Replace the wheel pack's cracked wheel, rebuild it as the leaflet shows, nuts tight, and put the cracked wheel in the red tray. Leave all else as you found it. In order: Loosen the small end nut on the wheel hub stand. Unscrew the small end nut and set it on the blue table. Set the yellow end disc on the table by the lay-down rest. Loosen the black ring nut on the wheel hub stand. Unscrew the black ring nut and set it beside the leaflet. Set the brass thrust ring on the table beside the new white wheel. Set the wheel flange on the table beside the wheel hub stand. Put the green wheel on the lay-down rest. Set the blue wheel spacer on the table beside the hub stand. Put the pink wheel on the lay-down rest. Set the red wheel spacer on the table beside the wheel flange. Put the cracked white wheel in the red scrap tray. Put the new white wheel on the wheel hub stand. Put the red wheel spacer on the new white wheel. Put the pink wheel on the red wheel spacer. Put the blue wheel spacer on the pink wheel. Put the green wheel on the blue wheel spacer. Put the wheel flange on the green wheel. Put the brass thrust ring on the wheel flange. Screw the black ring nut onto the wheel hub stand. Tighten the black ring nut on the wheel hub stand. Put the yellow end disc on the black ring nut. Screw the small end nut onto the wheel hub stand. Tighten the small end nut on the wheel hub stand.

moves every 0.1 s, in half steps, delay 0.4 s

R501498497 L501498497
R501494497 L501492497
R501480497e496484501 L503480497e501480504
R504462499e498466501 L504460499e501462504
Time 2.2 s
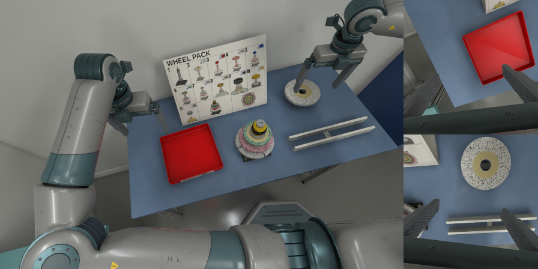C563 R591644367500600500600500503128e671588340 L440633323500600500600500503128e436586240

R504442499e496450501 L503442497e501444504
R503430497e496440499 L503430497e504434505
R501430497e496440499 L501430497e504434505
R501436497e496442499 L502436499e502438506
R502442499e496446501 L502442499e501442504
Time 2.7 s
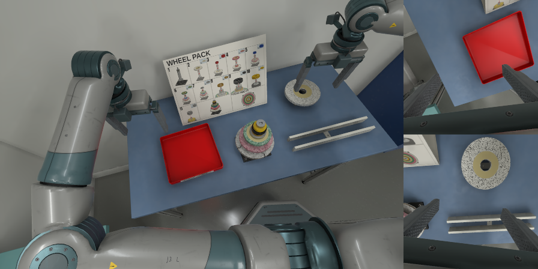C563 R591642367500600500600500503128e671586340 L440630323500600500600500503128e436584240

R502446499e496448501 L501444497e499444504
R503454497e499452503 L503452497e497450503
R503468497e499466504 L503466497e497466503
R503484497 Le497482503
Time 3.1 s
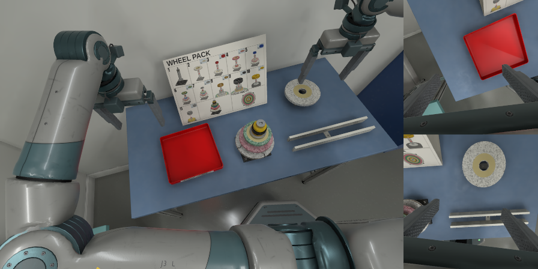C563 R591631367500600500600500503128e671576339 L440619323500600500600500503128e436573240

hold
hold
hold
hold
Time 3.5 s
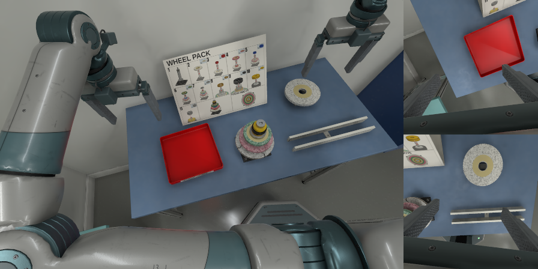C563 R591623366500600500600500503128e671568340 L440612323500600500600500503128e436566240

hold
B495505507
L501498497 B486516520
B475527534
B467535544
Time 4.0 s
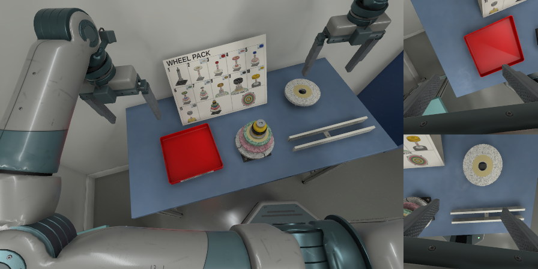C563 R591623367500600500600500503128e671567340 L440611323500600500600500503128e435565240

B464539549
B466537547
B473529538
B483517524
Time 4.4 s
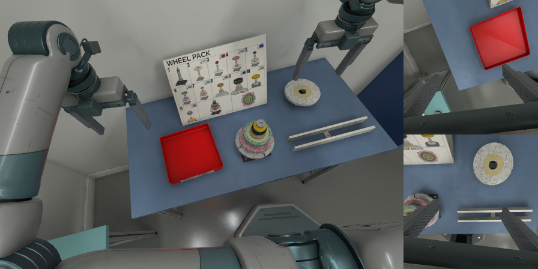C563 R579624362499600499600501509128e659567338 L430611310499600499600501509128e429565226

hold
hold
hold
hold
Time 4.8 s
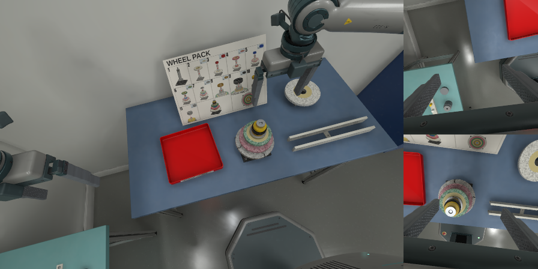C563 R543622341501600500597499522128e628567331 L403612269501600501598499522128e416565189

hold
hold
hold
hold
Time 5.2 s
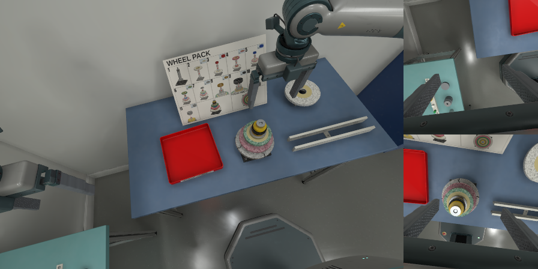C563 R543624341500600499597500523128e626567330 L403611267500600499597500523128e415565185

hold
hold
hold
R501498497500522500460
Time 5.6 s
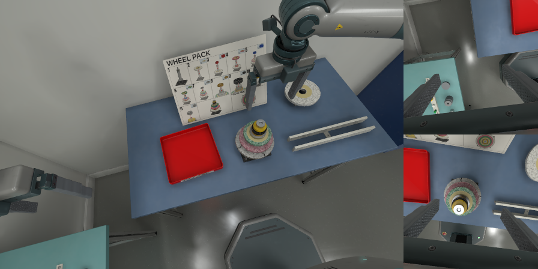C563 R541623339500600500597500524128e625567330 L402611266500600500597500524128e415565184

R503498497500548500460
R503500497500584500460
R502500495500612500460e498472488
R499500492501630502465
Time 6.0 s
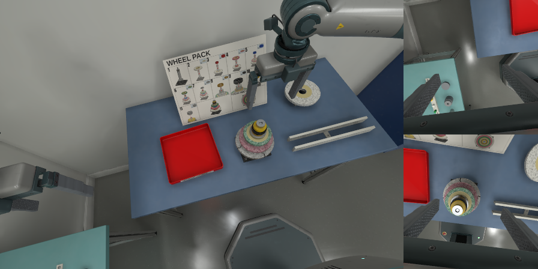C563 R541623340500600500597500523128e625567330 L402611266500600500597500524128e415565184

R499500490501640502500
R498502488501644502500
R497502486500644500500e491460480
R497504484500644500500e488456477
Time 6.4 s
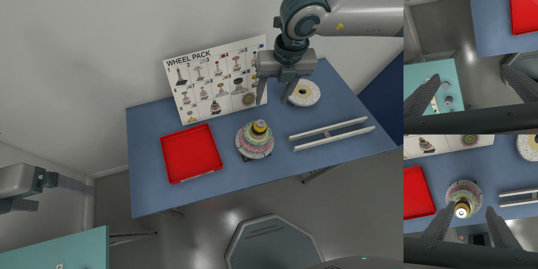C563 R541623339500600500597500477044e626563328 L402611266500600500597500524128e415565184

R496504482500644500500e486452473
R494504481500644500500
R493504479501644502500
R493504479501644502500
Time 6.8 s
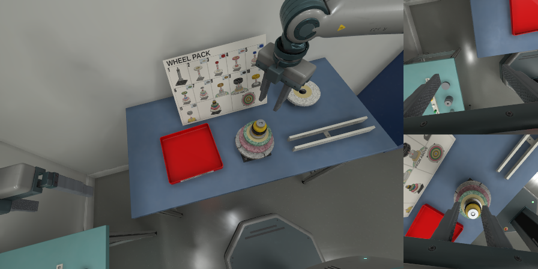C563 R541624338500600500560500420044e626559326 L402611266500600500597500524128e415565184

R495506479501646502500e478450465
R495504479500646500500e474446460
R495504480500646500500e471446457
R494502483500644500500e470448455
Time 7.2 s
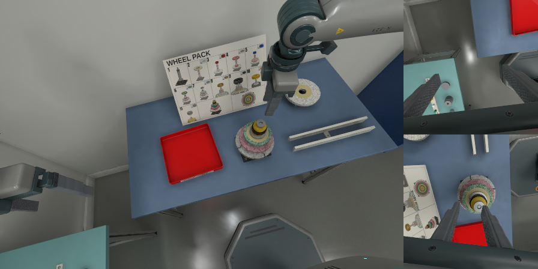C563 R539625335500600500474500403044e623549320 L402611266500600500597500524128e415565184

R497504484500644500500
R497502486500644500500
R498502488500644500500
R499500490502644499500
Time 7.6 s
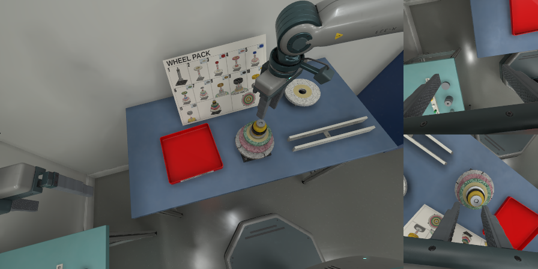C563 R538626332500600500417500444044e620542315 L402611266500600500597500524128e415565184

R499500492502640499500
R500500494503622501500e470470462
R501498496501596502500
R503498497501560502500
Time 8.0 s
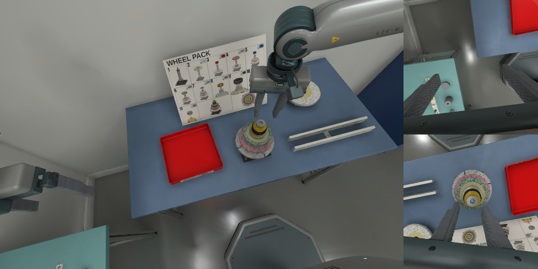C563 R537627330500600500405500530044e614532305 L402611266500600500597500524128e415565184

R504498499
hold
hold
hold
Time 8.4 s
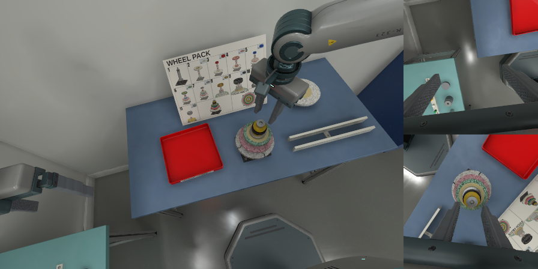C563 R536627329500600500443500582044e611527300 L402611266500600500597500524128e415565185

hold
hold
hold
R505496496
hold
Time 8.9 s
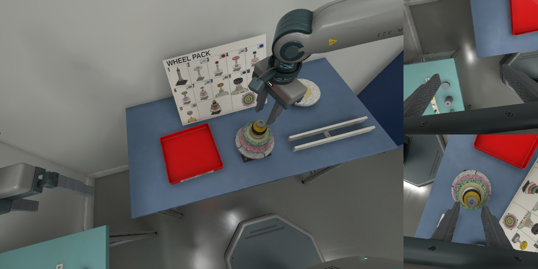C563 R536627329500600500450500586044e610527299 L402611266500600500597500524128e415565185

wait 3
R502508499
R500522500500502500500
R501540502
R499556503499504498500
R499562503500506500500
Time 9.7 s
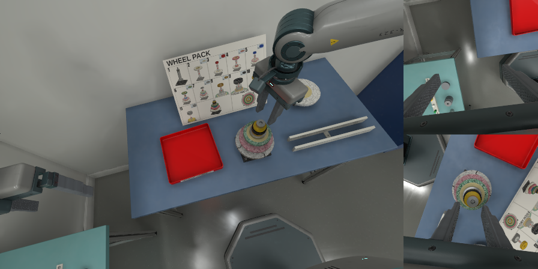C563 R537627329500600500450500586044e611527299 L402611266500600500597500524128e415565185

R501560502
R502546499500504500500
R504532499
R504518499500502500500
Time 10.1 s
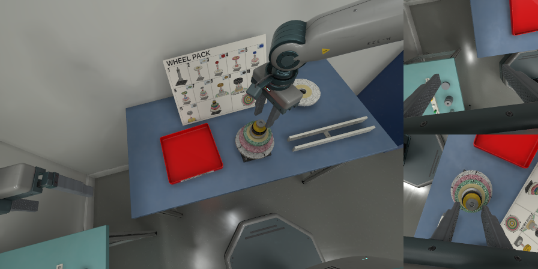C563 R536633329500600500451500587044e609529301 L402611266500600500597500524128e415565185

hold
hold
R501498497500500500460
R501498497500500500460
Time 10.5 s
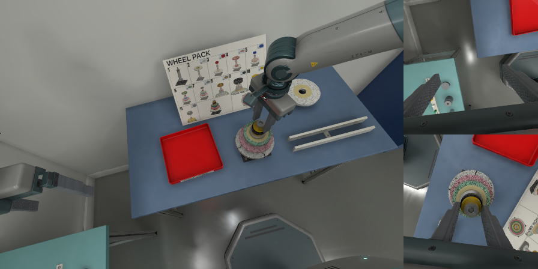C563 R536641329501600500453501588044e606532303 L402611266500600500597500524128e415565184

R502498499500500500460
R503498497500500500490
R503498497500500500490
R503498497500500500490
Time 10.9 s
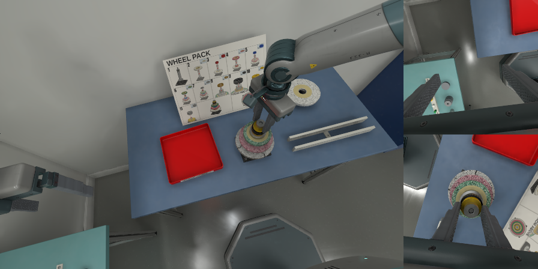C563 R536642330501600500453500588028e606532303 L402611266500600500597500524128e415565184

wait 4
R503498497500456500500
R503498497500412500500
R503498497498376501500
R503498497498362501500
R503498497498358501500
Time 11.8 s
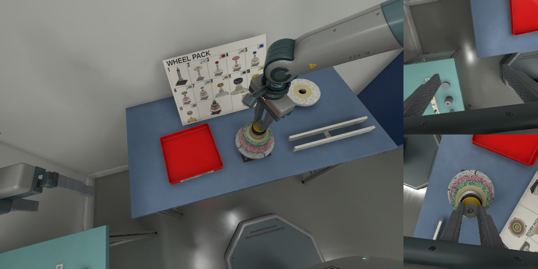C563 R536642330501600500450500586028e606532304 L402611266500600500597500524128e415565184

R503498497498356501500
R503498497498356501500
R503498497498356501500
R503498497497356499500
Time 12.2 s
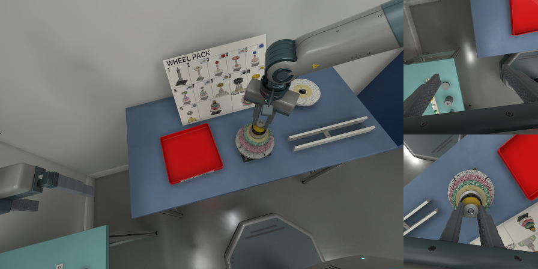C563 R536642330501600501405500532028e612539312 L402611266500600500597500524128e415565184

R503498497497356499500e515558539
R503498497497356499500
R505498496497356499500
R505498496497356499500
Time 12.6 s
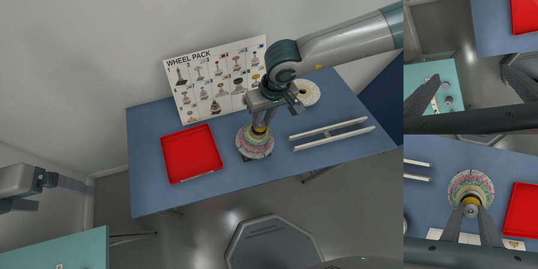C563 R536642330500600501407500464028e616546317 L402611266500600500597500524128e415565184

R505498496497356499500e505552528
R505498496497358499500
R505498496497358499500
R504498499497358499500e501546521
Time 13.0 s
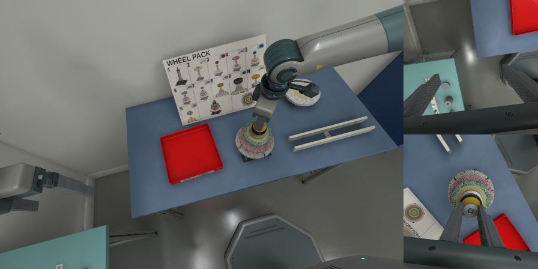C563 R536642330500600500471500404028e620557324 L402611266500600500597500524128e415565184

R504498499497356499500
R504498499497356499500
R504498499497356499500e497542516
R504498499497358499500
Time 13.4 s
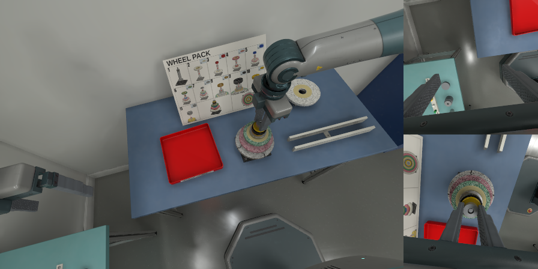C563 R536642329500600500539500408028e621562327 L402611266500600500597500524128e415565184

R504498499499358498500
R504498499500358500500
R504498499500356500500e495532510
R504498499500356500500
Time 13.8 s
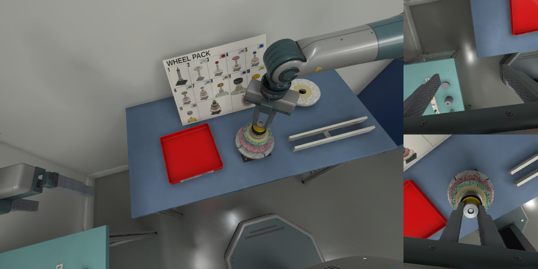C563 R536642329500600500596500473028e621571331 L402611266500600500597500524128e415565184

R504498499500356500500
R504498499500358500500
R504498499500364500500
R504498499500402500500
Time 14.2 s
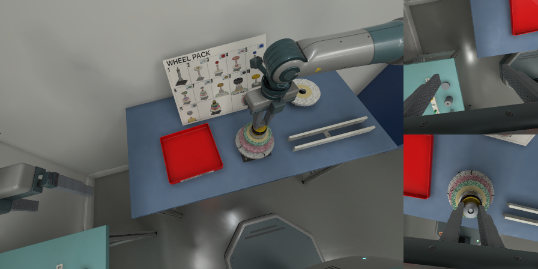C563 R536641329500600500591500541028e621575332 L402611266500600500597500524128e415565184

R503498497500444500500
hold
hold
hold
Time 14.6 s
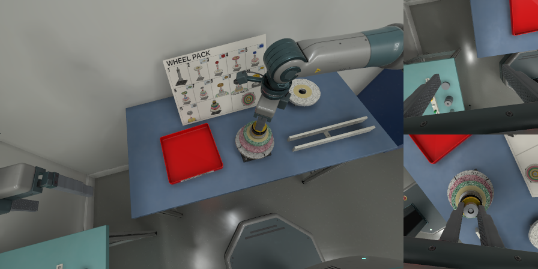C563 R536641329500600500530500595028e621581334 L402611266500600500597500524128e415565184

hold
R503498497499500498510
hold
R502498499500500500500
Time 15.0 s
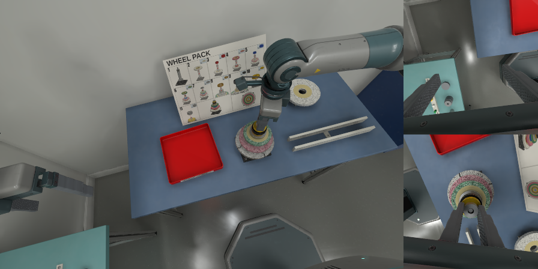C563 R536641329500600500521500598028e621582334 L402611266500600500597500524128e415565184

hold
R502498499500526500500e501490497
R502498499500570500500
R502498499500610500500
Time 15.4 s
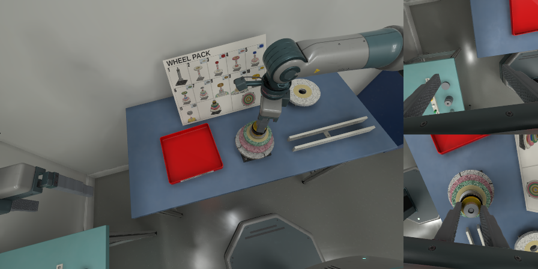C563 R536641329501600500521500598038e621582334 L402611266500600500597500524128e415565184

R501498497500634500500
R503498497500644500500e497468491
R503498497502648499500
R504498499502650499500
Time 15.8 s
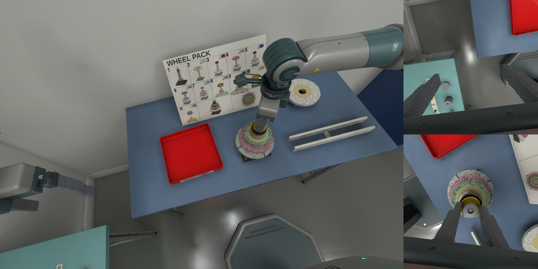C563 R536641330500600500548500588038e621580334 L402611266500600500597500524128e415565184

R502498499503650501500
R502498499501650502500e500464487
R504498499501650502500
R504498499501650502500
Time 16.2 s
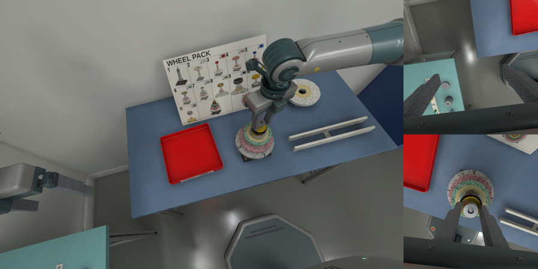C563 R536641329501600500594499535038e621576332 L402611266500600500597500524128e415565184

R503498497500650500500e494460483
R501498497500650500500
R501496497500650500500
R502498499500650500500e490456478
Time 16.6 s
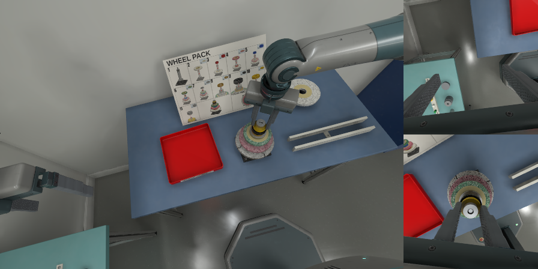C563 R536641329500600500584500445038e621568330 L402611266500600500597500524128e415565184

R504498499503648501500
R504498499503648501500
R504496499503648501500
R502498499500650500500e482454472
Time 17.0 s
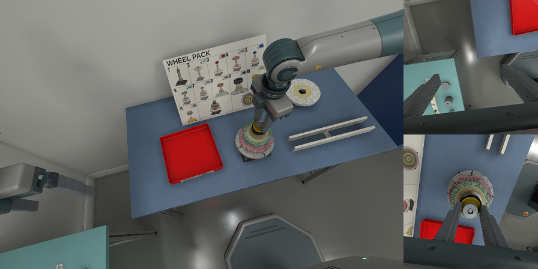C563 R536642329501600499515499401038e620561327 L402611266500600500597500524128e415565184

R502498499500650500500
R502498499500650500500
R501498497502650499500
R504496499502624499500e476456466
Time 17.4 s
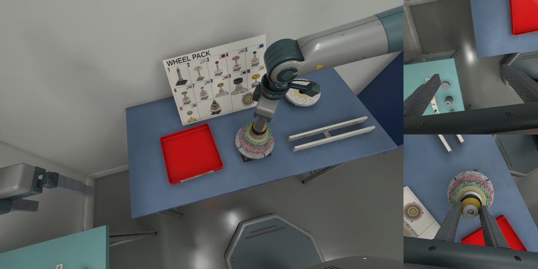C563 R536641329500600500446500416038e619555324 L402611266500600500597500524128e415565184

R504496499502580499500
hold
hold
R502500499501504502462
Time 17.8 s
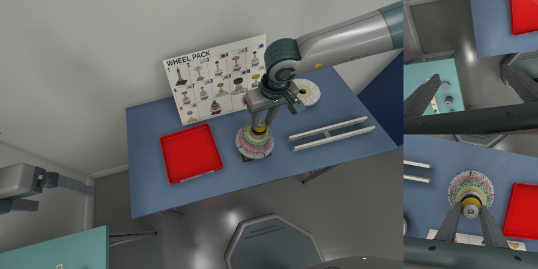C563 R536642329501600500401500484038e616547318 L402611266500600500597500524128e415565184

hold
R504498499500500500500
hold
R504498499500474500500
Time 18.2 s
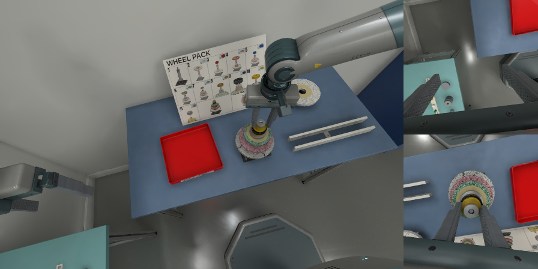C563 R536641329501600500400501509037e614543315 L402611266500600500597500524128e415565184

R504498499500430500500
R504498499500388500500
R504498499500364500500e515552537
R504498499500356500500
R503498497500352500500
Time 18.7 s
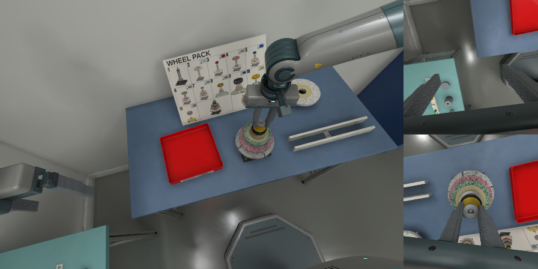C563 R536641329500600500400500506028e615543315 L402611266500600500597500524128e415565184

R503498497498352501500
R503498497498350501500e506552530
R503498497498350501500
R503498497498350501500
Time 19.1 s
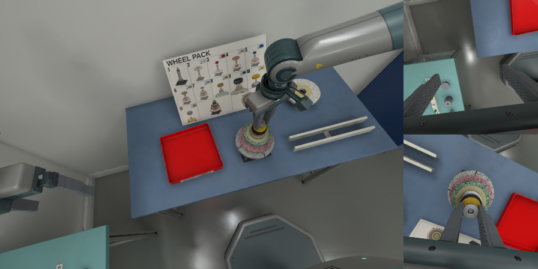C563 R536641329500600500424500435028e619553322 L402611266500600500597500524128e415565184

R503498497497352499500
R503498497497352499500e499548522
R503498497497350499500
R503498497497350499500
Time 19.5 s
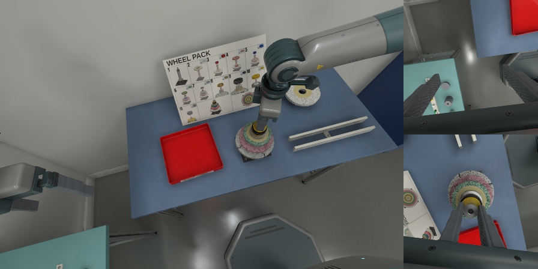C563 R536641330500600500497500400028e621561326 L402611266500600500597500524128e415565184

R503498497497350499500e497544516
R503498497497350499500
R503498497500350500500
R503498497500350500500e496538512
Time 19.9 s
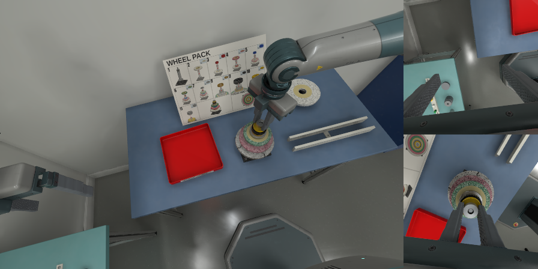C563 R536641330500600500564500423028e621566329 L402611266500600500597500524128e415565184

R503498497500350500500
R503498497500350500500
R503498497499350498500
R503498497499352498500e492528507
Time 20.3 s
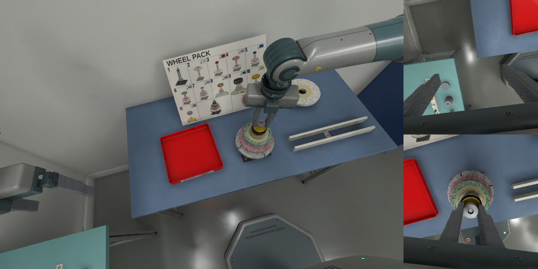C563 R536641330500600500600500507028e621574332 L402611266500600500597500524128e415565184

R503498497499376498500
R503498497500420500500
hold
hold
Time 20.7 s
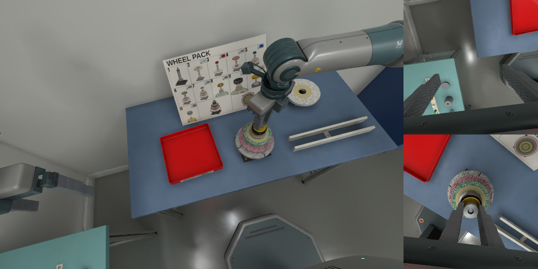C563 R536641330500600500570500572028e621579333 L402611266500600500597500524128e415565184

hold
hold
R503498497500500500510
hold
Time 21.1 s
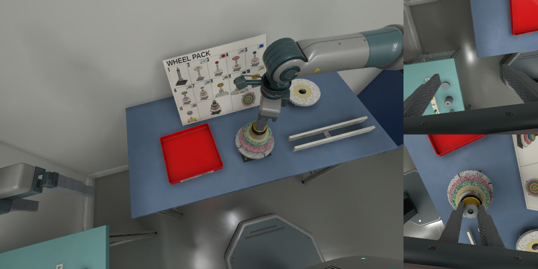C563 R536641330500600500522500598028e621581334 L402611266500600500597500524128e415565184

hold
hold
R502500499500508500500
R502498499500546500500
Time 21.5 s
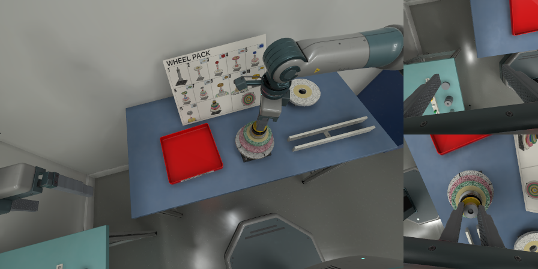C563 R536641329500600500521500598037e621581334 L402611266500600500597500524128e415565184

R504498499500592500500
R504498499500626500500
R504498499500642500500e499470492
R502498499500648500500
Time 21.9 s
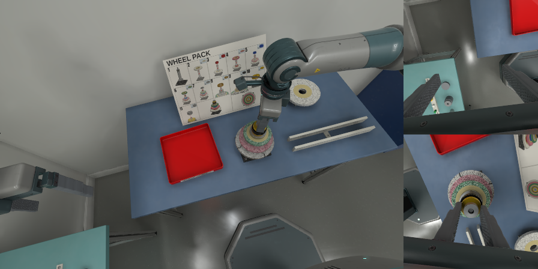C563 R536641329500600500523500597038e621581334 L402611266500600500597500524128e415565184

R502498499501650502500
R503498497500650500500e496466489
R504498499500648500500
R502498499500648500500
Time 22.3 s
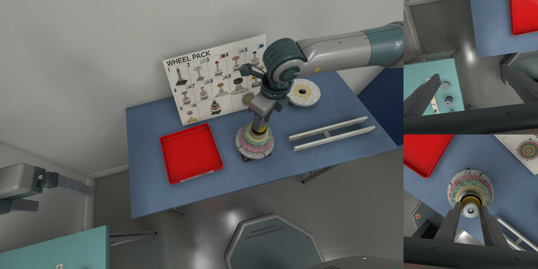C563 R536641329501600500578500562038e621579333 L402611266500600500597500524128e415565184

R502498499502650499500e495462485
R501498497503650501500
R503496497503650501500
R503498497501650502500e494458481
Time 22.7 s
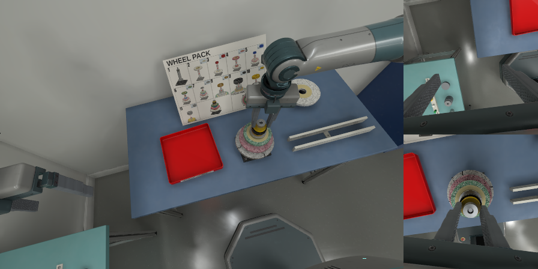C563 R536641329501600500599499484038e621573331 L402611266500600500597500524128e415565184

R504498499500650500500
R502498499500650500500
R502498499500648500500
R501498497501648502500e487452475
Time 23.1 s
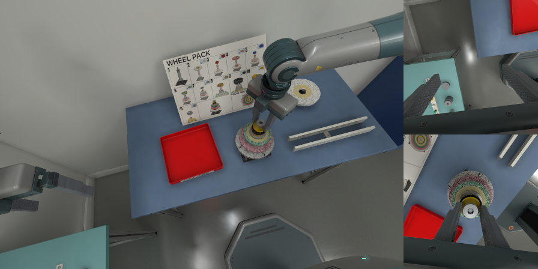C563 R536641329501600500554500416038e621566329 L402611266500600500597500524128e415565184

R504498499503650501500
R504496499502650499500
R504496499502650499500
R502498499500650500500e477450464
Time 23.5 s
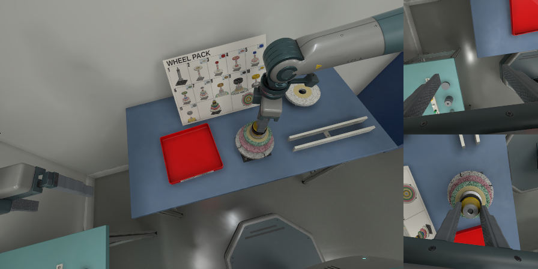C563 R536641329501600499474500403038e620559326 L402611266500600500597500524128e415565184

R502498499500642500500
R502498499501602502500
R503496497502558499500
R504498499
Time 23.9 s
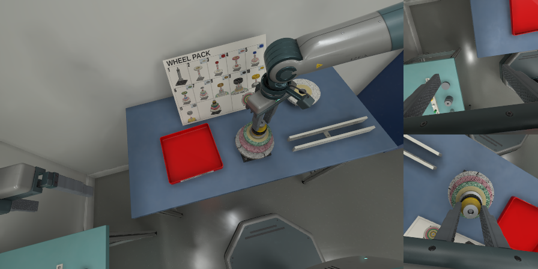C563 R536641329501600500411500454038e618551321 L402611266500600500597500524128e415565184

R504498499500508500462
hold
hold
R504498499
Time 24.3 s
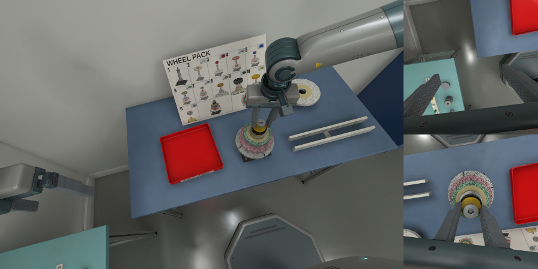C563 R536641329500600500400500507038e615544316 L402611266500600500597500524128e415565184

R504498499500492500500
R504498499500452500500
R504498499500408500500
R504498499500374500500
R504498499500358500500e515554537
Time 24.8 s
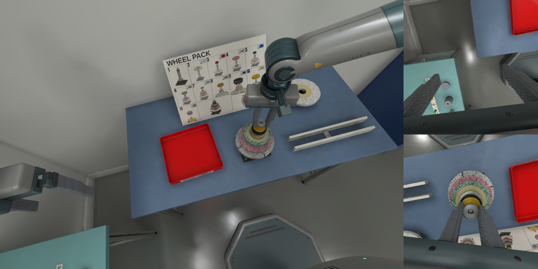C563 R536641329500600500400500509029e615544315 L402611266500600500597500524128e415565184

R504498499498352501500
R504498499498352501500
R504498499498352501500e508552531
R503498497498350501500
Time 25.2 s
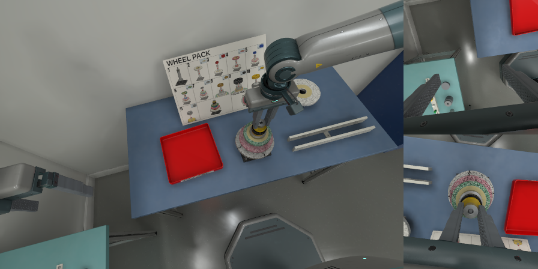C563 R536641329501600500404501470029e617548319 L402611266500600500597500524128e415565184

R503498497498350501500
R503498497498350501500
R503498497498350501500e501548521
R503498497497350499500
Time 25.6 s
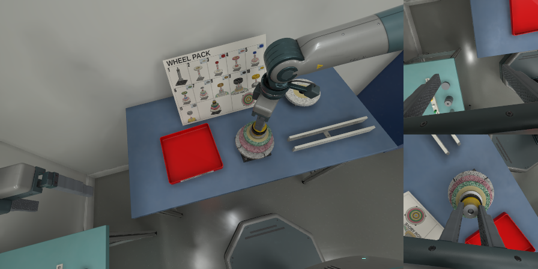C563 R536641329500600500457500410029e620557324 L402611266500600500597500524128e415565184

R503498497497352499500
R503498497497352499500
R503498497497350499500e494540515
R503498497497350499500
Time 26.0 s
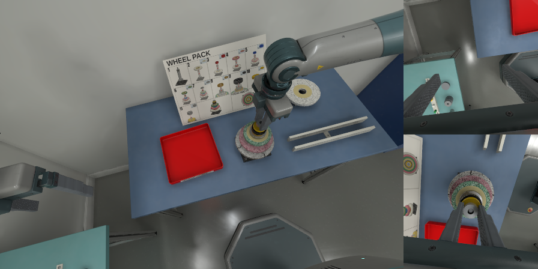C563 R536641330500600500547500412029e621566329 L402611266500600500597500524128e415565184

R503498497499350498500
R503498497499350498500
R503498497499350498500e493536511
R503498497499350498500
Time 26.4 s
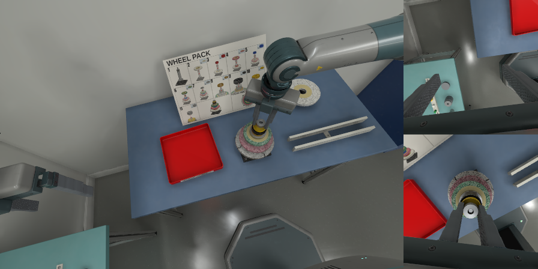C563 R536641330500600500594500466029e621571331 L402611266500600500597500524128e415565184

R503498497499350498500
R503498497499358498500
R503498497500396500500e493520504
hold
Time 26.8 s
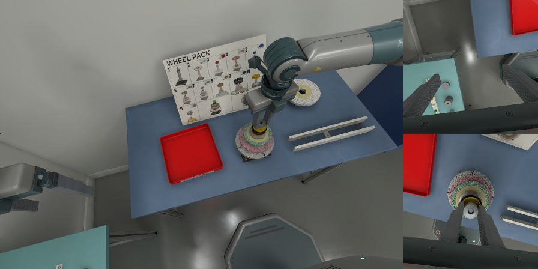C563 R536641330500600500588500547029e621577333 L402611266500600500597500524128e415565184

hold
hold
hold
hold
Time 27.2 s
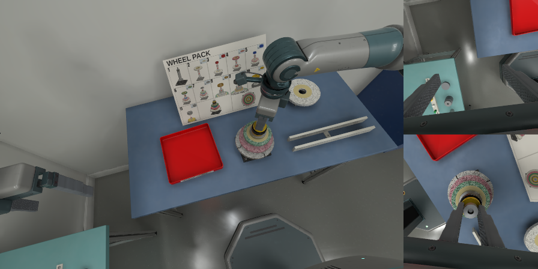C563 R536641330500600500531500595029e621582334 L402611266500600500597500524128e415565184

R504498499500500500510
R504498499500500500509
R504498499
hold
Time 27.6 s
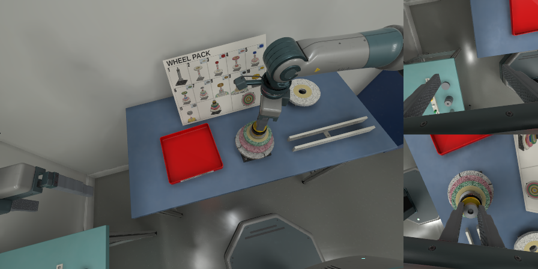C563 R536641330500600500521500598029e621582334 L402611266500600500597500524128e415565184

R504498499500526500500
R503498497500570500500
R503498497500612500500
R501498497500636500500e499470492
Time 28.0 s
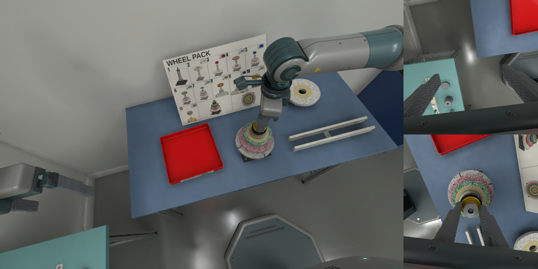C563 R536641329500600500520500598038e621582334 L402611266500600500597500524128e415565184

R502498499500646500500
R502498499500648500500
R502498499500648500500
R504498499500650500500e496466489
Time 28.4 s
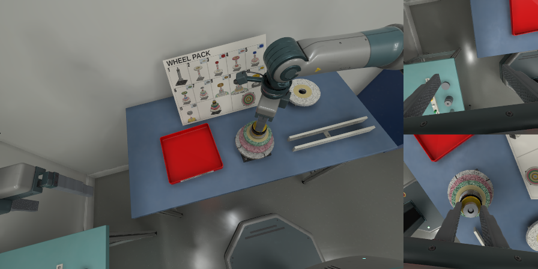C563 R536641329500600500548500588038e621581334 L402611266500600500597500524128e415565184

R502498499500650500500
R503498497500650500500
R503498497502650499500e497460484
R503498497502650499500
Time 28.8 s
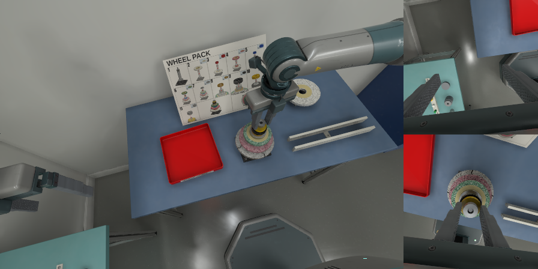C563 R536641329501600500597500525038e621575332 L402611266500600500597500524128e415565184

R502498499503648501500
R502498499501648502500e494458481
R502498499501648502500
R504496499500650500500
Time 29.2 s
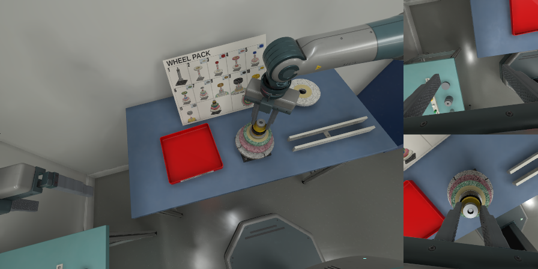C563 R536641329501600499583499445038e621569330 L402611266500600500597500524128e415565184

R503498497500650500500
R501498497502650499500e485452474
R502498499502650499500
R502498499502650499500
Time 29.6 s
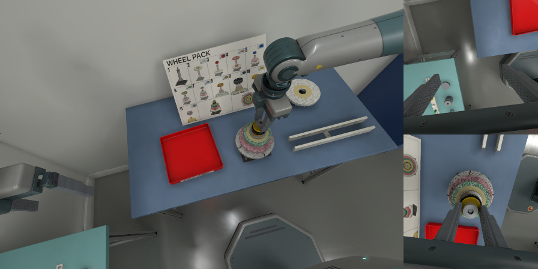C563 R536641329500600500516500401038e620562327 L402611266500600500597500524128e415565184

R504498499502650499500e480450467
R504496499503650501500
R504496499501624502500
R504496499501580502500
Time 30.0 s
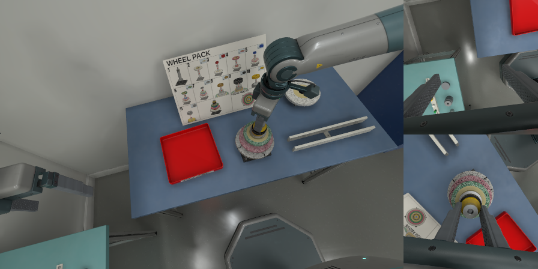C563 R536641329501600500437500422038e619554323 L402611266500600500597500524128e415565184

R502498499500538500500
R502498499
R502500499500504500462
hold
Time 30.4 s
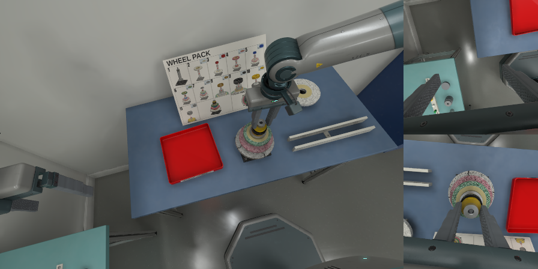C563 R536641329500600500400500499038e616545317 L402611266500600500597500524128e415565184

hold
hold
hold
hold
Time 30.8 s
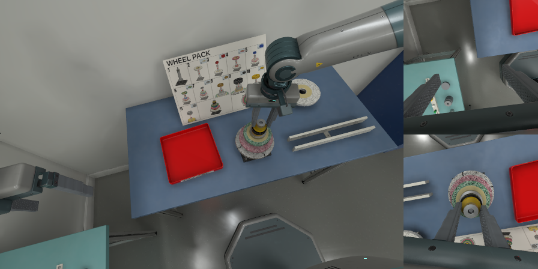C563 R536641329500600500400500509038e615545316 L402611266500600500597500524128e415565184

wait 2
R504498499500474500500
R504498499500430500500e504524518
R504498499500388500500
R504498499500364500500
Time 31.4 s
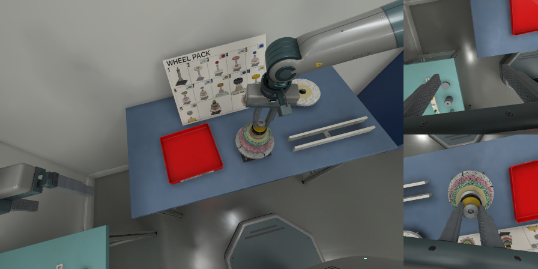C563 R536641329500600500400500509029e616545316 L402611266500600500597500524128e415565184

R504498499500356500500
R504498499500352500500
R504498499500352500500e508552529
R503498497500350500500
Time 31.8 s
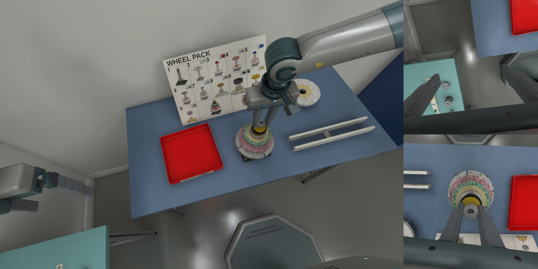C563 R536641329500600500402500480029e617547318 L402611266500600500597500524128e415565184

R503498497500350500500
R503498497500350500500
R503498497500350500500e501548523
R503498497499350498500
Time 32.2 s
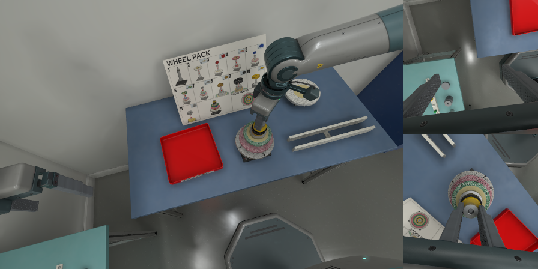C563 R536641329500600500448500415029e620556324 L402611266500600500597500524128e415565184

R503498497499350498500
R503498497499350498500e495542516
R503498497497352499500
R503498497497352499500
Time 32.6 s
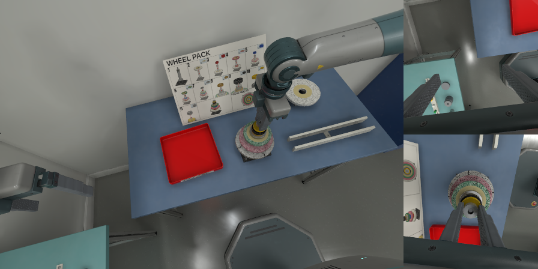C563 R536641330500600500538500407029e621565329 L402611266500600500597500524128e415565184

R503498497497350499500e496538512
R503498497497350499500
R503496497497350499500
R503496497499350498500
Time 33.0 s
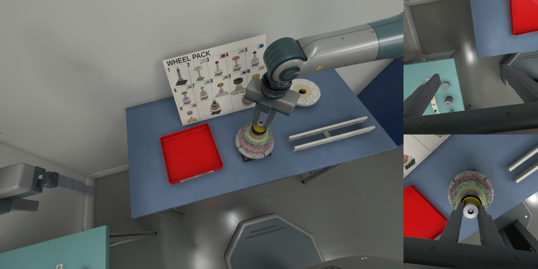C563 R536641330500600501590500456029e621570331 L402611266500600500597500524128e415565184

R503494497500350500500e494530508
R503492497500350500500
R503492497500376500500
R503494497500420500500
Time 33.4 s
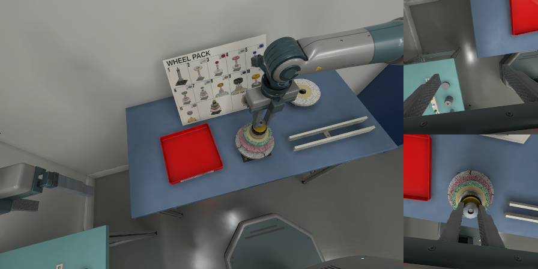C563 R536641330500600500588500547029e621578333 L402611266500600500597500524128e415565184

R504498499
hold
hold
hold
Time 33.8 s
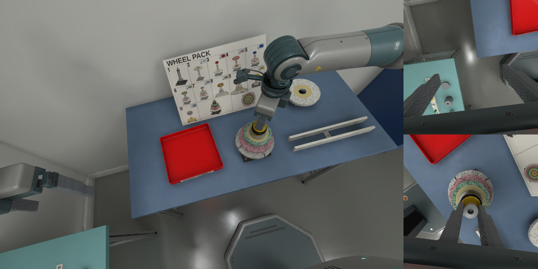C563 R536640329500600500537500593029e621581334 L402611266500600500597500524128e415565184

R504490499500506500500
R503480497500516500500
R503466497500528500500
R501456491500538500500
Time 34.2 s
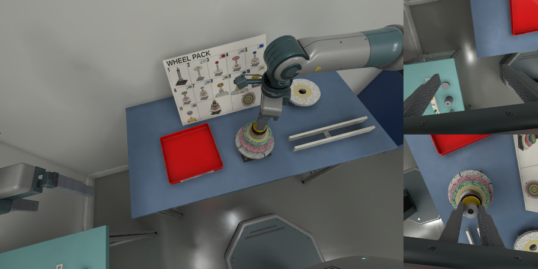C563 R536640329500600500521500598029e621582334 L402611266500600500597500524128e415565184

R497462478500544500500
R493478460500546500500
R488504441500548500500e480480492
R485526425500548500500e475488494
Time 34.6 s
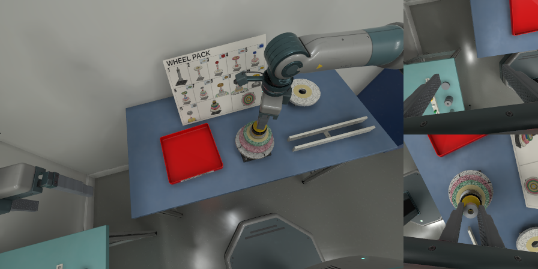C563 R536637329500600500530500595029e621579333 L402611266500600500597500524128e415565184

R484546417500548500500e469498496
R484560417500548500500e465506497
R486572422498548501500
R489582432498548501500
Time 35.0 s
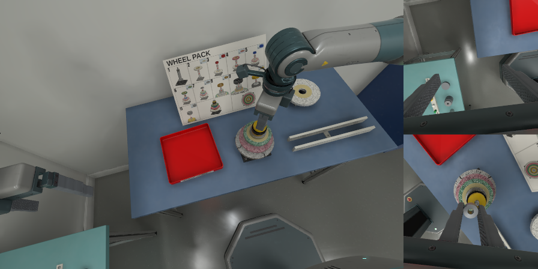C563 R534634323500600500554500584029e618575332 L402611266500600500597500524128e415565184

R492592446498548501500
R495600455498548501500
R497604465500548500500
R498606475500550500500
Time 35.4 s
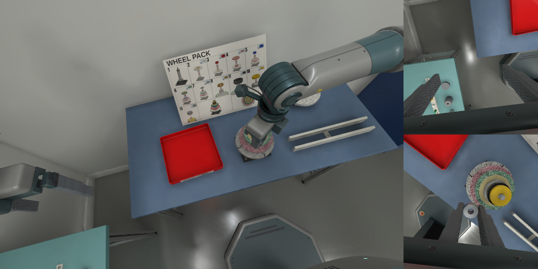C563 R532643312501600500572499569029e614576332 L402611266500600500597500524128e415565184

R499606484501550502500
R500604487501548502500e481558506
R501594491501548502500e485552505
R502582495500546500500e486542503
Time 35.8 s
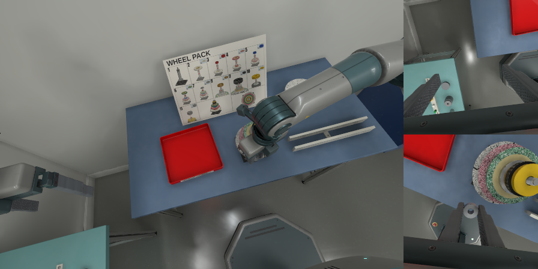C563 R530659304501600500588500547029e609582333 L402611266500600500597500524128e415565184

R503560497500540500500e491538503
R504542499500532500500e494526502
hold
hold
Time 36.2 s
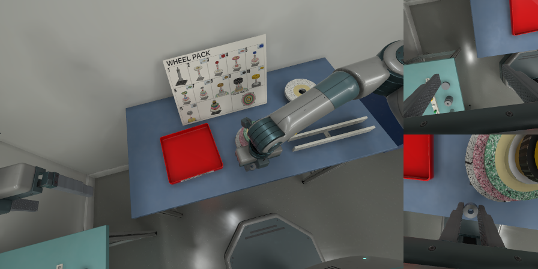C563 R530677302501600500598499518029e606593334 L402611266500600500597500524128e415565184

R501502497
hold
hold
hold
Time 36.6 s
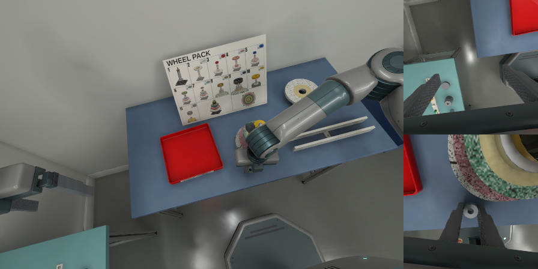C563 R530684302501600499600499502029e605596334 L402611266500600500597500524128e415565184

R502504499501500502500
R502510499
R504516499
R502516499
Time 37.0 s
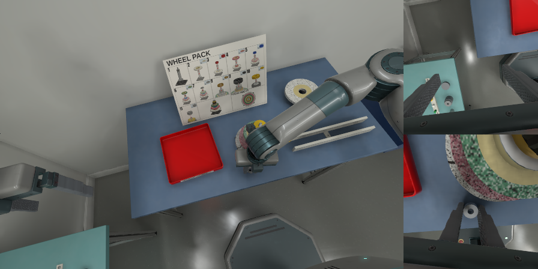C563 R530685302501600499600499501029e605596334 L402611266500600500597500524128e415565184

R502512499
R502506499502500499515
hold
hold
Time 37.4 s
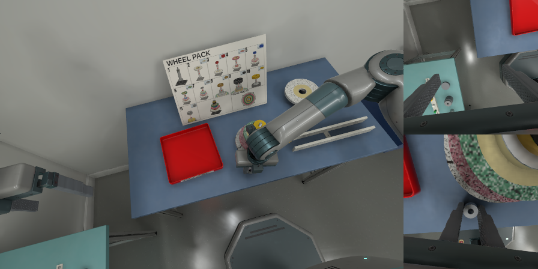C563 R530687302500600500600500501029e605597334 L402611266500600500597500524128e415565184

hold
hold
hold
R501490497501508502500
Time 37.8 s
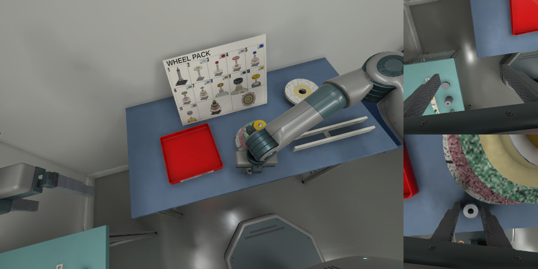C563 R530688302500600500600500501044e605598334 L402611266500600500597500524128e415565184

R501476497501518502500
R502452499501532502500
R502428499500542500500
R503404501500548500500
R503388501498550501500
R504378507498550501500e517420488
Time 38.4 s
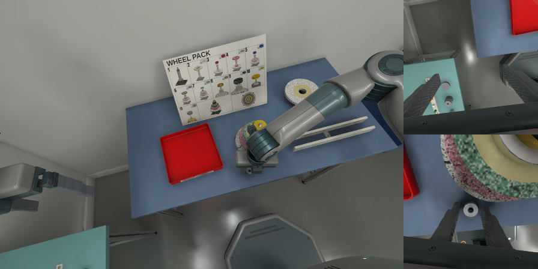C563 R530686302500600501600500495044e605598334 L402611266500600500597500524128e415565184

R506374511498550501514
R508374518500552500500
R510378528500552500500
R512384542500552500500
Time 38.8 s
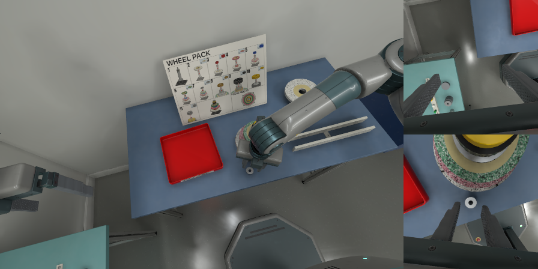C563 R530671302500600500595500470044e607589334 L402611266500600500597500524128e415565184

R516394560500550500500
R520408578500550500500
R524422589500550500500e537462490
R524444593500552500500e533472493
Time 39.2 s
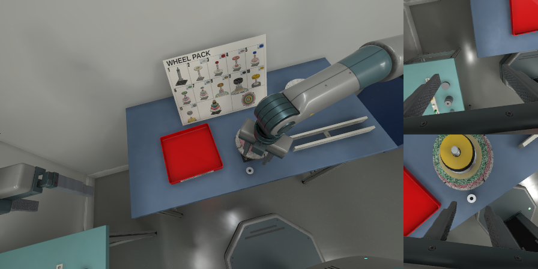C563 R531652306500600500583500444058e611576331 L402611266500600500597500524128e415565184

R523466587500552500500
R518496566500552500500
R513524544502550499500
R508544523502550499500
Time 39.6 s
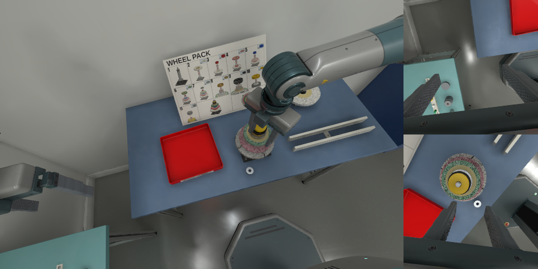C563 R533637318500600500564500423058e618568329 L402611266500600500597500524128e415565184

R505552509502550499500
R503544501500544500500
R502532499501534502500
R502516499501520502500
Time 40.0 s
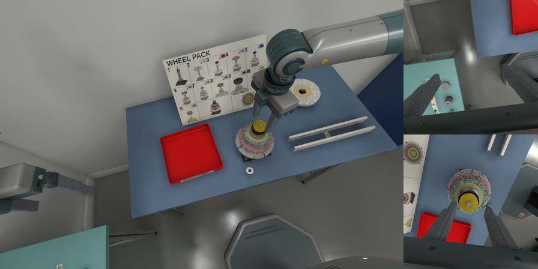C563 R536638329500600500535500407058e621567329 L402611266500600500597500524128e415565184

hold
R504502499500504500500
R503500497500502500460
R503500497500500500460
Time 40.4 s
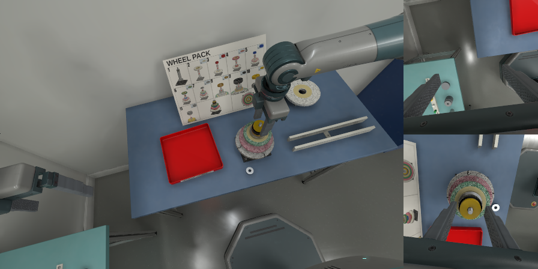C563 R536644329500600500516500401058e621568330 L402611266500600500597500524128e415565184

R501498497500500500460
R502498499500500500490
R502498499500500500490
R504498499500500500490
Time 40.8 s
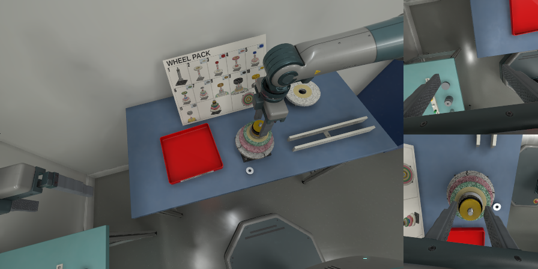C563 R536644329500600500513500401043e621569330 L402611266500600500597500524128e415565184

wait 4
R501486497500508500500
R501472497500516500500
R502448499500528500500
R506432500500538500500
R522440507501546502500e517456482
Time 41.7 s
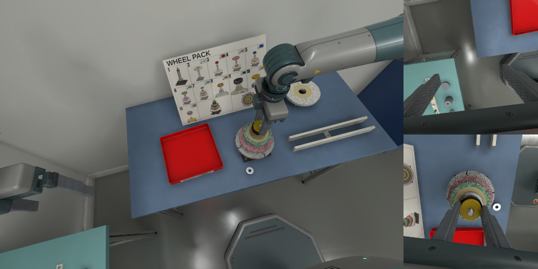C563 R536644329500600500513500401042e621569330 L402611266500600500597500524128e415565184

R541464515500548500500
R567502528500550500500
R587534538500550500500
R600558544500550500500
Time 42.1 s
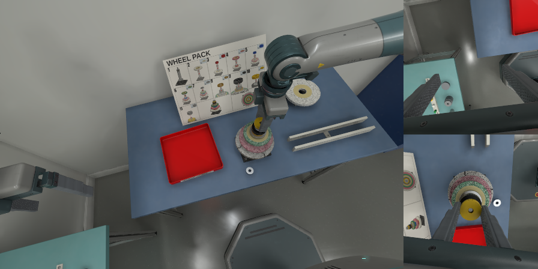C563 R536637330500600500497500400042e622563328 L402611266500600500597500524128e415565184

R605572547500550500500
R605576547500550500500
R602580545502550499500e584534503
R602582545500550500500
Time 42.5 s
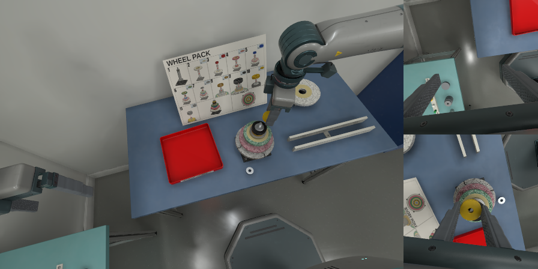C563 R545636333500600500473500404042e630561327 L402611266500600500597500524128e415565184

R602584545502550499500
R602586543500548500500
R602588543500548500500
R599590542500548500500
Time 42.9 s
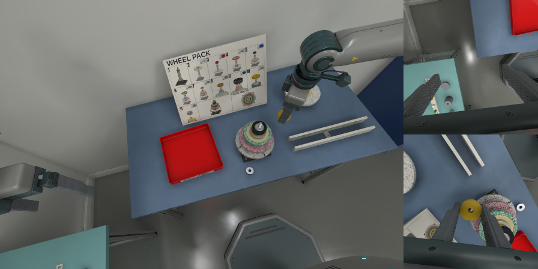C563 R561648341500600500447500415042e645567328 L402611266500600500597500524128e415565184

R595592542502550499500
R584592537502550499500e547546496
R570590531502548499500
R549574519500542500500
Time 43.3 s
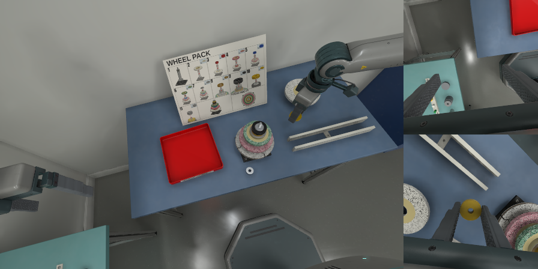C563 R577662348500600500426500432042e658574328 L402611266500600500597500524128e415565184

R529556509500532500500
R514532504500520500500
hold
hold
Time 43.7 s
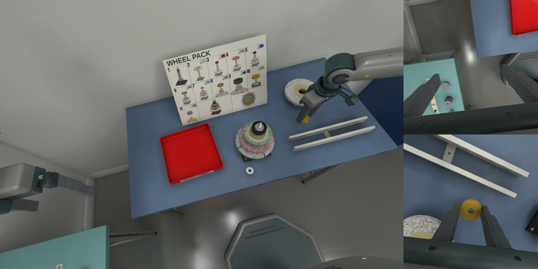C563 R591677354500600500410500455042e667582327 L402611266500600500597500524128e415565184

hold
hold
R501506497
R501512497
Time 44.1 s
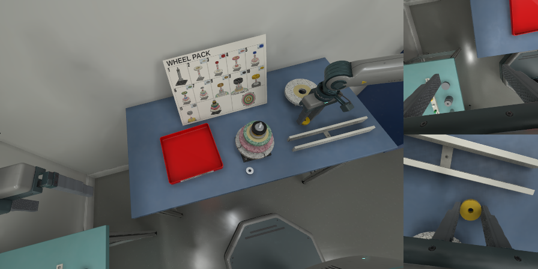C563 R594685356500600500405500469042e669586327 L402611266500600500597500524128e415565184

R501518497
R504516499
R504512499
R504508499501502502516
hold
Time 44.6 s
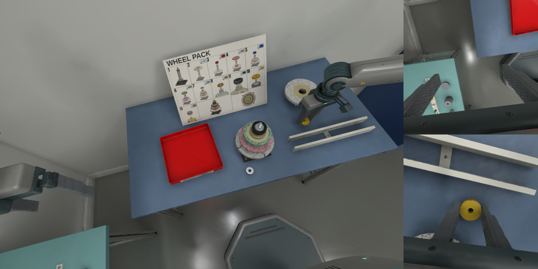C563 R594686356500600500405500469042e668587328 L402611266500600500597500524128e415565184

hold
R502498499502500499500
hold
hold
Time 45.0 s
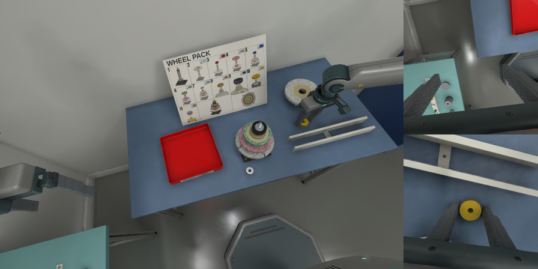C563 R595688356500600500405500469058e668588328 L402611266500600500597500524128e415565184

hold
R501484497500508500500
R499468498500516500500
R487438492500528500500
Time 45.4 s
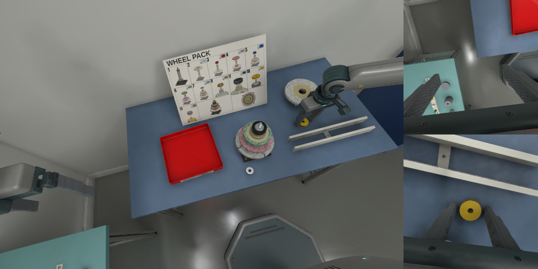C563 R595688356500600501405500470058e668588328 L402611266500600500597500524128e415565184

R471414484500538500500e479444494
R445398470498546501500
R423394461500548500500
R406398454500550500500
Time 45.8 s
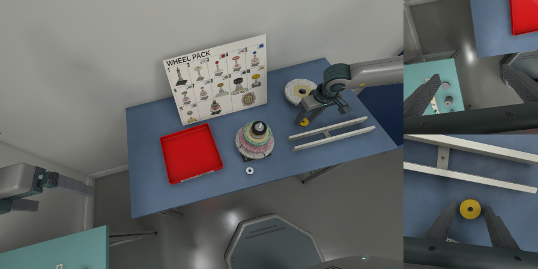C563 R594686356500600501403500475058e669587328 L402611266500600500597500524128e415565184

R398404450500550500508
R394408450500550500500
R393410448498550501500e403432495
R391410446498550501500
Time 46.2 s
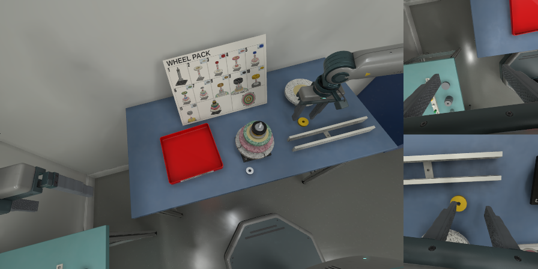C563 R583668351500600501400500503058e661575327 L402611266500600500597500524128e415565184

R390412445501550502500
R388416443501550502500
R388418443501548502500
R391426446498548501500
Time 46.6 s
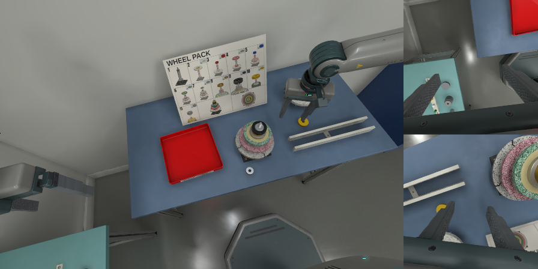C563 R568655344500600500404500527066e650567327 L402611266500600500597500524128e415565184

R400440450498548501500
R424476463498550501500
R451514474501550502500
R476550487501550502500
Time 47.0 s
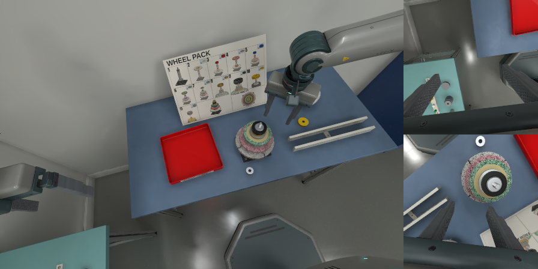C563 R549642336500600501415500553066e634556324 L402611266500600500597500524128e415565184

R491568492501548502500e468510500
R499564496501542502500
R501546497500532500500
R501524497500520500500
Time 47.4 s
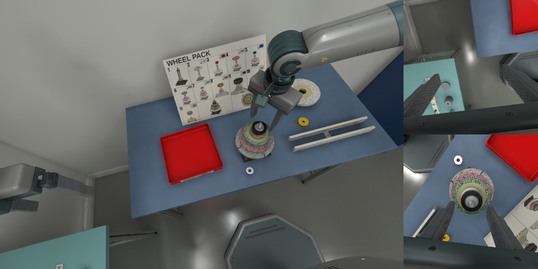C563 R537639330500600500433500574066e620550321 L402611266500600500597500524128e415565184

hold
R504502499
R504500499501500502460
R504500499500500500460
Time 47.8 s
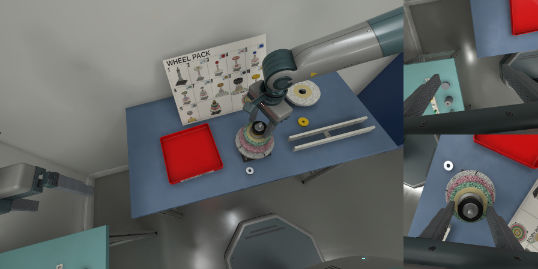C563 R536649330500600500452500588066e615551321 L402611266500600500597500524128e415565184

R504498499500500500460
R502498499500500500490
R502498499500500500490
R502498499500500500490
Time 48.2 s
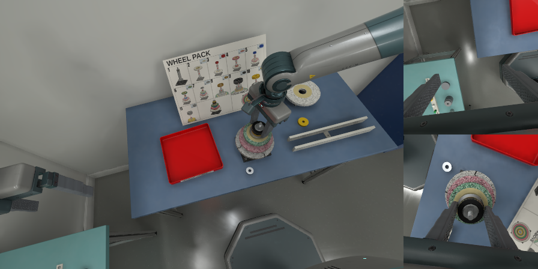C563 R536649330500600500453500588050e615551321 L402611266500600500597500524128e415565184

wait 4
R502498499500456500500
R502498499500412500500
R502498499500374500500
R502498499500360500500
R502498499500356500500
R502498499500356500500
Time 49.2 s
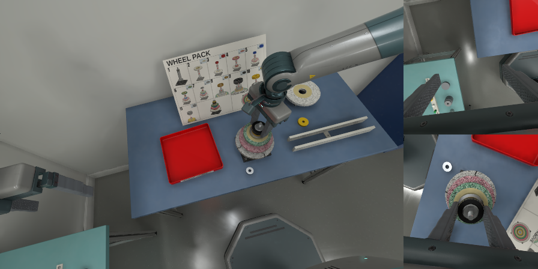C563 R536649329500600500450500587050e615552321 L402611266500600500597500524128e415565185

R502498499500358500500e508544523
R502498499500358500500
R502498499500358500500
R502498499500356500500
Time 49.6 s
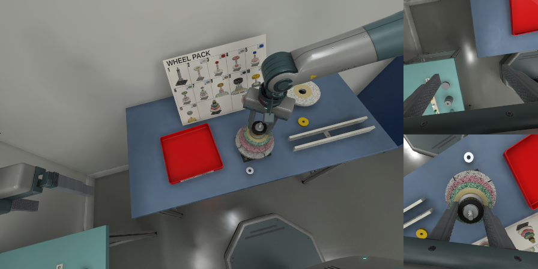C563 R536649329500600500405500532050e618559325 L402611266500600500597500524128e415565184

R502498499500356500500
R502498499500356500500e498538513
R500498500500356500500
R500498500502356499500
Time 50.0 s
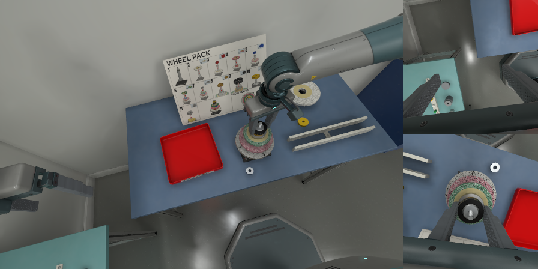C563 R536649329500600500415500447050e620568330 L402611266500600500597500524128e415565184

R500498500502358499500
R500498500502358499500
R502498499502358499500e494530508
R502498499502356499500
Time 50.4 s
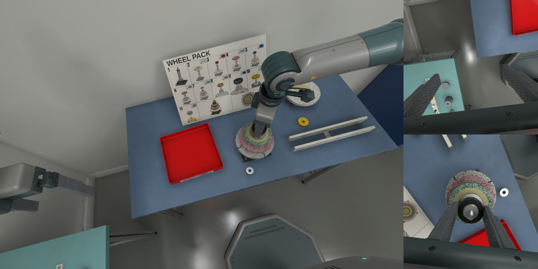C563 R536649329500600500470500405050e621572331 L402611266500600500597500524128e415565184

R502498499502356499500
R501498497502356499500
R501498497502356499500e494526506
R501498497502358499500
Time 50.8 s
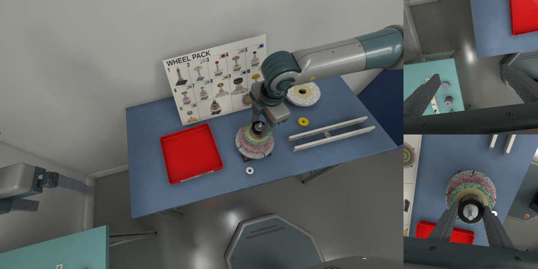C563 R536649330500600500556500417050e621579333 L402611266500600500597500524128e415565184

R501498497502358499500
R501498497500358500500
R501498497500356500500e495522504
R501498497500356500500
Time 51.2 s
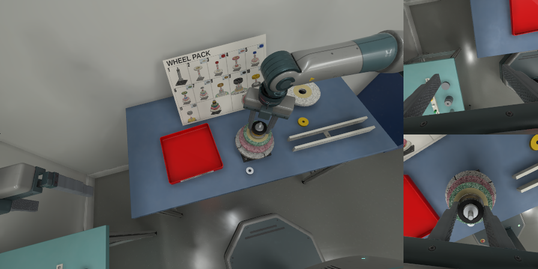C563 R536649330500600500598500482050e621583334 L402611266500600500597500524128e415565184

R501498497500356500500
R502498499500364500500
R502498499500402500500
R502498499500444500500
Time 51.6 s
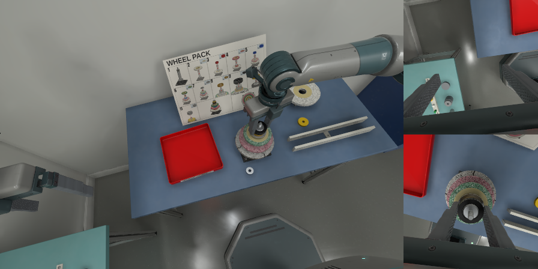C563 R536649330500600500582500558050e621587335 L402611266500600500597500524128e415565184

hold
hold
hold
hold
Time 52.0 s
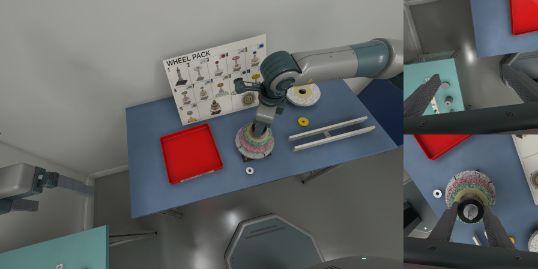C563 R536649330500600500531500595050e620590336 L402611266500600500597500524128e415565184

R502498499500500500510
hold
hold
hold
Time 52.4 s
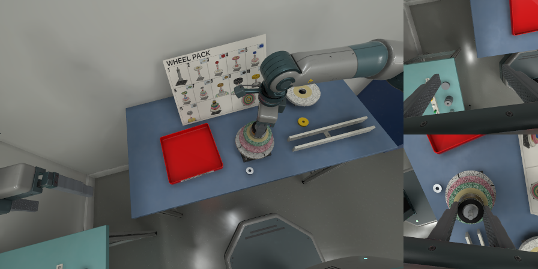C563 R536649330500600500521500598050e620590336 L402611266500600500597500524128e415565184

R503498497500526500500
R503498497500570500500
R504498499501610502500e503480497
R504498499501636502500
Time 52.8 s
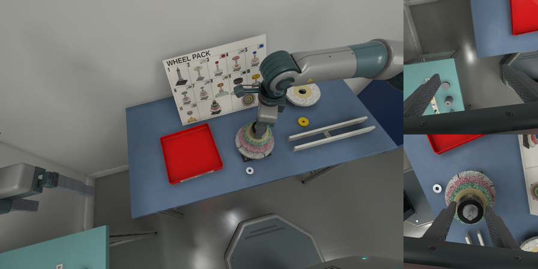C563 R536649330500600500521500598060e620590336 L402611266500600500597500524128e415565184

R504498499501644502500
R503498497500648500500
R501498497500650500500
R502498499500650500500e494474494
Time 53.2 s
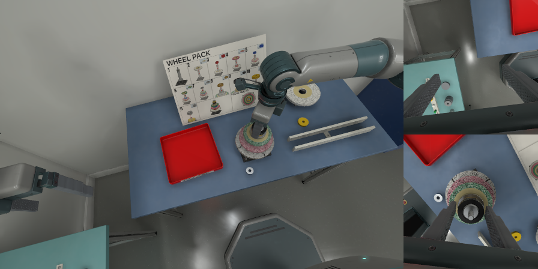C563 R536649330500600500557500582060e620589336 L402611266500600500597500524128e415565184

R502498499501650502500
R502498499501650502500
R503498497499650503500e502472493
R504498499499650503500
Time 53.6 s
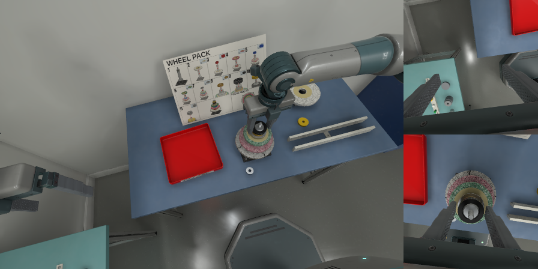C563 R536649330500600500600500504060e621584335 L402611266500600500597500524128e415565184

R502498499501648502500
R502498499500648500500
R501498497500648500500e494468489
R502498499500650500500
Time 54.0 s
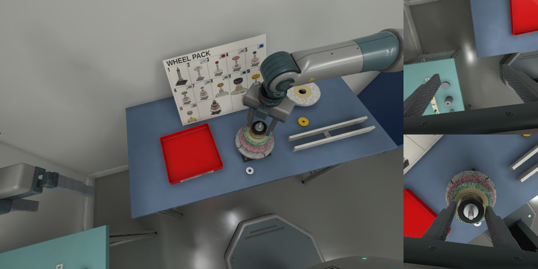C563 R536649330500600500577500436060e621581334 L402611266500600500597500524128e415565184

R503498497501650502500
R504498499501650502500
R504498499501650502500e493462486
R502498499501650502500
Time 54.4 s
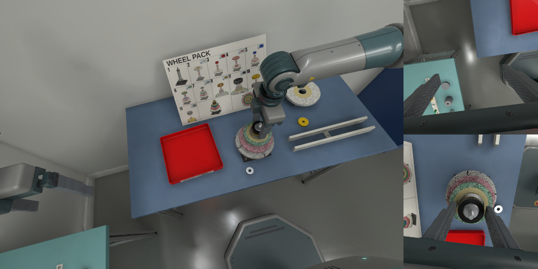C563 R536649330500600500505500400060e621576332 L402611266500600500597500524128e415565184

R501498497500650500500
R501498497500650500500
R501498497500624500500
R502496499501580502500
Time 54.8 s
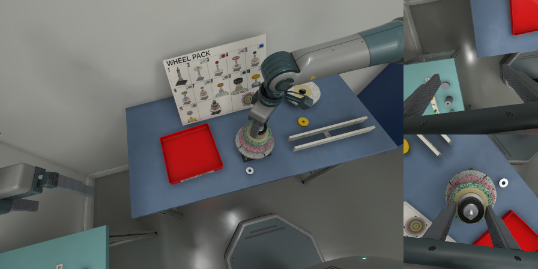C563 R536649330500600500429500430060e621570330 L402611266500600500597500524128e415565184

R504498499
hold
R504498499500504500460
R502498499500500500460
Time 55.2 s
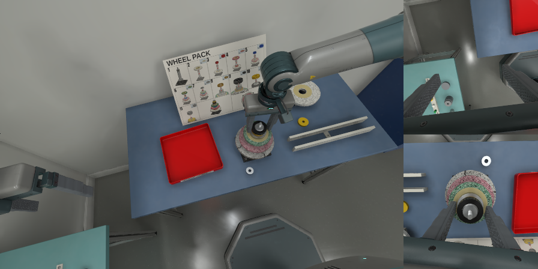C563 R536649330500600500400500504060e619563327 L402611266500600500597500524128e415565184

R502498499500500500460
R502498499500500500490
R502498499500474500490e494504502
R502498499500430500490
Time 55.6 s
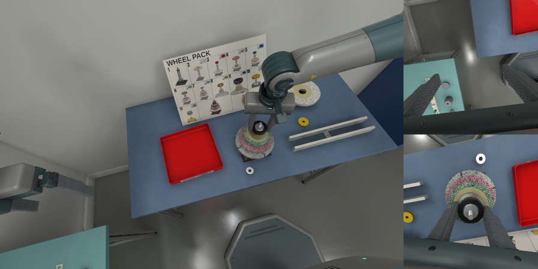C563 R536649330500600500400500510051e619562327 L402611266500600500597500524128e415565184

R502498499500388500500
R502498499500364500500
R502498499500354500500
R502498499502352499500
R502498499502352499500e498538513
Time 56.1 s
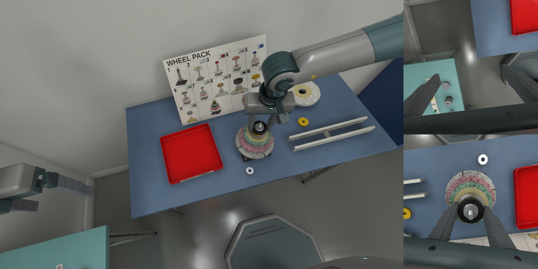C563 R536649330500600500400500497051e619563327 L402611266500600500597500524128e415565184

R502498499502352499500
R502498499502350499500
R502498499502350499500
R502498499502350499500e497532510
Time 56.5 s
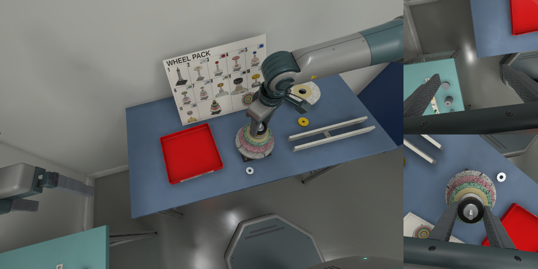C563 R536649330500600500431500428051e621570330 L402611266500600500597500524128e415565184

R502498499502350499500
R502498499500350500500
R502498499500350500500
R502498499500350500500e496528508
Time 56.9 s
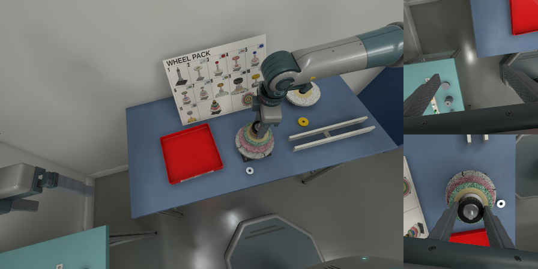C563 R536649330500600500517500401051e621577333 L402611266500600500597500524128e415565184

R502498499500350500500
R502498499500350500500
R502498499500350500500
R502498499500350500500
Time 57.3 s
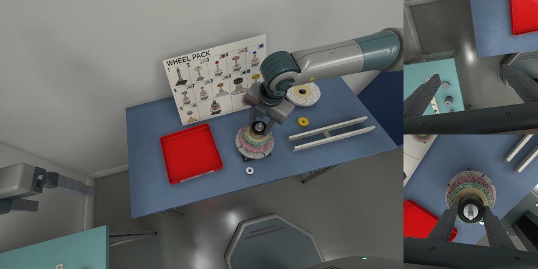C563 R536649330500600500578500438051e621581334 L402611266500600500597500524128e415565184

R502498499500350500500
R502498499500350500500e497520503
R502498499500350500500
R502498499500376500500
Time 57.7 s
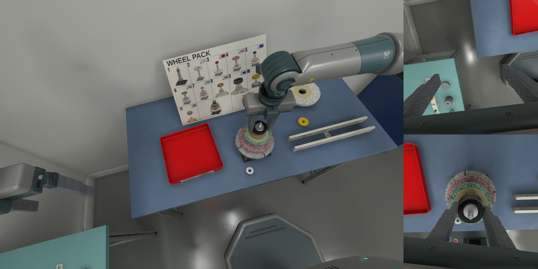C563 R536649330500600500599500517051e621585335 L402611266500600500597500524128e415565184

R502498499500420500500
hold
hold
hold
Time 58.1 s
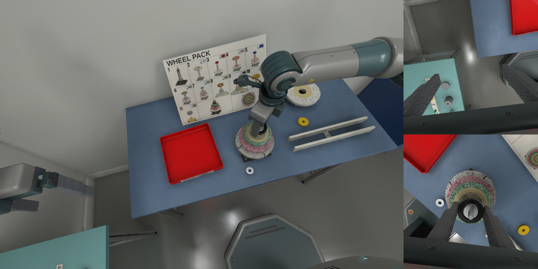C563 R536649330500600500554500584051e621589336 L402611266500600500597500524128e415565184

hold
R502498499500500500510
hold
hold
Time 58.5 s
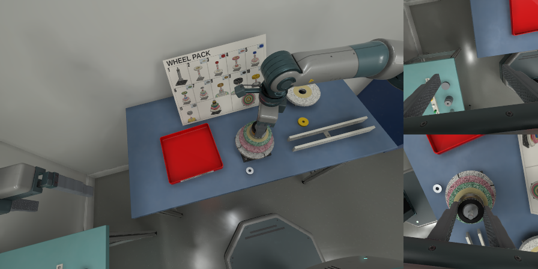C563 R536649330500600500522500598051e621590336 L402611266500600500597500524128e415565184

hold
R503498497500508500500
R503498497500546500500
R503498497500592500500
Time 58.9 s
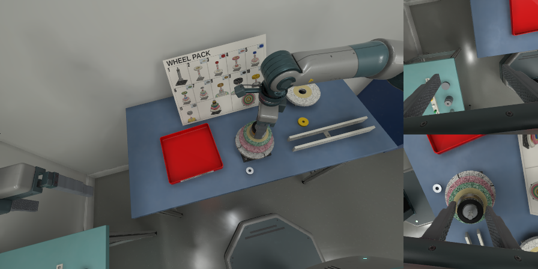C563 R536649330500600500521500598061e621590336 L402611266500600500597500524128e415565184

R503498497500626500500
R501498497500642500500e501476496
R502498499501648502500
R502498499501650502500
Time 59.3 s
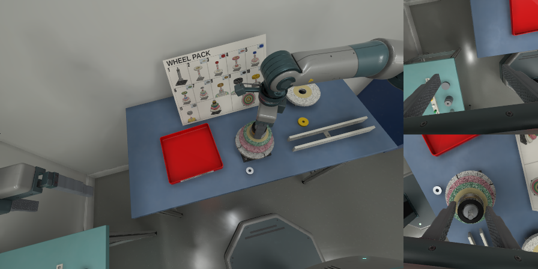C563 R536649330500600500540500591061e621589336 L402611266500600500597500524128e415565184

R504498499501650502500
R504498499500650500500
R504498499500650500500e496472493
R501498497498648501500
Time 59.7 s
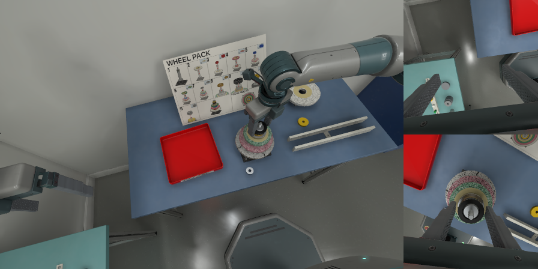C563 R536649329500600500594500534061e621585335 L402611266500600500597500524128e415565184

R501498497501648502500
R502498499501650502500
R504498499501650502500e497468491
R504498499501650502500
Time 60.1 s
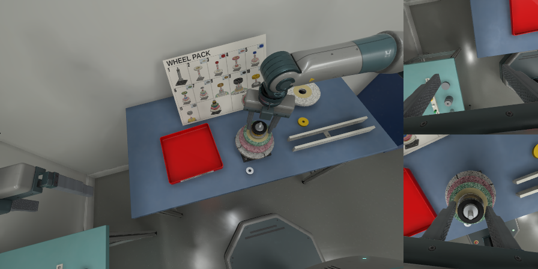C563 R536649330500600500593500463061e621583334 L402611266500600500597500524128e415565184

R501496497501650502500
R501498497501650502500
R502498499501650502500e494466487
R502498499501648502500
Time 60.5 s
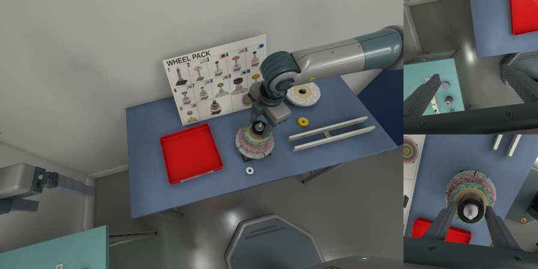C563 R536649330500600500535500406061e621578333 L402611266500600500597500524128e415565184

R504498499500648500500
R504496499500648500500e490460484
R503498497501650502500
R502498499501642502500
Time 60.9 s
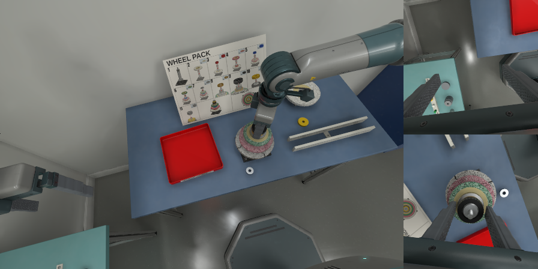C563 R536649330500600501454501411061e621572331 L402611266500600500597500524128e415565184

R501498497501604502500
hold
R504498499500524500500
R504498499500508500460
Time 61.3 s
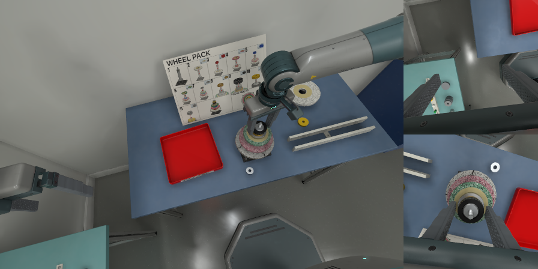C563 R536649329500600500401500484061e620564328 L402611266500600500597500524128e415565184

R504498499500502500460
R502498499500500500460
R502498499500500500490
R502498499500492500490
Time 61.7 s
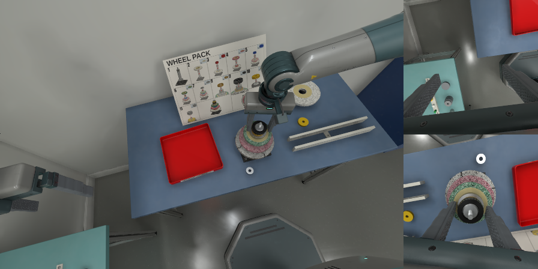C563 R536649329500600501400500509061e619562327 L402611266500600500597500524128e415565184

R502498499500452500490
R502498499500408500500e502528512
R502498499500374500500
R502498499500358500500
R502498499500352500500
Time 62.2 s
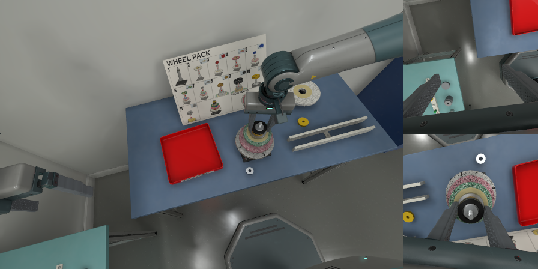C563 R536649329500600500400500507051e619563327 L402611266500600500597500524128e415565184

R502498499500350500500e499540515
R502498499500350500500
R501498497500352500500
R501498497500352500500
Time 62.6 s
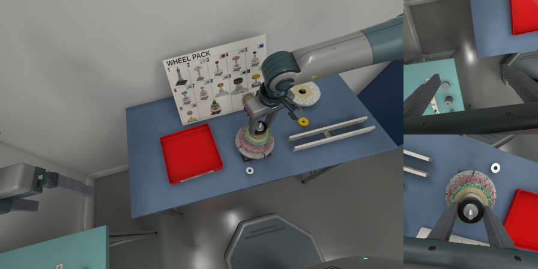C563 R536649329500600500417500444051e621569330 L402611266500600500597500524128e415565184

R501498497502350499500
R501498497502350499500
R501498497502350499500e494530508
R501498497502350499500
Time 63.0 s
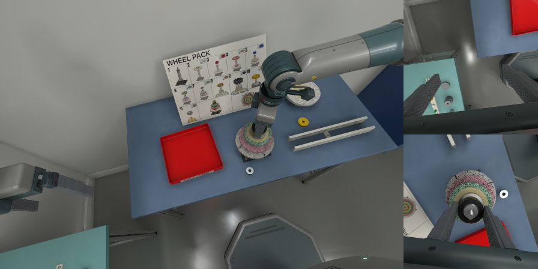C563 R536649330499600500486500401051e621575332 L402611266500600500597500524128e415565184

R501498497502350499500
R501498497502350499500
R501498497500350500500
R501498497500350500500e493524504
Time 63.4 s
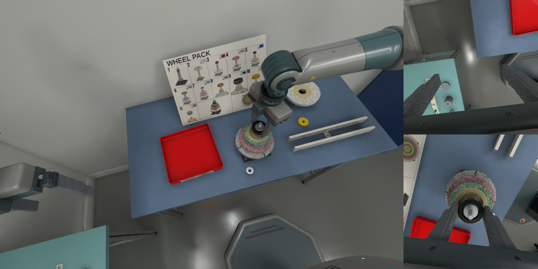C563 R536649330500600500564500423051e621580334 L402611266500600500597500524128e415565184

R501498497500350500500
R501498497500350500500
R501498497500350500500
R501498497500350500500
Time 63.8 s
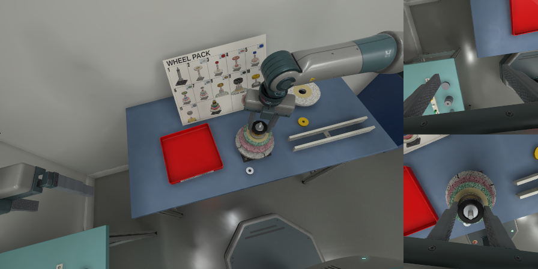C563 R536649330500600500599500485051e621584335 L402611266500600500597500524128e415565184

R503498497502358499500
R503498497502396499500
hold
hold
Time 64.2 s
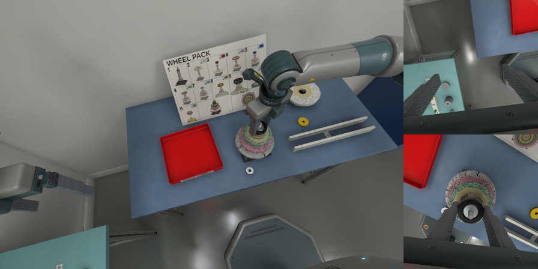C563 R536649330500600500577500563051e621588335 L402611266500600500597500524128e415565184

hold
hold
hold
R501498497502500499510
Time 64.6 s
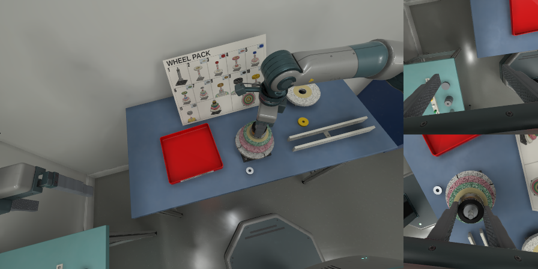C563 R536649330500600500523500597051e621591336 L402611266500600500597500524128e415565184

R501498497502500499509
R502498499
hold
R504498499500526500500e497494499
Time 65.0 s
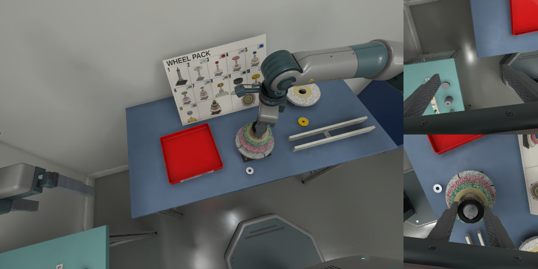C563 R536649329500600500521500598061e621591336 L402611266500600500597500524128e415565184

R504498499500570500500
R504498499500610500500
R504498499501636502500e501476496
R502498499501646502500
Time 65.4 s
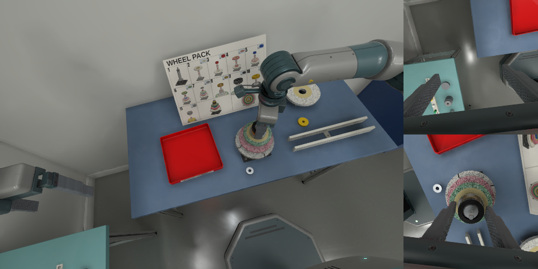C563 R536649329500600501524499597060e620591336 L402611266500600500597500524128e415565184

R502498499501648502500
R503498497499648503500
R503498497499650503500e501478496
R502498499499650503500
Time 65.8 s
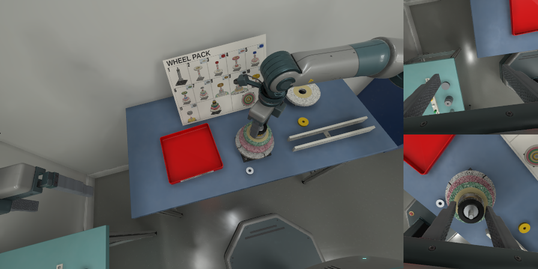C563 R536649329500600501572499569060e620588335 L402611266500600500597500524128e415565184

R502498499500650500500
R502498499500650500500e497472492
R502498499500650500500
R504498499501650502500
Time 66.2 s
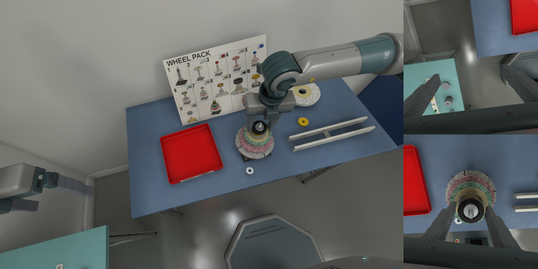C563 R536648329500600501599500483060e621583334 L402611266500600500597500524128e415565184

R503498497501648502500e501468491
R504498499501648502500
R502498499501648502500
R501498497501650502500
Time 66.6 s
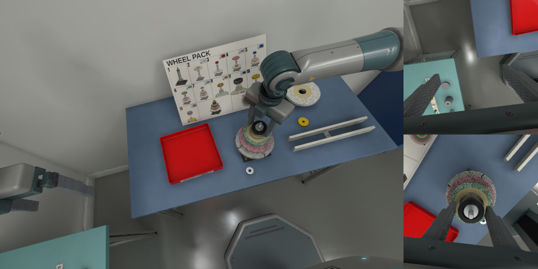C563 R536649330500600500562500421060e621580334 L402611266500600500597500524128e415565184

R501498497501650502500e494464487
R501496497501650502500
R504498499498650501500
R504498499500650500500e490460482
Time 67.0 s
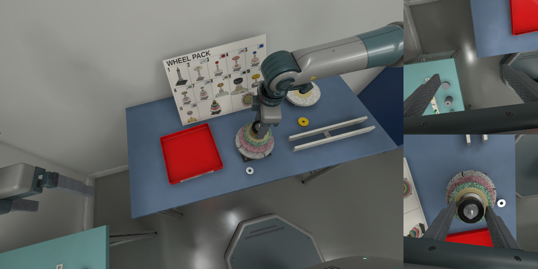C563 R536649330500600500484500401060e621574332 L402611266500600500597500524128e415565184

R504498499500650500500
R502498499500624500500
R502498499501580502500
hold
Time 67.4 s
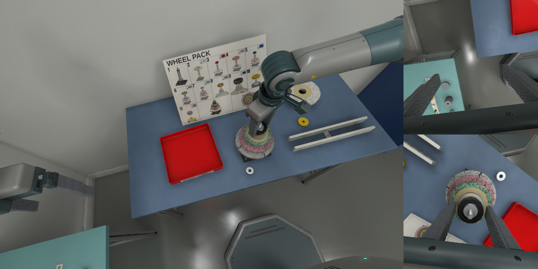C563 R536649329500600500416500446060e620568330 L402611266500600500597500524128e415565184

R504498499
R504498499500504500460
R503498497500500500460
R501498497500500500460
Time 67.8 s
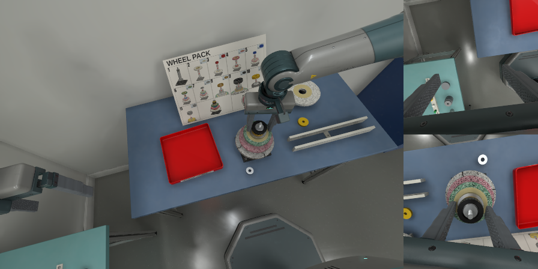C563 R536649329500600500400500508060e619562327 L402611266500600500597500524128e415565184

hold
hold
R502498499500500500460
R502498499500500500490
R502498499500500500490
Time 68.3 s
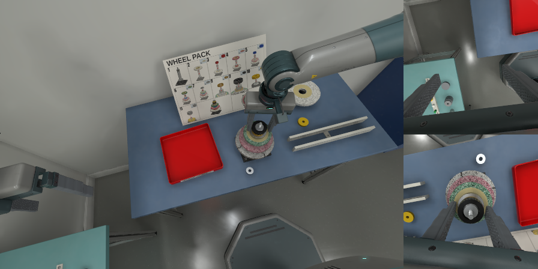C563 R536649329500600500400500510060e619562327 L402611266500600500597500524128e415565184

R502498499500474500490
R502498499500430500500
R502498499500388500500
R502498499500364500500e503536516
R502496499500354500500
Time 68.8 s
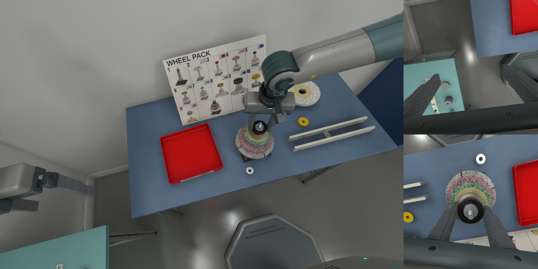C563 R536649329500600500400500510051e619562327 L402611266500600500597500524128e415565184

R502496499500352500500
R502496499500350500500
R502496499500350500500
R502496499500348500500
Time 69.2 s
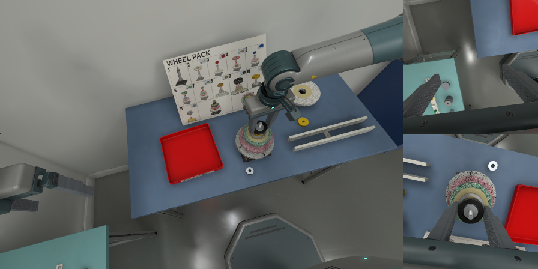C563 R536649329500600500408500462051e620567329 L402611266500600500597500524128e415565184

R501496497500350500500e495534510
R501496497502350499500
R501496497502350499500
R501496497500350500500
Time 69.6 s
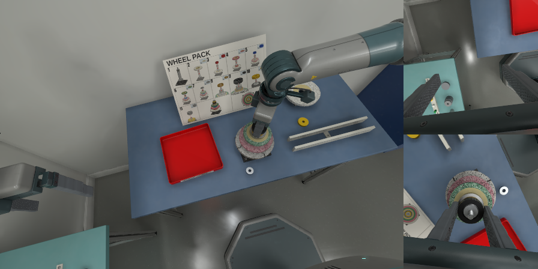C563 R536649329500600500465500406051e621573331 L402611266500600500597500524128e415565184

R501496497500350500500
R501496497500350500500e498528507
R501496497500350500500
R501496497500350500500
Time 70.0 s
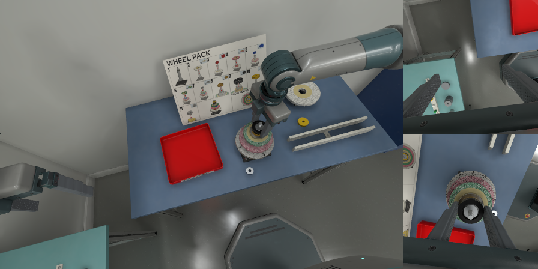C563 R536648330500600500547500412051e621578333 L402611266500600500597500524128e415565184

R501496497500350500500
R501496497500350500500
R503494497500350500500e495520504
R503494497500350500500
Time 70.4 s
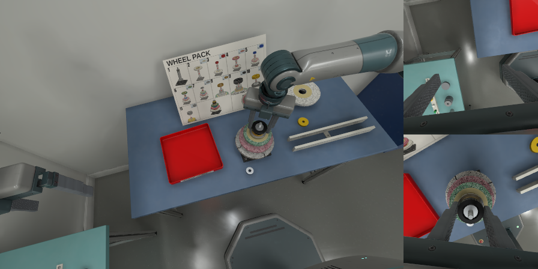C563 R536648330500600500597500475051e621583334 L402611266500600500597500524128e415565184

R503492497500350500500
R503492497500376500500
R504494499502420499500
hold
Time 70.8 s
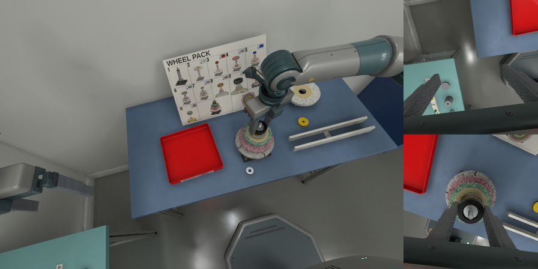C563 R536648330500600500583500555051e621588335 L402611266500600500597500524128e415565184

hold
hold
hold
R501486497500508500500
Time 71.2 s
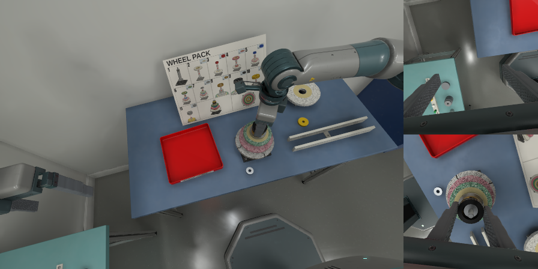C563 R536648330500600500527500596051e621590336 L402611266500600500597500524128e415565184

R501474497500516500500
R501448497500528500500
R504428499500538500500
R503418503500544500500
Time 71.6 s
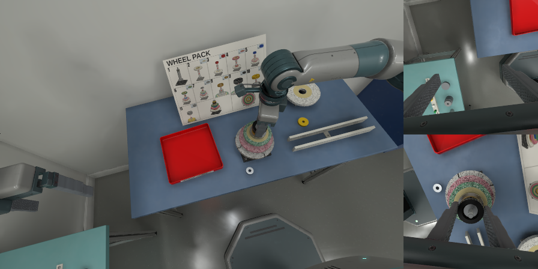C563 R536648330500600501521499598051e620590336 L402611266500600500597500524128e415565184

R504426511500546500500e500448487
R504454530500548500500
R505486553500548500500
R507522576500548500500
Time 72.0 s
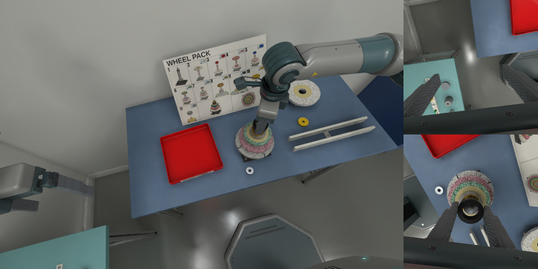C563 R536641329500600501534499594051e620586335 L402611266500600500597500524128e415565184

R508548590501548502500
R509566594501548502500
R509576594503548501500
R507586588503548501500
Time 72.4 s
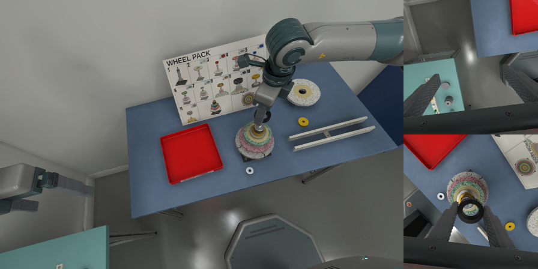C563 R536633334500600500557500582051e620580333 L402611266500600500597500524128e415565184

R507594582503548501500
R505604570503548501500
R506610559502548499500
R505618545502548499500
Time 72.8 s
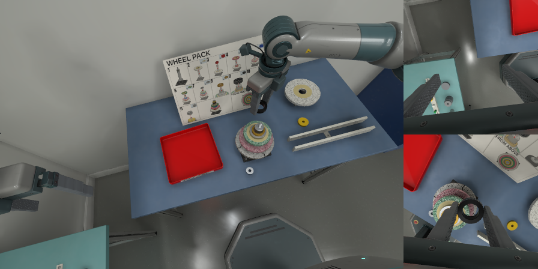C563 R537642348500600499577500564051e621586335 L402611266500600500597500524128e415565184

R505620532501548502500
R504614518501548502500
R503602509501548502500
R503578503503540501500
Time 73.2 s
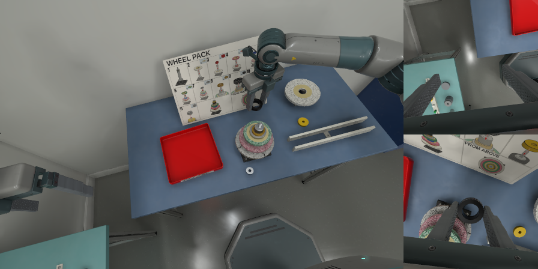C563 R538658361500600500591500541051e620595336 L402611266500600500597500524128e415565184

R502554499502532499500
R501528497
R501512497500510500500e494502500
hold
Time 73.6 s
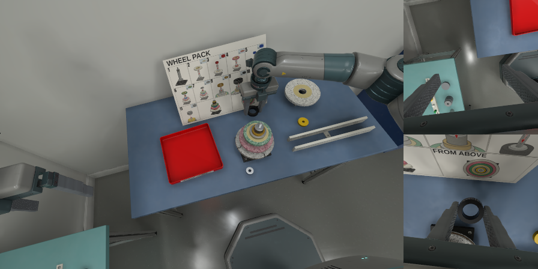C563 R538677365500600500599500515051e619606337 L402611266500600500597500524128e415565184

hold
hold
hold
R502504499
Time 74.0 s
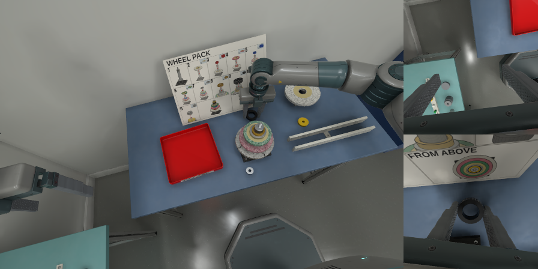C563 R538685365500600500600500501051e618609337 L402611266500600500597500524128e415565184

R502512499
R501518497
R501518497
R501512497
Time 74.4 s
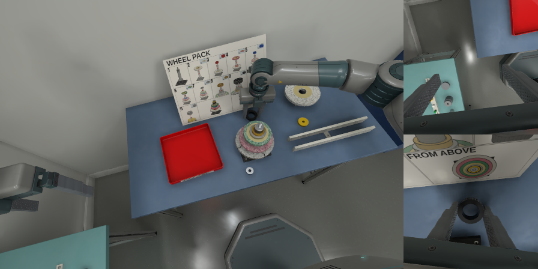C563 R538685365500600500600500500051e619609337 L402611266500600500597500524128e415566185

R502506499501500502515
R502502499
hold
hold
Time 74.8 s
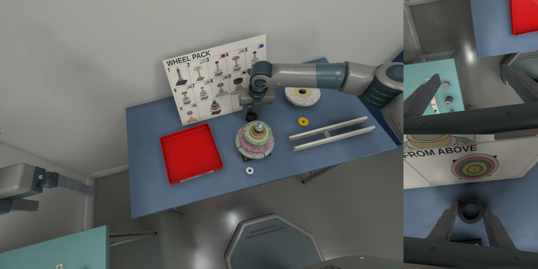C563 R538688365500600500600500500051e618610337 L402611266500600500597500524128e415566185

hold
hold
R504486499500508500500
R503470497500516500500
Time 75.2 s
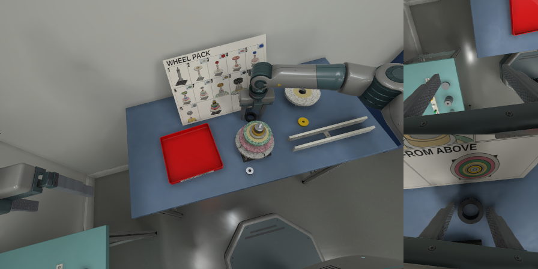C563 R538689365500600500600500500066e619611337 L402611266500600500597500524128e415566185

R502440495500528500500
R502414487500536500500
R500394470500544500500
R501382453500548500500
R500378439498548501500
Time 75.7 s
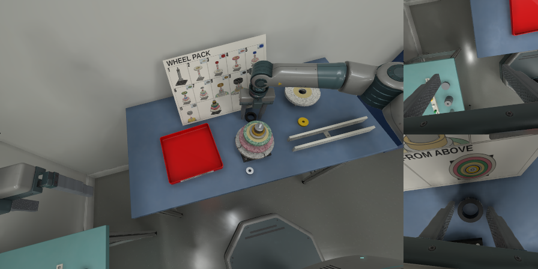C563 R538686365500600500600500495066e619610337 L402611266500600500597500524128e415566185

R499380430498548501494
R499382424498548501500
R500384420499548498500
R499386416499548498500e499422484
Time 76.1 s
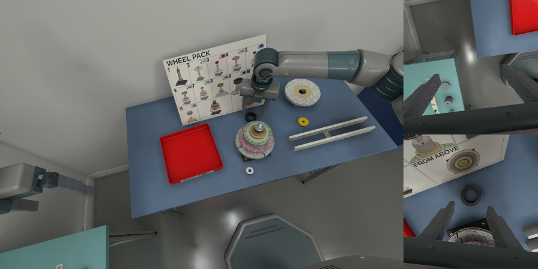C563 R538670361500600501596501471066e620602337 L402611266500600500597500524128e415566185

R497388412497548499500e494420481
R497398412498548501500
R499412416498548501500
R501448428498548501500
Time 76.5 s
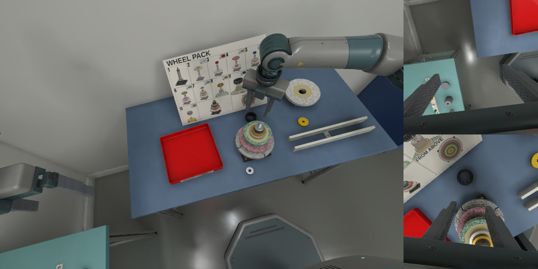C563 R537651349500600501585501447060e622590336 L402611266500600500597500524128e415566185

R501488442498548501500
R502540463498550501500
R502576480498550501500
R502590493500548500500
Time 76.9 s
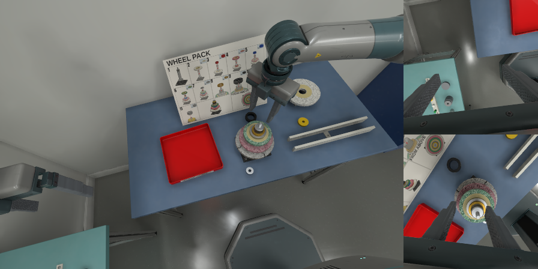C563 R536635335500600501567501426060e621577332 L402611266500600500597500524128e415565185

R503584497500546500500
R501562497500540500500
R503542497500532500500
hold
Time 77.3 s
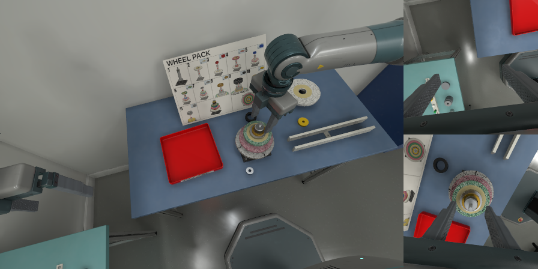C563 R536641330500600500544500410060e621576332 L402611266500600500597500524128e415565185

hold
R502502499
R502500499500502500460
R502500499500500500460
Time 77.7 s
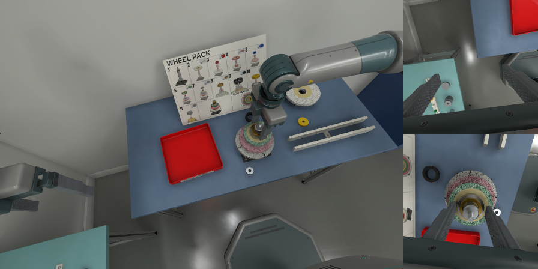C563 R536651329500600500524500403060e621581334 L402611266500600500597500524128e415565185

R502498499500500500460
R503498497500500500490
R503498497501500502490
R503498497501500502490
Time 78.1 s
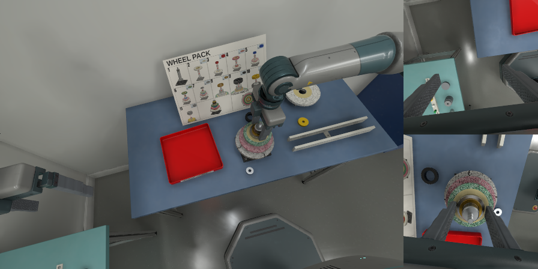C563 R536652330500600500522500402045e621582334 L402611266500600500597500524128e415565185

R502498499
hold
hold
hold
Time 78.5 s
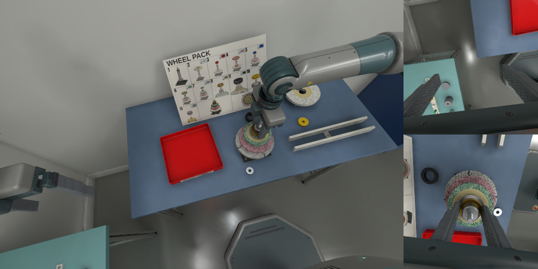C563 R536652329500600500522500402045e621582334 L402611266500600500597500524128e415565185

hold
R504486499
R504468499e494480494
R502436499e496462489
R504406499e494446483
R506384500
R513376502
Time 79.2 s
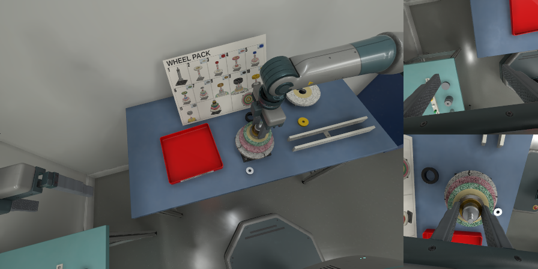C563 R536652330500600500522500402045e622581333 L402611266500600500597500524128e415566185

R534398512
R556428521
R586474534
R606508544
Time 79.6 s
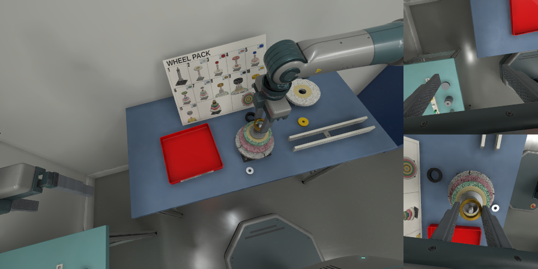C563 R536640330500600500522501402045e622574331 L402611266500600500597500524128e415566185

R618538548
R621556550e608544505
R618566548499500498500e604550502
R615572547e601550497
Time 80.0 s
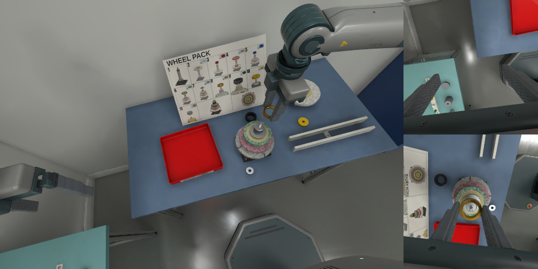C563 R545627333499600501522501402045e633570330 L402611266500600500597500524128e415565185

R613576546e599554494
R613578546
R613578546
R613580546
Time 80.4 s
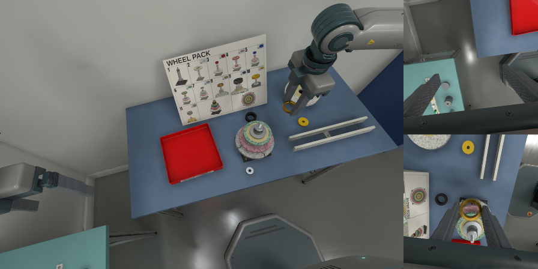C563 R562634341499600500522500402045e647575330 L402611266500600500597500524128e415566185

R613582546
R610582545
R609584545e579548471
R609584545
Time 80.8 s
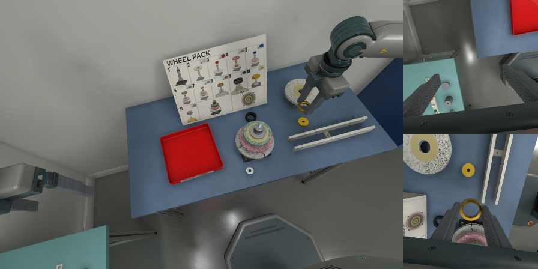C563 R580647348500600500522500402045e663584329 L402611266500600500597500524128e415566185

R609586545
R606586544
R598586540
R588582533
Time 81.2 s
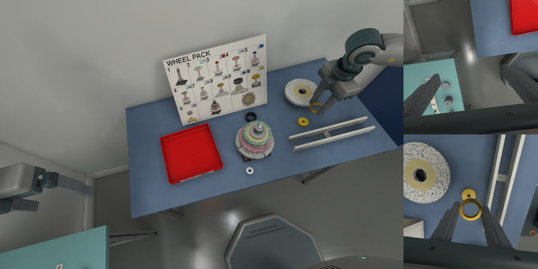C563 R597660356500600500522500402045e677593324 L402611266500600500597500524128e415566185

R563570525
R541552514
R519532506
hold
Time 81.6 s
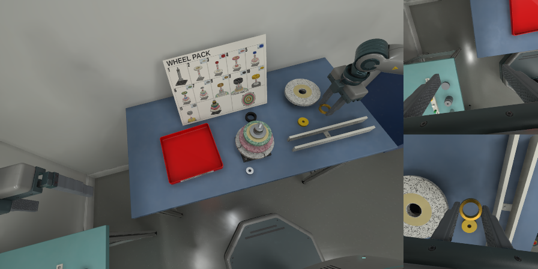C563 R616676364500600500522500402045e689603318 L402611266500600500597500524128e415566185

hold
hold
R502498499
hold
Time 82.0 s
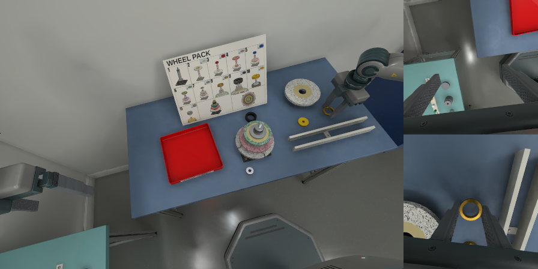C563 R622684366500600500522500402045e691606317 L402611266500600500597500524128e415566185

R502500499
R501506497
R501512497
R501516497
R501514497
hold
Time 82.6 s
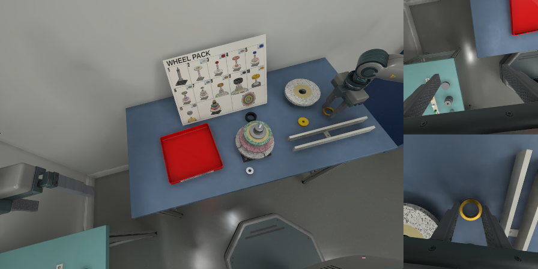C563 R623685366500600500522500402045e691606317 L402611266500600500597500524128e415566185

R502504499500500500515
hold
hold
hold
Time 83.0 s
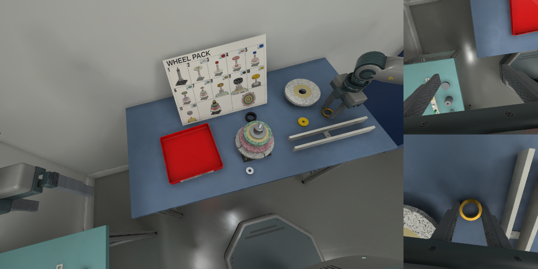C563 R623688366500600500522500402045e691607317 L402611266500600500597500524128e415566185

hold
hold
R501486497
R499470496
R492442494e496468501
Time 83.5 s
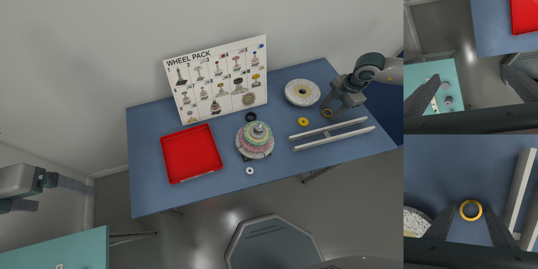C563 R623688366500600500522500402060e691608317 L402611266500600500597500524128e415566185

R477420489
R450408477
R424408465
R404416455
R391426448498500501513
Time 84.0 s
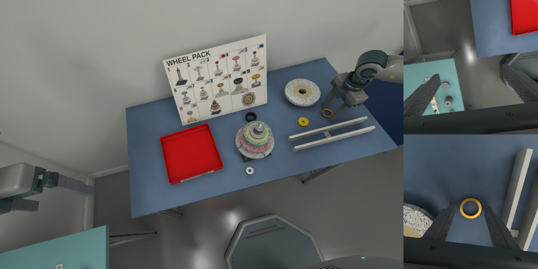C563 R622683366500600500522500402060e691604317 L402611266500600500597500524128e415566185

R385434448
R382438445e414458538
R382442445
R381444443
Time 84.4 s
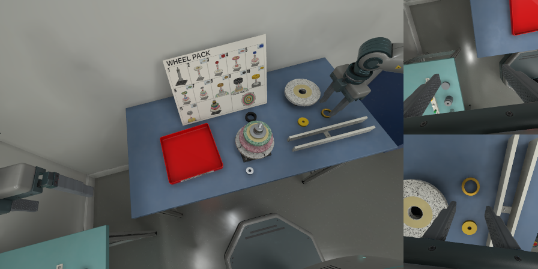C563 R612670362500600500522500402060e686599320 L402611266500600500597500524128e415566185

R379446444
R379448444
R379450444
R379452444e386460518
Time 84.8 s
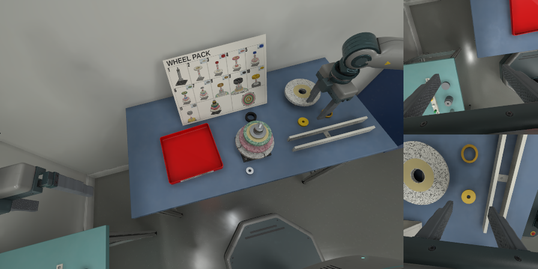C563 R593660354500600500522500402073e673592326 L402611266500600500597500524128e415566185

R377454443
R377458443
R376464441
R379474444
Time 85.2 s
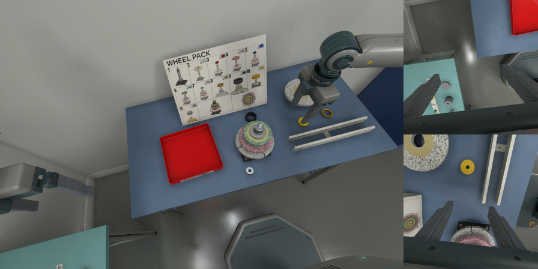C563 R573652345500600500522500402073e657586331 L402611266500600500597500524128e415566185

R395496452
R417520461
R447544476
R474558486
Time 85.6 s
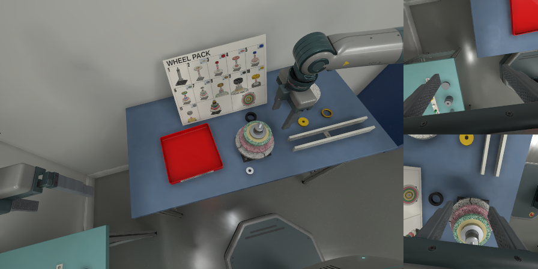C563 R550645336500600499522499402073e633579333 L402611266500600500597500524128e415566185

R494554494e487526506
R499540496
R501522497
hold
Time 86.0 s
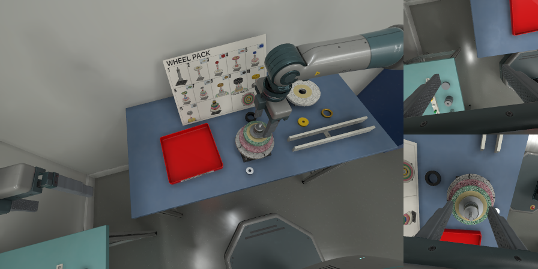C563 R537647330500600499522499402073e622580333 L402611266500600500597500524128e415566185

hold
R504500499500500500460
R504498499500500500460
R504498499500500500460
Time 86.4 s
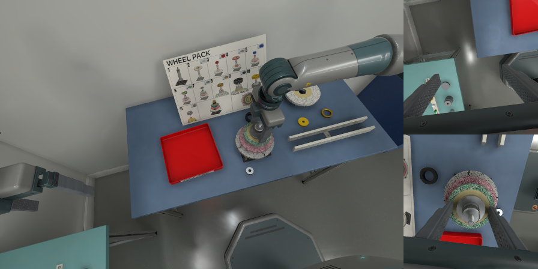C563 R536655330500600499522499402073e621584334 L402611266500600500597500524128e415566185

R502498499500500500490
R502498499500500500490
R502498499500500500490
hold
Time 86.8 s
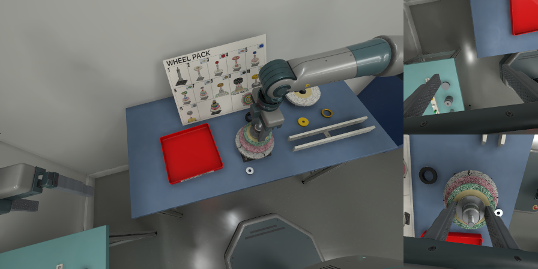C563 R536655330500600499522499402058e621584334 L402611266500600500597500524128e415566185

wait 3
R503484497
R504466499
R502430499
R504400499
R504380501
R508380504
R518412517
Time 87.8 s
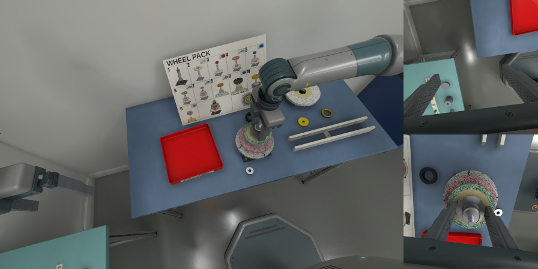C563 R536653330500600499522499402058e621583334 L402611266500600500597500524128e415566185

R533454533
R549508555
R560550570
R565584577
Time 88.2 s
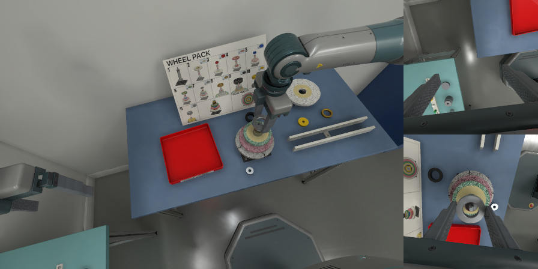C563 R536637330500600499522499402058e621574332 L402611266500600500597500524128e415566185

R564602575e555562517
R559616567
R551624557503500501500
R541634545
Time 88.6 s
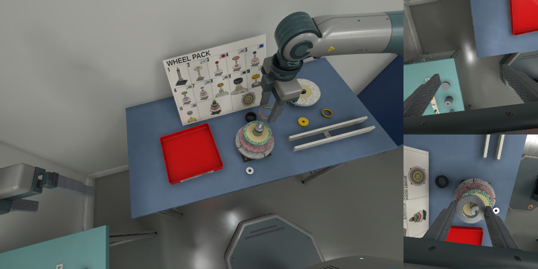C563 R542634337500600499522499402058e627575332 L402611266500600500597500524128e415565185

R533640533
R522638522
R515630512
R508602506
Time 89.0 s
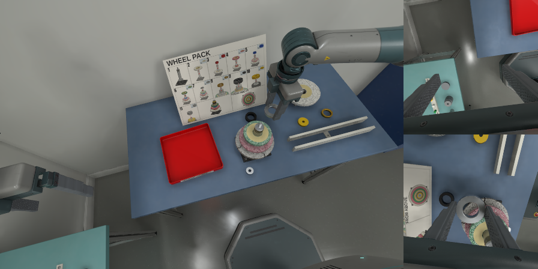C563 R552652349500600499522499402058e636586335 L402611266500600500597500524128e415566185

R505574502
R502540499
hold
hold
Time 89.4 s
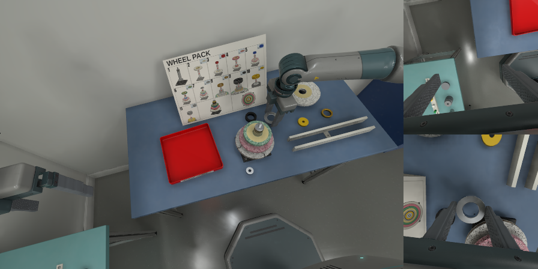C563 R556675354500600499522500402058e639599336 L402611266500600500597500524128e415566185

hold
hold
R502504499
R502510499
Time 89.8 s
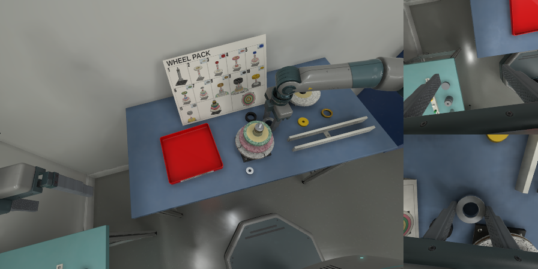C563 R556685354500600500522500402058e639605337 L402611266500600500597500524128e415566185

R504514499
R504514499
R504510499
R502508499500500500515
hold
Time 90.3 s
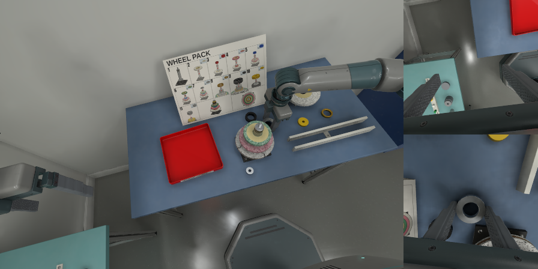C563 R556686354500600500522500402058e639605337 L402611266500600500597500524128e415566185

hold
hold
hold
hold
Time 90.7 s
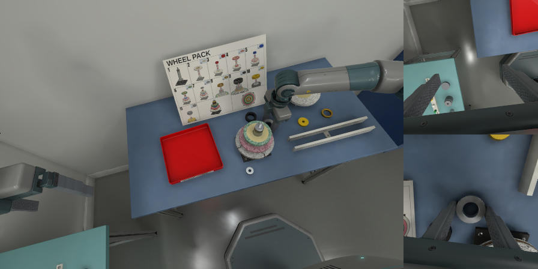C563 R556688354500600500522500402073e639607337 L402611266500600500597500524128e415566185

R503486497
R503468497
R501436497e499458498
R501406497
R499380496
R497366491
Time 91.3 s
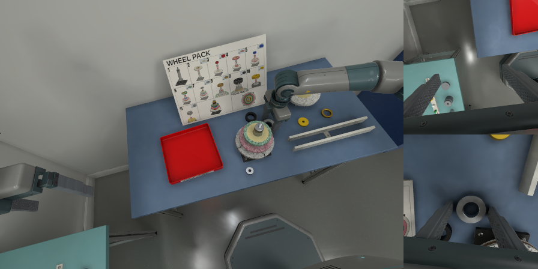C563 R556688354500600500522500402073e639606337 L402611266500600500597500524128e415566185

R490360484
R483360476499500498540
R472366461499500498540
R460378444499500498531
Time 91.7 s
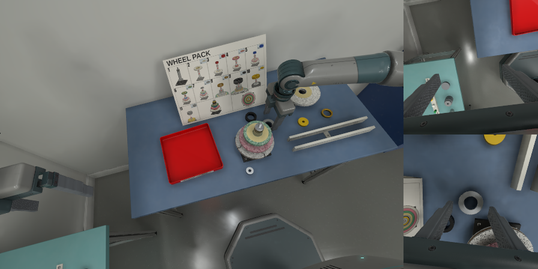C563 R556673354500600500522500402073e639596336 L402611266500600500597500524128e415566185

R444400424
R433426409e432444485
R430466408
R435504416
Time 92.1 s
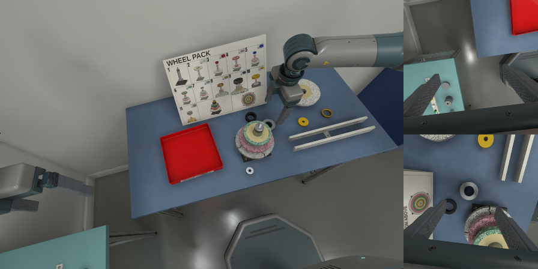C563 R553653351500600500522500402114e637587335 L402611266500600500597500524128e415566185

R453552436
R471586457
R488598477
R496592489
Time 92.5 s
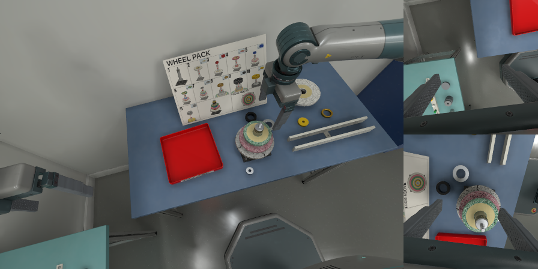C563 R543640338500600500522500402116e628577333 L402611266500600500597500524128e415566185

R501568496
R501546497501498502500
R501524497
hold
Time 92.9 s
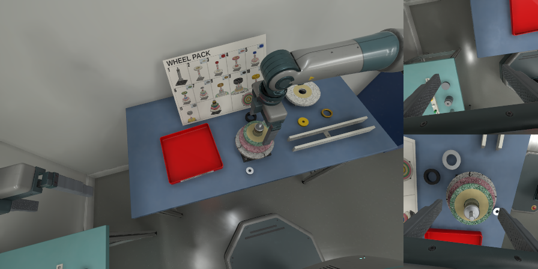C563 R536651330501600500522500402116e621582334 L402611266500600500597500524128e415565185

hold
R504500499500500500460
R504498499500500500460
R502498499500500500460
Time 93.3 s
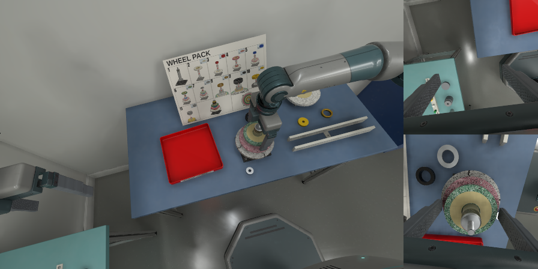C563 R536660330500600500522500402116e621588335 L402611266500600500597500524128e415566185

R502498499500500500490
R502498499500500500490
R502498499500500500490
hold
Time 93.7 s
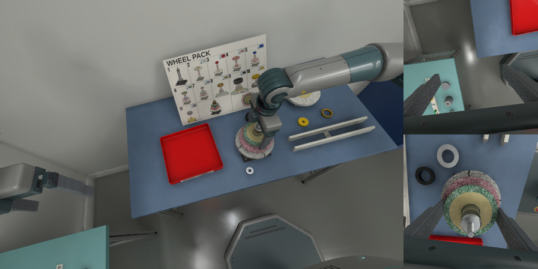C563 R536661330500600500522500403101e621588335 L402611266500600500597500524128e415566185

hold
R503498497
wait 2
R504484499
R502468499
R502434499
R502406499
R501382497e498432482
R504374499
R515392499
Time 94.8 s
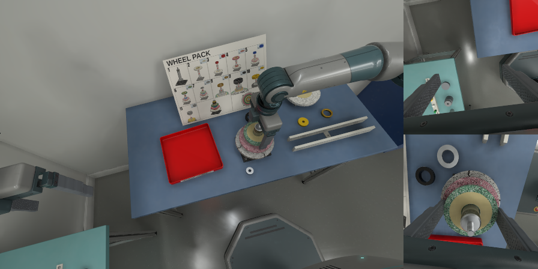C563 R536659330500600500522500403101e621587335 L402611266500600500597500524128e415566185

R530420500
R559462505
R588498510
R614528512
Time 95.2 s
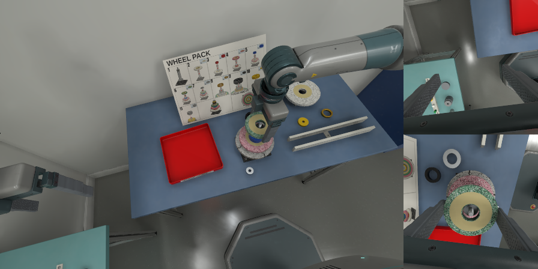C563 R536641330500600500522500403101e621575332 L402611266500600500597500524128e415566185

R627546512
R631556512e625540500
R631560512e625542493
R631562512e624546487
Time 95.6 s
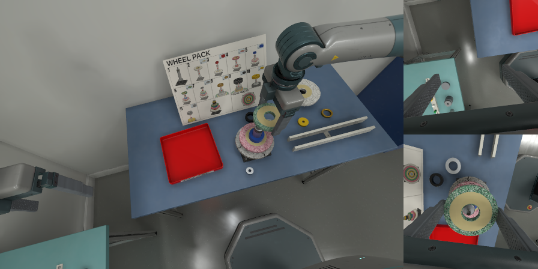C563 R543634330500600500522500403101e628573331 L402611266500600500597500524128e415566185

R631564512e622546479
R631566512
R630568510
R628568511
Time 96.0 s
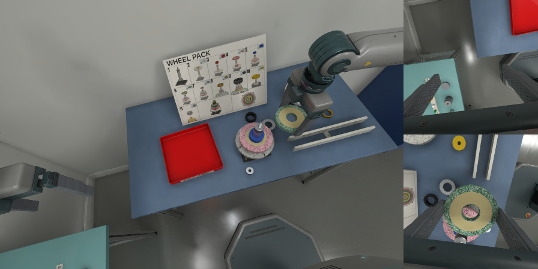C563 R563643333500600500523500403101e649579331 L402611266500600500597500524128e415566185

R628570511
R627570512
R625572512e605548443
R616572511e596542442
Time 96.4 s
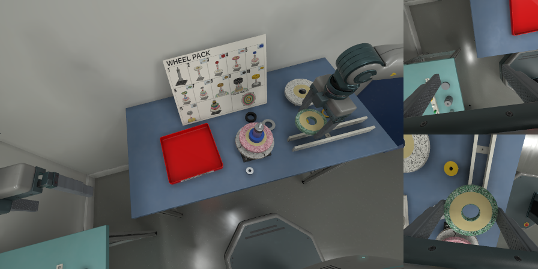C563 R587655335500600500523500403101e674590325 L402611266500600500597500524128e415566185

R604572509
R576562506
R547548503
R523528500
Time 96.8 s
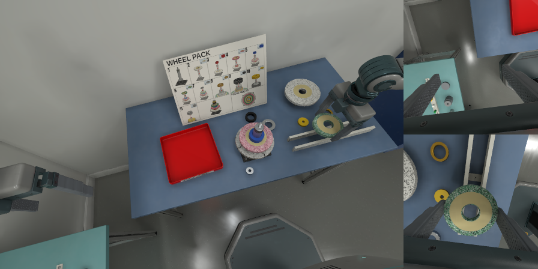C563 R604666337500600500523500403101e688596319 L402611266500600500597500524128e415566185

hold
R504504499
hold
hold
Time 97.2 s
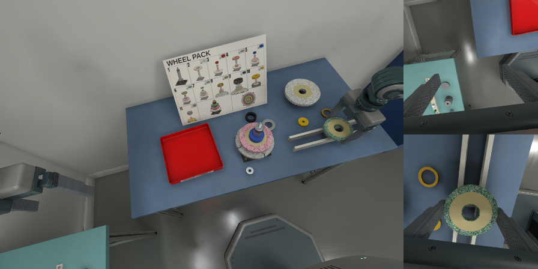C563 R618677338500600500523500403101e698602311 L403611266500600500597500524128e415566185

hold
hold
hold
R499496498
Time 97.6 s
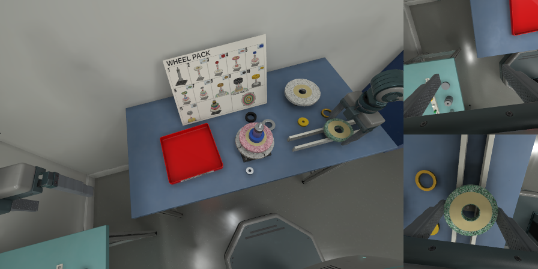C563 R619679338500600500522500403101e699603311 L402611266500600500597500524128e415566185

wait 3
R502504499
R502512499
R502518499
R501518497
R501512497
R501508497500500500515
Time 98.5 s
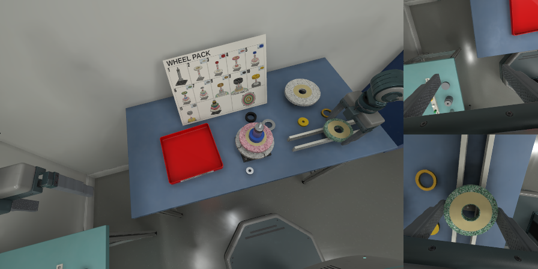C563 R619679338500600500522500403101e699603311 L402611266500600500597500524128e415566185

hold
hold
hold
hold
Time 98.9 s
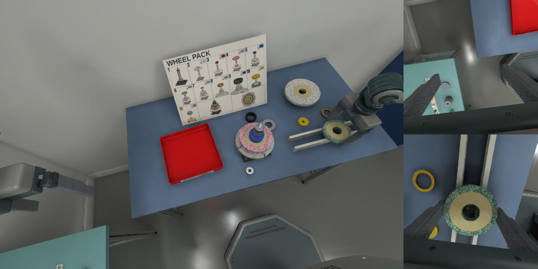C563 R619682338500600500522500403101e699605311 L402611266500600500597500524128e415566185

hold
R502486499
R500470500
R497440499
R490418497
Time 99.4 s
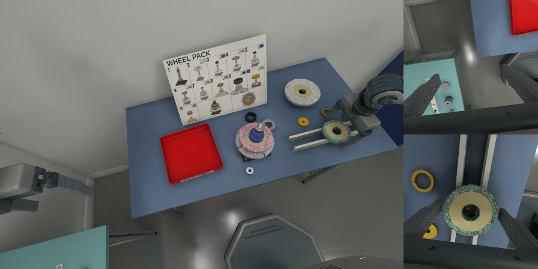C563 R619682338500600500522500403116e699605311 L402611266500600500597500524128e415566185

R462410494e471454520
R431412490e443446538
R401428488500500500500
R380442484500500500460
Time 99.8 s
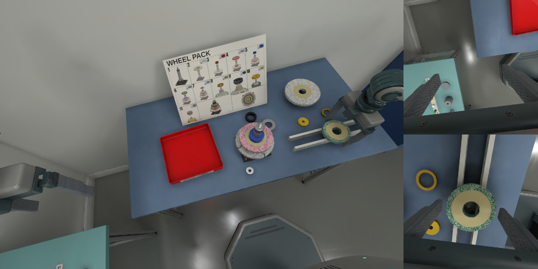C563 R619677338500600500522500403116e699604311 L402611266500600500597500524128e415566185

R368454484500500500460
R363460482500500500468
R360468480e368470558
R360472480e364466549
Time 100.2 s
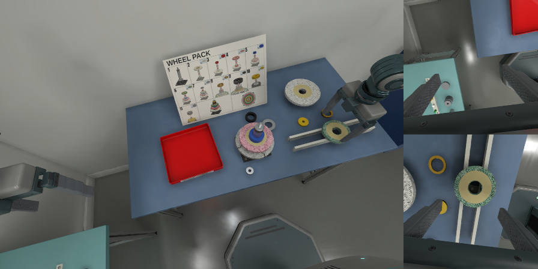C563 R607664337500600500522500403115e692596316 L402611266500600500597500524128e415566185

R360474480
R360476480
R359478483
R359482483
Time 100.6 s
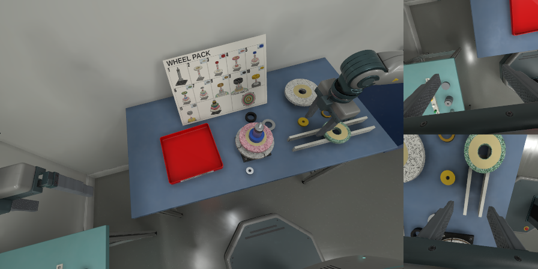C563 R585657335501600500522500403070e672590326 L402611266500600500597500524128e415566185

R361486482
R364490481
R385502484e386498501
R411518488
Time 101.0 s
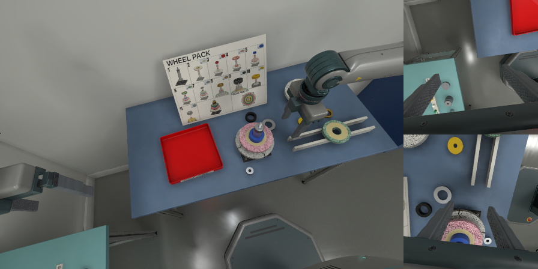C563 R559654332501600500522499403070e644585334 L402611266500600500597500524128e415566185

R449540492
R475554496
R495552498
R499540498
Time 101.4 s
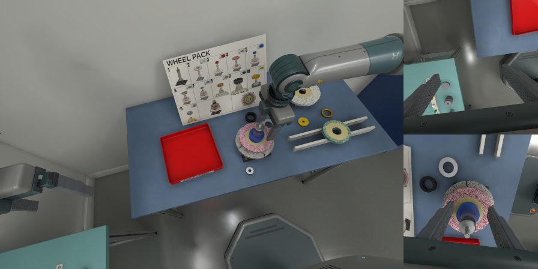C563 R541653330501600499522499403070e627584335 L402611266500600500597500524128e415566185

R501522497
hold
hold
R504498499501502502460
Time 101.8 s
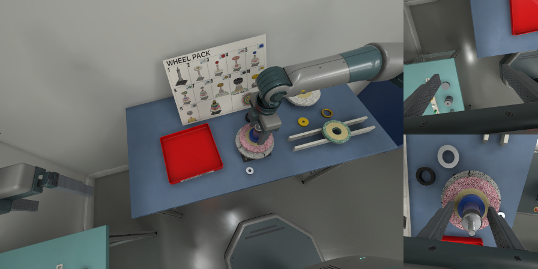C563 R536661330501600500522499403070e620588335 L402611266500600500597500524128e415565185

R504498499501502502460
R502498499501500502460
R502498499500500500490
R502498499500500500490
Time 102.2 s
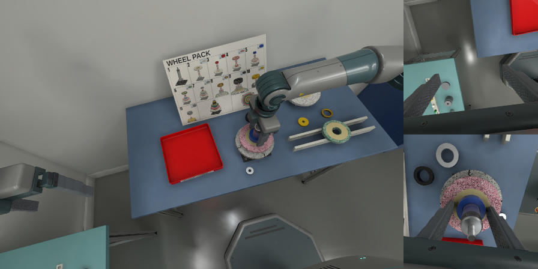C563 R536663330500600500522500402068e620590335 L402611266500600500597500524128e415565185

R502498499500500500490
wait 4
R502486499
R502468499
R502436499
R502406499
R502380499
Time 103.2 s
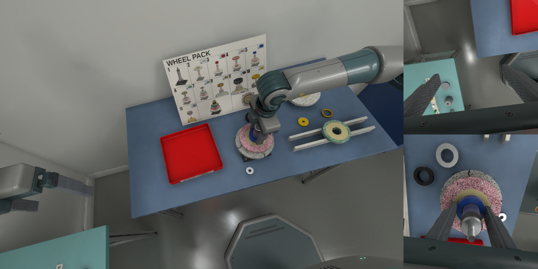C563 R536663330500600500522500402055e621590336 L402611266500600500597500524128e415565185

R504368499
R508378497
R514398493e506440481
R535440479
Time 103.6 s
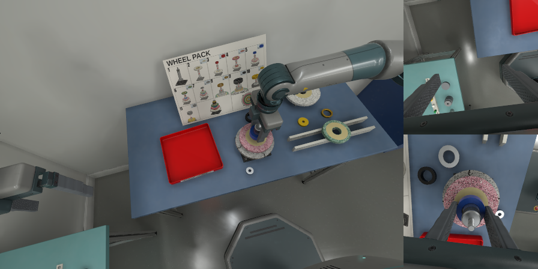C563 R536656330500600500522500402055e621586335 L402611266500600500597500524128e415565185

R560478467
R583520453
R599548445
R599574445
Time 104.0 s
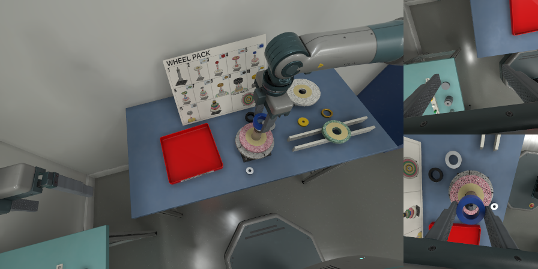C563 R536637330500600500522500402055e622575332 L402611266500600500597500524128e415565185

R593592449
R576610457
R560624465e542570513
R542632473e526576514
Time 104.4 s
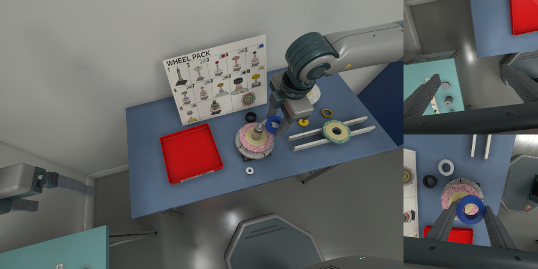C563 R547637323499600501522501402055e632574331 L402611266500600500597500524128e415566185

R530636481e513582514
R520632489e505584513
R512622492
R506596494
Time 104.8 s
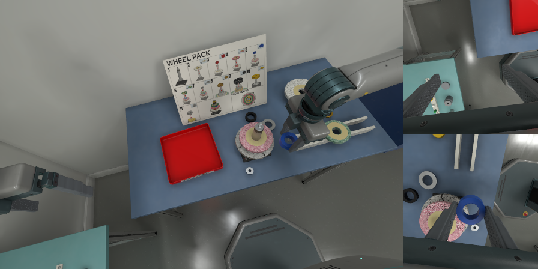C563 R560653316500600500522500402055e643583333 L402611266500600500597500524128e415566185

R505568496
R503538497
hold
hold
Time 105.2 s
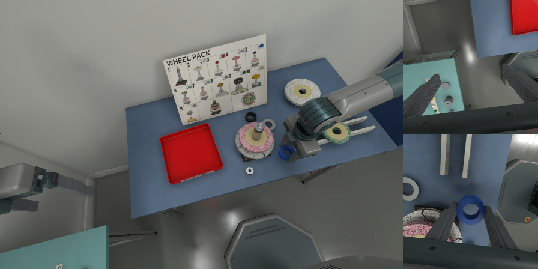C563 R563675314500600500522500402055e645596335 L402611266500600500597500524128e415566185

hold
hold
R502504499
R502510499
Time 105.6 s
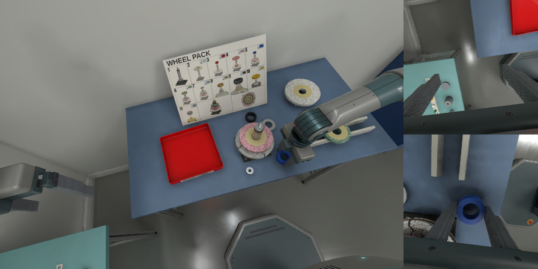C563 R564684314500600500522500402055e645602336 L402611266500600500597500524128e415566185

R502516499
R502518499
R502514499
R502508499500500500515
hold
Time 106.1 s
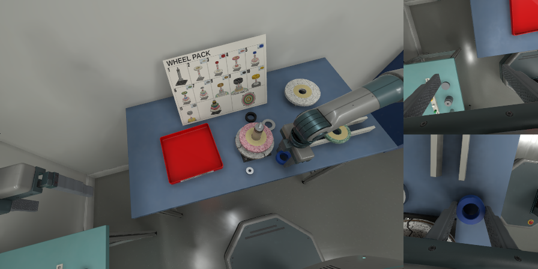C563 R564686314500600500522500402055e644604336 L402611266500600500597500524128e415566185

R501500497
hold
hold
hold
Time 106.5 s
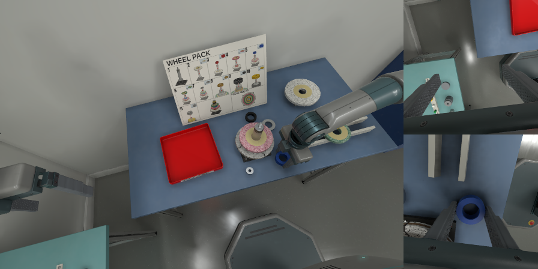C563 R564688314500600500522500402070e644605336 L402611266500600500597500524128e415566185

R502484499
R502466499
R502432499
R502404499e506432494
R498376501
R492362503
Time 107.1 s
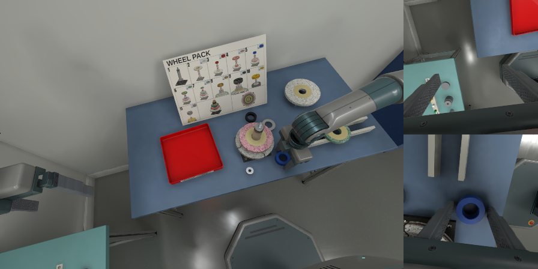C563 R564687314500600500522500402070e644605336 L402611266500600500597500524128e415566185

R483354506
R472356510500500500540
R455362516500500500540
R434374523500500500540e440426487
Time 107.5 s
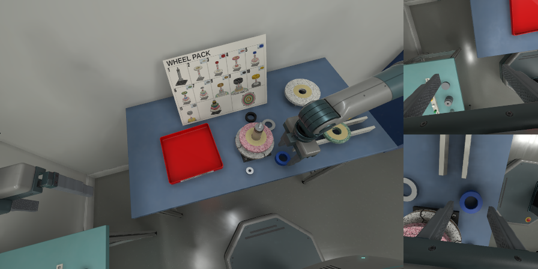C563 R563672314500600500522500402070e645596335 L402611266500600500597500524128e415566185

R412394532500500500540
R395420540500500500540
R386456543500500500540
R386494543500500500519
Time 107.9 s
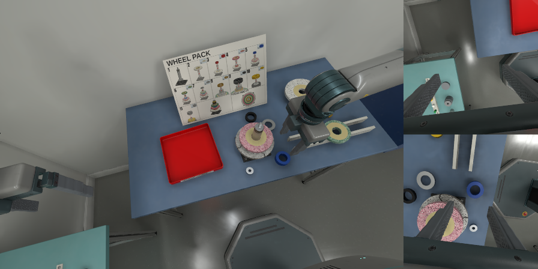C563 R558649316500600500522500402070e643582333 L402611266500600500597500524128e415566185

R405544537
R427586527503500501500
R455620517
R478636510
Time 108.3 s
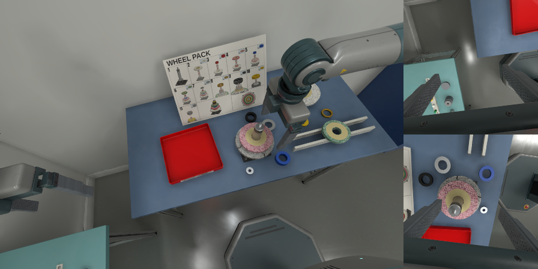C563 R541637323500600499522499402128e628574332 L402611266500600500597500524128e415566185

R499632504e491576516
R516616503e509562514
R532582506
R541548507
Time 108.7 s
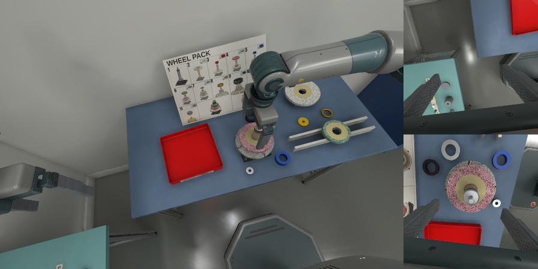C563 R529653328501600499522499402128e614584333 L402611266500600500597500524128e415565185

R539522508
R529508505
R518502502
hold
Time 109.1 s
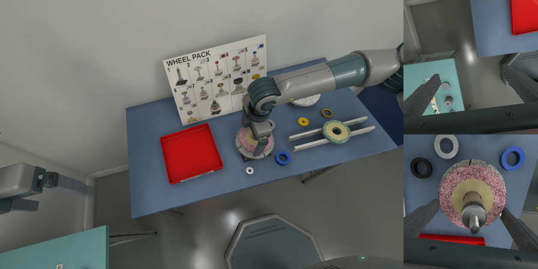C563 R531668329500600500522500402128e615591335 L402611266500600500597500524128e415565185

hold
R504498499500500500460
R504498499500500500460
R502498499500500500460
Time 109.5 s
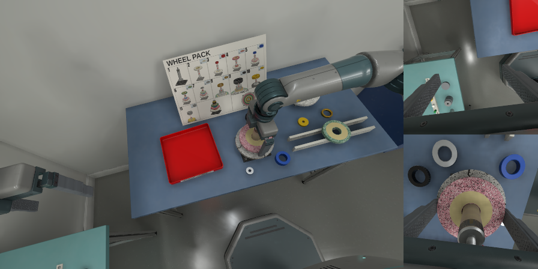C563 R536670330500600500522500402128e620593336 L402611266500600500597500524128e415566185

R502498499500500500490
R502498499500500500490
R502498499500500500490
hold
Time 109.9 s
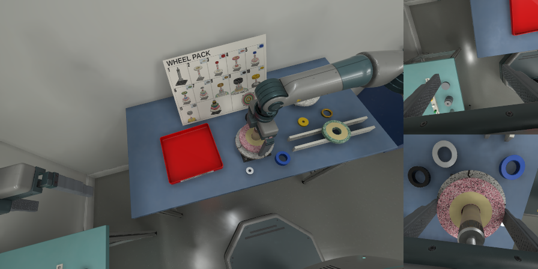C563 R536670330500600500522500402126e620593336 L402611266500600500597500524128e415566185

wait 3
R501484497
R501468497
R501434497
R504404499
R504374499
R504362499
R502364499
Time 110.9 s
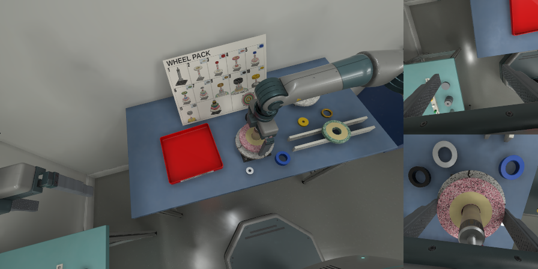C563 R536668330500600500522500402126e620591336 L402611266500600500597500524128e415566185

R506376498
R521406499
R544438498
R578478501e569486498
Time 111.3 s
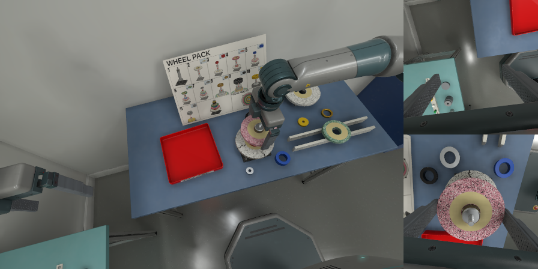C563 R536652330500600500522500402126e621583334 L402611266500600500597500524128e415566185

R606504502
R626526503
R633540501
R633552501
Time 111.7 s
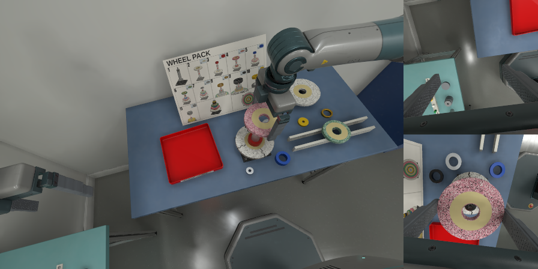C563 R539635330500600500522500402126e626574331 L402611266500600500597500524128e415566185

R629562500
R621576501
R610590500e603560486
R591606501e585566488
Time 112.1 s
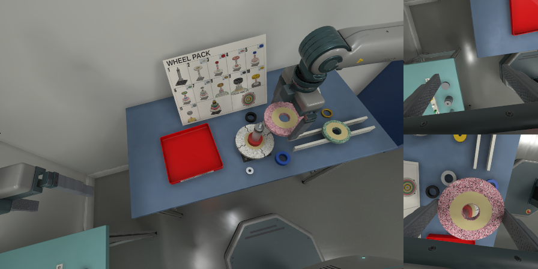C563 R559639330499600500522501402126e647578331 L402611266500600500597500524128e415566185

R570616499e563568491
R548622498e539572497
R529616498e522568501
R516594499
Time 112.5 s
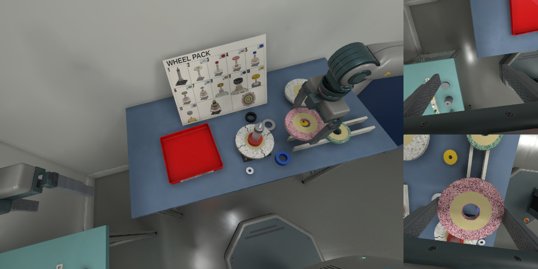C563 R576650330500600500522500402126e661585329 L402611266500600500597500524128e415566185

R508566499
R506536498
hold
hold
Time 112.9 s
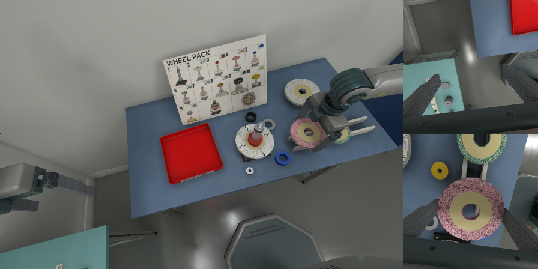C563 R585672331500600500522500402126e670598329 L402611266500600500597500524128e415566185

hold
hold
R502502499
R502508499
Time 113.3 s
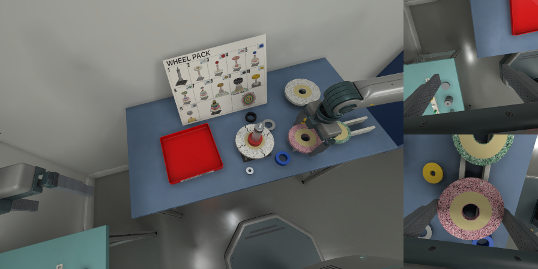C563 R586679331500600500522500402126e670601329 L402611266500600500597500524128e415566185

R501512497
R501512497
R501510497
R502508499501500502510
hold
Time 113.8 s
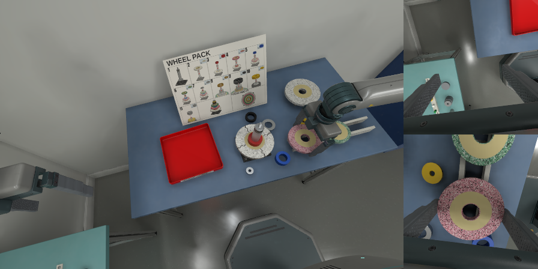C563 R586680331500600500522500402126e670602329 L402611266500600500597500524128e415566185

hold
R502500499500500500500
hold
hold
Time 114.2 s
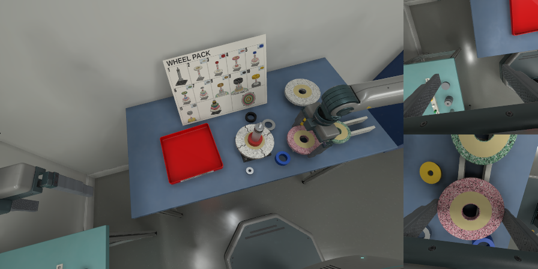C563 R585682331500600500522500402128e670603329 L402611266500600500597500524128e415566185

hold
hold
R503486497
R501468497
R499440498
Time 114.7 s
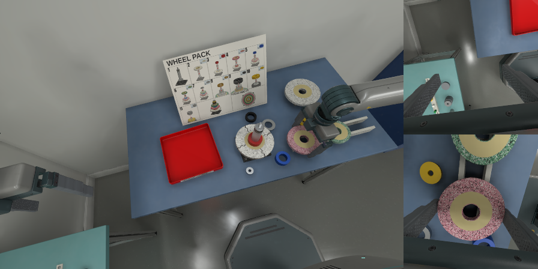C563 R585682331500600500522500402128e670604329 L402611266500600500597500524128e415566185

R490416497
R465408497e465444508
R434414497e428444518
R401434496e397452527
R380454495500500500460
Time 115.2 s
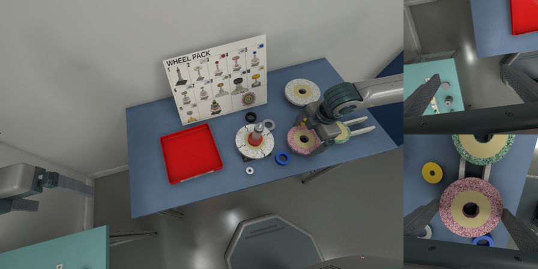C563 R585678331500600500522500402128e670601329 L402611266500600500597500524128e415566185

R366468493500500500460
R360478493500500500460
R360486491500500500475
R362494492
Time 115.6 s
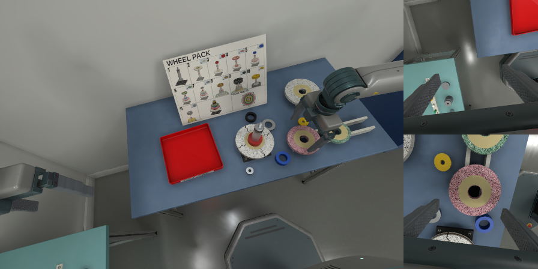C563 R574663330500600500522500402128e657591332 L402611266500600500597500524128e415566185

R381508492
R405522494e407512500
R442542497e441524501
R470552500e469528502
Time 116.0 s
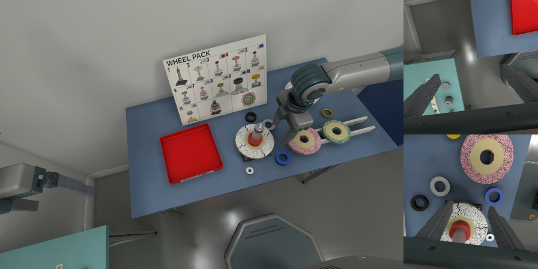C563 R554660330501600500522499402070e639590335 L402611266500600500597500524128e415566185

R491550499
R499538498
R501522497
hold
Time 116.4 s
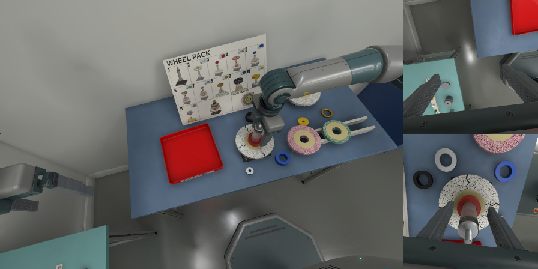C563 R537663329501600499522499402070e622591336 L402612266500600500597500524128e415565185

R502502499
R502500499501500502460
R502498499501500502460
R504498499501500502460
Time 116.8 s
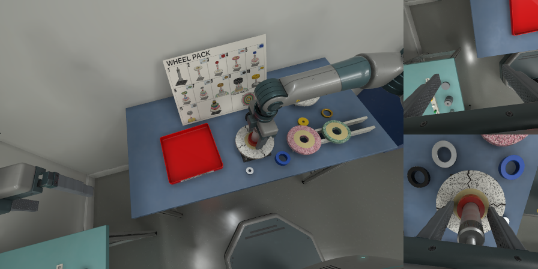C563 R536670329500600500522500402070e620595336 L402611266500600500597500524128e415566185

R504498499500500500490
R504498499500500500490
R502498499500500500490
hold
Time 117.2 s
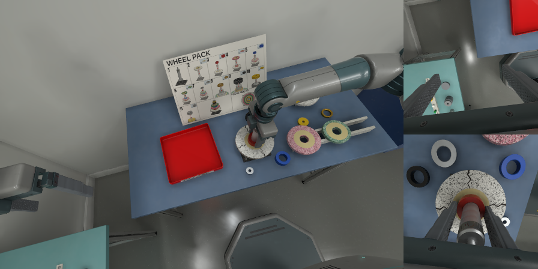C563 R536671329500600500522500402055e620595336 L402611266500600500597500524128e415566185

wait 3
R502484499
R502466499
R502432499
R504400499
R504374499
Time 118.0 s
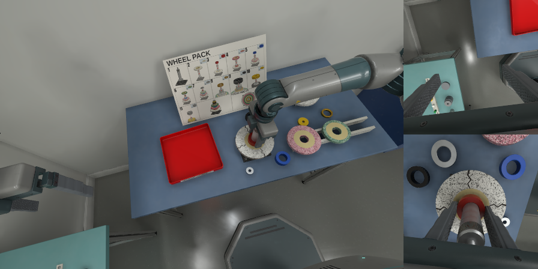C563 R536671330500600500522500402055e621595336 L402611266500600500597500524128e415566185

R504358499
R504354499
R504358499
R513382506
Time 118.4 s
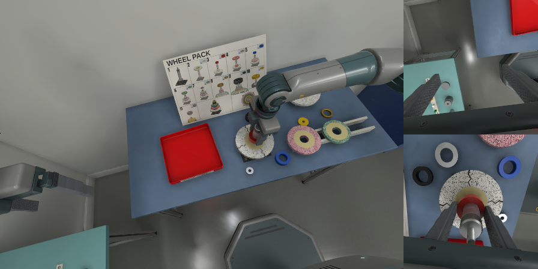C563 R536660330499600500522500402055e621588335 L402611266500600500597500524128e415566185

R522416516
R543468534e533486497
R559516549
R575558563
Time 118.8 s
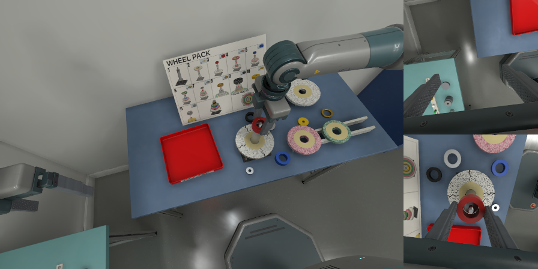C563 R536637330499600500522500402055e621576332 L402611266500600500597500524128e415566185

R581582570
R583596571
R581602570
R580606568
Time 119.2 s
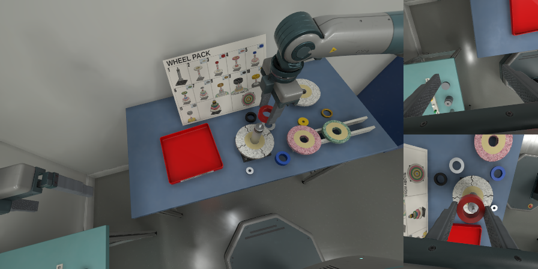C563 R541631334500600500522500402055e626574332 L402611266500600500597500524128e415566185

R580608566
R576612563
R571616560e551568501
R560618551e536562500
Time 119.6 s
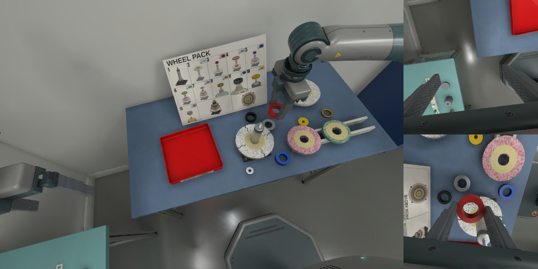C563 R555648347500600500522500402055e641587334 L402611266500600500597500524128e415566185

R548612541e525558500
R532592525
R519566512
R510538503
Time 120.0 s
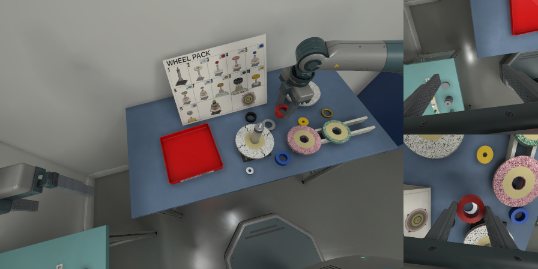C563 R566664356500600500522500402055e649596335 L402611266500600500597500524128e415566185

hold
hold
R502500499
hold
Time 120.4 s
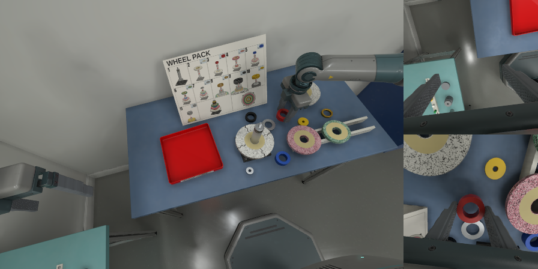C563 R572680361500600500522500402055e652604334 L402611266500600500597500524128e416566185

hold
R501504497
R501510497
R501516497
R502518499
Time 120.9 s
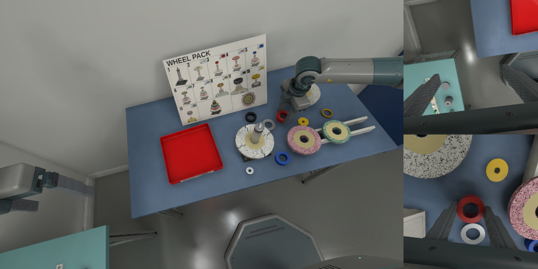C563 R572683362500600500522500402055e653606334 L402611266500600500597500524128e416566185

hold
R502508499500500500515
hold
hold
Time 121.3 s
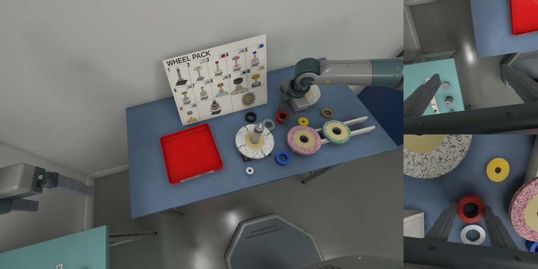C563 R572685362500600500522500402055e653607335 L402611266500600500597500524128e416566185

hold
hold
hold
hold
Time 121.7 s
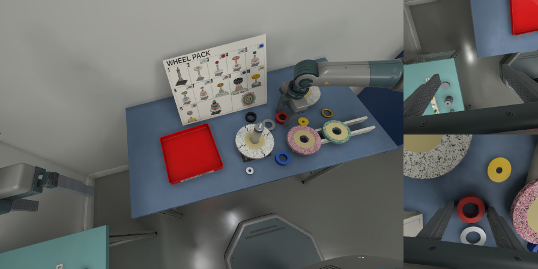C563 R572687362500600500522500402070e652608335 L402611266500600500597500524128e416566185

L503498497
L502500495
L502504493501498497500
L501508491501496497500
L502510487503494497500
L501514485503494497500e495518487
L503516484504494494500e495520485
L503522484504494492500e493524486
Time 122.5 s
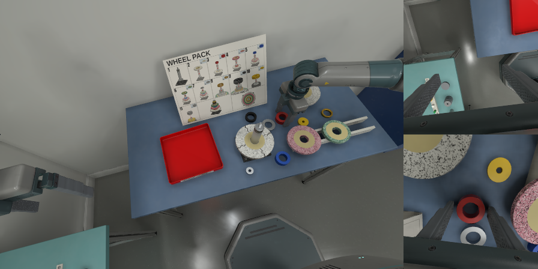C563 R572687362500600500522500402070e652608335 L402612266501600500597499524128e415567184

L505524484504492492500e491530486
L507528485503492490500e490536484
L510532486503492490500e488542485
L513536487505492490500e488546485
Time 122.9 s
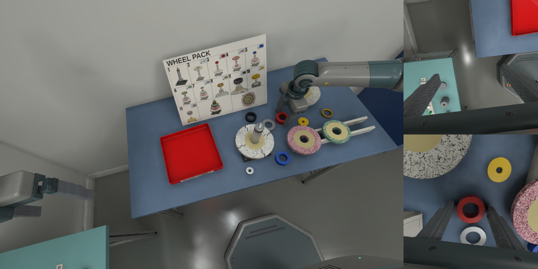C563 R572687362500600500522500402070e652608335 L402615264503600502596496527128e414570182

L516540490504492488500
L520542495506494487500
L523542500506494485500
L529544505506496485500
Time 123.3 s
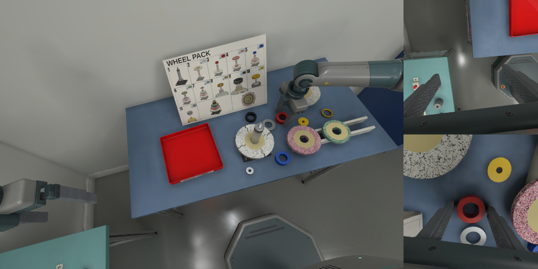C563 R572687362500600500522500402070e652608335 L403620261509599505594490532128e412578178

L534544512504496486500e486564507
L540544518504498486500e484566516
L546544524504500486500e484568522
L553542531506502485500e484572527
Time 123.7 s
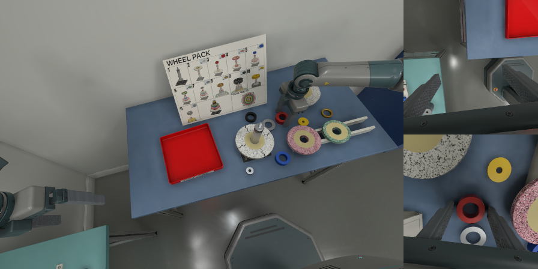C563 R572687362500600500522500402070e652608335 L405627261516598508592483534128e411586176

L559538537506504487500e485574537
L564532544506504487500e485576548
L567528549504506488500
L573524553505508490500
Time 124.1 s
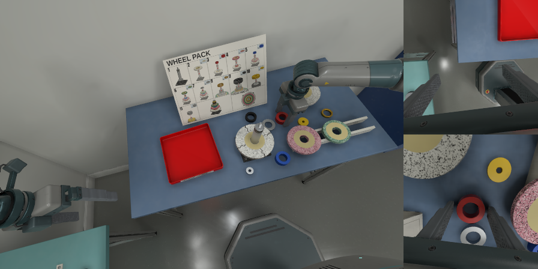C563 R572687362500600500522500402070e652608335 L412635265524596511590473535128e408598178

L578518556503510490500
L581510559504512492500e492548577
L586504559502514495500e494512574
L588496559503514497500e496496569
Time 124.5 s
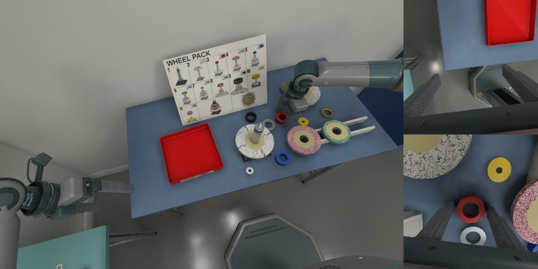C563 R572687362500600500522500402070e652608335 L423640273531594513589466531128e406611186

L592492557504514499500e498500581
L591486556503514501500e500500587
L585486549501512504500e503496588
L578482543499512504500e504488581
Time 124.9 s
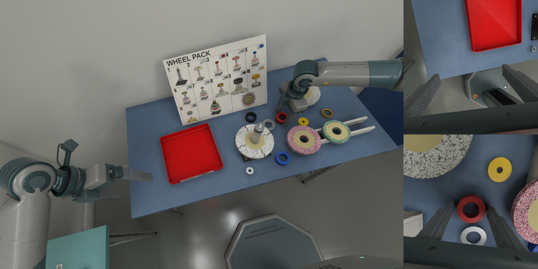C563 R572687362500600500522500402070e652608335 L435642282535593511590463525128e405617198

L572482537498510507500e507482582
L566482532497508510500e508470573
L560484526495504510500e509468569
L554482522496502512500e509464563
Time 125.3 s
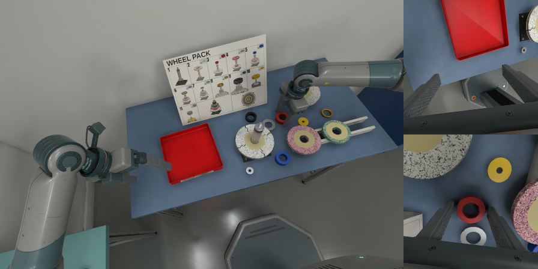C563 R572687362500600500522500402070e652608335 L449640290534594509592465518128e405616212

Re496502499 L548484517496502512500e511460556
L543482515496500514500e511458549
L538484512494500515500e511454545
L532484508494498515500e512454540
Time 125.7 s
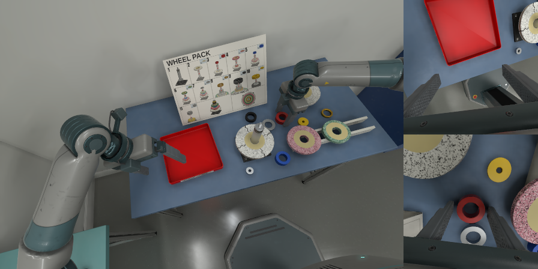C563 R572686362500600500522500402070e652607335 L458638295530595506594469516128e406613220

L527484505494498515500e513454538
L525482504497496516500e513452532
L520484504497496516500e514450529
L518484502497496516500e516450528
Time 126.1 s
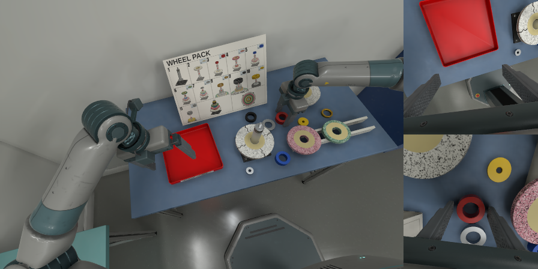C563 R572687362500600500522500402070e652607335 L464636297522597503596477516128e408606229

L515484501496496514500e514452523
L513486500498496513500e513458519
L510488499498496511500e512464517
L506488498499496511500e511468513
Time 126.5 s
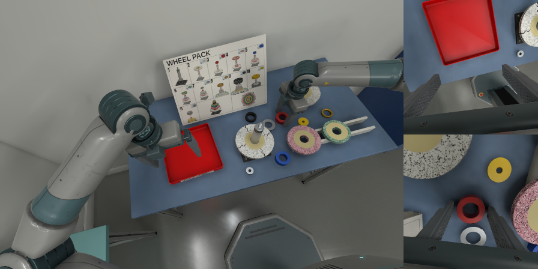C563 R572687362500600500522500402070e652608335 L468634298513599501597487519128e411596235

L506488498499496511500e510470511
L503490497499498509500e510474509
L503490497498498507500e510476509
L503492497500498506500
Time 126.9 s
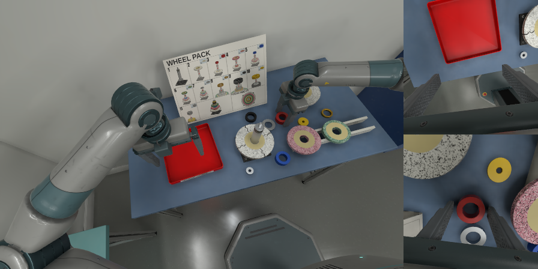C563 R572687362500600500522500402070e652608335 L470632299506600500598494521128e413589237

hold
hold
hold
hold
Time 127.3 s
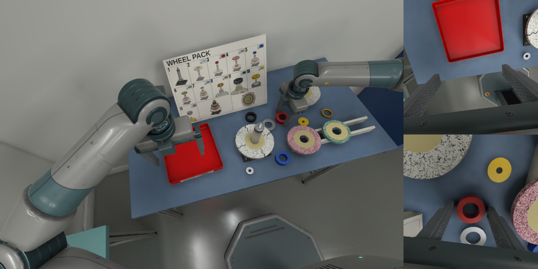C563 R572687362500600500522500402070e652608335 L470631298501600500597499523128e414585238

hold
L504496499
hold
L503496497
L503496497
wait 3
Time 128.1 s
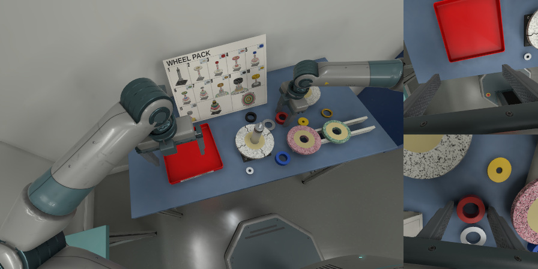C563 R572687362500600500522500402070e652608335 L470630298500600500597500523128e414585238

R502494499500492500500 L504492501500498500460
R502490499500484500500 L510486503500498500460
R502482499500472500500 L525482511500498500460
R503474497500462500500 L543482519501498502460
R503464497500454500500 L562490534501498502460
R501458496500452500500 L578498543500498500460e543474576
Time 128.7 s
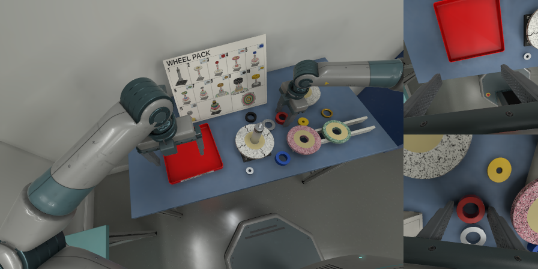C563 R572686362500600500524500403070e652607335 L470630298500600500597500523092e415584238

R497456491500452500500 L589508550500500500460
R494458481500452500500 L594512552500500500487
R486460467500450500500 L594518552500498500500
R479460457500450500460 L594520552
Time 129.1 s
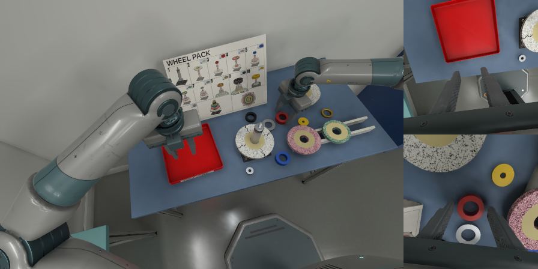C563 R572683362500600500540500408070e653606335 L475628301500600500597500524043e417582244

R474464448500450500460 L593524550
R472468442500452500460 L593528550
R470470438500452500466 L588534548502498499500e564502575
R470472436500452500500 L583542544
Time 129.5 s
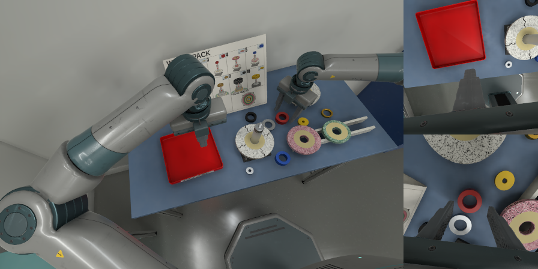C563 R571677359500600500563500423070e653603334 L490629310500600500597500525000e426578257

R470474436500450500500e473482503 L564552533502498499500
R470478438499450498500 L544562523
R473486446499452498500 L523578511500498500500
R476494453499452498500 L510590505
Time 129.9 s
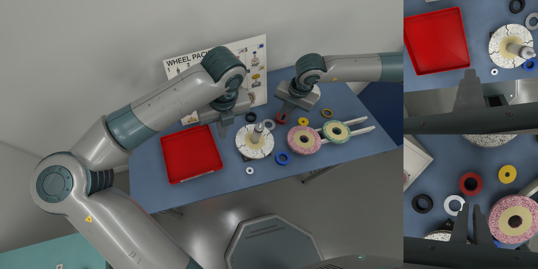C563 R566671351500600500582500443000e650600335 L505634318500600499597501526000e436578270

R483504463498452501500 L504602499500498500500
R488514472498450501500 L501604497502498499500
R494526483498450501500 L501604497e492558509
R496532489500450500500 L501602497
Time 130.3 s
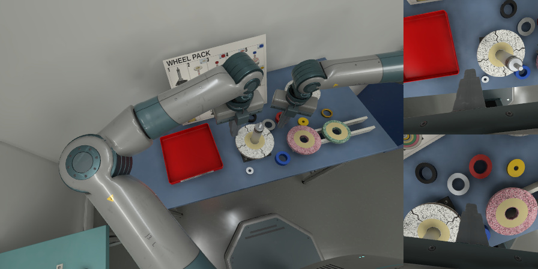C563 R562668341500600500595500468000e646597335 L513644323500600499596501527000e442581278

R498534494500452500500 L501590497500498500500
R501530497500454500500 L501576496
R501524497500460500500 L501554497
R501516497500468500500 L501536497
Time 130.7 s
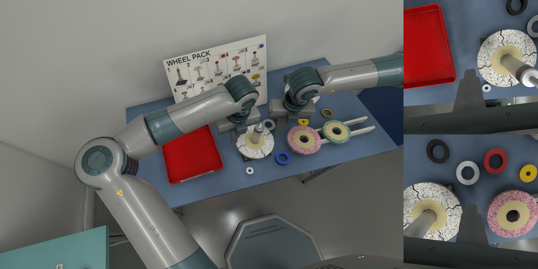C563 R559670337500600500600500495000e644599336 L513660323499600499596501528000e441591280

R494508496 L507518502
R487502494 L513508502
R483500493 L518502504
R483498493 L518500504
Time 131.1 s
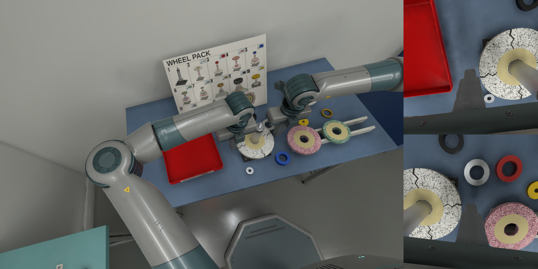C563 R559675336500600500597500523000e643603336 L513675323499600499596501529000e441599281

R485498494 L516498503
R487498494 L515498501
hold
hold
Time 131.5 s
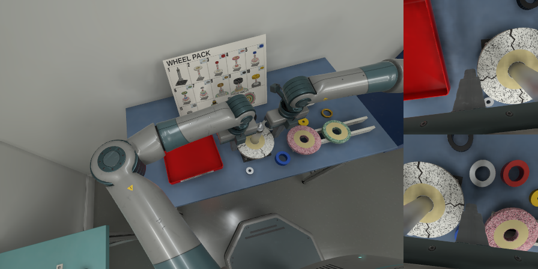C563 R557676336500600500596500529000e642604336 L515677323499600499596501529000e442600282

R487498494499498504500
L513498502
hold
hold
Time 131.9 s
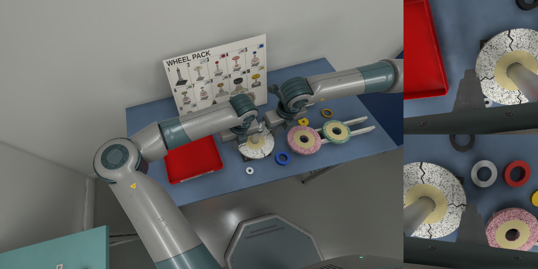C563 R556676335502600500596498529000e640603337 L516677323498600499596502529000e443600284

R488486496 L515486501
R488470496 L515468501
R488436496 L515436501
R489404493e498444494 L515404501e504448494
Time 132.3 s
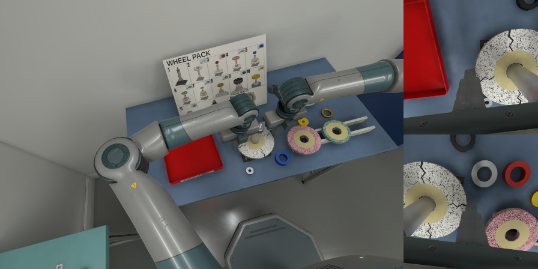C563 R556676335502600500596498529000e640603337 L516677323497600499596503530000e443600284

R489378493 L515378501e505432490
R487362494 L515362501e509424489
R487356494 L515354501
R487352494 L515352501
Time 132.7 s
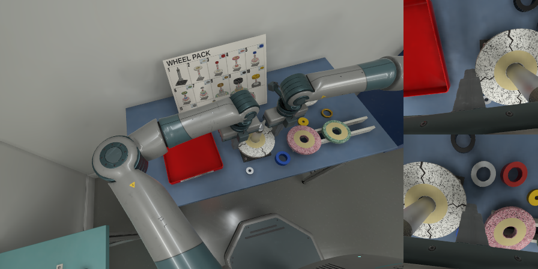C563 R556669336503600500595497530000e640599336 L516670324497600498595503530000e444595283

R485356493 L513356502
R478364493 L507364502
R461392490 L489392498
R439426487 L466424495
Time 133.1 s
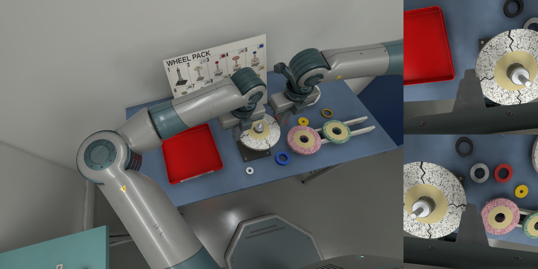C563 R556648336503600500595497530000e639586334 L516648324497600498596503529000e445583281

R406470484e418480494 L434470491e451500455
R382506481 L408506491
R366534480 L394536488
R362552480 L390552487
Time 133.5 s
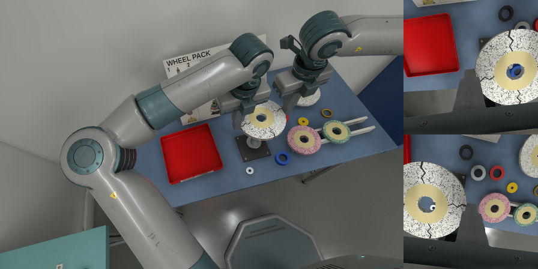C563 R555632336503600500595497530000e637578332 L514632324497600499595503530000e446576279

R364562479 L392562486
R368568480 L394566488
R370572479 L397570489e439556434
R373576480 L399572488e446552436
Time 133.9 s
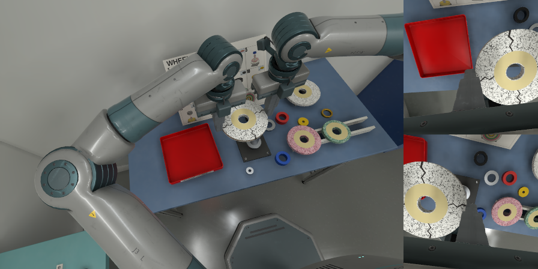C563 R536634334503600500595497530000e618577332 L495634322498600499595503530000e433579268

R373578480 L401576488
R375580481 L403580489
R379584480 L405584488
R385590480 L410588491
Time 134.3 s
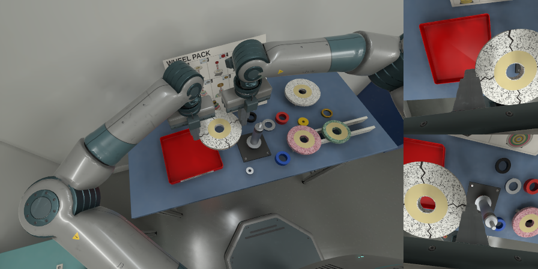C563 R517646332503600500596497529000e600584330 L476646320498600499595502530000e423588257

R399594482 L425592490
R416592484 L442592492
R440576487 L466578495e489532480
R463556490 L487556498e496524493
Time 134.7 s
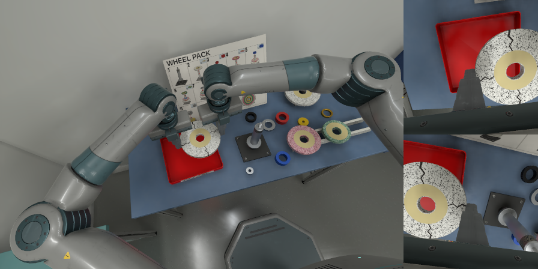C563 R499660331503600499596497529000e582593325 L458660319498600499595502530000e416597247

R478530491 L504530501
R487512492
hold
hold
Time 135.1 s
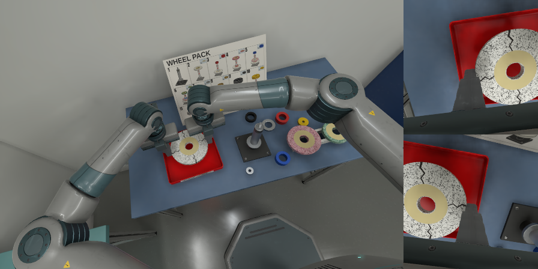C563 R490673330503600500595497530000e573601322 L449673318498600499595502530000e413603243

hold
R490506491 L515506499
R490520489 L516520499
R492538488 L516538499
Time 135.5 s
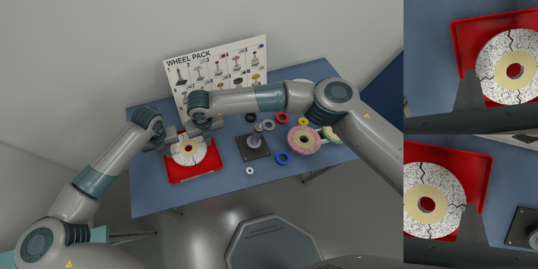C563 R489676330503600500595497530000e572603321 L448676318498600499595503530000e413604242

R490550491 L516550499
R490548491 L516550499
R491538492 L515540501
R491524492 L515524501
R491512492 L515512501
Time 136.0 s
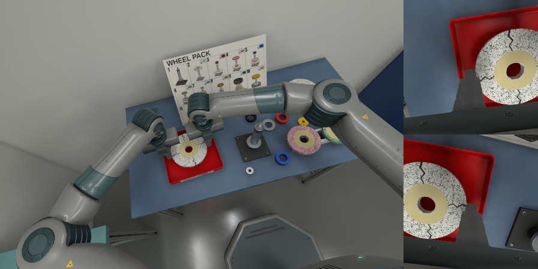C563 R489681329502600500595498530000e572607321 L448680317498600499595503530000e413607242

R498504494 L510504499
R503502497 L503500497
R510500499 L497498497
R513500500 L492496496
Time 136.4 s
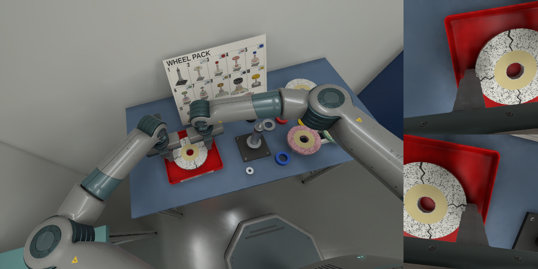C563 R489687330502600500596498530000e572610321 L448687317498600499595503530000e413609242

R513500500 L492496494
hold
hold
hold
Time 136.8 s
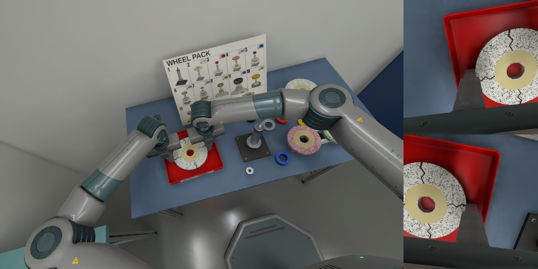C563 R489688329501600500596499530000e574610323 L448688317499600499596501529000e412610241

L502498499
hold
hold
hold
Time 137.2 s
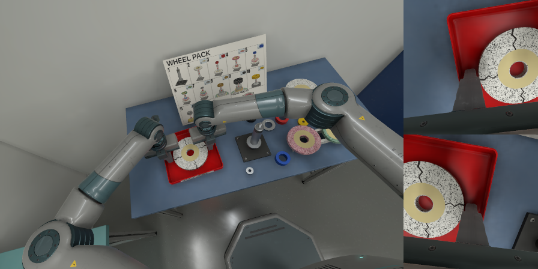C563 R490688330500600500596500530000e575610323 L447688317500600499596501529000e412610240

R504498501
hold
hold
R504498499
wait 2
R504486499 L502484499
R504468499502500499500 L504468499503498501500
R504438501503500501500 L504438499e497474492
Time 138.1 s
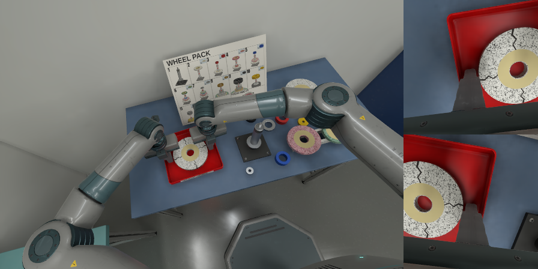C563 R491688330500600500596500530000e575610323 L446688317500600499596501529000e412610240

R507410502 L508412499504498501500e501460497
R523396511503498501500e523434507 L523396507504498501500
R546396522504498501500e541434515 L544396519
R572412539504498501500 L571410535503498501500
R595432550504498501500 L594432546503498501500
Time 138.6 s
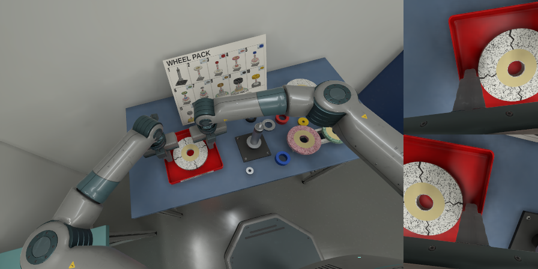C563 R491682330500600501596500530000e576605324 L447682317499600500595501530000e411606239

R609456558503498501500 L609456552503496501500
R616470560503498501500 L614472556
R618482561503498501500 L617484557504498501500
R620490560503496501500 L619492557504498501500
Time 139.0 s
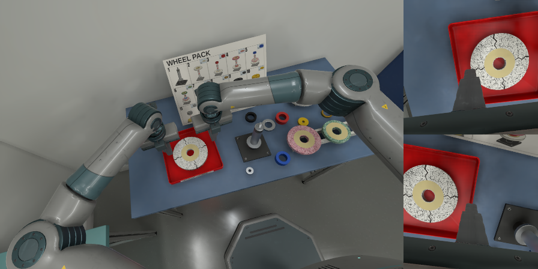C563 R498667334499600503595500530000e586595328 L454667320499600503595500531000e415599246

R621496562 L619496557505498502500
R621500562504498501500 L621498558505498502500
R621502562504498501500 L621500558504498501500e579492594
R621504562 L619504558504498501500
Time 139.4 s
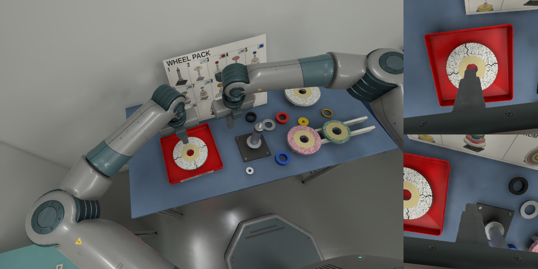C563 R516662344498600505595500532000e605593333 L472662329498600504595500532000e423597260

R621504562504498499500 L619506557504498501500
R621506562504498499500e606508500 L619506558504498501500
R621508562504498501500e602508497 L619508558506498500500
R618508561e603512492 L619510558506498500500
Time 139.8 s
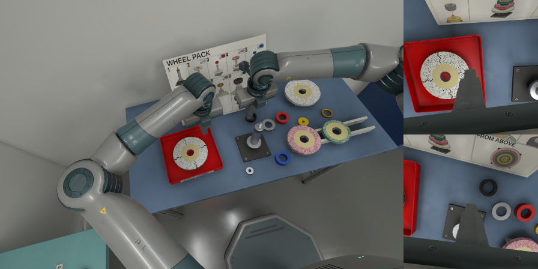C563 R533662353497600507594500533000e619594336 L489662337497600506594501533000e432596272

R618508561503498501500e600514489 L619510558507498502500
R618510561504496501500e593516487 L619510557505498502500
R619510563e589512482 L619510557504496501500
R619512563504498501500 L617512557504498501500
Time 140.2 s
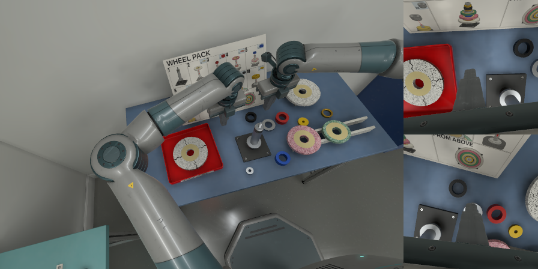C563 R555664364497600509594500534000e641595336 L510664348496600508594501535000e450595288

R619510563504498501500 L617512557504498501500
R618510561504498501500 L617512557506498500500e625514550
R616512562504498501500 L617512557507498502500e629510543
R616512562504498501500 L617512557e632510535
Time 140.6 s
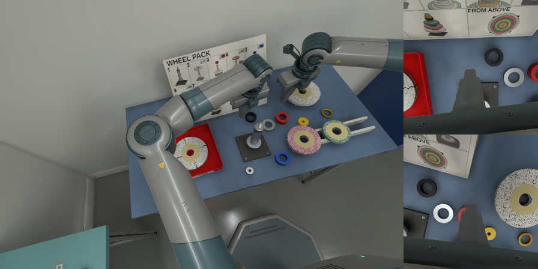C563 R572666373496599511593500536000e653597334 L527666356495599510593501536000e464596296

R616512562504498501500 L615514558507498502500
R616512562504498501500 L614514556
R611512559504498501500 L610512555506496500500
R604510555504498501500 L602510552
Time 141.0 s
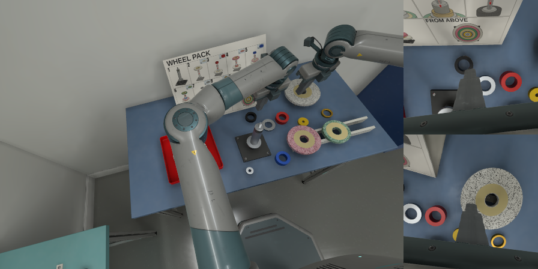C563 R591668383495599512593500537000e667599330 L546668366494599511593501537000e483598304

R584506543504498501500 L581508540504498501500
R559504531 L558506527
R533502516 L530502515504500501500
hold
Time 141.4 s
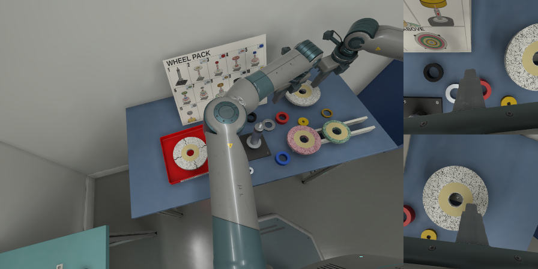C563 R610670393494599514592500538000e676602326 L565670375493599513592501538000e506600308

hold
hold
hold
hold
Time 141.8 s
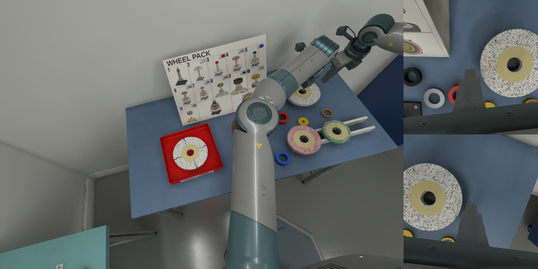C563 R621672399493599516592500539000e681603323 L577672381493599515592501539000e523603308

hold
R497496497 L494498496
R496496495
hold
R497496497
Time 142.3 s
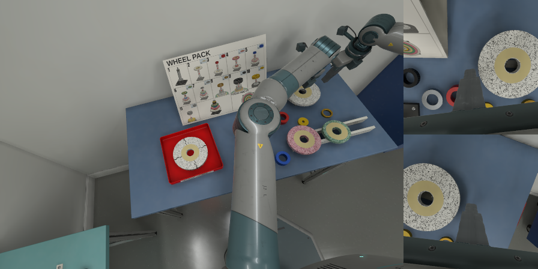C563 R622672400493598516592500539000e681603323 L577672381493599516592500539000e523603308

hold
hold
R492506501 L498506501
R486518503 L499516503
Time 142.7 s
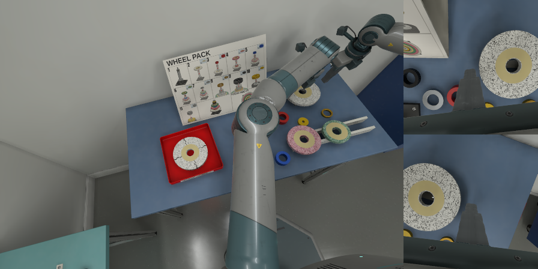C563 R622672400493598516592500539000e681603323 L577672381493599516592500539000e522603308

R486538503 L498536505
R488550502 L495548504
R494548500e489522506 L496548501e513528500
R495538498 L497538499
R492522494 L504524499
R487510492 L511510501
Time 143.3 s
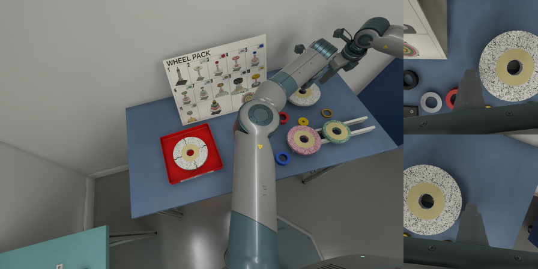C563 R620677400493599516592500539000e679606324 L576677382493599516592500539000e523606308

R482502491 L514502504
R482498491 L515498506
R484496491 L512498504
R487494492 L509496501
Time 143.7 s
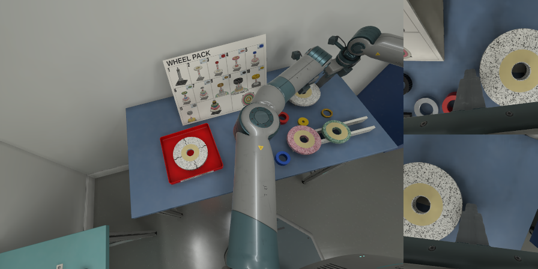C563 R619682400493599516592500539000e679608325 L577682383493599516592500539000e525609308

R487482492 L512484498
R485464493 L509466497
R482430489 L506430494
R475400481 L499400485
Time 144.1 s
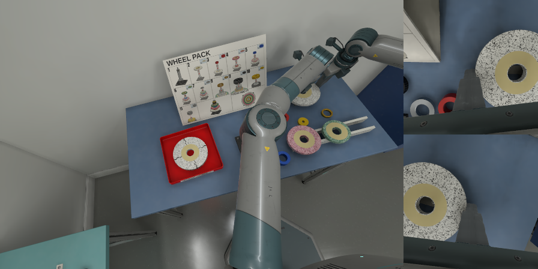C563 R618682400494599516592499539000e678608325 L578682384492599515592501540000e528609308

R455384462 L481384464e446428502
R436382442 L462382445
R415392424 L441392427
R404404410 L428404415
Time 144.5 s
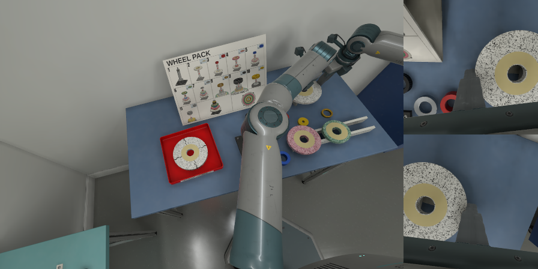C563 R617675399495599516592499539000e678604325 L578675384492599515592502540000e528605308

R395416403 L421416406
R393424397e465456508 L420426401e366450474
R390432394e457456510 L417430399e373452468
R389436392e450458513 L414434398
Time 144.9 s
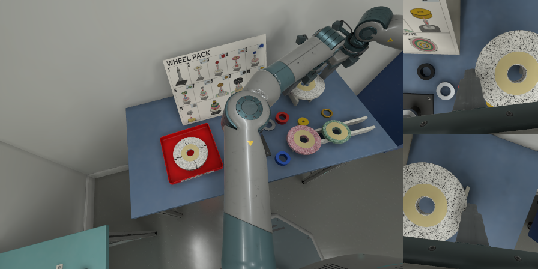C563 R609660391495598517592498538000e678598325 L570660376491598516592502540000e515595308

R389440392e443456513 L414438396
R387442391 L414442396
R387444391 L413444394
R386446389 L411446395
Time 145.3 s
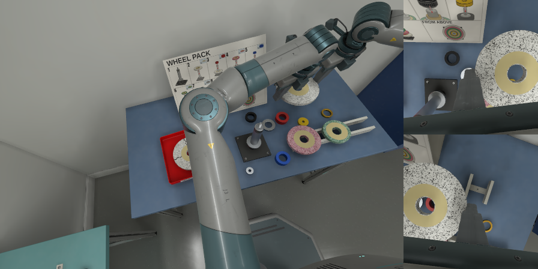C563 R594649377495599517592498538000e673590326 L555649361491598516592501540000e492586304

R386450389 L411450395
R386456389 L411454395e396480430
R390466394 L415466400e401486428
R399480402 L425480410
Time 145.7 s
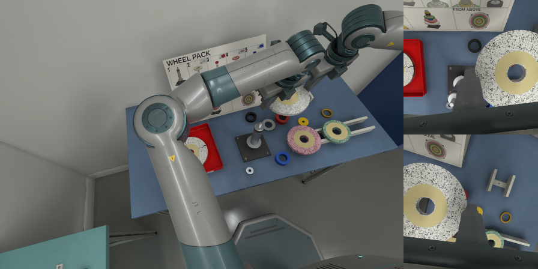C563 R578640361496599516592498538000e664583327 L539640345491598516592501540000e472580297

R423498425 L448498433
R447512450 L471512457
R469514472e478500503 L493514479
R482508485e491504503
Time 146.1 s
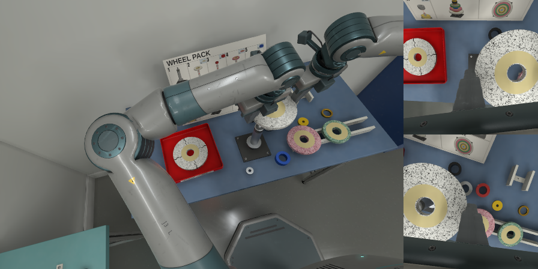C563 R562634345496599516592498539000e651576329 L523635329491598516592502540000e454576285

Re496502501
hold
hold
hold
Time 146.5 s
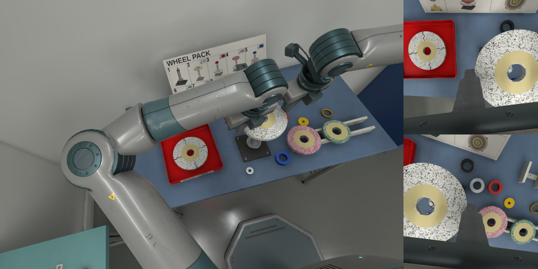C563 R555637338496599516592498539000e643574330 L516637322491598516592502540000e445578279

hold
R489506493 L513508502
R489522493 L513522502
R489542493 L513542502
R490554495 L513554502
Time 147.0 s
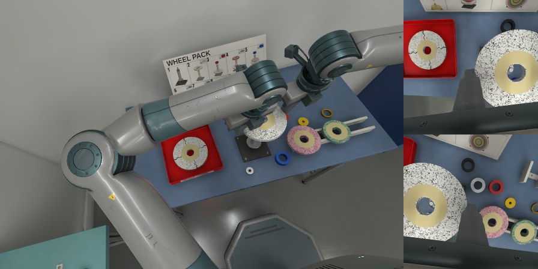C563 R555637338495599516592498539000e643575330 L516637322491598515592502540000e444578279

R489556493 L515556501
R489552493 L513552500
R491560492 L515560499
R491576492e494546513 L513576500
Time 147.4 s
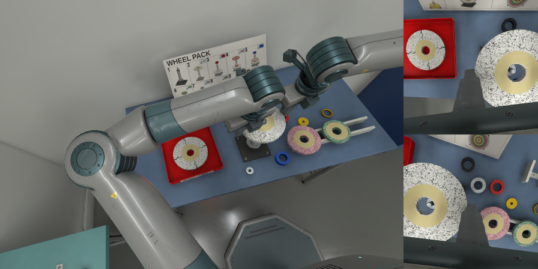C563 R555641338495599516592498539000e643576331 L516641322491598515592502540000e444580279

R489598493499498504500e494558515 L513598500
R489612493 L513612500
R489610493 L513610500e501570515
R489598491 L513598500e502562512
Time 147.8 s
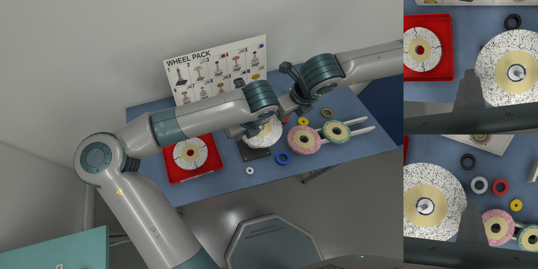C563 R555651338495599516592498539000e643582333 L516651322491598515592502540000e444586281

R489572491 L513574500e503546509
R490550491 L513550500
R489528493 L513528500
R491514492 L513514500
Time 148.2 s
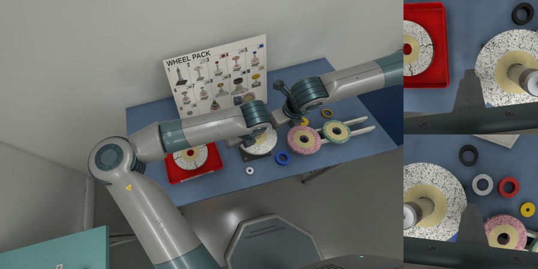C563 R555669338495599516592498539000e642592335 L516669322491599515592502540000e443596283

R495504498 L506504498
R502500499 L501500496
R507498502 L494498494
R511498502 L489498493
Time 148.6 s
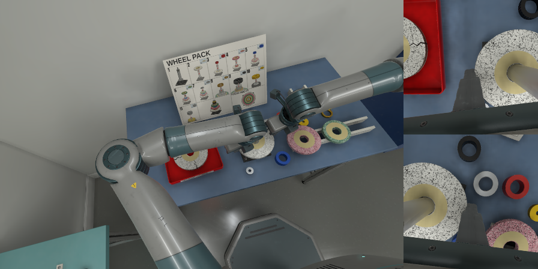C563 R555678338495599516592498539000e642598336 L516678322491599515592502540000e443602284

R511498502 L489496493
hold
L499498496
hold
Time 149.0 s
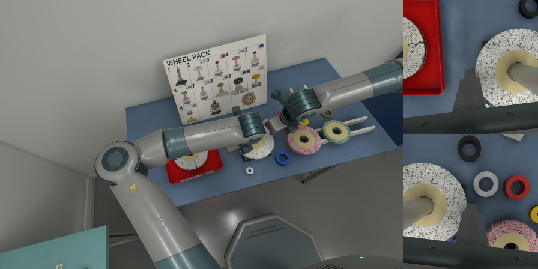C563 R556678338494599516592499540000e644599336 L516679322493598516592500539000e441603282

hold
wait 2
R502498499 L504498499
hold
hold
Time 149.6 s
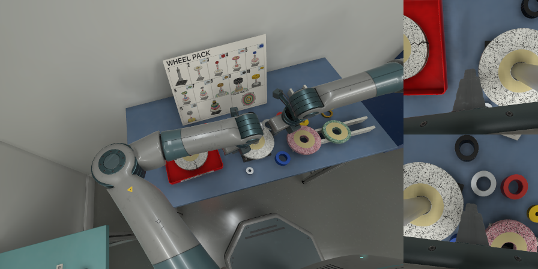C563 R557678339493599516592500539000e645599336 L515679321493599516592500539000e440603281

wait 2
R501496497500508500500 L501486497
R501492497500518500500 L501468497498502501500
R503486497497530499500 L501436497497502499500
R504478499496540499500 L501406497495504498500
R504470499496548499500 L501382497495506498500e500432487
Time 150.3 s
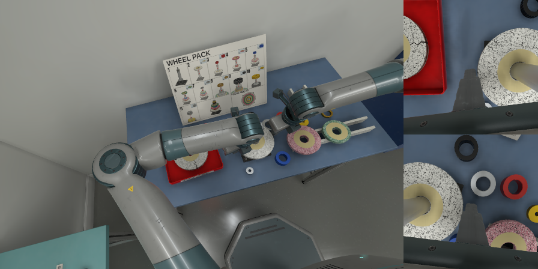C563 R557678339493599516592500539000e645599336 L515679321493599516592500539000e441603282

R504464499496552499500 L501366497495506498500e504424486
R503460497496552499500 L503358497495506498500e507418485
R503458497496552499500 L502354495493506498540
R505464502496552499500 L502354495493506498540
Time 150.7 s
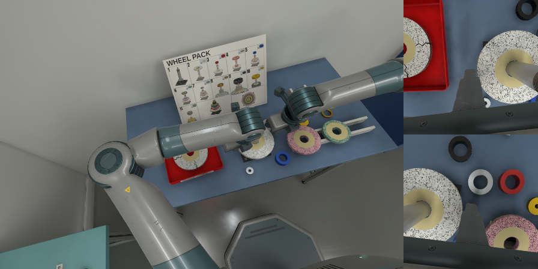C563 R557677339496599515596500527000e644598336 L515671321494599515592500538000e441598281

R509472508494552500500 L501360496493506498540
R513484514494552502500 L490380491493506498540
R519494523496552501540e510496499 L477406482493506498540
R523504530496552501540e515504499 L444438466494506500540
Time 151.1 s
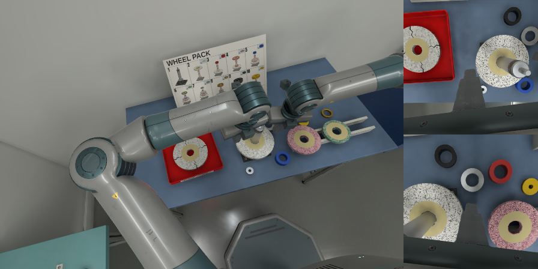C563 R558670339501599513600500494000e641594335 L515646321496599511594500535015e442582278

R525510536496552501540e515506499 L414466453496506499540
R528516539495552504539 L389490441495506498519
R529520543497552503500 L378504434493506498500
R533522546497552503500 L375514431493506498500
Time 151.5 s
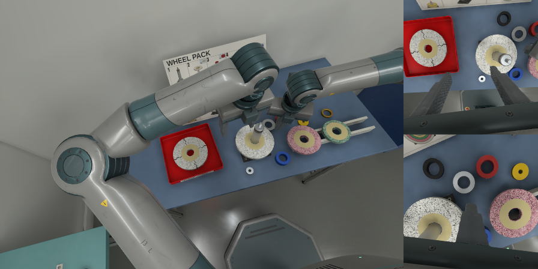C563 R560668342503600509594500466016e642593335 L513627319497600508595500531095e441575274

R533524548497552503500 L375518433494506500500e422540396
R533526546497550503500 L381518435494506500500
R529526543497550503500 L391518440494506500500
R526522540498552505500 L414514453494504500500
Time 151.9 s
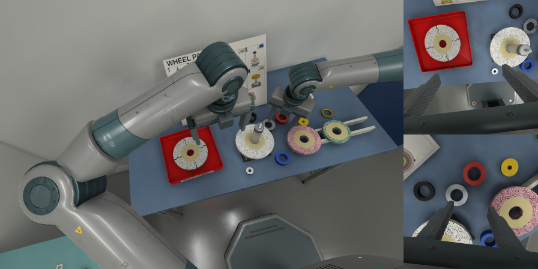C563 R563670347504600506582500443070e645594335 L498625312499600506596500528128e430578263

R522520535498552505500 L440510466
R520516529499552504500 L468506481496502501500
R518514521499550504500 L486502490
R512508517499544504500 L496500495498500501500
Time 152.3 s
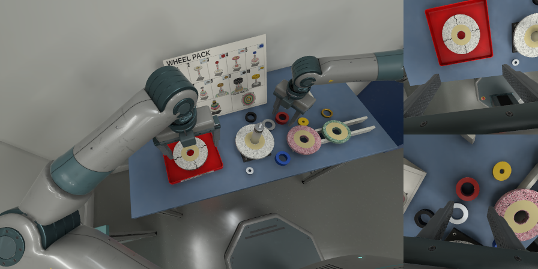C563 R568674355504600502562500422070e649598335 L478628302500600502597500525128e418584246

R508504510499534504500
R504500505501522502500
hold
hold
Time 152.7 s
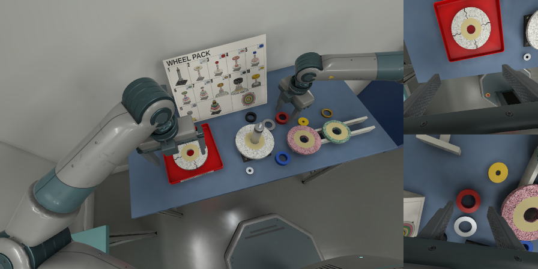C563 R572678360501600500534500406070e652601334 L470630298500600500597500524128e414587240

hold
hold
R502508499
R502518499e496506501
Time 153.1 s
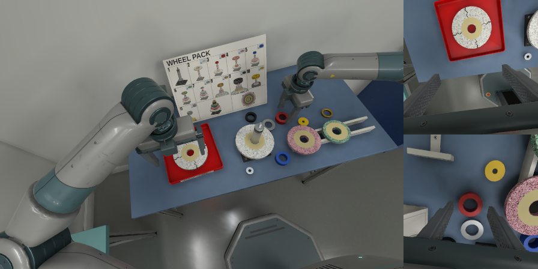C563 R572678361500600500522500403070e653601334 L470630298500600500597500524128e414588240

R502532499
R499540498
R501536497
R501528497
R502516499501500502500
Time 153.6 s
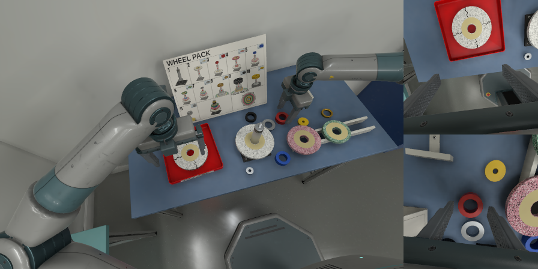C563 R572680362500600500522500402070e652602334 L470630298500600500597500524128e414587240

hold
hold
R501498497500500500460
R501498497500500500460
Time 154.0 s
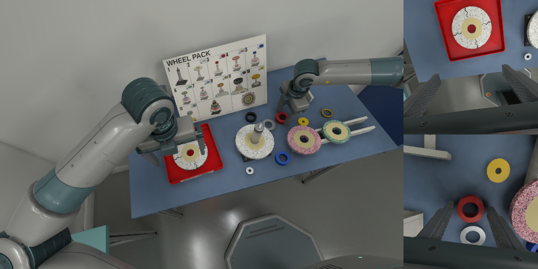C563 R572686362500600500522500402070e652605335 L470630298500600500597500524128e414587240

R501498497500500500460
R502498499500500500490
R502496499500500500490
R502486499500500500490
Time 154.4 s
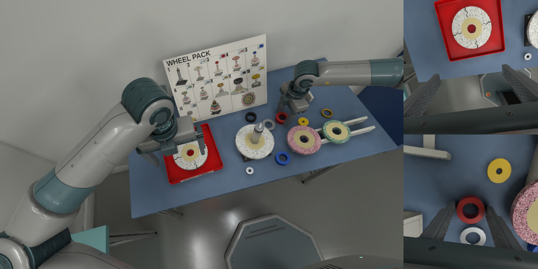C563 R572687362500600500522500402055e652605335 L470630298500600500597500524128e414587240

R501468497
R499436496
R495406491
R483382482
R473372471
R459372459e465428495
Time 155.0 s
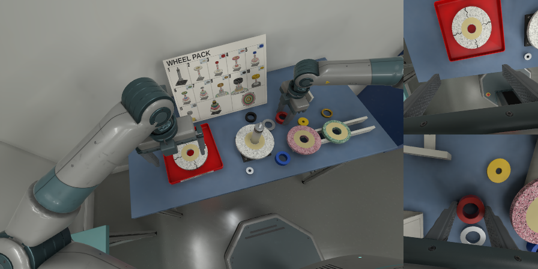C563 R572685362500600500522500402055e652604335 L470630298500600500597500524128e414587240

R446376449e454426495
R436386437e443428494
R427392430
R423400425
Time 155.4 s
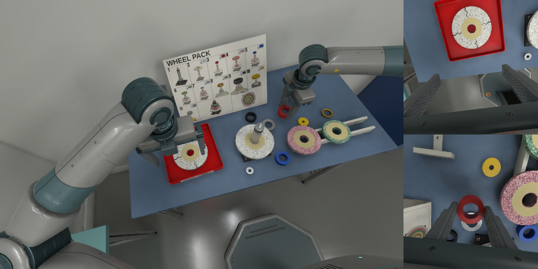C563 R569666359500600500522501402055e650593334 L470630298500600500597500524128e414587240

R421406423
R418412420
R415420419
R420436422
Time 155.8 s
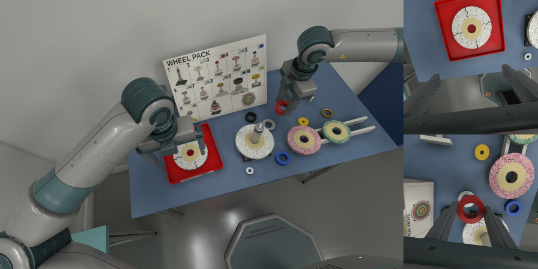C563 R559648349500600500522500402055e641581333 L470630298500600500597500524128e414587240

R430458431
R452486451
R473508469
R488514485
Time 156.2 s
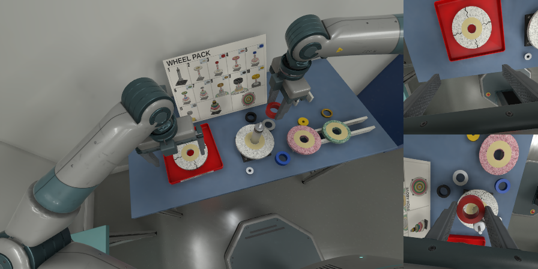C563 R547636339500600500522500402055e631574331 L470630298500600500597500524128e414587240

hold
hold
hold
hold
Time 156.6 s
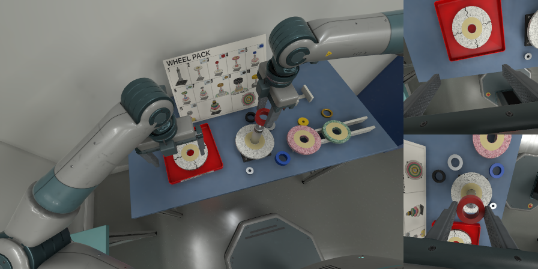C563 R537631330500600500522500402055e622571330 L470630298500600500597500524128e414587240

R502512499
R502528499
R502548499e501524508
R502560499e499530511
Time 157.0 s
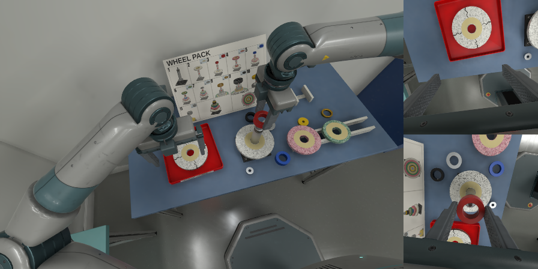C563 R536633329500600500522500402055e621571330 L470630298500600500597500524128e414587240

R504566499e500536513
R501572497e501542515
R503592497e500556517
R501610497e496568518
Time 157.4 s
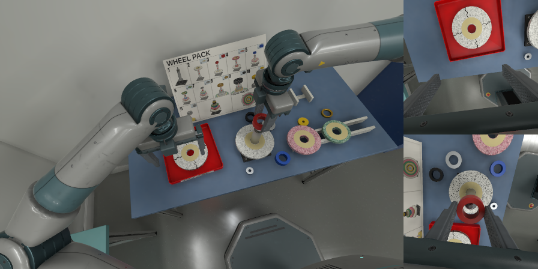C563 R536639329500600500522500402055e621574331 L470630298500600500597500524128e414587240

R501618497e493570517
R501608497e494566515
R501582497e495550510
R501554497e498536507
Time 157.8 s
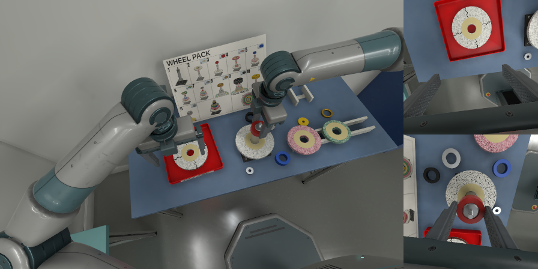C563 R536654329500600500522500402055e621582333 L470630298500600500597500524128e414587240

R501530497e499524504
R503514497501500502515e501512502
hold
hold
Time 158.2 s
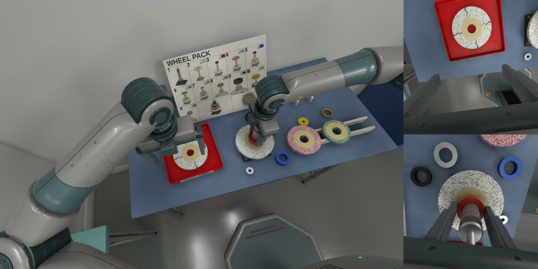C563 R536668329500600500522500402055e620589335 L470630298500600500597500524128e414587240

hold
hold
R502500499
hold
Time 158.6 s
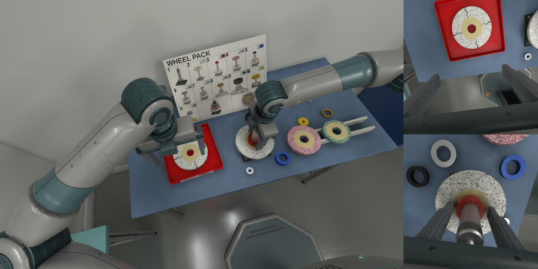C563 R536671329500600500522500402070e620592335 L470630298500600500597500524128e414587240

hold
R502498499
hold
hold
R504498501
hold
hold
R502498499
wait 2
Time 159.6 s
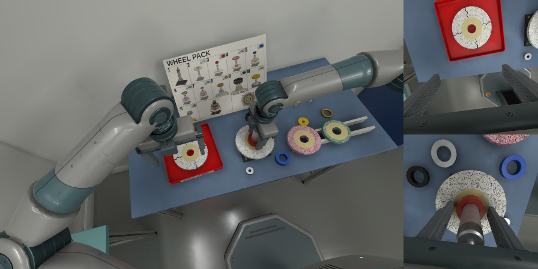C563 R536671329500600500522500402070e620592335 L470630298500600500597500524128e414587240

R501486497
R503474497500500500540
R508456497500500500540
R518448498500500500540
R544458500500500500522
R571478499
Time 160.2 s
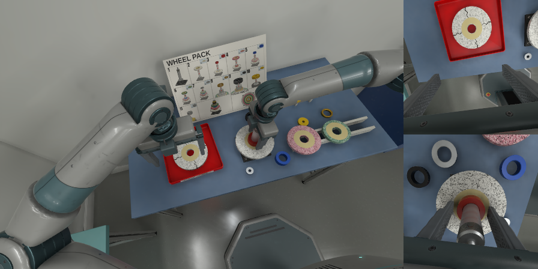C563 R536670330500600500522500402075e620591335 L470630298500600500597500524128e414587240

R601504499
R620518499
R631530500e623516494
R632534497
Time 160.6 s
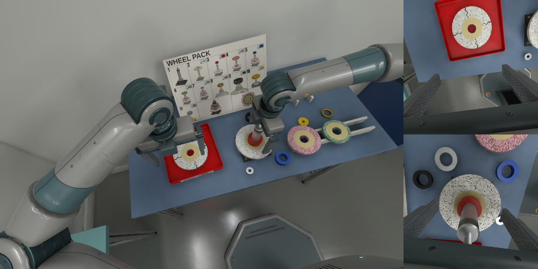C563 R540663330500600501522501402128e623588335 L470630298500600500597500524128e414587240

R626534497
R615532497
R590526499
R564518497
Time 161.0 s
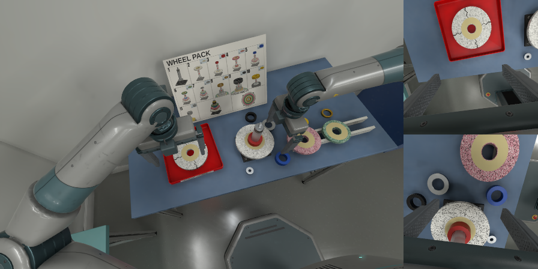C563 R561667330499600501522501402128e646590334 L470630298500600500597500524128e414587240

R535508498
hold
hold
hold
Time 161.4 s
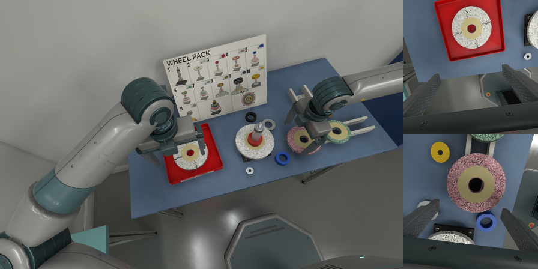C563 R576672329499600500522501402128e661593331 L470630298500600500597500524128e414588240

hold
R501510497
R503524497
R512544498
R522556503
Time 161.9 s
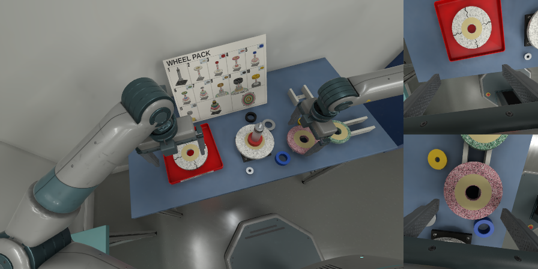C563 R578672329500600500522500402128e663594330 L470630298500600500597500524128e414587240

R534548507e530528494
R539530508e535518490
R534514505e528508490
R525504504e523506492
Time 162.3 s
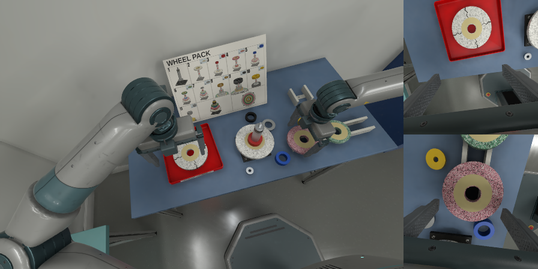C563 R579676329500600500522500402128e663596331 L470630298500600500597500524128e414587240

R515500501e513504495
Re506502498
hold
R502498499500500500460
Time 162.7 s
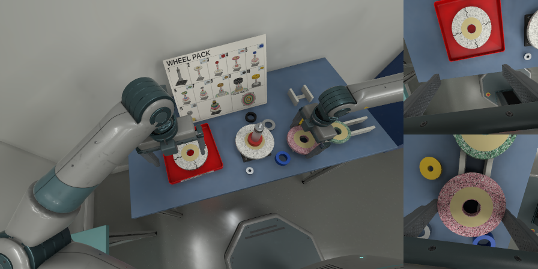C563 R584682330500600500522500402128e668599329 L470630298500600500597500524128e414587240

R502498499500500500460
R502498499500500500460
R502498499500500500490
R502496499500500500490
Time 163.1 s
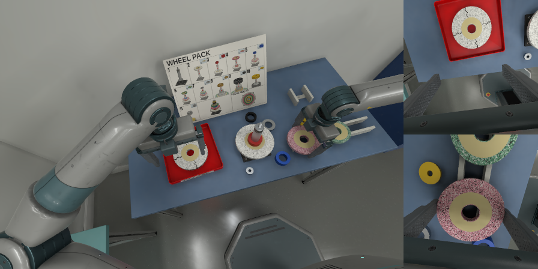C563 R586682331500600500522500402128e670600329 L470630298500600500597500524128e414587240

R501486497500500500490
R501470497
R499440498
R495412498
R489386498e491434492
R476370498e479426494
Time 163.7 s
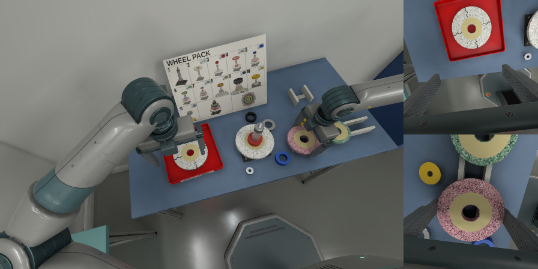C563 R586682331500600500522500402126e670599328 L470630298500600500597500524128e414587240

R459370497e457420498
R437376496
R418390494
R401402496
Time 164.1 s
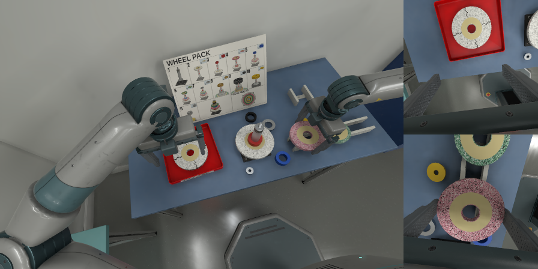C563 R585671331500600500522500402126e670593328 L470630298500600500597500524128e414587240

R390416493
R382428494
R375438494e373460505
R373446493e371466500
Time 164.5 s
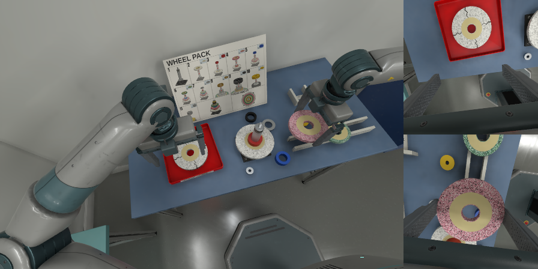C563 R575649330500600500522500402126e657578328 L470630298500600500597500524128e414587240

R379460493e376474496
R390472493e388484494
R420490494
R450504496
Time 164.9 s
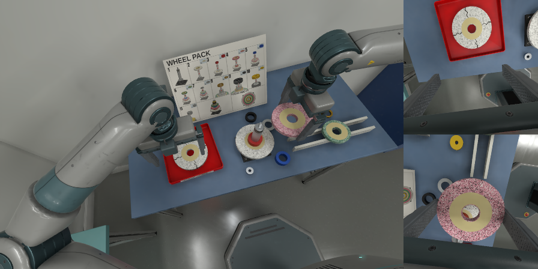C563 R555638330500600499522499402126e637571330 L470630298500600500597500524128e414587240

R476508498
hold
hold
hold
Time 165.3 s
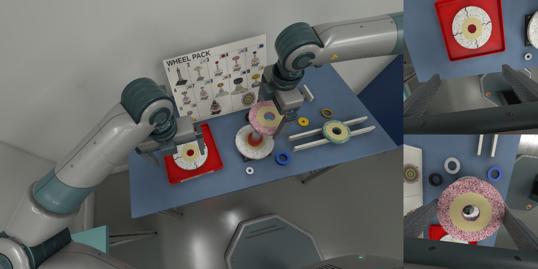C563 R539634330501600500522499402126e624569329 L470630298500600500597500524128e414587240

hold
hold
R504510499
R504526499
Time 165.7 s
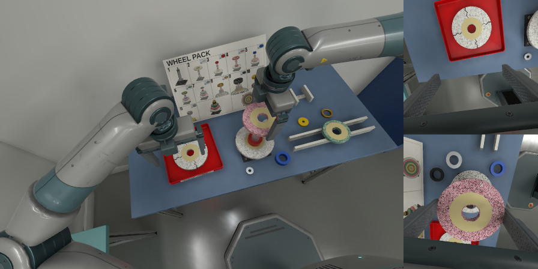C563 R536635330500600500522500402126e621570329 L470630298500600500597500524128e414587240

R506548498
R504564499
R504566499
R503564497
R503574497
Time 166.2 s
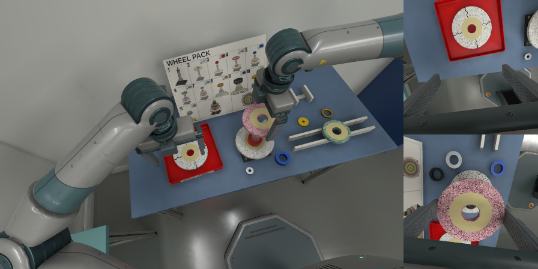C563 R536637330500600500522500402126e621571330 L470630298500600500597500524128e414587240

R503588497
R503598497e493556515
R502592499e494552513
R503572497e492540509
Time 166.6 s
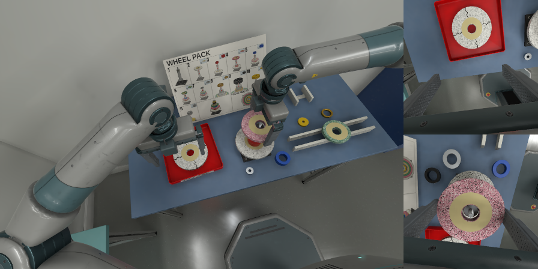C563 R536649330500600500522500402126e621578332 L470630298500600500597500524128e414587240

R503548497
R503526497
R501514497500500500510
hold
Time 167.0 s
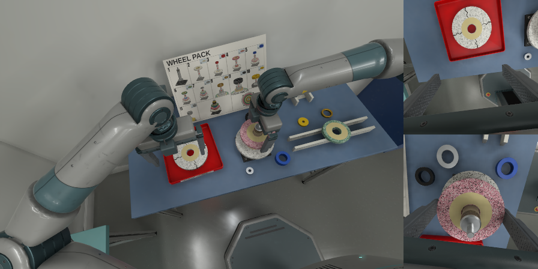C563 R536663330500600500522500402126e621585334 L470630298500600500597500524128e414587240

hold
hold
R504498499
hold
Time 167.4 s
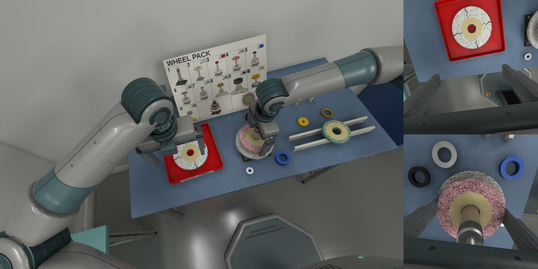C563 R536670329500600500522500402128e620589335 L470630298500600500597500524128e414587240

hold
hold
R502498499
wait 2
R501486497
R501468497
R502434499
R506404498
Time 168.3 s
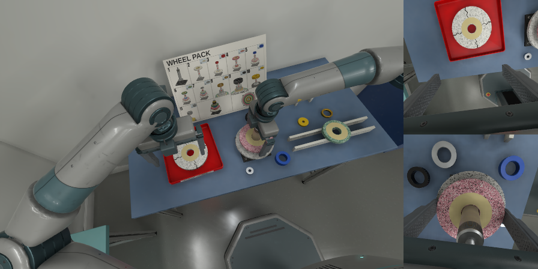C563 R536670330500600500522500402128e620589335 L470630298500600500597500524128e414587240

R509378497
R518370490
R533386480
R551418470500500500460e545450484
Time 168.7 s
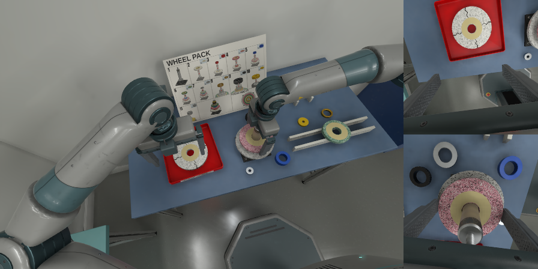C563 R536664329500600500522500402128e621584334 L470630298500600500597500524128e414587240

R575470460500500500460e565474493
R591514452500500500460
R598556447497500499478
R594584447497500499500
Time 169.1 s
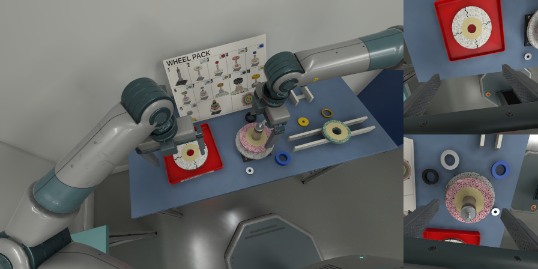C563 R538647328500600500522500402128e624576332 L470630298500600500597500524128e414587240

R581606453
R567620460
R549626471e529572516
R533622480
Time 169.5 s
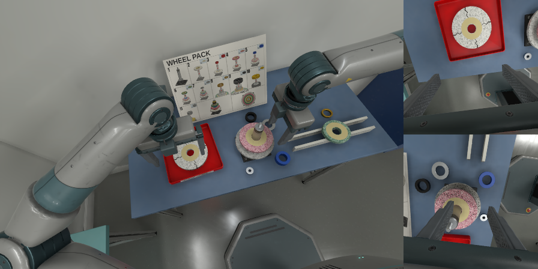C563 R551646321500600501522501402070e635574331 L470630298500600500597500524128e414587240

R519598487
R508570493
R505538496
hold
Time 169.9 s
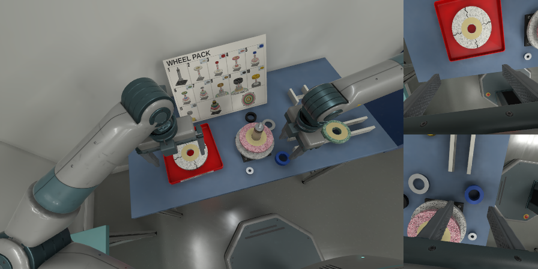C563 R562664315500600500522500402070e644584333 L470630298500600500597500524128e414587240

hold
R502500499
hold
hold
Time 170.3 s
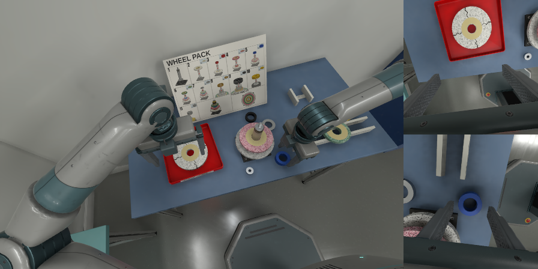C563 R564678314500600499522499402070e644592335 L470630298500600500597500524128e414587240

R501510497
R499522498
R500536500
R500544500
R500542500
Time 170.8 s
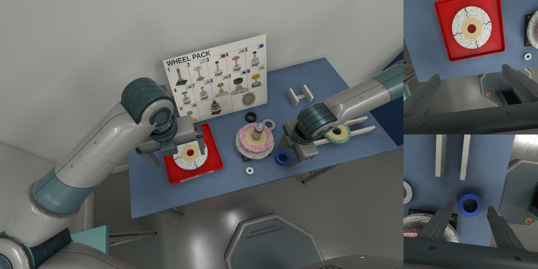C563 R564678314500600499522499402070e644593335 L470630298500600500597500524128e414587240

R502534499
R502520499503500501500
hold
hold
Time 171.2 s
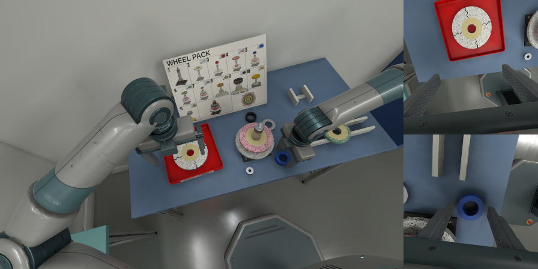C563 R564684314500600499522499402070e643596335 L470630298500600500597500524128e414587240

R501498497500500500460
R501498497500500500460
R501498497500500500460
R501498497500500500490
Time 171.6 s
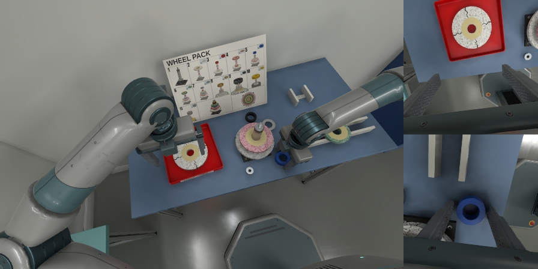C563 R564688314500600500522500402070e643599336 L470630298500600500597500524128e414587240

R502496499500500500490
R502484499500500500490
R502468499e503474497
R502436499
R500404500
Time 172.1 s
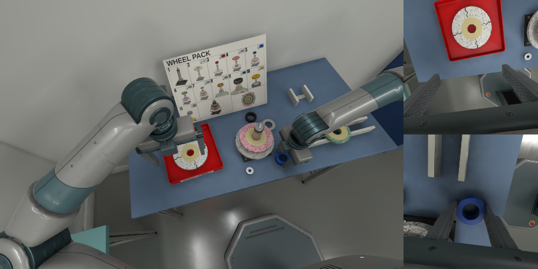C563 R564688314500600500522500402055e643599336 L470630298500600500597500524128e414587240

R496376501
R493362504
R484356508e499414479
R475358513e488416479
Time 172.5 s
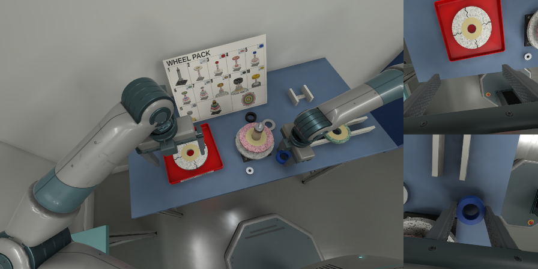C563 R564680314500600500522500402055e644593335 L470630298500600500597500524128e414587240

R457364523e470424481
R441372531e452438485
R421388542e430450488
R409404548e416458489
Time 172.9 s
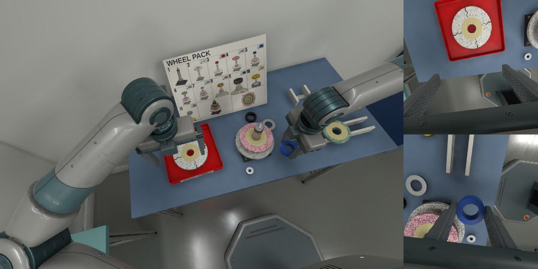C563 R561658315500600500522500402055e644580332 L470630298500600500597500524128e414587240

R404426552
R409448548
R430476537
R457500523
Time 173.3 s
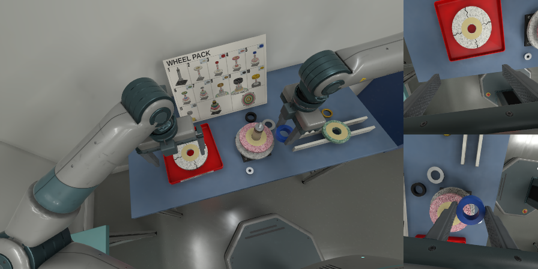C563 R552641321500600500522500402055e638572330 L470630298500600500597500524128e414587240

R479510512
hold
hold
hold
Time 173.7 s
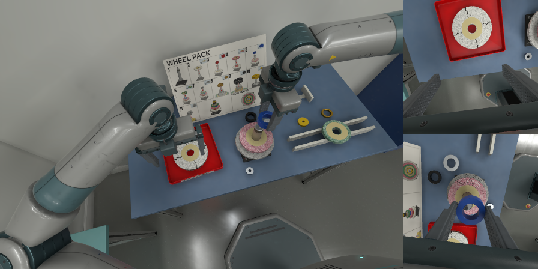C563 R537633329501600500522499402055e622568329 L470630298500600500597500524128e414587240

hold
hold
R504498499
hold
hold
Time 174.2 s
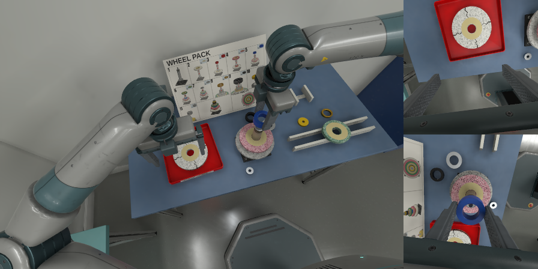C563 R536634329500600500522500402055e621569329 L470630298500600500597500524128e414587240

R503508497
R503522497
R503540497
R504554499
R504556499
R504556499
R503564497
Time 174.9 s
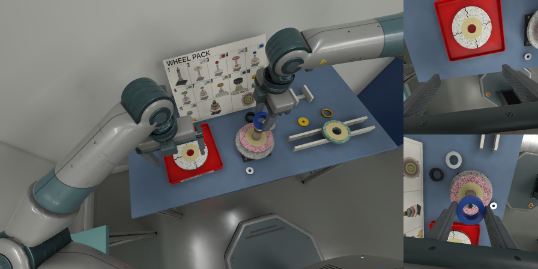C563 R536637329500600500522500402055e621571330 L470630298500600500597500524128e414587240

R501578497
R503584497e496546514
R503580497e496544512
R503560497e497536510
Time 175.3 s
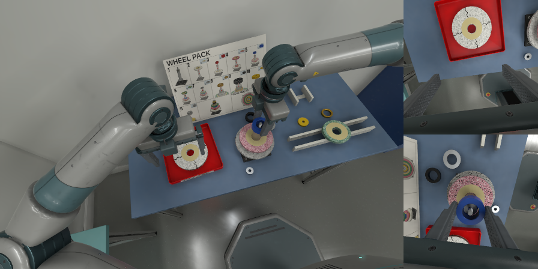C563 R536646329500600500522500402055e621575331 L470630298500600500597500524128e414587240

R503542497e498528507
R504524499e499518504
R504512499498500501515e499510503
hold
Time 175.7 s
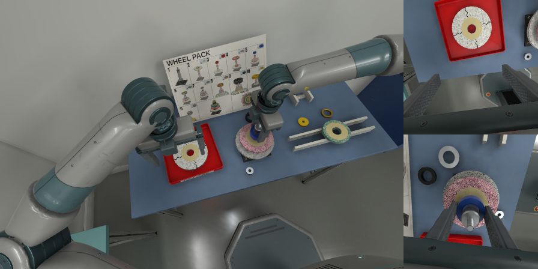C563 R536660329500600500522500402055e621583334 L470630298500600500597500524128e414587240

hold
hold
hold
R501498497
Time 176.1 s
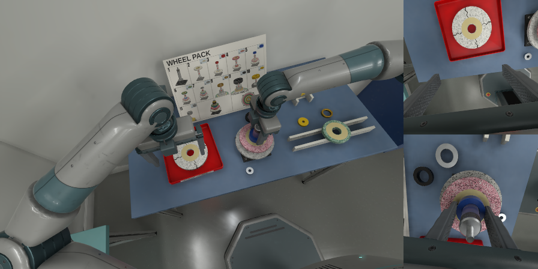C563 R536663329500600500522500402069e620585334 L470630298500600500597500524128e414587240

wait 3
R502484499
R504470499502500499540
R508452499503500501540
R519444500501500502540
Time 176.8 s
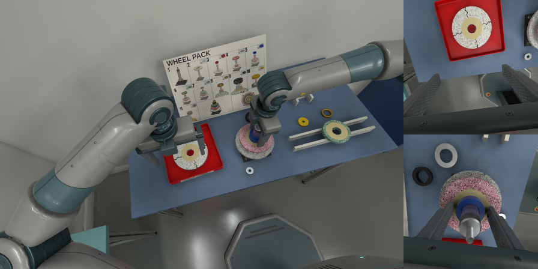C563 R536663329500600499522499402070e621585334 L470630298500600500597500524128e414587240

R550456504500500500500
R585478509
R616502513
R634516515
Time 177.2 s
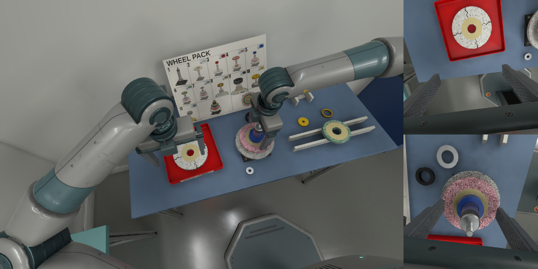C563 R536659329500600500522500402115e621583334 L470630298500600500597500524128e414587240

R642526515e637520491
R646530513e640522484
R646532513e638526476
R646532513e640532469
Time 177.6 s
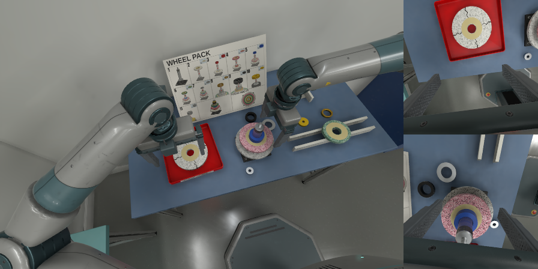C563 R550656331500600500522500402115e632581333 L470630298500600500597500524128e414587240

R646534513e637536462
R647534515e634536454
R646536513e632538446
R644536514e627536440
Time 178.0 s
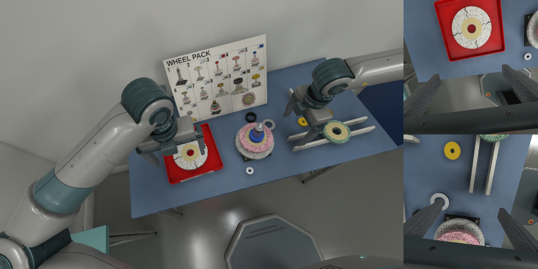C563 R573661333499600500522500402115e655584331 L470630298500600500597500524128e414587240

R637534512
R628532511
R603524509
R574516506
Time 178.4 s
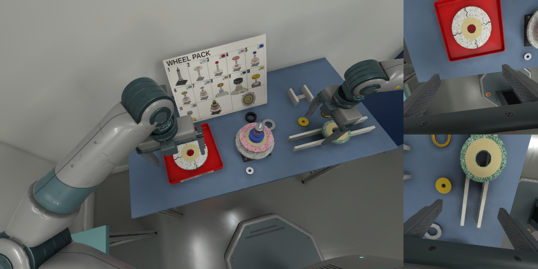C563 R596666336499600500522500402115e677589323 L470630298500600500597500524128e414587240

R541508503
R519504500
hold
hold
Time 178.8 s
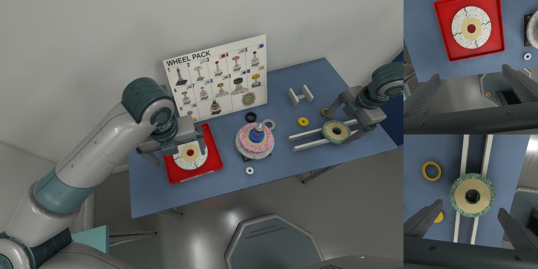C563 R617672338499600500522500402115e698596311 L471630298500600500597500524128e414587240

hold
hold
hold
R499498498
R497498499
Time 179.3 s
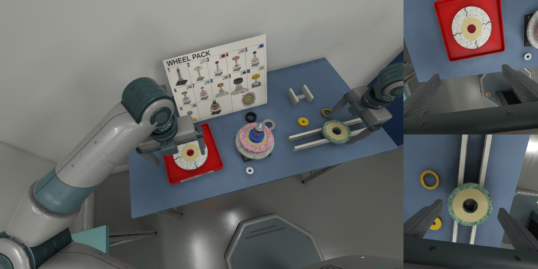C563 R619672338500600500522500402115e699597310 L470630298500600500597500524128e414587240

hold
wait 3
R501508497
R499522498
R499538498
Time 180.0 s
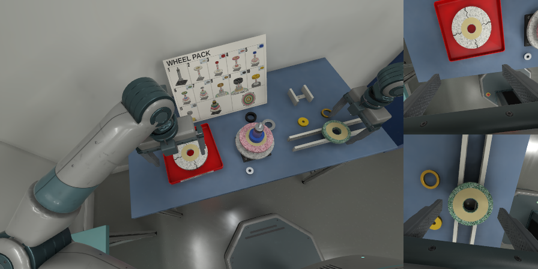C563 R619672338500600500522500402115e699597310 L470630298500600500597500524128e414587240

R499550498
R499546498e498514505
R501536497e496514506
R500518500e499504503
hold
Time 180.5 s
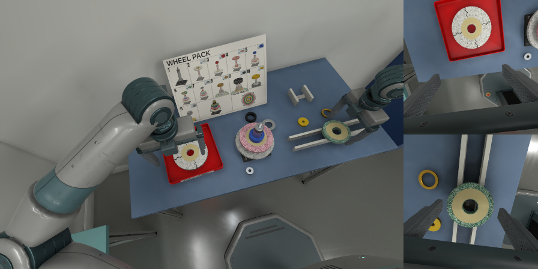C563 R619675338500600500522500402115e699598310 L470630298500600500597500524128e414587240

hold
R499498498500500500460
R499498498500500500460
R501498497500500500460
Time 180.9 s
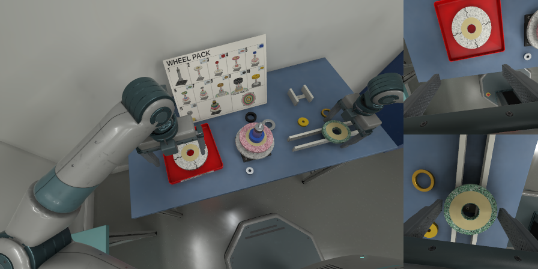C563 R619682338500600500522500402115e698600311 L470630298500600500597500524128e414587240

R501498497500500500490
R501496497500500500490
R499484498500500500490
R497466499
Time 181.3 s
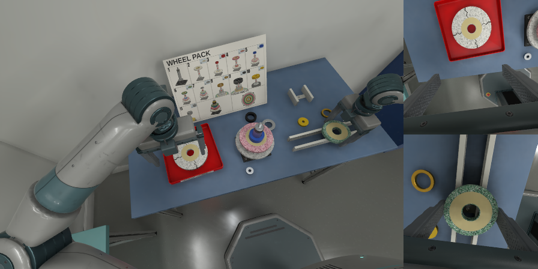C563 R619682338500600500522500402101e698600311 L470630298500600500597500524128e414588240

R482436498
R462412494
R431400490
R402400487e419440549
R385410484e399436556
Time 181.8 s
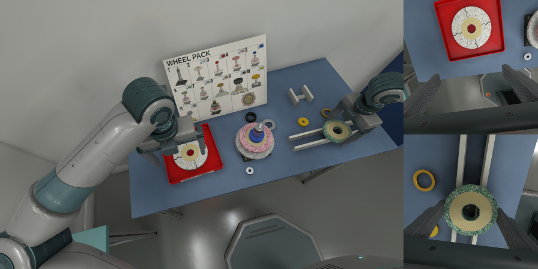C563 R618678338500600500522500402101e698599311 L470630298500600500597500524128e414588240

R373418482e388436555
R369424481e380442552
R366428480e374446545
R364432481e372448540
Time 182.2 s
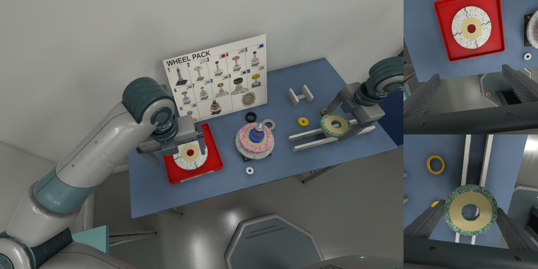C563 R607665337500600500522500402101e692593315 L470630298500600500597500524128e414588240

R364434481e369450532
R363436482e365452525
R363436482e364456517
R363438482e364460511
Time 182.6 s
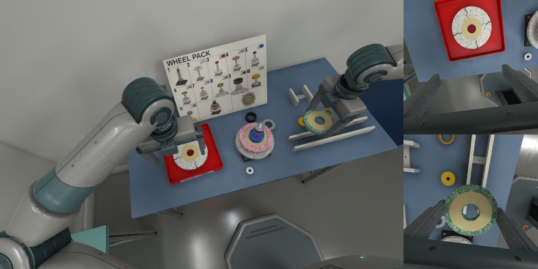C563 R586653335500600500522500402101e673583324 L470630298500600500597500524128e414587240

R363442482e364464504
R367448482e367470499
R375458481e375478494
R402476487e403490495
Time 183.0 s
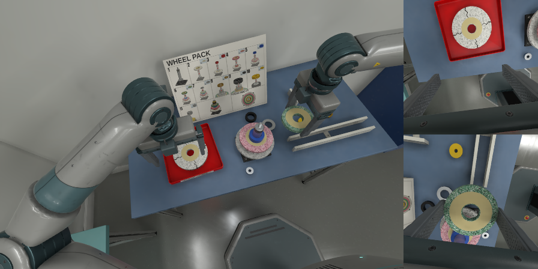C563 R564643332501600499522499402101e651574328 L470630298500600500597500524128e414587240

R434494491e434500497
R466502495
hold
hold
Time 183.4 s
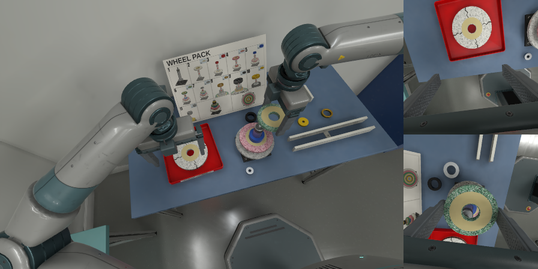C563 R542635330501600499522499402101e630568329 L470630298500600500597500524128e414587240

hold
hold
hold
hold
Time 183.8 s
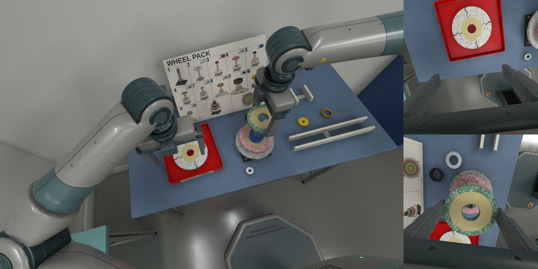C563 R536635330500600500522500402101e621568329 L470630298500600500597500524128e414587240

hold
R506496498
hold
hold
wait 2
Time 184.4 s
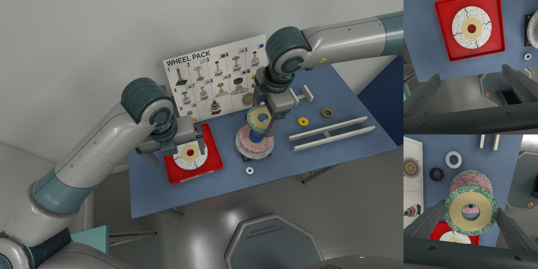C563 R536635329500600500522500402101e621568329 L470630298500600500597500524128e414587240

R502512499
R501528497
R501552497
R501566497
R502570499
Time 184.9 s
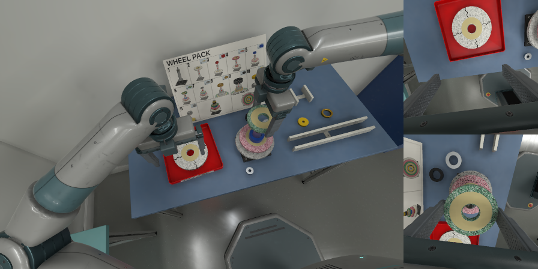C563 R536636329500600500522500402101e621568329 L470630298500600500597500524128e414587240

R502566499
R502568499501500502500
R501574497
R503566497
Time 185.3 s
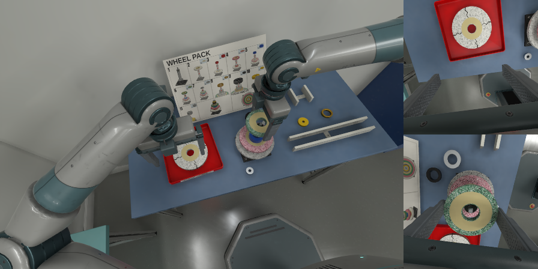C563 R536644329500600500522500402101e621572330 L470630298500600500597500524128e414587240

R501550497
R502528499
R503514497500500500515
hold
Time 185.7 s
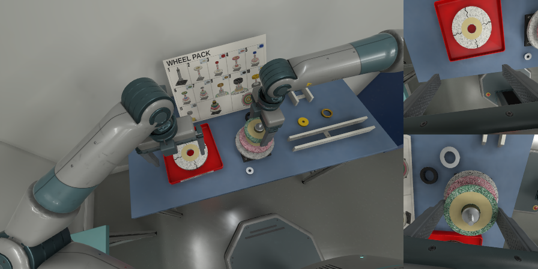C563 R536657329500600500522500402101e621580333 L470630298500600500597500524128e414587240

hold
R502500499
hold
hold
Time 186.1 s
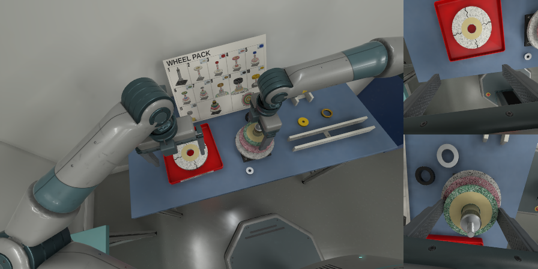C563 R536661329500600500522500402116e620582333 L470630298500600500597500524128e414587240

hold
hold
R503486497e499488496
R504470499
R504440499
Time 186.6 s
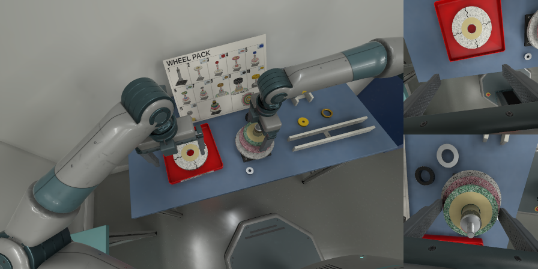C563 R536661330500600500522500402116e620583334 L470630298500600500597500524128e414587240

R504416501
R512402511
R522408522
R541438545
R556474565500500500460
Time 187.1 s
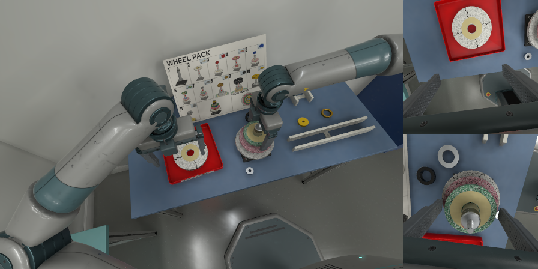C563 R536658329500600500522500402116e621580333 L470630298500600500597500524128e414587240

R568514580500500500460
R572546585500500500474
R568576580e552554516
R559596568e541558515
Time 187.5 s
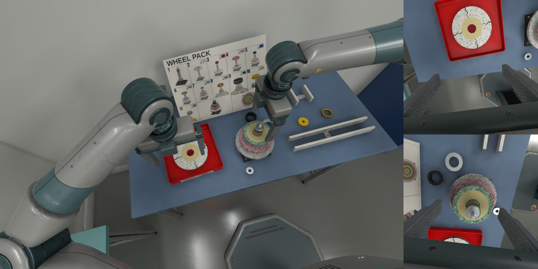C563 R540643334500600500522500402114e626573331 L470630298500600500597500524128e414587240

R545614552
R534622537
R522624522
R515616512
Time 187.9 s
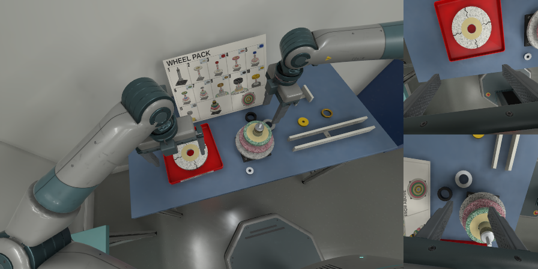C563 R549649346499600500522500402073e634579332 L470630298500600500597500524128e414587240

R508590504
R504564501
R502534499
hold
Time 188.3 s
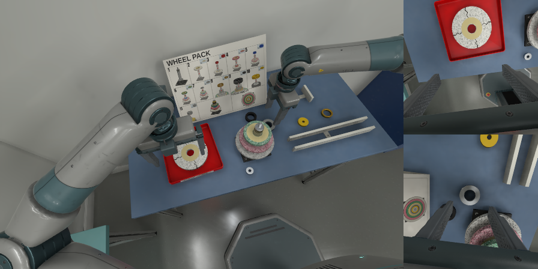C563 R556670354500600500522500402073e638592335 L470630298500600500597500524128e414587240

hold
hold
hold
R502506499
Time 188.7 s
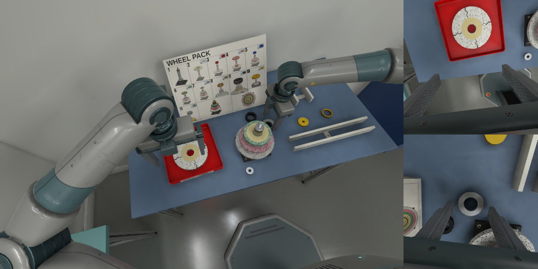C563 R556680354500600500522500402073e638597336 L470630298500600500597500524128e414587240

R502516499
R504530499
R504536499
R504534499
R501526497
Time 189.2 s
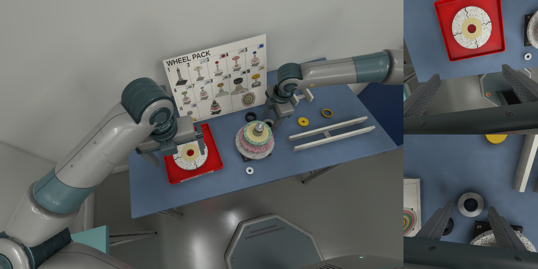C563 R556682354500600500522500402073e638598336 L470630298500600500597500524128e414587240

R501514497
hold
hold
R502500499500500500460
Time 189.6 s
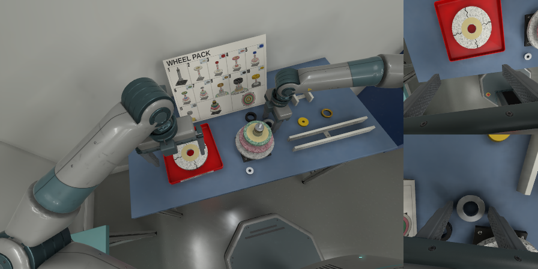C563 R556687354500600500522500402073e638600337 L470630298500600500597500524128e414587240

R502500499500500500460
R502500499500500500460
R502498499500500500490
R502496499500500500490
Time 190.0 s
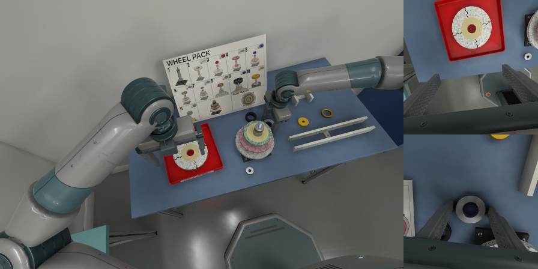C563 R556688354500600500522500402073e638602337 L470630298500600500597500524128e414587240

R502486499500500500490
R502468499
R501434497e501460496
R502402495
R499374492
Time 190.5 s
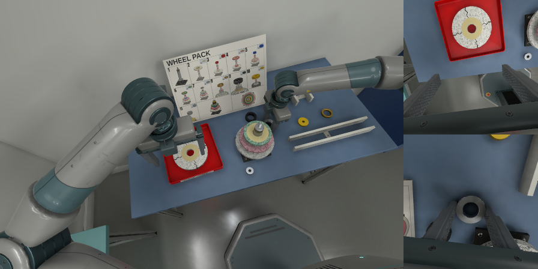C563 R556688354500600500522500402058e638602337 L470630298500600500597500524128e414587240

R496360489
R487356481
R482358472
R469364458e470420481
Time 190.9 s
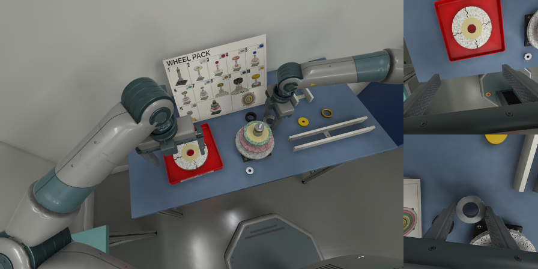C563 R556676354500600500522500402058e638594336 L470630298500600500597500524128e414587240

R460372444
R446386428
R437402416
R433424411
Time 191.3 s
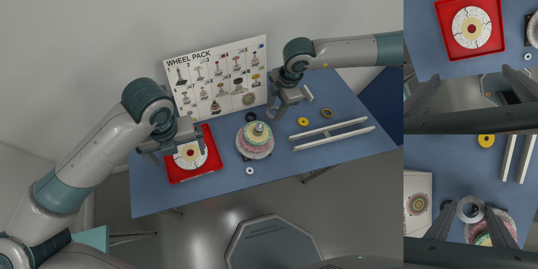C563 R554656351500600500522500402058e638585334 L470630298500600500597500524128e414587240

R437448416
R452476434
R469500458
R486508477
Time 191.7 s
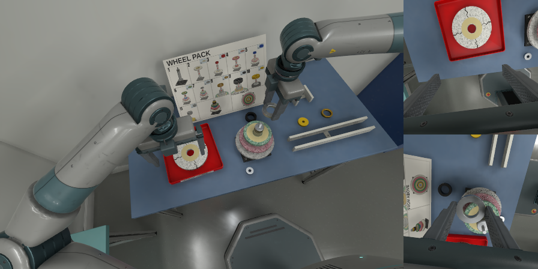C563 R545638340500600500522500402058e631572330 L470630298500600500597500524128e414587240

hold
hold
hold
hold
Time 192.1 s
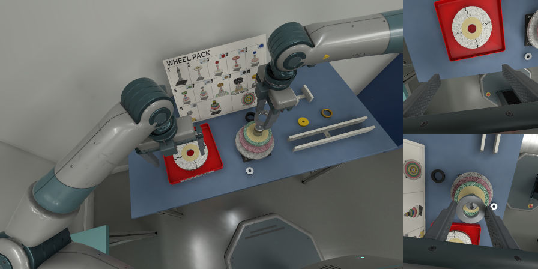C563 R536634330500600500522500402058e622568328 L470630298500600500597500524128e414587240

R501508497
R501522497
R501540497
R501554497
R502556499
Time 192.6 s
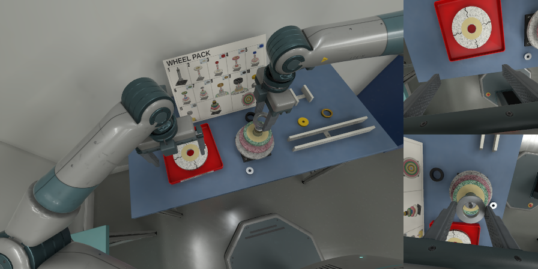C563 R536635329500600500522500402058e621568328 L470630298500600500597500524128e414587240

R502554499
R502554499e494524508
R501556497e494526508
R501548497e494526508
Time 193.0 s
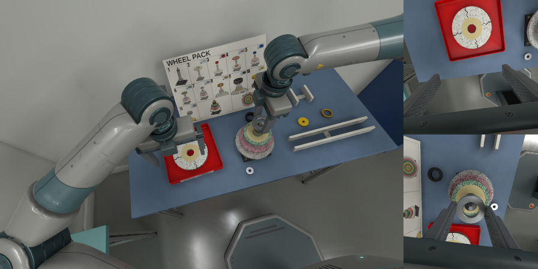C563 R536642329500600500522500402058e621572330 L470630298500600500597500524128e414587240

R503538497
R503520497
R504512499500500500515
R502504499
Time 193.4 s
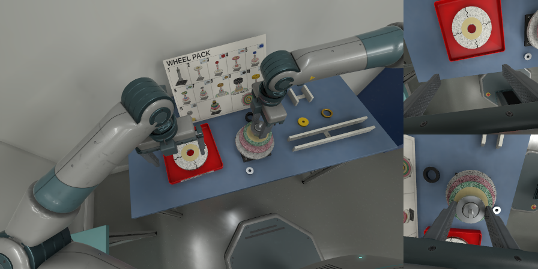C563 R536650329500600500522500402058e621575331 L470630298500600500597500524128e414587240

hold
hold
hold
hold
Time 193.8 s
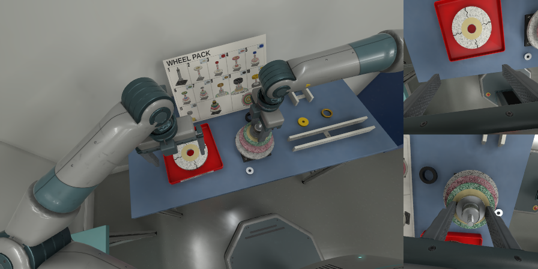C563 R536655329500600500522500402073e620578332 L470630298500600500597500524128e414587240

R503484497
R506470498
R516460503
R531462510
R561480524
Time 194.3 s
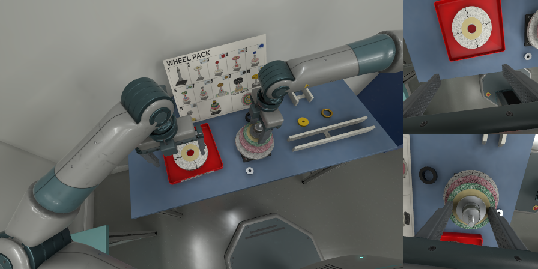C563 R536655330500600500522500402073e620578332 L470630298500600500597500524128e414587240

R591504537
R614526548
R626538552500500500487e617530502
R629544555e620532497
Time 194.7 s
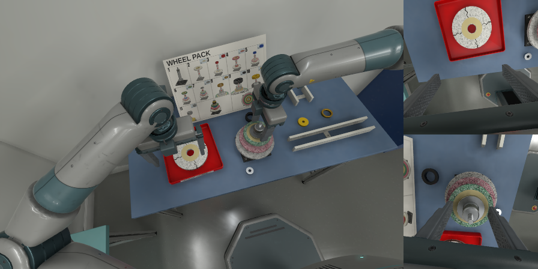C563 R537651330500600500522500402073e622576332 L470630298500600500597500524128e414587240

R630548553
R630550553
R630552553
R631552555
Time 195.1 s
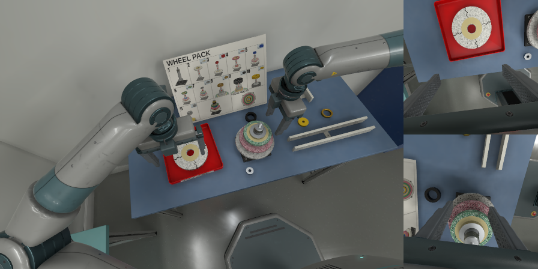C563 R553653337500600500522500402061e638579332 L470630298500600500597500524128e414587240

R630550553e603538473
R630552553
R628552553
R628552553
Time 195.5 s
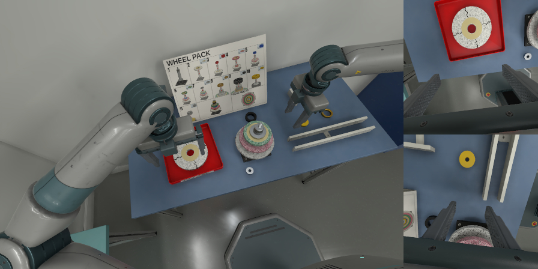C563 R576662347500600500522500402060e662587329 L470630298500600500597500524128e414587240

R628552553
R623550551
R613546546e562526466
R591536537
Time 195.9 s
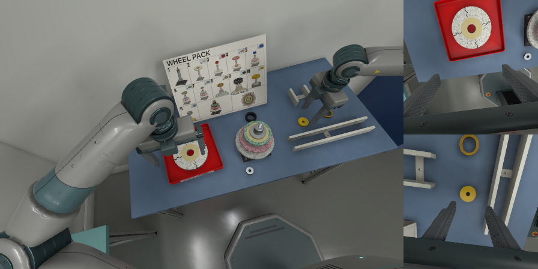C563 R594670354500600500522500402060e674591325 L470630298500600500597500524128e414587240

R564524527
R536512513
R516506505
hold
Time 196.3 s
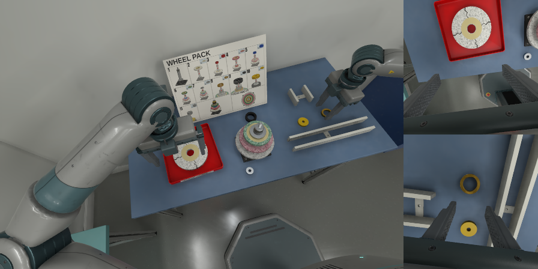C563 R616679363499600500522500402060e689598318 L470630298500600500597500524128e414587240

hold
hold
hold
hold
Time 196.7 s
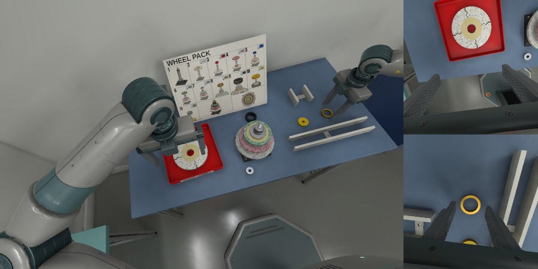C563 R623682366500600500522500402060e691599317 L470630298500600500597500524128e414587240

R499498498
R497498499
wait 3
R499504498
R499514498
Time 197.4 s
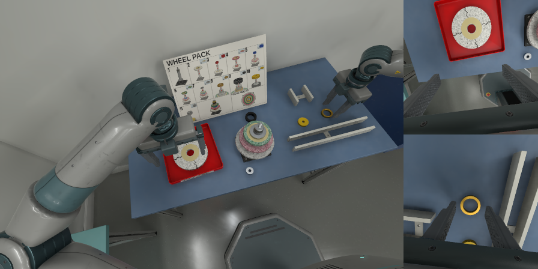C563 R623682366500600500522500402060e691599317 L470630298500600500597500524128e414587240

R499526498
R501532497
R501530497
R501524497
hold
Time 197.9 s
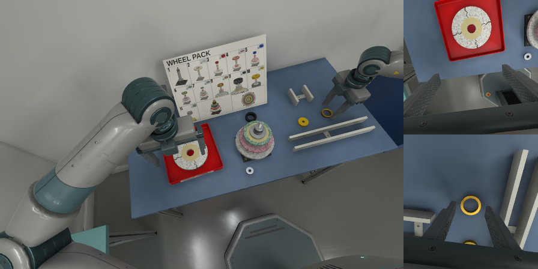C563 R622684366500600500522500402060e690600317 L470630298500600500597500524128e414587240

hold
hold
R499498498500500500460
R499498498500500500460
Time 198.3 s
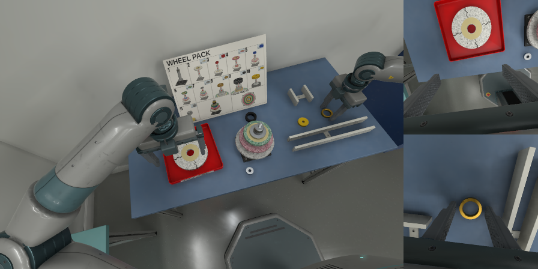C563 R622688366500600500522500402060e690602317 L470630298500600500597500524128e414587240

R500498500500500500460
R500498500500500500490
R500496500500500500490
R501484497500500500490
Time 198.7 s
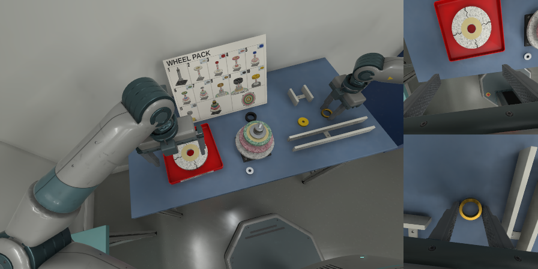C563 R622689366500600500522500402045e690603317 L470630298500600500597500524128e414587240

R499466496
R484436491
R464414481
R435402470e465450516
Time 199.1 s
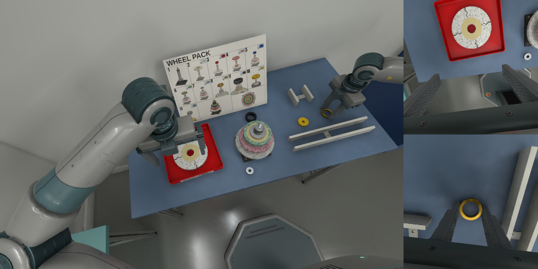C563 R622688366500600500522500402045e690603318 L470630298500600500597500524128e414587240

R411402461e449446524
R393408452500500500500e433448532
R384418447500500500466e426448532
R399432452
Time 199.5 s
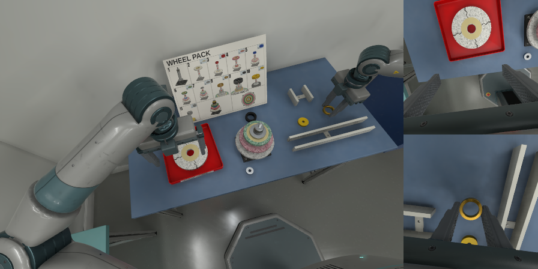C563 R619679365500600500522500402045e690599317 L471630298500600500597500524128e414587240

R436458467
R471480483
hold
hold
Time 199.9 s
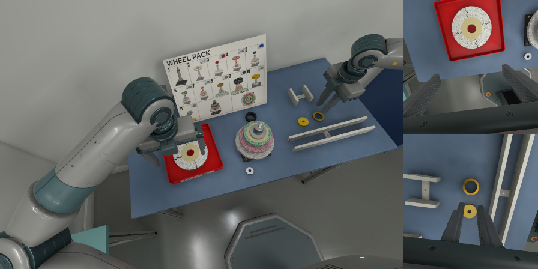C563 R602664358500600500522500402011e681591322 L470630298500600500597500524128e414587240

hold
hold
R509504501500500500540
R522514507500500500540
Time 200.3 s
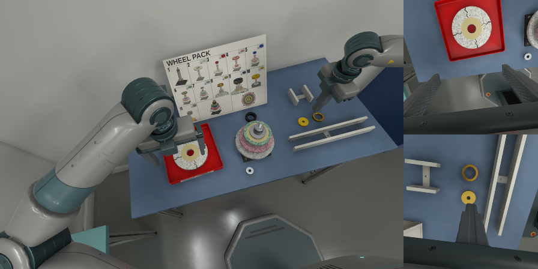C563 R596661355500600500522500402000e675587324 L470630298500600500597500524128e414587240

R544532517500500500540
R564548527500500500529
R583564533
R593572538
R594572540
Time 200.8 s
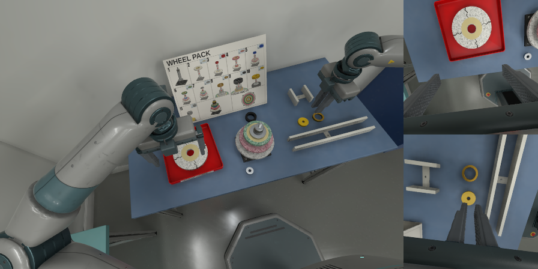C563 R597662355500600500522500402031e676587323 L470630298500600500597500524128e414587240

R588566535e542536479
R571552529
R549536519
R527520510
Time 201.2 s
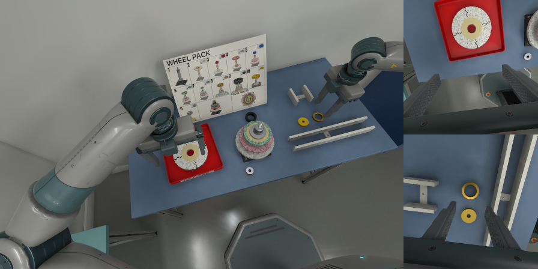C563 R608671360500600500522500402060e684594321 L470630298500600500597500524128e414587240

R512508504
hold
hold
R501498497
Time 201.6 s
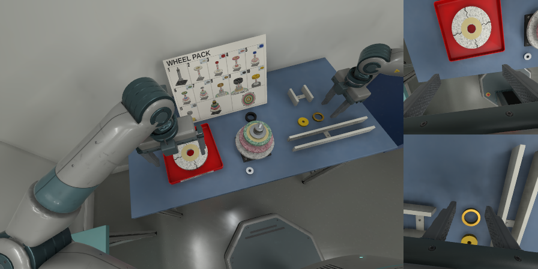C563 R621680365500600500522500402060e690599317 L470630298500600500597500524128e414588240

hold
R494496496
R482492489
R464490483
R445492475
R442506473
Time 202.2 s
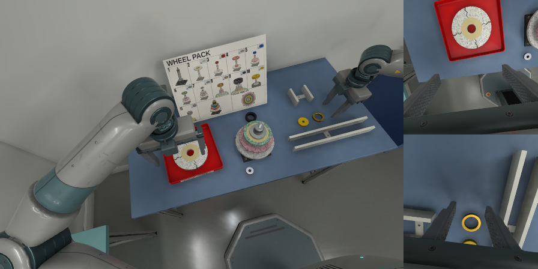C563 R622682366500600500522500402060e691599317 L470630298500600500597500524128e414587240

R457530479
R476544487
R491544492
R497532497
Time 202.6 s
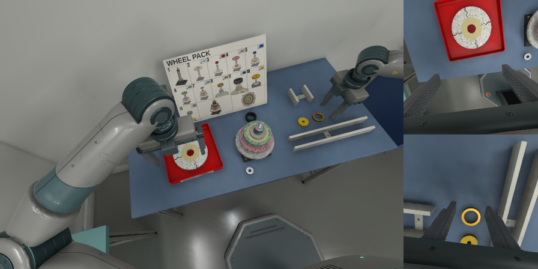C563 R616681364500600500522500402060e687599319 L470630298500600500597500524128e414587240

hold
hold
hold
R501498497500500500460
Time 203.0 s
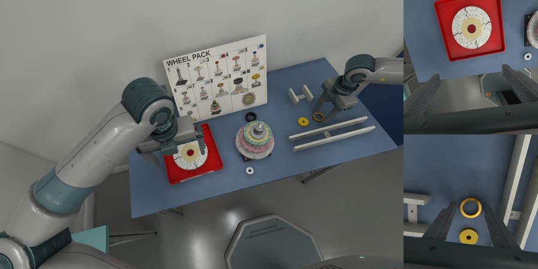C563 R612687362500600500522500402060e685602321 L470630298500600500597500524128e414587240

R501498497500500500460
R501498497500500500460
R502498499500500500490
R502492499500500500490e496488501
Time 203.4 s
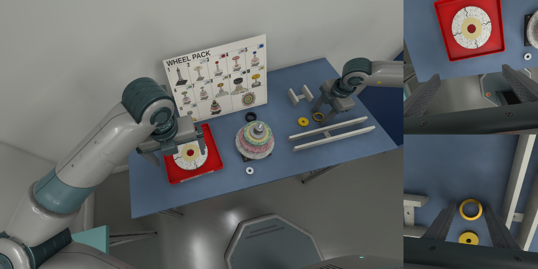C563 R612688362500600500522500402060e685603321 L470630298500600500597500524128e414587240

R501480497500500500490e494486502
R497454497
R489426493
R471404484
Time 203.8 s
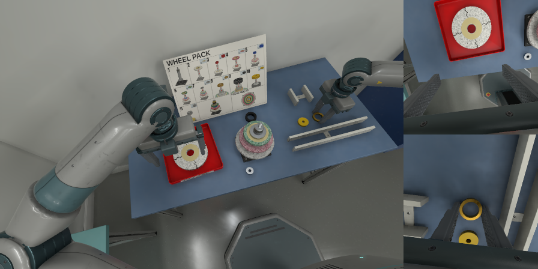C563 R612688362500600500522500402045e685602321 L470630298500600500597500524128e414587240

R447394476
R424396465e448446520
R407404458e433444525
R397412453e424444526
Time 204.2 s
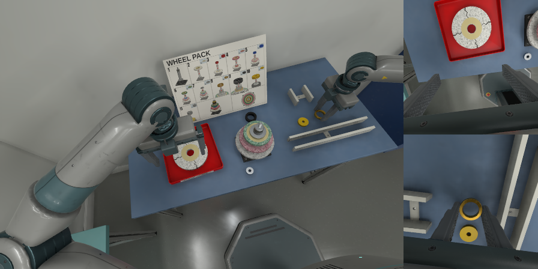C563 R611681361500600500522500402045e685599321 L470630298500600500597500524128e414587240

R392420450e416448527
R390426449e411450524
R387428448e406450522
R386432446
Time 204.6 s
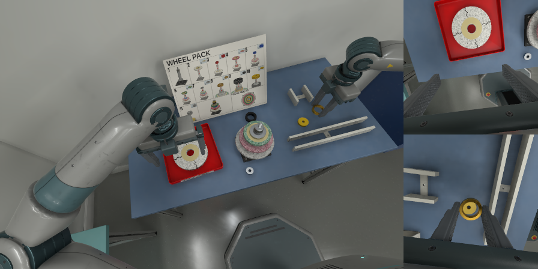C563 R599665356500600500522500402045e679591323 L470630298500600500597500524128e414587240

R384434447
R384436447
R384438445
R382440445e387458503
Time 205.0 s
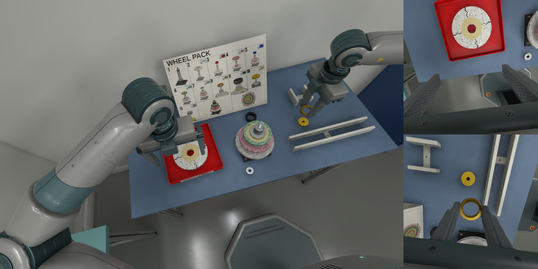C563 R581653349500600500522500402045e665582327 L470630298500600500597500524128e414587240

R382444445e385458497
R384448447e385462493
R390454449e390468489
R407470456
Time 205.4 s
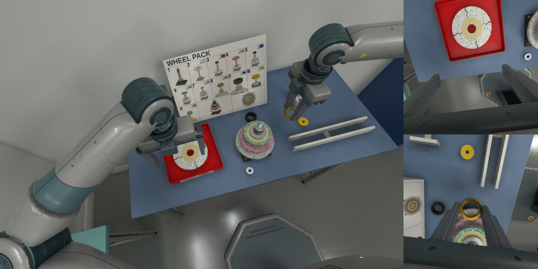C563 R562643341501600500522500402045e648575329 L470630298500600500597500524128e414587240

R434488468
R461500479
R483504489
hold
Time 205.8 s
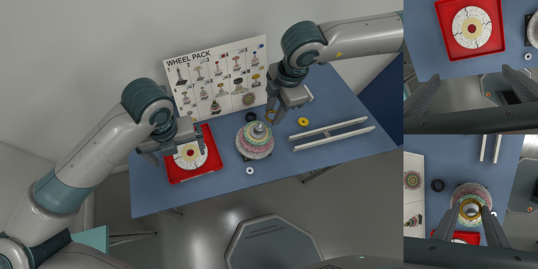C563 R543635333501600500522500402045e630568329 L470630298500600500597500524128e414587240

hold
hold
hold
hold
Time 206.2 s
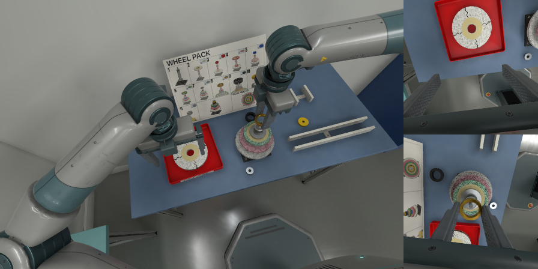C563 R536635330500600500522500402045e621567328 L470630298500600500597500524128e414587240

R504498499
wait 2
R504512499
R504526499
R504546499
R504558499
R502564499
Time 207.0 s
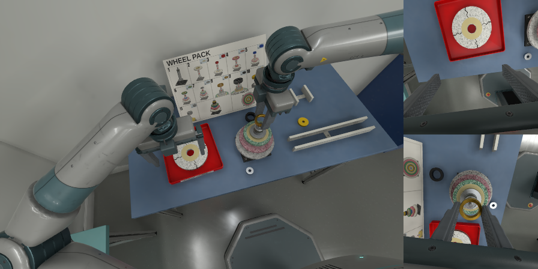C563 R536635329500600500522500402045e621567328 L470630298500600500597500524128e414587240

R502562499
R502550499501500502500
R504538499
R504524499
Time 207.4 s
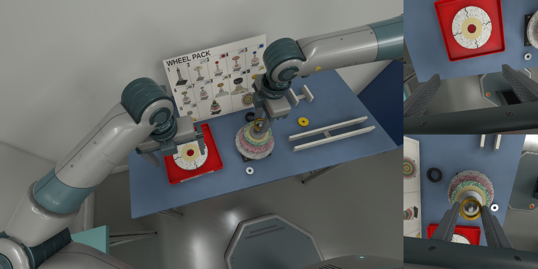C563 R536643329500600500522500402045e621570329 L470630298500600500597500524128e414587240

R504514499500500500515
hold
hold
hold
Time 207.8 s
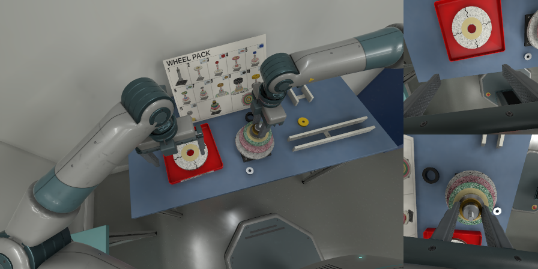C563 R536651330500600500522500402045e621575331 L470630298500600500597500524128e414587240

R501498497
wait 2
R504488499501492502500
R504476499501484502506
R504452499500472500500
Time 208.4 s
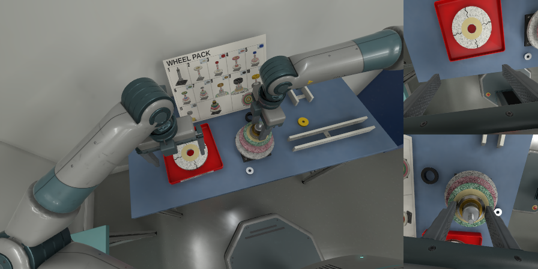C563 R536652330500600500522500402060e621576332 L470630298500600500597500524128e414587240

R501432497500462500500e499472490
R501414497500456500500
R503412501502454499500
R503430514500452500500
R503458528500452500500
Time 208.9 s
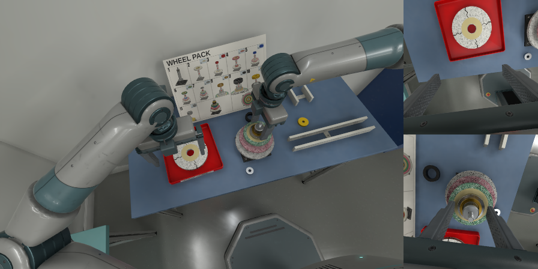C563 R536649330500600500529500404066e621575331 L470630298500600500597500524128e414587240

R505496551500452500500
R508530567500452500500
R508556580500452500500
R508572584502452499500
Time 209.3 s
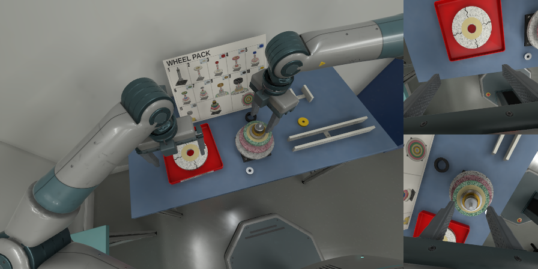C563 R536636330500600500552500415066e621570329 L470630298500600500597500524128e414587240

R508582584502452499500
R507588582502452499500
R506592580502452499500
R507596576503452501500e486564513
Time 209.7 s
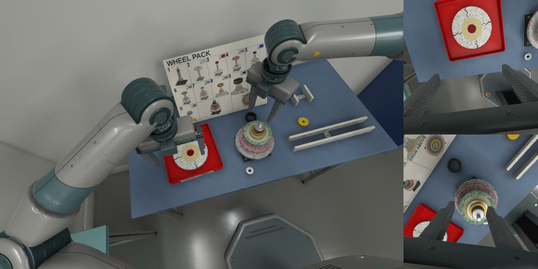C563 R537639340500600499573500432066e622575331 L470630298500600500597500524128e414587240

R506600568503452501500
R507604557503450501500
R505600540500450500500
R503592527500452500500
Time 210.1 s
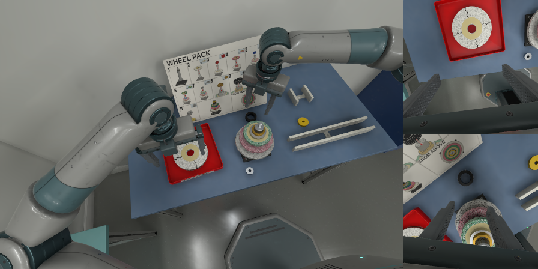C563 R538654355500600500590500457066e620589335 L470630298500600500597500524128e414587240

R503572514502460499500
R502550506503470501500
R503526501503482501500
R504512499
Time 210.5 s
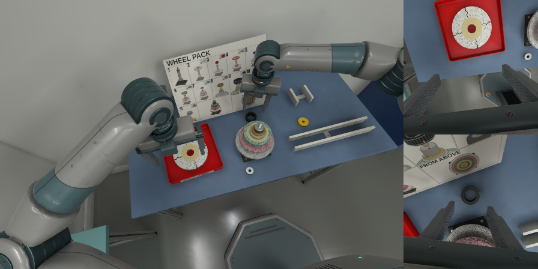C563 R538669364500600500598500480066e619597336 L470630298500600500597500524128e414587240

hold
hold
hold
hold
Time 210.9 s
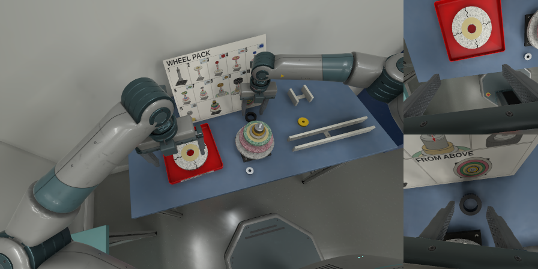C563 R538679365500600500600500499066e618603337 L470630298500600500597500524128e414587240

R501506497
R501518497
R501532496
R501540496498498501500
R501538497
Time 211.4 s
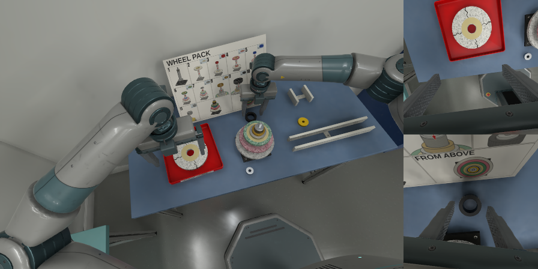C563 R538680365500600500600500500066e619604337 L470630298500600500597500524128e414587240

R502528499
R502516499
hold
hold
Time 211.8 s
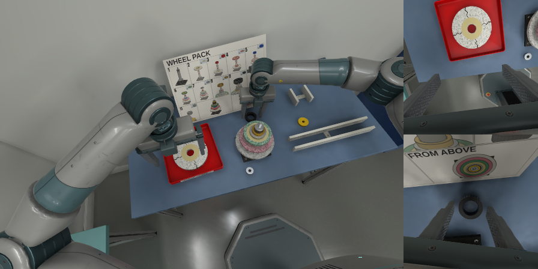C563 R538685365500600500600500500066e618606337 L470630298500600500597500524128e414587240

R501500497500500500460
R501498497500500500460
R501498497500500500460
R502498499500500500490
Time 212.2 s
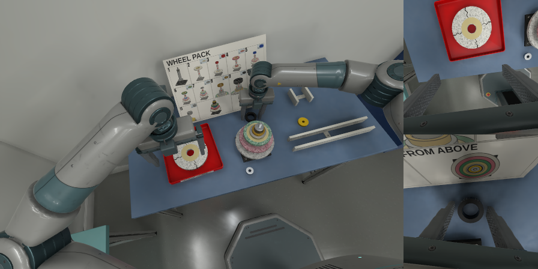C563 R538688365500600499600500501066e618609337 L470630298500600500597500524128e414587240

R502496499500500500490
R502490499501494502490
R504480499501486502500
R504462499501472502500
R503442497500462500500
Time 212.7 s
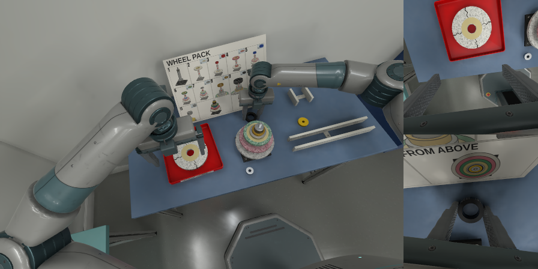C563 R538688365500600499600500501051e618609337 L470630298500600500597500524128e414587240

R501420496500456500500
R501402496502454499500
R501394491500452500500
R502390489500452500500
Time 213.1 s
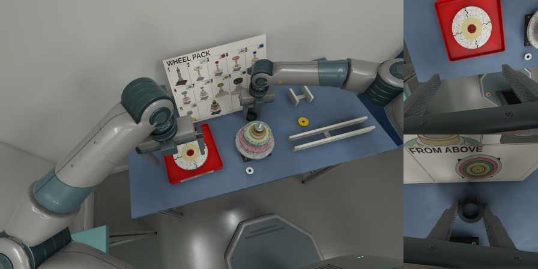C563 R538684365499600500599501513051e619606337 L470630298500600500597500524128e414587240

R504390482500452500500
R502390474500452500500
R502394463500452500500
R500398451499452498500e498442488
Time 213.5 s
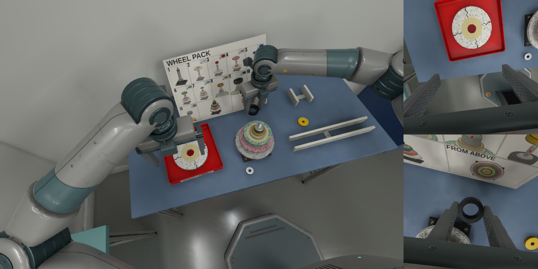C563 R538670364500600500593500536051e619600337 L470630298500600500597500524128e414587240

R501406441500452500500
R499414429500450500500
R499426418500450500500
R499434410500452500500
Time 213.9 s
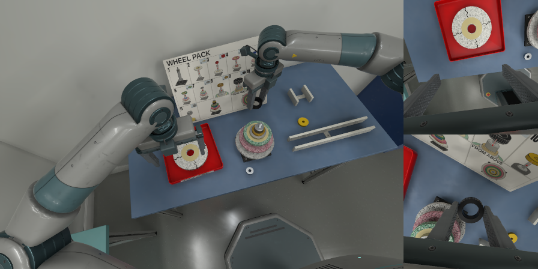C563 R538651359500600500578500562051e620589335 L470630298500600500597500524128e414587240

R499444405499452498500
R499452405497452499500
R498468414498452501500
R500486426498454501500
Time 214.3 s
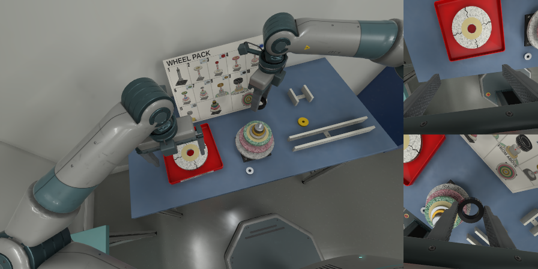C563 R537640349500600500561500579051e621583334 L470630298500600500597500524128e414587240

R501500449500460500500
R502510470500468500500
hold
R502506493
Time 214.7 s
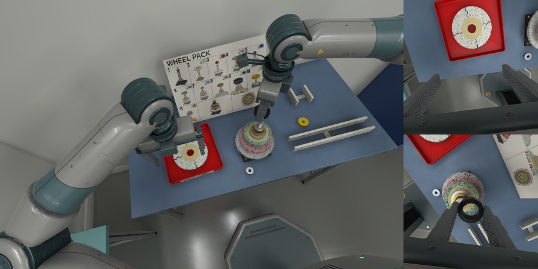C563 R536633335500600500538500593051e621579332 L470630298500600500597500524128e414587240

hold
R501498497500498500500
hold
hold
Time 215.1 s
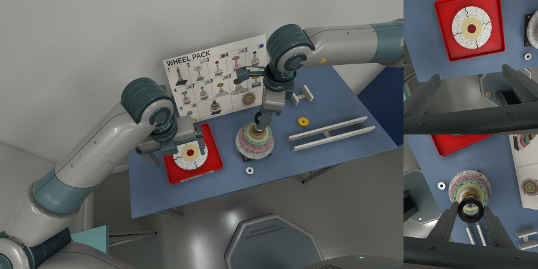C563 R536634330500600500522500598051e620580333 L470630298500600500597500524128e414587240

hold
R504510499
R503524497e501512504
R503544497e502520506
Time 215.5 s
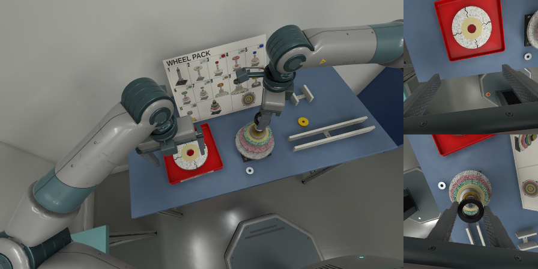C563 R536635330500600500521500598051e620580333 L470630298500600500597500524128e414587240

R503556497
R502556499
R502548499
R504534499
R504522499500508500500
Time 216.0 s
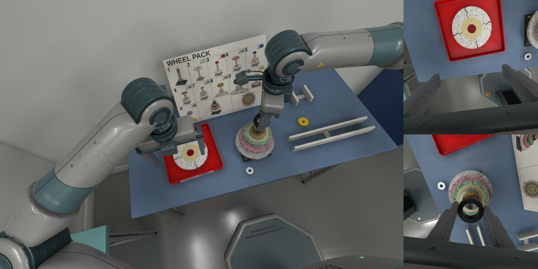C563 R536638329500600500521500598051e620581333 L470630298500600500597500524128e414587240

R504512499500546500500
R501506497500592500500
R502500499500626500500
R502500499500642500500e500474494
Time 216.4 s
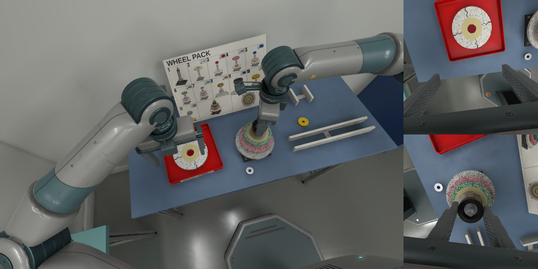C563 R536647330500600500521500598051e621586334 L470630298500600500597500524128e414587240

R502500499500646500500
R502500499500650500500
R504500499500650500500e499470492
R504500499500650500500
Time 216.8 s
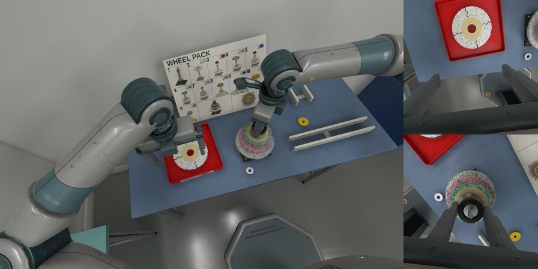C563 R536648329500600500556500583051e621585334 L470630298500600500597500524128e414587240

R504500499500650500500
R504500499500650500500e496466489
R504500499500650500500
R504500499500650500500
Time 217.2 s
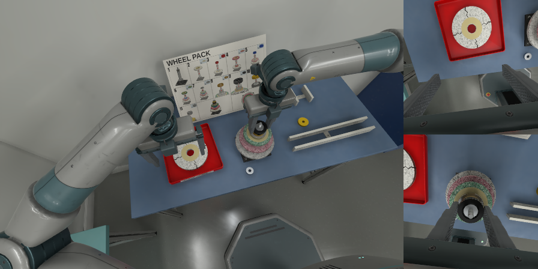C563 R536648329500600500599500515051e621580333 L470630298500600500597500524128e414587240

R504500499500650500500e493464486
R504500499500650500500
R504500499500650500500
R504500499500650500500e489458480
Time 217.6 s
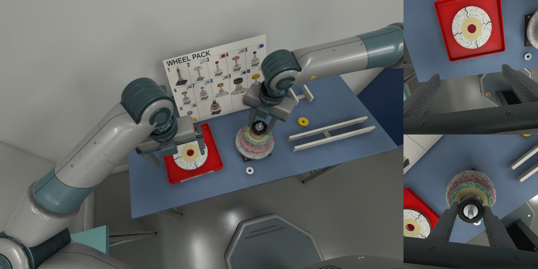C563 R536648329500600500570500429051e621573331 L470630298500600500597500524128e414587240

R504500499500650500500
R504500499500650500500
R504500499500648500500e485456475
R503500497500648500500
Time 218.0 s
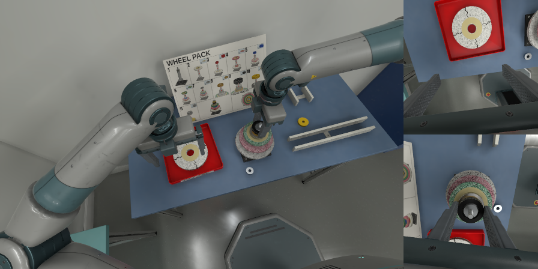C563 R536648330500600500505500400051e621568329 L470630298500600500597500524128e414587240

R503500497500650500500
R503500497500642500500e479454469
R503500497500604500500
hold
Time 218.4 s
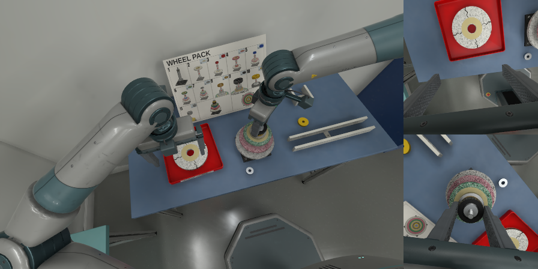C563 R536648330500600500429500429051e619561325 L470630298500600500597500524128e414587240

R503500497500524500500
hold
hold
hold
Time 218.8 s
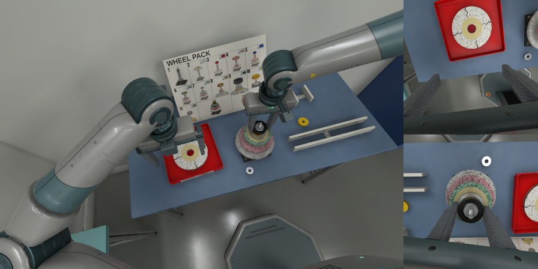C563 R536648330500600500400500499051e616553320 L470630298500600500597500524128e414587240

hold
R504498499500500500500
hold
hold
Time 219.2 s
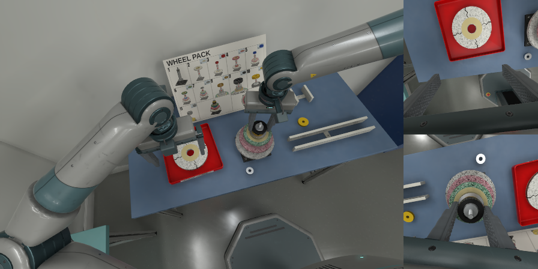C563 R536648330500600500400500510051e616552319 L470630298500600500597500524128e414587240

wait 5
R504498499500500500510
R504498499500500500509
hold
hold
R499498498500488500500
R501500497500450500500
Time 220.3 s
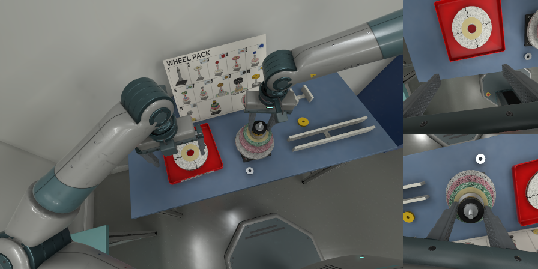C563 R536648330500600500401500510061e616552319 L470630298500600500597500524128e414587240

R501500497500408500500
R504500499500374500500
R504500499500360500500
R504500499500354500500e512552530
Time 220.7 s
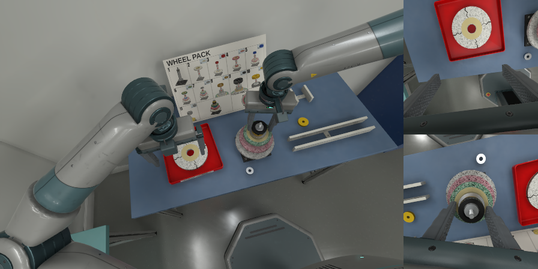C563 R536648330500600500400500509060e616552319 L470630298500600500597500524128e414587240

R501498497500352500500
R501498497500350500500
R502498499500350500500
R504498499498350501500e507546521
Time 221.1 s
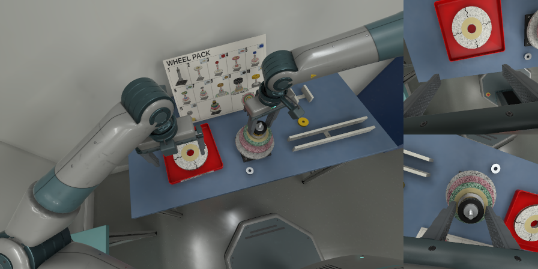C563 R536649330500600500417500444060e619561325 L470630298500600500597500524128e414587240

R504498499498352501500
R502498499500352500500
R501500497500350500500
R502500499500350500500e499542515
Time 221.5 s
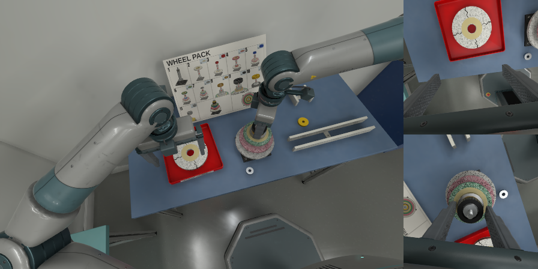C563 R536648329500600500486500401060e620568328 L470630298500600500597500524128e414587240

R504500499500350500500
R504498499500352500500
R503498497500350500500
R502498499500350500500e497534510
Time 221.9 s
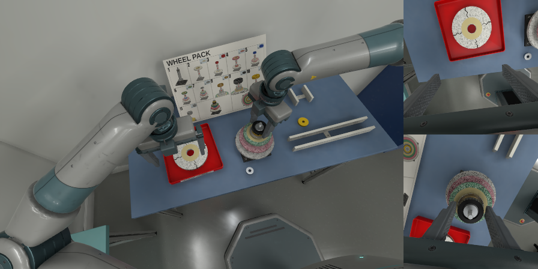C563 R536648330500600500556500417060e621573330 L470630298500600500597500524128e414587240

R502498499500350500500
R502498499500352500500
R503498497500352500500
R501498497500350500500e498528507
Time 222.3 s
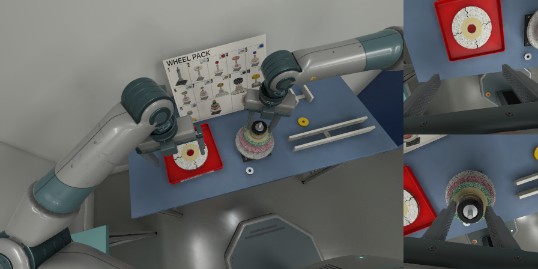C563 R536649329500600500599500486060e621579333 L470630298500600500597500524128e414587240

R503498497500358500500
R502498499500396500500
hold
hold
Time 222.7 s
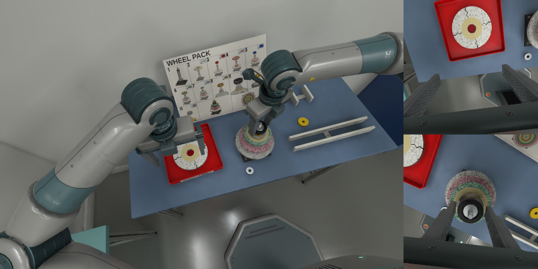C563 R536648330500600500577500564060e621585334 L470630298500600500597500524128e414588240

R502498499500492500460
R504498499501498502460
R503498497501500502460
R504498499500500500490
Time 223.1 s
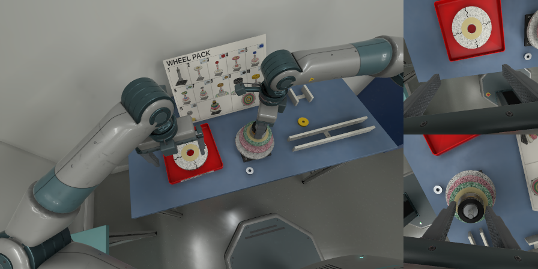C563 R536648329500600499524501597060e621588335 L470630298500600500597500524128e414587240

R504498499502508499490
R504498499502546499490
R504498499500592500500
R504498499500626500500e498476494
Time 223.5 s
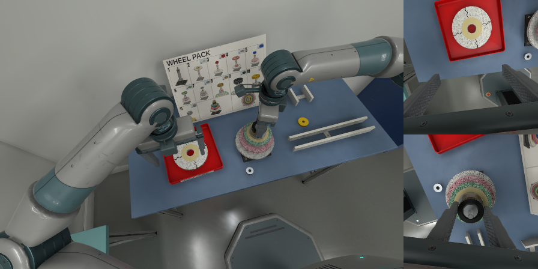C563 R536648330500600499521501598051e621588335 L470630298500600500597500524128e414587240

R504498499500642500500
R504498499500648500500
R504498499500650500500
R504498499500650500500e497468491
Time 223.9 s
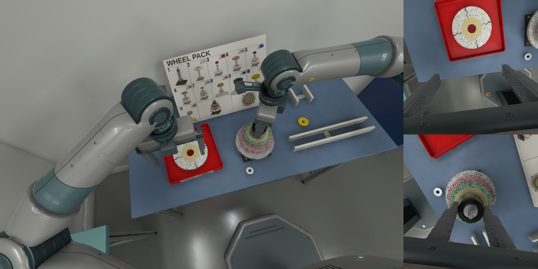C563 R536648329500600499540501592051e621587335 L470630298500600500597500524128e414587240

R504498499500650500500
R504498499500650500500
R504498499499650498500
R504498499499650498500e494464487
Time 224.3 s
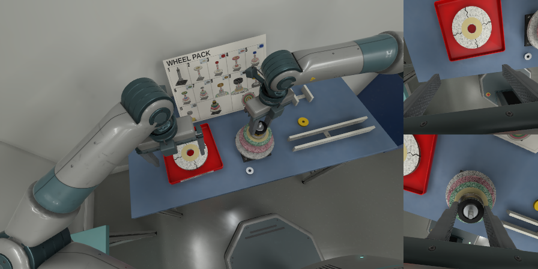C563 R536649329500600500594501535051e621583334 L470630298500600500597500524128e414587240

R504498499500650500500
R504498499500650500500
R504498499500650500500e492460484
R504498499500650500500
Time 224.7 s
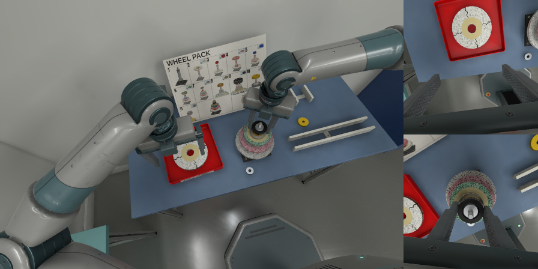C563 R536649329500600500589500454051e621577332 L470630298500600500597500524128e414587240

R504498499500650500500
R504498499498650501500e489458480
R504498499498648501500
R504498499498650501500
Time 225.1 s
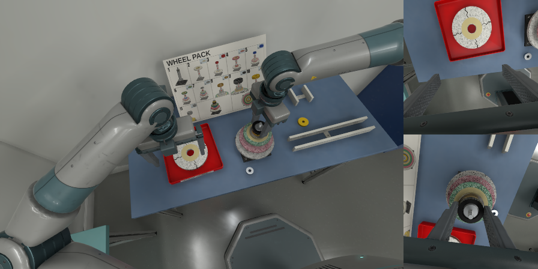C563 R536649330500600500525500403051e621571330 L470630298500600500597500524128e414587240

R504498499500650500500
R503498497500650500500e481452470
R503498497500642500500
R503498497500604500500
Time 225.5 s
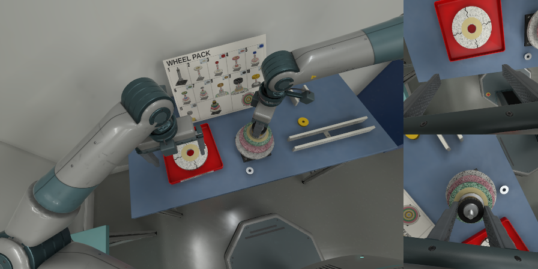C563 R536649330500600500445500416051e619563326 L470630298500600500597500524128e414587240

hold
hold
hold
hold
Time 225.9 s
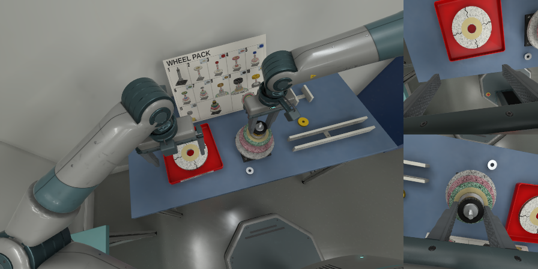C563 R536649330500600500401500484051e617556322 L470630298500600500597500524128e414587240

hold
R504498499500500500510
R504498499500500500509
hold
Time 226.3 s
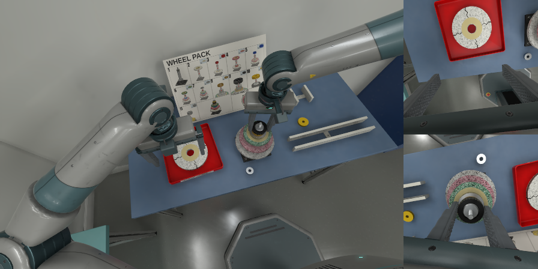C563 R536649330500600500400500509051e616553320 L470630298500600500597500524128e414587240

hold
R501498497500476500500
R501498497500432500500
R501498497500390500500
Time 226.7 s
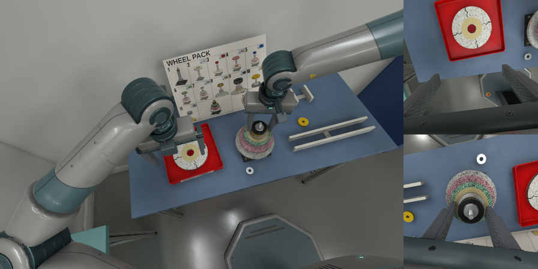C563 R536649330500600500400500509060e616553320 L470630298500600500597500524128e414587240

R502498499501364502500e515550531
R504498499498354501500
R504498499500352500500
R502498499500352500500e508550525
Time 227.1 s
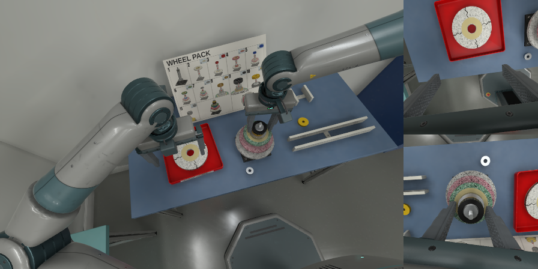C563 R536649329500600500401500489060e617554321 L470630298500600500597500524128e414587240

R502500499500352500500
R502500499500350500500
R502498499500350500500e505546520
R504498499500350500500
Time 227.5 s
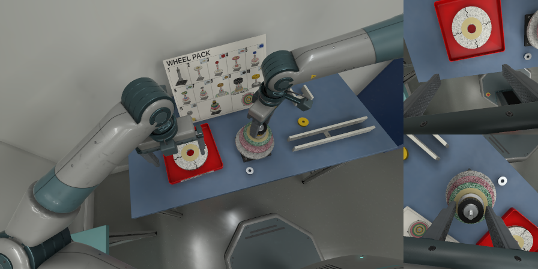C563 R536649329500600500439500421060e619562326 L470630298500600500597500524128e414587240

R503498497498350501500
R503498497500350500500e501542516
R502500499500352500500
R502498499500352500500
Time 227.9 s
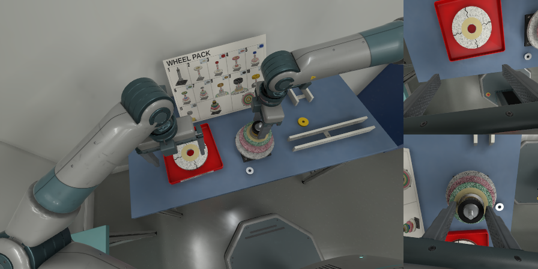C563 R536649330500600500528500404060e621571330 L470630298500600500597500524128e414588240

R502500499500352500500e498536511
R504498499500350500500
R504498499500350500500
R503498497500350500500
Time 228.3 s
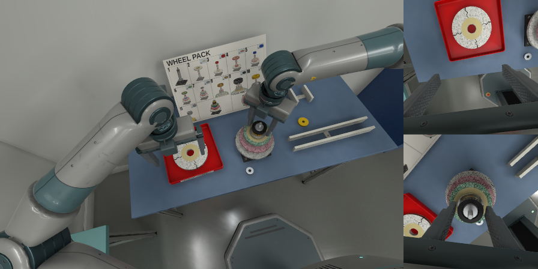C563 R536649330500600500585500447060e621576332 L470630298500600500597500524128e414587240

R501500497500350500500e494530506
R501498497500350500500
R502498499500350500500
R502498499500376500500
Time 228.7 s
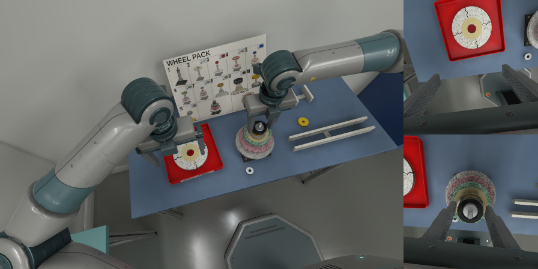C563 R536649329500600500596500527060e621582333 L470630298500600500597500524128e414587240

R502500499502420499500
hold
hold
R504498499500496500460
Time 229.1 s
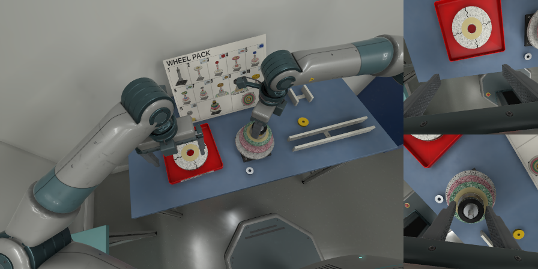C563 R536649330500600499537501593060e621588335 L470630298500600500597500524128e414588240

R504498499500500500460
R504498499500500500460
R504498499500500500490
R504498499500526500490
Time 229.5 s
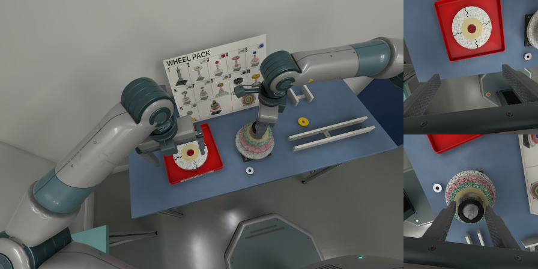C563 R536649329500600500521500598059e620588335 L470630298500600500597500524128e414588240

R504498499500570500490e501486497
R504498499500612500500
R504498499501636502500
R504498499501646502500
R504498499500648500500e502472493
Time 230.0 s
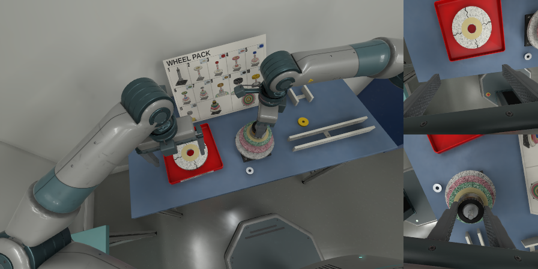C563 R536649330500600500527500596051e621588335 L470630298500600500597500524128e414587240

R504498499500650500500
R504498499500650500500
R504498499500650500500e499468490
R504498499500650500500
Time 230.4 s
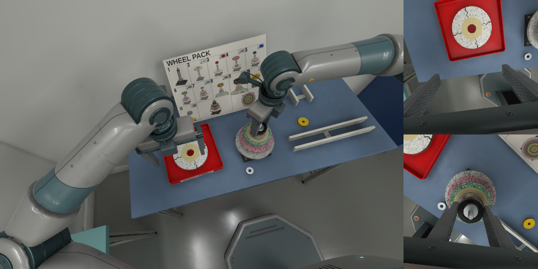C563 R536649330500600500578500562051e621585334 L470630298500600500597500524128e414587240

R504498499500652500500
R504498499500652500500e498464488
R504498499500650500500
R504498499500650500500
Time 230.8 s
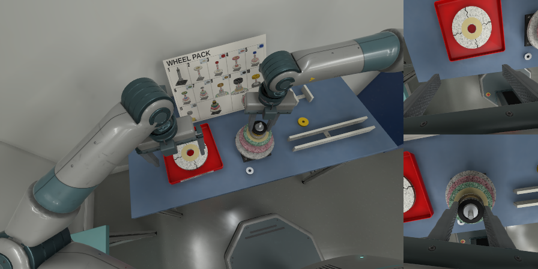C563 R536649330500600500599500484051e621580333 L470630298500600500597500524128e414587240

R504498499500650500500
R504498499500650500500e492458482
R504498499500650500500
R504498499500650500500
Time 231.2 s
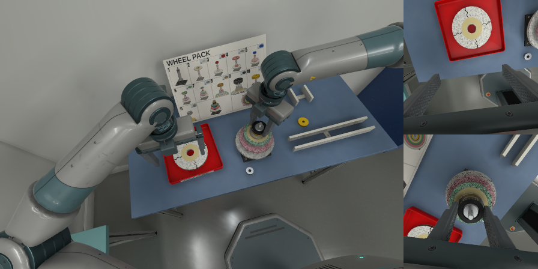C563 R536649330500600500554500416051e621574331 L470630298500600500597500524128e414587240

R504498499500650500500
R504498499500650500500e483454474
R504498499499650498500
R504498499499650498500
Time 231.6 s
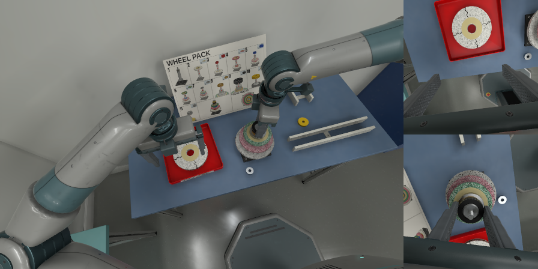C563 R536649330500600500474500404051e620567328 L470630298500600500597500524128e414587240

R504498499500624500500
R504498499500580500500
hold
hold
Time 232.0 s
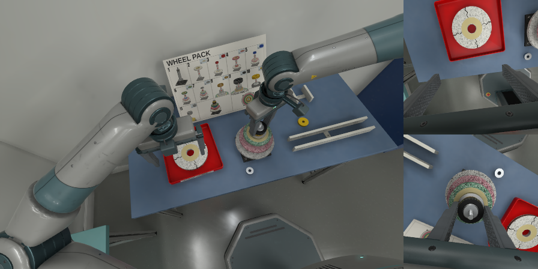C563 R536649330500600500411500455051e619560324 L470630298500600500597500524128e414587240

hold
hold
R504498499500500500510
hold
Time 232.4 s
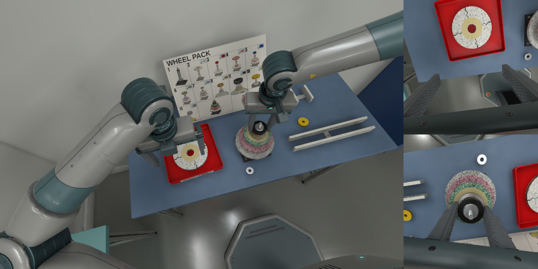C563 R536649330500600500400500507051e617555321 L470630298500600500597500524128e414588240

hold
hold
R501498497500492500500
R501498497500454500500
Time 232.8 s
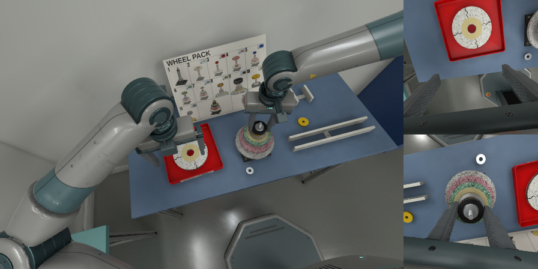C563 R536649330500600500400500509059e617555321 L470630298500600500597500524128e414587240

R501498497500410500500
R502498499500374500500e509542526
R504498499500358500500
R502498499501352502500
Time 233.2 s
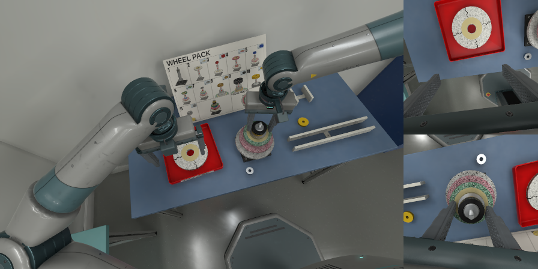C563 R536649330500600499400500507061e617555321 L470630298500600500597500524128e414588240

R501500497501352502500
R501500497501352502500
R504498499500352500500e505544520
R504498499500350500500
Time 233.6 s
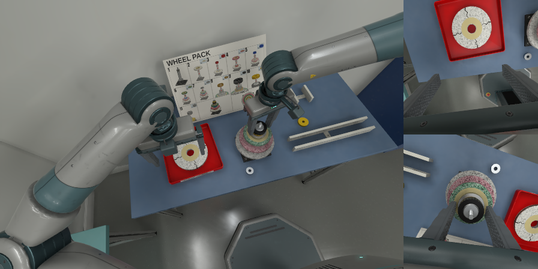C563 R536649330500600499412500452061e618560324 L470630298500600500597500524128e414587240

R502498499500350500500
R501498497500350500500
R502498499500350500500e501540515
R504500499500352500500
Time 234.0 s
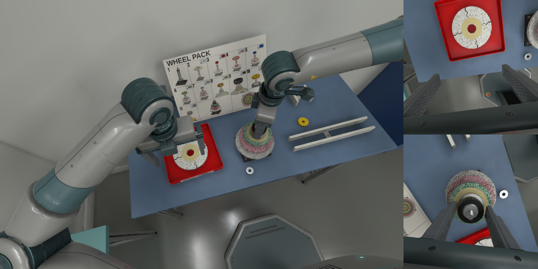C563 R536649329500600500486500401061e621569329 L470630298500600500597500524128e414587240

R504498499500352500500
R504500499500352500500
R502498499500350500500e498538511
R502500499500350500500
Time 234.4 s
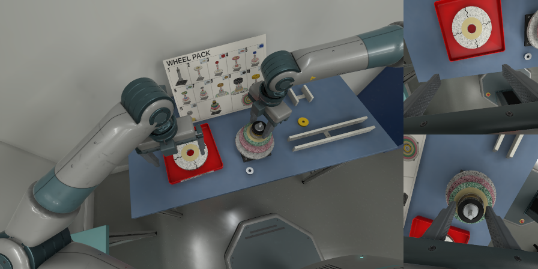C563 R536649329500600500556500417061e621575331 L470630298500600500597500524128e414587240

R501498497500350500500
R501498497500350500500e496530508
R503498497500350500500
R504498499500350500500
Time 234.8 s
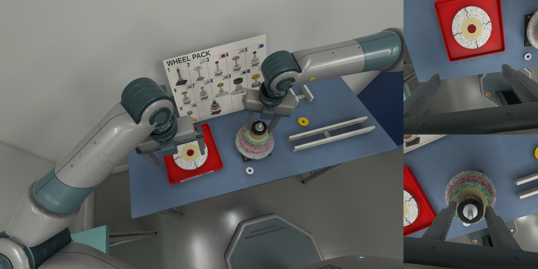C563 R536649330500600500599500485061e621581333 L470630298500600500597500524128e414587240

R504498499500358500500
R502498499500398500500
R501498497500442500500
hold
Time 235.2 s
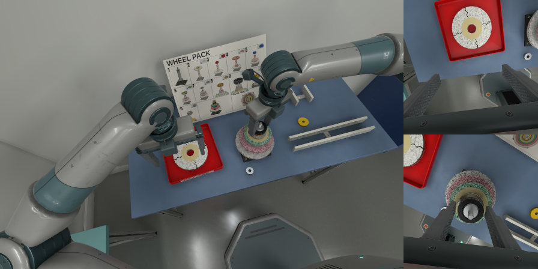C563 R536649329500600500577500564061e621585334 L470630298500600500597500524128e414587240

R502500499501492502460
R504500499501498502460
R504498499500500500460
R504498499500500500490
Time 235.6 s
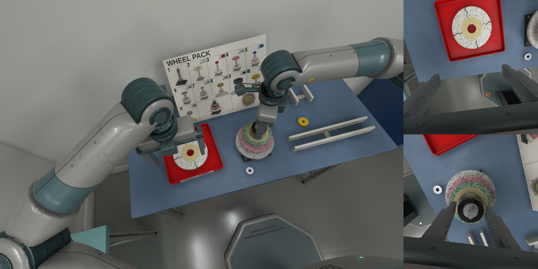C563 R536649330500600499524501597061e621589335 L470630298500600500597500524128e414587240

R504498499500500500490
R504498499500500500490
hold
hold
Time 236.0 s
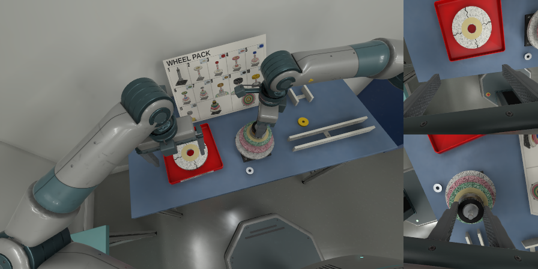C563 R536649330500600500521500598050e621589335 L470630298500600500597500524128e414587240

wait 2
R504498499500546500500e499484496
R504498499500592500500
R504498499500628500500
R504498499500640500500
R504498499500644500500
R504498499500646500500e497472492
R504498499500646500500
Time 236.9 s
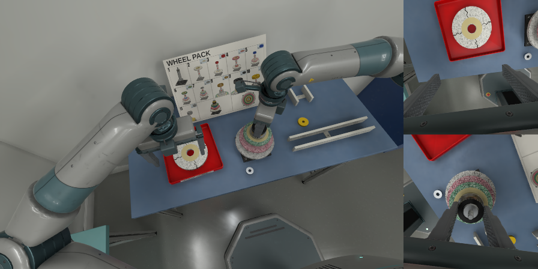C563 R536649330500600500547500588050e621588335 L470630298500600500597500524128e414587240

R504498499500646500500
R504498499500646500500
R504498499500648500500e497468491
R504498499500648500500
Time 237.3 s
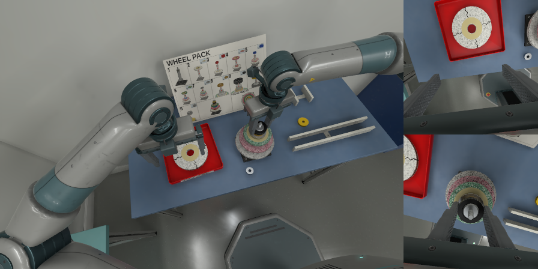C563 R536649329500600500596500528050e621584334 L470630298500600500597500524128e414587240

R504498499500648500500
R504498499500646500500e494464487
R504498499500646500500
R504498499500646500500
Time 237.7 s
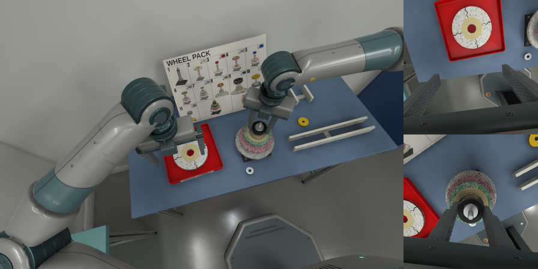C563 R536649330500600500581500441050e621577332 L470630298500600500597500524128e414587240

R504498499500646500500e492460482
R504498499500646500500
R504498499500646500500
R504498499500646500500e488458479
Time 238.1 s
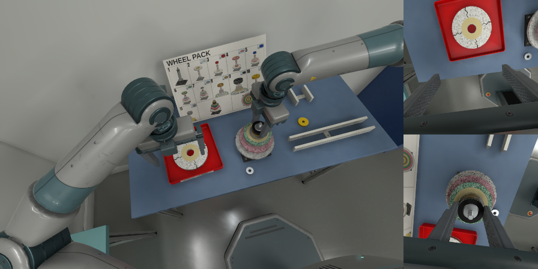C563 R536649330500600500512500401050e621571330 L470630298500600500597500524128e414587240

R504498499500646500500
R504498499500646500500
R504498499500646500500e485454474
R504498499500646500500
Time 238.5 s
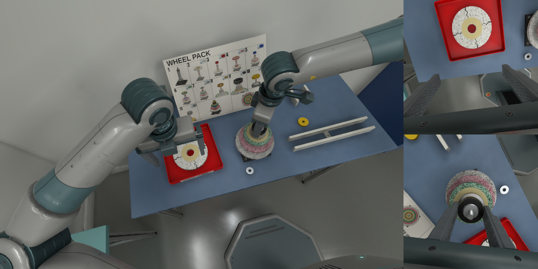C563 R536649330500600500445500417050e620566327 L470630298500600500597500524128e414588240

R503498497500646500500
R503498497500646500500
R503498497500646500500e473450463
R503498497500646500500
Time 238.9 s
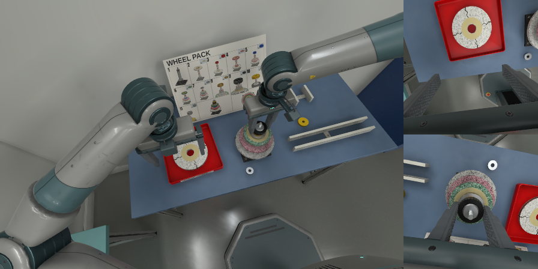C563 R536649330500600500400500493050e617557322 L470630298500600500597500524128e414587240

R504498499500640500500
R504498499500474500490
R504496499500430500490
R504496499499412498490
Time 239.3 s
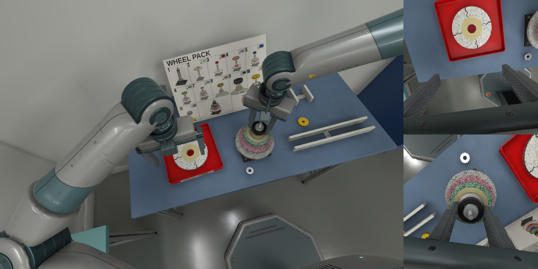C563 R536649329500600500425500567051e614548316 L470630298500600500597500524128e414587240

hold
hold
R504496499499520498500
R504496499499552498500
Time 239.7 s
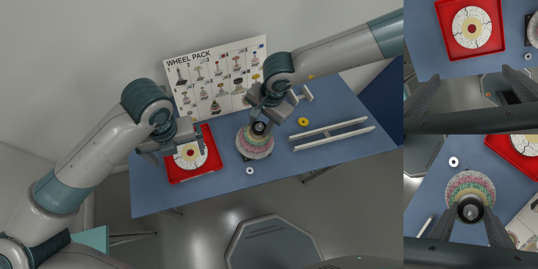C563 R536649329500600500428500569051e613547315 L470630298500600500597500524128e414587240

R504496499499574498500
R504496499499580498500
R503496497499580498500
R504498499499576498490
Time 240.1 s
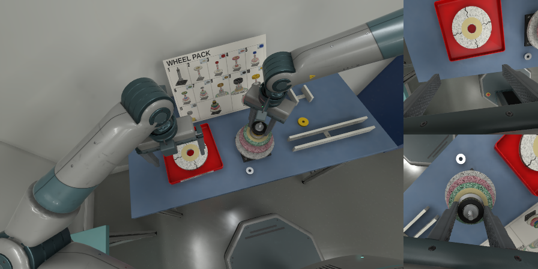C563 R536649329500600500422500563051e614550317 L470630298500600500597500524128e414587240

R504496499499562498490
R504496499499546498516
R504498499500530500500
hold
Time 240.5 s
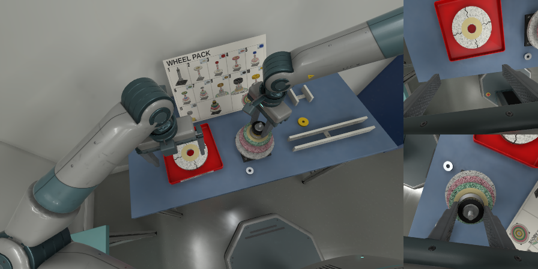C563 R536649330500600500455500589050e612545314 L470630298500600500597500524128e414587240

hold
hold
hold
R501490497500492500500
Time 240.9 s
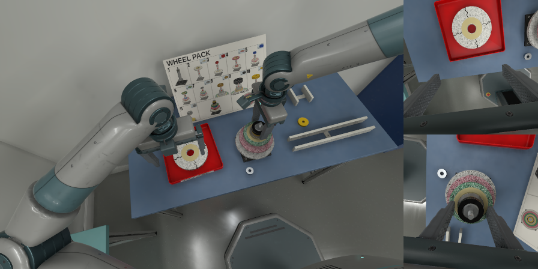C563 R536649330500600500478500598066e610543311 L470630298500600500597500524128e414587240

R501480497500484500500
R502464499500470500500
R504454501500460500500
R512452504500454500500
R524462509500452500500
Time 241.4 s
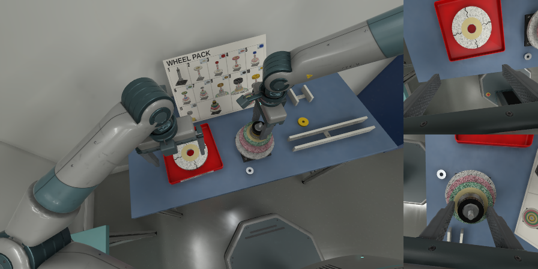C563 R536649329500600500478500598066e610542311 L470630298500600500597500524128e414587240

R544484517500450500500
R559504524500450500492
R574524532500450500500
R582538535500450500500
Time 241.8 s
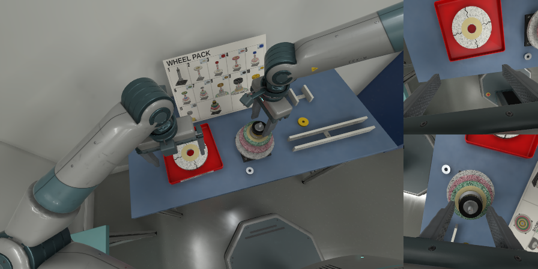C563 R536643330500600500461500592066e613542311 L470630298500600500597500524128e414587240

R587546538500450500500
R587552538500450500500
R585552539500450500500
R585556539500450500500e568548525
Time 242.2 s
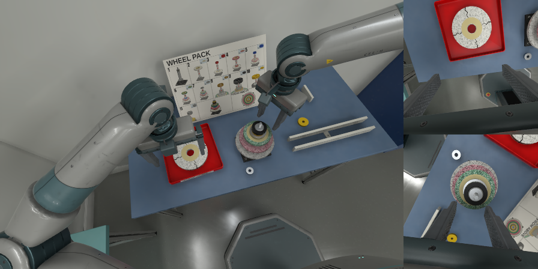C563 R546643334500600500434500575058e625546316 L470630298500600500597500524128e414587240

R584556537500452500500e567548522
R584556537500452500500
R584556537500450500500
R584558537500450500500
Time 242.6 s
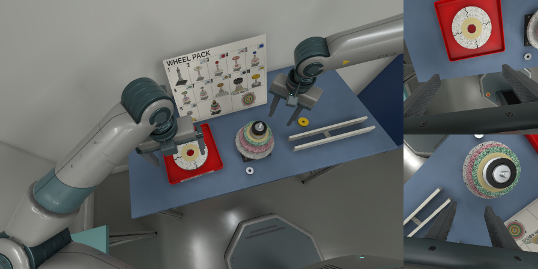C563 R558650340500600500418500557058e635552320 L470630298500600500597500524128e414587240

R583560537502450499500
R582562535502450499500
R580562536502450499500
R577562533500450500500e567578511
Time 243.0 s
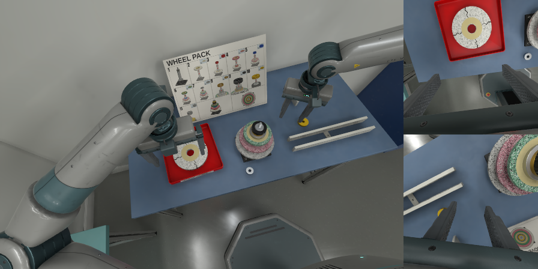C563 R571660346500600499405500532058e647560323 L470630298500600500597500524128e414587240

R567558530500452500500e558576510
R555554524500452500500
R537542515500460500500
R520532508500468500500
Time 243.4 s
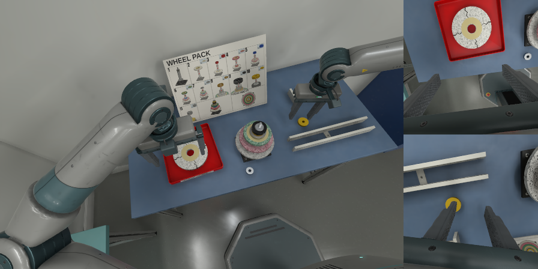C563 R586671352500600500400500501058e661572325 L470630298500600500597500524128e414587240

R510518503502480499500
hold
hold
hold
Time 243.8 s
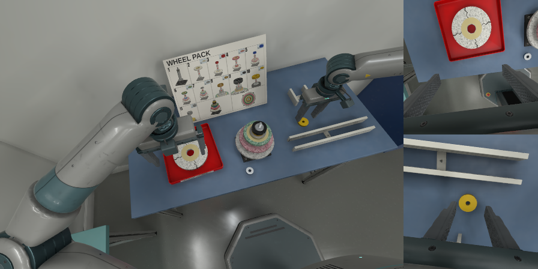C563 R593679356500600500403500478058e666579326 L470630298500600500597500524128e414587240

hold
R501506497
R501514497
R501528496
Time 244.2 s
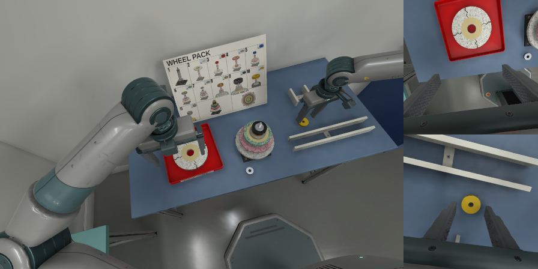C563 R595681357500600500405501469058e667581326 L470630298500600500597500524128e414587240

R501534497
R501534497
R501524497
R501514497
hold
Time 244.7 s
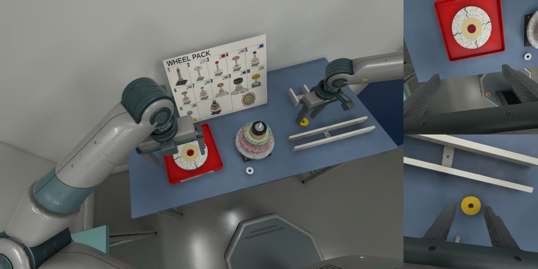C563 R595683356501600500405501469058e667582326 L470630298500600500597500524128e414587240

hold
R500500500499500503460
R500500500498500501460
R502498499500500500460
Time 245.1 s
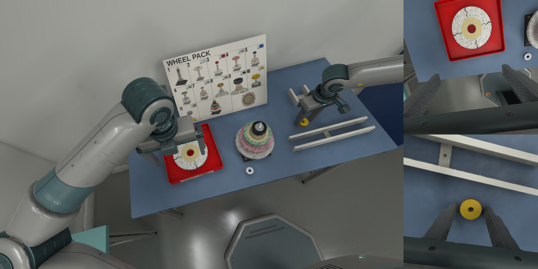C563 R595688356501600500405501469058e666585327 L470630298500600500597500524128e414587240

R501498497500500500490
R501496497500500500490
R501488497500494500490
R499476498500484500500
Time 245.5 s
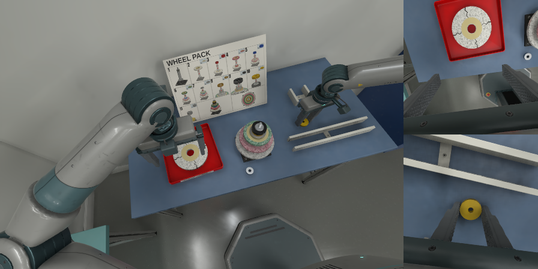C563 R594688356500600500405500469042e666586327 L470630298500600500597500524128e414587240

R492454496500470500500
R482432489500460500500
R464416481500454500500e479456494
R443408471500452500500
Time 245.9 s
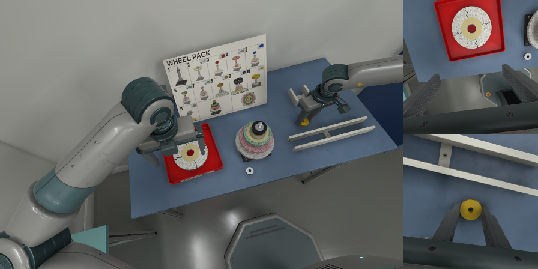C563 R594688356500600500405500468042e666585327 L470630298500600500597500524128e414587240

R428408463500452500500
R421410460500450500500
R417414456498450501500
R416416457498450501500
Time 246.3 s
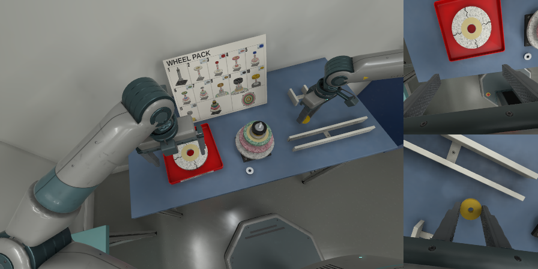C563 R591677355500600500415500448042e666581326 L470630298500600500597500524128e414587240

R414418458498450501500
R413418456500450500500
R410418455501450502500e425462498
R410420455501450502500e422462495
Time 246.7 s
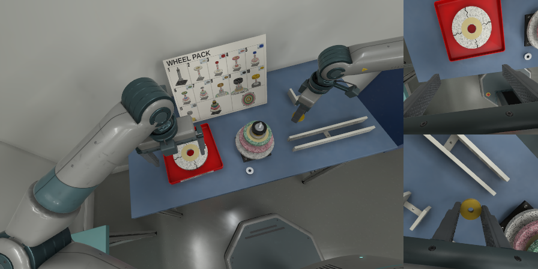C563 R576662348500600500435500424042e656572326 L470630298500600500597500524128e414588240

R410424453500450500500
R410424455500450500500
R408428453500450500500
R410434455498450501500
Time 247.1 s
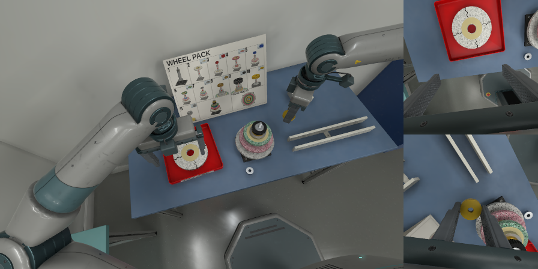C563 R562649341500600500458500409042e644565326 L470630298500600500597500524128e414587240

R417448456498452501500
R428466463499452503500
R450490473501458502500
R471506484501468502500
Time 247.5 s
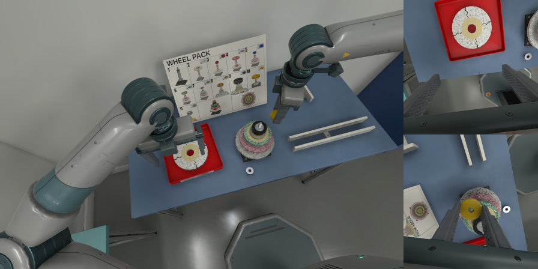C563 R548638335501600500482500402042e634562325 L470630298500600500597500524128e414588240

R489512491500480500500
hold
hold
hold
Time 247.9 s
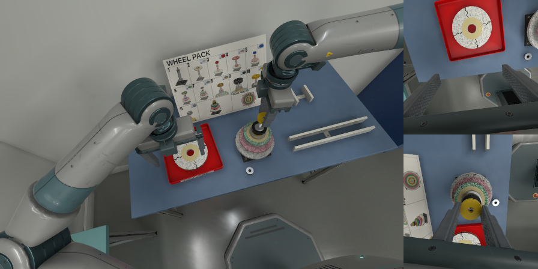C563 R537633330500600500507500400042e623561325 L470630298500600500597500524128e414587240

hold
hold
R504510499
R504522499e498508505
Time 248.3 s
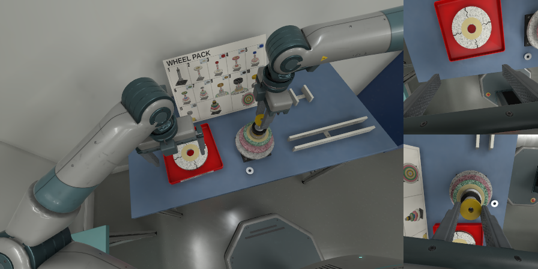C563 R536635329500600500514500401042e621562326 L470630298500600500597500524128e414587240

R504534499501500502500
R502540499
R502540499
R502534499
R501522497
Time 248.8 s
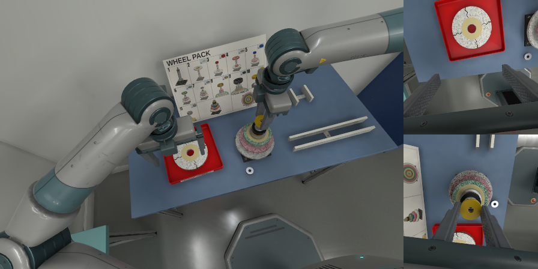C563 R536637329500600500514499401042e621563326 L470630298500600500597500524128e414587240

R501512497502500499516
hold
R504500499
hold
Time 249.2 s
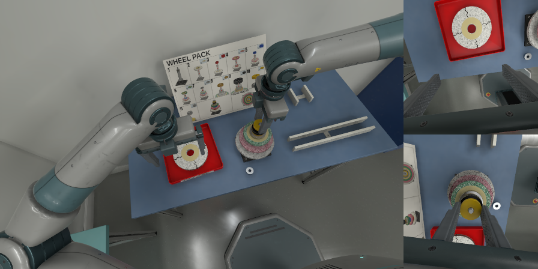C563 R536643330500600500514500401042e621565327 L470630298500600500597500524128e414587240

hold
hold
hold
R501490497500492500500
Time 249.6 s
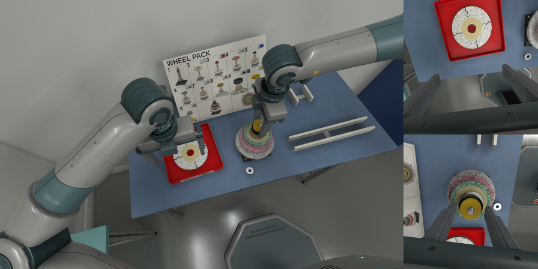C563 R536645330500600500514500401058e620566328 L470630298500600500597500524128e414587240

R501480497500484500500
R501464497500470500500
R501450497500460500500
R501446491500452500500
R500454483500450500500
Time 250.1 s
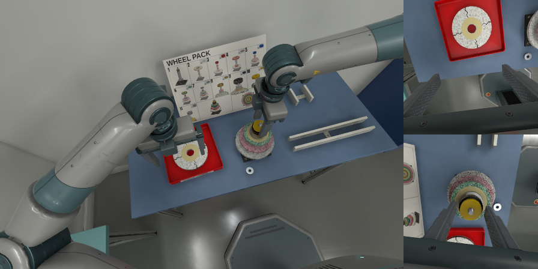C563 R536644330500600500515500401058e620566328 L470630298500600500597500524128e414587240

R497476465500450500500
R491502448500450500500e487506500
R489528430500448500500e478514503
R485544420500448500486e470522506
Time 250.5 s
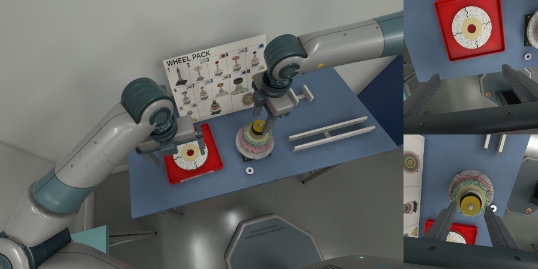C563 R536637329500600500537500407058e621564327 L470630298500600500597500524128e414587240

R485558419498448501500e468532511
R487568420498448501500
R488580428498450501500
R491588437500450500500
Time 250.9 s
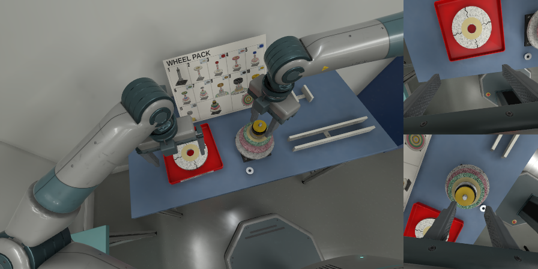C563 R534638321500600501562500421058e618565327 L470630298500600500597500524128e414587240

R493594449500450500500
R495598460500448500500
R497602472500448500500
R498602482500448500500e475572515
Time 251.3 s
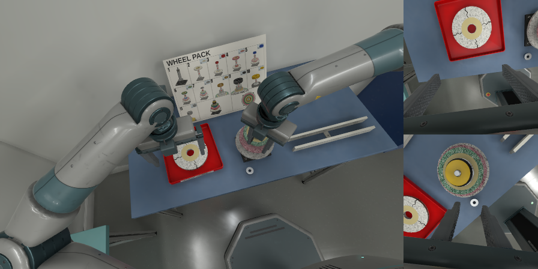C563 R531647310500600500579500439044e614570328 L470630298500600500597500524128e414587240

R501594489500450500500e481568513
R500580494499450503500e489558510
R502558495501458502500
R503540497501466502500
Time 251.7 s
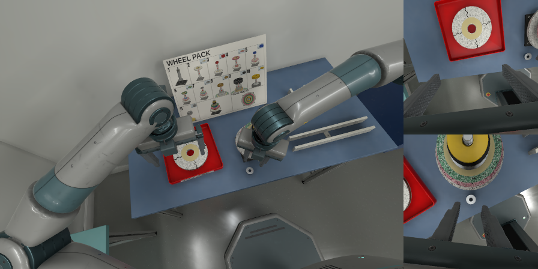C563 R530665303500600500595500468044e607583332 L470630298500600500597500524128e414587240

R503520497500478500500
hold
R501502497
hold
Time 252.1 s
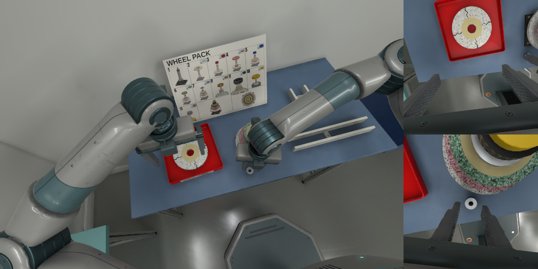C563 R530677302500600500600500491044e606590333 L470630298500600500597500524128e414587240

hold
R502498499
R502502499
R502512499
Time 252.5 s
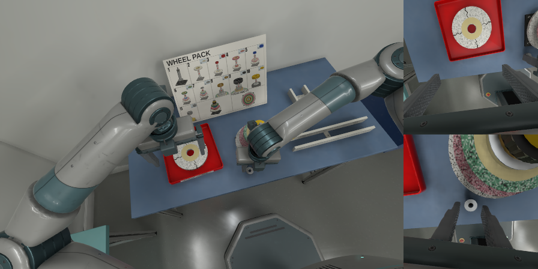C563 R530680302500600500600500501044e606592333 L470630298500600500597500524128e414587240

R502524499
R502538499
R502540499
R502534499
R501522497501502502500
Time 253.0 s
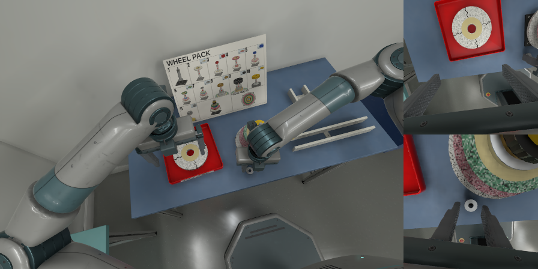C563 R530681302500600500600500501044e605592333 L470630298500600500597500524128e414587240

hold
hold
R504500499500500500500
R504498499500500500460
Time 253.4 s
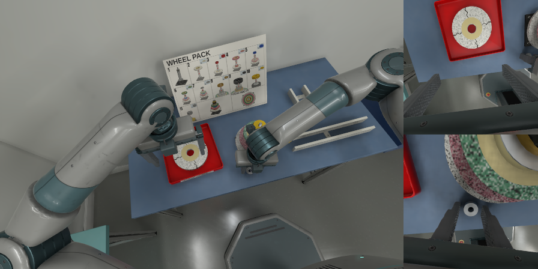C563 R530687302500600500600500501044e605596334 L470630298500600500597500524128e414587240

R504498499500500500460
R502498499500500500465
hold
R502494499500496500500
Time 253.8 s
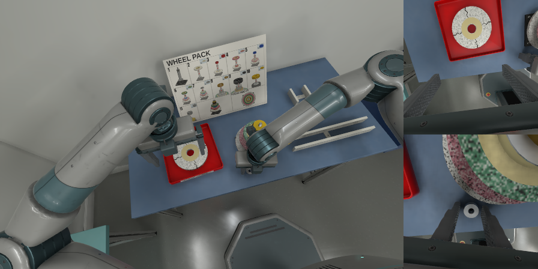C563 R529688302500600500600500500044e605597334 L470630298500600500597500524128e414587240

R501488497500490500500
R501474497500478500500
R502458499500468500500
R502438499500458500500
R503418501500454500500
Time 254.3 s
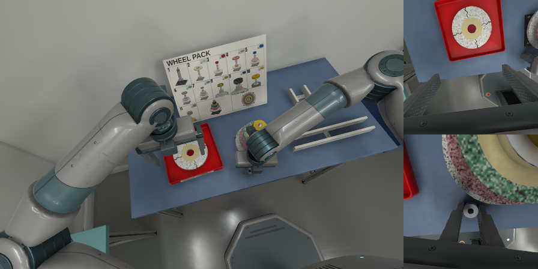C563 R530688302500600500600500500029e605597334 L470630298500600500597500524128e414587240

R504406501500452500500
R503398503500452500500e516444492
R504396507500452500500e516444490
R506394513500452500500
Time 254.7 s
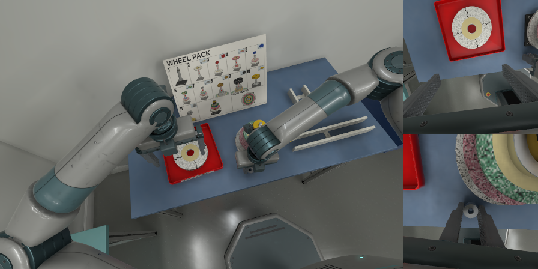C563 R529681302500600500598500519029e606593334 L470630298500600500597500524128e414587240

R508396518500452500500
R508398525500452500500
R510402535502452499500
R513406544502452499500
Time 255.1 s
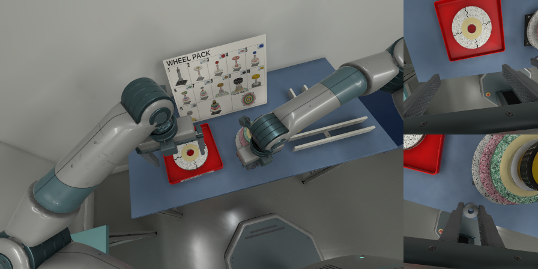C563 R530665303500600500590500544029e609583332 L470630298500600500597500524128e414587240

R515414556502452499500
R518422566500452500500
R519432574500452500500e530490500
R521444580500452500500e528494501
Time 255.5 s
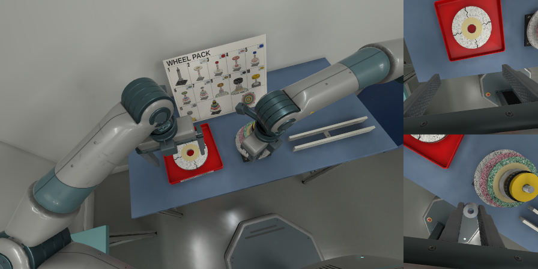C563 R531651306499600500577501564029e612579331 L470630298500600500597500524128e414587240

R519458574502450499500
R518476566502450499500
R514492548502456499500
R510506530502464499500
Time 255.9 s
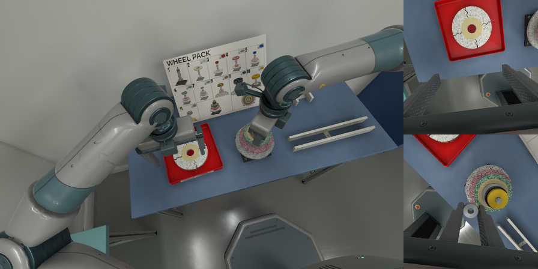C563 R533638316500600500557501582029e617576331 L470630298500600500597500524128e414587240

R505510515502476499500
R503508503500486500500
R502502499
hold
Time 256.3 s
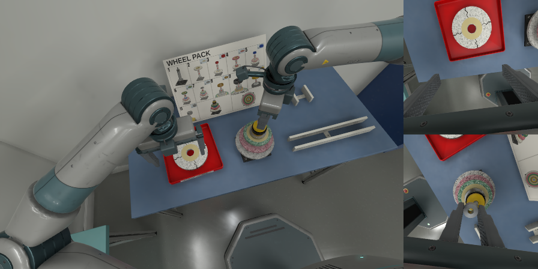C563 R536633327500600500532500595029e620576332 L470630298500600500597500524128e414587240

hold
hold
R504506499
R504516499
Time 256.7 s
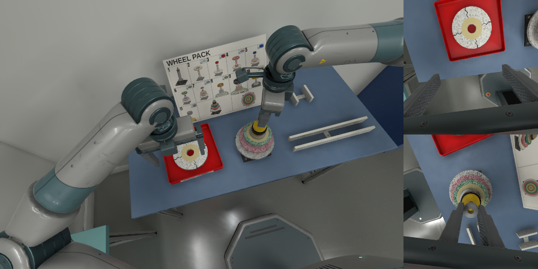C563 R536635329500600500522500598029e620578332 L470630298500600500597500524128e414587240

R504524499
R504528499
R502524499
R502518499503508501500
R501510497503546501500
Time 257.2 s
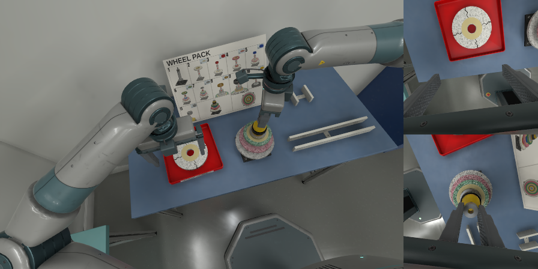C563 R536637329500600500522500598029e621580333 L470630298500600500597500524128e414587240

R503504497501590502500e501484496
R504500499500626500500
R504500499500642500500
R504500499500646500500e501468489
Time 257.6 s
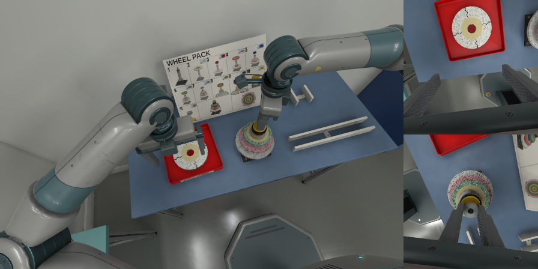C563 R536641329500600500528500596029e621582333 L470630298500600500597500524128e414587240

R504500499501648502500
R504500499501650502500
R504500499501650502500e502464487
R504500499501650502500
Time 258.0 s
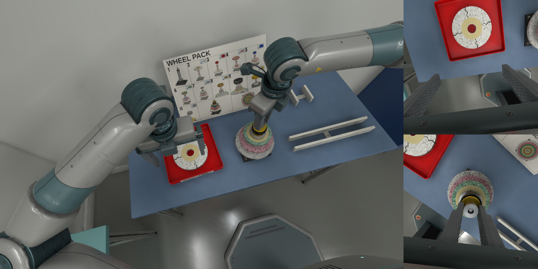C563 R536641329500600500579500561029e621578332 L470630298500600500597500524128e414587240

R504500499501650502500e497460484
R504500499501650502500
R504500499501650502500e495458480
R504500499501650502500
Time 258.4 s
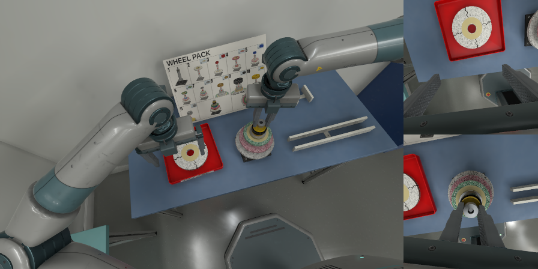C563 R536641329500600500596500473029e621571330 L470630298500600500597500524128e414587240

R504500499501650502500e492456477
R504500499500650500500
R504500499500648500500e486452473
R504500499500648500500
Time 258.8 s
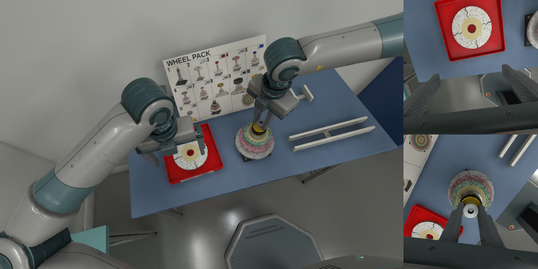C563 R536641329500600500554500416029e621566327 L470630298500600500597500524128e414587240

R504500499500650500500
R504500499500650500500e481450464
R504500499500650500500
R504500499500650500500
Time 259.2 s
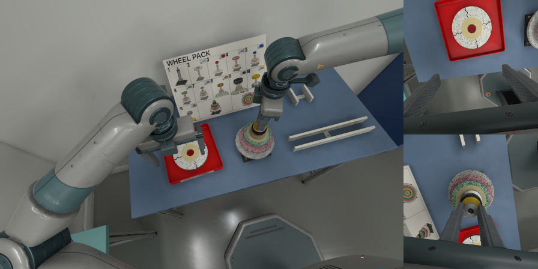C563 R536641330500600500474500404029e620558324 L470630298500600500597500524128e414587240

R504500499500642500500
R504500499500604500500
hold
hold
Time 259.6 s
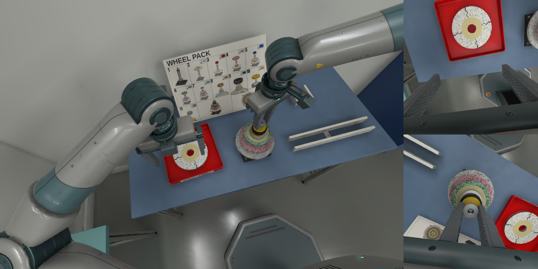C563 R536641330500600500407500464029e617548316 L470630298500600500597500524128e414588240

hold
hold
hold
R503500497500500500510
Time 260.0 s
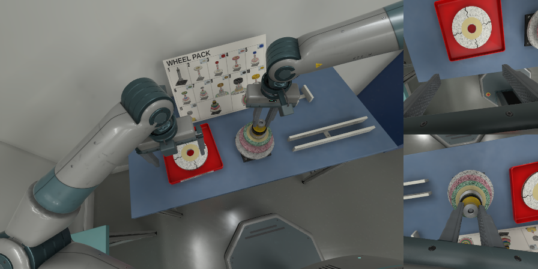C563 R536641330500600500400500508029e615544313 L470630298500600500597500524128e414588240

R503500497500500500509
hold
hold
R501498497500474500500
R502498499500430500500e510524522
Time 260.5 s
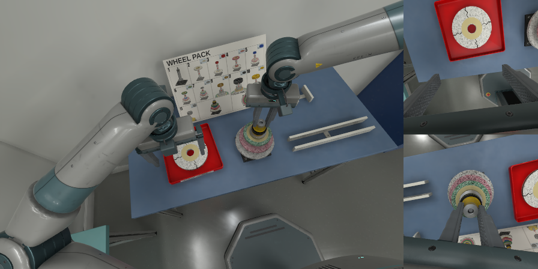C563 R536641330500600500400500509037e614543313 L470630298500600500597500524128e414587240

R502498499500390500500
R504498501502364499500
R504498499501356502500
R504498499501352502500e518556540
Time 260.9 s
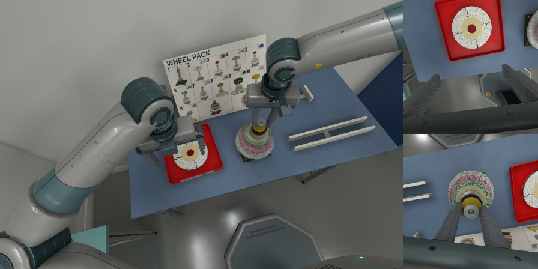C563 R536641329500600500400500507038e614544313 L470630298500600500597500524128e414588240

R502498499500352500500
R502498499500350500500
R502498499500350500500
R502500499500350500500e505552528
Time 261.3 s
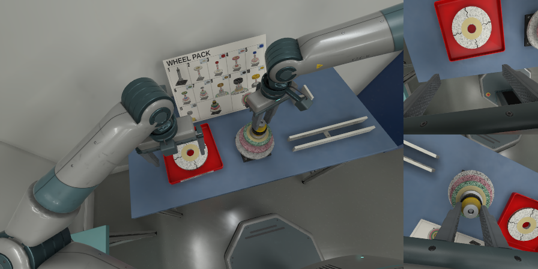C563 R536641329500600500418500443038e618550318 L470630298500600500597500524128e414587240

R504498499500352500500
R503498497502352499500
R501498497502350499500
R501500497500350500500e496546520
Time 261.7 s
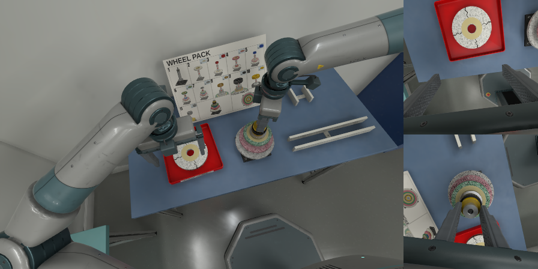C563 R536641329500600500486500401038e620559324 L470630298500600500597500524128e414587240

R502498499499350498500
R504498499500352500500
R504498499500352500500
R504498499500350500500e496540514
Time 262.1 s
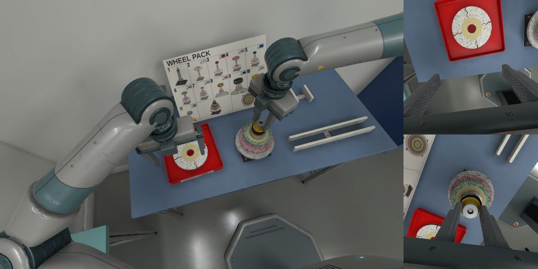C563 R536641329500600501572501430038e621568328 L470630298500600500597500524128e414587240

R504498499502350499500
R502498499502350499500
R501498497502350499500
R501498497502350499500e491534510
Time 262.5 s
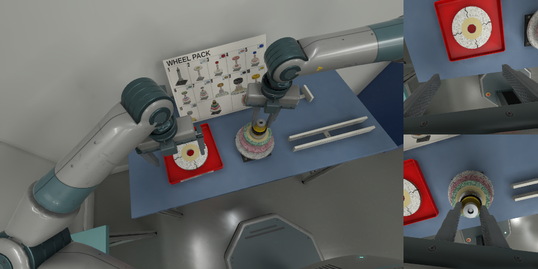C563 R536641330499600500600501506038e622575331 L470630298500600500597500524128e414587240

R502498499500376500500
R504500499500420500500
hold
hold
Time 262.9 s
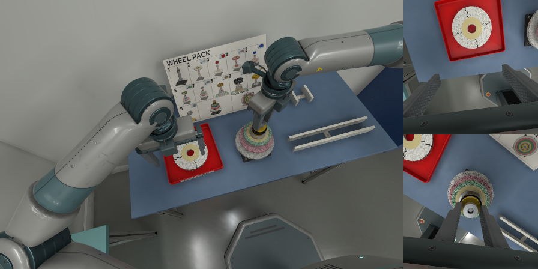C563 R536641330500600500570500571038e621579332 L470630298500600500597500524128e414587240

R503498497502496499462
hold
R502498499
hold
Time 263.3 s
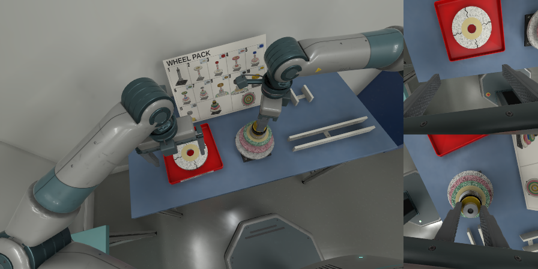C563 R536641330499600500522500598038e621583333 L470630298500600500597500524128e414587240

R502498499500526500500
R502498499500570500500
R502498499500612500500e500476494
R502498499500636500500
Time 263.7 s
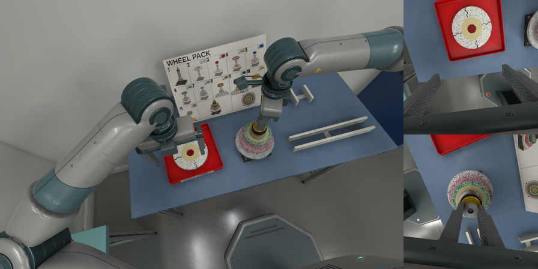C563 R536641329500600500521500598029e621582333 L470630298500600500597500524128e414587240

R502498499500644500500
R502498499500648500500e501466489
R502498499500650500500
R502498499501650502500
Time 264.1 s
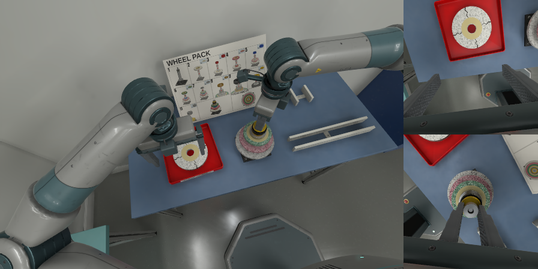C563 R536641329500600500557500582029e621581333 L470630298500600500597500524128e414587240

R504498499501650502500e499462485
R504498499501650502500
R504498499501650502500e498458482
R504498499501650502500
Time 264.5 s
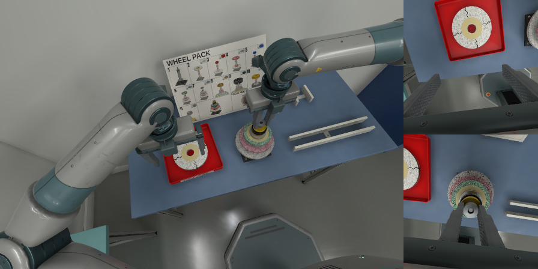C563 R536641329500600500599500514029e621575331 L470630298500600500597500524128e414587240

R504498499501650502500
R504498499501650502500e495456479
R504498499501650502500
R504498499501650502500
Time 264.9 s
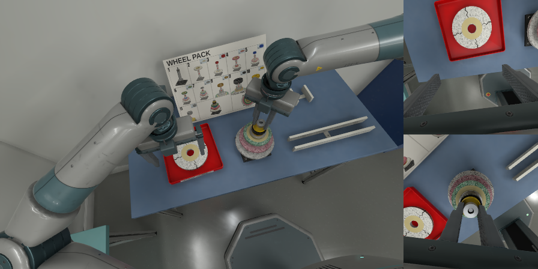C563 R536641329500600500577500436029e621569329 L470630298500600500597500524128e414587240

R504498499500650500500e488452472
R504498499500648500500
R504498499500648500500
R506498498500650500500e479448465
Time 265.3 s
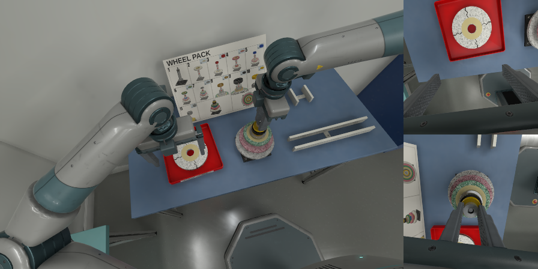C563 R536641330500600500504500400029e620562325 L470630298500600500597500524128e414587240

R506498498500650500500
R505498496500650500500
R503498497500624500500
R503498497500580500500
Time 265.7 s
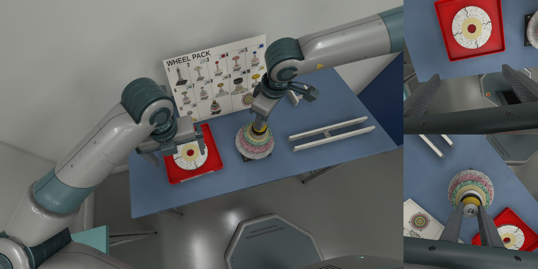C563 R536641330500600500422500437029e618552319 L470630298500600500597500524128e414587240

hold
R503498497500514500500
hold
hold
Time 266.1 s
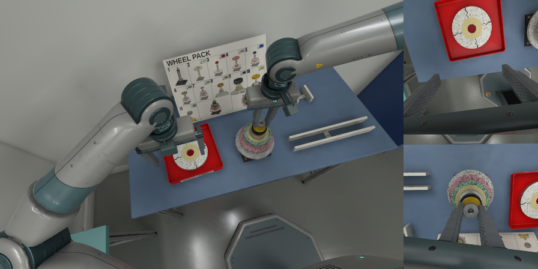C563 R536641330500600500400500499029e616545315 L470630298500600500597500524128e414587240

hold
R503498497500500500510
R503498497500500500509
hold
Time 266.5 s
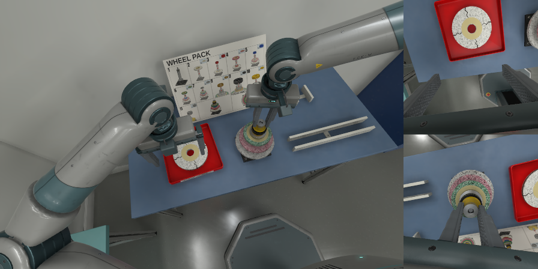C563 R536641330500600500400500509029e615544313 L470630298500600500597500524128e414587240

hold
R502498499500492500500
R502498499500452500500
R504498499500408500500e512536528
R504498499500374500500
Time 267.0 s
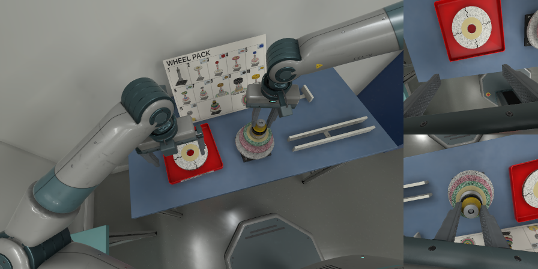C563 R536641329500600500400500510038e615544313 L470630298500600500597500524128e414587240

R504500499500358500500
R502498499500354500500
R502498499500352500500e513556538
R502498499500352500500
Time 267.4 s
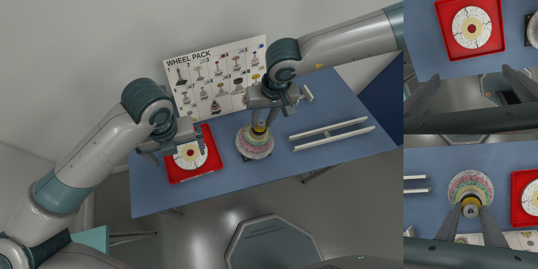C563 R536641329500600500401500489038e616546315 L470630298500600500597500524128e414587240

R502498499500350500500
R503500497500350500500e508552529
R504500499500350500500
R504498499500350500500
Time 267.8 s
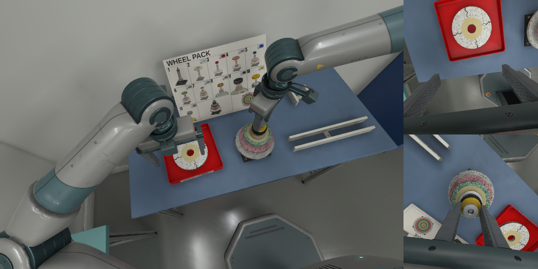C563 R536641330500600500439500421038e619554321 L470630298500600500597500524128e414587240

R502498499500350500500e501548523
R501498497500352500500
R502500499500352500500
R504500499502352499500e495542516
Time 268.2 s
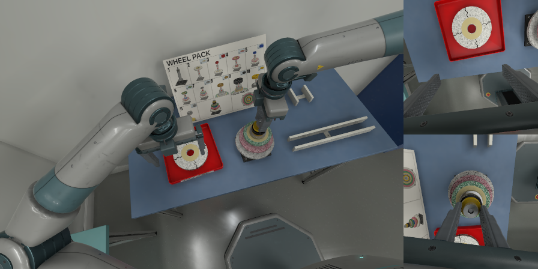C563 R536641330500600500517500402038e621562326 L470630298500600500597500524128e414587240

R504500499502350499500
R504498499502350499500
R501498497500350500500
R502498499500350500500e491536511
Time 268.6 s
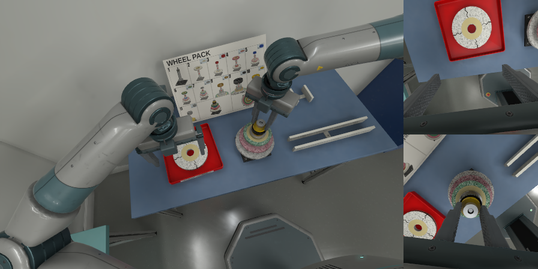C563 R536641330500600500585500447038e621570329 L470630298500600500597500524128e414587240

R502498499499350498500
R504498499502350499500
R503498497502358499500
R503500497502398499500
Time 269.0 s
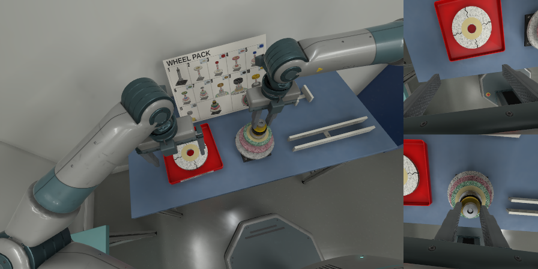C563 R536641330499600500596500527038e622576332 L470630298500600500597500524128e414587240

R502498499500442500500
hold
R501498497500492500462
hold
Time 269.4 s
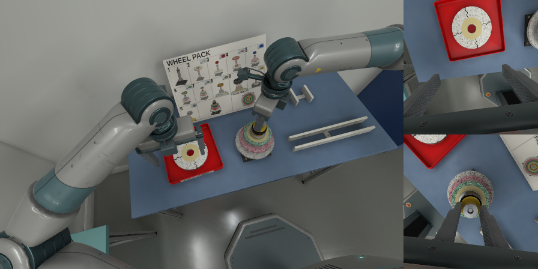C563 R536641330500600500537500593038e621583334 L470630298500600500597500524128e414587240

hold
hold
R504498499500508500500
R504498499500548500500e499486496
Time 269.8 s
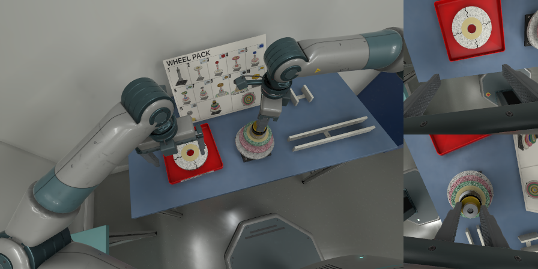C563 R536641330500600500521500598033e621583334 L470630298500600500597500524128e414587240

R504500499500592500500
R504500499500626500500
R504500499500642500500e501470491
R504500499500648500500
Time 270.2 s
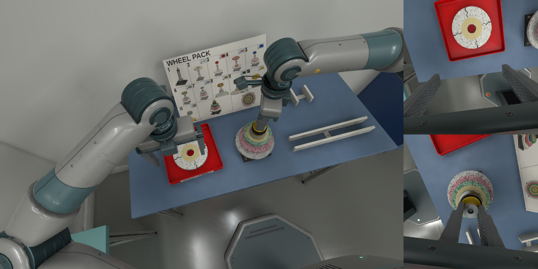C563 R536641330500600500523500597028e621583334 L470630298500600500597500524128e414587240

R504500499500650500500
R504500499500650500500e500464487
R504500499500650500500
R504500499501650502500
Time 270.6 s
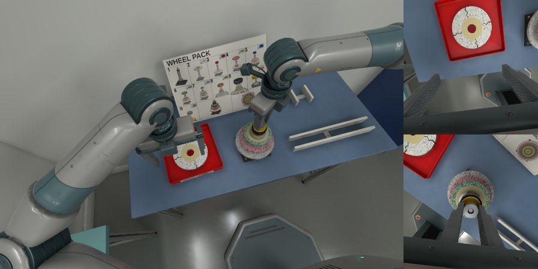C563 R536641330500600500585500553028e621578332 L470630298500600500597500524128e414587240

R504500499501650502500
R504500499501648502500e497462484
R504500499501648502500
R504500499500650500500
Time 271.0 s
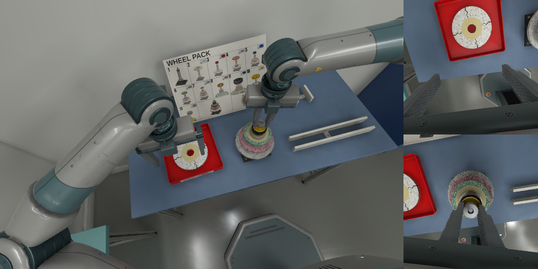C563 R536641329500600500599500483028e621573331 L470630298500600500597500524128e414587240

R504500499500650500500e492456477
R504500499500650500500
R504500499500650500500
R504500499500650500500e486452473
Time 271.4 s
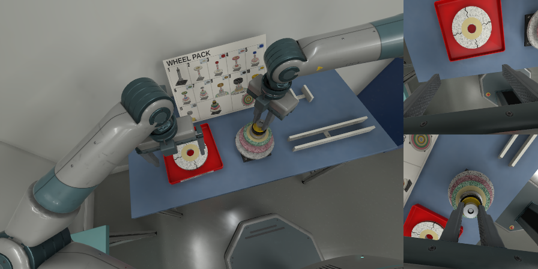C563 R536641330500600500545500411028e621565327 L470630298500600500597500524128e414587240

R504500499500650500500
R504500499500650500500
R504500499500650500500
R504500499500650500500e476448460
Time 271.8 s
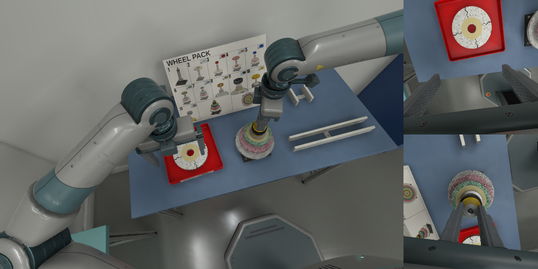C563 R536641330500600500474500404028e620560324 L470630298500600500597500524128e414588240

R504498499500642500500
R504498499500602500500
R504498499502558499500
hold
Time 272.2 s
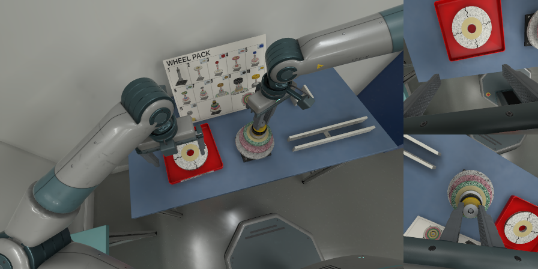C563 R536641330500600500411500455028e618552319 L470630298500600500597500524128e414587240

hold
hold
hold
R504498499500500500510
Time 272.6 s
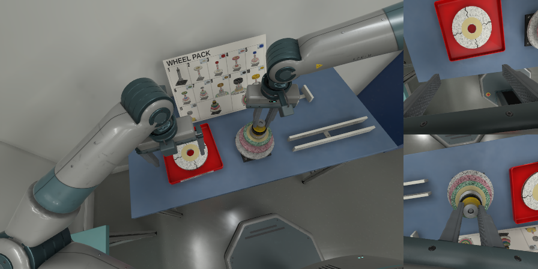C563 R536641330499600500400499508028e615545314 L470630298500600500597500524128e414588240

hold
hold
hold
R501498497500474500500
R501498497500430500500
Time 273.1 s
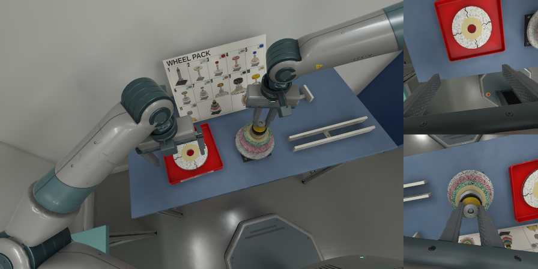C563 R536641330500600500400500509038e615544313 L470630298500600500597500524128e414587240

R502500499500390500500
R502500499500366500500
R504500499500356500500e515554539
R504498499502352499500
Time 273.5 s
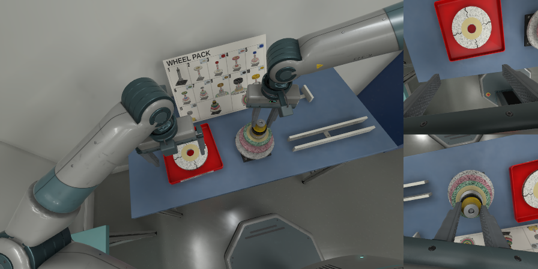C563 R536641330500600500400500507038e615544314 L470630298500600500597500524128e414587240

R504498499502350499500
R501498497500350500500
R502498499500350500500e506554530
R502498499500352500500
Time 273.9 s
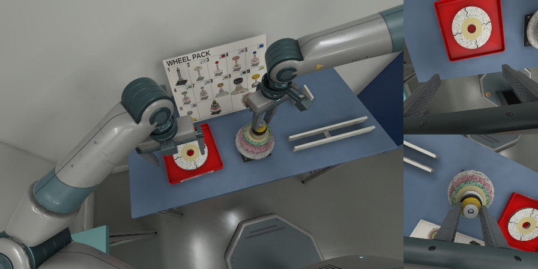C563 R536642330500600500417500444038e618552320 L470630298500600500597500524128e414587240

R502498499500352500500
R503500497500350500500e501548523
R503500497500350500500
R504500499502350499500
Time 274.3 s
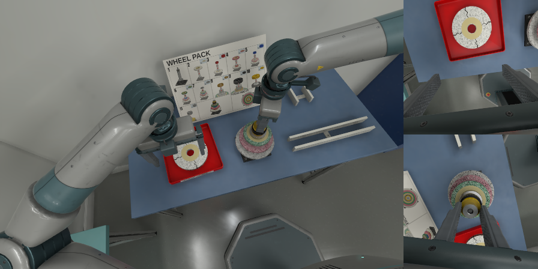C563 R536641329500600500486500401038e620560325 L470630298500600500597500524128e414587240

R502498499502350499500
R502498499502352499500e495542516
R502498499499352498500
R504498499499352498500
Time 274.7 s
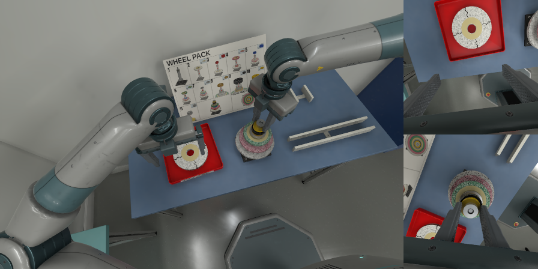C563 R536641329499600500572501430038e622569329 L470630298500600500597500524128e414587240

R504500499499350498500e498536511
R504498499502350499500
R501498497502350499500
R501498497502350499500
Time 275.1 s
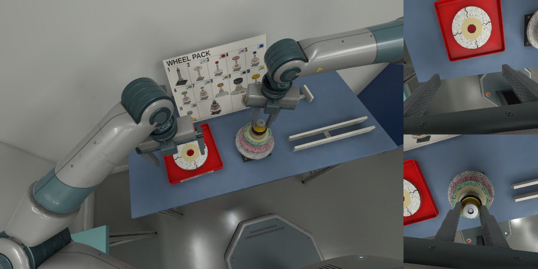C563 R536641330499600500600501496038e622574331 L470630298500600500597500524128e414587240

R501498497500376500500
R502500499500420500500
hold
hold
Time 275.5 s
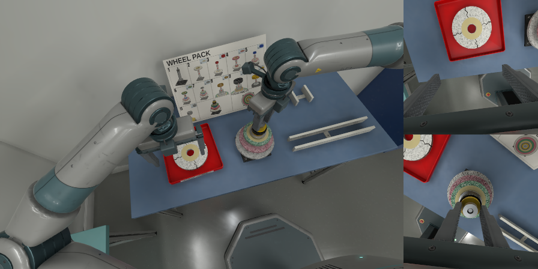C563 R536641330500600500570500571038e621580333 L470630298500600500597500524128e414587240

R503498497500496500462
hold
hold
hold
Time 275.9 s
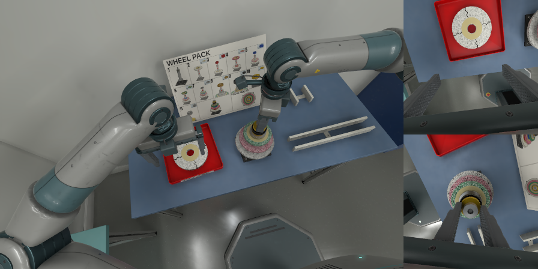C563 R536642330500600500522500597038e621584334 L470630298500600500597500524128e414587240

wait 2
R504498499500544500500e499486496
R504498499500588500500
R504498499500624500500
R504498499500636500500
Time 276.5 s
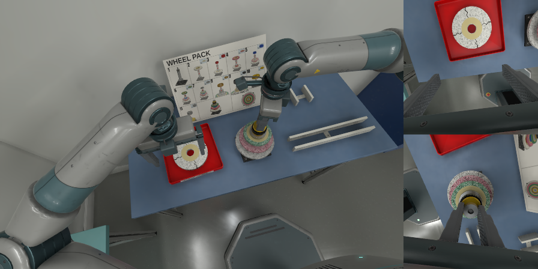C563 R536642330500600500521500598028e621584334 L470630298500600500597500524128e414587240

R504498499500642500500e501470491
R504498499500642500500
R504498499500642500500
R504498499500642500500e500466487
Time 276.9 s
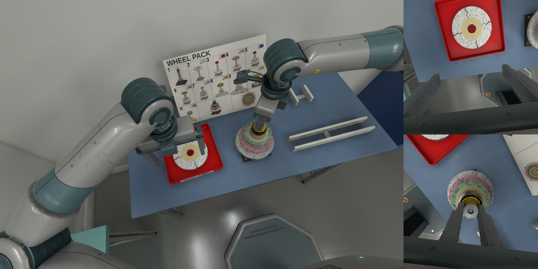C563 R536642330500600500563500578028e621580333 L470630298500600500597500524128e414587240

R504498499501642502500
R504498499501644502500
R504498499501644502500e497464486
R504498499501644502500
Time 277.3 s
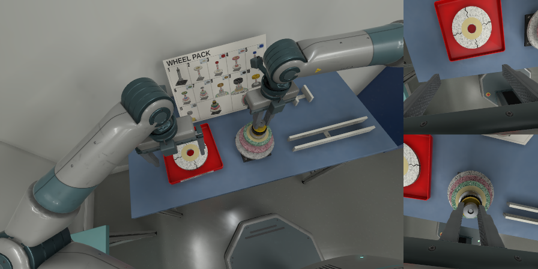C563 R536642330500600500598500520028e621576332 L470630298500600500597500524128e414587240

R504498499501642502500e496458482
R504498499500642500500
R504498499500642500500
R504498499500642500500e490456476
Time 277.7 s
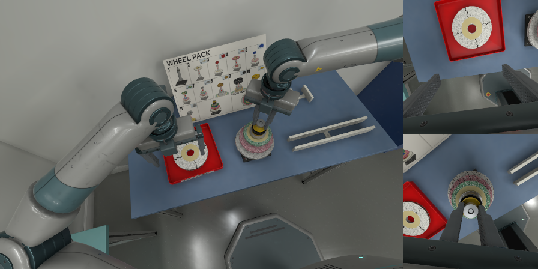C563 R536642330500600500583500444028e621570329 L470630298500600500597500524128e414587240

R504498499500642500500
R504498499500642500500
R504498499500644500500
R504498499500644500500e483452470
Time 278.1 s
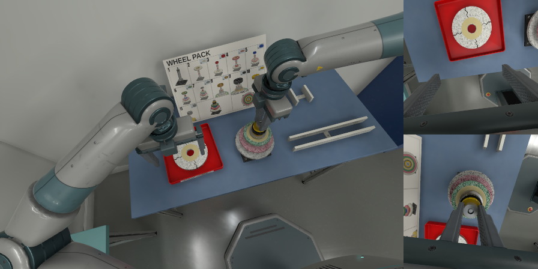C563 R536642330500600500518500402028e621564326 L470630298500600500597500524128e414587240

R504498499500642500500
R504498499500642500500
R504498499500642500500
R504498499500642500500e471450457
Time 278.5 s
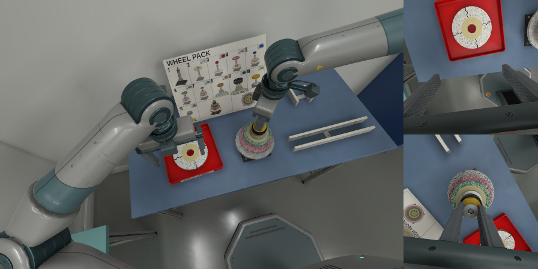C563 R536642330500600500443500418028e619556322 L470630298500600500597500524128e414587240

R504498499500642500500
R504498499500638500500
R504498499502614499500
R504498499502584499500
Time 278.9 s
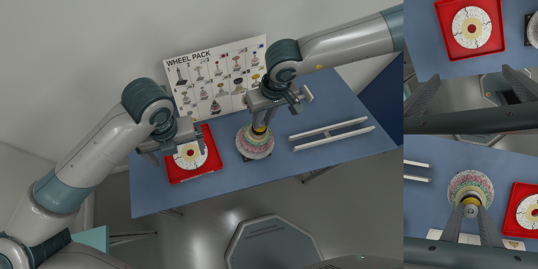C563 R536642330500600500401500484028e617548317 L470630298500600500597500524128e414587240

R504498499502550499500
hold
hold
hold
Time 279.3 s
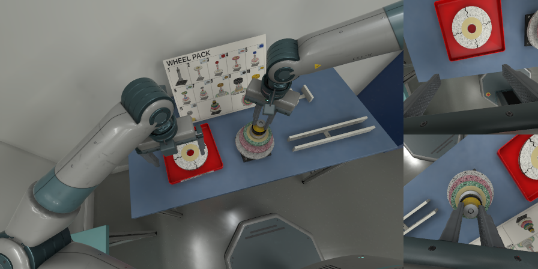C563 R536642330499600500417500556028e612540310 L470630298500600500597500524128e414587240

hold
R504498499500502500516
hold
hold
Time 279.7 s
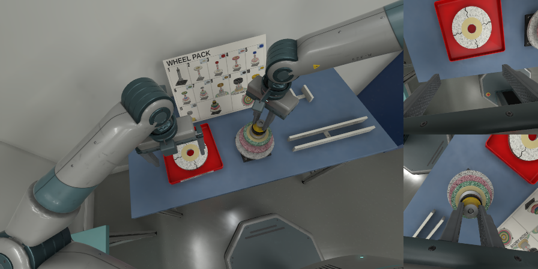C563 R536642330500600500431500572028e611538307 L470630298500600500597500524128e414587240

hold
R501496497502498499500
R501484497502492499500
R504468499500484500540
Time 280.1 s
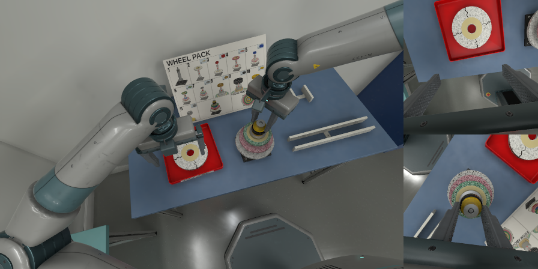C563 R536642330500600500431500573044e611538307 L470630298500600500597500524128e414587240

R512442498500472500540
R527424499500462500540
R563426499500454500540
R599440500500452500523
R629464500500452500500
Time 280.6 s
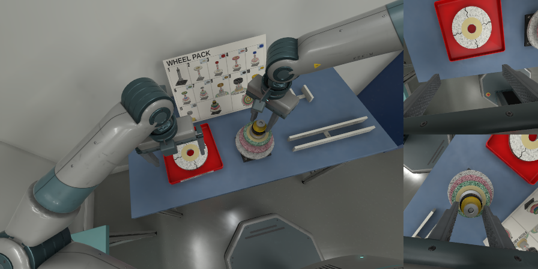C563 R536640329500600500429500570065e611537307 L470630298500600500597500524128e414587240

R644482499500452500500
R650496499500452500500
R652502499500452500500e647526498
R654508500499452498500e647532492
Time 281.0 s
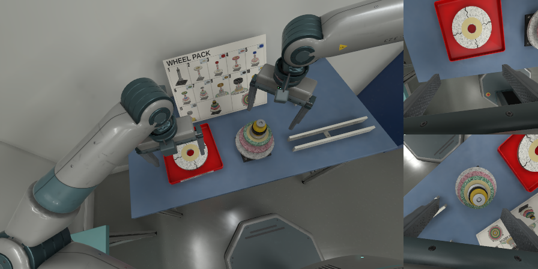C563 R544629330500600501415500552128e622535306 L470630298500600500597500524128e414587240

R654510500499450498500e646540488
R648512500499450498500e640548484
R637510500499452498500
R608510499499460498500
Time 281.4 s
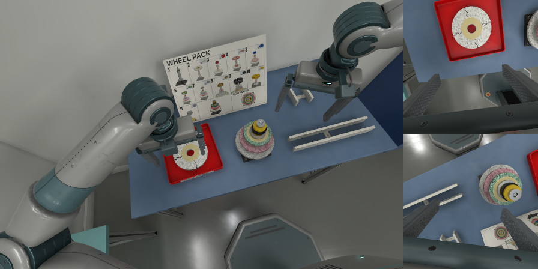C563 R567627330499600501404499527128e647537306 L470630298500600500597500524128e414588240

R578506499499468498500
R544504498
hold
hold
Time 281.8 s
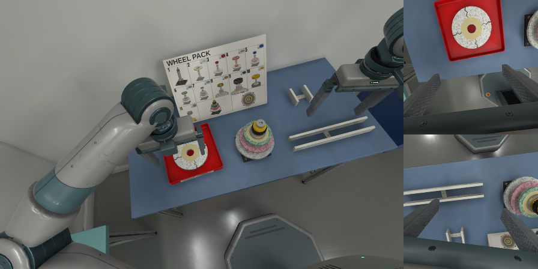C563 R591629330499600501400499499128e670544303 L470630298500600500597500524128e414588240

hold
hold
hold
hold
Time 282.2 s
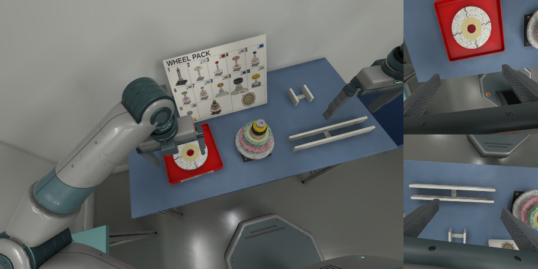C563 R600630330499600500401499486128e680549301 L470630298500600500597500524128e414588240

hold
hold
hold
hold
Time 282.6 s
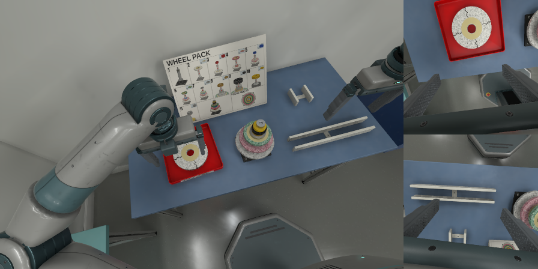C563 R600630329500600500401500485128e680549301 L470630298500600500597500524128e414588240

hold
hold
hold
hold
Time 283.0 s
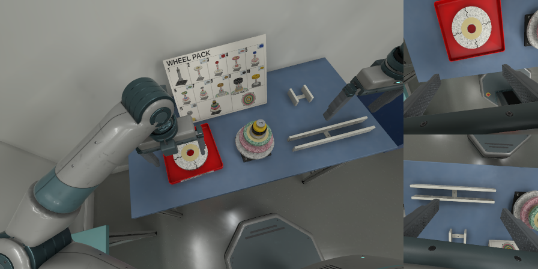C563 R600630330500600500401500486128e680549301 L470630298500600500597500524128e414588240

done
